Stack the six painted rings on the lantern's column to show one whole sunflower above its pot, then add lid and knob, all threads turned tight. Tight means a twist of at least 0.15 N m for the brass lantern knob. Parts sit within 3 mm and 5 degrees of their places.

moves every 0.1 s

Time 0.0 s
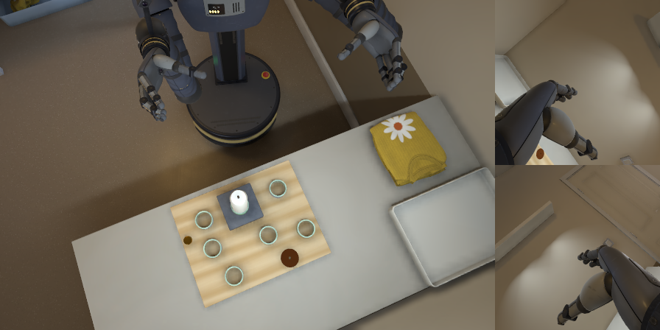C575 R464641327580483442440471425096t515488623i521606624m504606625r487607622l472604602e448738378 L558640339457492410410495544096t515512623i521394624m504394625r487393622l472396602e602708407

hold
B504500500
B515500500
B530500500
B543500500
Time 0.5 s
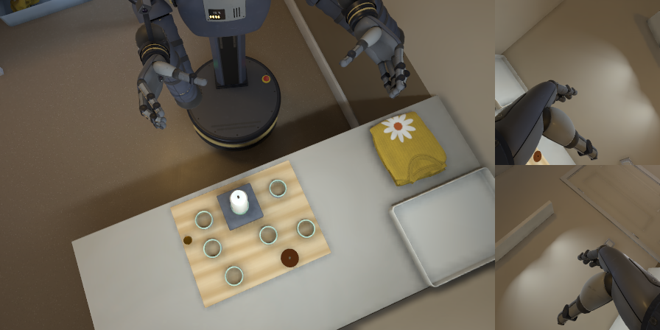C575 R465640323580483442440471425096t515488623i521606624m504606625r487607622l472604602e449738372 L559640335457491410410495544096t515512623i521394624m504394625r487393622l472396602e603708401

B553500500
B559500501
B561500501
B558500501
B551500500
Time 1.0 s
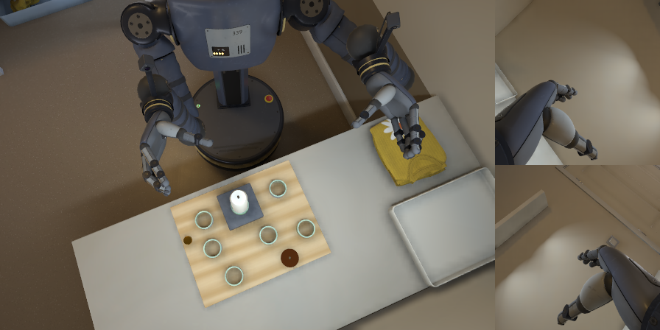C575 R469641290580483443440471425096t515488623i521606624m504606625r487607622l472604602e452738342 L563641303457492410410495544096t515512623i521394624m504394625r487393622l472396602e606708371

B541500500
B528500500
B514500500
hold
hold
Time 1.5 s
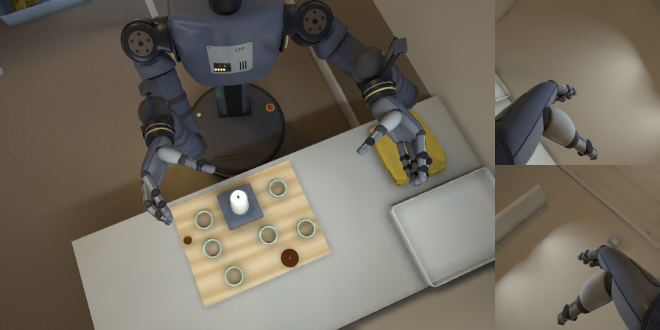C575 R470641278580483443440471425096t515488623i521606624m504606625r487607622l472604602e454738329 L564640290457492410410495544096t515512623i521394624m504394625r487393622l472396602e607708358

hold
hold
hold
hold
hold
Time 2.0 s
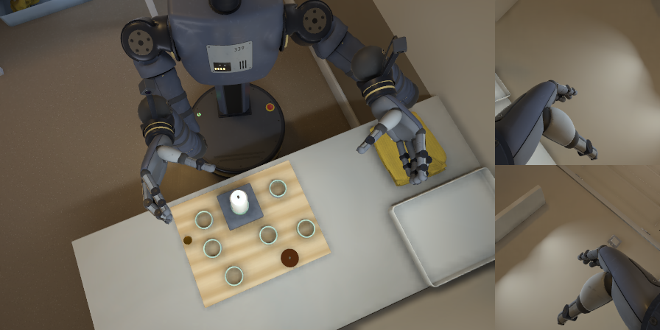C575 R470641278580483443440471425096t515488623i521606624m504606625r487607622l472604602e453738329 L564640290457492410410495544096t515512623i521394624m504394625r487393622l472396602e607708358

hold
hold
hold
hold
Li501500500m501500500r500516501l500505502
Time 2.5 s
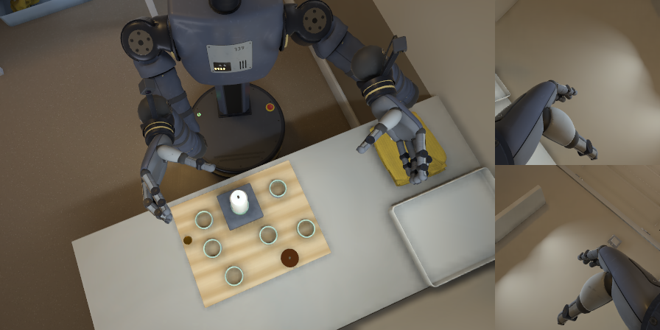C575 R470641278580483443440471425096t515488623i521606624m504606625r487607622l472604602e454738329 L564640290457492410410495544096t515512623i521394624m504394625r487394622l472396602e607708358

Li502500500r500543492l502529507
Li502500500m502500500r502562465l506558491
Lr503547448l507558463
Ll505531455
Lr501503481l501506468
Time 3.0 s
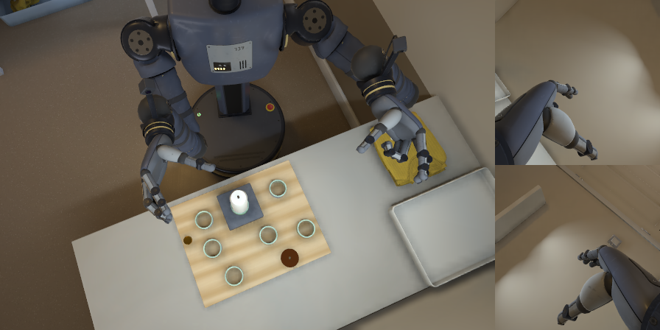C575 R470641278580483443440471425096t515488623i521606624m504606625r487607622l472604602e454738329 L564640290457492410410495544096t515512623i523394624m506394625r490461572l479462568e607708358

hold
Lr500499496l500500495
hold
Ri501500500m501500500r500484501l500495502 Lr500500498
Ri502500500r500456492l502471507 Lr500500499
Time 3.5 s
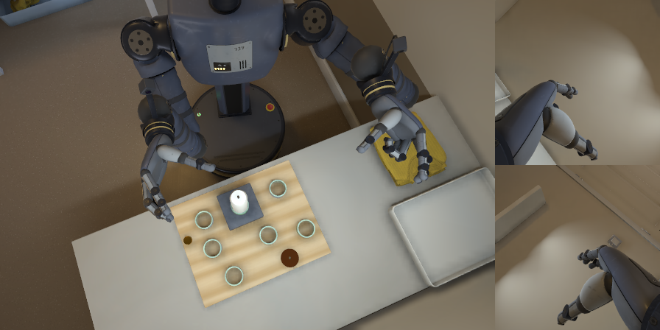C575 R470641278580483443440471425096t515488623i521606624m504606625r487603622l472603603e454738329 L564640290457492410410495544096t515512623i523394624m506394625r490460567l478461560e607708358

Ri502500500m502500500r502438465l506442491
Rr503454448l507442463
Rr502480458l505469455
Rr501497481l501493468
Rl500502488
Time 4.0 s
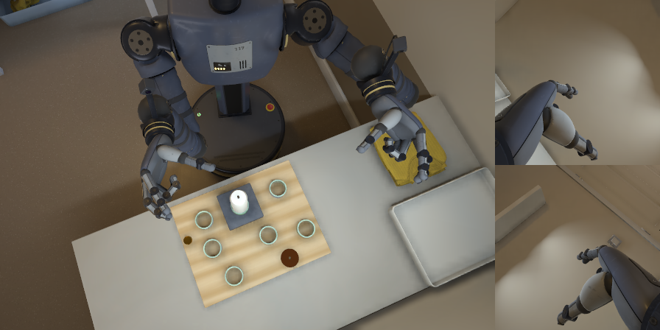C575 R470641278580483443440471425096t515488623i523606624m506606625r490540570l479539563e454738329 L564640290457492410410495544096t515512623i523394624m506394625r490460566l478461559e607708358

Rr500500498l500500496
Rr500500498l500500498
R499500499499501502500r500501497
R498500497498503504500r500500498
R497500496496505506500r500500499e496501500
R496500494495506509500e496502500
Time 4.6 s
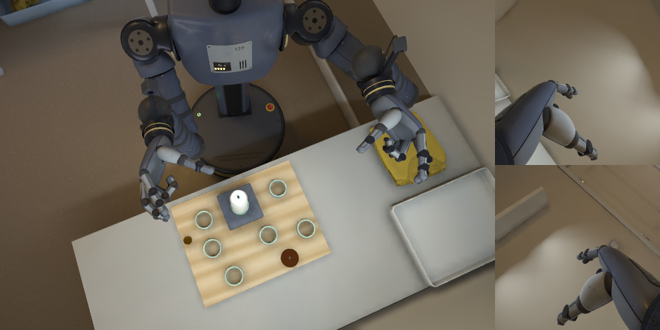C575 R469641277579485440439466429096t515488623i523606624m506606625r490540567l478539560e452738329 L564640290457492410410495544096t515512623i523394624m506394625r490460566l478461559e607708358

R496501492494508512500e493502499
R495501491493510514500e490503498
R493501490492512516500e488503499
R492500488491514519500e486503499
R491501487490516522500e485504499
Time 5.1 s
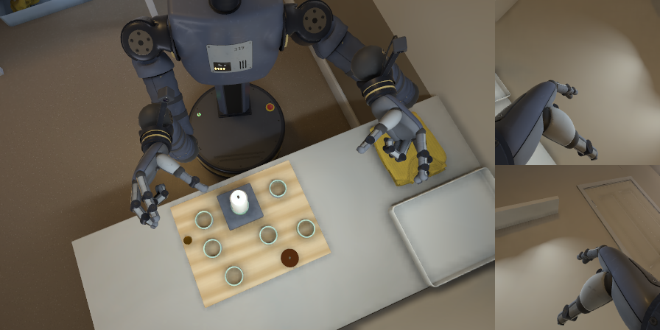C575 R466642271568497426440440447096t515488623i523606624m506606625r490540567l478539560e446739328 L564640290457492410410495544096t515512623i523394624m506394625r490460566l478461559e607708358

R490501487489517524500e483505499
R489501486488519526500e481504499
R488501485487521529500e480504499
R487501485487522531500e479504499
R486501486487524533500e477503500
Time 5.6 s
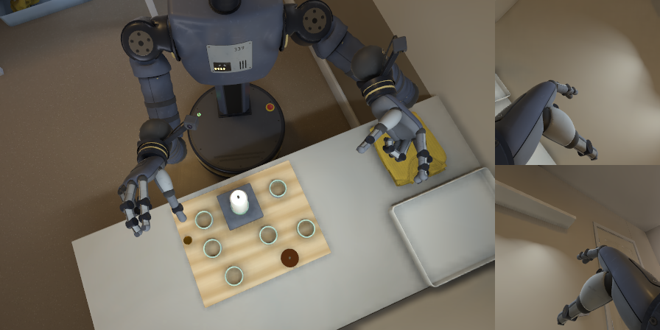C575 R459643263540506408463410478096t515488623i523606624m506606625r490540567l479539560e436741327 L564640290457492410410495544096t515512623i523394624m506394625r490460566l478461559e607708358

R486501486487526536500e476502501
R486500487486528538500e475502501
R486500488485529539500e474502502
R487500489485530540500e472502503
R488500490484531541500e471500503
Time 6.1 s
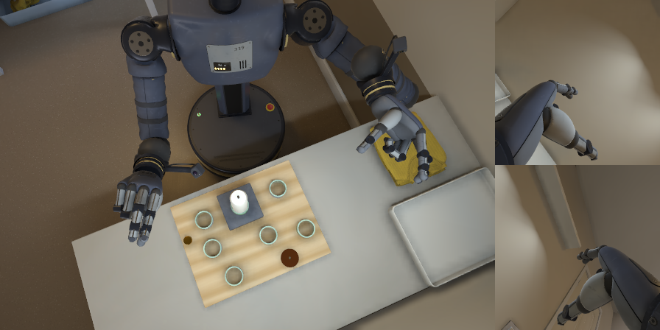C575 R449642256485487402535407507096t515488623i523606624m506606625r490540567l478539560e422742328 L564640290457492410410495544096t515512623i523394624m506394625r490460566l478461559e607708358

R490500492483532543500e471500504
R493501494482532544500e471499505
R496503496481532544500e470498505
R499505497480532544500e470497506
R502507498479532545500e470495507
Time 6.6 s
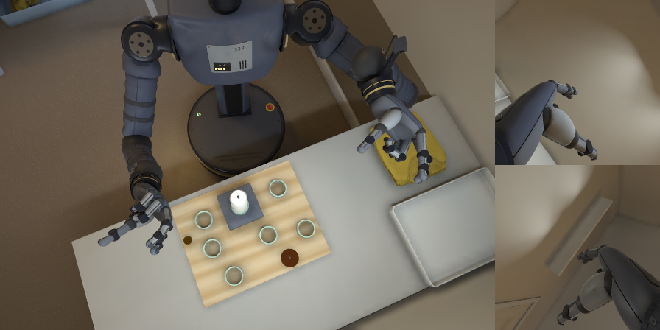C575 R445641254464439429589456493096t515488623i523606624m506606625r490540567l478539560e407741330 L564641290457492410410495544096t515512623i523394624m506394625r490460566l478461559e607708358

R505511500477531545500
R507516501476528545500
R509521500476526545500e469492508
R510526500475524544500e471490508
R510532501474521543500e473490509
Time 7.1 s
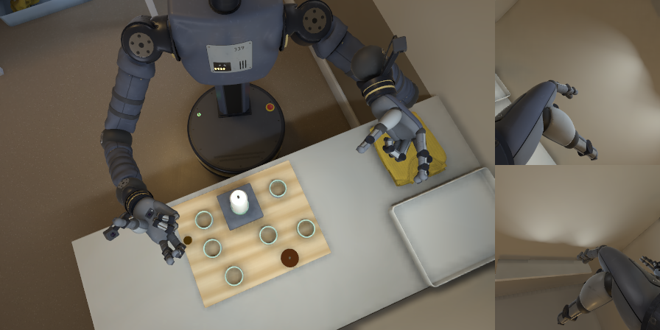C575 R452650256515403480579524443096t515488623i523606624m506606625r490540567l479539560e392737335 L564640290457492410410495544096t515512623i523394624m506394625r490460566l478461559e607708358

R509537502473519543500e474489510
R507542501473516542500e475489510
R503545501474512541500e476488510
R499549501476509539500e477488510
R495550502476506538500e479488510
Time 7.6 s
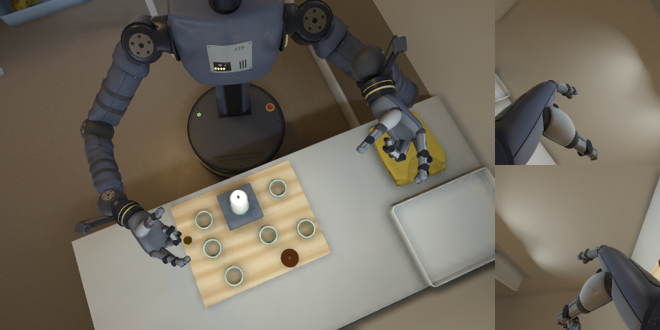C575 R457671257574433507538533414096t515488623i523606624m506606625r490540567l478539560e379732340 L564640290457492410410495544096t515512623i523394624m506394625r490460566l478461559e608708358

R491550504477503536500e481489510
R487550504479501534500e482488510
R483549505481499532500e483488509
R480546505483497529500e485489509
R479543506485496527500e487490508
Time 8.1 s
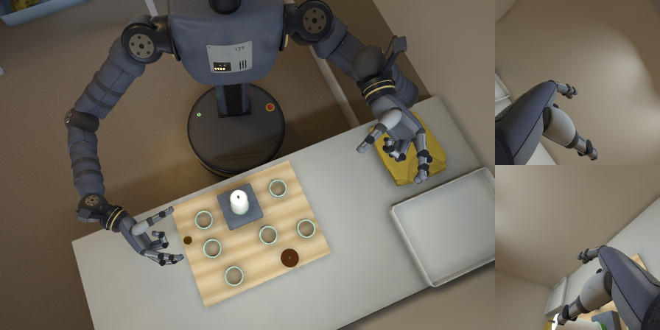C575 R450703260598500520519512403096t515488623i523606624m506606625r490540567l478539560e370726346 L564640290457492410410495544096t515512623i523394624m506394625r490460566l478461559e607708358

R478539507487495525500e488490508
R477535507489494522500e489490507
R477530507490494519500
R479526507492494516500
R481522506494494514500
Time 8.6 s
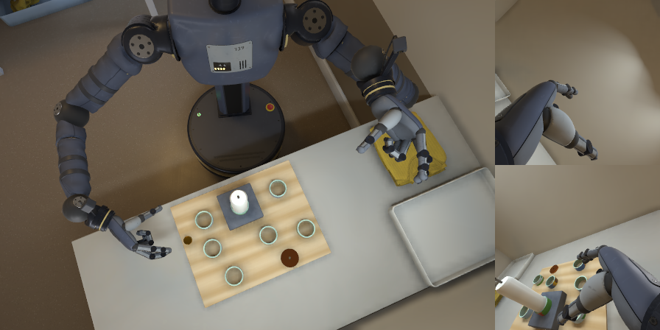C575 R437723264588541525527502404096t515488623i523606624m506606625r490540567l478539560e364721350 L564640290457492410410495544096t515512623i523394624m506394625r490460566l478461559e607708358

R484517505495495512500
R487513504496496509500
R491509504497497506500
R495505503499498504500
R498502501
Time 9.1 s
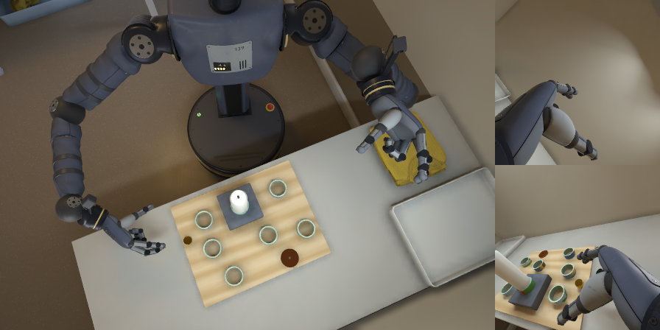C575 R431730266578556528533500406096t515488623i523606624m506606625r490540567l478539560e362719351 L564640290457492410410495544096t515512623i523394624m506394625r490460566l478461559e607708358

hold
hold
L499512500502504499500t500498501i500504501m500502500
L499525499504507497500t500490501i500514501m500511500
L499538498506511496500t500489501m500512500
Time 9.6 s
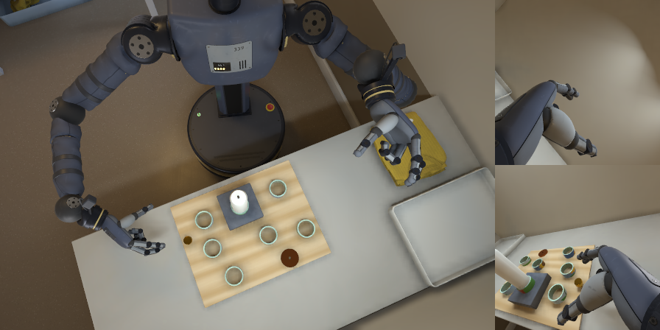C575 R431731266578556528533500406096t515488623i523606624m506606625r490540567l478539560e363719351 L563646290452495412412495548094t515509624i523401626m506398625r490460566l478461559e609711362

L499545497507513495500t500493501i501504500m500511500
L498549497508514494500t500495500i501502500m500505500e509521546
L497549496508515493500t500495500i500503500m500501500e507516545
L497549496507515493500t500485501i499509500m500505500r500500498l501499498e503514540
L498550496507514493500t500497500i500501500m500502500r500500499l501500500e502511536
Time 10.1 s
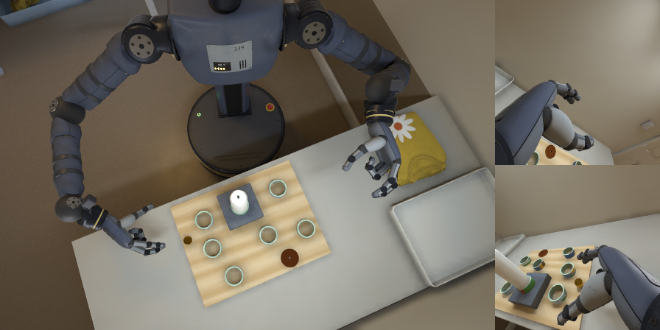C575 R431730266578556528533500406096t515488623i523606624m506606625r490540567l478539560e363719351 L561672289432513428427496569070t515495625i523411626m506409625r490460566l479461559e612722385

L498550496506514492500t500502500i500498500m501500500r500500501l500500501
L498549496506514492500m500498500r500500501
L497549496506514492500i500498500
L496550496505514491500
L496550496504514490500
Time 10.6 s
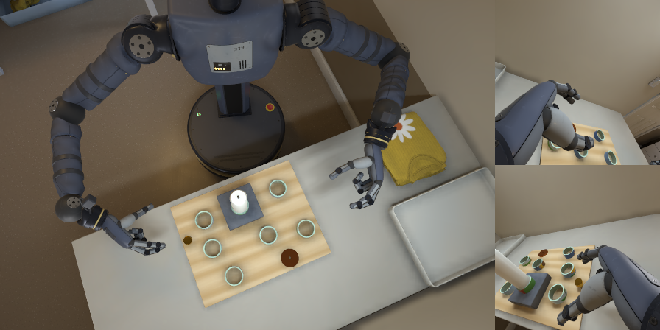C575 R431731266578556528533500406096t515488623i523606624m506606625r490540567l478539560e363719351 L559702287418532452449498586073t515497625i524409626m506409625r490460566l478461560e614723398

L497550495504514490500
L497549495504514490500
L496549496504514490500
L496549496503514490500
L496548496502514491500
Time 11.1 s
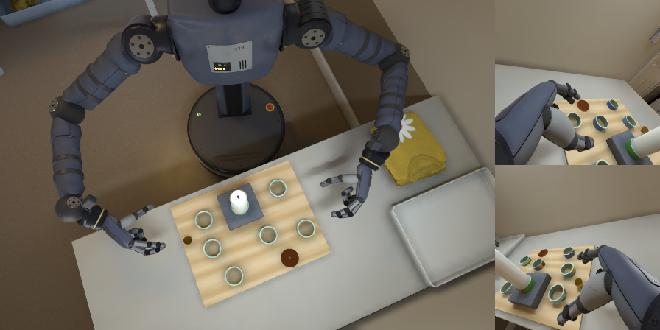C575 R431731266578556528533500406096t515488623i523606624m506606625r490540567l478539560e363719351 L557726286416548475470499596073t515497625i524409626m506409625r490460566l478461560e614723397

L496541497501512492500
L497532498500509493500
L498518499500505495500
hold
hold
hold
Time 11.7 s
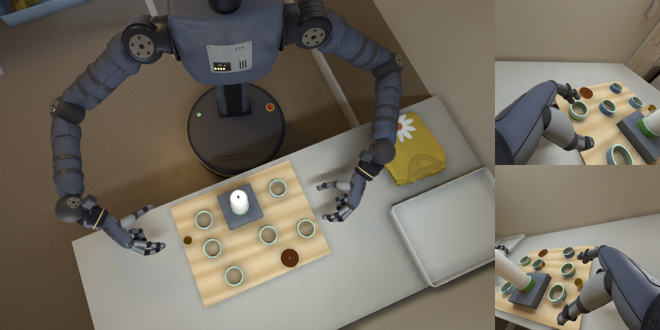C575 R431731266578556528533500406096t515488623i523606624m506606625r490540567l478539560e363719351 L556741285418556487484500599073t515497625i524409626m506409625r490460566l478461560e610728393

R510500506499504501500t500508501i500489501m500492500 L499500498501496499500
R522500513499508503500t500512501i500486501m500488500 L497501495501492497500
R533500520499511505500t500509501i501492500m500488500 L494500493501488495500
R540500523499513505500t500505500i501496500m500495500 L493500492502485494500
R544501525499514505500i500499500m501500500 L492501490502483494500
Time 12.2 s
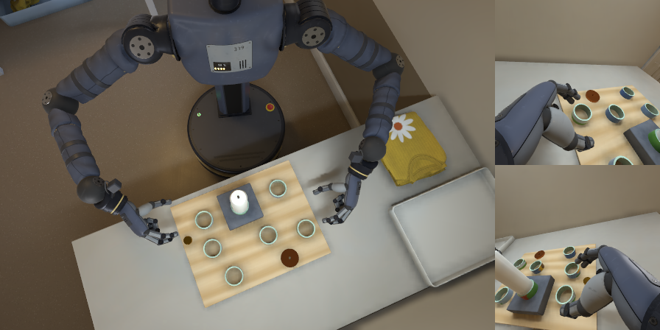C575 R444731273578561515519501402079t515499624i524593625m506594625r490540567l478539560e358715356 L554741282425562475468499595073t515497625i524409626m506409625r490460566l478461560e610728391

R544500525499514505500t500510501i500495501m500497500r500501498l500501499 L492501489502482494500
R537499521499512504500t500502500i500499500m500497500r500500499l501500500 L492501488503482494500
R528498515499509503500t500508500i500496500m500495500r500500499l501500499 L493501488503482494500
R515499507500506502500t500498500i500501500m500499500r500500501l500500501 L492503488504482494500
Ri500502500m500501500 L492505489504482494500
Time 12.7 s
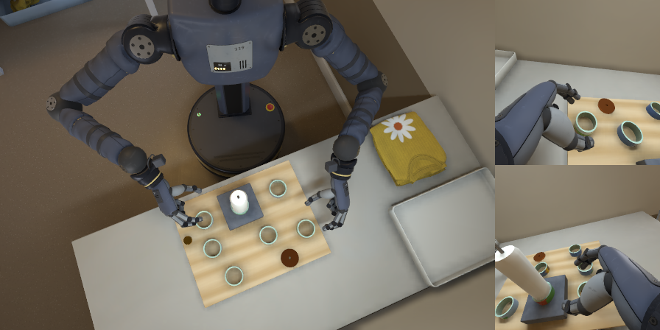C575 R460731282575566500501500400068t515506625i524589626m506590625r490540565l479539559e361718353 L551742276441569458442500581073t515497625i524409626m506409625r490460566l478461560e600739381

Rt500496500 L492508489504482495500
Rm500501500 L492512490504483495500
L494517492504486496500
L496519494503490497500
L498513497502495498500
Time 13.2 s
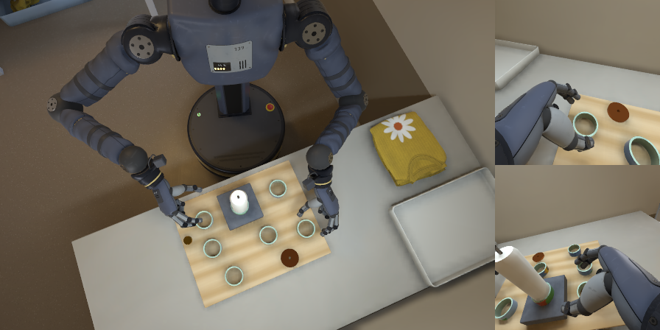C575 R460731282574567500499500400074t515502625i524591626m506591625r490540566l478539560e361719353 L548750270462577449420500560073t515497625i524409626m506409625r490460566l478461560e586747371

hold
L500500500500500500500
L500500500
L500501500t500502500i500499500
L499507498t500496500i500502500m500503500r500500499l500500499
L498512497t500499500i500501500m500501500r499500500l501500500
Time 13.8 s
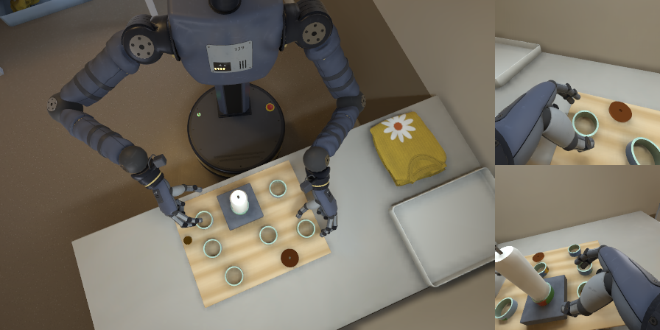C575 R461731282574567500500500400074t515502625i524591626m506591625r490540566l478539560e361719353 L547752270463578449419500559073t515497625i524409626m506409625r490460566l478461560e585748371

L497516496t500495500i500502500m500503500r500500499l501500499
L496517496t500499500i500502500m500503500r500500501l501500500e497503502
L497517496t500491500i500510500m500512500r501500500e497502501
L497514496t500490500i500511500m500512500r500500501l500500501e497503501
L498509498i500511500m500511500
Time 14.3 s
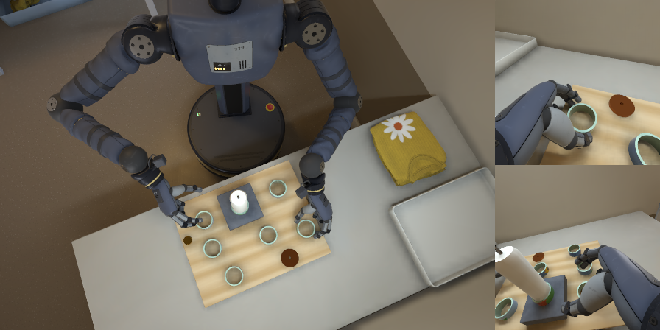C575 R460731282574567500500500400074t515502625i524591626m506591625r490540566l478539560e361719353 L546760268463578449419500559058t515490625i524416626m506418625r491460566l479461559e583750372

Lt500503500i500505500m501500500
Lt500497499i500501499m500502499r500500499l500500499
L500501500t500488498i499503499m500505498r500500497l500500498
L500498500t501479497i499507499m499509498l501500497
L500487500500502500500i499508499r500500497
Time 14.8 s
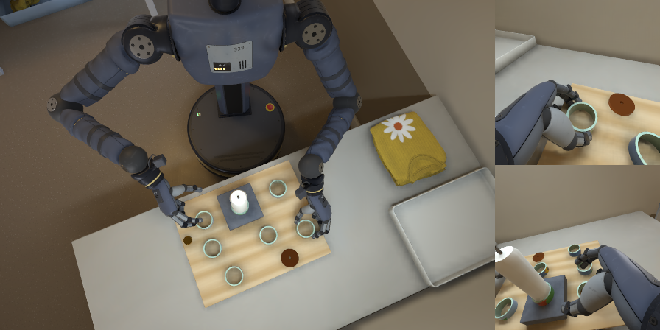C575 R461731282574567500500500400074t515502625i524591626m506591625r490540566l478539560e361719353 L545761267463578449419500559052t516488624i523420625m506421625r490460564l479461558e583750372

L498475500500506500500t501479497i499511499m500512498r500500497l501499497
L493465502500512500500r500500497
L487462504500517500500r500500497l500500498
L483462505500519500500r500500497l500500498e516480488
L481464505500520501500
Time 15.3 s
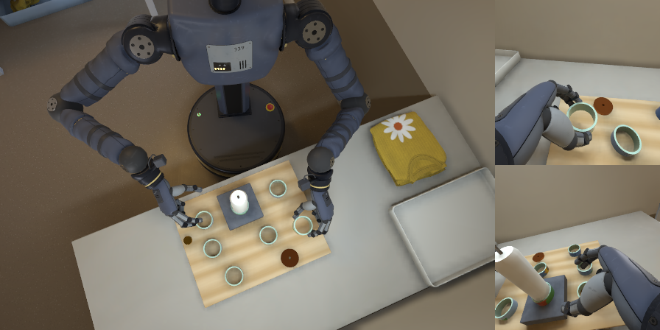C575 R461731282574567500500500400074t515502625i524591626m506591625r490540566l478539560e361719353 L541746269454578457432500573051t516488624i523421625m506422625r490460561l479460555e589743367

L480465505500520501500r500499497l500499498
L480466505500519500500
L480466505500519500500
L480467505500520500500r499499499l500499499
L480467505500520500500
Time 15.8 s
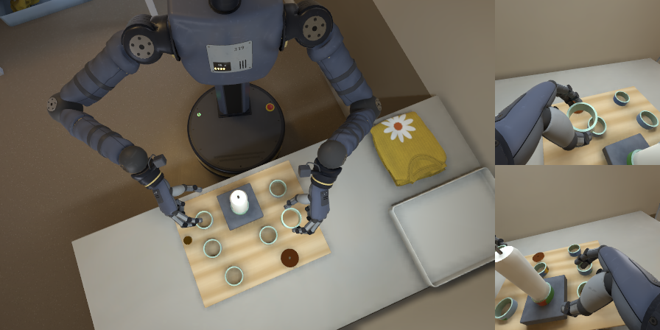C575 R460731282574567500500500400074t515502625i524591626m506591625r490540566l478539560e361719353 L530728272442578476462500593051t516488624i523421625m506422625r490459557l479459552e592734358

L480467505500519501500
L480466505500519501500r500499499
L479467505500520500500
L478468505500520500500
L478471505500519500500
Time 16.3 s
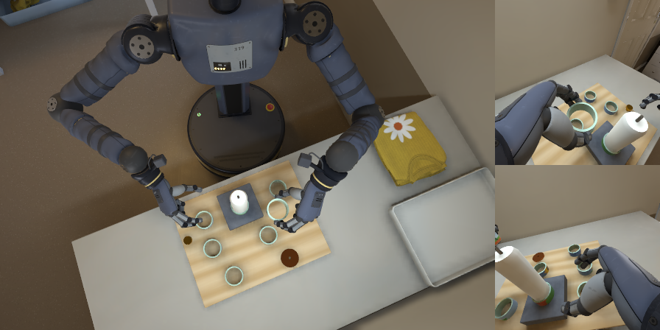C575 R461731282574567500500500400074t515502625i524591626m506591625r490540566l478539560e361719353 L517709276437578501502500600051t516488624i523421625m506422625r490458556l478458551e589724346

L477475505500519500500
L475479505500519500500
L473484506500519501500
L472489507500519501500
L470497507500519500500
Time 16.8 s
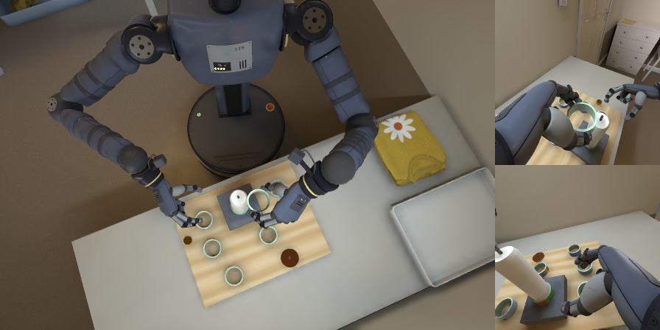C575 R461731282574567500500500400074t515502625i524591626m506591625r490540566l478539560e361719353 L504699280441578523537500593051t516488624i523421625m506422625r490458556l478458551e580717335

L470502507500519500500
L474505506500515500500
L480504505500511500500
L489503503500506500500
hold
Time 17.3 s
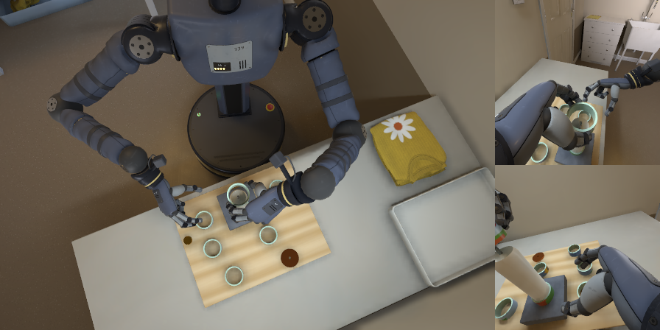C575 R460731282574567500500500400074t515502625i524591626m506591625r490540566l478539560e361719353 L492700283449578537558500581051t516488624i523421625m506422625r490458556l478458551e571716330

hold
hold
L500508499500503501500
L499516498500507500500
L499519498500508500500
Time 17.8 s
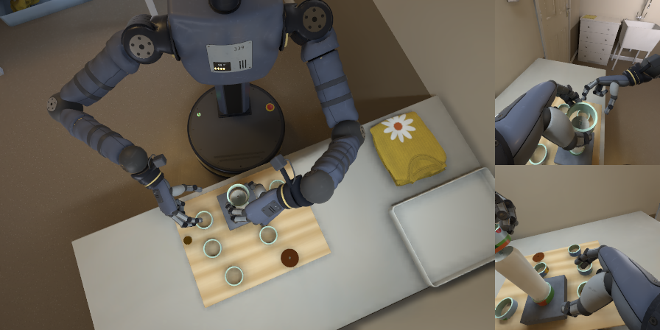C575 R460731282574567500500500400074t515502625i524591626m506591625r490540566l478539560e361719353 L492703283450577539561500579051t516488624i523421625m506422625r490458556l478458551e570718330

L499518499500508500500
L499521500500510500500
L499524499500512500500
L498529499500514500500
L498534499500516500500
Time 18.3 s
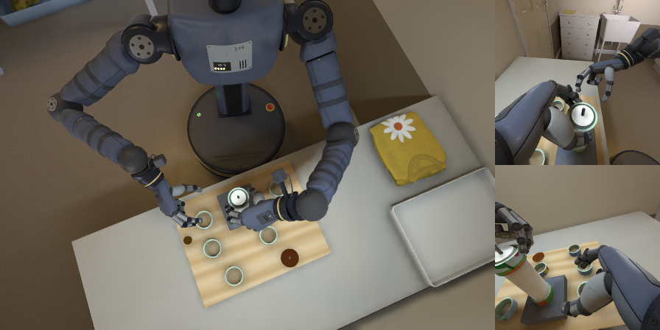C575 R461731282574567500500500400074t515502625i524591626m506591625r490540566l478539560e361719353 L492714283458578547575500566051t516488624i523421625m506422625r490458556l478458551e567722331

L498537499500517500500
L497538499499518500500e489500496
L498537499499518500500e490495494
L498535499500517500500e486494493
L498531499500515500500
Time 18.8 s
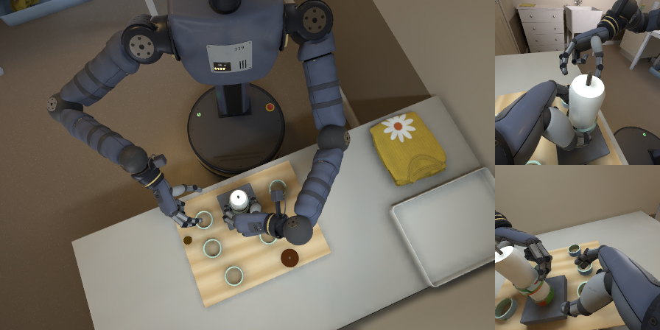C575 R461731282574567500500500400074t515502625i524591626m506591625r490540566l478539560e361718353 L491734283475578558592500539051t516488624i523421625m506422625r490458556l478458551e560722328

L498525500499513500500
L499520500499509500500
L500515500500506500500t500484498i500507499m500509498
L500508500500503500500t500495500i500503500m500503500
Lt500501500i500499500m500499500e502496498
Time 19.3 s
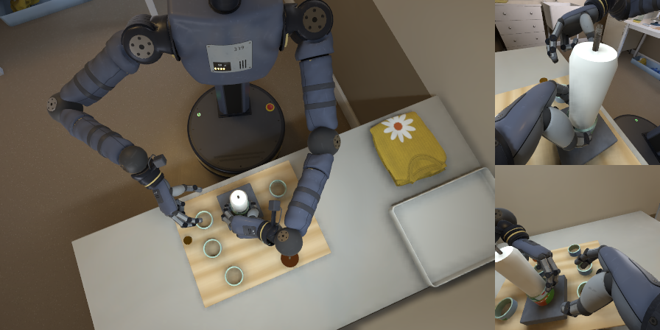C575 R461731282574567500500500400074t515502625i524591626m506591625r490540566l478539560e361718353 L491746283486577562598501521052t515488624i524421625m506422626r490458556l478458551e553721327

Lt500502500i500498500m500498500
Lt500503500i500496500m500497500
Lt500504500i500496500m500496500
Lt500509500i500490500m500488500r500500503l500501502
Lt500506500m500490500r500501504l501502506
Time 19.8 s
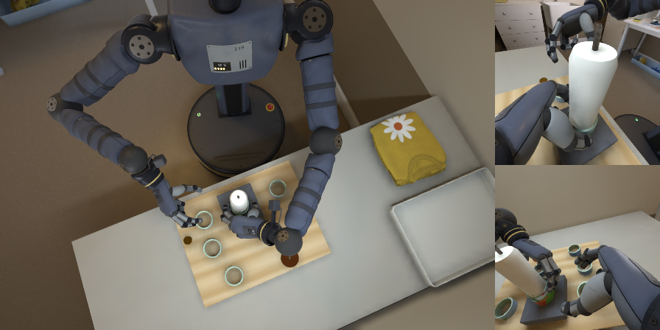C575 R461731282574567500500500400074t515502625i524591626m506591625r490540566l478539560e361718353 L491746283486578562598500521064t515494624i524415626m506415626r490458557l478459552e554720326

Lr500502507
Lr500501505l500501502
Lr500501505l500500502
Lr500500502
Lr500500502
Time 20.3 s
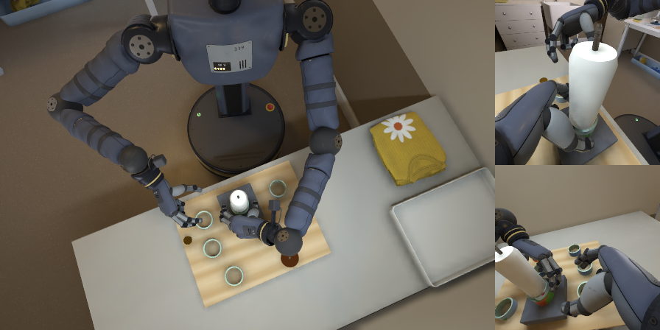C575 R460731282574567500500500400074t515502625i524591626m506591625r490540566l478539560e361718353 L491746283486578562598500521074t515498624i524409625m506409626r490460566l478461558e554720326

Ll500500502
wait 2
L501500500500496500500
L501500501500492500500
L502500501500487500500
L502500501500484500500
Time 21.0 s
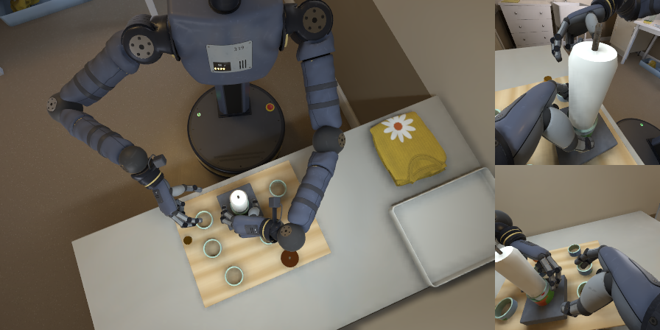C575 R460731282575567500500500400074t515502625i524591626m506591625r490540566l478539560e361718353 L491746283482578560596500529074t515498624i524409625m506409626r490460566l478461560e559723329

L502500502500482500500
L502500502500482500500
L502500502500482500500
L502500502500482500500
L502500502500482500500
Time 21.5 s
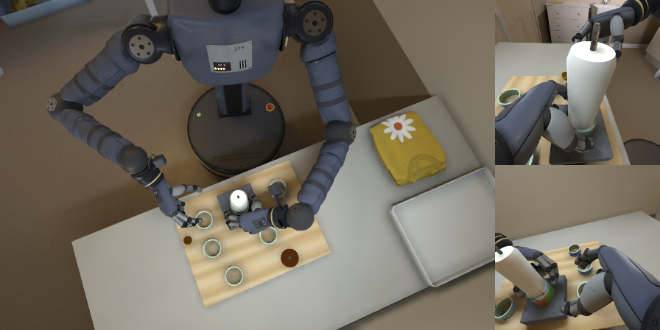C575 R461731282575567500500500400074t515502625i524591626m506591625r490540566l478539560e361718353 L491746283462578550579500561074t515498624i524409625m506409626r490460566l478461560e570731338

L502500502500482500500
L502500502500482500500
L502500502500482500500
L502500502500482500500
L501500503500483501500
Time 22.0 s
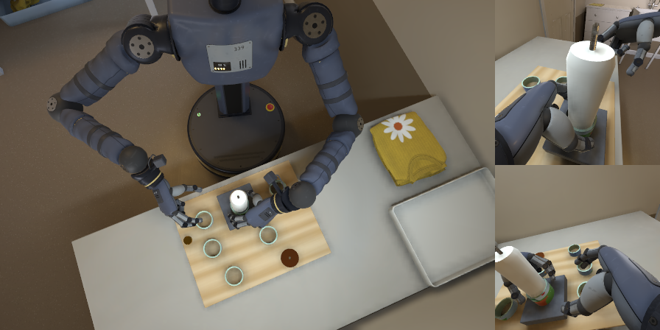C575 R461731282574567500500500400074t515502625i524591626m506591625r490540566l478539560e361718353 L492746284448578534555500584074t515498624i524409625m506409626r490460566l478461560e578736346

L501500502500486501500
L500500502500490500500e507502507
L500500501500494500500
hold
hold
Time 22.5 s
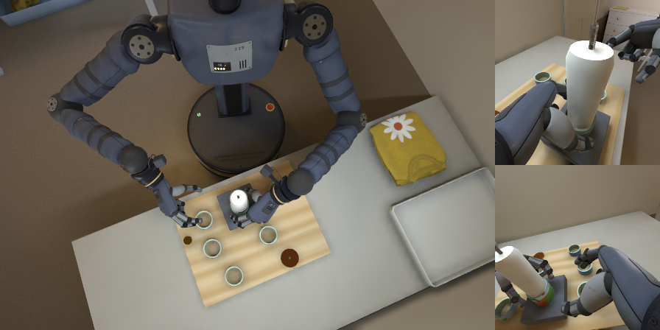C575 R461731282574567500500500400074t515502625i524591626m506591625r490540566l478539560e361719353 L492746284442578525540501592074t515498624i524409625m506409626r490460566l478461560e581737350

Lt500496500i500504500m500504500
Lt500488500i500512500m500512500
Lt500488500i500512500
Lt500489500i500512500m500512500
Lt500502500i500501500m500506500
Lt500494500i499502500m500503499r500500499l501500499
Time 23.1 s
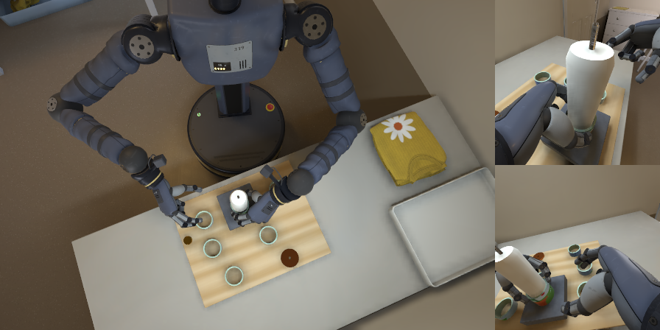C575 R461731282574567500500500400074t515502625i524591626m506591625r490540566l478539560e361719353 L492746284442578525540501592053t515489625i524421626m506421626r490460566l478461560e580737350

Lt501485498i499505499m500505498r500500497l501500497
Lt501478497i499509499m500508497
Lr500500497l501500497
Lt501479497i499512499m500512498r500500497l501500498
Lr500500497l500500498
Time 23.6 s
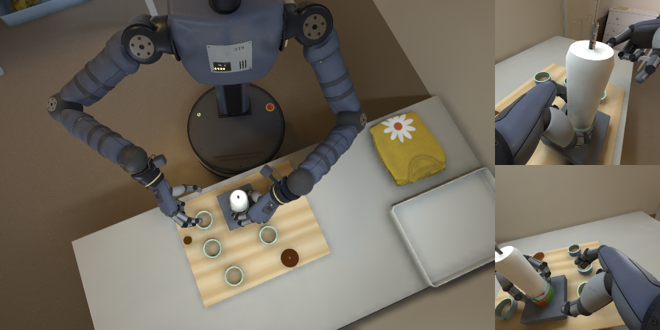C575 R461731282574567500500500400074t515502625i524591626m506591625r490540566l478539560e361719353 L492746284442578525540500592051t515487624i524421626m507421625r490460561l479460556e580737350

Lr500500497l500500498
hold
Lm499511497r500499497l500499498
L500498500501502500500
L500497499501505500500
L499497499500509500500i499511498r499499499l500499498
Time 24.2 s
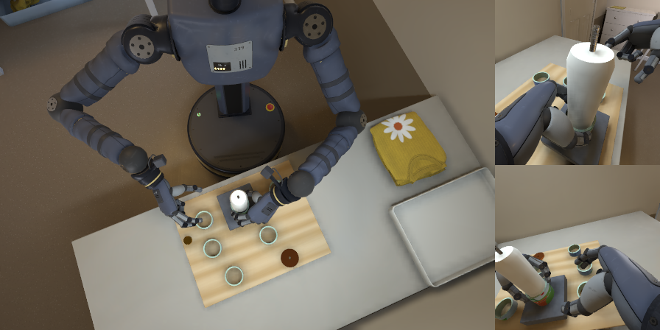C575 R461731282574567500500500400074t515502625i524591626m506591625r490540566l478539560e361719353 L492746284443577527542500591051t515487624i524422626m506421626r490459558l479460553e580736349

L499499499500512500500
L499499499500514500500
L500500499500514500500r500499499
L499501499499511500500
L500503500500507500500t501484498i499508499m500508498
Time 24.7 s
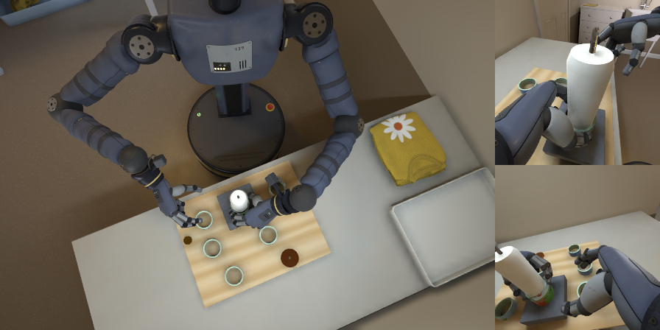C575 R460731282574567500500500400074t515502625i524591626m506591625r490540566l478539560e361719353 L492745284450577539561500579051t515487624i524422625m506421625r490458556l478459551e576734344

L500502500t500494500i500503500m500503500
L500500500500501500500t500501500i500499500m500499500r500501501
Lt500502500i500498500m500498500
Lt500503500i500497500m500497500
Lt500504500i500496500m500496500
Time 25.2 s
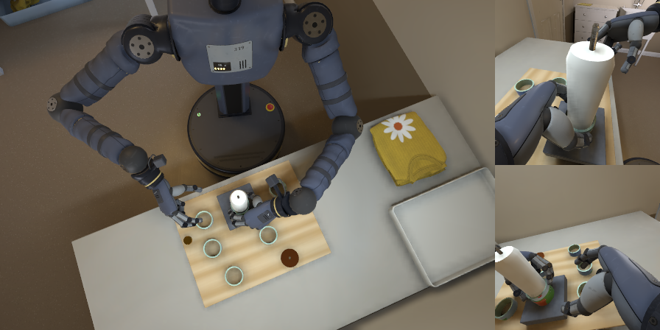C575 R461731282574567500500500400074t515502625i524591626m506591625r490540566l478539560e361719353 L492746284452577541565500576057t515491625i524419626m506418626r490459557l478459551e576734343

Lt500509500i500489500m500490500r500500502l500500503
Lt500507500r500501506l500501503
Lt500504500l501502506
Lr500500503l500501503
Lr500500502l500500503
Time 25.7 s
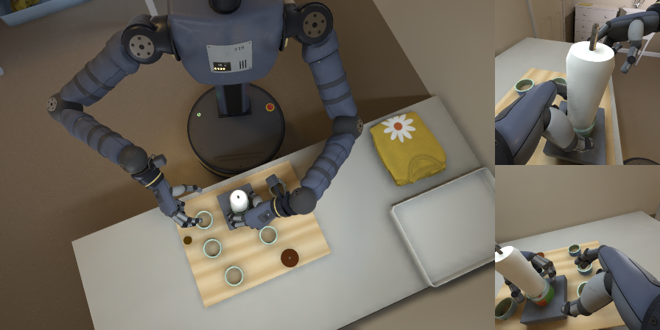C575 R461731282574567500500500400074t515502625i524591626m506591625r490540566l478539560e361719353 L492746284452577541565500576074t515498625i524409626m506409626r490460563l478460557e576734343

Lr500500502l500500502
Lr500500502
Lr500500502
Ll501500501
R500502499500499500500 L501499499
R499510495500497503500 L508496493
R498520490499494505500 L517492487
R496532484499490508500 L525489485500496500500
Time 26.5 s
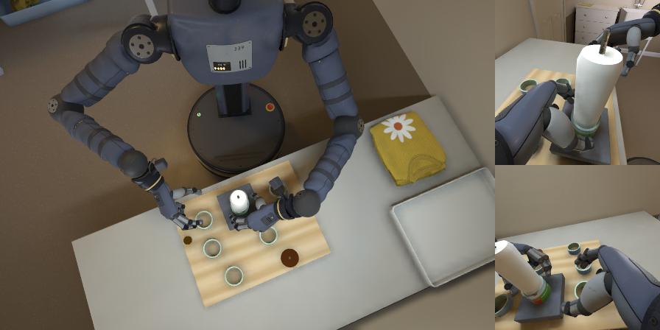C575 R460735280572569503504500400074t515502625i524591626m506591625r490540566l478539560e362719352 L495744281452577541565500576074t515498625i524409626m506409626r490460566l479460559e576732342

R495539481499488510500 L528488487500492500500
R496535483499489509500 L526489497501487501500
R497527487499492507500 L522491506501483502500
R499514493499496504500 L519494512501482502500
L517494514501482502500
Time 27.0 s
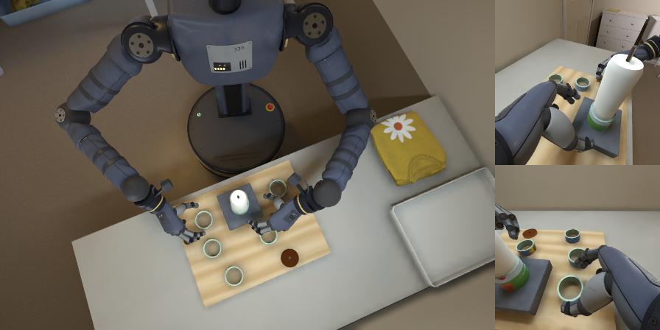C575 R458751273561578513521500402074t515502625i524591626m506591625r490540566l478539560e366722347 L508739280442576529544500590074t515498625i524408626m506409626r490460566l479460559e587732351

L515495514501482502500
L514495514501482503500
L514496515501482503500
L514496515501482502500
L514495515500482502500
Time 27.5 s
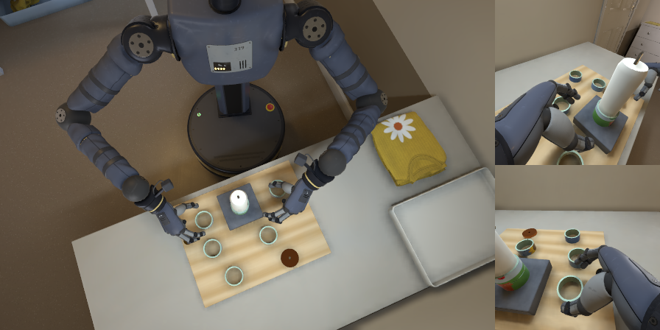C575 R458751273560579513521500402074t515502625i524591626m506591625r490540566l478539560e366722347 L514737286433573510515500599074t515498625i524408626m506409626r490460566l479460559e597733365

L513495515500482503500
L513496515500482503500
L513496515500482502500e509500522
L514495514500482502500
L513495514500482502500
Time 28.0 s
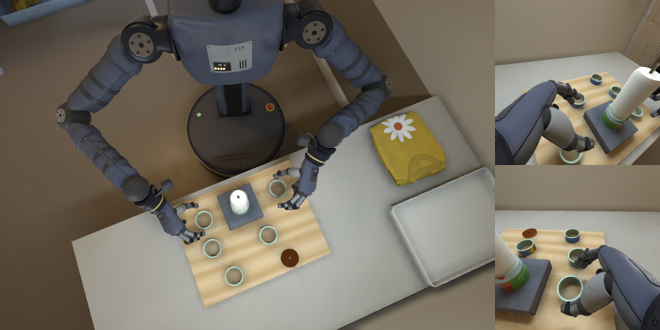C575 R458751273561579513521500402074t515502625i524591626m506591625r490540566l478539560e366722347 L523734294430570484478500597074t515498625i524408626m506409626r490460566l479460559e603734378

L512496515500482502500
L512496514499483502500
L510496511499486502500
L507497508500490502500
L504499504500494501500
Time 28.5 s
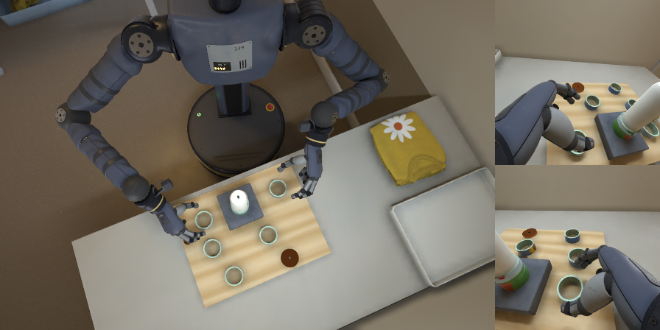C575 R458751273561579513521500402074t515502625i524591626m506591625r490540566l478539560e366722347 L528731299435567464452500588074t515498625i524408626m506409626r490460566l479460559e602738386

hold
hold
hold
R501506500t500501500m500499500l501500499 L500500501
R503512501t500508500i500497500m500495500r500500498l501500498
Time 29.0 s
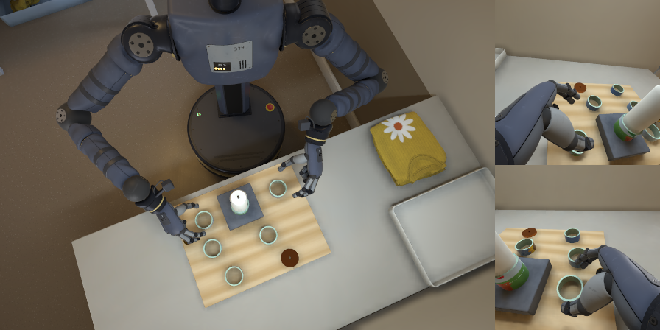C575 R458753273561579513521500402073t515503625i524591626m506591625r490540566l479539560e366722347 L529731300436567463450500587074t515498625i524408626m506409626r490460566l479460559e602738386

R505517502t500502500i500499500m500498500r500500499l500500499
R505517501t500508500i500495500m500495500r500500498l500500498
R505516501t500504500i500494500m500494500r500500501l500500501
R504514501t500509500i500489500m500488500
R502509501t500509500i500489500m500489500
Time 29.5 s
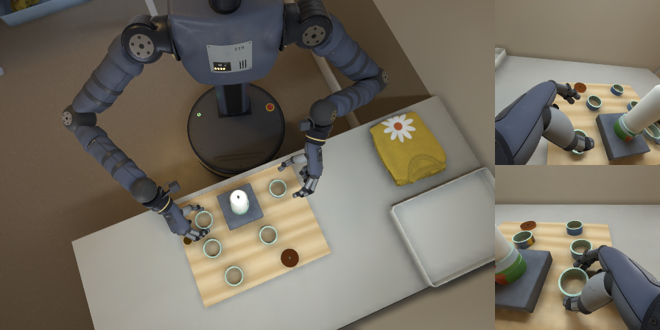C575 R461761273561579513521500402054t515512625i524581626m506580626r490540566l479539559e368726347 L529731300436567463450500587074t515498625i524408626m506409626r490460566l479460559e602738386

Rt500502500i500499500m500499500
R500501500t500510499i499499500m500498499r500500498l500500498
Rt500518497i499495499m500494498r500500497
R500499500t500519497i499492499m500492498r500500497l501500497
R500488500500502500500t501520496i499488498m499487497r500500497
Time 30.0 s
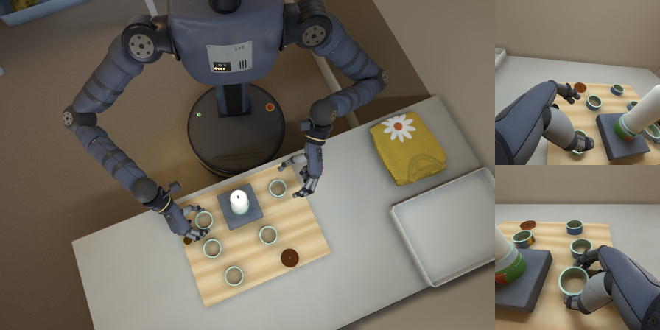C575 R461761273560579513520500402051t515515624i524581625m507581625r490540563l479539557e369726348 L529731300436567463450500587074t515498625i524408626m506409626r490460566l479460559e602738386

R500474501500505500500r500500497l501501498
R502463502500511500500r500500497l500500498
R503458503500517500500t501521497i499490499m500489498r500500497l500500498
R504457503500519500500
R505459503500519500500r500501497l500501498
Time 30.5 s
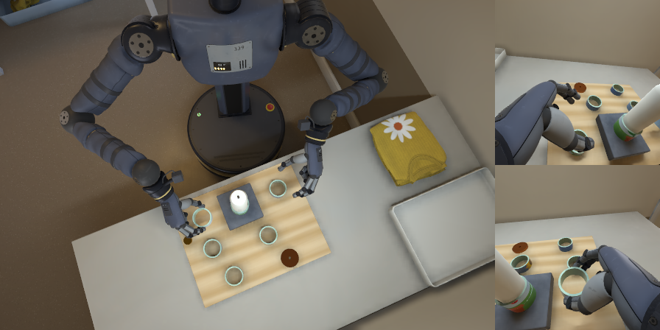C575 R462741274562579497495500400051t515514624i523580625m506580625r490540559l479540554e368724346 L529731300436567463450500587074t515498625i524408626m506409626r490460566l479460559e602738386

R505461503500519500500
R505461504500520500500
R505461504500520500500r499501499l500501498
R505462504500519500500e528498470
R505462503501519500500e530491467
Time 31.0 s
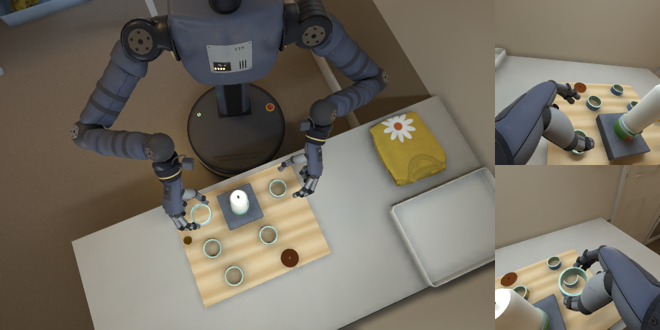C575 R464720275557578474459500409051t515514624i523580625m506580625r490542557l478541551e378723334 L529731300436567463450500587074t515498625i524408626m506409626r490460566l479460559e602738386

R506463503501519500500r500501499e528476464
R508464504500519500500e526465464
R509468505500519501500e527460466 L500500500
R511474505501517501500e523456471
R512480505501515500500e513439478
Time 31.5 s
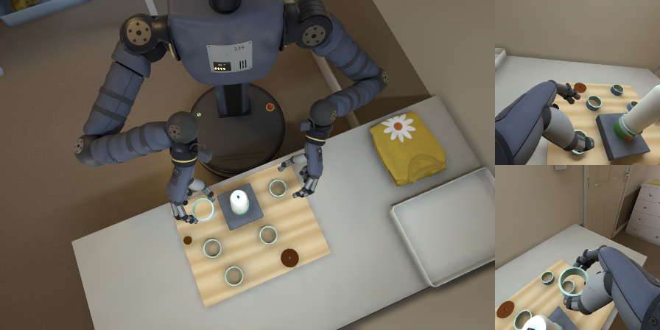C575 R468703276545579457431500427051t515514624i523580625m506580625r490542556l478541551e392706316 L529731300436567463450500587074t515498625i524408626m506409626r490460566l479460559e602738386

R514484506501515500500e510421483
R517487508500517500500e521413488
R521490509500519500500e534416494
R525494510501520500500e545426499
R528498511501520500500e554441502
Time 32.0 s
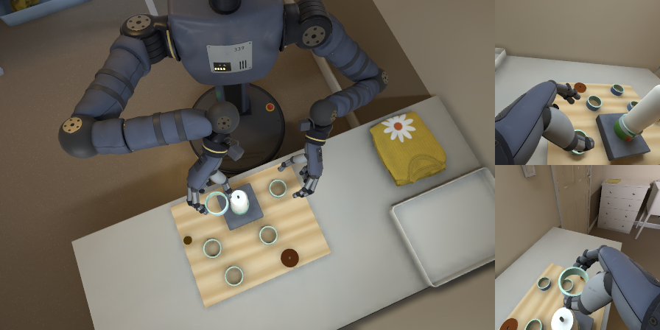C575 R477699280530579446413500451051t515514624i523580625m506580625r490542556l478541551e407664311 L529731300436567463450500587074t515498625i524408626m506409626r490460566l479460559e602738386

R530501513500519500500e559455505
R529503513500518500500e556468507
R525504510500515500500e546480507
R517503507500510499500e531489506
R507502503e514495503
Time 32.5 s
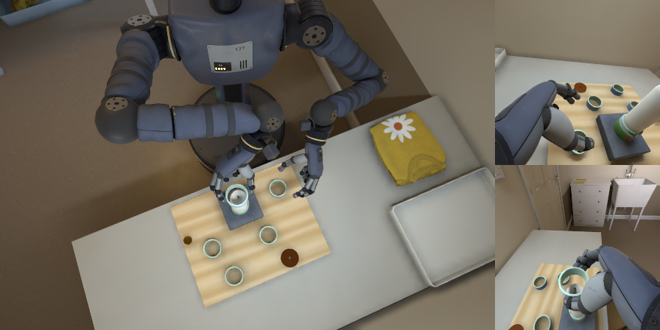C575 R491700285513578439402500479051t515514624i523580625m506580625r490542556l478541551e433649314 L529731300435567463450500587074t515498625i524408626m506409626r490460566l479460559e602738386

R501500501
hold
hold
R501508500500501500500e505499502
R501517500500503501500e510496503
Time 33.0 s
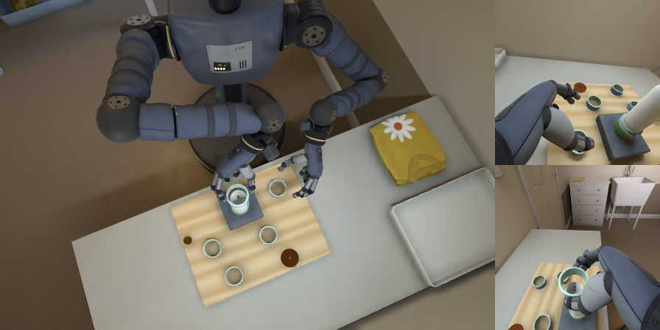C575 R491701285513578439402500479051t515514624i523580625m506580625r490542556l478541551e434648314 L529731300436567463450500587074t515498625i524408626m506409626r490460566l479460559e602738386

R501520500500504500500e513495504
R501518501500504500500e512494505
R500521501500504500500e514497504
R500525500500505500500e514505500
R501530500501507500500e514519493
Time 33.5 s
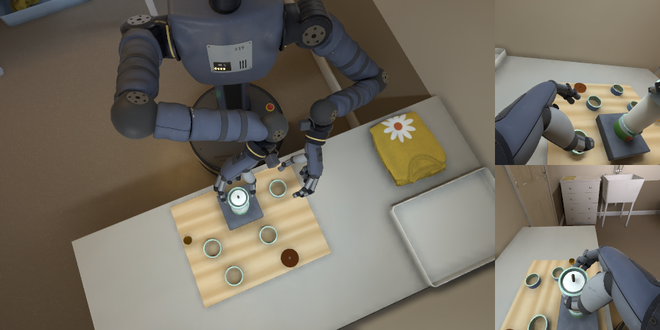C575 R491715285507578438401500489051t515514624i523580625m506580625r490542556l478541551e441647316 L529731300436567463450500587074t515498625i524408626m506409626r490460566l479460559e602738386

R501535500501508500500e511536486
R501538499500509500500e508547483
R501538500500509500500e507550485
R500533500500508500500e506541490
R500528500500507500500e506529495
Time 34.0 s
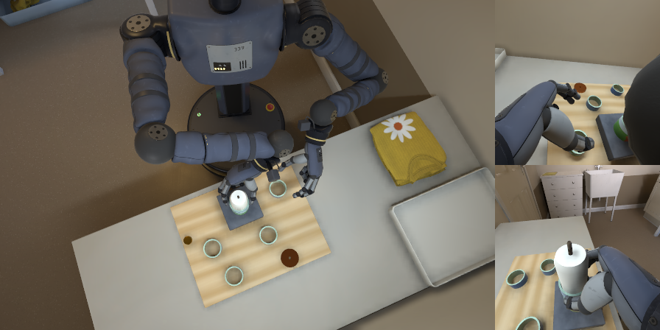C575 R491734285497579439400500505051t515514624i523580625m506580625r490542556l478541551e446669309 L529731300436567463450500587074t515498625i524408626m506409626r490460566l479460559e602738386

R500522500499505500500e506520498
R500516500499503500500t500516498i500493500m500492499r500501500e504514499
R500508500t500506500i500498500m500497500r500501500
Rt500499500i500501500m500501500r500499500
Rt500498500i500502500m500502500r500499500
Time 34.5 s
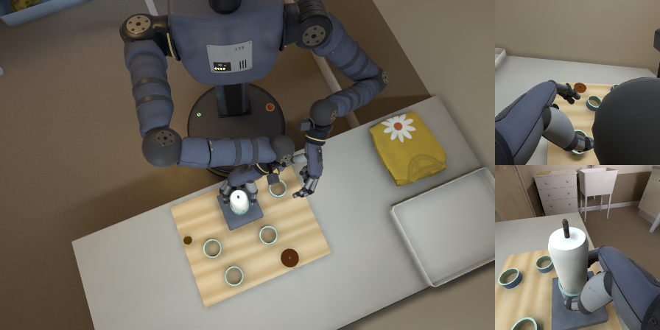C575 R491739285495578438400500509053t515512625i524581625m506580626r490543556l478541551e448675308 L529731300436567463450500587074t515498625i524408626m506409626r490460566l479460559e602738386

Rt500497500i500503500m500503500
Rt500496500i500504500m500504500
Rt500490500i500509500m500509500r500500503l500500503
Rt500492500r500499504l500499503
Rr500499507l501498506
Rl500499503
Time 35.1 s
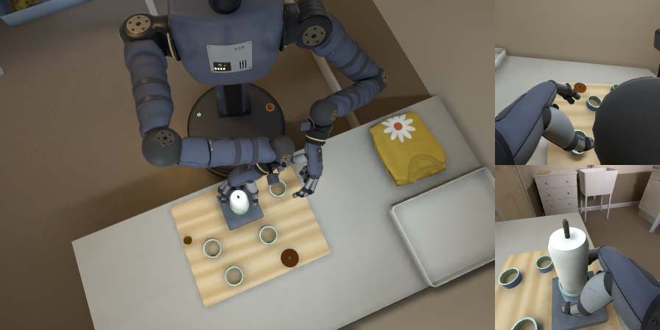C575 R491739285495578438400500508073t514503625i524591626m506590626r490541560l478541554e448675308 L529731300436567463450500587074t515498625i524408626m506409626r490460566l479460559e602738386

Rr500499504l500500503
Rr500500502l500500502
Rr500500502
hold
Rl501500501
R500500500501499500500
R499500500501496500500e494503498
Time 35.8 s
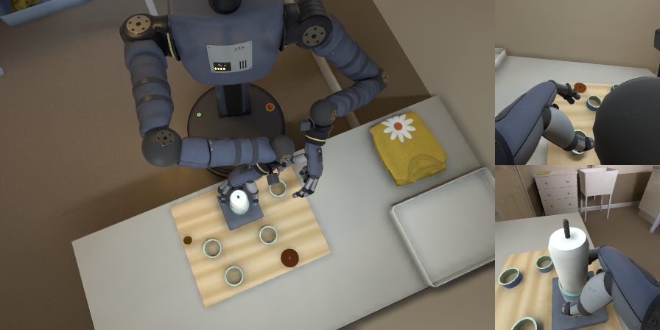C575 R491739285495579438400500508074t514502625i524591626m506591626r490540566l479540559e448675308 L529731300436567463450500587074t515498625i524408626m506409626r490460566l479460559e602738386

R498500500500491500500l500499501e489504497
R498500500500486500500
R498500500500483500500
R498500500500482500500
R497501500500481500500
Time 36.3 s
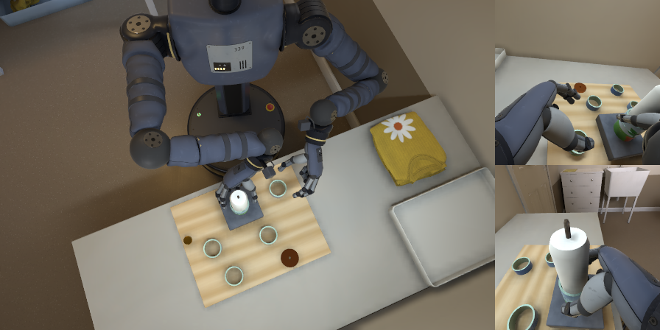C575 R491739285511579439402500483074t514502625i524591626m506591625r490540566l479539560e441673307 L529731300436567463450500587074t515498625i524408626m506409626r490460566l479460559e602738386

R497501500500481500500
R498500499500481500500
R498500499500481500500
R498500499500482500500
R498500500500485500500
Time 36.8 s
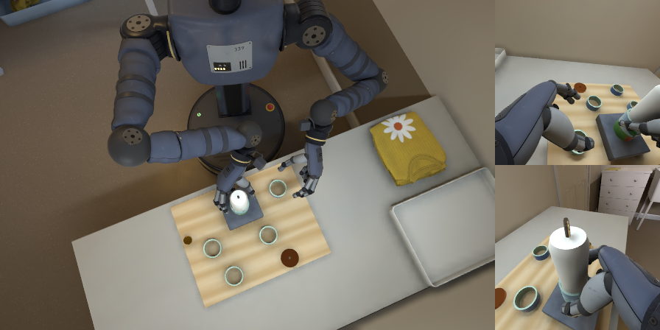C575 R490740285531579447414500450074t514502625i524591626m506591625r490540566l479539560e431668307 L529731300436567463450500587074t515498625i524408626m506409626r490460566l479460559e602738386

R499500500500489500500
R499500500500494500500
hold
hold
Rt501503500i500496500m500496500
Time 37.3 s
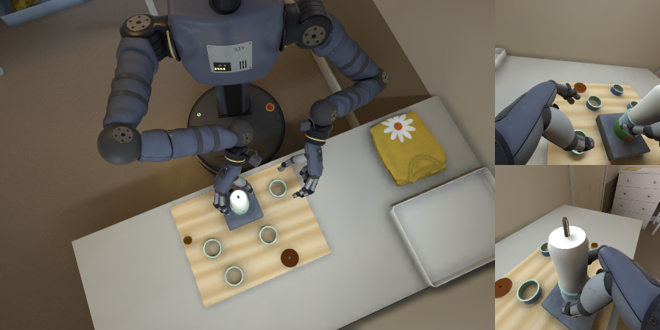C575 R490740285536579450419500441074t514502625i524591626m506591625r490540566l479539560e427666307 L529731300436567463450500587074t515498625i524408626m506409626r490460566l479460559e602738386

Rt501511500i500489500m500488500
Ri500489500m500488500
Rt500511500i500489500m500488500
Rt500509500i500495500m500495500
Rt500501500i500499500m500499500
Rt500510499i500496499m500496498r500500498l500501498
Rt501517498i499492499m500491498r500500497l501500497
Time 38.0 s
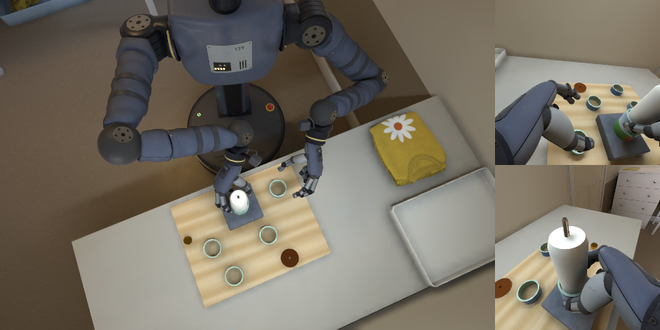C575 R490740285536579450419500441053t515511625i524579626m506579626r490540565l479539559e427666307 L529731300436567463450500587074t515498625i524408626m506409626r490460566l479460559e602738386

Rt501520497i499491499m500490497l501500497
R500499500t501521497i499489499m500488498r500500497l501501497
Rm500488497r500500497l501500497
Rr500500497l500500498
R500500500r500500497l500500498
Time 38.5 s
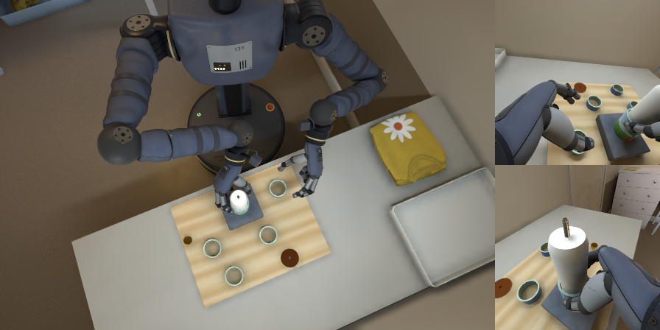C575 R490739285536579450419500441051t515512625i524578626m506578625r490540560l479539554e427666307 L529731300436567463450500587074t515498625i524408626m506409626r490460566l479460559e602738386

hold
R500499500500501499500r500501497l500501498
R500497501500503499500
R500497501500506500500
R501499501500508500500t502521496r499501499l500501499
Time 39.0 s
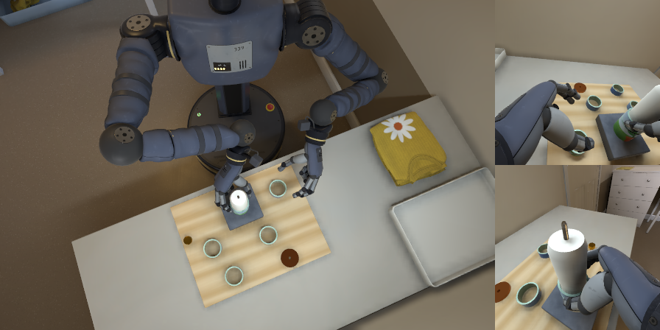C575 R490739285533579448416500446051t515512625i524578626m506578625r491541557l479540552e428667307 L529731300436567463450500587074t515498625i524408626m506409626r490460566l479460559e602738386

R501501500500507500500
R501502500500505500500
R500502500r500502499l500501499
hold
hold
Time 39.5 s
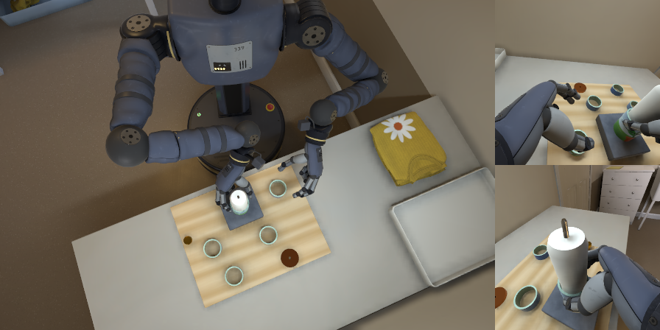C575 R490739285530579446413501452051t516512624i524578626m506578625r490543556l478542551e431668307 L529731300436567463450500587074t515498625i524408626m506409626r490460566l479460559e602738386

hold
R500498501500501500500
R500497501500502501500
R500499501500502501500
R500501501500502500500t501516498i499492499m500492498
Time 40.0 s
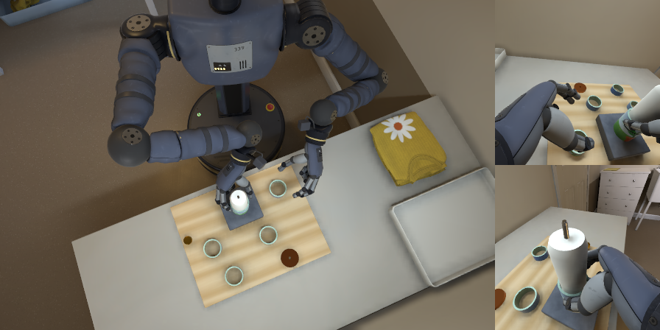C575 R490739286528579445411500454051t516512624i524578626m506578625r490543556l478542550e432668307 L529731300436567463450500587074t515498625i524408626m506409626r490460566l479460559e602738386

R500502500t500505500i500497500m500497500
R500501500t500499500i500501500m500501500
Rt500498500i500502500m500502500
Rt500497500i500504500m500503500
Rt500496500i500504500m500504500
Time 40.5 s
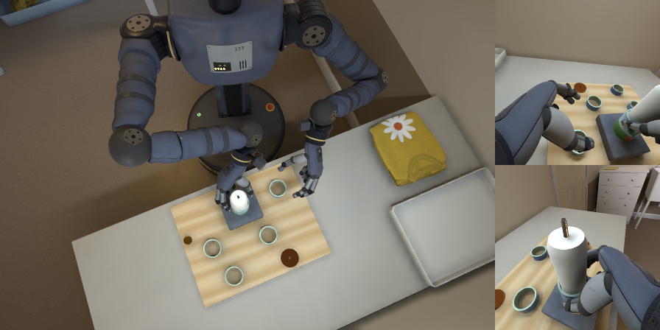C575 R490739286528579445411500454056t516509624i524581626m506580626r490543556l478542550e432669307 L529731300436567463450500587074t515498625i524408626m506409626r490460566l479460559e602738386

Rt500491500i500511500m500511500r500498504l500498504
Rt500494500i500509500r500499503l500499503
Rr500498506l501498505
Rl501499502
Rr500500504l500500502
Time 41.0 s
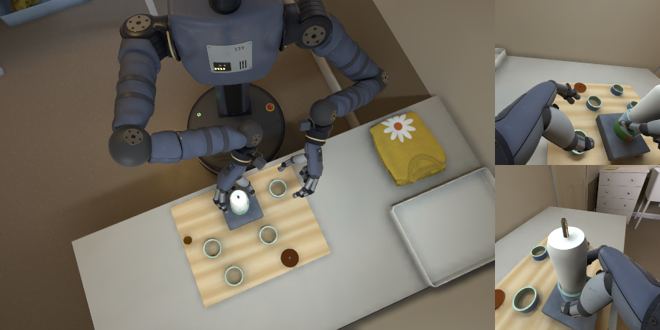C575 R490739286528579445411500454074t516502624i524591626m506591626r490541562l479540555e432669307 L529731300436567463450500587074t515498625i524408626m506409626r490460566l479460559e602738386

Rt499500500r500500502l500500502
Rr500500502
Rr500500502
Rr500500502l500500502
R499499502r500499501 L500501500
R495496510r500499501 L499506500501503498500
R488491519l501500501 L498513500502506497500
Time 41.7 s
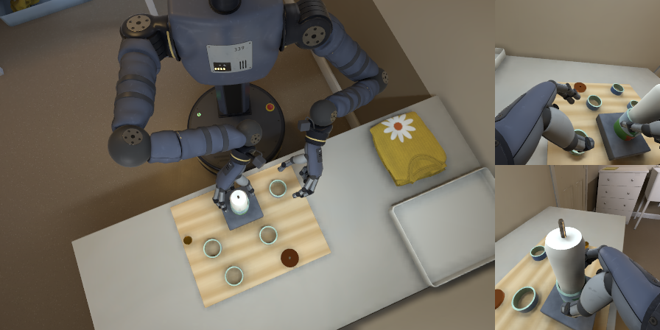C575 R489739287528579445411500454074t515502624i524591626m506591626r490540566l478540559e431668307 L529732300436568464452500587074t515498625i524408626m506409626r490460566l479460559e602738386

R479488522499497499500 L497521500503510495500
R471487519497494498500 L497528500503513494500
R467490504496489498500 L496530500503514493500
R468494489496485497500 L496529500502513493500
R474497484496483497500 L497523499501511494500
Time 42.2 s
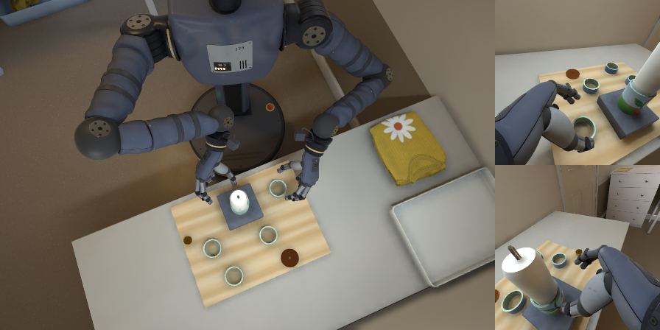C575 R476733292539575446419500441074t515502624i524591626m506591626r490540566l479540559e413662310 L527747300438576482472500596074t515498625i524408626m506409626r490460566l479460559e605735388

R480498487497482498500 L498517500501508495500
R485498491498481498500 L499509500
R487499492499481498500e448503523
R488499492499481499500e445515526
R489499492499481499500e443524530
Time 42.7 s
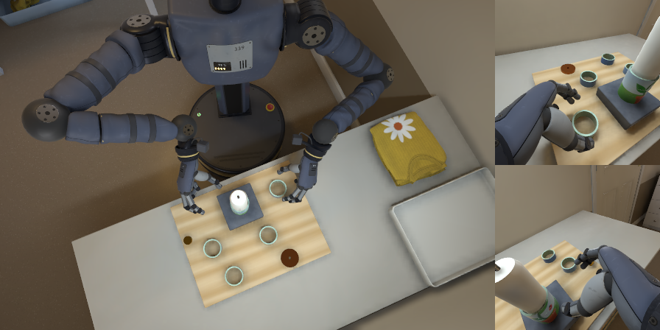C575 R468732287558571461444500417074t515502624i524591626m506591626r490540566l479540559e384663321 L527752300440579487479500598074t515498625i524408626m506409626r490460566l479460559e605734388

R489499492499481498500e448527534
R490499492499481498500e454524535
R491499493499481498500e462523534
R491499492499482498500e471518530
R491499492500482498500e478513526
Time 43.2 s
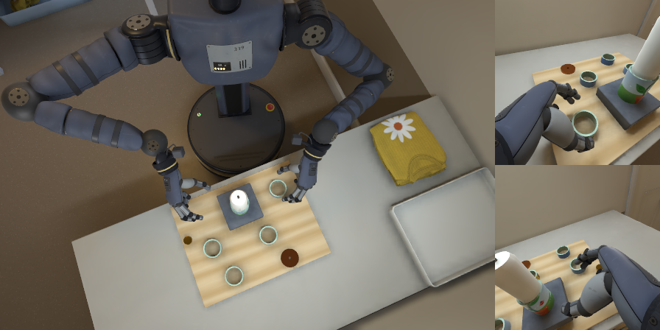C575 R464732284570569480473500404074t515502624i524591626m506591626r490540566l479540559e363675338 L527751300440579487479500598074t515498625i524408626m506409626r490460566l479460559e605734388

R491499492500482498500e484507521
R493499494500484498500e491502513 Le502496499
R495499496500488499500e494499508
R498498498499494499500e497499504
hold
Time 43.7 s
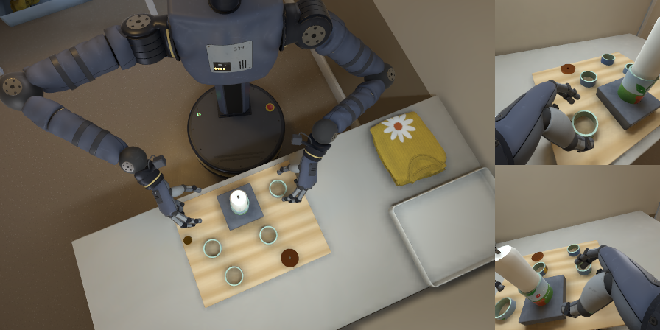C575 R460731282574567500500500400074t515502624i524591626m506591626r490540566l479540559e358677345 L527752300440579487479500598074t515498625i524408626m506409626r490460566l479460559e606734387

R500500500500500500500
hold
hold
L498506500t500501500
L496512500t500495500i500502500m500503499
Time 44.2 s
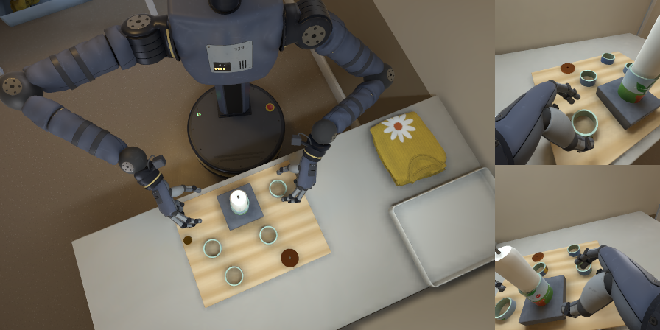C575 R460731281574567500500500400074t515502624i524591626m506591626r490540566l479540559e358676345 L526753300440579487479500598075t515498625i524409626m506409626r490460566l479460559e605734387

L495516499t500498500i500501500m500501500
L495517499t500495500i500502500m500503500
L495517499t500498500i500503500m500503500
L496514500500501500500t500490500i500511500m500512500
L498509500t500490500i500511500m500512500
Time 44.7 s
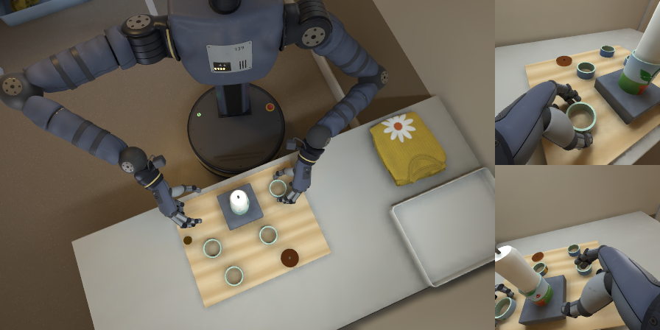C575 R460731281574567500500500400074t515502624i524591626m506591626r490540566l479540559e358676345 L524761300440579487479500598062t515492625i524414626m506415625r490460566l479460559e602738389

L499503500500500500500t500490500i500511500m500510500
L500500500t500503500i500501500m500498500
Lt500494499i500502499m500503499r500500499
L500498500t501485498i499505499m500507498r500500497l500500498
L500487500500499500500t501479497i499509499m500510498
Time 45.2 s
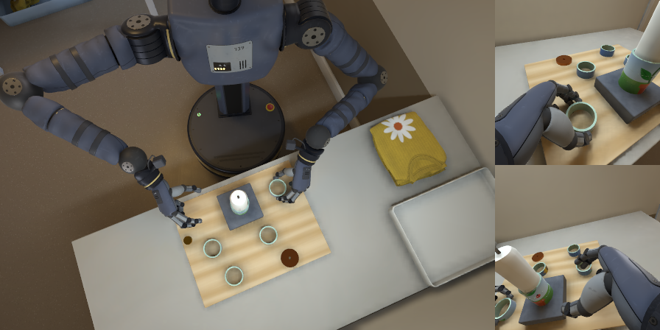C575 R460731281574567500500500400074t515502624i524591626m506591626r490540566l479540559e358677345 L524761300440579487479500598052t515487624i524420625m506421625r490460564l479460558e602739389

L499474499500498500500m500510498r500500497l500500497
L495462498500495500500t501479497i499511499m500512498r500500497
L490453497500493500500r500500497l501499498
R500500500 L487448495500491500500r500500497l501499498
L486447494500491500500
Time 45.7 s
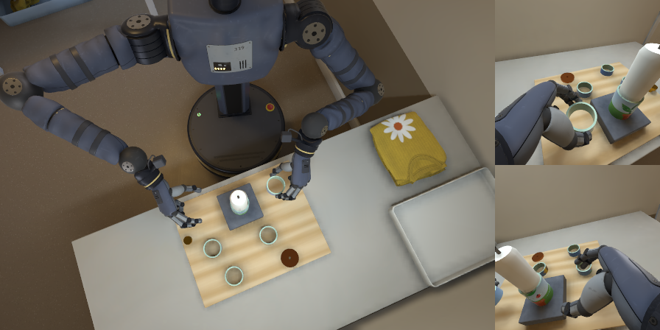C575 R460731281574567500500500400074t515502624i524591626m506591626r490540566l479540559e358676345 L519738298442579480467500595051t515487624i524421625m506422626r490460560l479459554e598739377

L485447494500490500500m500511497r500499497l500500498e476493444
L485447494500490500500e473486440
L485446494500490500500l500500498e468479439
L484447494501490500500e470466440
L480451492501489500500r499499499l500499499e476450443
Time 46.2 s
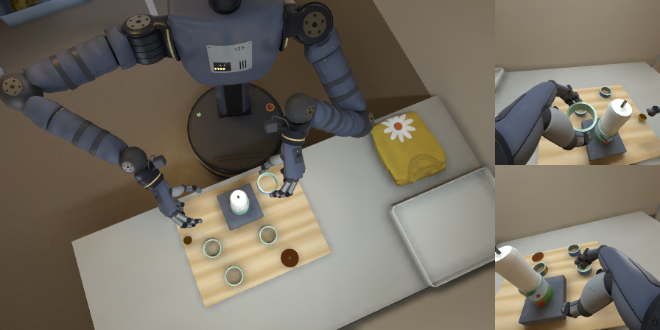C575 R460731281574567500500500400074t515502624i524591626m506591626r490540566l479540559e358676345 L511710294446579470450499587051t515488624i524421625m506422625r490459557l479459552e583730346

L475457489500488499500e478440448
L467471485500488499500e476443457
L462486483500489500500t500478497r500499499e472454468
L465498484500491500500e472470478
L473504488499493500500e477482486
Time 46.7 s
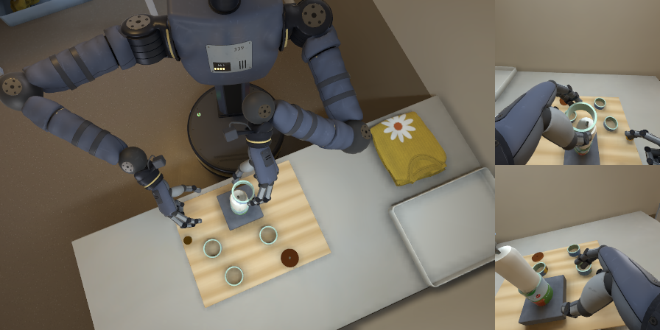C575 R460732281574567500500500400074t515502624i524591626m506591626r490540566l479540559e358676345 L494700286454579460434500575051t515488624i524421625m506422625r490458556l478458551e569704325

L486504493e487493494
L496501498e496499499
hold
hold
L500508500e505496501
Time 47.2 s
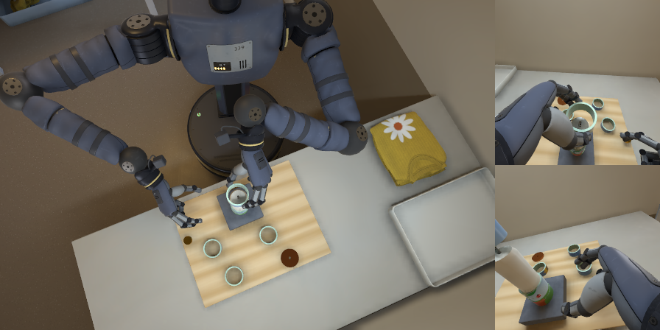C575 R460731282574567500500500400074t515502624i524591626m506591626r490540566l479540559e358676345 L492701285455579459433500574051t515488624i524421625m506422625r490458556l478458551e566703324

L500517500e511495503
L501520500e512495504
L502519501e511495504
L501522501e508502504
L500526500e505511505
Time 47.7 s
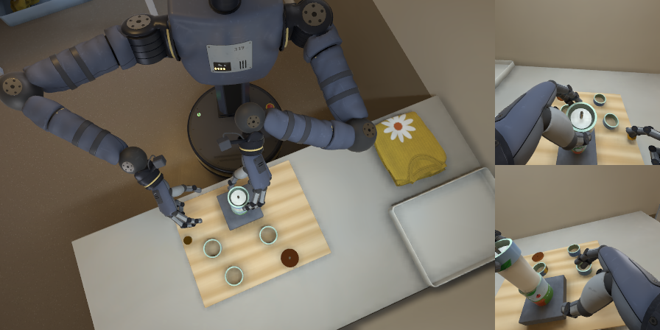C575 R460731282574567500500500400074t515502624i524591626m506591626r490540566l479540559e358677345 L492713285455579458433500574051t515488624i524421625m506422625r490458556l478458551e572701325

L500533500501499500500e504517506
L500537500e505519507
L500535500t502478497r500499500e505517507
L501530501
L500523501
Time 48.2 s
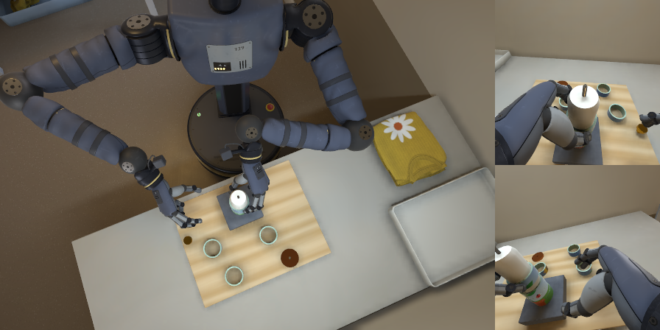C575 R460731281574567500500500400074t515502624i524591626m506591626r490540566l479540559e358676345 L492730285455579459432500573051t515488624i524421625m506422625r490457556l478458551e574710329

L500517501t501483498i500507499m500508498
L500508500t500494500i500503500m500503500
L500502500t500501500i500499500m500499500
Lt500502500i500498500m500498500
Lt500503500i500497500m500497500
Lt500504500i500496500m500496500
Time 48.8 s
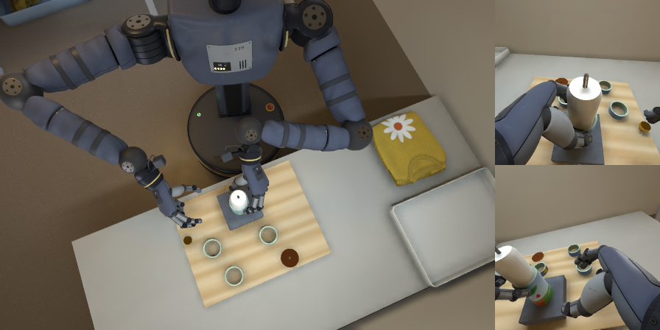C575 R460731281574567500500500400074t515502624i524591626m506591626r490540566l479540559e358676345 L492733285455579459432500573056t515491625i524419625m506419626r490457556l478458551e574713330

Lt500509500i500490500m500489500r500502504l500501501
Lt500507500r500501504l501502505
Lt500504500r500501503
Lr500503504l500501503
Lr500502504l500500502
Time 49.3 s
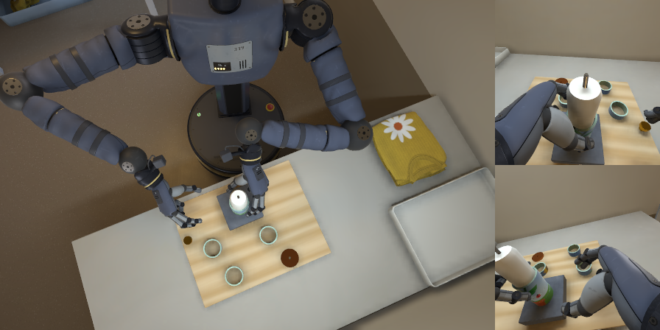C575 R460731282574567500500500400074t515502624i524591626m506591626r490540566l479540559e358676345 L492733285455579459432500573074t515498625i524409625m506409626r490459560l479460556e574713330

hold
Lt500499500r500500502l500500502
Lr500500502
Ll500500502
R500500499 L501500501r500499501
R502503491500498501500e503500494 L508496507r500499501
R503507482500496502500e508500487 L516492514
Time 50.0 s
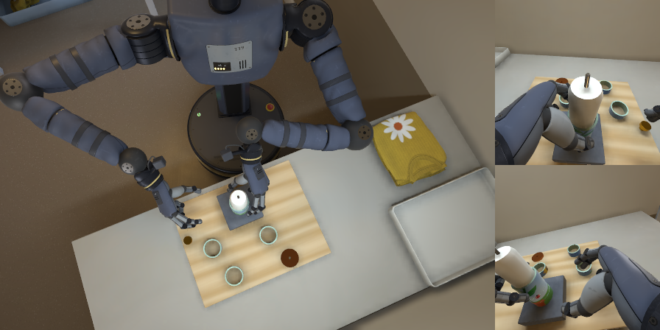C575 R460732280574567501501500400074t515502624i524591626m506591626r490540566l479540559e359677344 L493733286455579459432500574074t515498625i524409625m506409626r490460566l478461559e575713330

R506512471500495504500e518496476 L524486519500501501500
R508515462500493505500e527486468 L529481521
R509517460500492505500 L531474518499502501500
R508517460499493505500 L529469513499503501500e532480517
R505517464498495504500e553466466 L526467509499504501500
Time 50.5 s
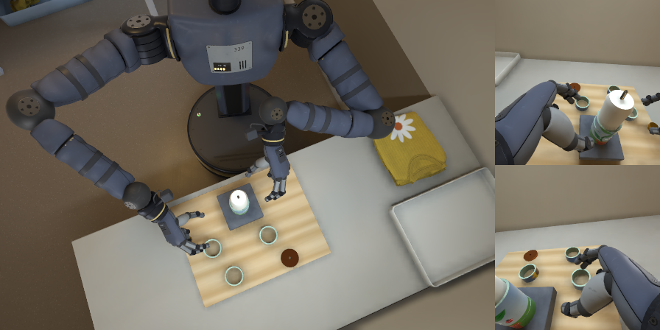C575 R464741262568573510514501401074t515502624i524591626m506591626r490540566l479540559e376666326 L507721295453578459434500575074t515498625i524409625m506409626r490460566l478461559e590707338

R503517470498495504500e540487475 L524468507499504501500
R503519477499496504500e525507482 L524468506499504501500
R502522484500497503500e516515486 L527465506499505502500
R502519490500498501500e511514490 L531463507498505502500
R502511496e505509495 L537465509498505502500
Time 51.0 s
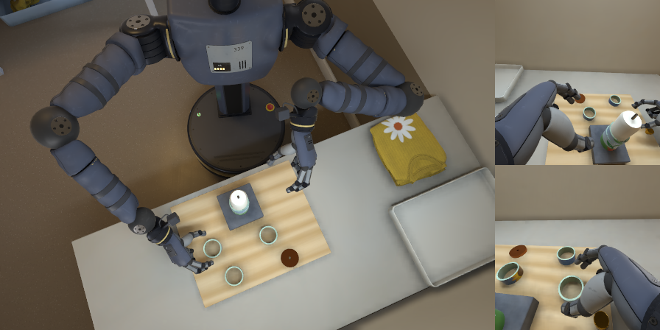C575 R465750251563576513521500402074t515502624i524591626m506591626r490540566l479540559e391666316 L520705298448576461440499580074t515498625i524409625m506409626r490460566l478461559e606696351

Re500504499 L540471510498505503500
R500499500 L544483511498505503500
L546497512498504503500
L544512511498503503500
L540523510498503503500
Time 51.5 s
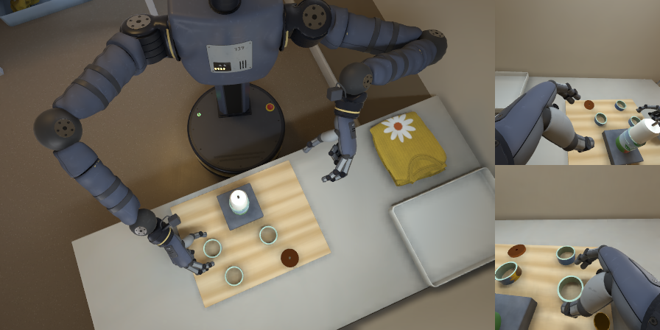C575 R465752250563576513521500402074t515502624i524591626m506591626r490540566l479540559e391667316 L544697305440571463447500585074t515498625i524409625m506409626r490460566l478461559e622689389

L536529509
L533532508499501502500
L532534508498501503500
L531533508
L526527507499500502500
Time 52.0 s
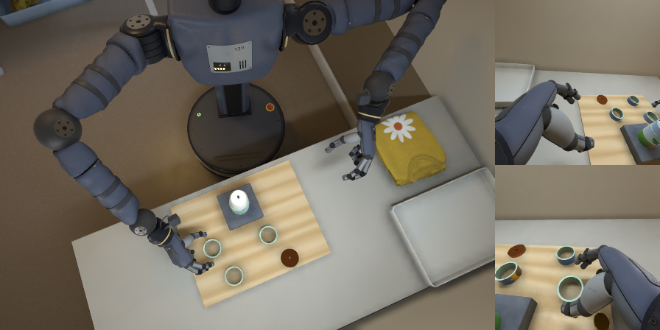C575 R465752250563576513521500402074t515502624i524591626m506591626r490540566l479540559e391667316 L562714309437568463450500586074t515498625i524409625m506409626r490460566l478461559e620674418

L519520504
L510511502
hold
hold
hold
hold
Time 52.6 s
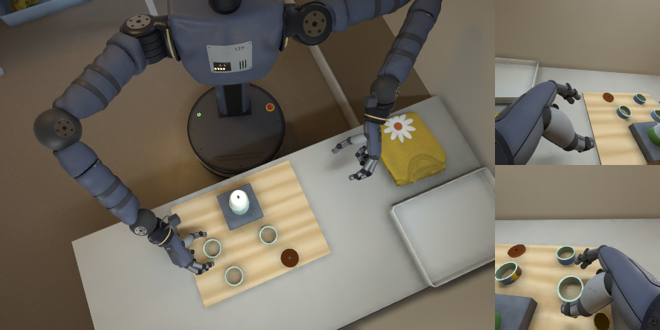C575 R465752250563576513521500402074t515502624i524591626m506591626r490540566l479540559e391667316 L568719310436567463450500586074t515498625i524409625m506409626r490460566l478461559e619672421

hold
L499499500
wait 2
R500501501t500501500m500499500
R501506501t500504501
R503512501t501509500i499497500m500496499r500500498l500500499
R504516501t500502500i499500500m500499500r499500500l500499500
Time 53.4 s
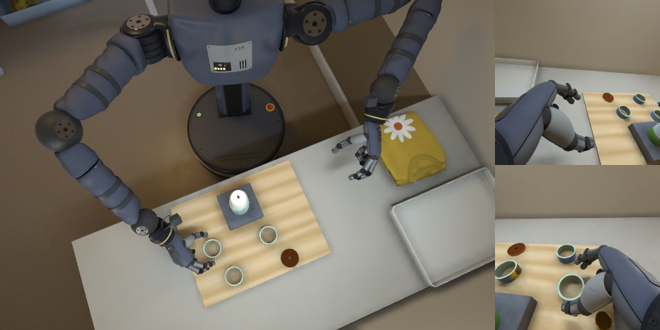C575 R466754250563576513521500402069t515506625i524591626m506589625r490540566l479540559e391669316 L567719310436567463450500586074t515498625i524409625m506409626r490460566l478461559e619672421

R505517500t500505500i500498500m500497500r500500499l500500499
R504516501t500504500i500494500m500493501r500500501l500500501
R504514501t500510500i500490500m500488500
R502508501t500510500i500490500m500488500 L500500500
Rt500498500i500490500m500498500
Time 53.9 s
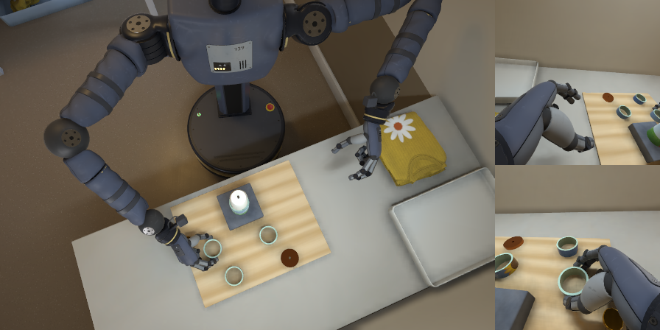C575 R468761251563576513521500402053t515513625i523582626m506580626r490540566l479539560e391677314 L567719310436567463450500586074t515498625i524409625m506409626r490460566l478461559e619672421

Rt500505499i500500499m500497499r500500499l500500499
Rt500515498i500498499m500494498r500500497l500500497
R500499500t501523496i499496499m500492497l501500497
R500488500500502500500t500520497i499494500m500491498r500500497
R501474501500504500500t501521496i499490499m500487497r500500497l501501498
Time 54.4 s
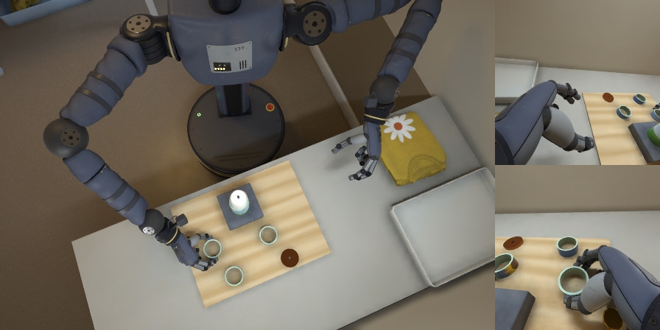C575 R468760251563576513520500402051t516515624i523582625m506581625r490540563l479539557e390675315 L567719310436567463450500586074t515498625i524409625m506409626r490460566l478461559e619672421

R502460504500509500500t501520497l501500498
R504452507500513501500r500500497l500500498
R505448509500516500500r500500497l500500498
R506446510500518500500e478496516
R505446511500519500500r500501498l500501498e485492513
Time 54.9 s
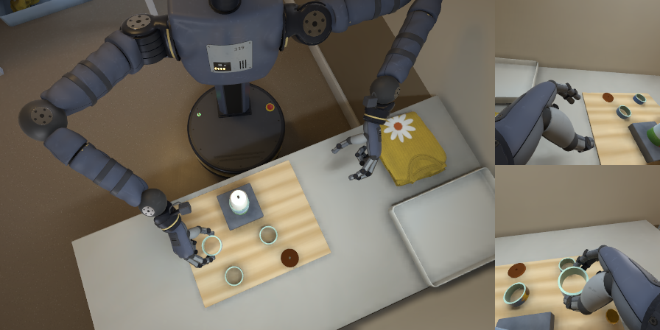C575 R470735254564577497495500400051t515514624i523581625m506580625r490540559l479540554e380668323 L567719310436567463450500586074t515498625i524409625m506409626r490460566l478461559e619672421

R506446511500519500500e497482508
R507447510500519500500e504475505 L500500500
R507449510500519500500r500501498l500501498e512472502
R508457512500520500500
R509466514501520500500
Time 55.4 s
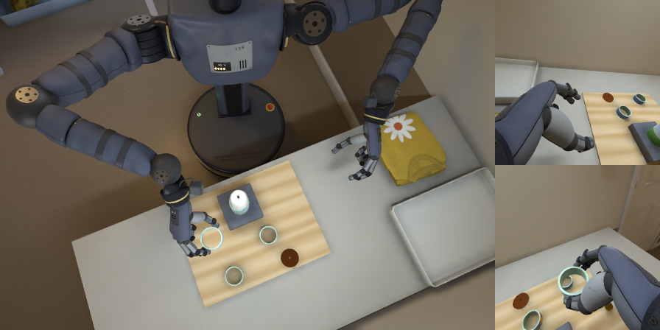C575 R473708259559576474460500408051t515514624i523581625m506580625r490541556l478542551e382656325 L567719310436567463450500586074t515498625i524409625m506409626r490460566l478461559e619672421

R511476515501519501500r499502499
R512483516500519501500
R513489517500519500500
R513493518500520500500e537480493
R513496518500520500500
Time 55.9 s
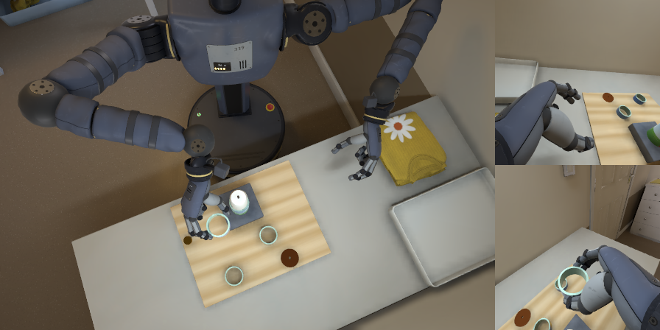C575 R479699267546576455430500428051t515514624i523581625m506580625r490543556l478542551e398645322 L567719310436567463450500586074t515498625i524409625m506409626r490460566l478461559e619672421

R513498519500519500500
R513500519501519500500e544484497
R513501519501519501500e546485499 Le500503501
R514502520500519501500
R514503520500519500500
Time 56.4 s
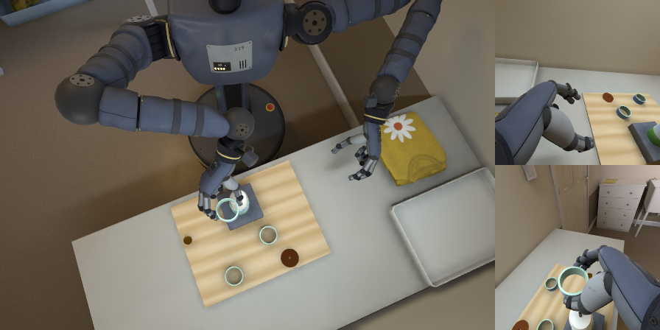C575 R484699276529577443411500454051t515514624i523581625m506580625r490543556l478542551e421638320 L567719310436567463450500586074t515498625i524409625m506409626r490460566l478461559e619673421

R514504519500519500500e542497501
R513504518500519500500e543492508
R511502515500516500500e536492509
R508501512500512500500e526494509
R504501506e514496506
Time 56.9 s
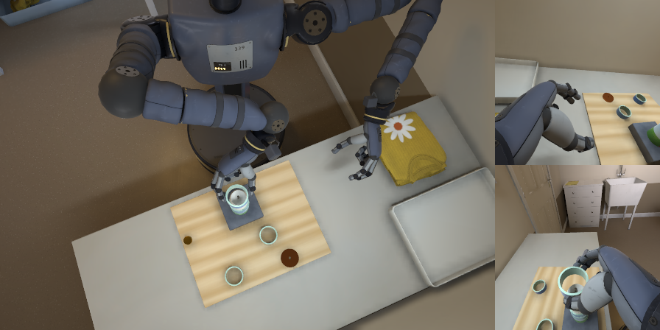C575 R491700286508576436401500487051t515514624i523581625m506580625r490543556l478542551e441635323 L567719310436567463450500586074t515498625i524409625m506409626r490460566l478461559e619673421

hold
hold
hold
R500507500
R500514500
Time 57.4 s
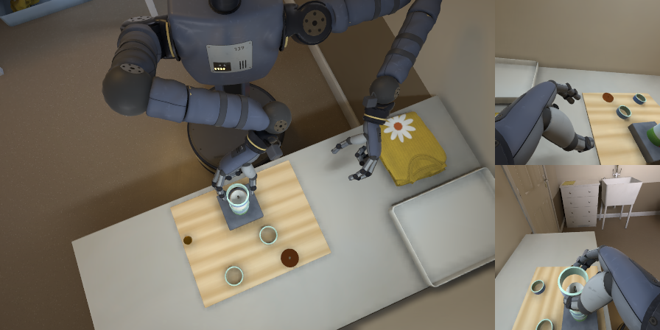C575 R491701286507577436401500488051t515514624i523581625m506580625r490543556l478542551e442635323 L567719310436567463450500586074t515498625i524409625m506409626r490460566l478461559e619673421

R500518500e502514490
R500518500e500519486
R499518500e501517489
R499519500e502514492
R500524501e502523488
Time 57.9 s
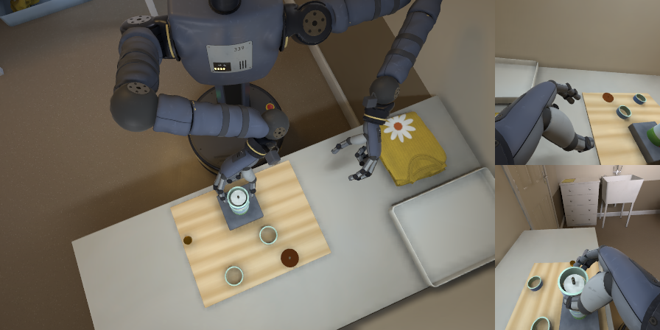C575 R491710286507577436401500488051t515514624i523581625m506580625r490543556l478542551e443643318 L567719310436567463450500586074t515498625i524409625m506409626r490460566l478461559e619673421

R500529500e502529485
R500529499e502530486
R500525500e501528488
R500519501500501500500
R499514500
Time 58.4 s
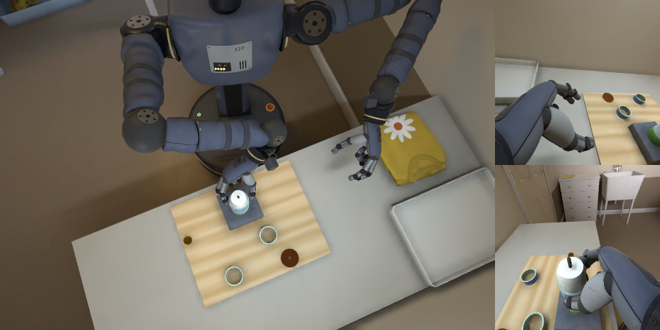C575 R491725286507577436401500489051t515514624i523580625m506580625r490543556l478542551e444657311 L567719310436567463450500586074t515498625i524409625m506409626r490460566l478461559e619673421

R500507500
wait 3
Rt500511499i500496500m500494499
R499500500t499500500i500499500m500499500
Rt500499500i500502500m500501500
Rt500498500i500503500m500503500
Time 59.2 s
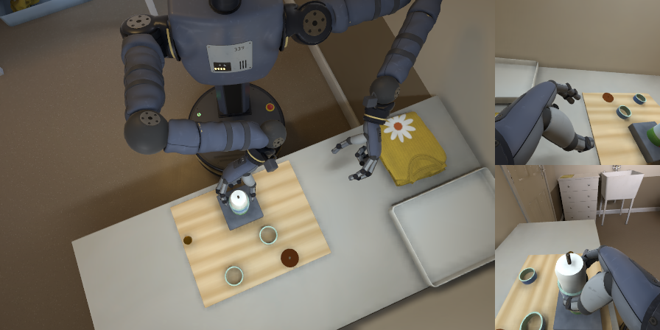C575 R491727286507577436401500489054t516512625i524581625m506580625r490543556l478542551e444658311 L567719310436567463450500586074t515498625i524409625m506409626r490460566l478461559e619673421

Rt500497500i500504500m500504500
Rt500492500i500507500m500508500r500499502l500499501
Rt500491500i500508500m500509500r501497503l501498505
Rr500498506l500499504
Rr500499504l501498504
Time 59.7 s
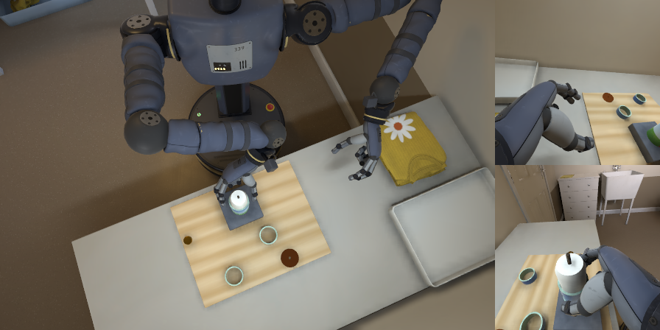C575 R491727286507577436401500489071t516504625i524590625m506590625r490541558l478540553e444658311 L567719310436567463450500586074t515498625i524409625m506409626r490460566l478461559e619673421

R499497508t499499500l501499504 L495503495500501500500
R498493519r500500502l501499504 L487507488500502499500
R494491524500497499500r500500502e497487504 L478512478500503498500
R489492524499493499500r500500502e493478507 L471515471501503498500
R484496515498488500500r500500502e486480506 L466517467501504498500
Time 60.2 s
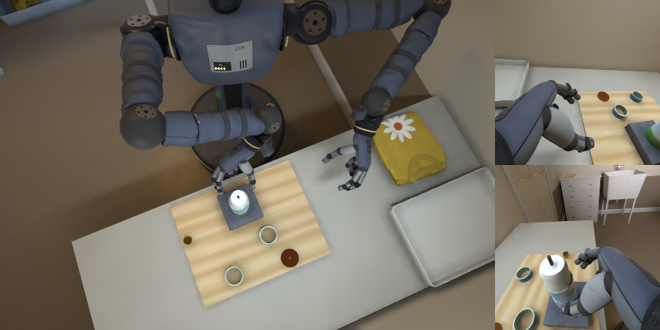C575 R489724294509576436401500486075t515502625i524592625m506591625r490540563l479539559e443653313 L561723304436568465453500588074t515498625i524409625m506409626r490460566l478461559e622683407

R482501503498484500500r500500502e476486503 L464518466501504497500
R481504495499482499500r500500502 L464519465501504497500
R480505492498482499500 L465519465501504497500
R481505491498482499500e460500499 L465519466501504497500
R481505490498481499500e455504500 L465518467501503497500
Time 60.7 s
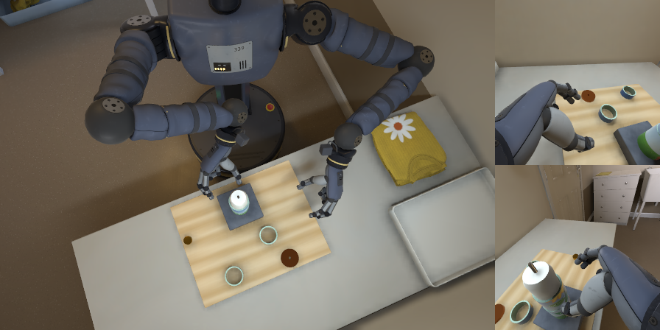C575 R480725293532573440411500454075t515502625i524592625m506591625r490540566l479539559e426649314 L540734284437572473460500592074t515498625i524409625m506409626r490460566l478461559e617704378

R481506489498481499500e454502504 L466519468501503497500
R481506489498482499500 L467520468501504498500
R482505489498482498500 L468522470501504498500e474517463
R482505489499482498500e445509514 L470523471500503497500e473514466
R481506489499482498500e439518518 L476522476500503497500
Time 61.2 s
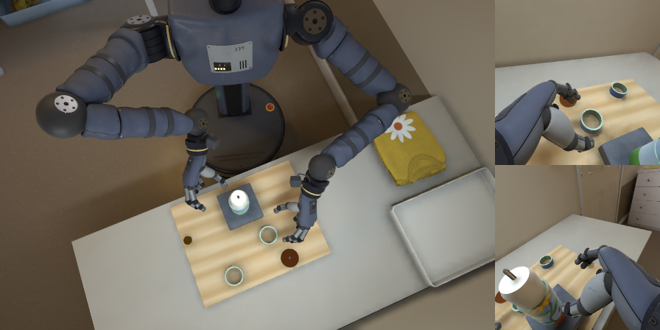C575 R471728288552571452432501426075t515502625i524592625m506591625r490540566l479539559e399651318 L523745267438576478467500594074t515498625i524409625m506409626r490460566l478461559e603714356

R481506489498481498500e437525523 L482520483
R482505489498481498500e438528529 L490513491500501499500
R483505489499482498500e440537534
R485505491499485498500e450538533
R487503492499488498500e465529528
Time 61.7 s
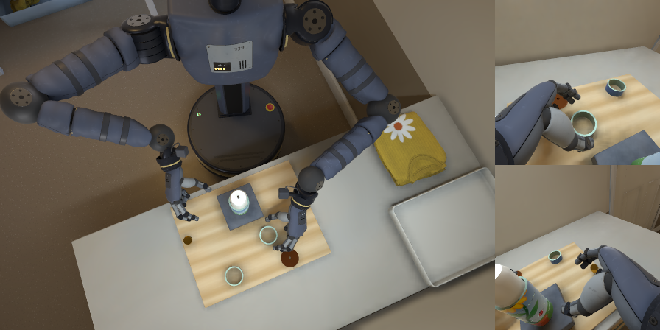C575 R463731283567568469458501409075t515502625i524592625m506591625r490540566l479539559e368667333 L517751262439577480469500595074t515498625i524409625m506409626r490460566l478461559e598717351

R493502494499493499500e481516516
Re492508506
R501500500
R500499501500500500500
hold
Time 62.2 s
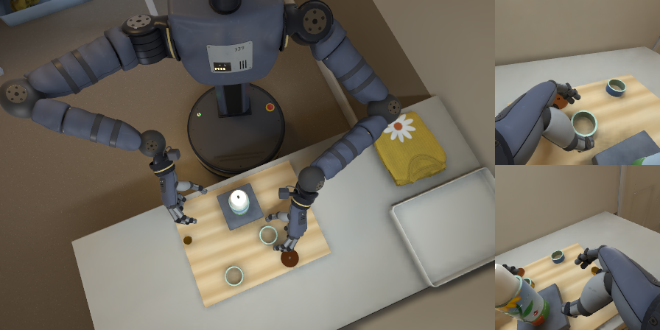C575 R460732282570567475466500406075t515502625i524592625m506591625r490540566l479539559e364672338 L518751262439577480469500595074t515498625i524409625m506409626r490460566l478461559e598717351

R500500500 Lm500501500
L499505499t500497500i500502500m500502500
L497511499t500501500i500501500m500501500
L496515499t500500499
L495516499t500499500i500502500m500502500
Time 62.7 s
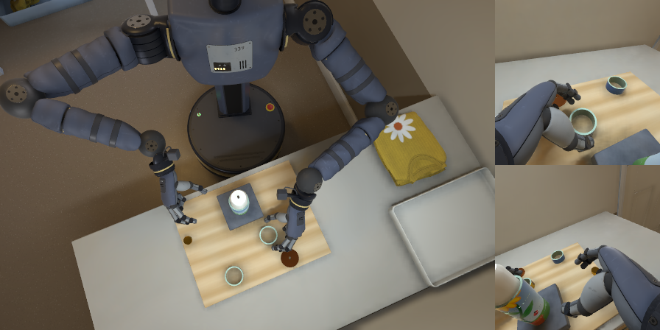C575 R460732282570567475466500406075t515502625i524592625m506591625r490540566l479539559e364672338 L517754262439577480469500595072t515497625i524410625m506410626r490460566l478461559e597719351

L495516499t500490500i500510500m500510500
L495516499t500487500i500512500m500512500
L497510499t500489500i500512500m500512500
Lt500497500i500501500m500505500
Lt500495500i499502500m500502499r500500499
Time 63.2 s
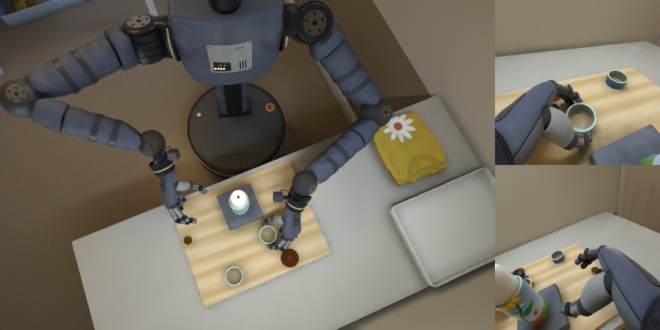C575 R460732282570567475466500406075t515502625i524592625m506591625r490540566l479539559e364672338 L515761262439577480469500595053t516489625i524421626m506421626r490460566l478461559e595723351

Lt500486498i499505499m500504498r500500497l501500498
Lt500479497i499509499m500508498
L500492500500502500500i499509499m500509498r500500497l501500497
L500480500500504500500t500479497i499512499m500512498r500500497
L498465500500509501500r500500497l501500498
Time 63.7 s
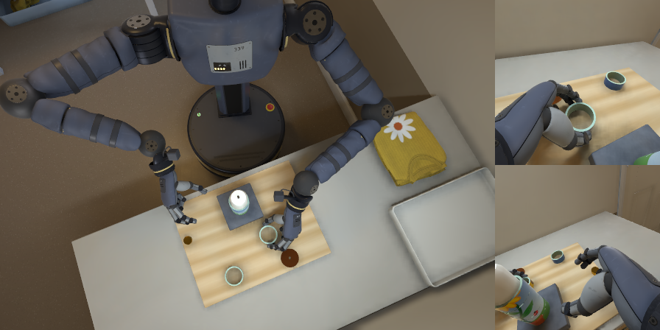C575 R460732282570567475466500406075t515502625i524592625m506591625r490540566l479539559e364672338 L515758262439577482472500596051t515487624i524421625m506420625r490460562l479460556e596721350

L496456503500514500500r500500497l500500498e511467492
L495452504500517500500
L494454505500519500500r500500497l500500498
L493455505500520500500
L492456506500520500500r500499498l500499498
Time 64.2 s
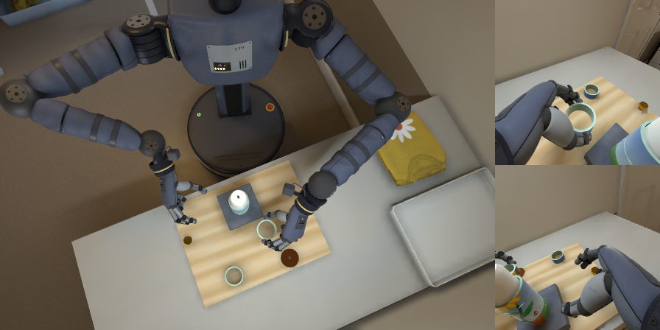C575 R460732282570567475466500406075t515502625i524592625m506591625r490540566l479539559e364672338 L512734264436577501502500600051t515487624i524421626m506421625r490460558l479460553e600705346

L491456506500520501500
L491457506500520501500
L492457506501519500500t502479497r499499499l500499499
L492458506500519500500
L490461507500520500500
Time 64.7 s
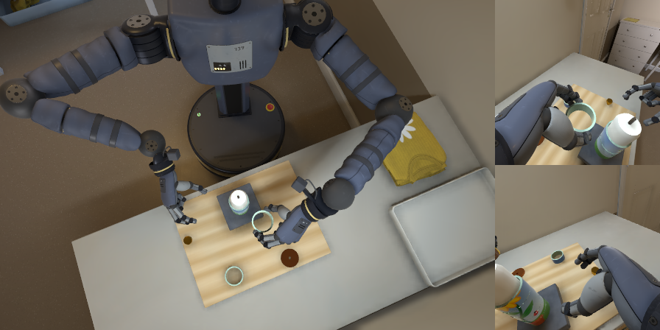C575 R460732282570567475466500406075t515502625i524592625m506591625r490540566l479539559e364672338 L508711268440577524537500593051t515487624i524421626m506421625r490459557l478459552e595697339

L487466509500520500500r500499499
L484473512500519500500
L482481515500519500500e482491486
L479491518500519500500e481495486
L476499520500519500500e481498487
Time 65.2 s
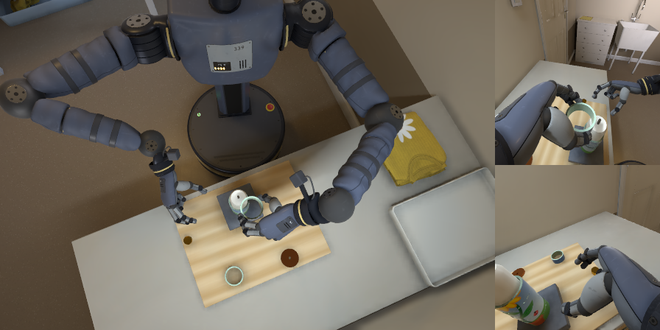C575 R460732282570567475466500406075t515502625i524592625m506591625r490540566l479539559e364671337 L499698276453577543568500574051t515487624i524421626m506421625r490458556l478459551e585692331

L477504519500517500500e482503489
L481504516500513500500
L488504510501507500500
hold
L500500501500501500500
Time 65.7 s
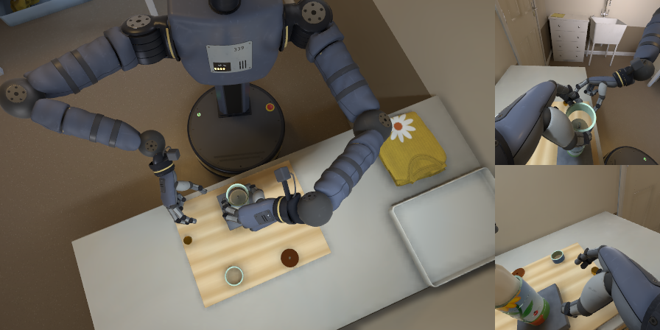C575 R460732282570567475466500406075t515502625i524592625m506591625r490540566l479539559e364672338 L491700283462577552581500559051t515487624i524421626m506421625r490458556l478459551e579693327

hold
hold
L499508500500503500500
L499517500500506500500
L499520500500507500500
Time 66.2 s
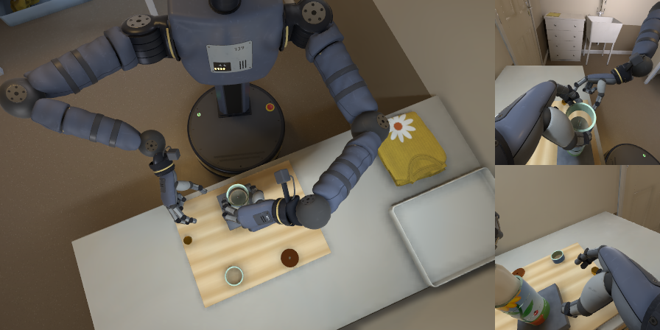C575 R460732282570567475466500406075t515502625i524592625m506591625r490540566l479539559e364672338 L491704284465577554584500555051t515487624i524421626m506421625r490458556l478459551e577695327

L500518499500507500500
L499515500500510500500
L499513500500513500500
L498511499500516500500
L497510499500518500500
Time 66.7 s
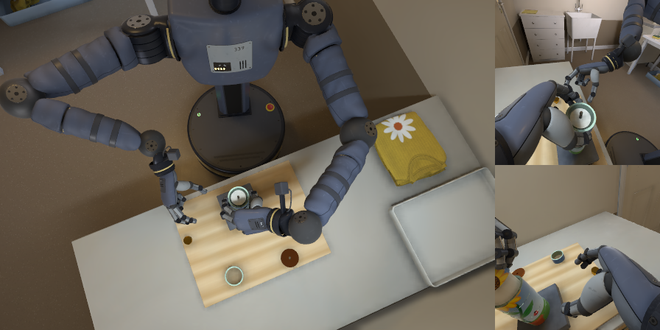C575 R460732282570567475466500406075t515502625i524592625m506591625r490540566l479539559e364672338 L491712283477577560593500536051t515487624i524421626m506421625r490458556l478459551e569698324

L497509500500519500500
L498509500500519500500
L498508500499518500500
L498508500499516500500
L498510500500511499500
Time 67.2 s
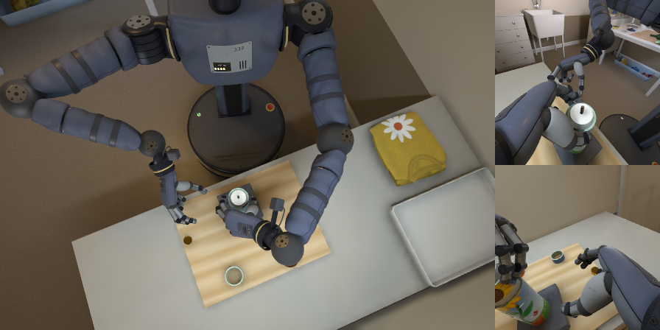C575 R460732282570567475466500406075t515502625i524592625m506591625r490540566l479539559e364672338 L491716283495577564600501506051t515487624i524421626m506421625r490458556l478459551e553695319

L499511500500507499500t501484498i499508499m500508498r500499500
L500507500t500494500i500503500m500503500r500499500
Lt500501500i500499500m500499500r500501500
Lt500502500i500498500m500498500r500501500
Lt500503500i500497500m500497500
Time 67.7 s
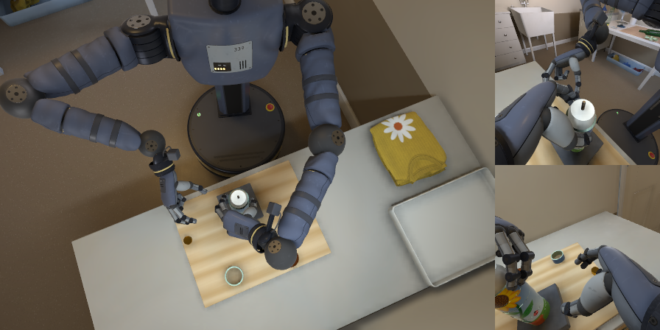C575 R460732282570567475466500406075t515502625i524592625m506591625r490540566l479539559e364672338 L491719283502577564600500497054t515489625i524420626m506420626r490458556l478459551e549695318

Lt500503500i500496500m500496500
Lt500509500i500489500m500490500r500500503l500501501
Lt500507500r500501504l501502506
Lr500501507
Lt500501500l500501502
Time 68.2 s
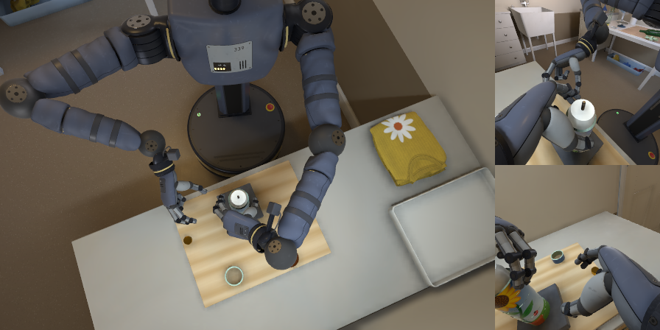C575 R460732282570567475466500406075t515502625i524592625m506591625r490540566l479539559e364672338 L491719283502577564600500498074t515498625i524409626m506409626r490459561l479461556e549695318

Li499500500r500501504l500500502
Lr500500502
Lr500500502
Ll500500502
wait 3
L501500501l501500500
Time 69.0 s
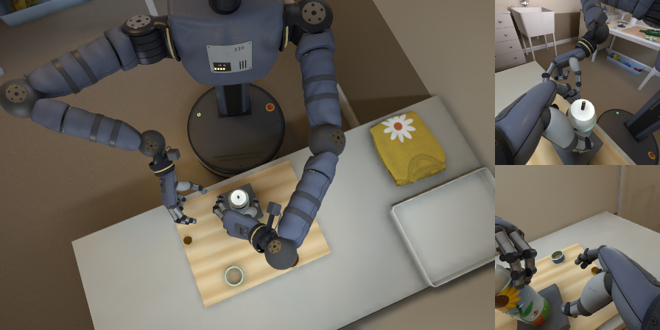C575 R460732282570567475466500406075t515502625i524592625m506591625r490540566l479539559e364672338 L491719283502577564600500498075t515498625i523408626m506409626r490460566l478461559e549695318

hold
hold
hold
R490492499e490504513
R478484498e478510529
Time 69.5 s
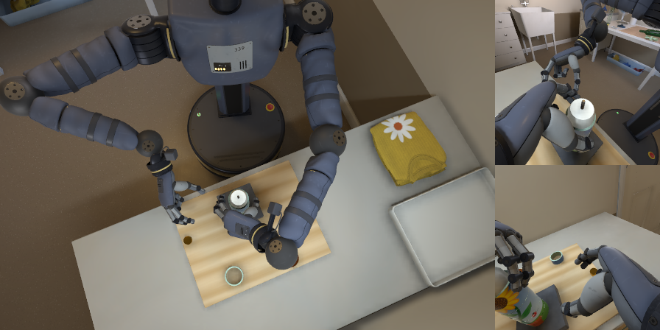C575 R459731281570567475466500406075t515502625i524592625m506591625r490540566l479539559e362672340 L491720283502577564600500498075t515498625i523408626m506409626r490460566l479461559e549695318

R467475497e470514543
R462471497e473517547 L499500501
R466473497e478516542
R474479498e488508530
R486489498e493504516
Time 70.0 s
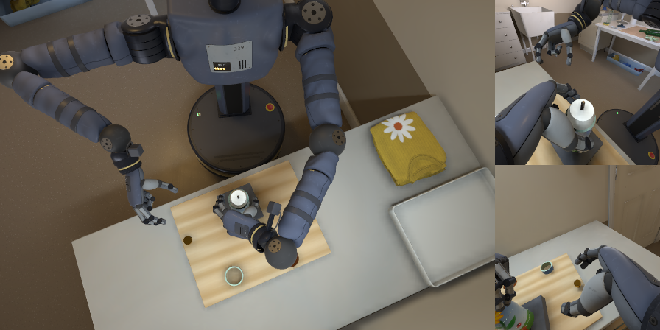C575 R441717280570567474466500406075t515502625i524592625m506591625r490540566l479539559e350679360 L491720284502577564600500498075t515498625i523408626m506409626r490460566l479461559e549695318

R496496499e498502505
hold
hold
hold
hold
R500500500500499500500
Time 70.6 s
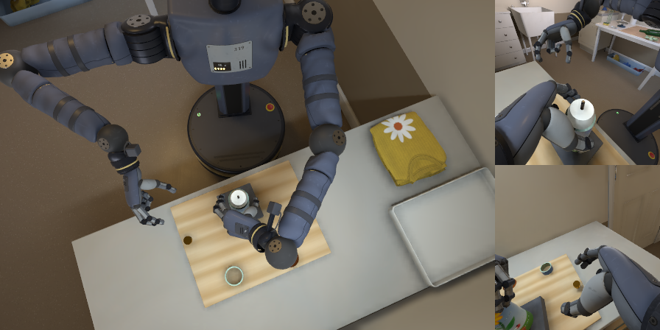C575 R441717280570567475466500406075t515502625i524592625m506591625r490540566l479539559e350680362 L491720284502577564600500498075t515498625i523408626m506409626r490460566l479461559e549695318

R500501499501498501500
R500502498501497501500e499506499
R500502498501496502500e500507499
R498503499502496502500e499507500
R499501498501495502500e500506499
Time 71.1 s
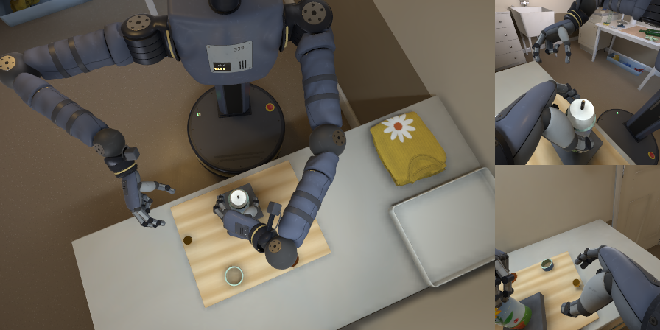C575 R440718279570569481472501404075t515502625i524592625m506591625r490540566l479539559e350682361 L491720284502577564600500498075t515498625i523408626m506409626r490460566l479461559e549696318

R498501498501494502500e499508500
R497500498501494501500e499509501 Le501498500
R496500498501494501500e499509502 Le501497500
R495500498500494501500e500507503
R495499498500494500500e499508503 Le500501501
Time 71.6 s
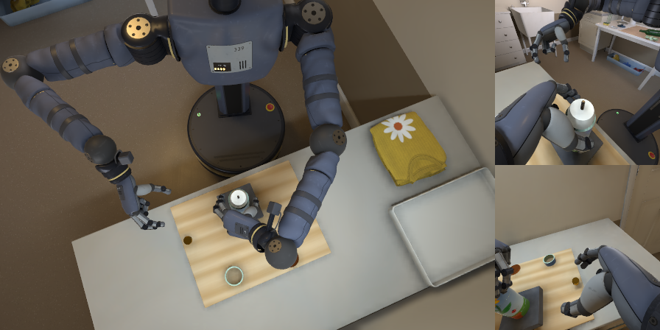C575 R438718278570571490483502401075t515502625i524592625m506591625r490540566l479539559e349686362 L491720284502577564600500498075t515498625i523408626m506409626r490460566l479461559e550695318

R495497497499495500500e500507503
R495498498499496500500e500504503
R495497498499496500500e499505504
R495497499499497500500e500504503
R496498499499498500500e499504504
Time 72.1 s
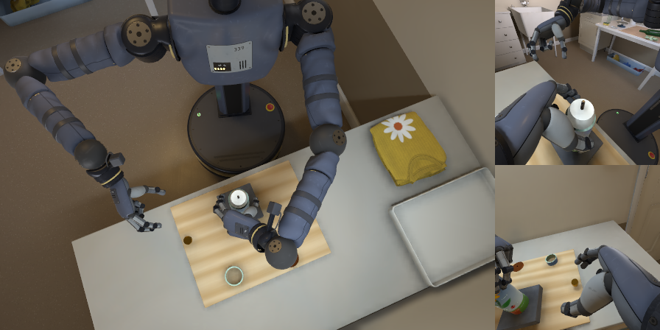C575 R436717277570571494490500400075t515502625i524592625m506591625r490540566l479539559e349689364 L491720284502577564600500498075t515498625i523408626m506409626r490460566l479461559e549695318

hold
hold
hold
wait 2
R507504493500499500500 L501488499500496500500
R515509485500498500500 L502475497500491500500
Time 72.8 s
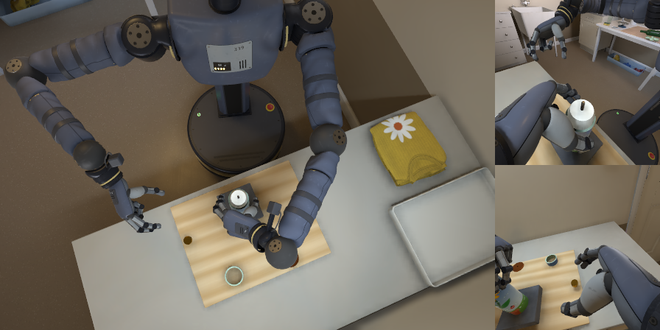C575 R436717276570571494491500400075t515502625i524592625m506591625r490540566l479539559e349690362 L491718284500577564600500500075t515498625i523408626m506409626r490460566l479461559e550695318

R524515476500497500500 L504464495500488500500e519484502
R530518470500496501500 L506461495500485501500
R534520467500496501500 L510467498501483501500
R534521466500497501500 L515479502501481500500
R534521466500497501500 L520491506501481500500
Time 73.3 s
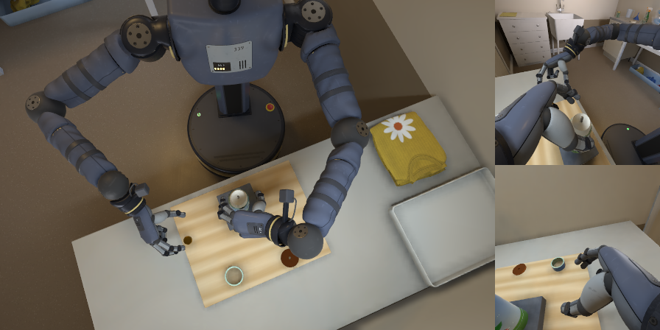C575 R450726263570571499498500400075t515502625i524592625m506591625r490540566l479539559e361701342 L493702282484577562597500524075t515498625i523408626m506409626r490460566l479461559e565690321

R534520467499497501500 L523499508501481501500
R533521467499497501500 L524504510502481501500
R532521467499497501500 L524507511502481501500
R532521467500497501500 L525508511501481501500
R531522468500497501500 L525508511501481501500e541507533
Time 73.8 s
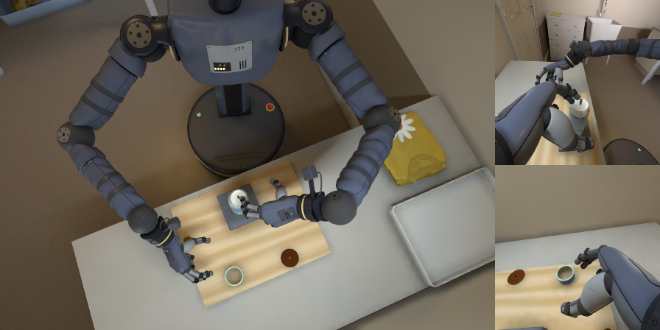C575 R468737245569572503505500400075t515502625i524592625m506591625r490540566l479539559e380709325 L505703286463575554582500557075t515498625i523408626m506409626r490460566l479461559e589697334

R530524470499497500500 L524509511501481501500e538503534
R527524472499497500500 L523510511502481501500
R520523478499498501500 L521510510501481501500
R513519485499498501500 L519510510501481502500
R506512492 L517510510501481502500
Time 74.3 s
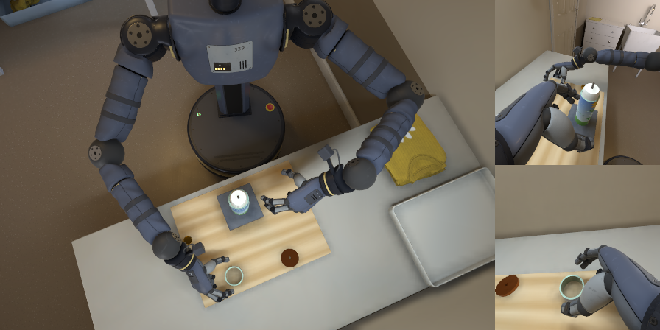C575 R482750231567573508511500401075t515502625i524592625m506591625r490540566l479539559e399714316 L517708291442573537554500584075t515498625i523408626m506409626r490460566l479461559e607699353

L516511510501482501500
L514512509501482501500
L512512508501481501500
R500500500 L511514508500481501500
L510514508500481501500
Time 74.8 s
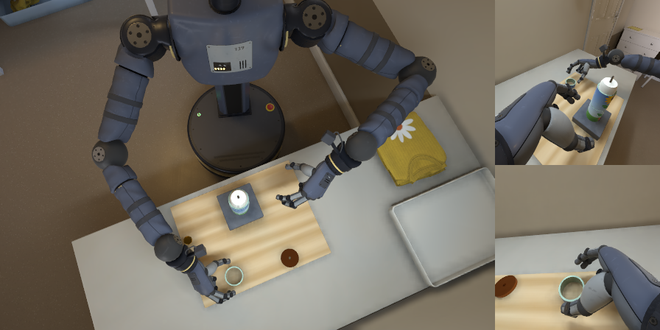C575 R483751230567573508511500401075t515502625i524592625m506591625r490540566l479539559e400715316 L524714295432571518525500597075t515498625i523408626m506409626r490460566l479461559e616697370

L508515507501481502500
L506515506500481502500
L504515506500481501500
L503515506500481501500
L502516506500481501500
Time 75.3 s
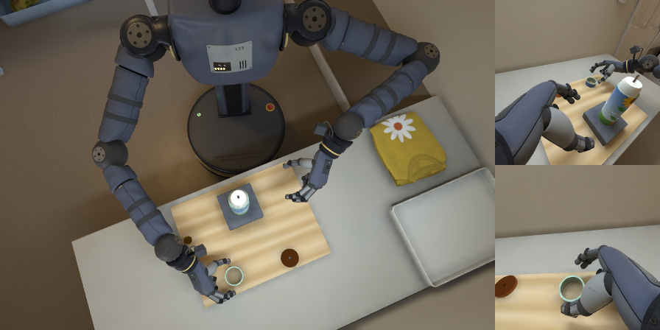C575 R483751230567573508511500401075t515502625i524592625m506591625r490540566l479539559e400715316 L527723298428569491487500599075t515498625i523408626m506409626r490460566l479461559e619697380

L502516505500480501500
L502515505500480502500
L502514505499481502500
L502512504499485501500
L501509503499489501500
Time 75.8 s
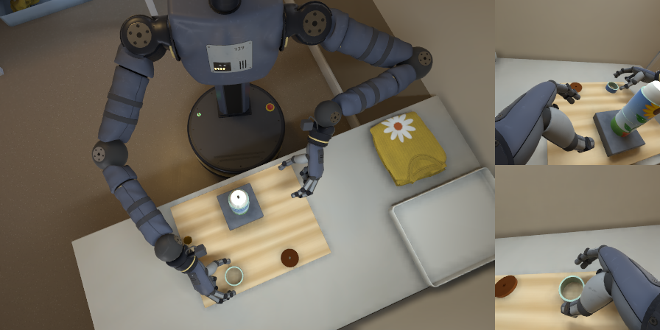C575 R483751230567573508511500401075t515502625i524592625m506591625r490540566l479539559e400715316 L529730300434567467455500589075t515498625i523408626m506409626r490460566l479461559e618704380

L501505501500493500500
hold
L500499500500500500500
hold
L500500500
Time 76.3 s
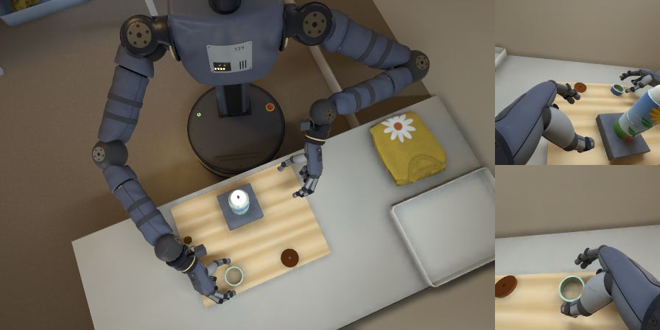C575 R483751230567573507511500401075t515502625i524592625m506591625r490540566l479539559e400715316 L529732300436567463450500586075t515498625i523408626m506409626r490460566l479461559e617706380

R500501500t500499500i500499500
R502506500t500505500i500497500m500497500
R504512501t500502500i500499500m500499500
R505516501t500506500i500496500m500496500
R504516500t500503500i500495500m500496500
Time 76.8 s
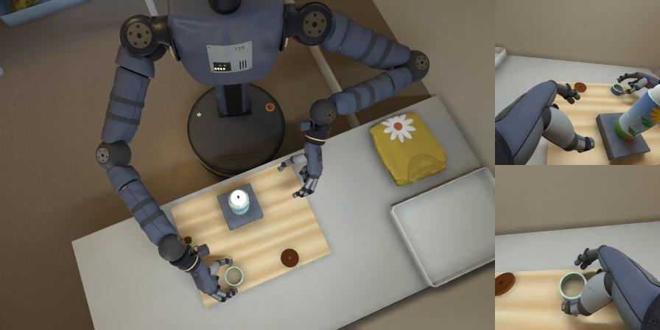C575 R484757230567573508511500401067t515506625i524588625m506589625r490540566l479539559e402717316 L529732300435567463450500587075t515498625i523408626m506409626r490460566l479461559e617706379

R504516500t500510500i500487500m500488500
R504514501t500510500i500487500m500488500
R503509501t500510500i500495500m500490500
Rt500501500m500499500
Rt500510499i499496500m500497499r500500498l500501499
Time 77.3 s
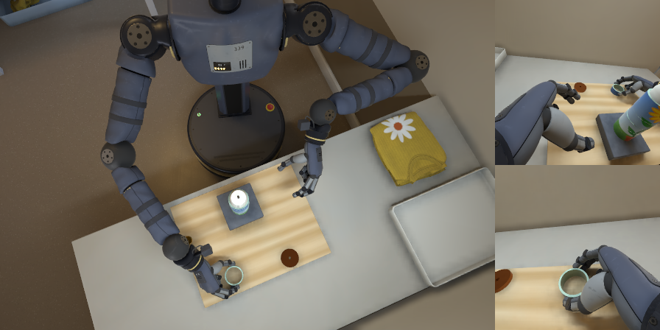C575 R486761230568573507511499401054t515511625i524580625m506580626r490540566l479539559e404719316 L529732300435567463450500587075t515498625i523408626m506409626r490460566l479461559e617706379

Rt501517498i499491499m500493498r500500497l501500497
R500499500501501500500t501520497i499490499m500491498l501500497
R500489500501502500500t500521497i499488499m499489498r500500497l501500497
R500476500500504500500r500500497
R499461501499508500500t501521497l500500498
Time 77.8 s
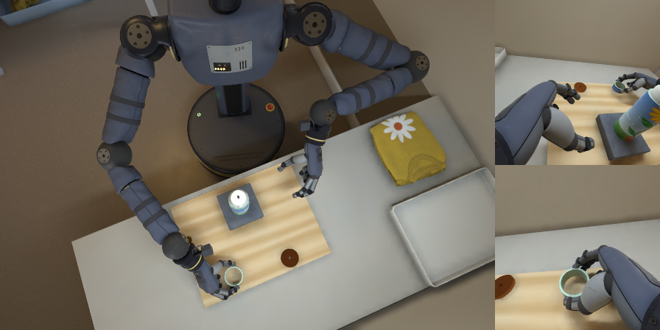C575 R486755230568573505507500400051t515513625i524578626m506579625r490540561l479539555e402717316 L529732300435567463450500587075t515498625i523408626m506409626r490460566l479461559e617706379

R500452502500512500500i499489498r500500497l500500498
R500446502500516500500
R500445502500518500500r500501497l500501498
R500444502500519500500
R501444502501519500500
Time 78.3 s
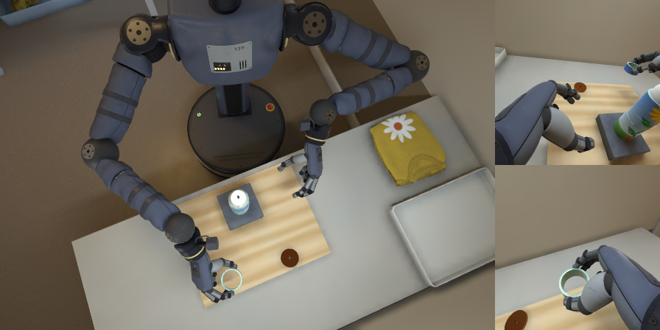C575 R486729230566574486479500402051t515513625i524578625m506579625r490541558l479540552e398706314 L529732300435567463450500587075t515498625i523408626m506409626r490460566l479461559e617706379

R501444502501519499500r499501499l500501499
R502447504500519500500
R502456511500519500500
R503465519500519500500r500501499l500501499
R503475527500519500500
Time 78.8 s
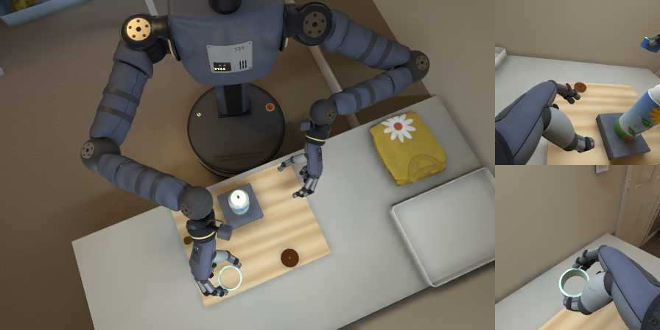C575 R486703234558573463446500416051t515513625i524578625m506579625r490542557l478541551e404694309 L529732300435567463450500587075t515498625i523408626m506409626r490460566l479461559e617706379

R505482533501519500500
R506489538501519500500e515483495
R506494541501519500500e515474495
R506498544501519501500e518468496
R506501546501518501500e522466497
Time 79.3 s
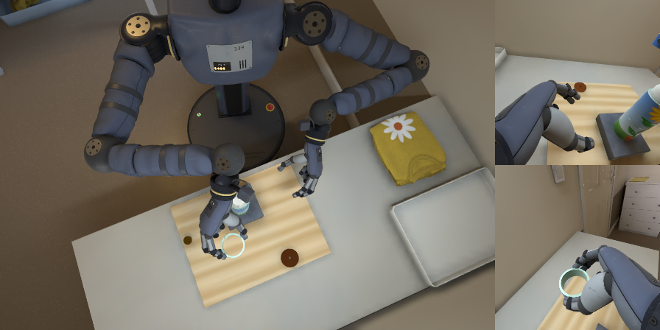C575 R488697256540573444418500442051t515513625i524578625m506579625r490542556l478542551e412683307 L529732300435567463450500587075t515498625i523408626m506409626r490460566l479461559e617706380

R506503547501518501500e524464499
R506505547501517500500e527450504
R507506547502517500500e532435512
R505505546502518501500e536437517
R503504539502515501500e533454517 Le501496499
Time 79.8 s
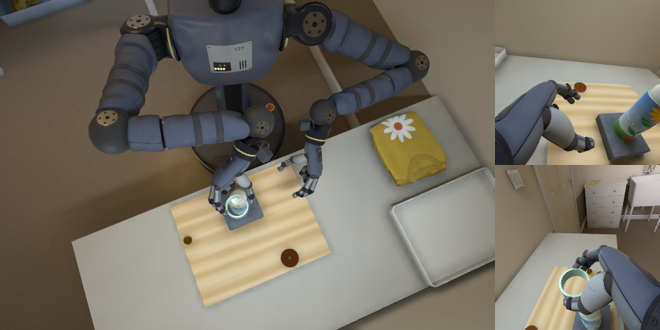C575 R490699278522572434405500468051t515513625i524578625m506579625r490542556l478542551e427656310 L529732300435567463450500587075t515498625i523408626m506409626r490460566l479461559e617706379

R503504529502511500500e526470514
R501504516502507500500e515484508
hold
hold
R500500500
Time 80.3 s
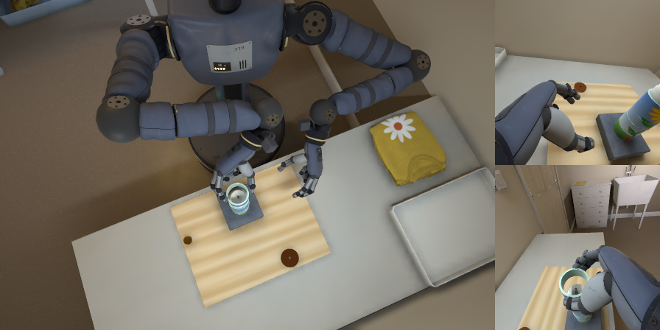C575 R490700285514573433402500479051t515513625i524578625m506579625r490542556l478542551e434648314 L529732300435567463450500587075t515498625i523408626m506409626r490460566l479461559e617705379

R500501500
R500506500500501500500e503497502
R500513500500502500500e509493505
R501515500500504500500e512493505
R501515500501506500500e513500502
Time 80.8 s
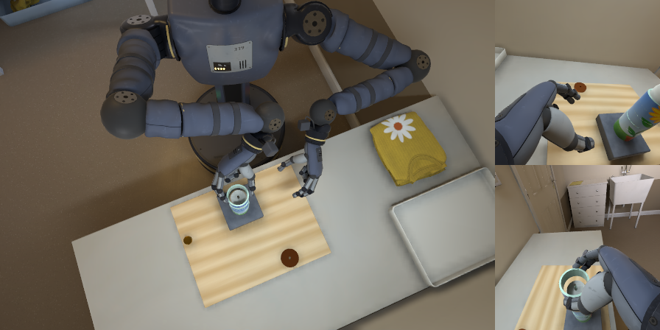C575 R491705285511573433401500483051t515513625i524578625m506579625r490542556l478542551e437646315 L529732300435567463450500587075t515498625i523408626m506409626r490460566l479461559e617705379

R501513500501508500500
R501512500500509500500
R501512500500510500500
R501511500500510500500e512514495
R501509500500509500500e511511497
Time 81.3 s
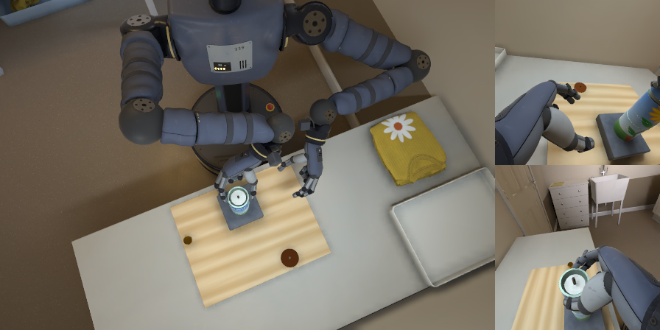C575 R491711285501573432400500499051t515513625i524578625m506579625r490542556l478542551e444651314 L529732300436567463450500587075t515498625i523408626m506409626r490460566l479461559e617705379

R501508500500507500500t501516498i499492499m501492498r500501500
R500505500500504500500t500505500i500497500m500497500r500501500
Rt500499500i500501500m500501500r500499500
Rt500498500i500502500m499502500r500499500
R500500500500500500500t500498500i500503500m500504500
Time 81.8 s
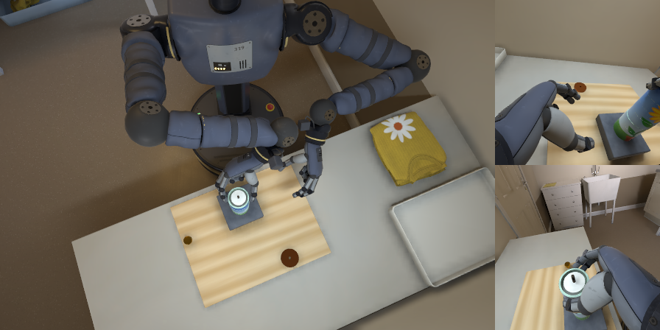C575 R491713285496573432400500506055t515510625i524580626m506581625r490542556l478542551e446653314 L529732300435567463450500587075t515498625i523408626m506409626r490460566l479461559e617705379

Rt500497500i500504500m500504500
Rt500491500i500511500m500510500r500500503l500498504
Rt500493500r500499503l500499503
Rm500506500r500499507l501498505
Rr500499505l501499503
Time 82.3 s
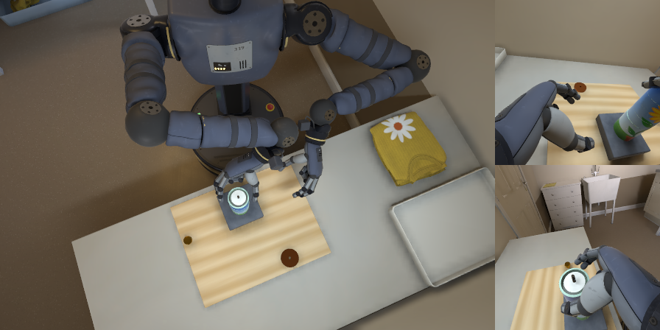C575 R491713285496573432400500506073t515502625i524591626m506591625r490541560l478540554e446653314 L529732300435567463450500587075t515498625i523408626m506409626r490460566l479461559e617705379

hold
Rr500500502l500500502
Rr500500502
Rr500500502l500500502
Rr500500502
Rl501500501
R499500500500496500500l501500501
R499500500500492500500
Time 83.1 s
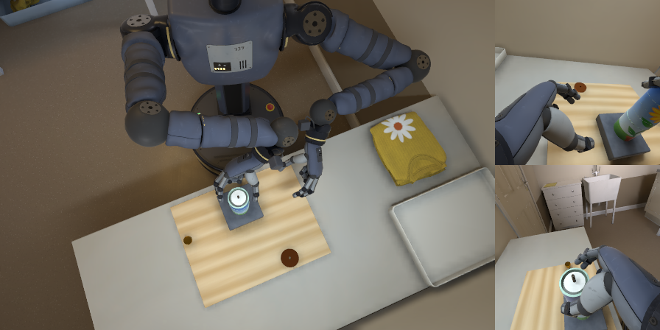C575 R491713285497573432400500504074t515502625i524591626m506591626r490541566l479539559e446653314 L529732300435567463450500587075t515498625i523408626m506409626r490460566l479461559e617705379

R498499501500487500500e489490502
R498500501500484500500e487482506
R497500500500482500500e485479508
R497500499500482500500
R497500499500482500500
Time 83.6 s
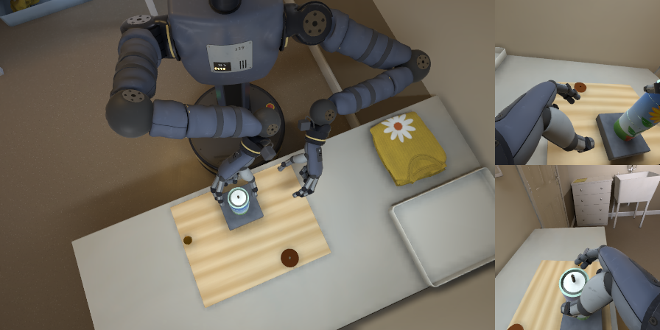C575 R491713285517573434403500475074t515502625i524591626m506591626r490541566l479539559e438645316 L529732300435567463450500587075t515498625i523408626m506409626r490460566l479461559e617705379

R498501499500482500500
R498501500500482500500
R498500500500482500500e472500499
R498500499500481500500
R498500499500481500500
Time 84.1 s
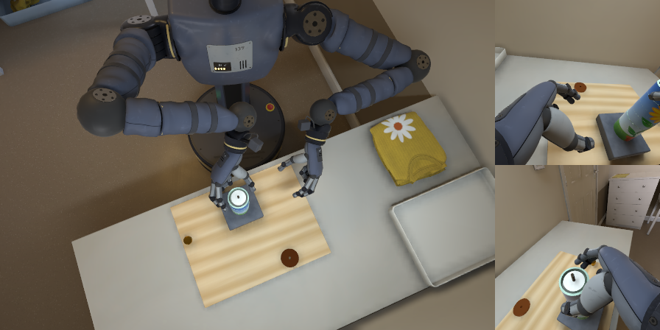C575 R491713285536573442415500447074t515502625i524591626m506591626r490541566l479539559e425644316 L529732300435567463450500587075t515498625i523408626m506409626r490460566l479461559e617705379

R497500499500482500500
R498500499500483500500
R499500499500486500500
R499500500500490500500
R499500500500494499500
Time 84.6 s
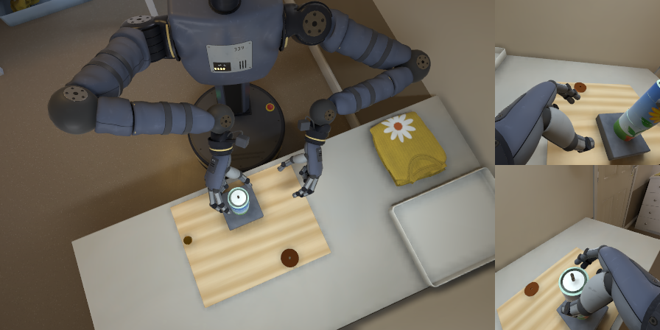C575 R490713285552573456436500423074t515502625i524591626m506591626r490541566l479539559e412644318 L529732300435567463450500587075t515498625i523408626m506409626r490460566l479461559e617705379

hold
R500500500
Rt500503500i500497500m500496500
Rt500511500i500489500m500488500
Ri500489500
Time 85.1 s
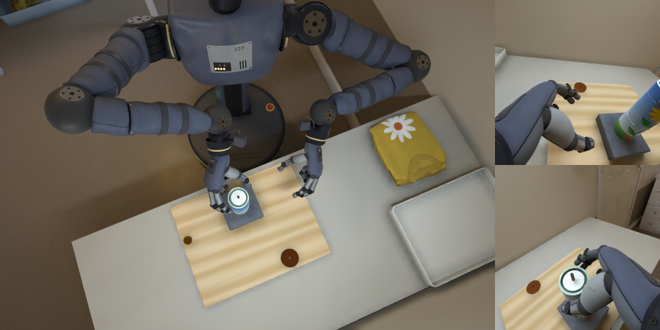C575 R490714285554573457438500422066t515506625i524587626m506586626r490541566l479539559e410645318 L529732300435567463450500587075t515498625i523408626m506409626r490460566l479461559e617705379

Rt500510500i500489500m501488500
Rt500509500i500495500m501495500
Rt500499500i500500499m500499500
Rt501507499i499497499m500496498r500500499l500500499
Rt501515498i499493499m499492498r500500497l500500497
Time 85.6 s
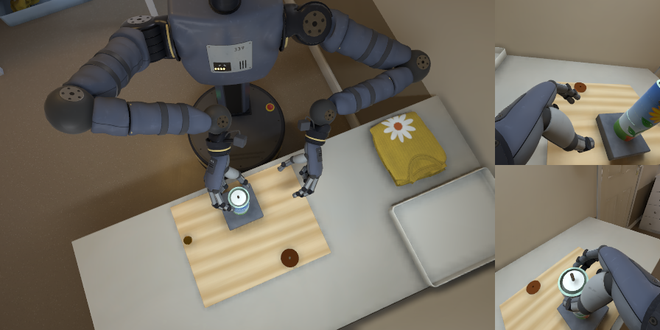C575 R490714285553573457437500422053t515512625i524580625m506579625r490541566l479539559e410645318 L529732300435567463450500587075t515498625i523408626m506409626r490460566l479461559e617705379

Rt501520497i499490499m500490497
Rr500500497l501500497
Rt501521497i499488499m500488498r500500497l501501498
Rr500500497l501501498
Rr500500497l500500498
Rr500500497l500500498
R500498501500502500500
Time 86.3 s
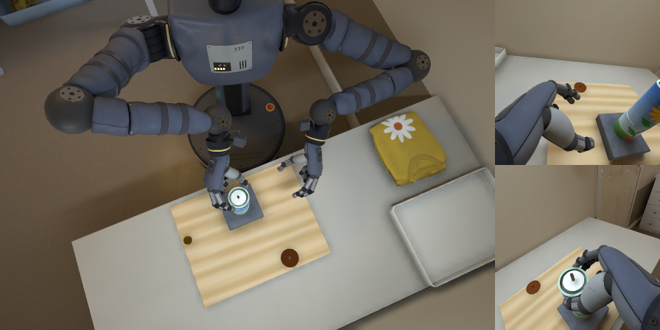C575 R490714285553573457437500422051t515512624i524578625m506578626r490540560l479540553e410645318 L529732300435567463450500587075t515498625i523408626m506409626r490460566l479461559e617705379

R501497501500505501500r500501497l500501498
R501497501500509501500
R502499502500512500500
R502500501500515500500r499501499l500501499
R502500501501516500500
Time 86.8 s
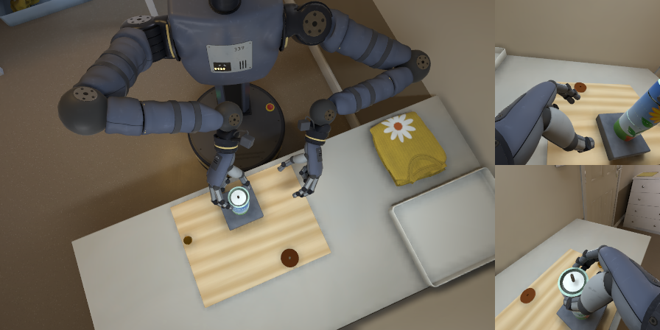C575 R490713285544573448424500434051t515512625i524578625m506578626r490541557l479541551e419644317 L529732300436567463450500587075t515498625i523408626m506409626r490460566l479461559e617705379

R502500502500515500500
R502500502500514500500r500501499e523499499
R501501501500511500500
R501502501500507500500t501516498i499492499m500491498
R500502501500504500500t500505500i500497500m500497500
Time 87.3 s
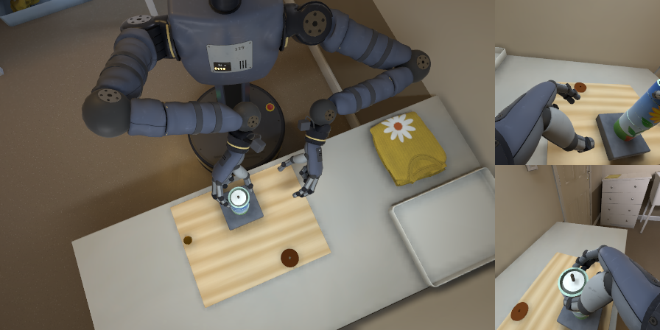C575 R491713285532573440412500453051t515512624i524579625m506578626r490543556l478542551e429644316 L529732300435567463450500587075t515498625i523408626m506409626r490460566l479461559e617705379

R500500500t500499500i500501500m500501500r500499500
Rt500498500i500502500m500502500
Rt500497500i500503500m500503500
Rt500496500i500504500m500504500
Rt501491500i500511500m500511500r500498503l500499504
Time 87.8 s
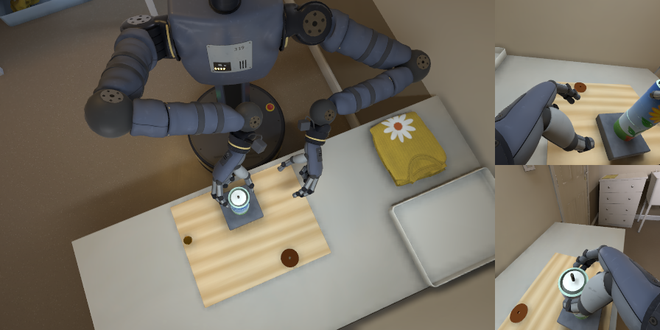C575 R491713285531573440411500454059t514508625i524582626m506582626r490542556l478542551e430644316 L529732300435567463450500587075t515498625i523408626m506409626r490460566l479461559e617705379

Rt501494500i500509500r500499506l500499503
Rm500506499r500499505l501498505
Rl500500503
Rr500501504l500500503
Rl500500502
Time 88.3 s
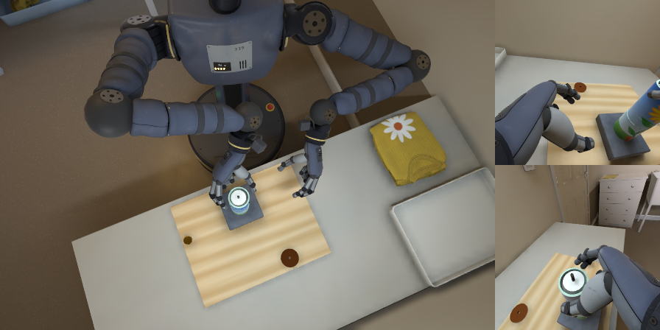C575 R491713285531573440411500454074t515502625i524591626m506591625r490540562l478540557e430644316 L529732300435567463450500587075t515498625i523408626m506409626r490460566l479461559e617705379

hold
Rr500500502l500500501
Rl500500501
R499498501r500499501 L500500499t500498500i500501500m500501500
R498489504 L500501491502502497500t500495500m500502500
R496478508500499500500l501499501 L500503482504505493500t500499500m500501500
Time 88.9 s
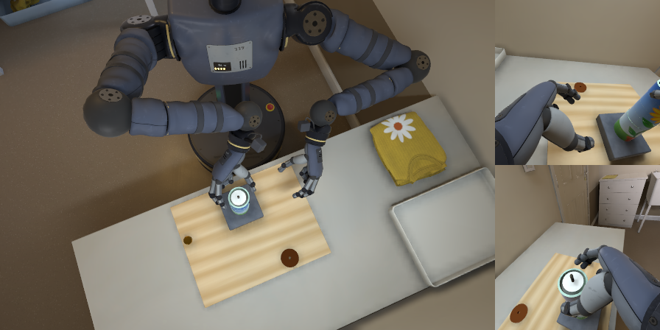C575 R490711286531573440411500454074t515502625i524591626m506591625r490540566l478540559e429643316 L529732299436568464451500587072t515496625i523409626m506410626r490460566l479461559e617705378

R491467510500498500500 L501506471505507490500t500494500i500502500m500503499
R487461509500496500500 L500508464506509487500t500501500i500501500m500499500
R481461503499490499500 L500509461506510485500m500499500
R475467497498484498500 L500509460506510485500
R472477493498482498500 L499509460506510485500
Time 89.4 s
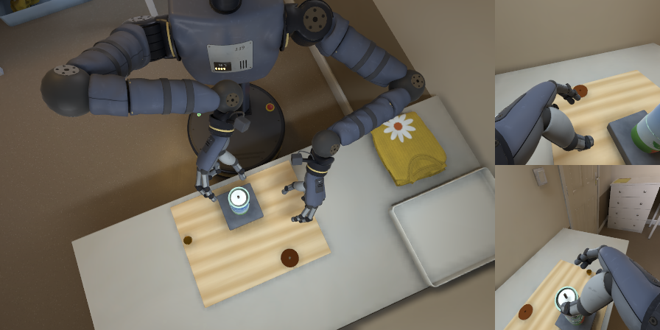C575 R483693289541572444419500442074t515502625i524591626m506591625r490540566l479539559e409636324 L530737281449584482466500594070t515496625i523410626m506410625r490460566l479461559e610705361

R472487491498481499500 L499509460505510484500t500501500e480492464
R474502490498481499500 L500510461504509484500
R475517490499481498500 L501510461503509484500
R476531491499482498500e448539515 L500511461502510484500
R477540491499484498500e454542516 L499512461502510484500
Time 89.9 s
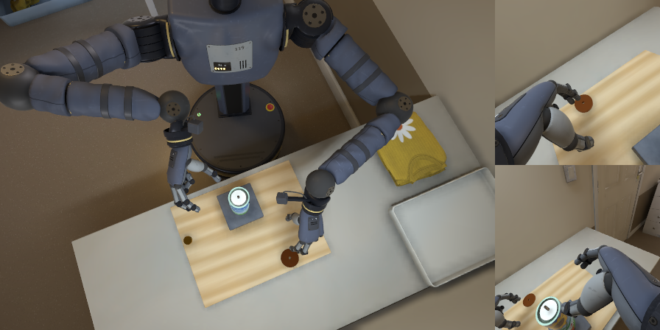C575 R470697285560569460444500417074t515502625i524591626m506591625r490540566l479539559e377650333 L531743260474596496484500599071t515496625i523410626m506410625r490460566l479461559e597702343

R479545493499485498500e462544516 L499516463501510484500
R481546493499486498500e468542517 L500519466501509485500
R484539495499488499500 L501520473500507487500
R488529496499491499500 L500519482499506490500
R494515498500495499500 L500512491499503495500
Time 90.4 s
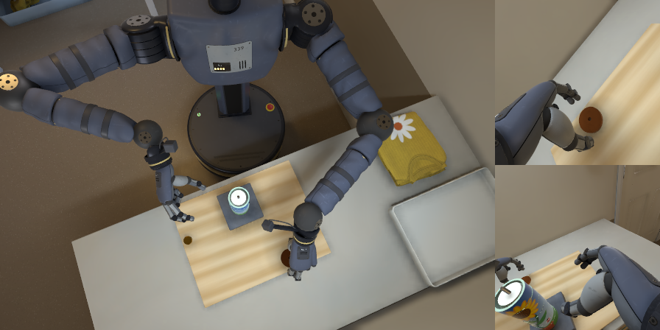C575 R461718282569567474465500406074t515502625i524591626m506591625r490540566l479539559e362669341 L531753244498600501499499600071t515496625i523410626m506410625r490460566l479461559e583701331

R498505500
hold
L501500501
L500501500
L500506500
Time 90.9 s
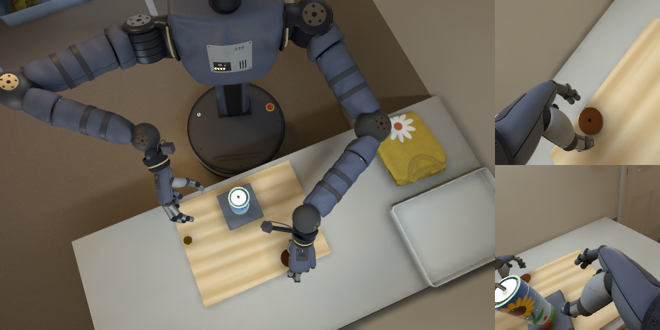C575 R460719282570567475466500406074t515502625i524591626m506591625r490540566l479539559e361670342 L531754243500600500500500600071t515496625i523410626m506410625r490460566l479461559e582702331

L500511500
L501515501
L500517500
L500516500
L500514500
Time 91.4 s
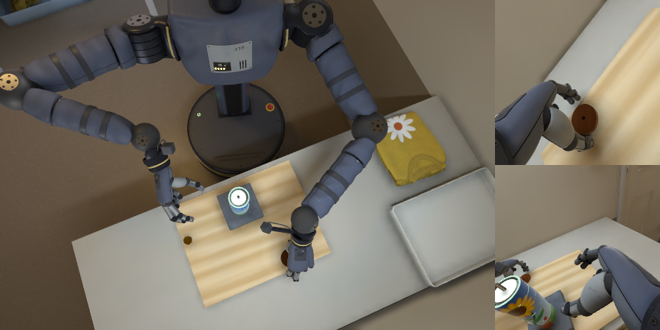C575 R460719282570567475466500406074t515502625i524591626m506591625r490540566l479539559e361670342 L531761243500600500499500600071t515496625i523410626m506410625r490460566l479461559e581706331

L500508500
hold
L500500501
Lt500493500i500506500m500508500
Lt500489500i500510500m500512500
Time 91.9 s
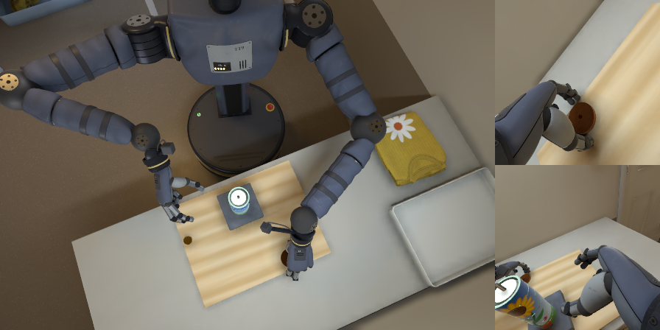C575 R460719282570567475466500406074t515502625i524591626m506591625r490540566l479539559e361670342 L531763243499600500499500600066t515494625i523411626m506413626r490460566l479461559e581707332

Lt500489500i500498500m500512500
Lt500490500m500500499
Lt500499500i500501500m500502499
Lt500494499i500510499m500506498r500500498l500500498
Lm500507499r500500497
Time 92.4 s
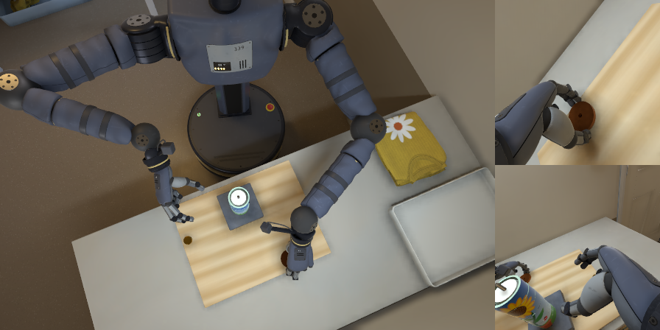C575 R460719282570567475466500406074t515502625i524591626m506591625r490540566l479539559e361670342 L531763244499600500499500600053t515485624i523417625m506417625r490460565l479461558e581707332

Lt501491498i500508499m500508499l500500497
Lt501488499i500507500m500507500r500500497
Lt501486499i500507500m500507500r500500497l501500498
Lt501485498i499508500m500508499r500500497l501499498
Lt501483497i499509499m500509498r500500497l500499498
Lt501482497i499510499m500510498l500500498
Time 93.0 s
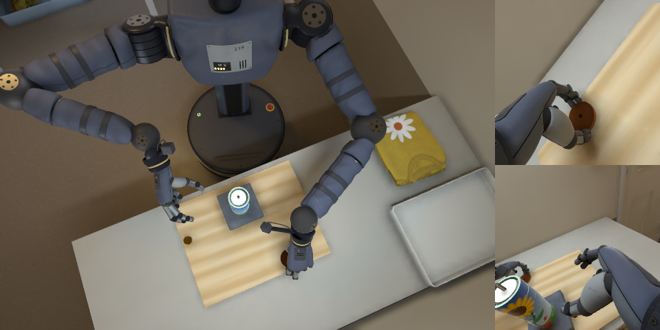C575 R460719282570567475466500406074t515502625i524591626m506591625r490540566l479539559e361670342 L531763244500600500499500600050t515484624i524418626m506419625r490460560l479460554e581707332

L500494500t501481497i499511499m500510498r500499498l500500498
L499482500500501499500e503489499
L495468504e505482498
L490459511500501500500r499499498l500499499e506479498
L484455516
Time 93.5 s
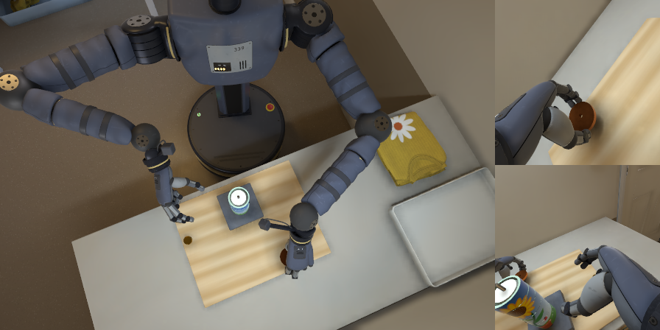C575 R460719282570567475466501406074t515502625i524591626m506591625r490540566l479539559e361670342 L529752246500600500501500600050t515484624i524419625m506419625r490459557l479460552e583701331

L480453519500502500500
L478453522
L478453522500502500500r500499499l500499499
L478454522501502500500
L478454523501502500500e496476496
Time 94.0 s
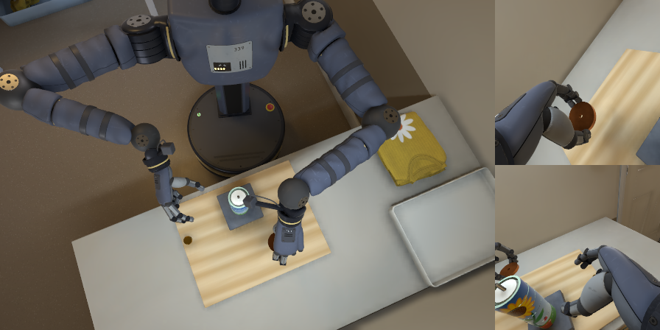C575 R460719282570567475466501406074t515502625i524591626m506591625r490540566l479539559e361670342 L519730256500600499503501600050t515484624i524419625m506419625r490458556l478458551e584691330

Re499503500 L477454523500502500500e493474495
L477455523500502500500e491475495
R500500500 L475459525501502500500
L473464527501502500500
L471475530500502500500
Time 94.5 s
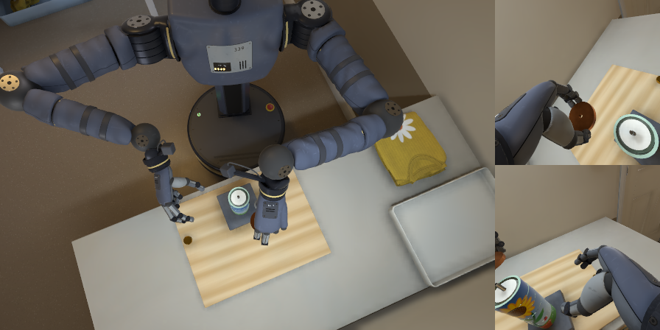C575 R460719282570567475466501406074t515502625i524591626m506591625r490540566l479539559e361671342 L505705270500600500507500600050t515484624i524419625m506419625r490457556l478458551e578678327

L469488532500502500500
L471498530500502500500
L476504525
L484505517501501500500
L493503508
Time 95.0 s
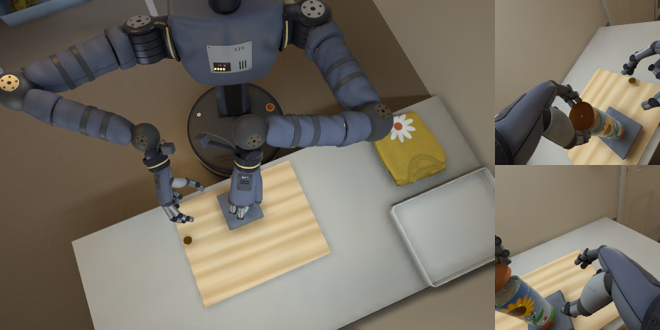C575 R460719282570567475466501406074t515502625i524591626m506591625r490540566l479539559e361671342 L492703284500600500510500599050t515484624i524419625m506419625r490457556l478458551e571676324

hold
hold
L501503500e503499501
L501506500
L500509500t502480496r500499500
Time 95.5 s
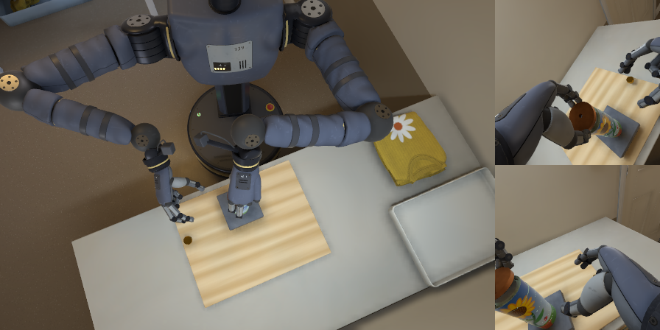C575 R460719282570567475466501406074t515502625i524591626m506591625r490540566l479539559e361671342 L491704285500600500510500599050t515484624i524419625m506419625r490457556l478458551e571676324

L500510500
L500510500
L500509500t502481497
L500506500
hold
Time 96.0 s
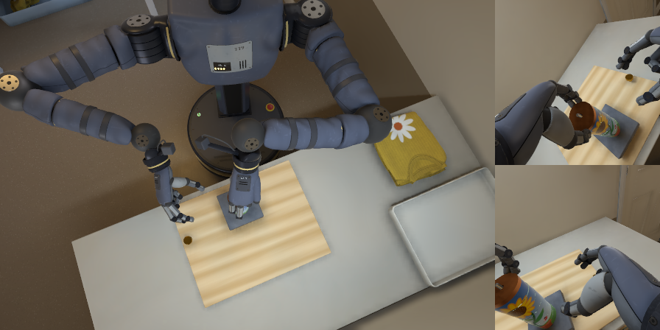C575 R460719282570567475466501406074t515502625i524591626m506591625r490540566l479539559e361671342 L491709285500600500510500599050t516484624i524419626m506419625r490457556l478458551e572679324

hold
Lt501490499i499505500m500505500
Lt500499500i500500501m500501500
Lt500501500i500499500m500499500
Lt500503500i500498500m500497500
Lt500503500i500496500m500496500
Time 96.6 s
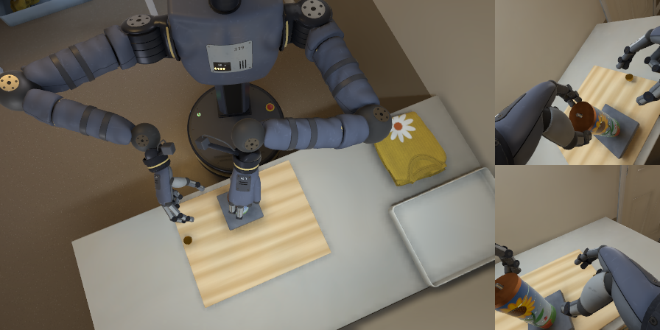C575 R460719282570567475466500406074t515502625i524591626m506591625r490540566l479539559e361671342 L491709285500600500510500599054t516487625i524417626m506418625r490457556l478458551e572679324

Lt500509500i500492500m500492500r500501502l500501501
Lt500510500r500504504l501503503
Lt500507500i500497499r500501505l500501504
Lr500501503l500501503
Lr500499504l501501505
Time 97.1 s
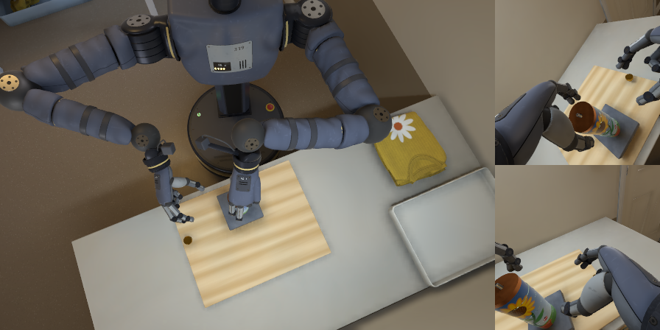C575 R460719282570567475466501406074t515502625i524591626m506591625r490540566l479539559e361671342 L491709285500600500510500599072t515497625i524410625m506410625r490459561l478460555e572679324

hold
Lr500499503l501500504
Lr500500502l500500502
hold
Lr500501501
R497501496500499502500t500504500i500496500m500495500 L500493500t500501500i500498500m500499500r500501501
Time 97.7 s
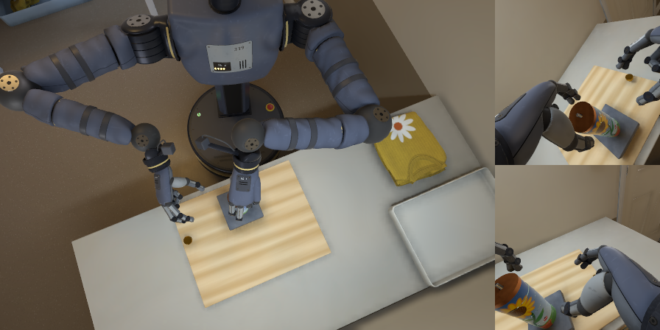C575 R460719282570567475466500406074t515502625i524591626m506591625r490540566l479539559e361671342 L491709285500600500510500599072t515497625i524410625m506410625r490459565l479461559e572679324

R491504490502498506500 L500482500
R483509483504497511500t500504500i500496500m500495500 L506477503500498503500i500499500
R477512477504496514500t500504500i500496500m500497500e500497501 L518482508500494508500
R475514474505495517500t500502500i500499500m500499500e503497497 L530493513500491512500
R478515474505495518500t500509500i499496500m500496500r500501498l500500499e507498491 L536505515500490514500
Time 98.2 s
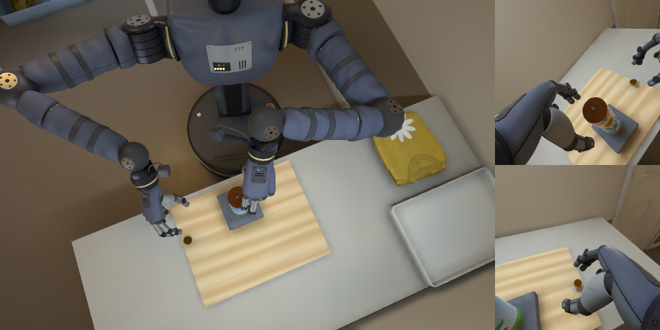C575 R449726271554583485473500404062t515508625i524585626m506585625r490540566l479539559e361669342 L499701289487599499501501600074t515498625i524409625m506409625r490460566l479461560e579678328

R484517476504494519500t500504500i500496500m500495500r500501500l500500501e513497484 L537513515500489515500
R490520479504494519500t500504500i500496500m500495500l500500501 L535517515500489516500
R499521483504495518500t500503500i500495500m500495500r500500501 L531518514499489515500
R510523487504495518500 L527519512498488515500e535522536
R516527489503495519500i500499500m500499500l500500499 L522522510497488515500e530521536
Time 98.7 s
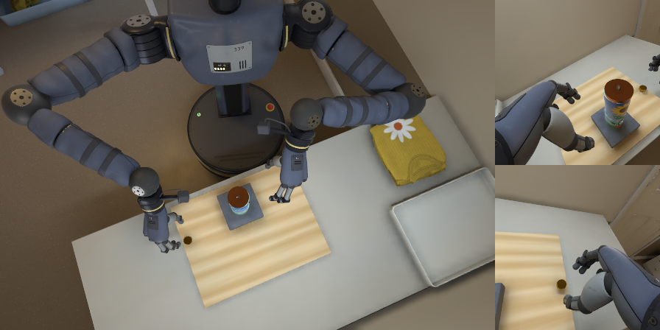C575 R446736262527596496482501402049t515514625i523579626m506578625r490541566l479539560e372665330 L514709295463593493482501598074t515498625i524409625m506409625r490460566l479461560e601691345

R516530490502495519500t500509499i500495499m500495499r500500498l500500498 L517524508497489515500e523521534
R511530490502495517500t500503500i500498500m500498500r500499500l500500499e531509474 L512525506496489515500e518522532
R504527491501496513500t500509498i500495499m500495499r500500498l500500499e521516482 L507527504495489514500e513523528
R499520494501498508500t499497500i500502500m500502500r500500501l500500501 L503529503495489514500e508523524
R498508497 L501529502494489514500
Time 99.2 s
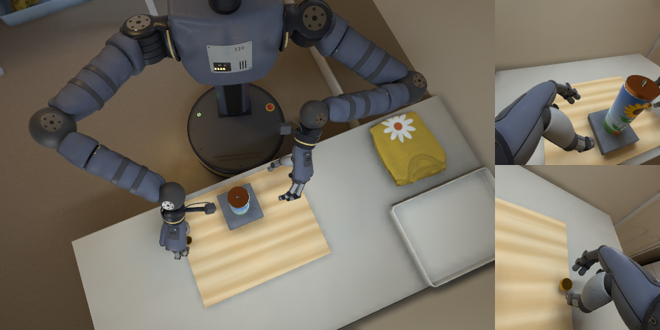C575 R449751257500600501490501401040t515520624i523576625m506575625r490540565l478539559e387669318 L519724297441577474460500591074t515498625i524409625m506409625r490460566l479461560e611703361

Rm500503501 L501526502494490513500
L501520502495492510500
Rt500499500 L500513501497494506500
hold
L499501500
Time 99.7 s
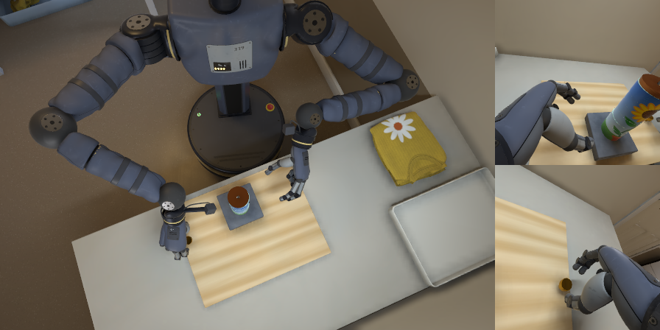C575 R449751258500600500489500401045t515517624i523577625m506577625r490540566l478539560e387669318 L519732297435567463450500587074t515498625i524409625m506409625r490460566l479461560e611712368

hold
hold
R500509500
R500517500t500504500i500496500m500496500
R500521501t500512500i500489500m500488500 L500500500
R500519500i500489500m500488500
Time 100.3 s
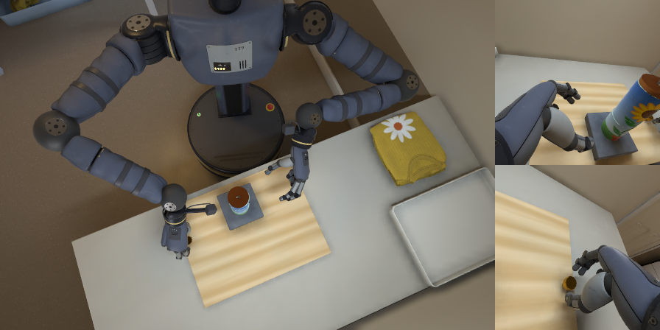C575 R449757258500600501489501401036t515521624i524573625m506572626r490540566l478539560e388672317 L519732297436567463450500587074t515498625i524409625m506409625r490460566l479461560e611712367

R500512500t500511500i500489500m500489500
Rt500503500i500496500
Rt500499500i500501500m500499499
Rt501507498i500498499m500497498r500500499l500500499
R500498500500499500500t502515496i499494498m500494497r500500497l501500497
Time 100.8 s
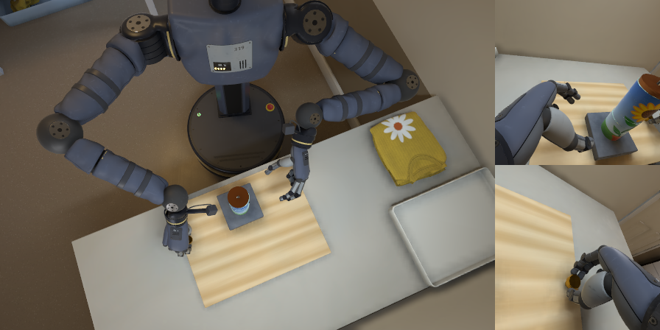C575 R449760258500600500489500401023t515527625i524566625m506564626r490540566l478539560e388674316 L519732297436567463450500587074t515498625i524409625m506409625r490460566l479461560e611712367

R500489500500498500500t501513497m500494498
R501476501500496500500t501512497i499493499m500493498r500500497l501501497
R506465505500491500500r500500497l501500497
R512458508500486500500t501512496i499493498l500500498
R517456510500484500500t501513496m499493497r500500497l500500498
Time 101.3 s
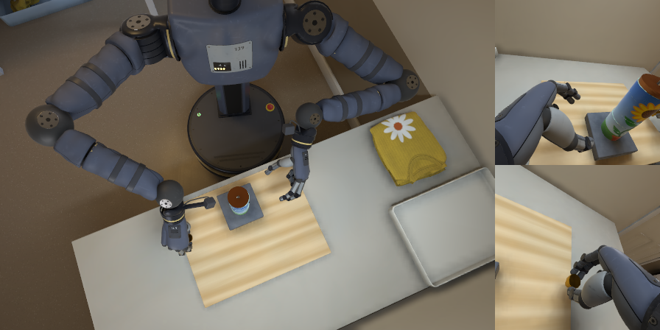C575 R452746259500600500503500400020t515529624i524565625m507563626r491540561l479539555e385667320 L519732297436567463450500587074t515498625i524409625m506409625r490460566l479461560e611711367

R519456512500483500500l500500498
R519457513500482500500t501514496r500500497l500501498e497478510
R519457512500481500500i499493498m500493497l500501498e498478510
R519457512500481500500t501515496r499501498
R520457513500482500500l500501499
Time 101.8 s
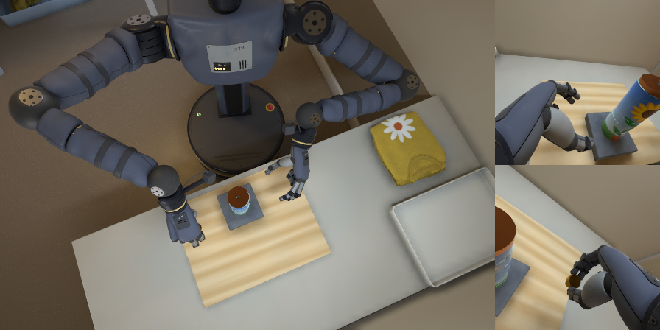C575 R461725265500600500532500405019t515529624i524565625m506563625r491540558l479540552e383656325 L519732297436567463450500587074t515498625i524409625m506409625r490460566l479461560e611711367

R519458513500482500500l500501499
R519459512501482500500t501516495i499492498m500492497r500501499
R520462513501482500500
R522466514500481500500r500502499
R525474515500481500500t501517495
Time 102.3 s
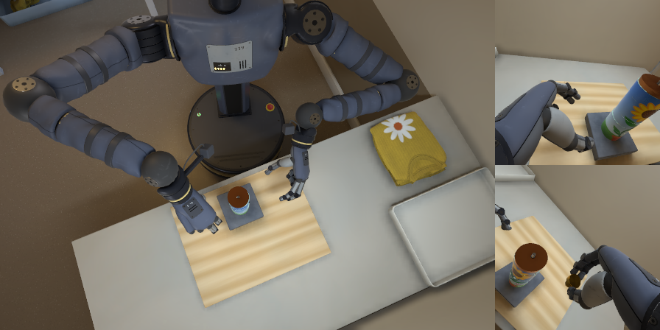C575 R473702273499600500564500424019t515529624i524564625m506563625r490542556l478542551e385651326 L519732297436567463450500587074t515498625i524409625m506409625r490460566l479461560e611712367

R527481516500482499500e512495495
R530491519500482499500
R530499520500483500500
R526505517501486500500
R520505512501489500500
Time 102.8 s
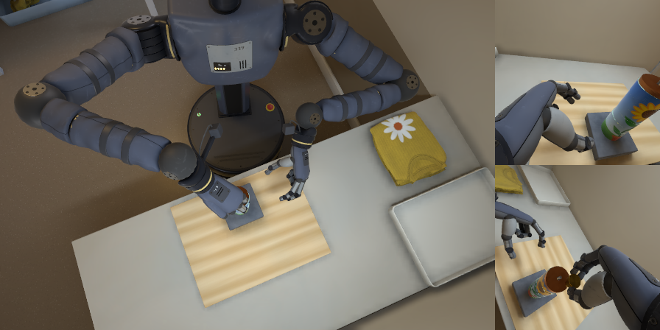C575 R488698282500600500585500447019t515529624i524564625m506563625r490543556l478542551e392650322 L519732297436567463450500587074t515498625i524409625m506409625r490460566l479461560e611712367

R511503507500494500500
hold
hold
hold
hold
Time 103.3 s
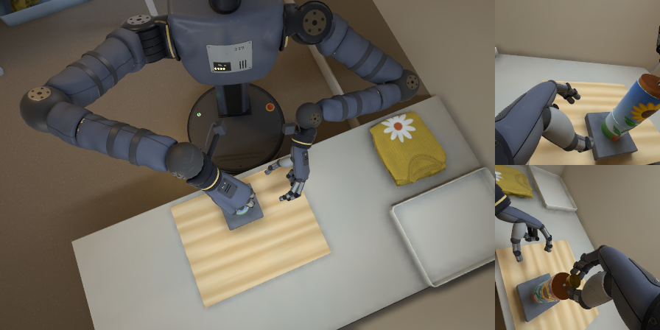C575 R491699284500600500588500452019t515529624i524564625m506563625r490543556l478542551e394651321 L519732297436567463450500587074t515498625i524409625m506409625r490460566l479461560e611712367

R500502500
R500503501
R500504501
R500504500
R500505500
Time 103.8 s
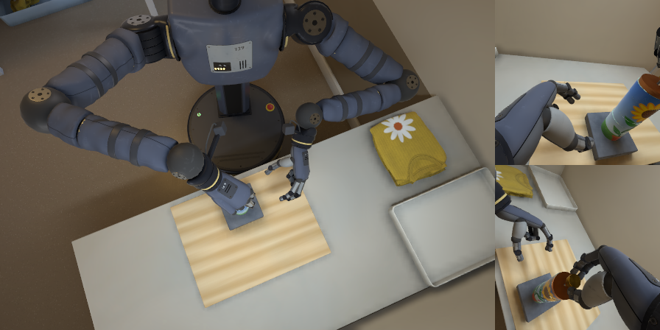C575 R491700284500600500588500452019t515529624i524564625m506563625r490543556l478542551e394651320 L519732297436567463450500587074t515498625i524409625m506409625r490460566l479461560e611712367

R500505500
R500504500
R500503500
R500502500
hold
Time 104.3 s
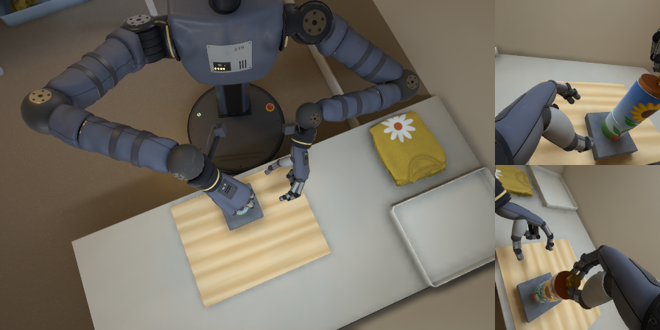C575 R491702284500600500588500452019t515529624i524564625m506563625r490543556l478542551e393652320 L519732297436567463450500587074t515498625i524409625m506409625r490460566l479461560e611712367

hold
R500502500500518500500t503517495i498491497e505482507
R500502500500535500500
R501502501500544500500
R501502500500547500500
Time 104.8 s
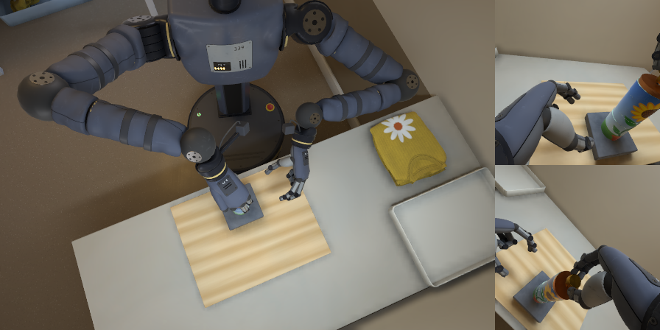C575 R491702284500600500554500416019t514529624i523564625m506563625r490543556l478542551e398642324 L519732297436567463450500587074t515498625i524409625m506409625r490460566l479461560e611712367

R501502500500550500500e542467508
R501502500500553501500
R502502500500554501500
R502502499500555501500e558485505
R502502499500555501500
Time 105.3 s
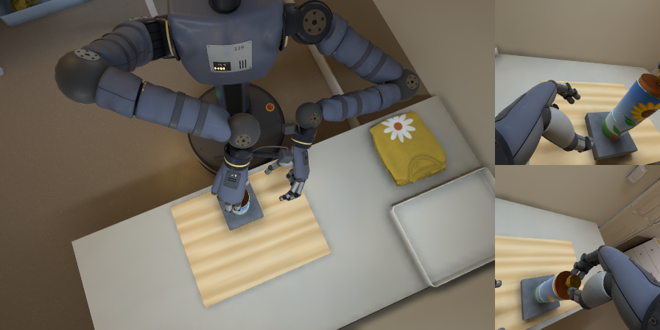C575 R491702284501600501471501404019t514529624i523564625m506563625r490543556l478542551e423629327 L519732297436567463450500587074t515498625i524409625m506409625r490460566l479461560e611712367

R502501499500555501500
R502501499500555501500e546512494
R502501498499554500500e534529481
R502502498499554500500e523545471
R501502498500555500500
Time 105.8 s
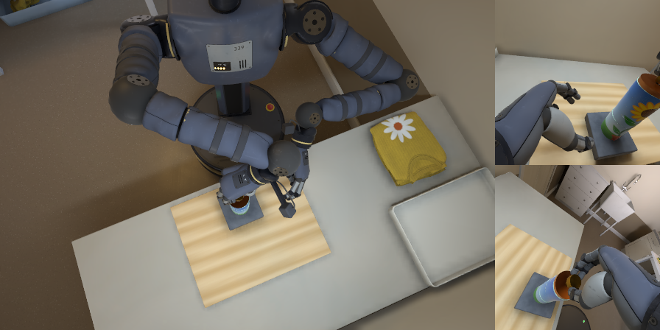C575 R491702284501600500402500482019t513529624i523564625m506563625r490543556l478542551e443640320 L519732298436567463450500587074t515498625i524409625m506409625r490460566l479461560e611712367

R501502498501547501500t503511497i499495499m500495498e525516497
R501501498500526501500t501502500i500499500m500499500
Rt501499500i500501500m500501500
Rt501497500i500502500m500501500
Rt501496500i500503500m500503500
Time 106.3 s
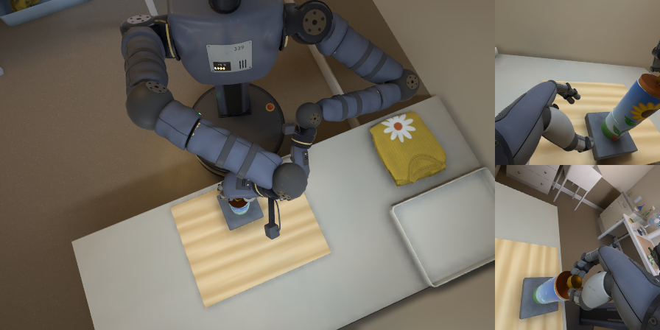C575 R491702284500600500401500515023t513527624i523566625m506566626r490543556l478542551e450644319 L519732297436567463450500587074t515498625i524409625m506409625r490460566l479461560e611711367

Rt500496500i500504500m500503500
Rt500497500i500502500
R500500501m500501499
R500501501500492500500
R500501501501472500500m500502500r500499502l500499501e482503494
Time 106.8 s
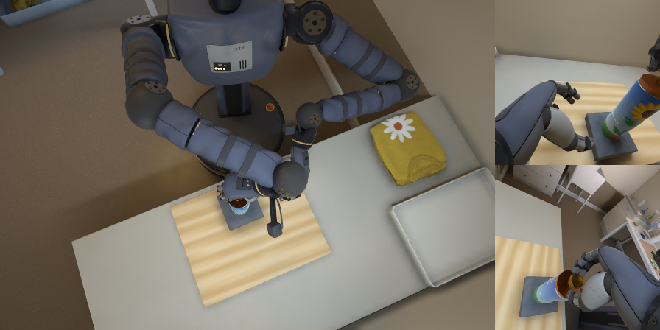C575 R492703284499600500400499505030t513524624i524569625m506569625r490543556l478542551e449643319 L519732297436567463450500587074t515498625i524409625m506409625r490460566l479461560e611711367

R500499501500454500500t501500500r500498504l500500503e473493498
R499499500500447499500i500501500m500501500r500499503l500499503e471476510
R498498501500446500500t501500500r500499507l501498506
R499499502500446500500r500499505
R500500501500446500500t501500500r500499505l501499504
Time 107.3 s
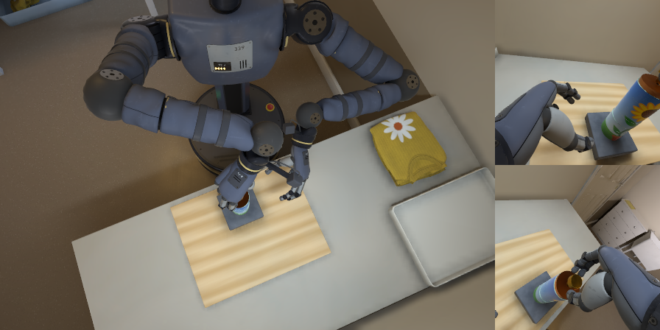C575 R492703284500600500440500420031t514524624i524570625m506570625r490540564l479539558e432636321 L519731298436567463450500587074t515498625i524409625m506409625r490460566l479461560e611712367

R499501499500447500500r500500502
R499500500500447500500l500500501
R499500501501446499500r500500501l500500501
R499500501501446500500
R498501499500448500500
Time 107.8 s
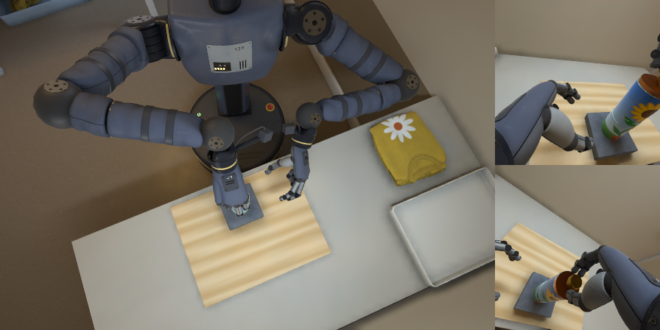C575 R491703285499600500534500406031t515524624i524570625m506570625r490540566l479539560e405643320 L519732297436567463450500587074t515498625i524409625m506409625r490460566l479461560e611712367

R499501499500450499500t500504500i500495500m500495500
R499501499501452499500e472529497
R499500499501455500500i500495500m500495500
R500500499500470499500t500503500i500495500m500495500e492526493
R500500500500487499500t500503500i500499500
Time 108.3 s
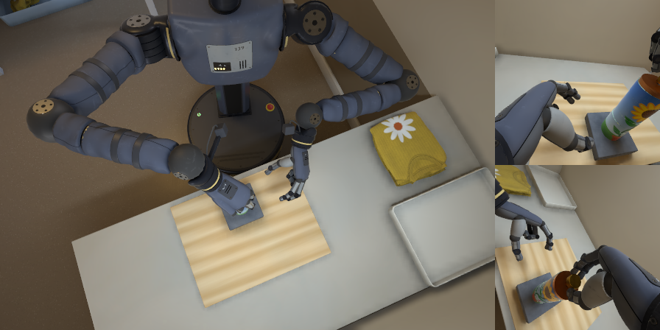C575 R491703284500600500588500452022t515527624i524565626m506564625r490540566l479539560e393658318 L519732297436567463450500587074t515498625i524409625m506409625r490460566l479461560e611711367

Ri500498499m500499499
Rt501511497i499495498m500497498r500500497l500501498
R500501500t501515496i499492498m500494497l501500497
Ri499492498r500500497l501500497
Rt502515496i499491498m500493498r500500497l501501497
R500501500r500500497l501500498
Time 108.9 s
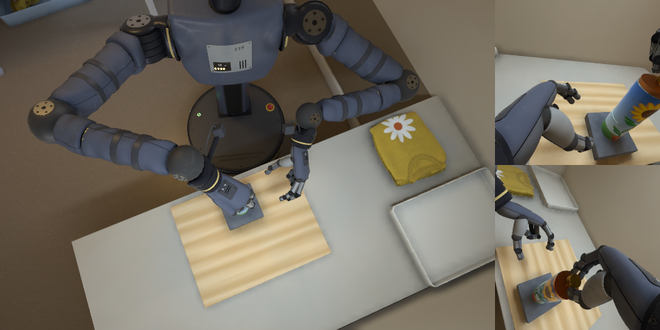C575 R491703284500600500588500453020t515529624i524564625m506563625r490540562l479539556e392659318 L519732297436567463450500587074t515498625i524409625m506409625r490460566l479461560e611712367

Rr500500497l500500498
Rt502516495m499493497r500500497l500500498
Rt502518495i498490497m499492497l500500498
Rr500501498l500501498
R500501500500507500500t502517495r500501498l500501498
R500501500500524501500m500493497
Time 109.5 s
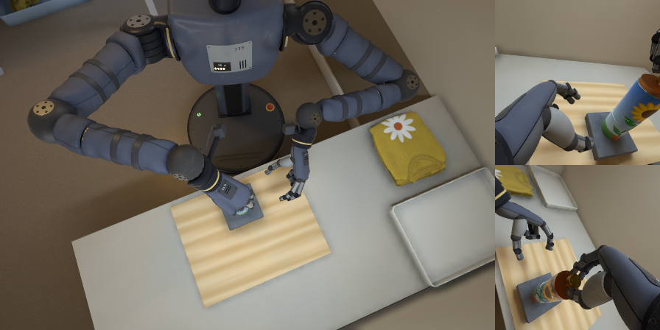C575 R491703284500600500586500449019t515529624i524564625m506562625r490541558l479540552e392659318 L519732297436567463450500587074t515498625i524409625m506409625r490460566l479461560e611712367

R500501501500539501500
R501501501500547500500r499501499l500501499
R501501500500550500500e533469502
R501501500500553500500
R502501500500554501500r500502499
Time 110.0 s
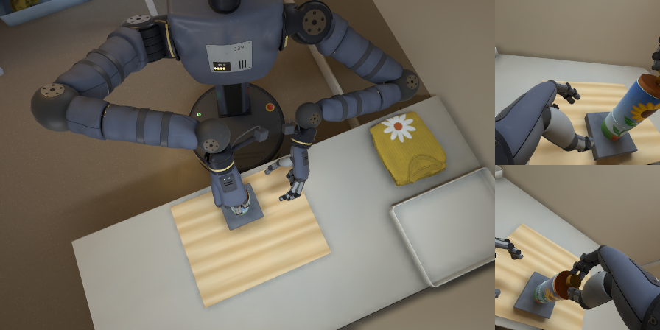C575 R491703284500600501530501405019t514529624i524564625m506562625r490542556l478542551e405644319 L519731297436567463450500587074t515498625i524409625m506409625r490460566l479461560e611711367

R502501500500555501500
R502501499500555501500e555486501
R502501499500554501500
R502501499500554501500
R502501499500555500500t505518495
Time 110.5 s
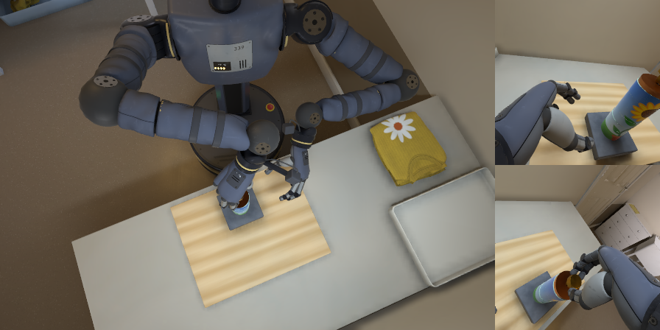C575 R491703284500600500429500430019t513529624i524563625m506563625r490543556l478542551e432639319 L519732298436567463450500587074t515498625i524409625m506409625r490460566l479461560e611712367

R502501498500555500500e541510499
R501501498500555500500
R501501498500553501500t505515496i498492498m500494498e532512501
R501501498501536500500t502506498i499497499m500497499e523505504
R501500498500515500500t500499500i500501500m500501500
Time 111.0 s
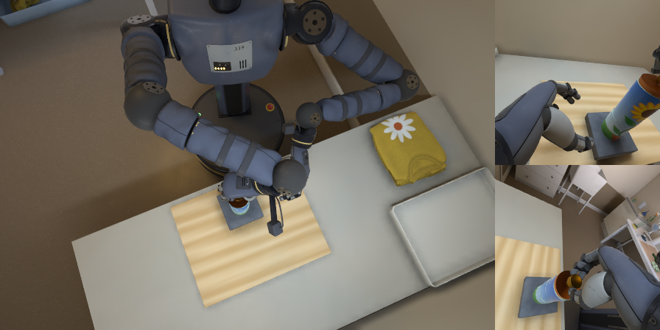C575 R491703284499600500400499509020t513529624i524564625m506563625r490543556l478542551e449644319 L519732298436567463450500587074t515498625i524409625m506409625r490460566l479461560e611712367

Rt500498500i500501500m500501500
Rt500497500i500502500m500502500
R501501499t500496500i500504500m500503500
Rm500503500
Rm500502499
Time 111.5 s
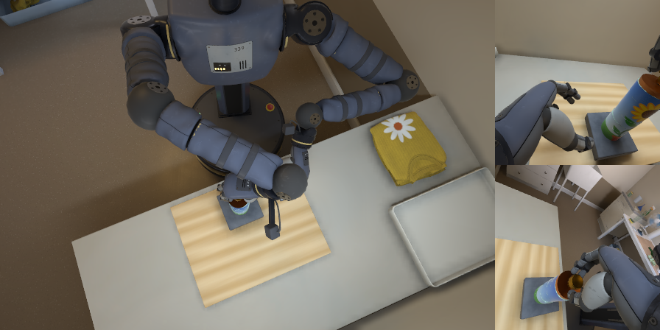C575 R491703284499600500401500515029t512524624i524568625m506568625r490543556l478542551e450644320 L519732297436567463450500587074t515498625i524409625m506409625r490460566l479461560e611712367

R500500501500499499500
R500500501501482500500t501500500i500501500m500501500r500499502l500499501e488502495
R500500500500461500500t502500501r500498506l500498505e476501492
R500500500500449500500i500501500m501501501r500498504l500499504e473482505
R499499501500447499500t502500500r500499507l501499506e471472513
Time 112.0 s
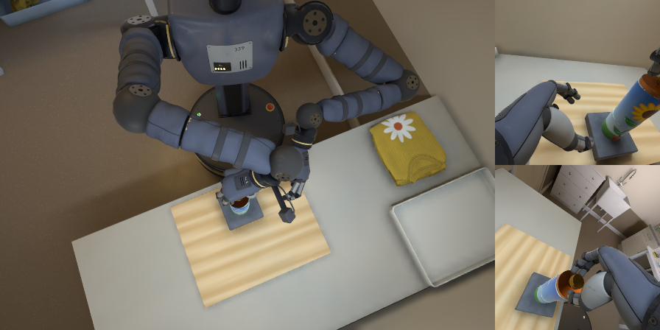C575 R492703284500600500405500468031t514523625i524570626m506570625r490541560l478540554e442641319 L519732297436567463450500587074t515498625i524409625m506409625r490460566l479461560e611711367

R499498502500446500500r500499505
R499499501500446500500r500499505l501499504e455496499
R499500500500446500500r500500502
R498501500500447500500r500500501
R499500501500447500500
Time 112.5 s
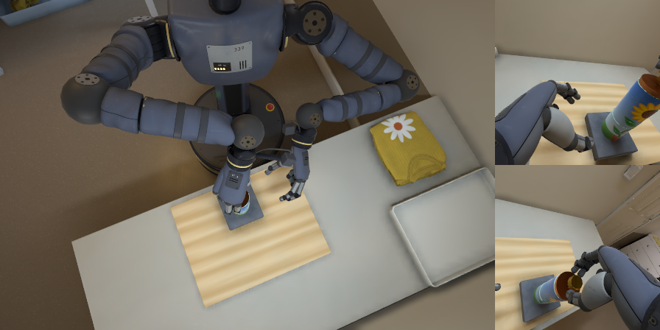C575 R491703284500600500476500403031t515523624i524570626m507570625r490540566l479539559e419638320 L519732297436567463450500587074t515498625i524409625m506409625r490460566l479461560e611712367

R499500501500446500500
R499500500501447500500e451524500
R499501499501448499500t500501500i500498500m500498500
R499501499501451499500t500504500i500494500m500495500
R499500499500453499500m500495500
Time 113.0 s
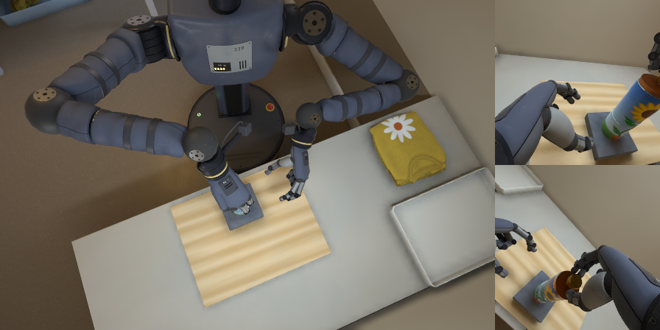C575 R491703284499600500566500425028t515525624i524568626m507568625r490540566l479539559e396651319 L519732297436567463450500587074t515498625i524409625m506409625r490460566l479461560e611712367

R500500499500462499500t500504500i500494500m500495500
R500501499500479500500t500503501i500499500m500495500
Rt500501500i499497499m500499499
Rt501508498i499494498m500497498r500500499l500500499
Rt501515495i499491497m499494497r500500497l500500497
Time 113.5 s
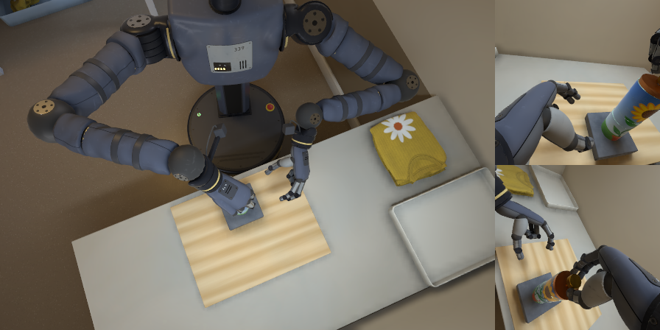C575 R491703284500600500588500452022t515527625i524564626m507564625r490540566l479539559e393659318 L519732297436567463450500587074t515498625i524409625m506409625r490460566l479461560e611712367

R499500500t502518494i499490497m499492497l501500497
Ri498490497r500500497
R499499501t502517495i498489497r500500497l501501497
hold
Rr500500497l500500498
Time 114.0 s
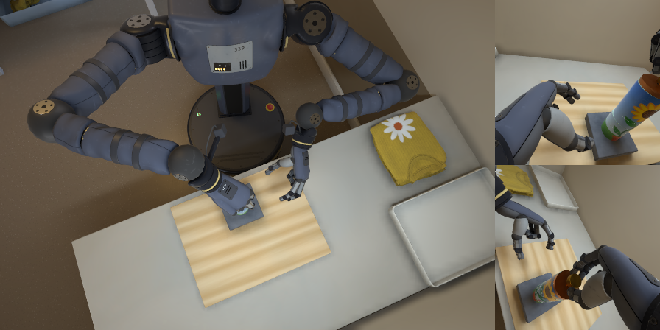C575 R491703284500600500588500452019t515529624i524564626m506563625r490540561l479540554e392659318 L519732297436567463450500587074t515498625i524409625m506409625r490460566l479461560e611712367

Rr500500497l500500498
hold
R499499500500501500500
R499499501500515500500t501517495r500501498l500501499
R500499501500532500500
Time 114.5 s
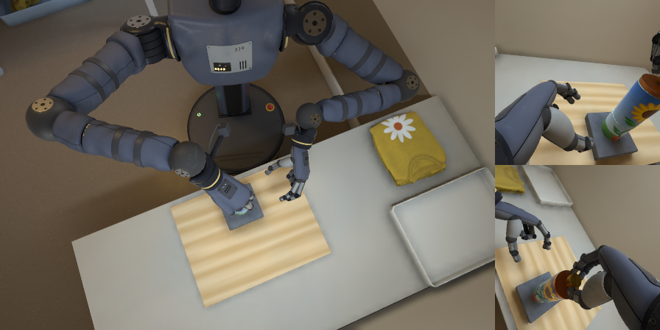C575 R491703284500600500580500440019t515529624i525564626m506563625r491541557l479540552e393657318 L519732297436567463450500587074t515498625i524409625m506409625r490460566l479461560e611712367

R500499501500543500500
R500499501500549500500t502517495r499501499l500501499
R501499501500552500500
R501499500500553500500
R501499500500554501500t503517495r500502499
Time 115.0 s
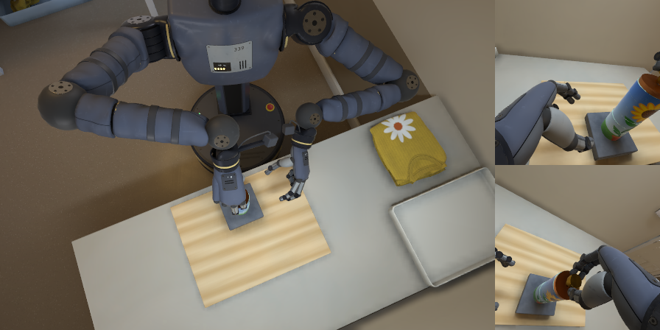C575 R491703284501600500511500401019t514529624i525563625m506563625r490542556l478541551e408643319 L519732297436567463450500587074t515498625i524409625m506409625r490460566l479461560e611712367

R501499500500555501500e555482500
R501499500500555501500
R501499499500555500500
R501499499500555500500
R501499499500554500500e544505502
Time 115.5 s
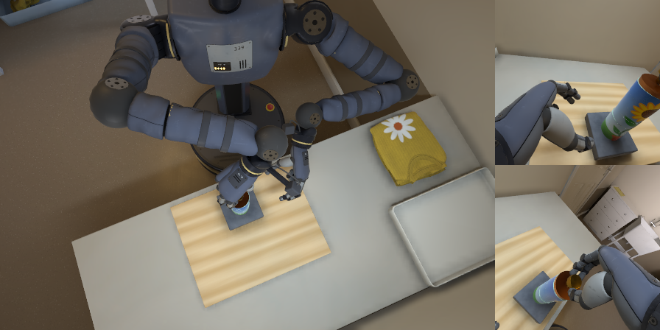C575 R491703284500600500416500446019t513528624i524563625m506563625r490543556l478541551e434640319 L519732297436567463450500587074t515498625i524409625m506409625r490460566l479461560e611711367

R501499499501554500500t505518495e537515497
R501499499501555500500e532517497
R500499498501547500500t504511497i498494498m500496498e528507502
R501499499500526500500t501502500i500499500m500499500
Rt500499500i500501500m500501500
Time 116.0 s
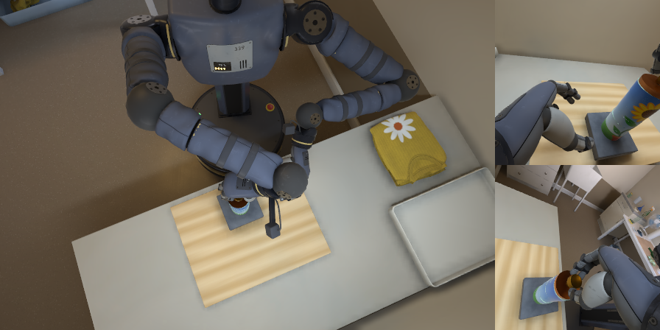C575 R491703284499600500401499515020t512528624i524564626m505564625r490543556l478541551e449644319 L519732297436567463450500587074t515498625i524409625m506409625r490460566l479461560e611711367

Rt500497500i500502500m500502500
Rt500496500i500503500m500503500
Rt501495500i500506500m500505500r500499501l500499501
Rt502497500r500499502l501498503
R500500500t502499500m501503500r500498506l501498505
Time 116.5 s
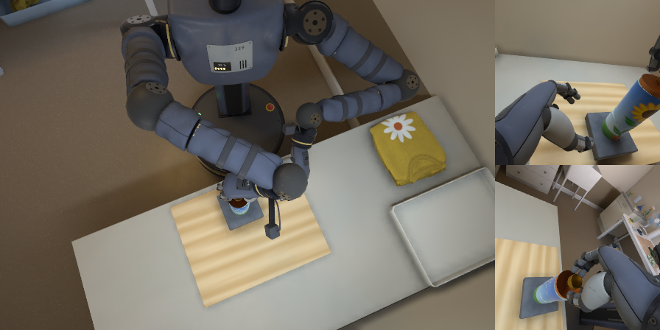C575 R491703284500600500401500515032t513523624i524570626m505569625r490542557l478540552e450644319 L519732297436567463450500587074t515498625i524409625m506409625r490460566l479461560e611711367

Rr500499504l500499503
Ri499500500r500497504l500500502
R500501500500492500500r500499505l500500502
R499501501500471500500t501500500e481503493
R499499501500454500500e473492498
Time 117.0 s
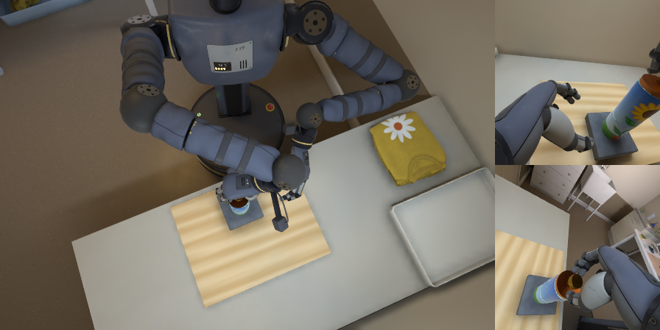C575 R491703284499600500400499497032t514523624i523571626m506570625r490540565l478539557e446644318 L519732297436567463450500587074t515498625i524409625m506409625r490460566l479461560e611711367

R499499500500447499500l500500502e473476510
R499499501500446500500r500500501
R500499502500446500500
R500500501500446500500l501500501
R498500500500447500500
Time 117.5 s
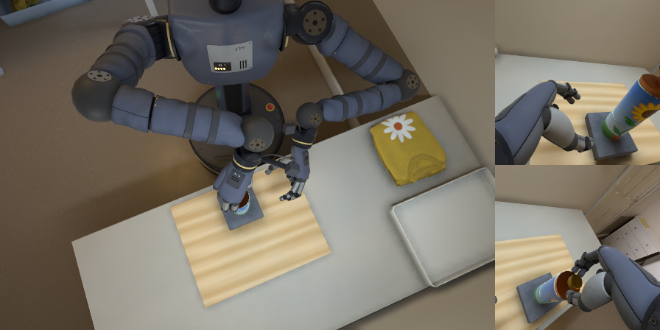C575 R491703284500600500448500414032t515523624i523571626m506570625r490540566l478539559e427637321 L519732297436567463450500587074t515498625i524409625m506409625r490460566l479461560e611712367

R498500500500447500500
R499500501501446500500
R499500501501446500500
R499500499500448499500
R499501499500450499500t500504500i500494500m500495500
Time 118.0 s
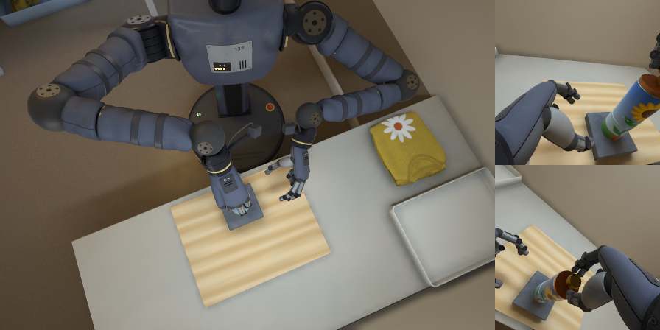C575 R491703284500600500551500414032t515523624i523570626m506570625r490540566l479539559e400647320 L519732297436567463450500587074t515498625i524409625m506409625r490460566l479461560e611712367

R499501499501452500500
R500500499501455500500t500504500i500494500m500495500
R500500499500470499500t500504500i500498499m500495500
R499501500500487499500i500499499
R499500501t500501499i500496499m500499499
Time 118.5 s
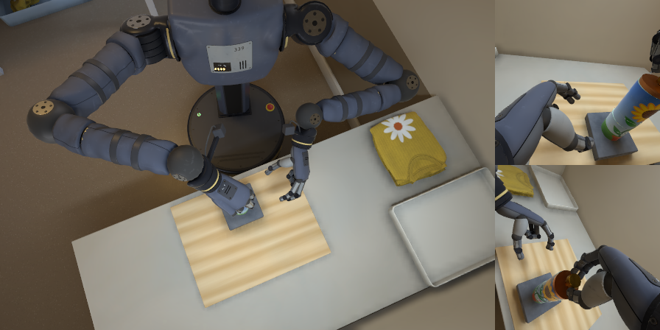C575 R491703284500600500588500453023t515528624i524566625m506564626r490540566l479539559e392659318 L519732297436567463450500587074t515498625i524409625m506409625r490460566l479461560e611712367

R500500501t500508498i499492499m500497498r500500498l500500499
R500500501500502500500t501514496i499489497m499493496r500500497l500500497
R500500501500515500500t502517495i498488496m499491496r500500497
R499500501500533501500i498489497m500492497r500500497l501500497
R500500501500544501500i498489497r500500497
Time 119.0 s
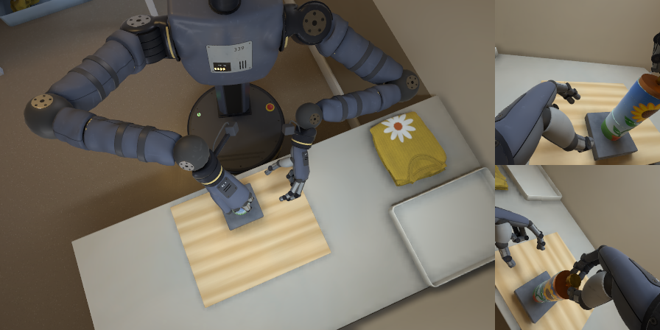C575 R491703284500600500569500428019t514529624i524565626m506563624r490540562l479539556e394655319 L519732297436567463450500587074t515498625i524409625m506409625r490460566l479461560e611712367

R501500501500549500500i498488497r500500497l501501498
R501500501500552500500r500500497l500500498
R501500501500553500500
R501500500500554501500t504517495r500501497l500500498e552477500
R501500500500555501500
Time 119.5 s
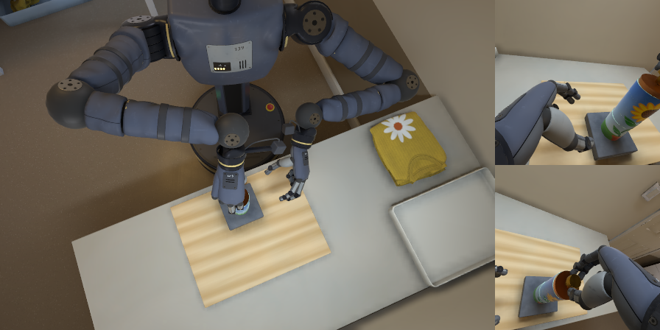C575 R491703284501600500491500400019t514528624i524564626m506562624r491540559l479540553e413641319 L519732297436567463450500587074t515498625i524409625m506409625r490460566l479461560e611712367

R501500500500555501500
R502500499500555501500r499501499l500501499
R502501499500555501500e549503500
R501501499500555501500e545504502
R502500499500554500500t506518495i498490497r500501499l500501499e536516495
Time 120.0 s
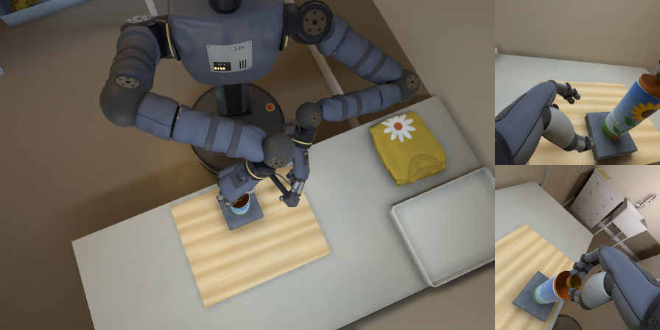C575 R491703285500600499407500463019t513528624i524563626m506563625r490541557l478541552e439640319 L519731298436567463450500587074t515498625i524409625m506409625r490460566l479461560e611712367

R501501498500554500500e532518496
R500501498501546500500t504511497i499494498m500496498e528507503
R501500498500526500500t501502500i500499500m500499500r500500501l500499501
R501500498500509500500t500499500i500501500m500501500r500499501
Rt500497500i500502500m500502500
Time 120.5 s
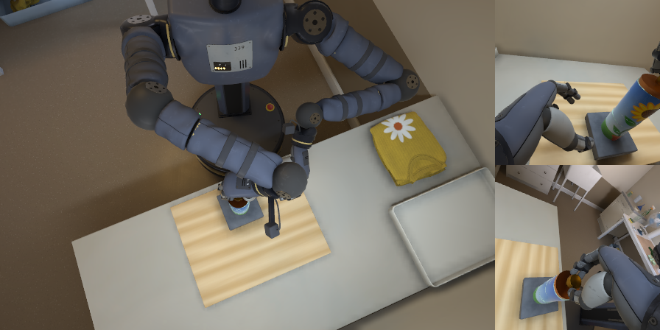C575 R491703284499600500401500515022t513528624i524565626m506564625r490542557l478541552e449644319 L519732298436567463450500587074t515498625i524409625m506409625r490460566l479461560e611711367

Rt500496500i500503500m500503500
Rt501495500i500506500m500504500r500500501l501500501
Rt501497500m500504500r500498503
Rt501499500i500502499r500499506l501499505
R499500501500492500500t501500500
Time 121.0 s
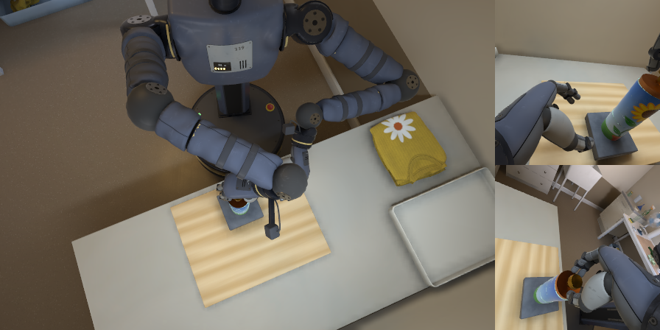C575 R491703284500600500401500515032t514523624i524571626m506570625r490540561l479540554e450644319 L519732297436567463450500587074t515498625i524409625m506409625r490460566l479461560e611711367

R499501501501471500500e481503493
R500500501500454499500r500500502l500500502e473492498
R500499500500447499500r500500502l500500502e472476510
R499498501500446500500r500500502
R499499502500446500500l500500502
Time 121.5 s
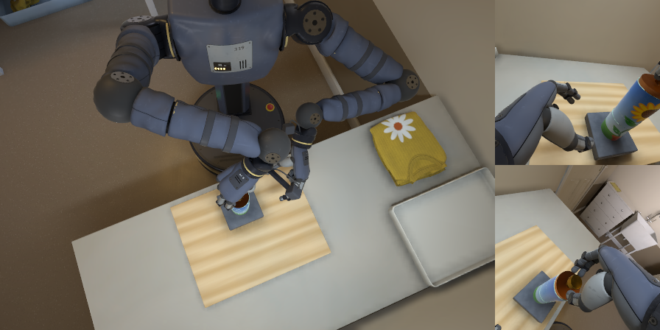C575 R491703284500600500425500434032t514523624i524570625m506570625r490540565l479539559e437637321 L519732298436567463450500587074t515498625i524409625m506409625r490460566l479461560e611712367

R499500501500446500500
R498500499500446500500
R499500500500447500500
R499500501500447500500
R499500501500447500500
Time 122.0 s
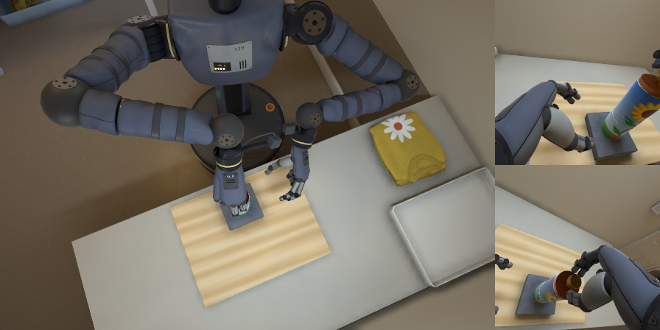C575 R491703284499600500505500400032t514523624i524570625m506570625r490540566l478539560e410641320 L519732297436567463450500587074t515498625i524409625m506409625r490460566l479461560e611712367

R499501500501447499500
R499501499501449499500t501505500i500496500m500495500
R499501498501452500500t501509500e473529497
R500500499500455500500t500504500i500496500m500495500
R500500499500470499500t500503500m500495500
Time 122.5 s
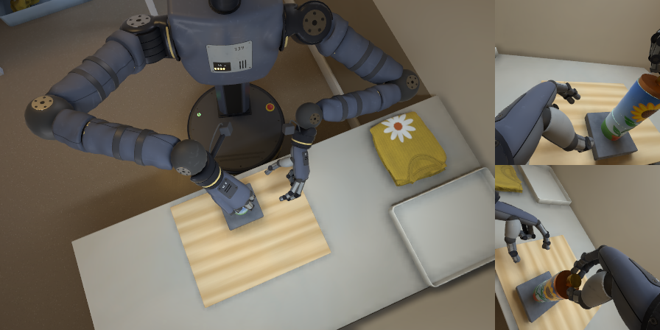C575 R491703284500600500585500448023t515528624i524567625m506566625r490540566l478539560e393656319 L519732297436567463450500587074t515498625i524409625m506409625r490460566l479461560e611711367

R500500499500488499500i499499500m500499500
Rt501509497i499497499m500497498r500501498l500500498
Rt501513497i499495499m500496498r500500497l501500497
R500500500500500500500t501512497r500500497
R500500500t501512497i499494498m500495498r500500497l501501497
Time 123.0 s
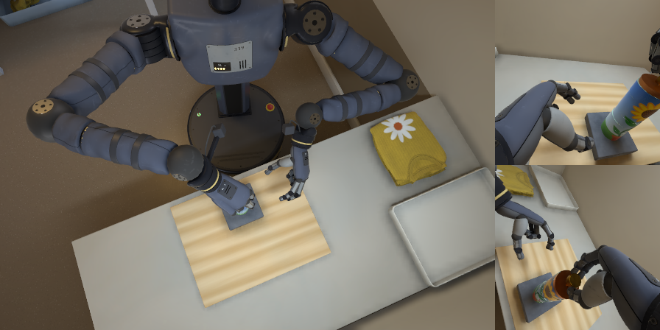C575 R491703284500600500588500452020t515530624i524566625m507564625r490540563l479539557e392659318 L519732297436567463450500587074t515498625i524409625m506409625r490460566l479461560e611712367

R500500500500507500500r500500497
R500500501500524500500r500500497l500500498
R500500501500539501500t501512497i499494499r500500497l500500498
R501500501500547501500
R501500500500550500500t502513496m499494498r500501497l500501498
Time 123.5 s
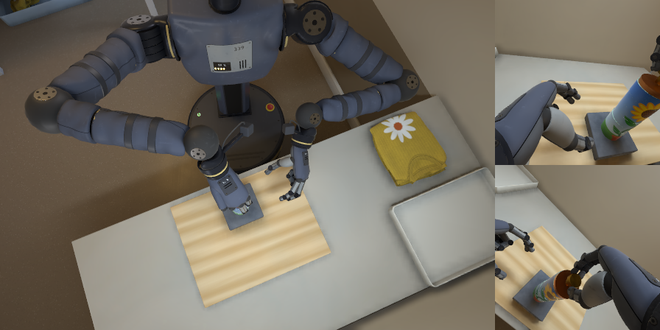C575 R491703284499600500547500412020t514530624i524566625m507564625r490540559l479540554e398649320 L519732297436567463450500587074t515498625i524409625m506409625r490460566l479461560e611712367

R501500500500552500500t502515496i499492498m499493498l500501498
R501500500500554500500t503517495
R501500499500555500500i499492498r499501499l500501498
R501500499500555500500
R501500499500555501500r500502499
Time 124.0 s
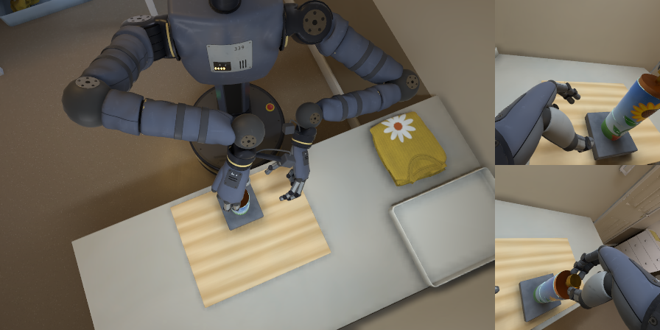C575 R491703285501600500462500408020t514529624i524565625m506563625r490542556l478542551e421639319 L519732298436567463450500587074t515498625i524409625m506409625r490460566l479461560e611712367

R501500498500555501500e551500500
R501501498501555500500e547502502
R501501498501554500500
R500500498500554500500e532520493
R500501498500553500500t504515495i499494498e529515498
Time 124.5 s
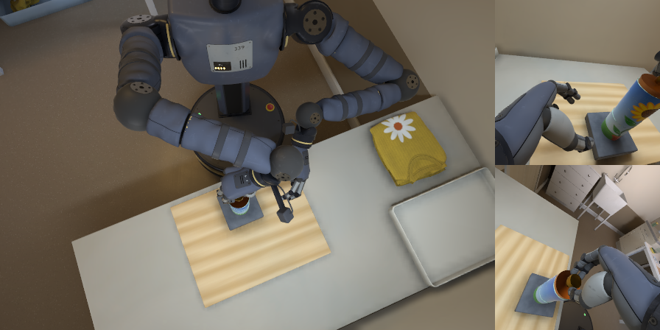C575 R491703284500600499400500492019t513530624i524565625m506564625r490543556l478542550e444643318 L519731297436567463450500587074t515498625i524409625m506409625r490460566l479461560e611711367

R500501498501537500500t502506498i500497499m500497499e522504504
R500500499501516499500t501500500i500501500m500501500
Rt501498500i500502500m500502500
Rt501497500i500503500m500503500
R500500499500500500500t501496500i500504500m500504500
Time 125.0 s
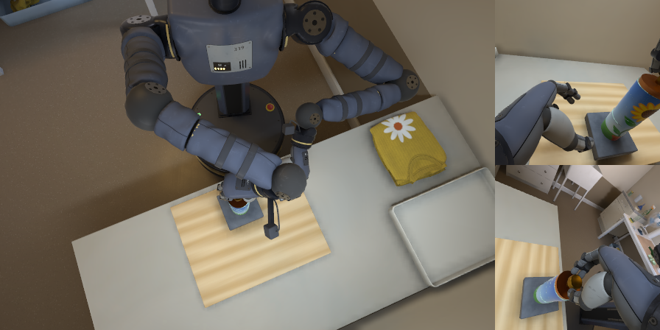C575 R491703284500600500401500515026t513526624i524567625m506567625r490543556l478542550e449644319 L519732297436567463450500587074t515498625i524409625m506409625r490460566l479461560e611711367

Ri500503500
Rm500502500r500498502l500499502
R500500501501498500500t501499500r500499504l500499503
R499501501501482500500r500497505l501498506e488503495
R500501500500461500500r500499506l500499503e475501493
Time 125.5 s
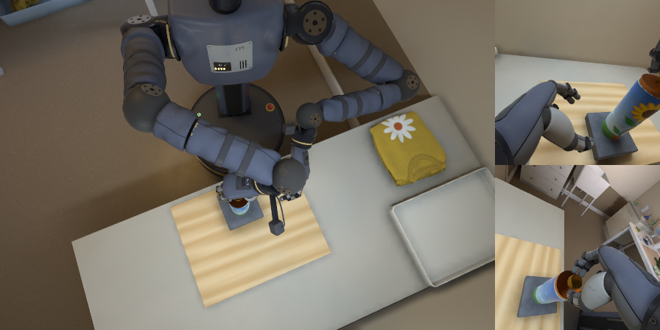C575 R491703284500600500400500497031t514524624i524570625m506570625r490540560l478540555e448644318 L519732297436567463450500587074t515498625i524409625m506409625r490460566l479461560e611711367

R500500500500449499500m501501500e473482505
R499499501500446499500r500501503l500500502e472472513
R499499502500446500500r500500502
R500499502500446500500r500500502e456496499
R499500500500447500500l500500502
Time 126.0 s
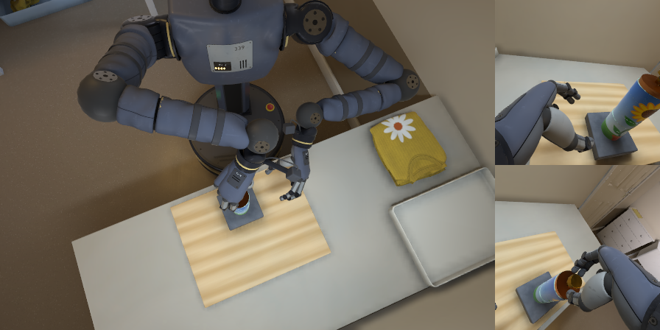C575 R491703284500600500448500414031t514524624i524570625m507571625r490540565l478540557e429637321 L519731297436567463450500587074t515498625i524409625m506409625r490460566l479461560e611711367

R498501499500447500500
R499500501500446500500
R499500501500446500500l501499501
R499500500501447500500e452524500
R499501499501448500500i500499500m500498500
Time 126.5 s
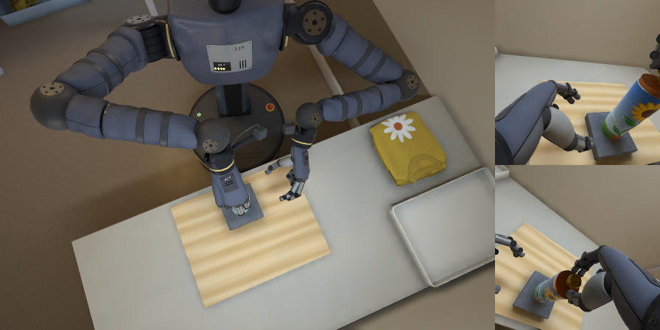C575 R491703285499600500543500410031t514524624i524570625m507571625r490540566l479539560e403645320 L519732297436567463450500587074t515498625i524409625m506409625r490460566l479461560e611711367

R499500499501451499500t501504500i500496500m500495500
R499500499501454499500m500495500
R500500499500462499500i500496500m500495500
R500501499500479499500t500503500i500501500
Rm499500500
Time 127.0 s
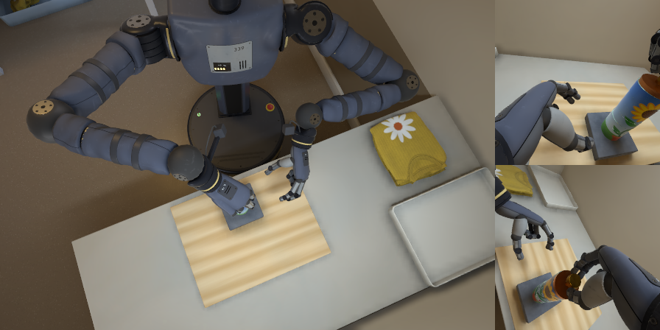C575 R491703284500600500588500452023t515527624i524567625m507565626r490540566l479539560e392659318 L519732297436567463450500587074t515498625i524409625m506409625r490460566l479461560e611711367

R500500501500499500500t500504499i499497499m500498499
Rt501509498i499494499m500495498r500500497l500500498
R500500500m500494498l501500497
Rt501510498i500494499m500493498
R500500500500501500500t501511497r500500497l501501497
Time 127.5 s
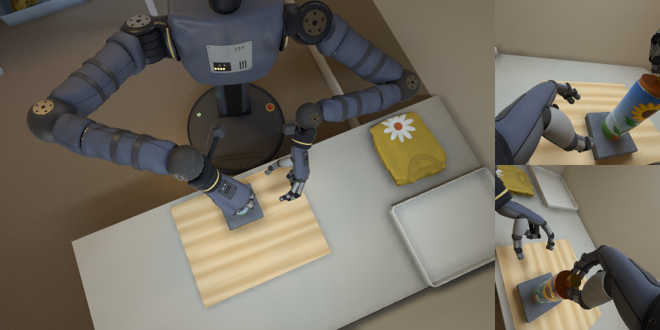C575 R491703284500600500588500452021t515529624i524565625m506564625r491540563l479539557e392659318 L519732297436567463450500587074t515498625i524409625m506409625r490460566l479461560e611712367

R500500501500515500500t501513497i499493499m500493498
R500500501501533501500i499493498m499493497r499500497l500500498
R500500501500544501500t502514496i499492498m499492497r499500497l500500498
R501501501500549500500t502515496l500500498
R501500501500551500500t503517495i498491498m500491497r500501497l500501498
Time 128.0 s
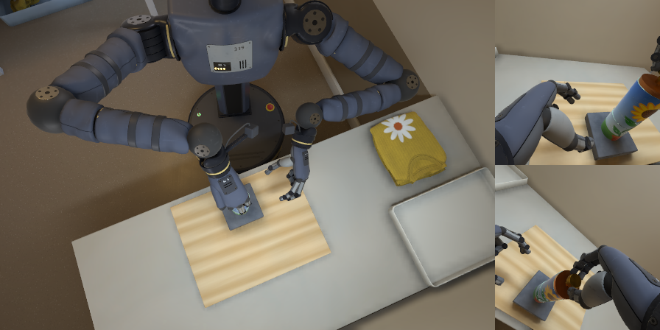C575 R491703284500600500547500412019t514529624i524565625m506563625r490540559l479540553e399648319 L519732297436567463450500587074t515498625i524409625m506409625r490460566l479461560e611712367

R501500500500553500500l500501498
R501500500500554501500i498491497
R501500500500555501500r500501499l500501499
R501501499500555501500e555489501
R501500499500555501500
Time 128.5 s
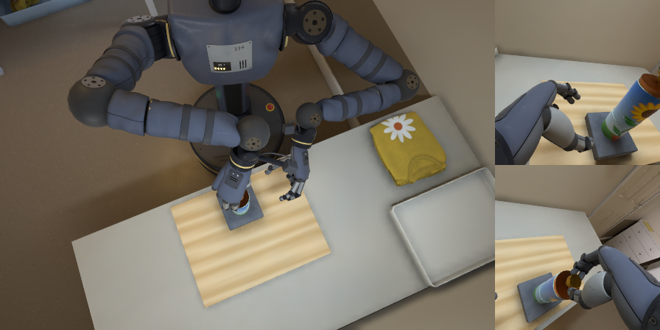C575 R491703284500600500444500417019t514529624i524564625m506562625r490542556l478541551e424639319 L519732297436567463450500587074t515498625i524409625m506409625r490460566l479461560e611712367

R501500499500555501500r500502499
R501501499500555500500e544506501
R501500498500554500500t505519494e536517495
R501500498500554500500e531518495
R500501498501546500500t503511497i499495499m500495498e527507502
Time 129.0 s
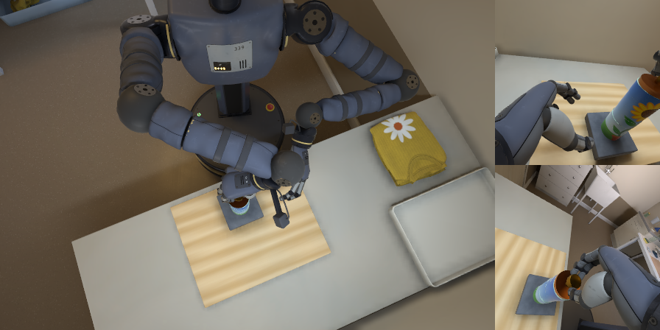C575 R491703284500600500400500501019t513529624i524564625m506563625r490543556l478541551e445644318 L519731297436567463450500587074t515498625i524409625m506409625r490460566l479461560e611711367

R500500498500526500500t500502500i500499500m500499500
R500500498500509499500t500499500i500501500m500501500
Rt501497500i500502500m500502500
Rt501496500i500504500m500503500
Rt501496500i500505500m500506499r500499501l500499501
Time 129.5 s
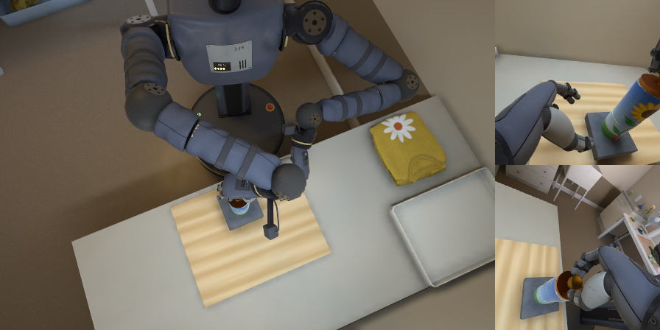C575 R491703284500600500401500516027t513525624i524568625m506567626r490543556l478541551e449644319 L519732297436567463450500587074t515498625i524409625m506409625r490460566l479461560e611711367

R501500501t501497500i500503500r500499502l501498503
Rt501499500r500498506l501498505
R500500501500491500500t501500500m500501500r500499504
R499501500501471500500t501500500i500501500r500499507e483503494
R500500501500454500500l500500502e474493498
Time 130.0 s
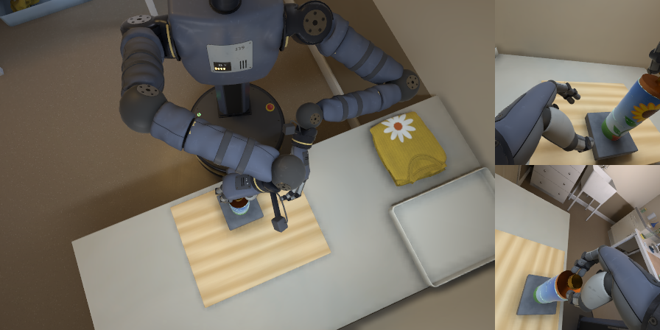C575 R491704284500600501401500488032t514523624i524570625m506571625r491541563l479539556e446644318 L519732297436567463450500587074t515498625i524409625m506409625r490460566l479461560e611711367

R500499501500447500500m500499500r500499503e473476510
R499498501500446500500r500500502l500500502
R499499502500446500500l500500502
R499500501500446500500
R499501499500447500500
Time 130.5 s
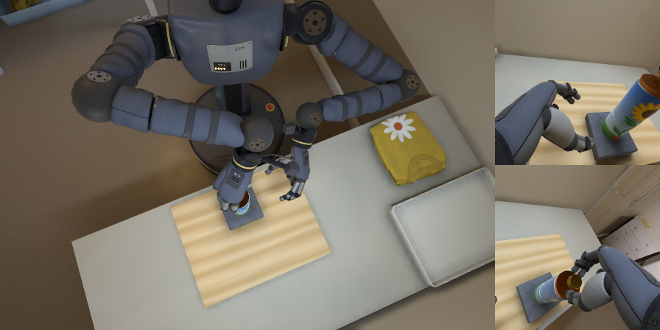C575 R491703284500600500457500410032t515523624i524570625m506570625r491541566l478539559e427637321 L519732297436567463450500587074t515498625i524409625m506409625r490460566l479461560e611711367

R499500500500447500500
R499500501500446500500
R499500501501446500500
R499501500501448500500
R499501499501450499500t500504500i500495500m500496500
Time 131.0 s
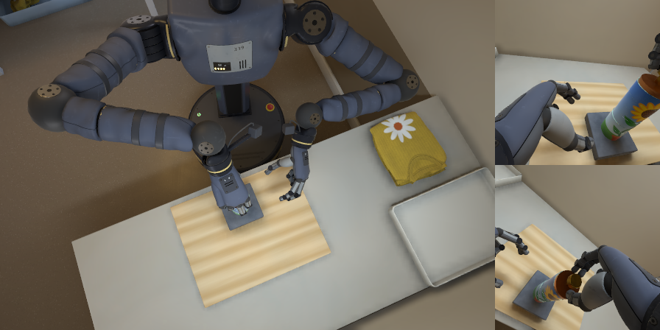C575 R491703285499600500543500410032t515523624i524570625m506570625r491541566l478539559e401647320 L519732297436567463450500587074t515498625i524409625m506409625r490460566l479461560e611711367

R499501499501452499500
R499500499500455499500t500504500i500495500m500495500
R499500499500470499500t500504500m500495500
R500500499500487500500t500504500i499500500m500501500
R500500500t500501500m500502500
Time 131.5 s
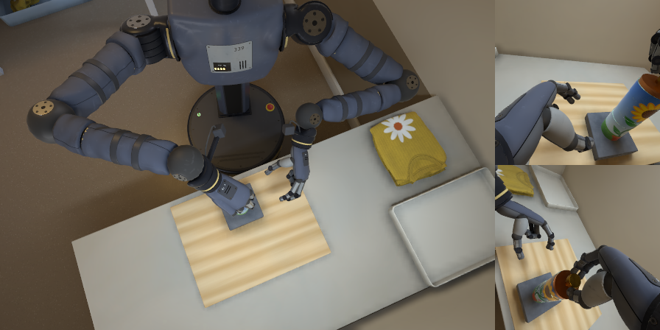C575 R491703284500600500588500453022t515528624i524566626m506565625r491541566l478539559e392659318 L519732297436567463450500587074t515498625i524409625m506409625r490460566l479461560e611712367

Rt500505499i499496499m500497499r500500499
Rt501512497i499492498m500492498r500500497l501500498
Rt502518494i499489497m500490496
Rm500492497r499500497l501501497
R500501500i499490497m500492497r499500497
Rl500500498
Rt502517495r500500497l500500498
Rl500500498
hold
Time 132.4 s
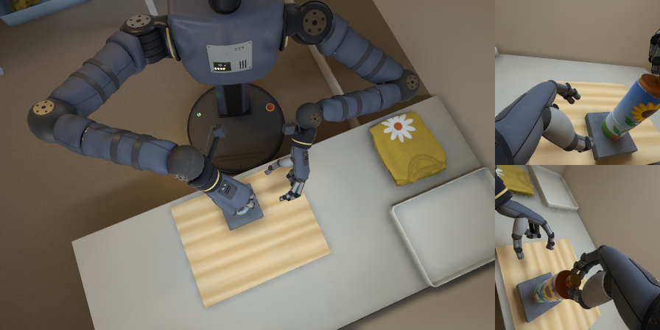C575 R491703284500600500588500453019t515530624i524565625m507563625r490540560l479540554e392659318 L519732297436567463450500587074t515498625i524409625m506409625r490460566l479461560e611712367

R500501500501507500500r500501497l500501498
R500501500501524500500
R501501501500539500500
R501501501499547500500r500501498l500501498
R501501500500550500500
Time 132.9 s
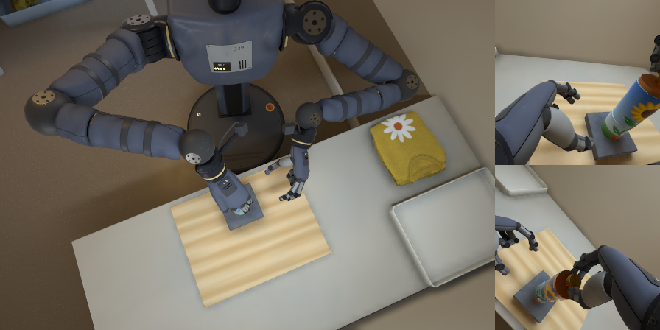C575 R491703284500600500563500422019t514530624i524565625m507564625r490541557l478541552e397650319 L519732297436567463450500587074t515498625i524409625m506409625r490460566l479461560e611712367

R501501500500553501500
R502501500500554501500
R502501500500555501500e554479501
R501501499500555500500
R502501499499555501500
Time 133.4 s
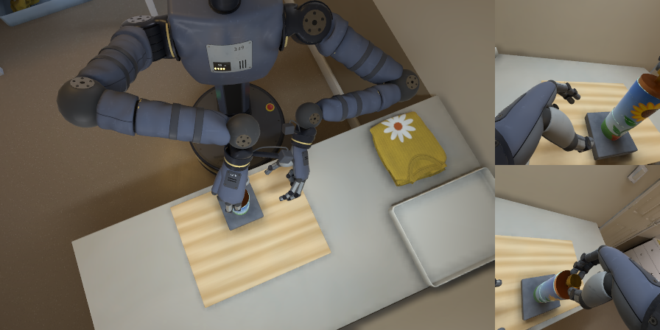C575 R491703284501600501462501408019t513529624i524564625m507563625r490542556l478542551e422639319 L519732297436567463450500587074t515498625i524409625m506409625r490460566l479461560e611712367

R502501499500555501500t505518494r500501500
R501501498500555501500e547503501
R501501498500555500500
R501500498500555500500e533520494
R501501498500553500500t505516496i499493499m499493498e530515499
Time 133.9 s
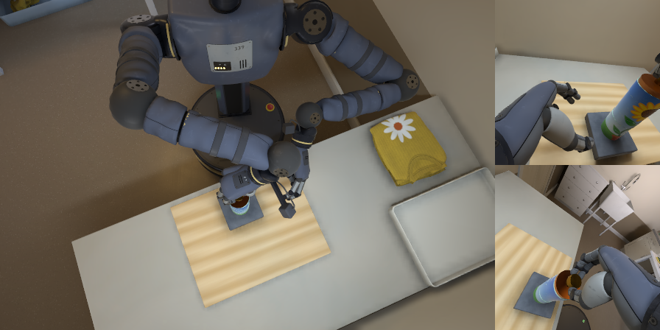C575 R491703284500600500401500483019t513529624i524564625m507564625r490543556l478542551e444643318 L519732298436567463450500587074t515498625i524409625m506409625r490460566l479461560e611712367

R501501498500536500500t502506499i499497499m500497499e523503504
R501500498500515500500t500499500i500501500m500501500
Rt500498500i500501500m501501500
Rt500496500i500502500m500502500
Rt500496500i500503500m500503500
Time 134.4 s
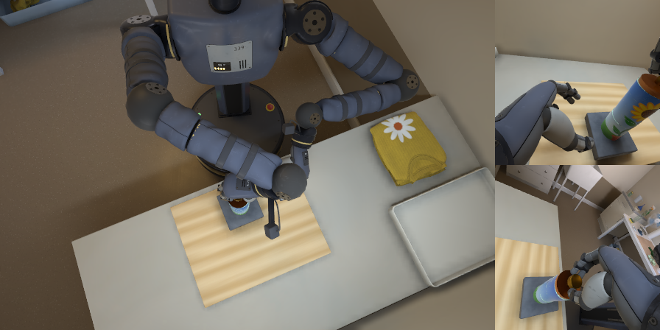C575 R491703284500600500401500515024t513527624i524566625m507566625r490543556l478542551e450644319 L519732297436567463450500587074t515498625i524409625m506409625r490460566l479461560e611712367

hold
Rm500502499
R500500500500499500500
R499500501500483500500m500501500r500499501l500500501e489501496
R499500501500461500500t501499501i500501500r500498504l500499504e476500493
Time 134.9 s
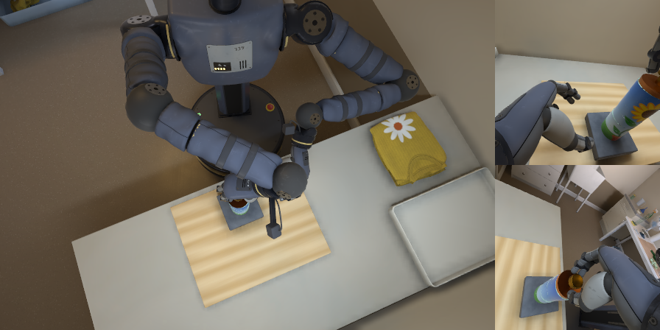C575 R492704284500600500400500505030t513524624i524569625m506569625r490543556l478542551e448644318 L519732297436567463450500587074t515498625i524409625m506409625r490460566l479461560e611712367

R500499501500449500500t502499501l501497504e473482505
R499499501500446500500t502500500r500499507l500499504e472473512
R499499502500446500500l500500502
R500500501500446500500r500500504l500500502
R499501500500446500500r500500502
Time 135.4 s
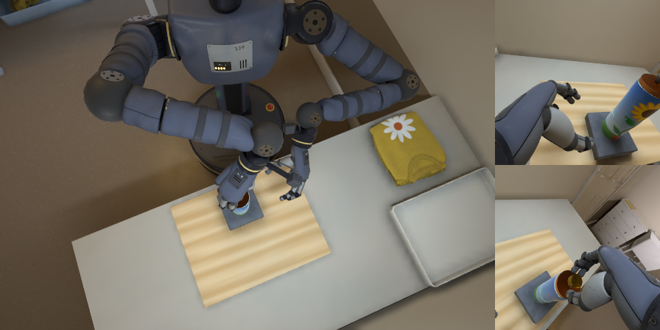C575 R492703284500600500440500420031t515524624i524570625m506570625r490541564l478540556e430637321 L519732298436567463450500587074t515498625i524409625m506409625r490460566l479461560e611711367

R498500500500447499500r500500502l501500502
R499500500501447499500
R499500500500446500500l500500502
R499500500500447500500m500501500
R499500500500448500500t500501500i500498500m500499500l500499501
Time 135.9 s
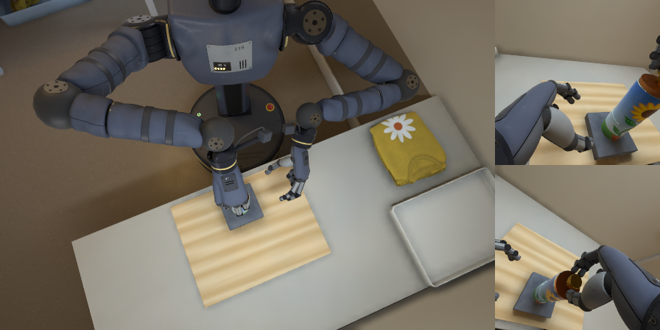C575 R491703284500600500534500406031t515524624i524570625m506570625r490541566l478540559e403645320 L519732297436567463450500587074t515498625i524409625m506409625r490460566l479461560e611711367

R499501499501451500500t500504500i500495500m500495500
R499501499501453499500
R500500499501462499500t500504500i500495500m500495500
R500500499500479499500t500504500i499500500m500495500
Rt500501500i499498500m500499500
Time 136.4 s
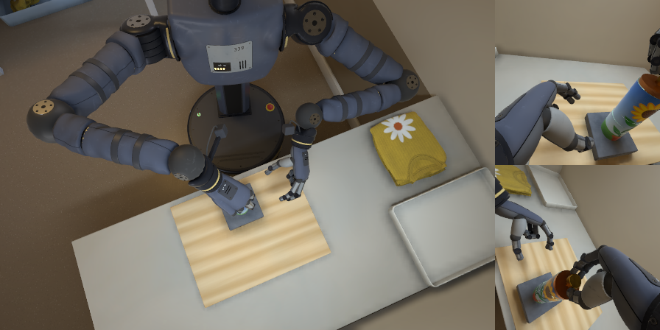C575 R491703284500600500588500452023t515527624i524566626m506564625r490541566l478539559e393659318 L519732297436567463450500587074t515498625i524409625m506409625r490460566l479461560e611711367

Rt501508498i499495499m500498499r500500499l501500499
Rt501513497i499492498m500496498r500500497l501500497
R500501500500507501500
R500500501500524501500t501514497i499491498m500494498r500500497l501500497
R500500501500539500500t502514496r500500497l501501498
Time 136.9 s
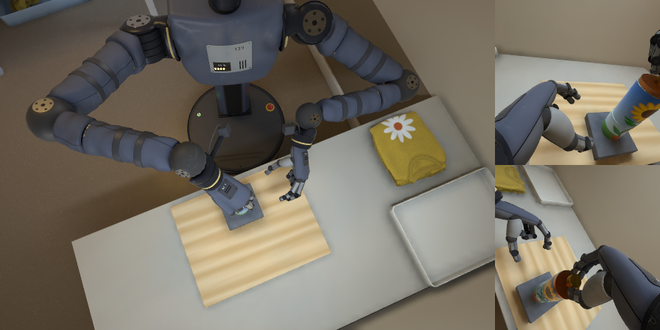C575 R491703284500600500580500440020t514529624i524565626m507564625r490540563l479539556e393656318 L519732297436567463450500587074t515498625i524409625m506409625r490460566l479461560e611712367

R501501501500547500500l500501498
R501500500500550500500t504516495i498490497m499492497r500500497l500500498
R501500500500552500500t504518494i498489496m499491496l500500498
R501501500500554500500m499491497r500500497l500501498
R501500500500555501500i498490497m500492497
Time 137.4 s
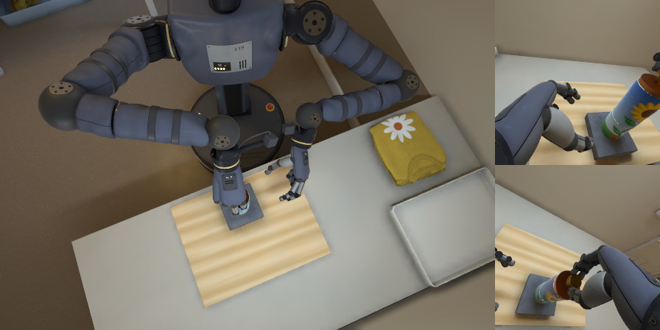C575 R491704284501600500501500400019t513529624i524563625m506563625r491540559l479540553e411643319 L519732297436567463450500587074t515498625i524409625m506409625r490460566l479461560e611712367

R501500500500555501500e555486501
R502500499500555501500m500493497r499501498l500501499
R501500499500554500500
R501500499501554500500e546503501
R502500499501555500500t506519494r500502499
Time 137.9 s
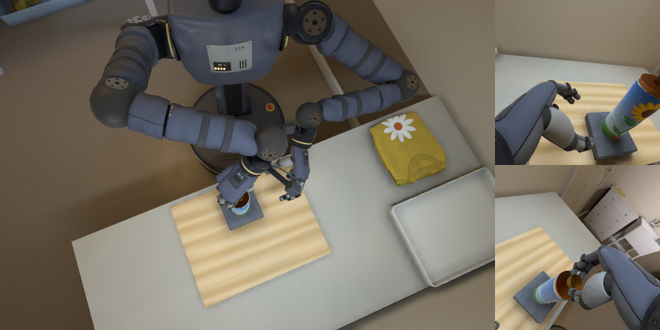C575 R491704284500600500416500445019t512528624i524563625m506563625r490541557l478541551e437640319 L519731297436567463450500587074t515498625i524409625m506409625r490460566l479461560e611712367

R502500499500555500500e534520494
R501500499500553500500t505516496i499492498m500494498e530515498
R501500498501536500500t502507499i499496499m500497499r500499500e522504504
R501500498500516499500t500499500i500501500m500501500
Rt500498500i500502500m500501500
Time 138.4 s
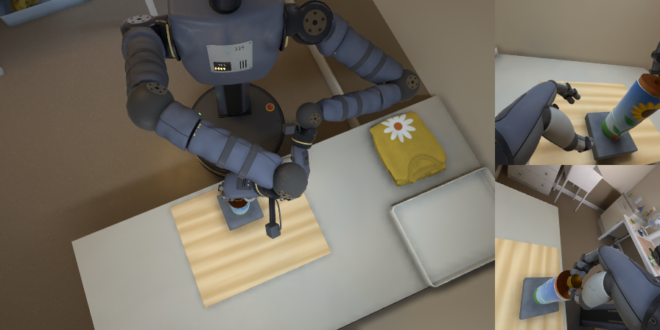C575 R491703284499600499401499514020t512529624i524564626m506564625r490542556l478541551e449644319 L519732297436567463450500587074t515498625i524409625m506409625r490460566l479461560e611712367

R500500499501500499500t500496500i500502500m500502500
Rt500496500i500503500m500503500
Rt501496500i500505500m500504500r500499504l500499501
Rt502498500m500504499r500499503l500498505
Rm500502500r500499507
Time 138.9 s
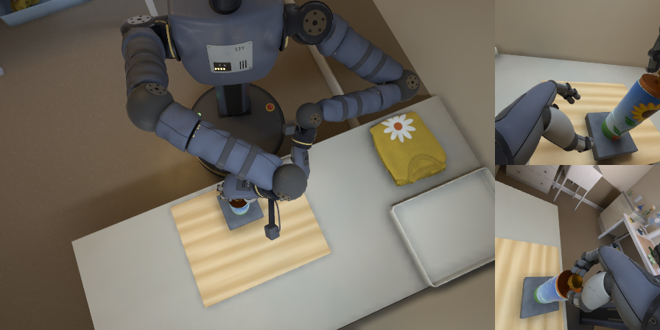C575 R492703284500600500401500515032t513523624i524570626m506570625r490541559l478540553e449644319 L519732297436567463450500587074t515498625i524409625m506409625r490460566l479461560e611712367

Rt502500500l500499503
R500500500500499500500r500500504l501500502
R500501500500482500500r500500502e489502496
R500500501500461500500r500500502l500500502e476500494
R499500501500449500500l500500502e473482505
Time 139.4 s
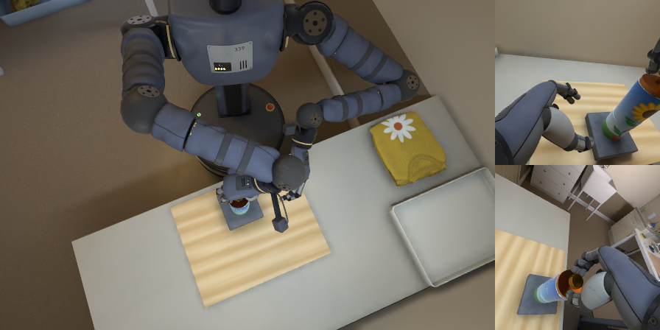C575 R492704284500600500401500488032t515523624i524571626m506570625r490540565l479539557e445645318 L519732297436567463450500587074t515498625i524409625m506409625r490460566l479461560e611712367

R499499501500446500500e472472512
R499499502500446500500l500500501
R500500501500446500500
R499500500500446500500
R499500500500447500500
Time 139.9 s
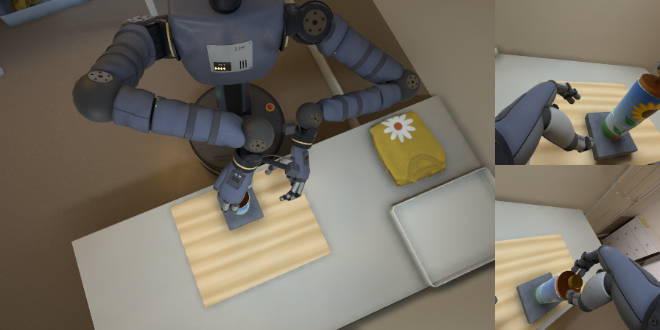C575 R491704284500600500457500410032t515523624i524571626m506570625r490540566l478539559e425637321 L519732297436567463450500587074t515498625i524409625m506409625r490460566l479461560e611711367

R499500501501447500500l501500501
R499500501501446500500
R499500500500447499500
R498501499500448499500t500501500i500497499m500498500
R499501499501451500500t500509500i500493499m500495500
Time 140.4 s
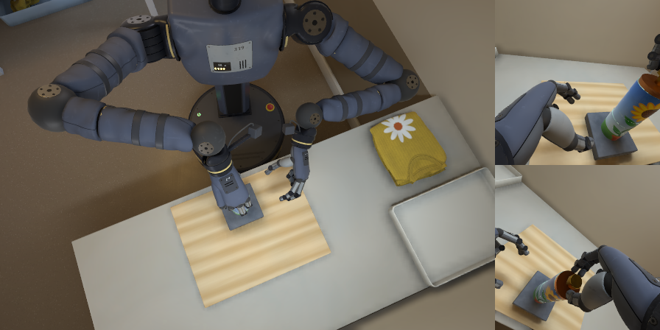C575 R491703285500600500543500410032t515523624i524571626m506570625r490540566l479539560e399648320 L519732297436567463450500587074t515498625i524409625m506409625r490460566l479461560e611711367

R499500499501454500500i500494500m500495500
R500500499500462499500t500504500i500496500m500495500
R500500499500479499500t500499500i499500500
Rt500506498i499497499m500498499l500500499
R500500500500499500500t501514496i499494498m500496498r500500497l500500497
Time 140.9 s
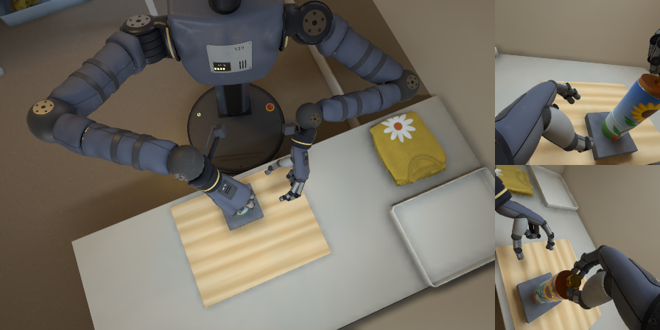C575 R491703284500600500588500452022t515528624i524566625m506565625r490540566l479539560e393659318 L519732297436567463450500587074t515498625i524409625m506409625r490460566l479461560e611711367

hold
Ri499494498m500496498r500500497l501500497
R500500500501507500500r500500497l501501498
R500500500501524500500r500500497l501500498
R501500501500539501500r500500497l500500498
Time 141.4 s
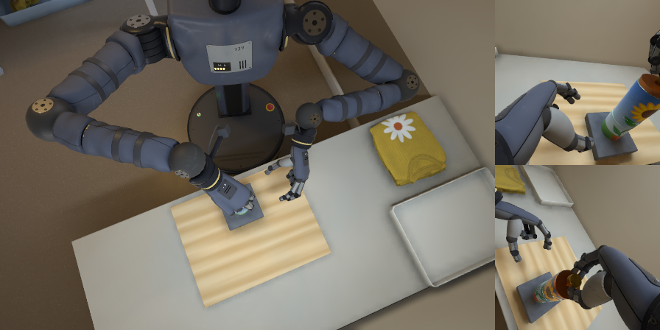C575 R491704284500600501580500440020t515529624i524565625m506564625r490540561l479540555e393656318 L519732297436567463450500587074t515498625i524409625m506409625r490460566l479461560e611711367

R501500501500547501500
R501500500500550500500t501514496i499493498m500495498r500501497l500500498
R501500500500552500500t502516496i499492498m500494498l500501498
R501500500499554501500t503518495i499491498m500493498
R501500499500555501500r499501499l500501499
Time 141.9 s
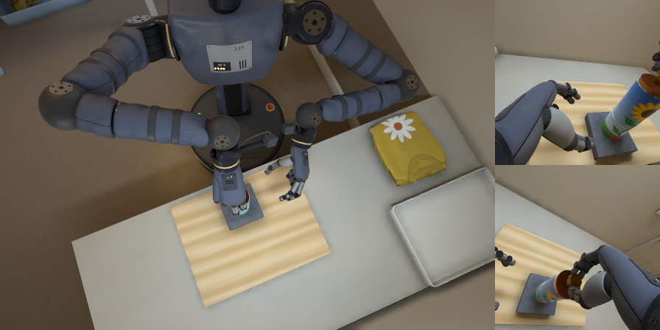C575 R491704285500600500501500400020t514530624i524565625m506564625r491541558l479541552e411642319 L519732297436567463450500587074t515498625i524409625m506409625r490460566l479461560e611712367

R501500499500555501500r499501499l500501499
R501500499500555500500e553493501
R501500499500555501500
R501500499500555501500r500502499e547503501
R501500498500554500500
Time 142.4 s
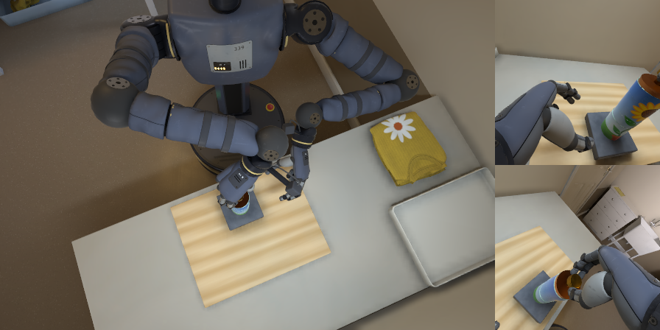C575 R491704284500600500416500446020t513529624i524564625m506564625r490542556l478542552e437640319 L519731297436567463450500587074t515498625i524409625m506409625r490460566l479461560e611711367

R501500498500554500500e532520494
R500501498501553500500t505516495i499493498m499494497e530515499
R500500499501537500500t502506498i499497499m500497499e522504504
R500500499500516500500t500499500i500501500m500501500
R500500499t500498500i500502500m501501500
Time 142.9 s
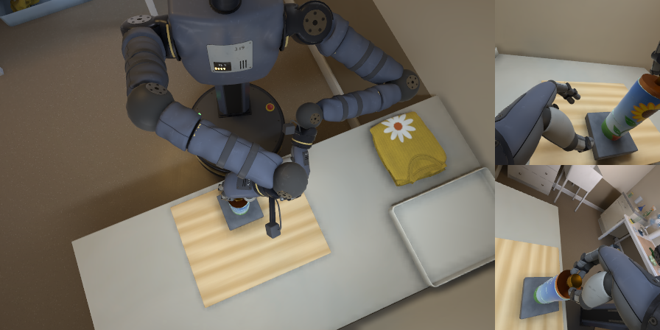C575 R492704284499600499401499515022t513529624i524565625m506566625r490543556l478542551e449644319 L519732297436567463450500587074t515498625i524409625m506409625r490460566l479461560e611712367

Rt500497500i500503500m500502500
Rt501496500i500504500m500504500
hold
Rr500499501l500500501
R500500500500499499500t501499500r500499502
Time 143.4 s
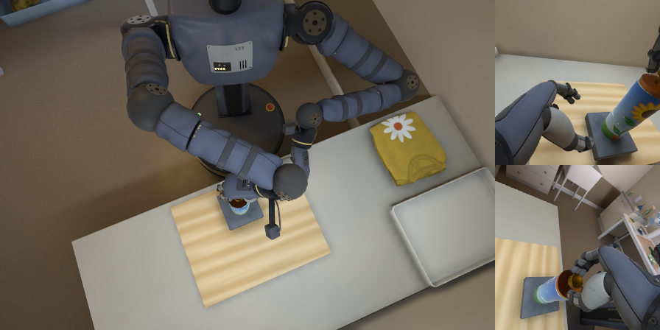C575 R492704284500600500401500515031t513524624i524570625m506570625r490543556l478542552e450645319 L519732297436567463450500587074t515498625i524409625m506409625r490460566l479461560e611712367

R499501501501482500500r500498506l501498505e488502496
R499500501501461500500t501499500r500499504l500499504e476500494
R500499501500449500500l500499502e474481505
R500499501499446500500r500500502l500500502e472472512
R499499502500446500500t501500500
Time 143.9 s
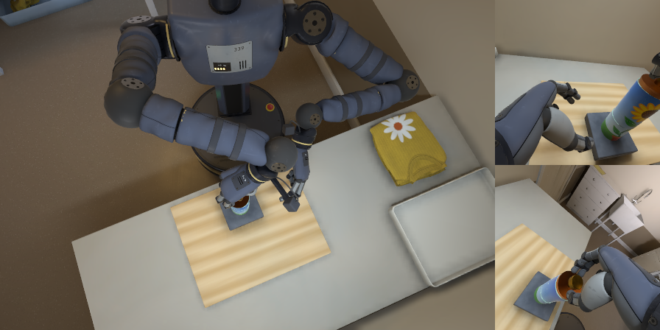C575 R492704284500600500409500459032t514523624i524570625m506570625r490541561l478540556e439639320 L519732297436567463450500587074t515498625i524409625m506409625r490460566l479461560e611711367

R499500501501446500500r500500502
R499500499501446500500r500500502l500500502
R499500500500446500500r500500502
R499500501500447499500r500500502
R499500501500447499500
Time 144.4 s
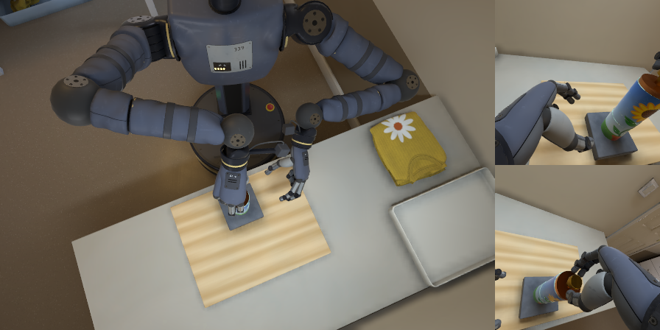C575 R491704284500600500486500401032t515523624i524570625m506570625r490541565l478540559e413640320 L519732297436567463450500587074t515498625i524409625m506409625r490460566l479461560e611711367

R499500500500447500500r500499501l501499501
R498501499500448500500i500499500m500498500
R499501499501451500500t500509500i500495500m500495500
R499500499501453499500m500495500
R500500499501461499500t500504500i500495500m500495500
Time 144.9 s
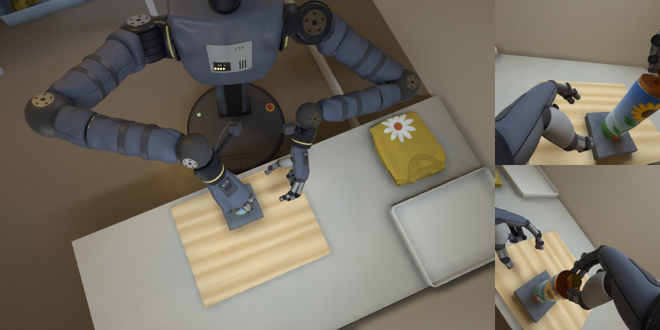C575 R491704284499600500578500437023t515528624i524566625m506566625r490540566l479539560e394655319 L519732297436567463450500587074t515498625i524409625m506409625r490460566l479461560e611711367

R500500499500479499500i499499500m500499500
Rt500507498i499496499m500497499r500500499l500500499
Rt501515496i499493498m500495498r500500497l500500497
Rt501519494i499491497m500493497l501500497
R500500500501506500500t502524492i498489497m500490496r500500497
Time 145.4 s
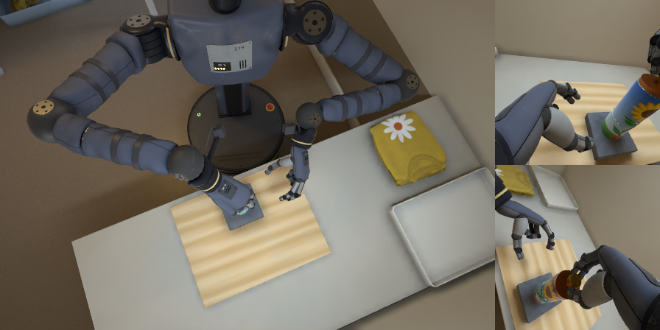C575 R491704284500600500588499452020t515529624i524565625m506564625r490540563l479539557e392659318 L519732297436567463450500587074t515498625i524409625m506409625r490460566l479461560e611711367

R500500500501522501500t503526490i498487496m499489495r500500497l501501497
R501500500500536501500t503527490i498486496m499488495
R501500500499541500500m499487495r500500497l500500498
R501500500500542500500m500488495r500501497l500500498
R501500500500542500500l500500498
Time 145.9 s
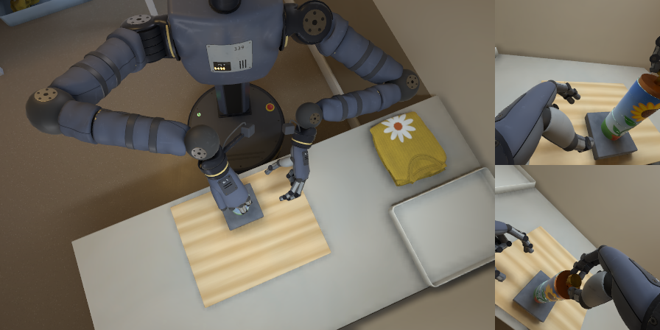C575 R491704284500600500546500411019t514530624i524564625m506563625r490540559l479540554e399649319 L519732297436567463450500587074t515498625i524409625m506409625r490460566l479461560e611711367

R501500500500542501500
R501500500500542501500t505528489r500501498l500501498
R501501499500543500500
R501500499500545500500
R501500499500545501500t506528489r499501499l500501499e545491501
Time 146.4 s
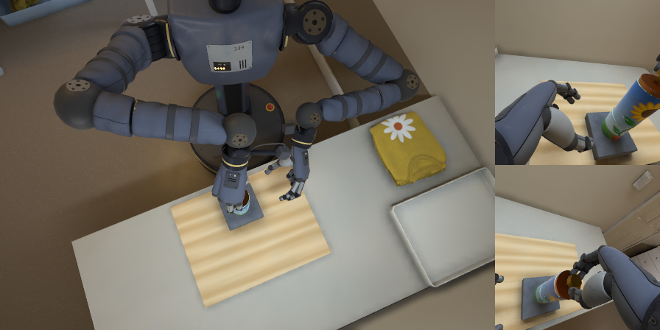C575 R491704284501600500470500405019t513530624i524564625m506563625r491541557l478541551e419641319 L519732297436567463450500587074t515498625i524409625m506409625r490460566l479461560e611712367

R501500499500542501500
R501500499500539500500
R500500499501535500500
R500500499501531500500t509528489r500501500
R500500499501529500500e524501503
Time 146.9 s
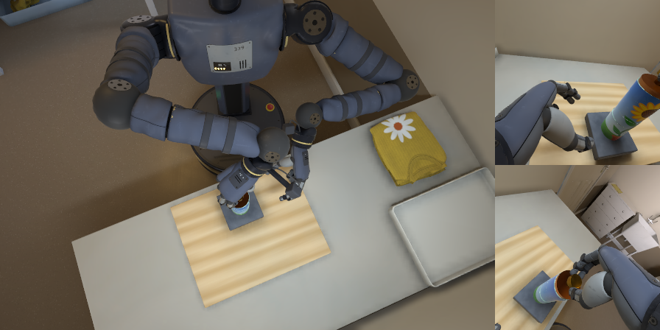C575 R491704284500600500417500445018t512530624i524563625m506564625r490542556l478542551e436641318 L519732297436567463450500587074t515498625i524409625m506409625r490460566l479461560e611712367

R500500499500527500500
R501500499500524500500e515509497
R500500499501522500500e510517491
R500500498501520500500
R500500499501519500500
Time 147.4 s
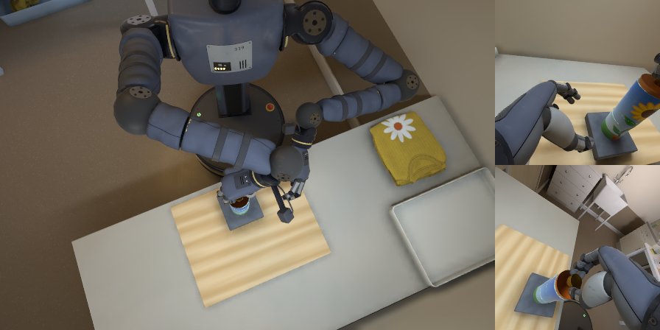C575 R491704284499600500401499484018t512530624i524564625m506564625r490543556l478542551e444645317 L519732297436567463450500587074t515498625i524409625m506409625r490460566l479461560e611712367

R500500499500518499500t511528489i497487495e510500502
R500500499500517499500e511496505
R500500499500516499500e511496505
R500500499501513499500
R500500499501507500500
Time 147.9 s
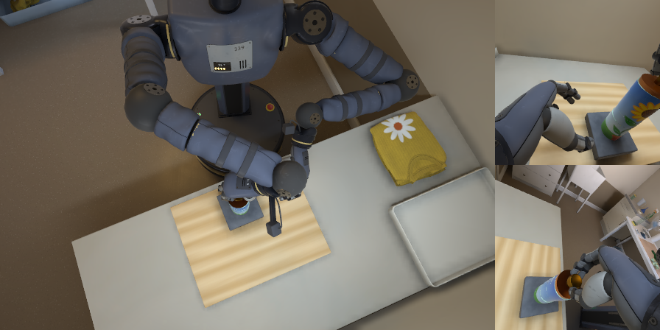C575 R491704284500600499401500513019t512530624i524564625m506564625r490543556l478542551e449645319 L519732297436567463450500587074t515498625i524409625m506409625r490460566l479461560e611712367

hold
R500500499
Rt512528489i498486495
Rt508517495i499492498m499492497
Rt501503500i500499500m500499500
Rt500499500i499501500m500501500
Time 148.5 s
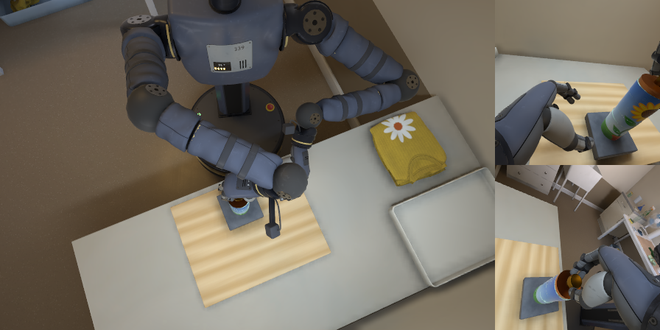C575 R491704284499600500401499515021t512529624i524564625m506565625r490543556l478542551e449645319 L519732297436567463450500587074t515498625i524409625m506409625r490460566l479461560e611712367

Rt500498500i499503500m500502500
Rt501497500i500504500m500503500
Rt501495500i500505500m500505500r500499501l500499501
Rt502496500i500503500r500500503
Rt502497500m500502500r500499504l500499504
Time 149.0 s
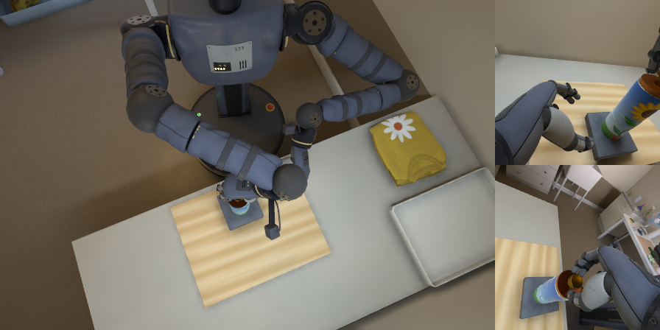C575 R491704284500600500401500515032t513524624i524570625m506571625r490542558l478541552e449645319 L519732297436567463450500587074t515498625i524409625m506409625r490460566l479461560e611712367

Rt502499500r500498507l501499504
Rl501499506
Rt501500500r500499504
Rr500500502l500500504
Rr500500502l500500502
hold
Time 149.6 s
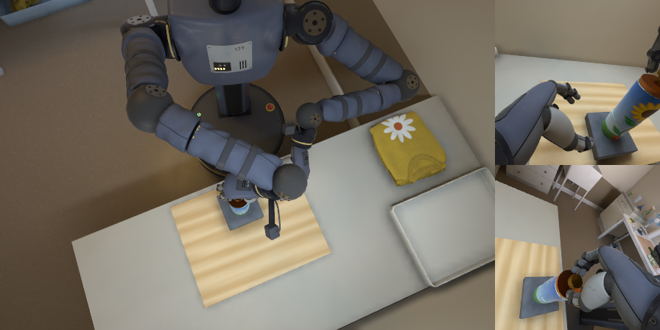C575 R492704284500600500401500515032t515523624i524570625m506571625r490540566l478539559e449645318 L519732297436567463450500587074t515498625i524409625m506409625r490460566l479461560e611712367

hold
R499500500500481500500e487501496
R499500500500461499500t500504500i500496500m500495500e475499494
R500500501500452499500t500505500i500495500e475481506
R500499501500455500500i500495500m500495500e479472514
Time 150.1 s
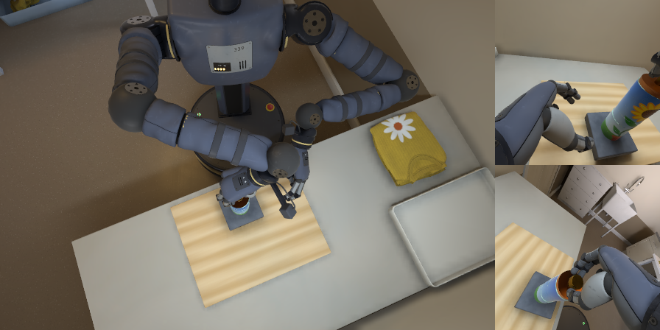C575 R491704284501600500408501462025t515527624i524566625m506567626r490540566l478539559e442642318 L519732297436567463450500587074t515498625i524409625m506409625r490460566l479461560e611712367

R500499502500471500500t500504500i500495500m500494500
Rt500505499i500498499m500497499
R500500499500499500500t501515496i499492498m500493497r500500498l501500498
Rt502524491i498488495m500489494r500500497
R500500500500502500500t503526490i498487496m500488494r500500497l501500497
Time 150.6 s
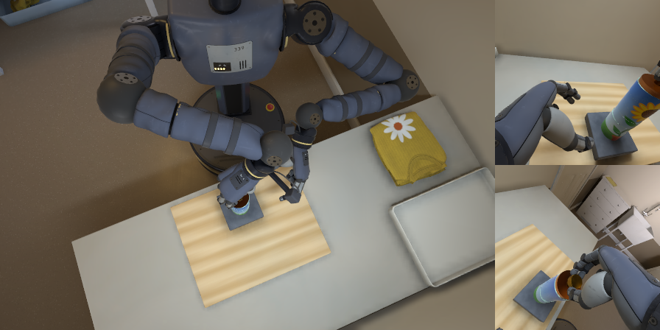C575 R491704284500600500415500447020t515529624i524564625m506564625r490540564l479539558e438638321 L519732297436567463450500587074t515498625i524409625m506409625r490460566l479461560e611712367

R500500500500511500500t503527490i498486495m499486494r500500497
R500499500500520500500r500500497l500500498
R500499500500523500500r500500497l500500498e513513493
R500500500500523500500t506527490r500500497l500501498e508520489
R500500501500521500500e507520489
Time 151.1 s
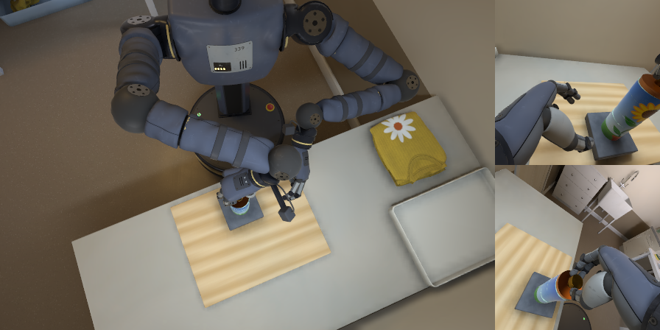C575 R491704284500600500402500480018t510530623i525561624m505565625r490540560l479540554e443643318 L519732297436567463450500587074t515498625i524409625m506409625r490460566l479461560e611712367

R500499501500519500500t510526490i497489496r500501497l500501498
R500499501500518500500e511501502
R500499501500517500500t512526490l500501498e512495506
R500499501500516500500e511495506
R500499501500514500500i497488496r500501499l500501499
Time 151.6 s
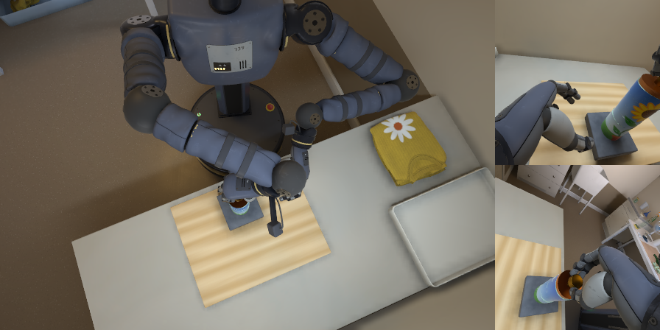C575 R491704284500600500401500510018t511530623i524562625m505565625r490541557l478541552e448645318 L519732297436567463450500587074t515498625i524409625m506409625r490460566l479461560e611711367

R500499501500509500500e506499503
hold
Rt512526490i497487496r499501499
hold
Rt509520494i498490497m500489496
Rt503507499i499497499m500496499r501500500
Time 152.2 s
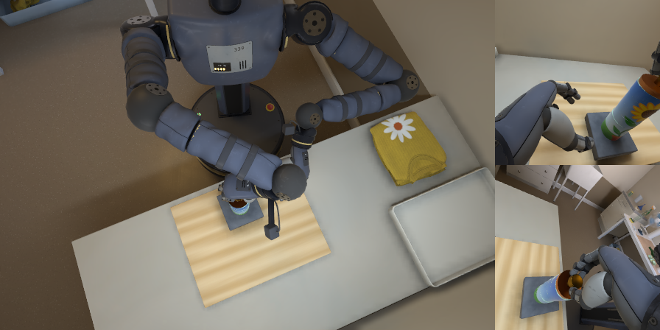C575 R491704284500600500401500515018t512530624i524562625m505565625r490542556l478542551e449644319 L519732297436567463450500587074t515498625i524409625m506409625r490460566l479461560e611712367

Rt499499500i500501500m500501500
Rt499498500i500502500m500502500
Rt500497500i500503500m500503500
Rt500496500i500504500m500504500
Rt502496500i499505500r499499504l501498503
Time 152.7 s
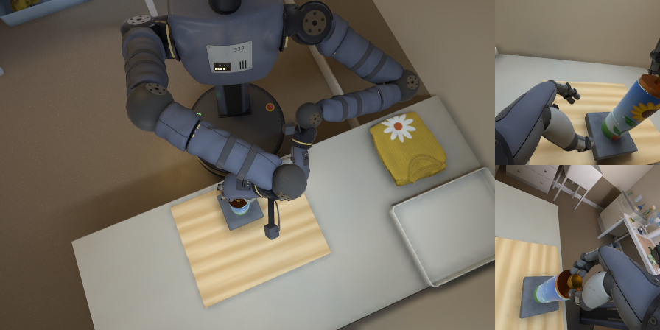C575 R492704284500600500401500515026t511526624i525567625m505569626r491542556l478542551e449644319 L519732297436567463450500587074t515498625i524409625m506409625r490460566l479461560e611712367

Rt503497500m501502500l500499503
Rr500499507l500498505
Rl500499503
Rt501500501r500499505l500500503
Rr500500502l500500502
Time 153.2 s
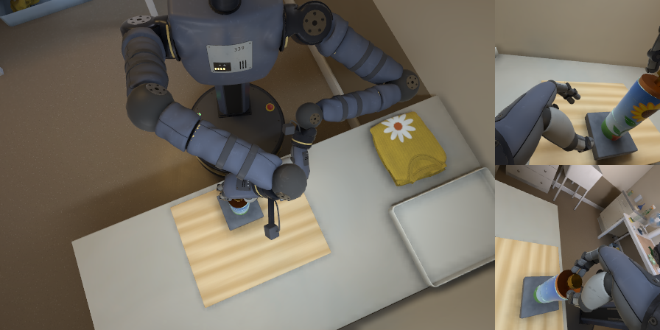C575 R492704284500600500401500515032t514523624i524570625m506570626r490540564l478540557e449644319 L519732297436567463450500587074t515498625i524409625m506409625r490460566l479461560e611712367

Rt501500500r500500502
hold
Rl501499502
R500500500500497500500
R499501500500480500500e487504493
R499500501500462500500t500504500i500495500m500495500e475502492
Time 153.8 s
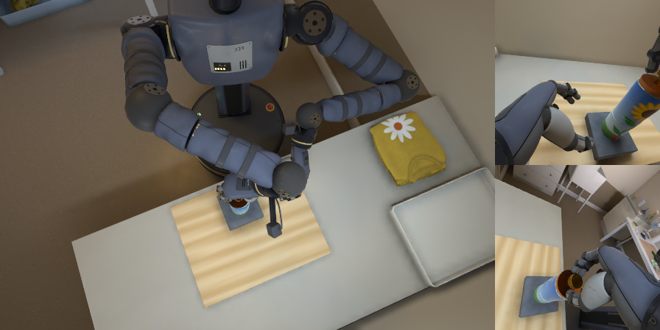C575 R492704284500600500400500504032t515523624i524570625m506570626r491540566l479539560e447645318 L519732297436567463450500587074t515498625i524409625m506409625r490460566l479461560e611712367

R500500501499454500500m500494500e476482505
R500499501499455500500t500504500i500495500m500494500e479472514
R500499502500471500500t500504500i500495500m500495499
Rt500504499i500498499m500497498
Rt501514496i499492497m500492496r500500498l500501498
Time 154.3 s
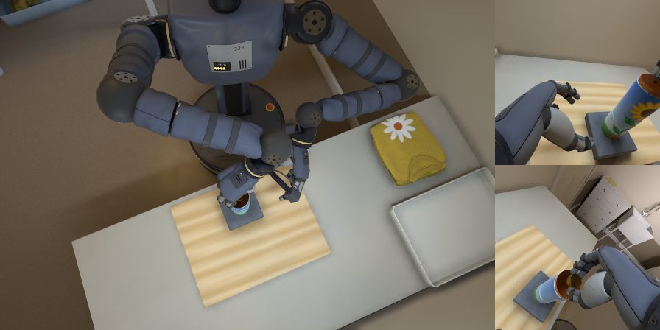C575 R491704284500600500415500447022t515528624i524565626m506565626r491540566l479539560e438638321 L519732298436567463450500587074t515498625i524409625m506409625r490460566l479461560e611712367

Rt502523492i498488496m499488495r500500497l501500497
R501499500500502500500t503526490i498487496m499487495l501500497
R500499500500511500500t503526491i498487496r499500497l501500497
R500499499500520500500i497486496m500486495r499500497
R501499499500523500500r500500497l500500498e513512494
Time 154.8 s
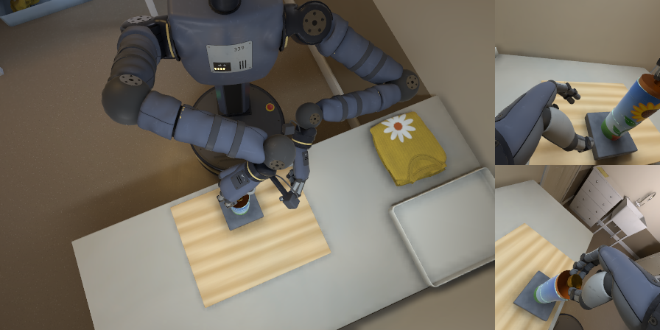C575 R491704284500600500408500460019t512529624i524563625m505564625r490540562l479539556e441639320 L519732297436567463450500587074t515498625i524409625m506409625r490460566l479461560e611712367

R501499500500522500500t507526490r500500497l500500498e509519489
R500500501500521500500e507520489
R500500501500520500500t511526490m500485493r500501497l500501498e509510496
R500499501500519500500e511501502
R500499501500517500500t513526490l500501498e511497505
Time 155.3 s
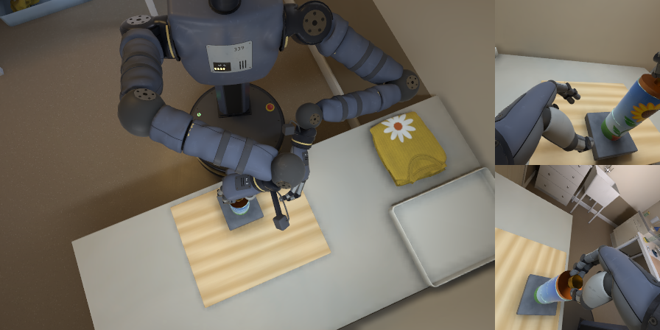C575 R491704284500600500400500496018t509530623i524562625m507565626r490541558l479540553e446645317 L519732297436567463450500587074t515498625i524409625m506409625r490460566l479461560e611711367

R500500501500516500500e511497505
R501499501500514499500t514526490m498484493r499501499l500501499e509497504
R501499501500509499500
hold
Rr500501499l500501500
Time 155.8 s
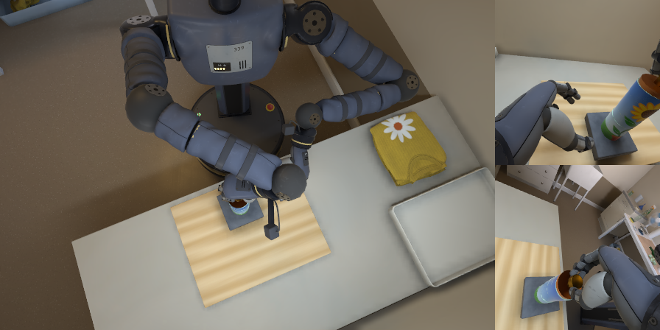C575 R491704284500600500401500515018t512530623i524562625m505565626r490542556l478541551e449644319 L519732297436567463450500587074t515498625i524409625m506409625r490460566l479461560e611711367

R500500501
Rt509519494i498490497m500488495
Rt503507499i499497499m500496499
Rt500499500i500501500m500501500r500499500l500499500
Rt500498500i500502500m500502500
Rt500497500i500503500m500503500
Rt500496500i499504500m500504500
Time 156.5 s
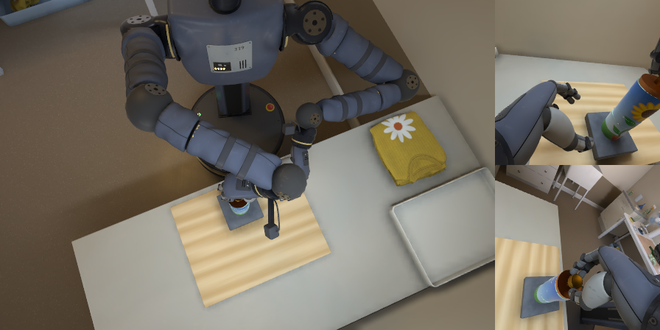C575 R491704284500600500401500515023t512528624i525565626m505567626r490542556l478541551e449644319 L519732297436567463450500587074t515498625i524409625m506409625r490460566l479461560e611711367

Rt502496500i499506499m500504499r500499502l501499504
Rm501502500r500499506l501499503
Rt503498501i500502500m501500500r500499505l500500504
Rl501499504
Rr500500502l501499504
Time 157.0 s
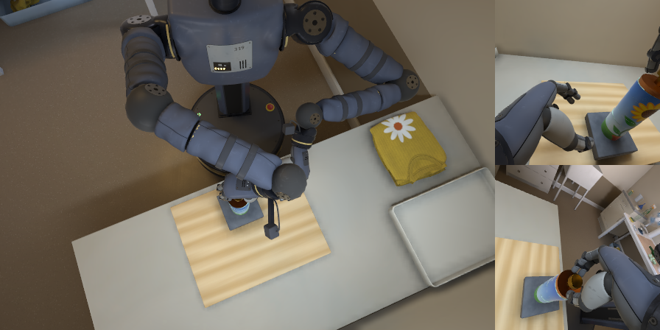C575 R492704284500600500401500515032t514523624i524571625m506570626r490540562l478540556e449644319 L519732297436567463450500587074t515498625i524409625m506409625r490460566l479461560e611711367

Rr500500502l501499503
Rr500500502
Rr500500502l500500501
Rr500500502l500500501
R500499500t500497500i500504500m500504500r500500502
R500495500500496500500t500488500i500512500m500512500
R500491500500492500500t500480500i500520500m500520500
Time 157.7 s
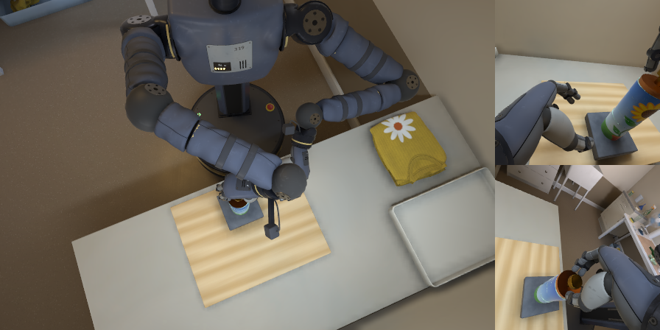C575 R492703284500600500401500513041t515519625i524575625m506575626r490540566l479539560e449644319 L519732297436567463450500587074t515498625i524409625m506409625r490460566l479461560e611711367

R500485501500487500500
R499482501500483500500
R495482502499482500500e486489503
R491485502497482500500e481484506
R486489502496482499500e476477512
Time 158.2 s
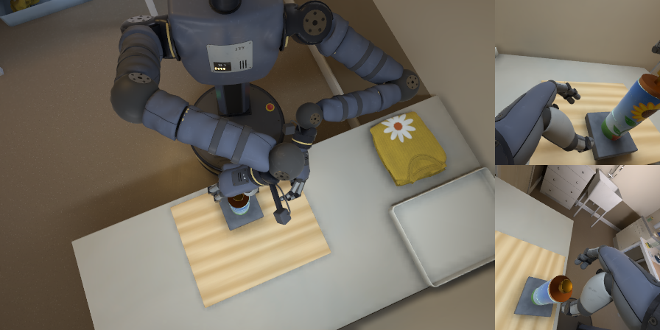C575 R490695284500600498401500484073t515502625i524591625m506591626r490540566l479539560e443637322 L519732297436567463450500587074t515498625i524409625m506409625r490460566l479461560e611711367

R481491504495482499500
R478493506494483498500
R477495505494483497500
R475497505494484497500
R474497505494484497500
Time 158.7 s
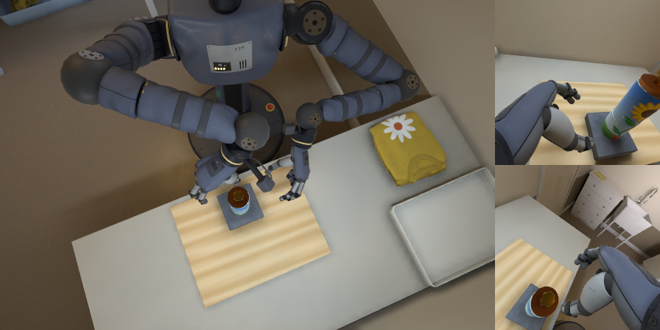C575 R479692286507599488411500454074t515502625i524591625m506591626r490540566l479539560e423629327 L519732297436567463450500587074t515498625i524409625m506409625r490460566l479461560e611711367

R474497506493483496500
R474497506494483496500
R473498505494484495500e449504516
R473498505495484495500e447509517
R473498506495483495500e444520515
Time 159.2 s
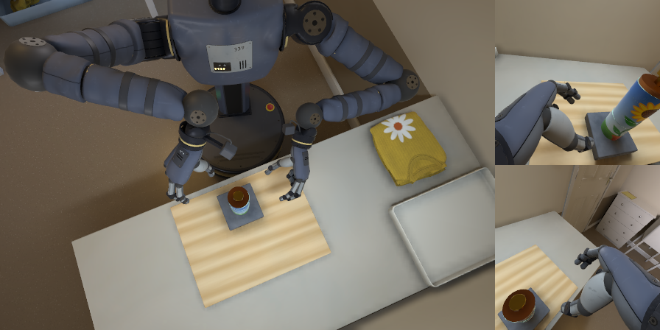C575 R465690289520596481430500429074t515502625i524591625m506591626r490540566l479539560e396631335 L519732297436567463450500587074t515498625i524409625m506409625r490460566l479461560e611712367

R473498505495483494500
R472499504496484494500
R474498504496485494500
R479498504497487495500
R485498503498490496500
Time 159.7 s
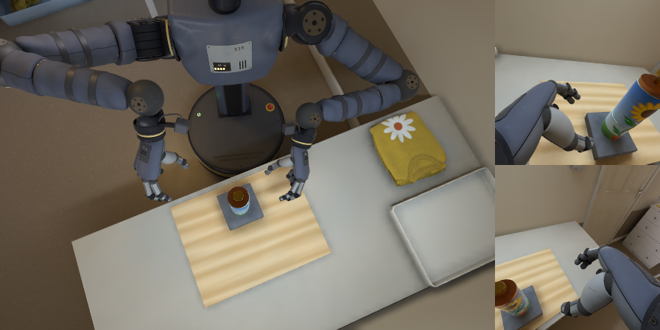C575 R452689291535592481453500411074t515502625i524591625m506591626r490540566l479539560e369646345 L519732297436567463450500587074t515498625i524409625m506409625r490460566l479461560e611712367

R492499501499495498500
hold
hold
hold
hold
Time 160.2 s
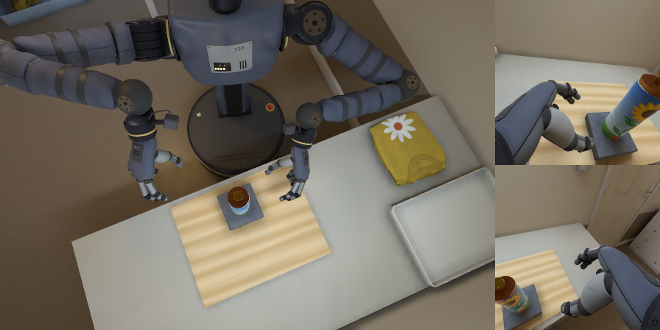C575 R450689292538591482458500409074t515502625i524591625m506591626r490540566l479539560e365650348 L519732297436567463450500587074t515498625i524409625m506409625r490460566l479461560e611712367

hold
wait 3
R500500501
hold
hold
hold
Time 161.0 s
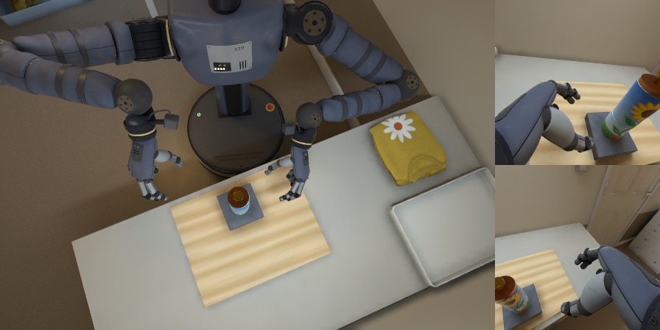C575 R450689292538591482457500410074t515502625i524591625m506591626r490540566l479539560e365649348 L519732297436567463450500587074t515498625i524409625m506409625r490460566l479461560e611712367

hold
hold
hold
hold
hold
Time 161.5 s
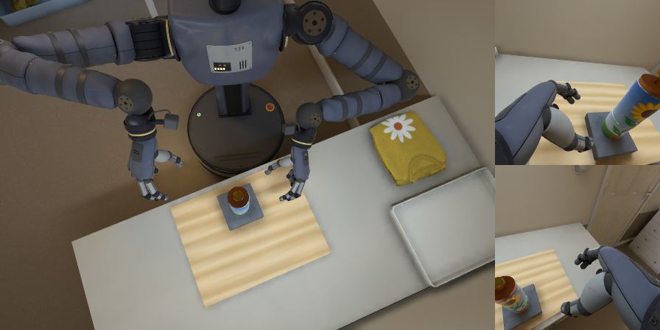C575 R450689292538591482457500410074t515502625i524591625m506591626r490540566l479539560e365649348 L519732297436567463450500587074t515498625i524409625m506409625r490460566l479461560e611712367

done
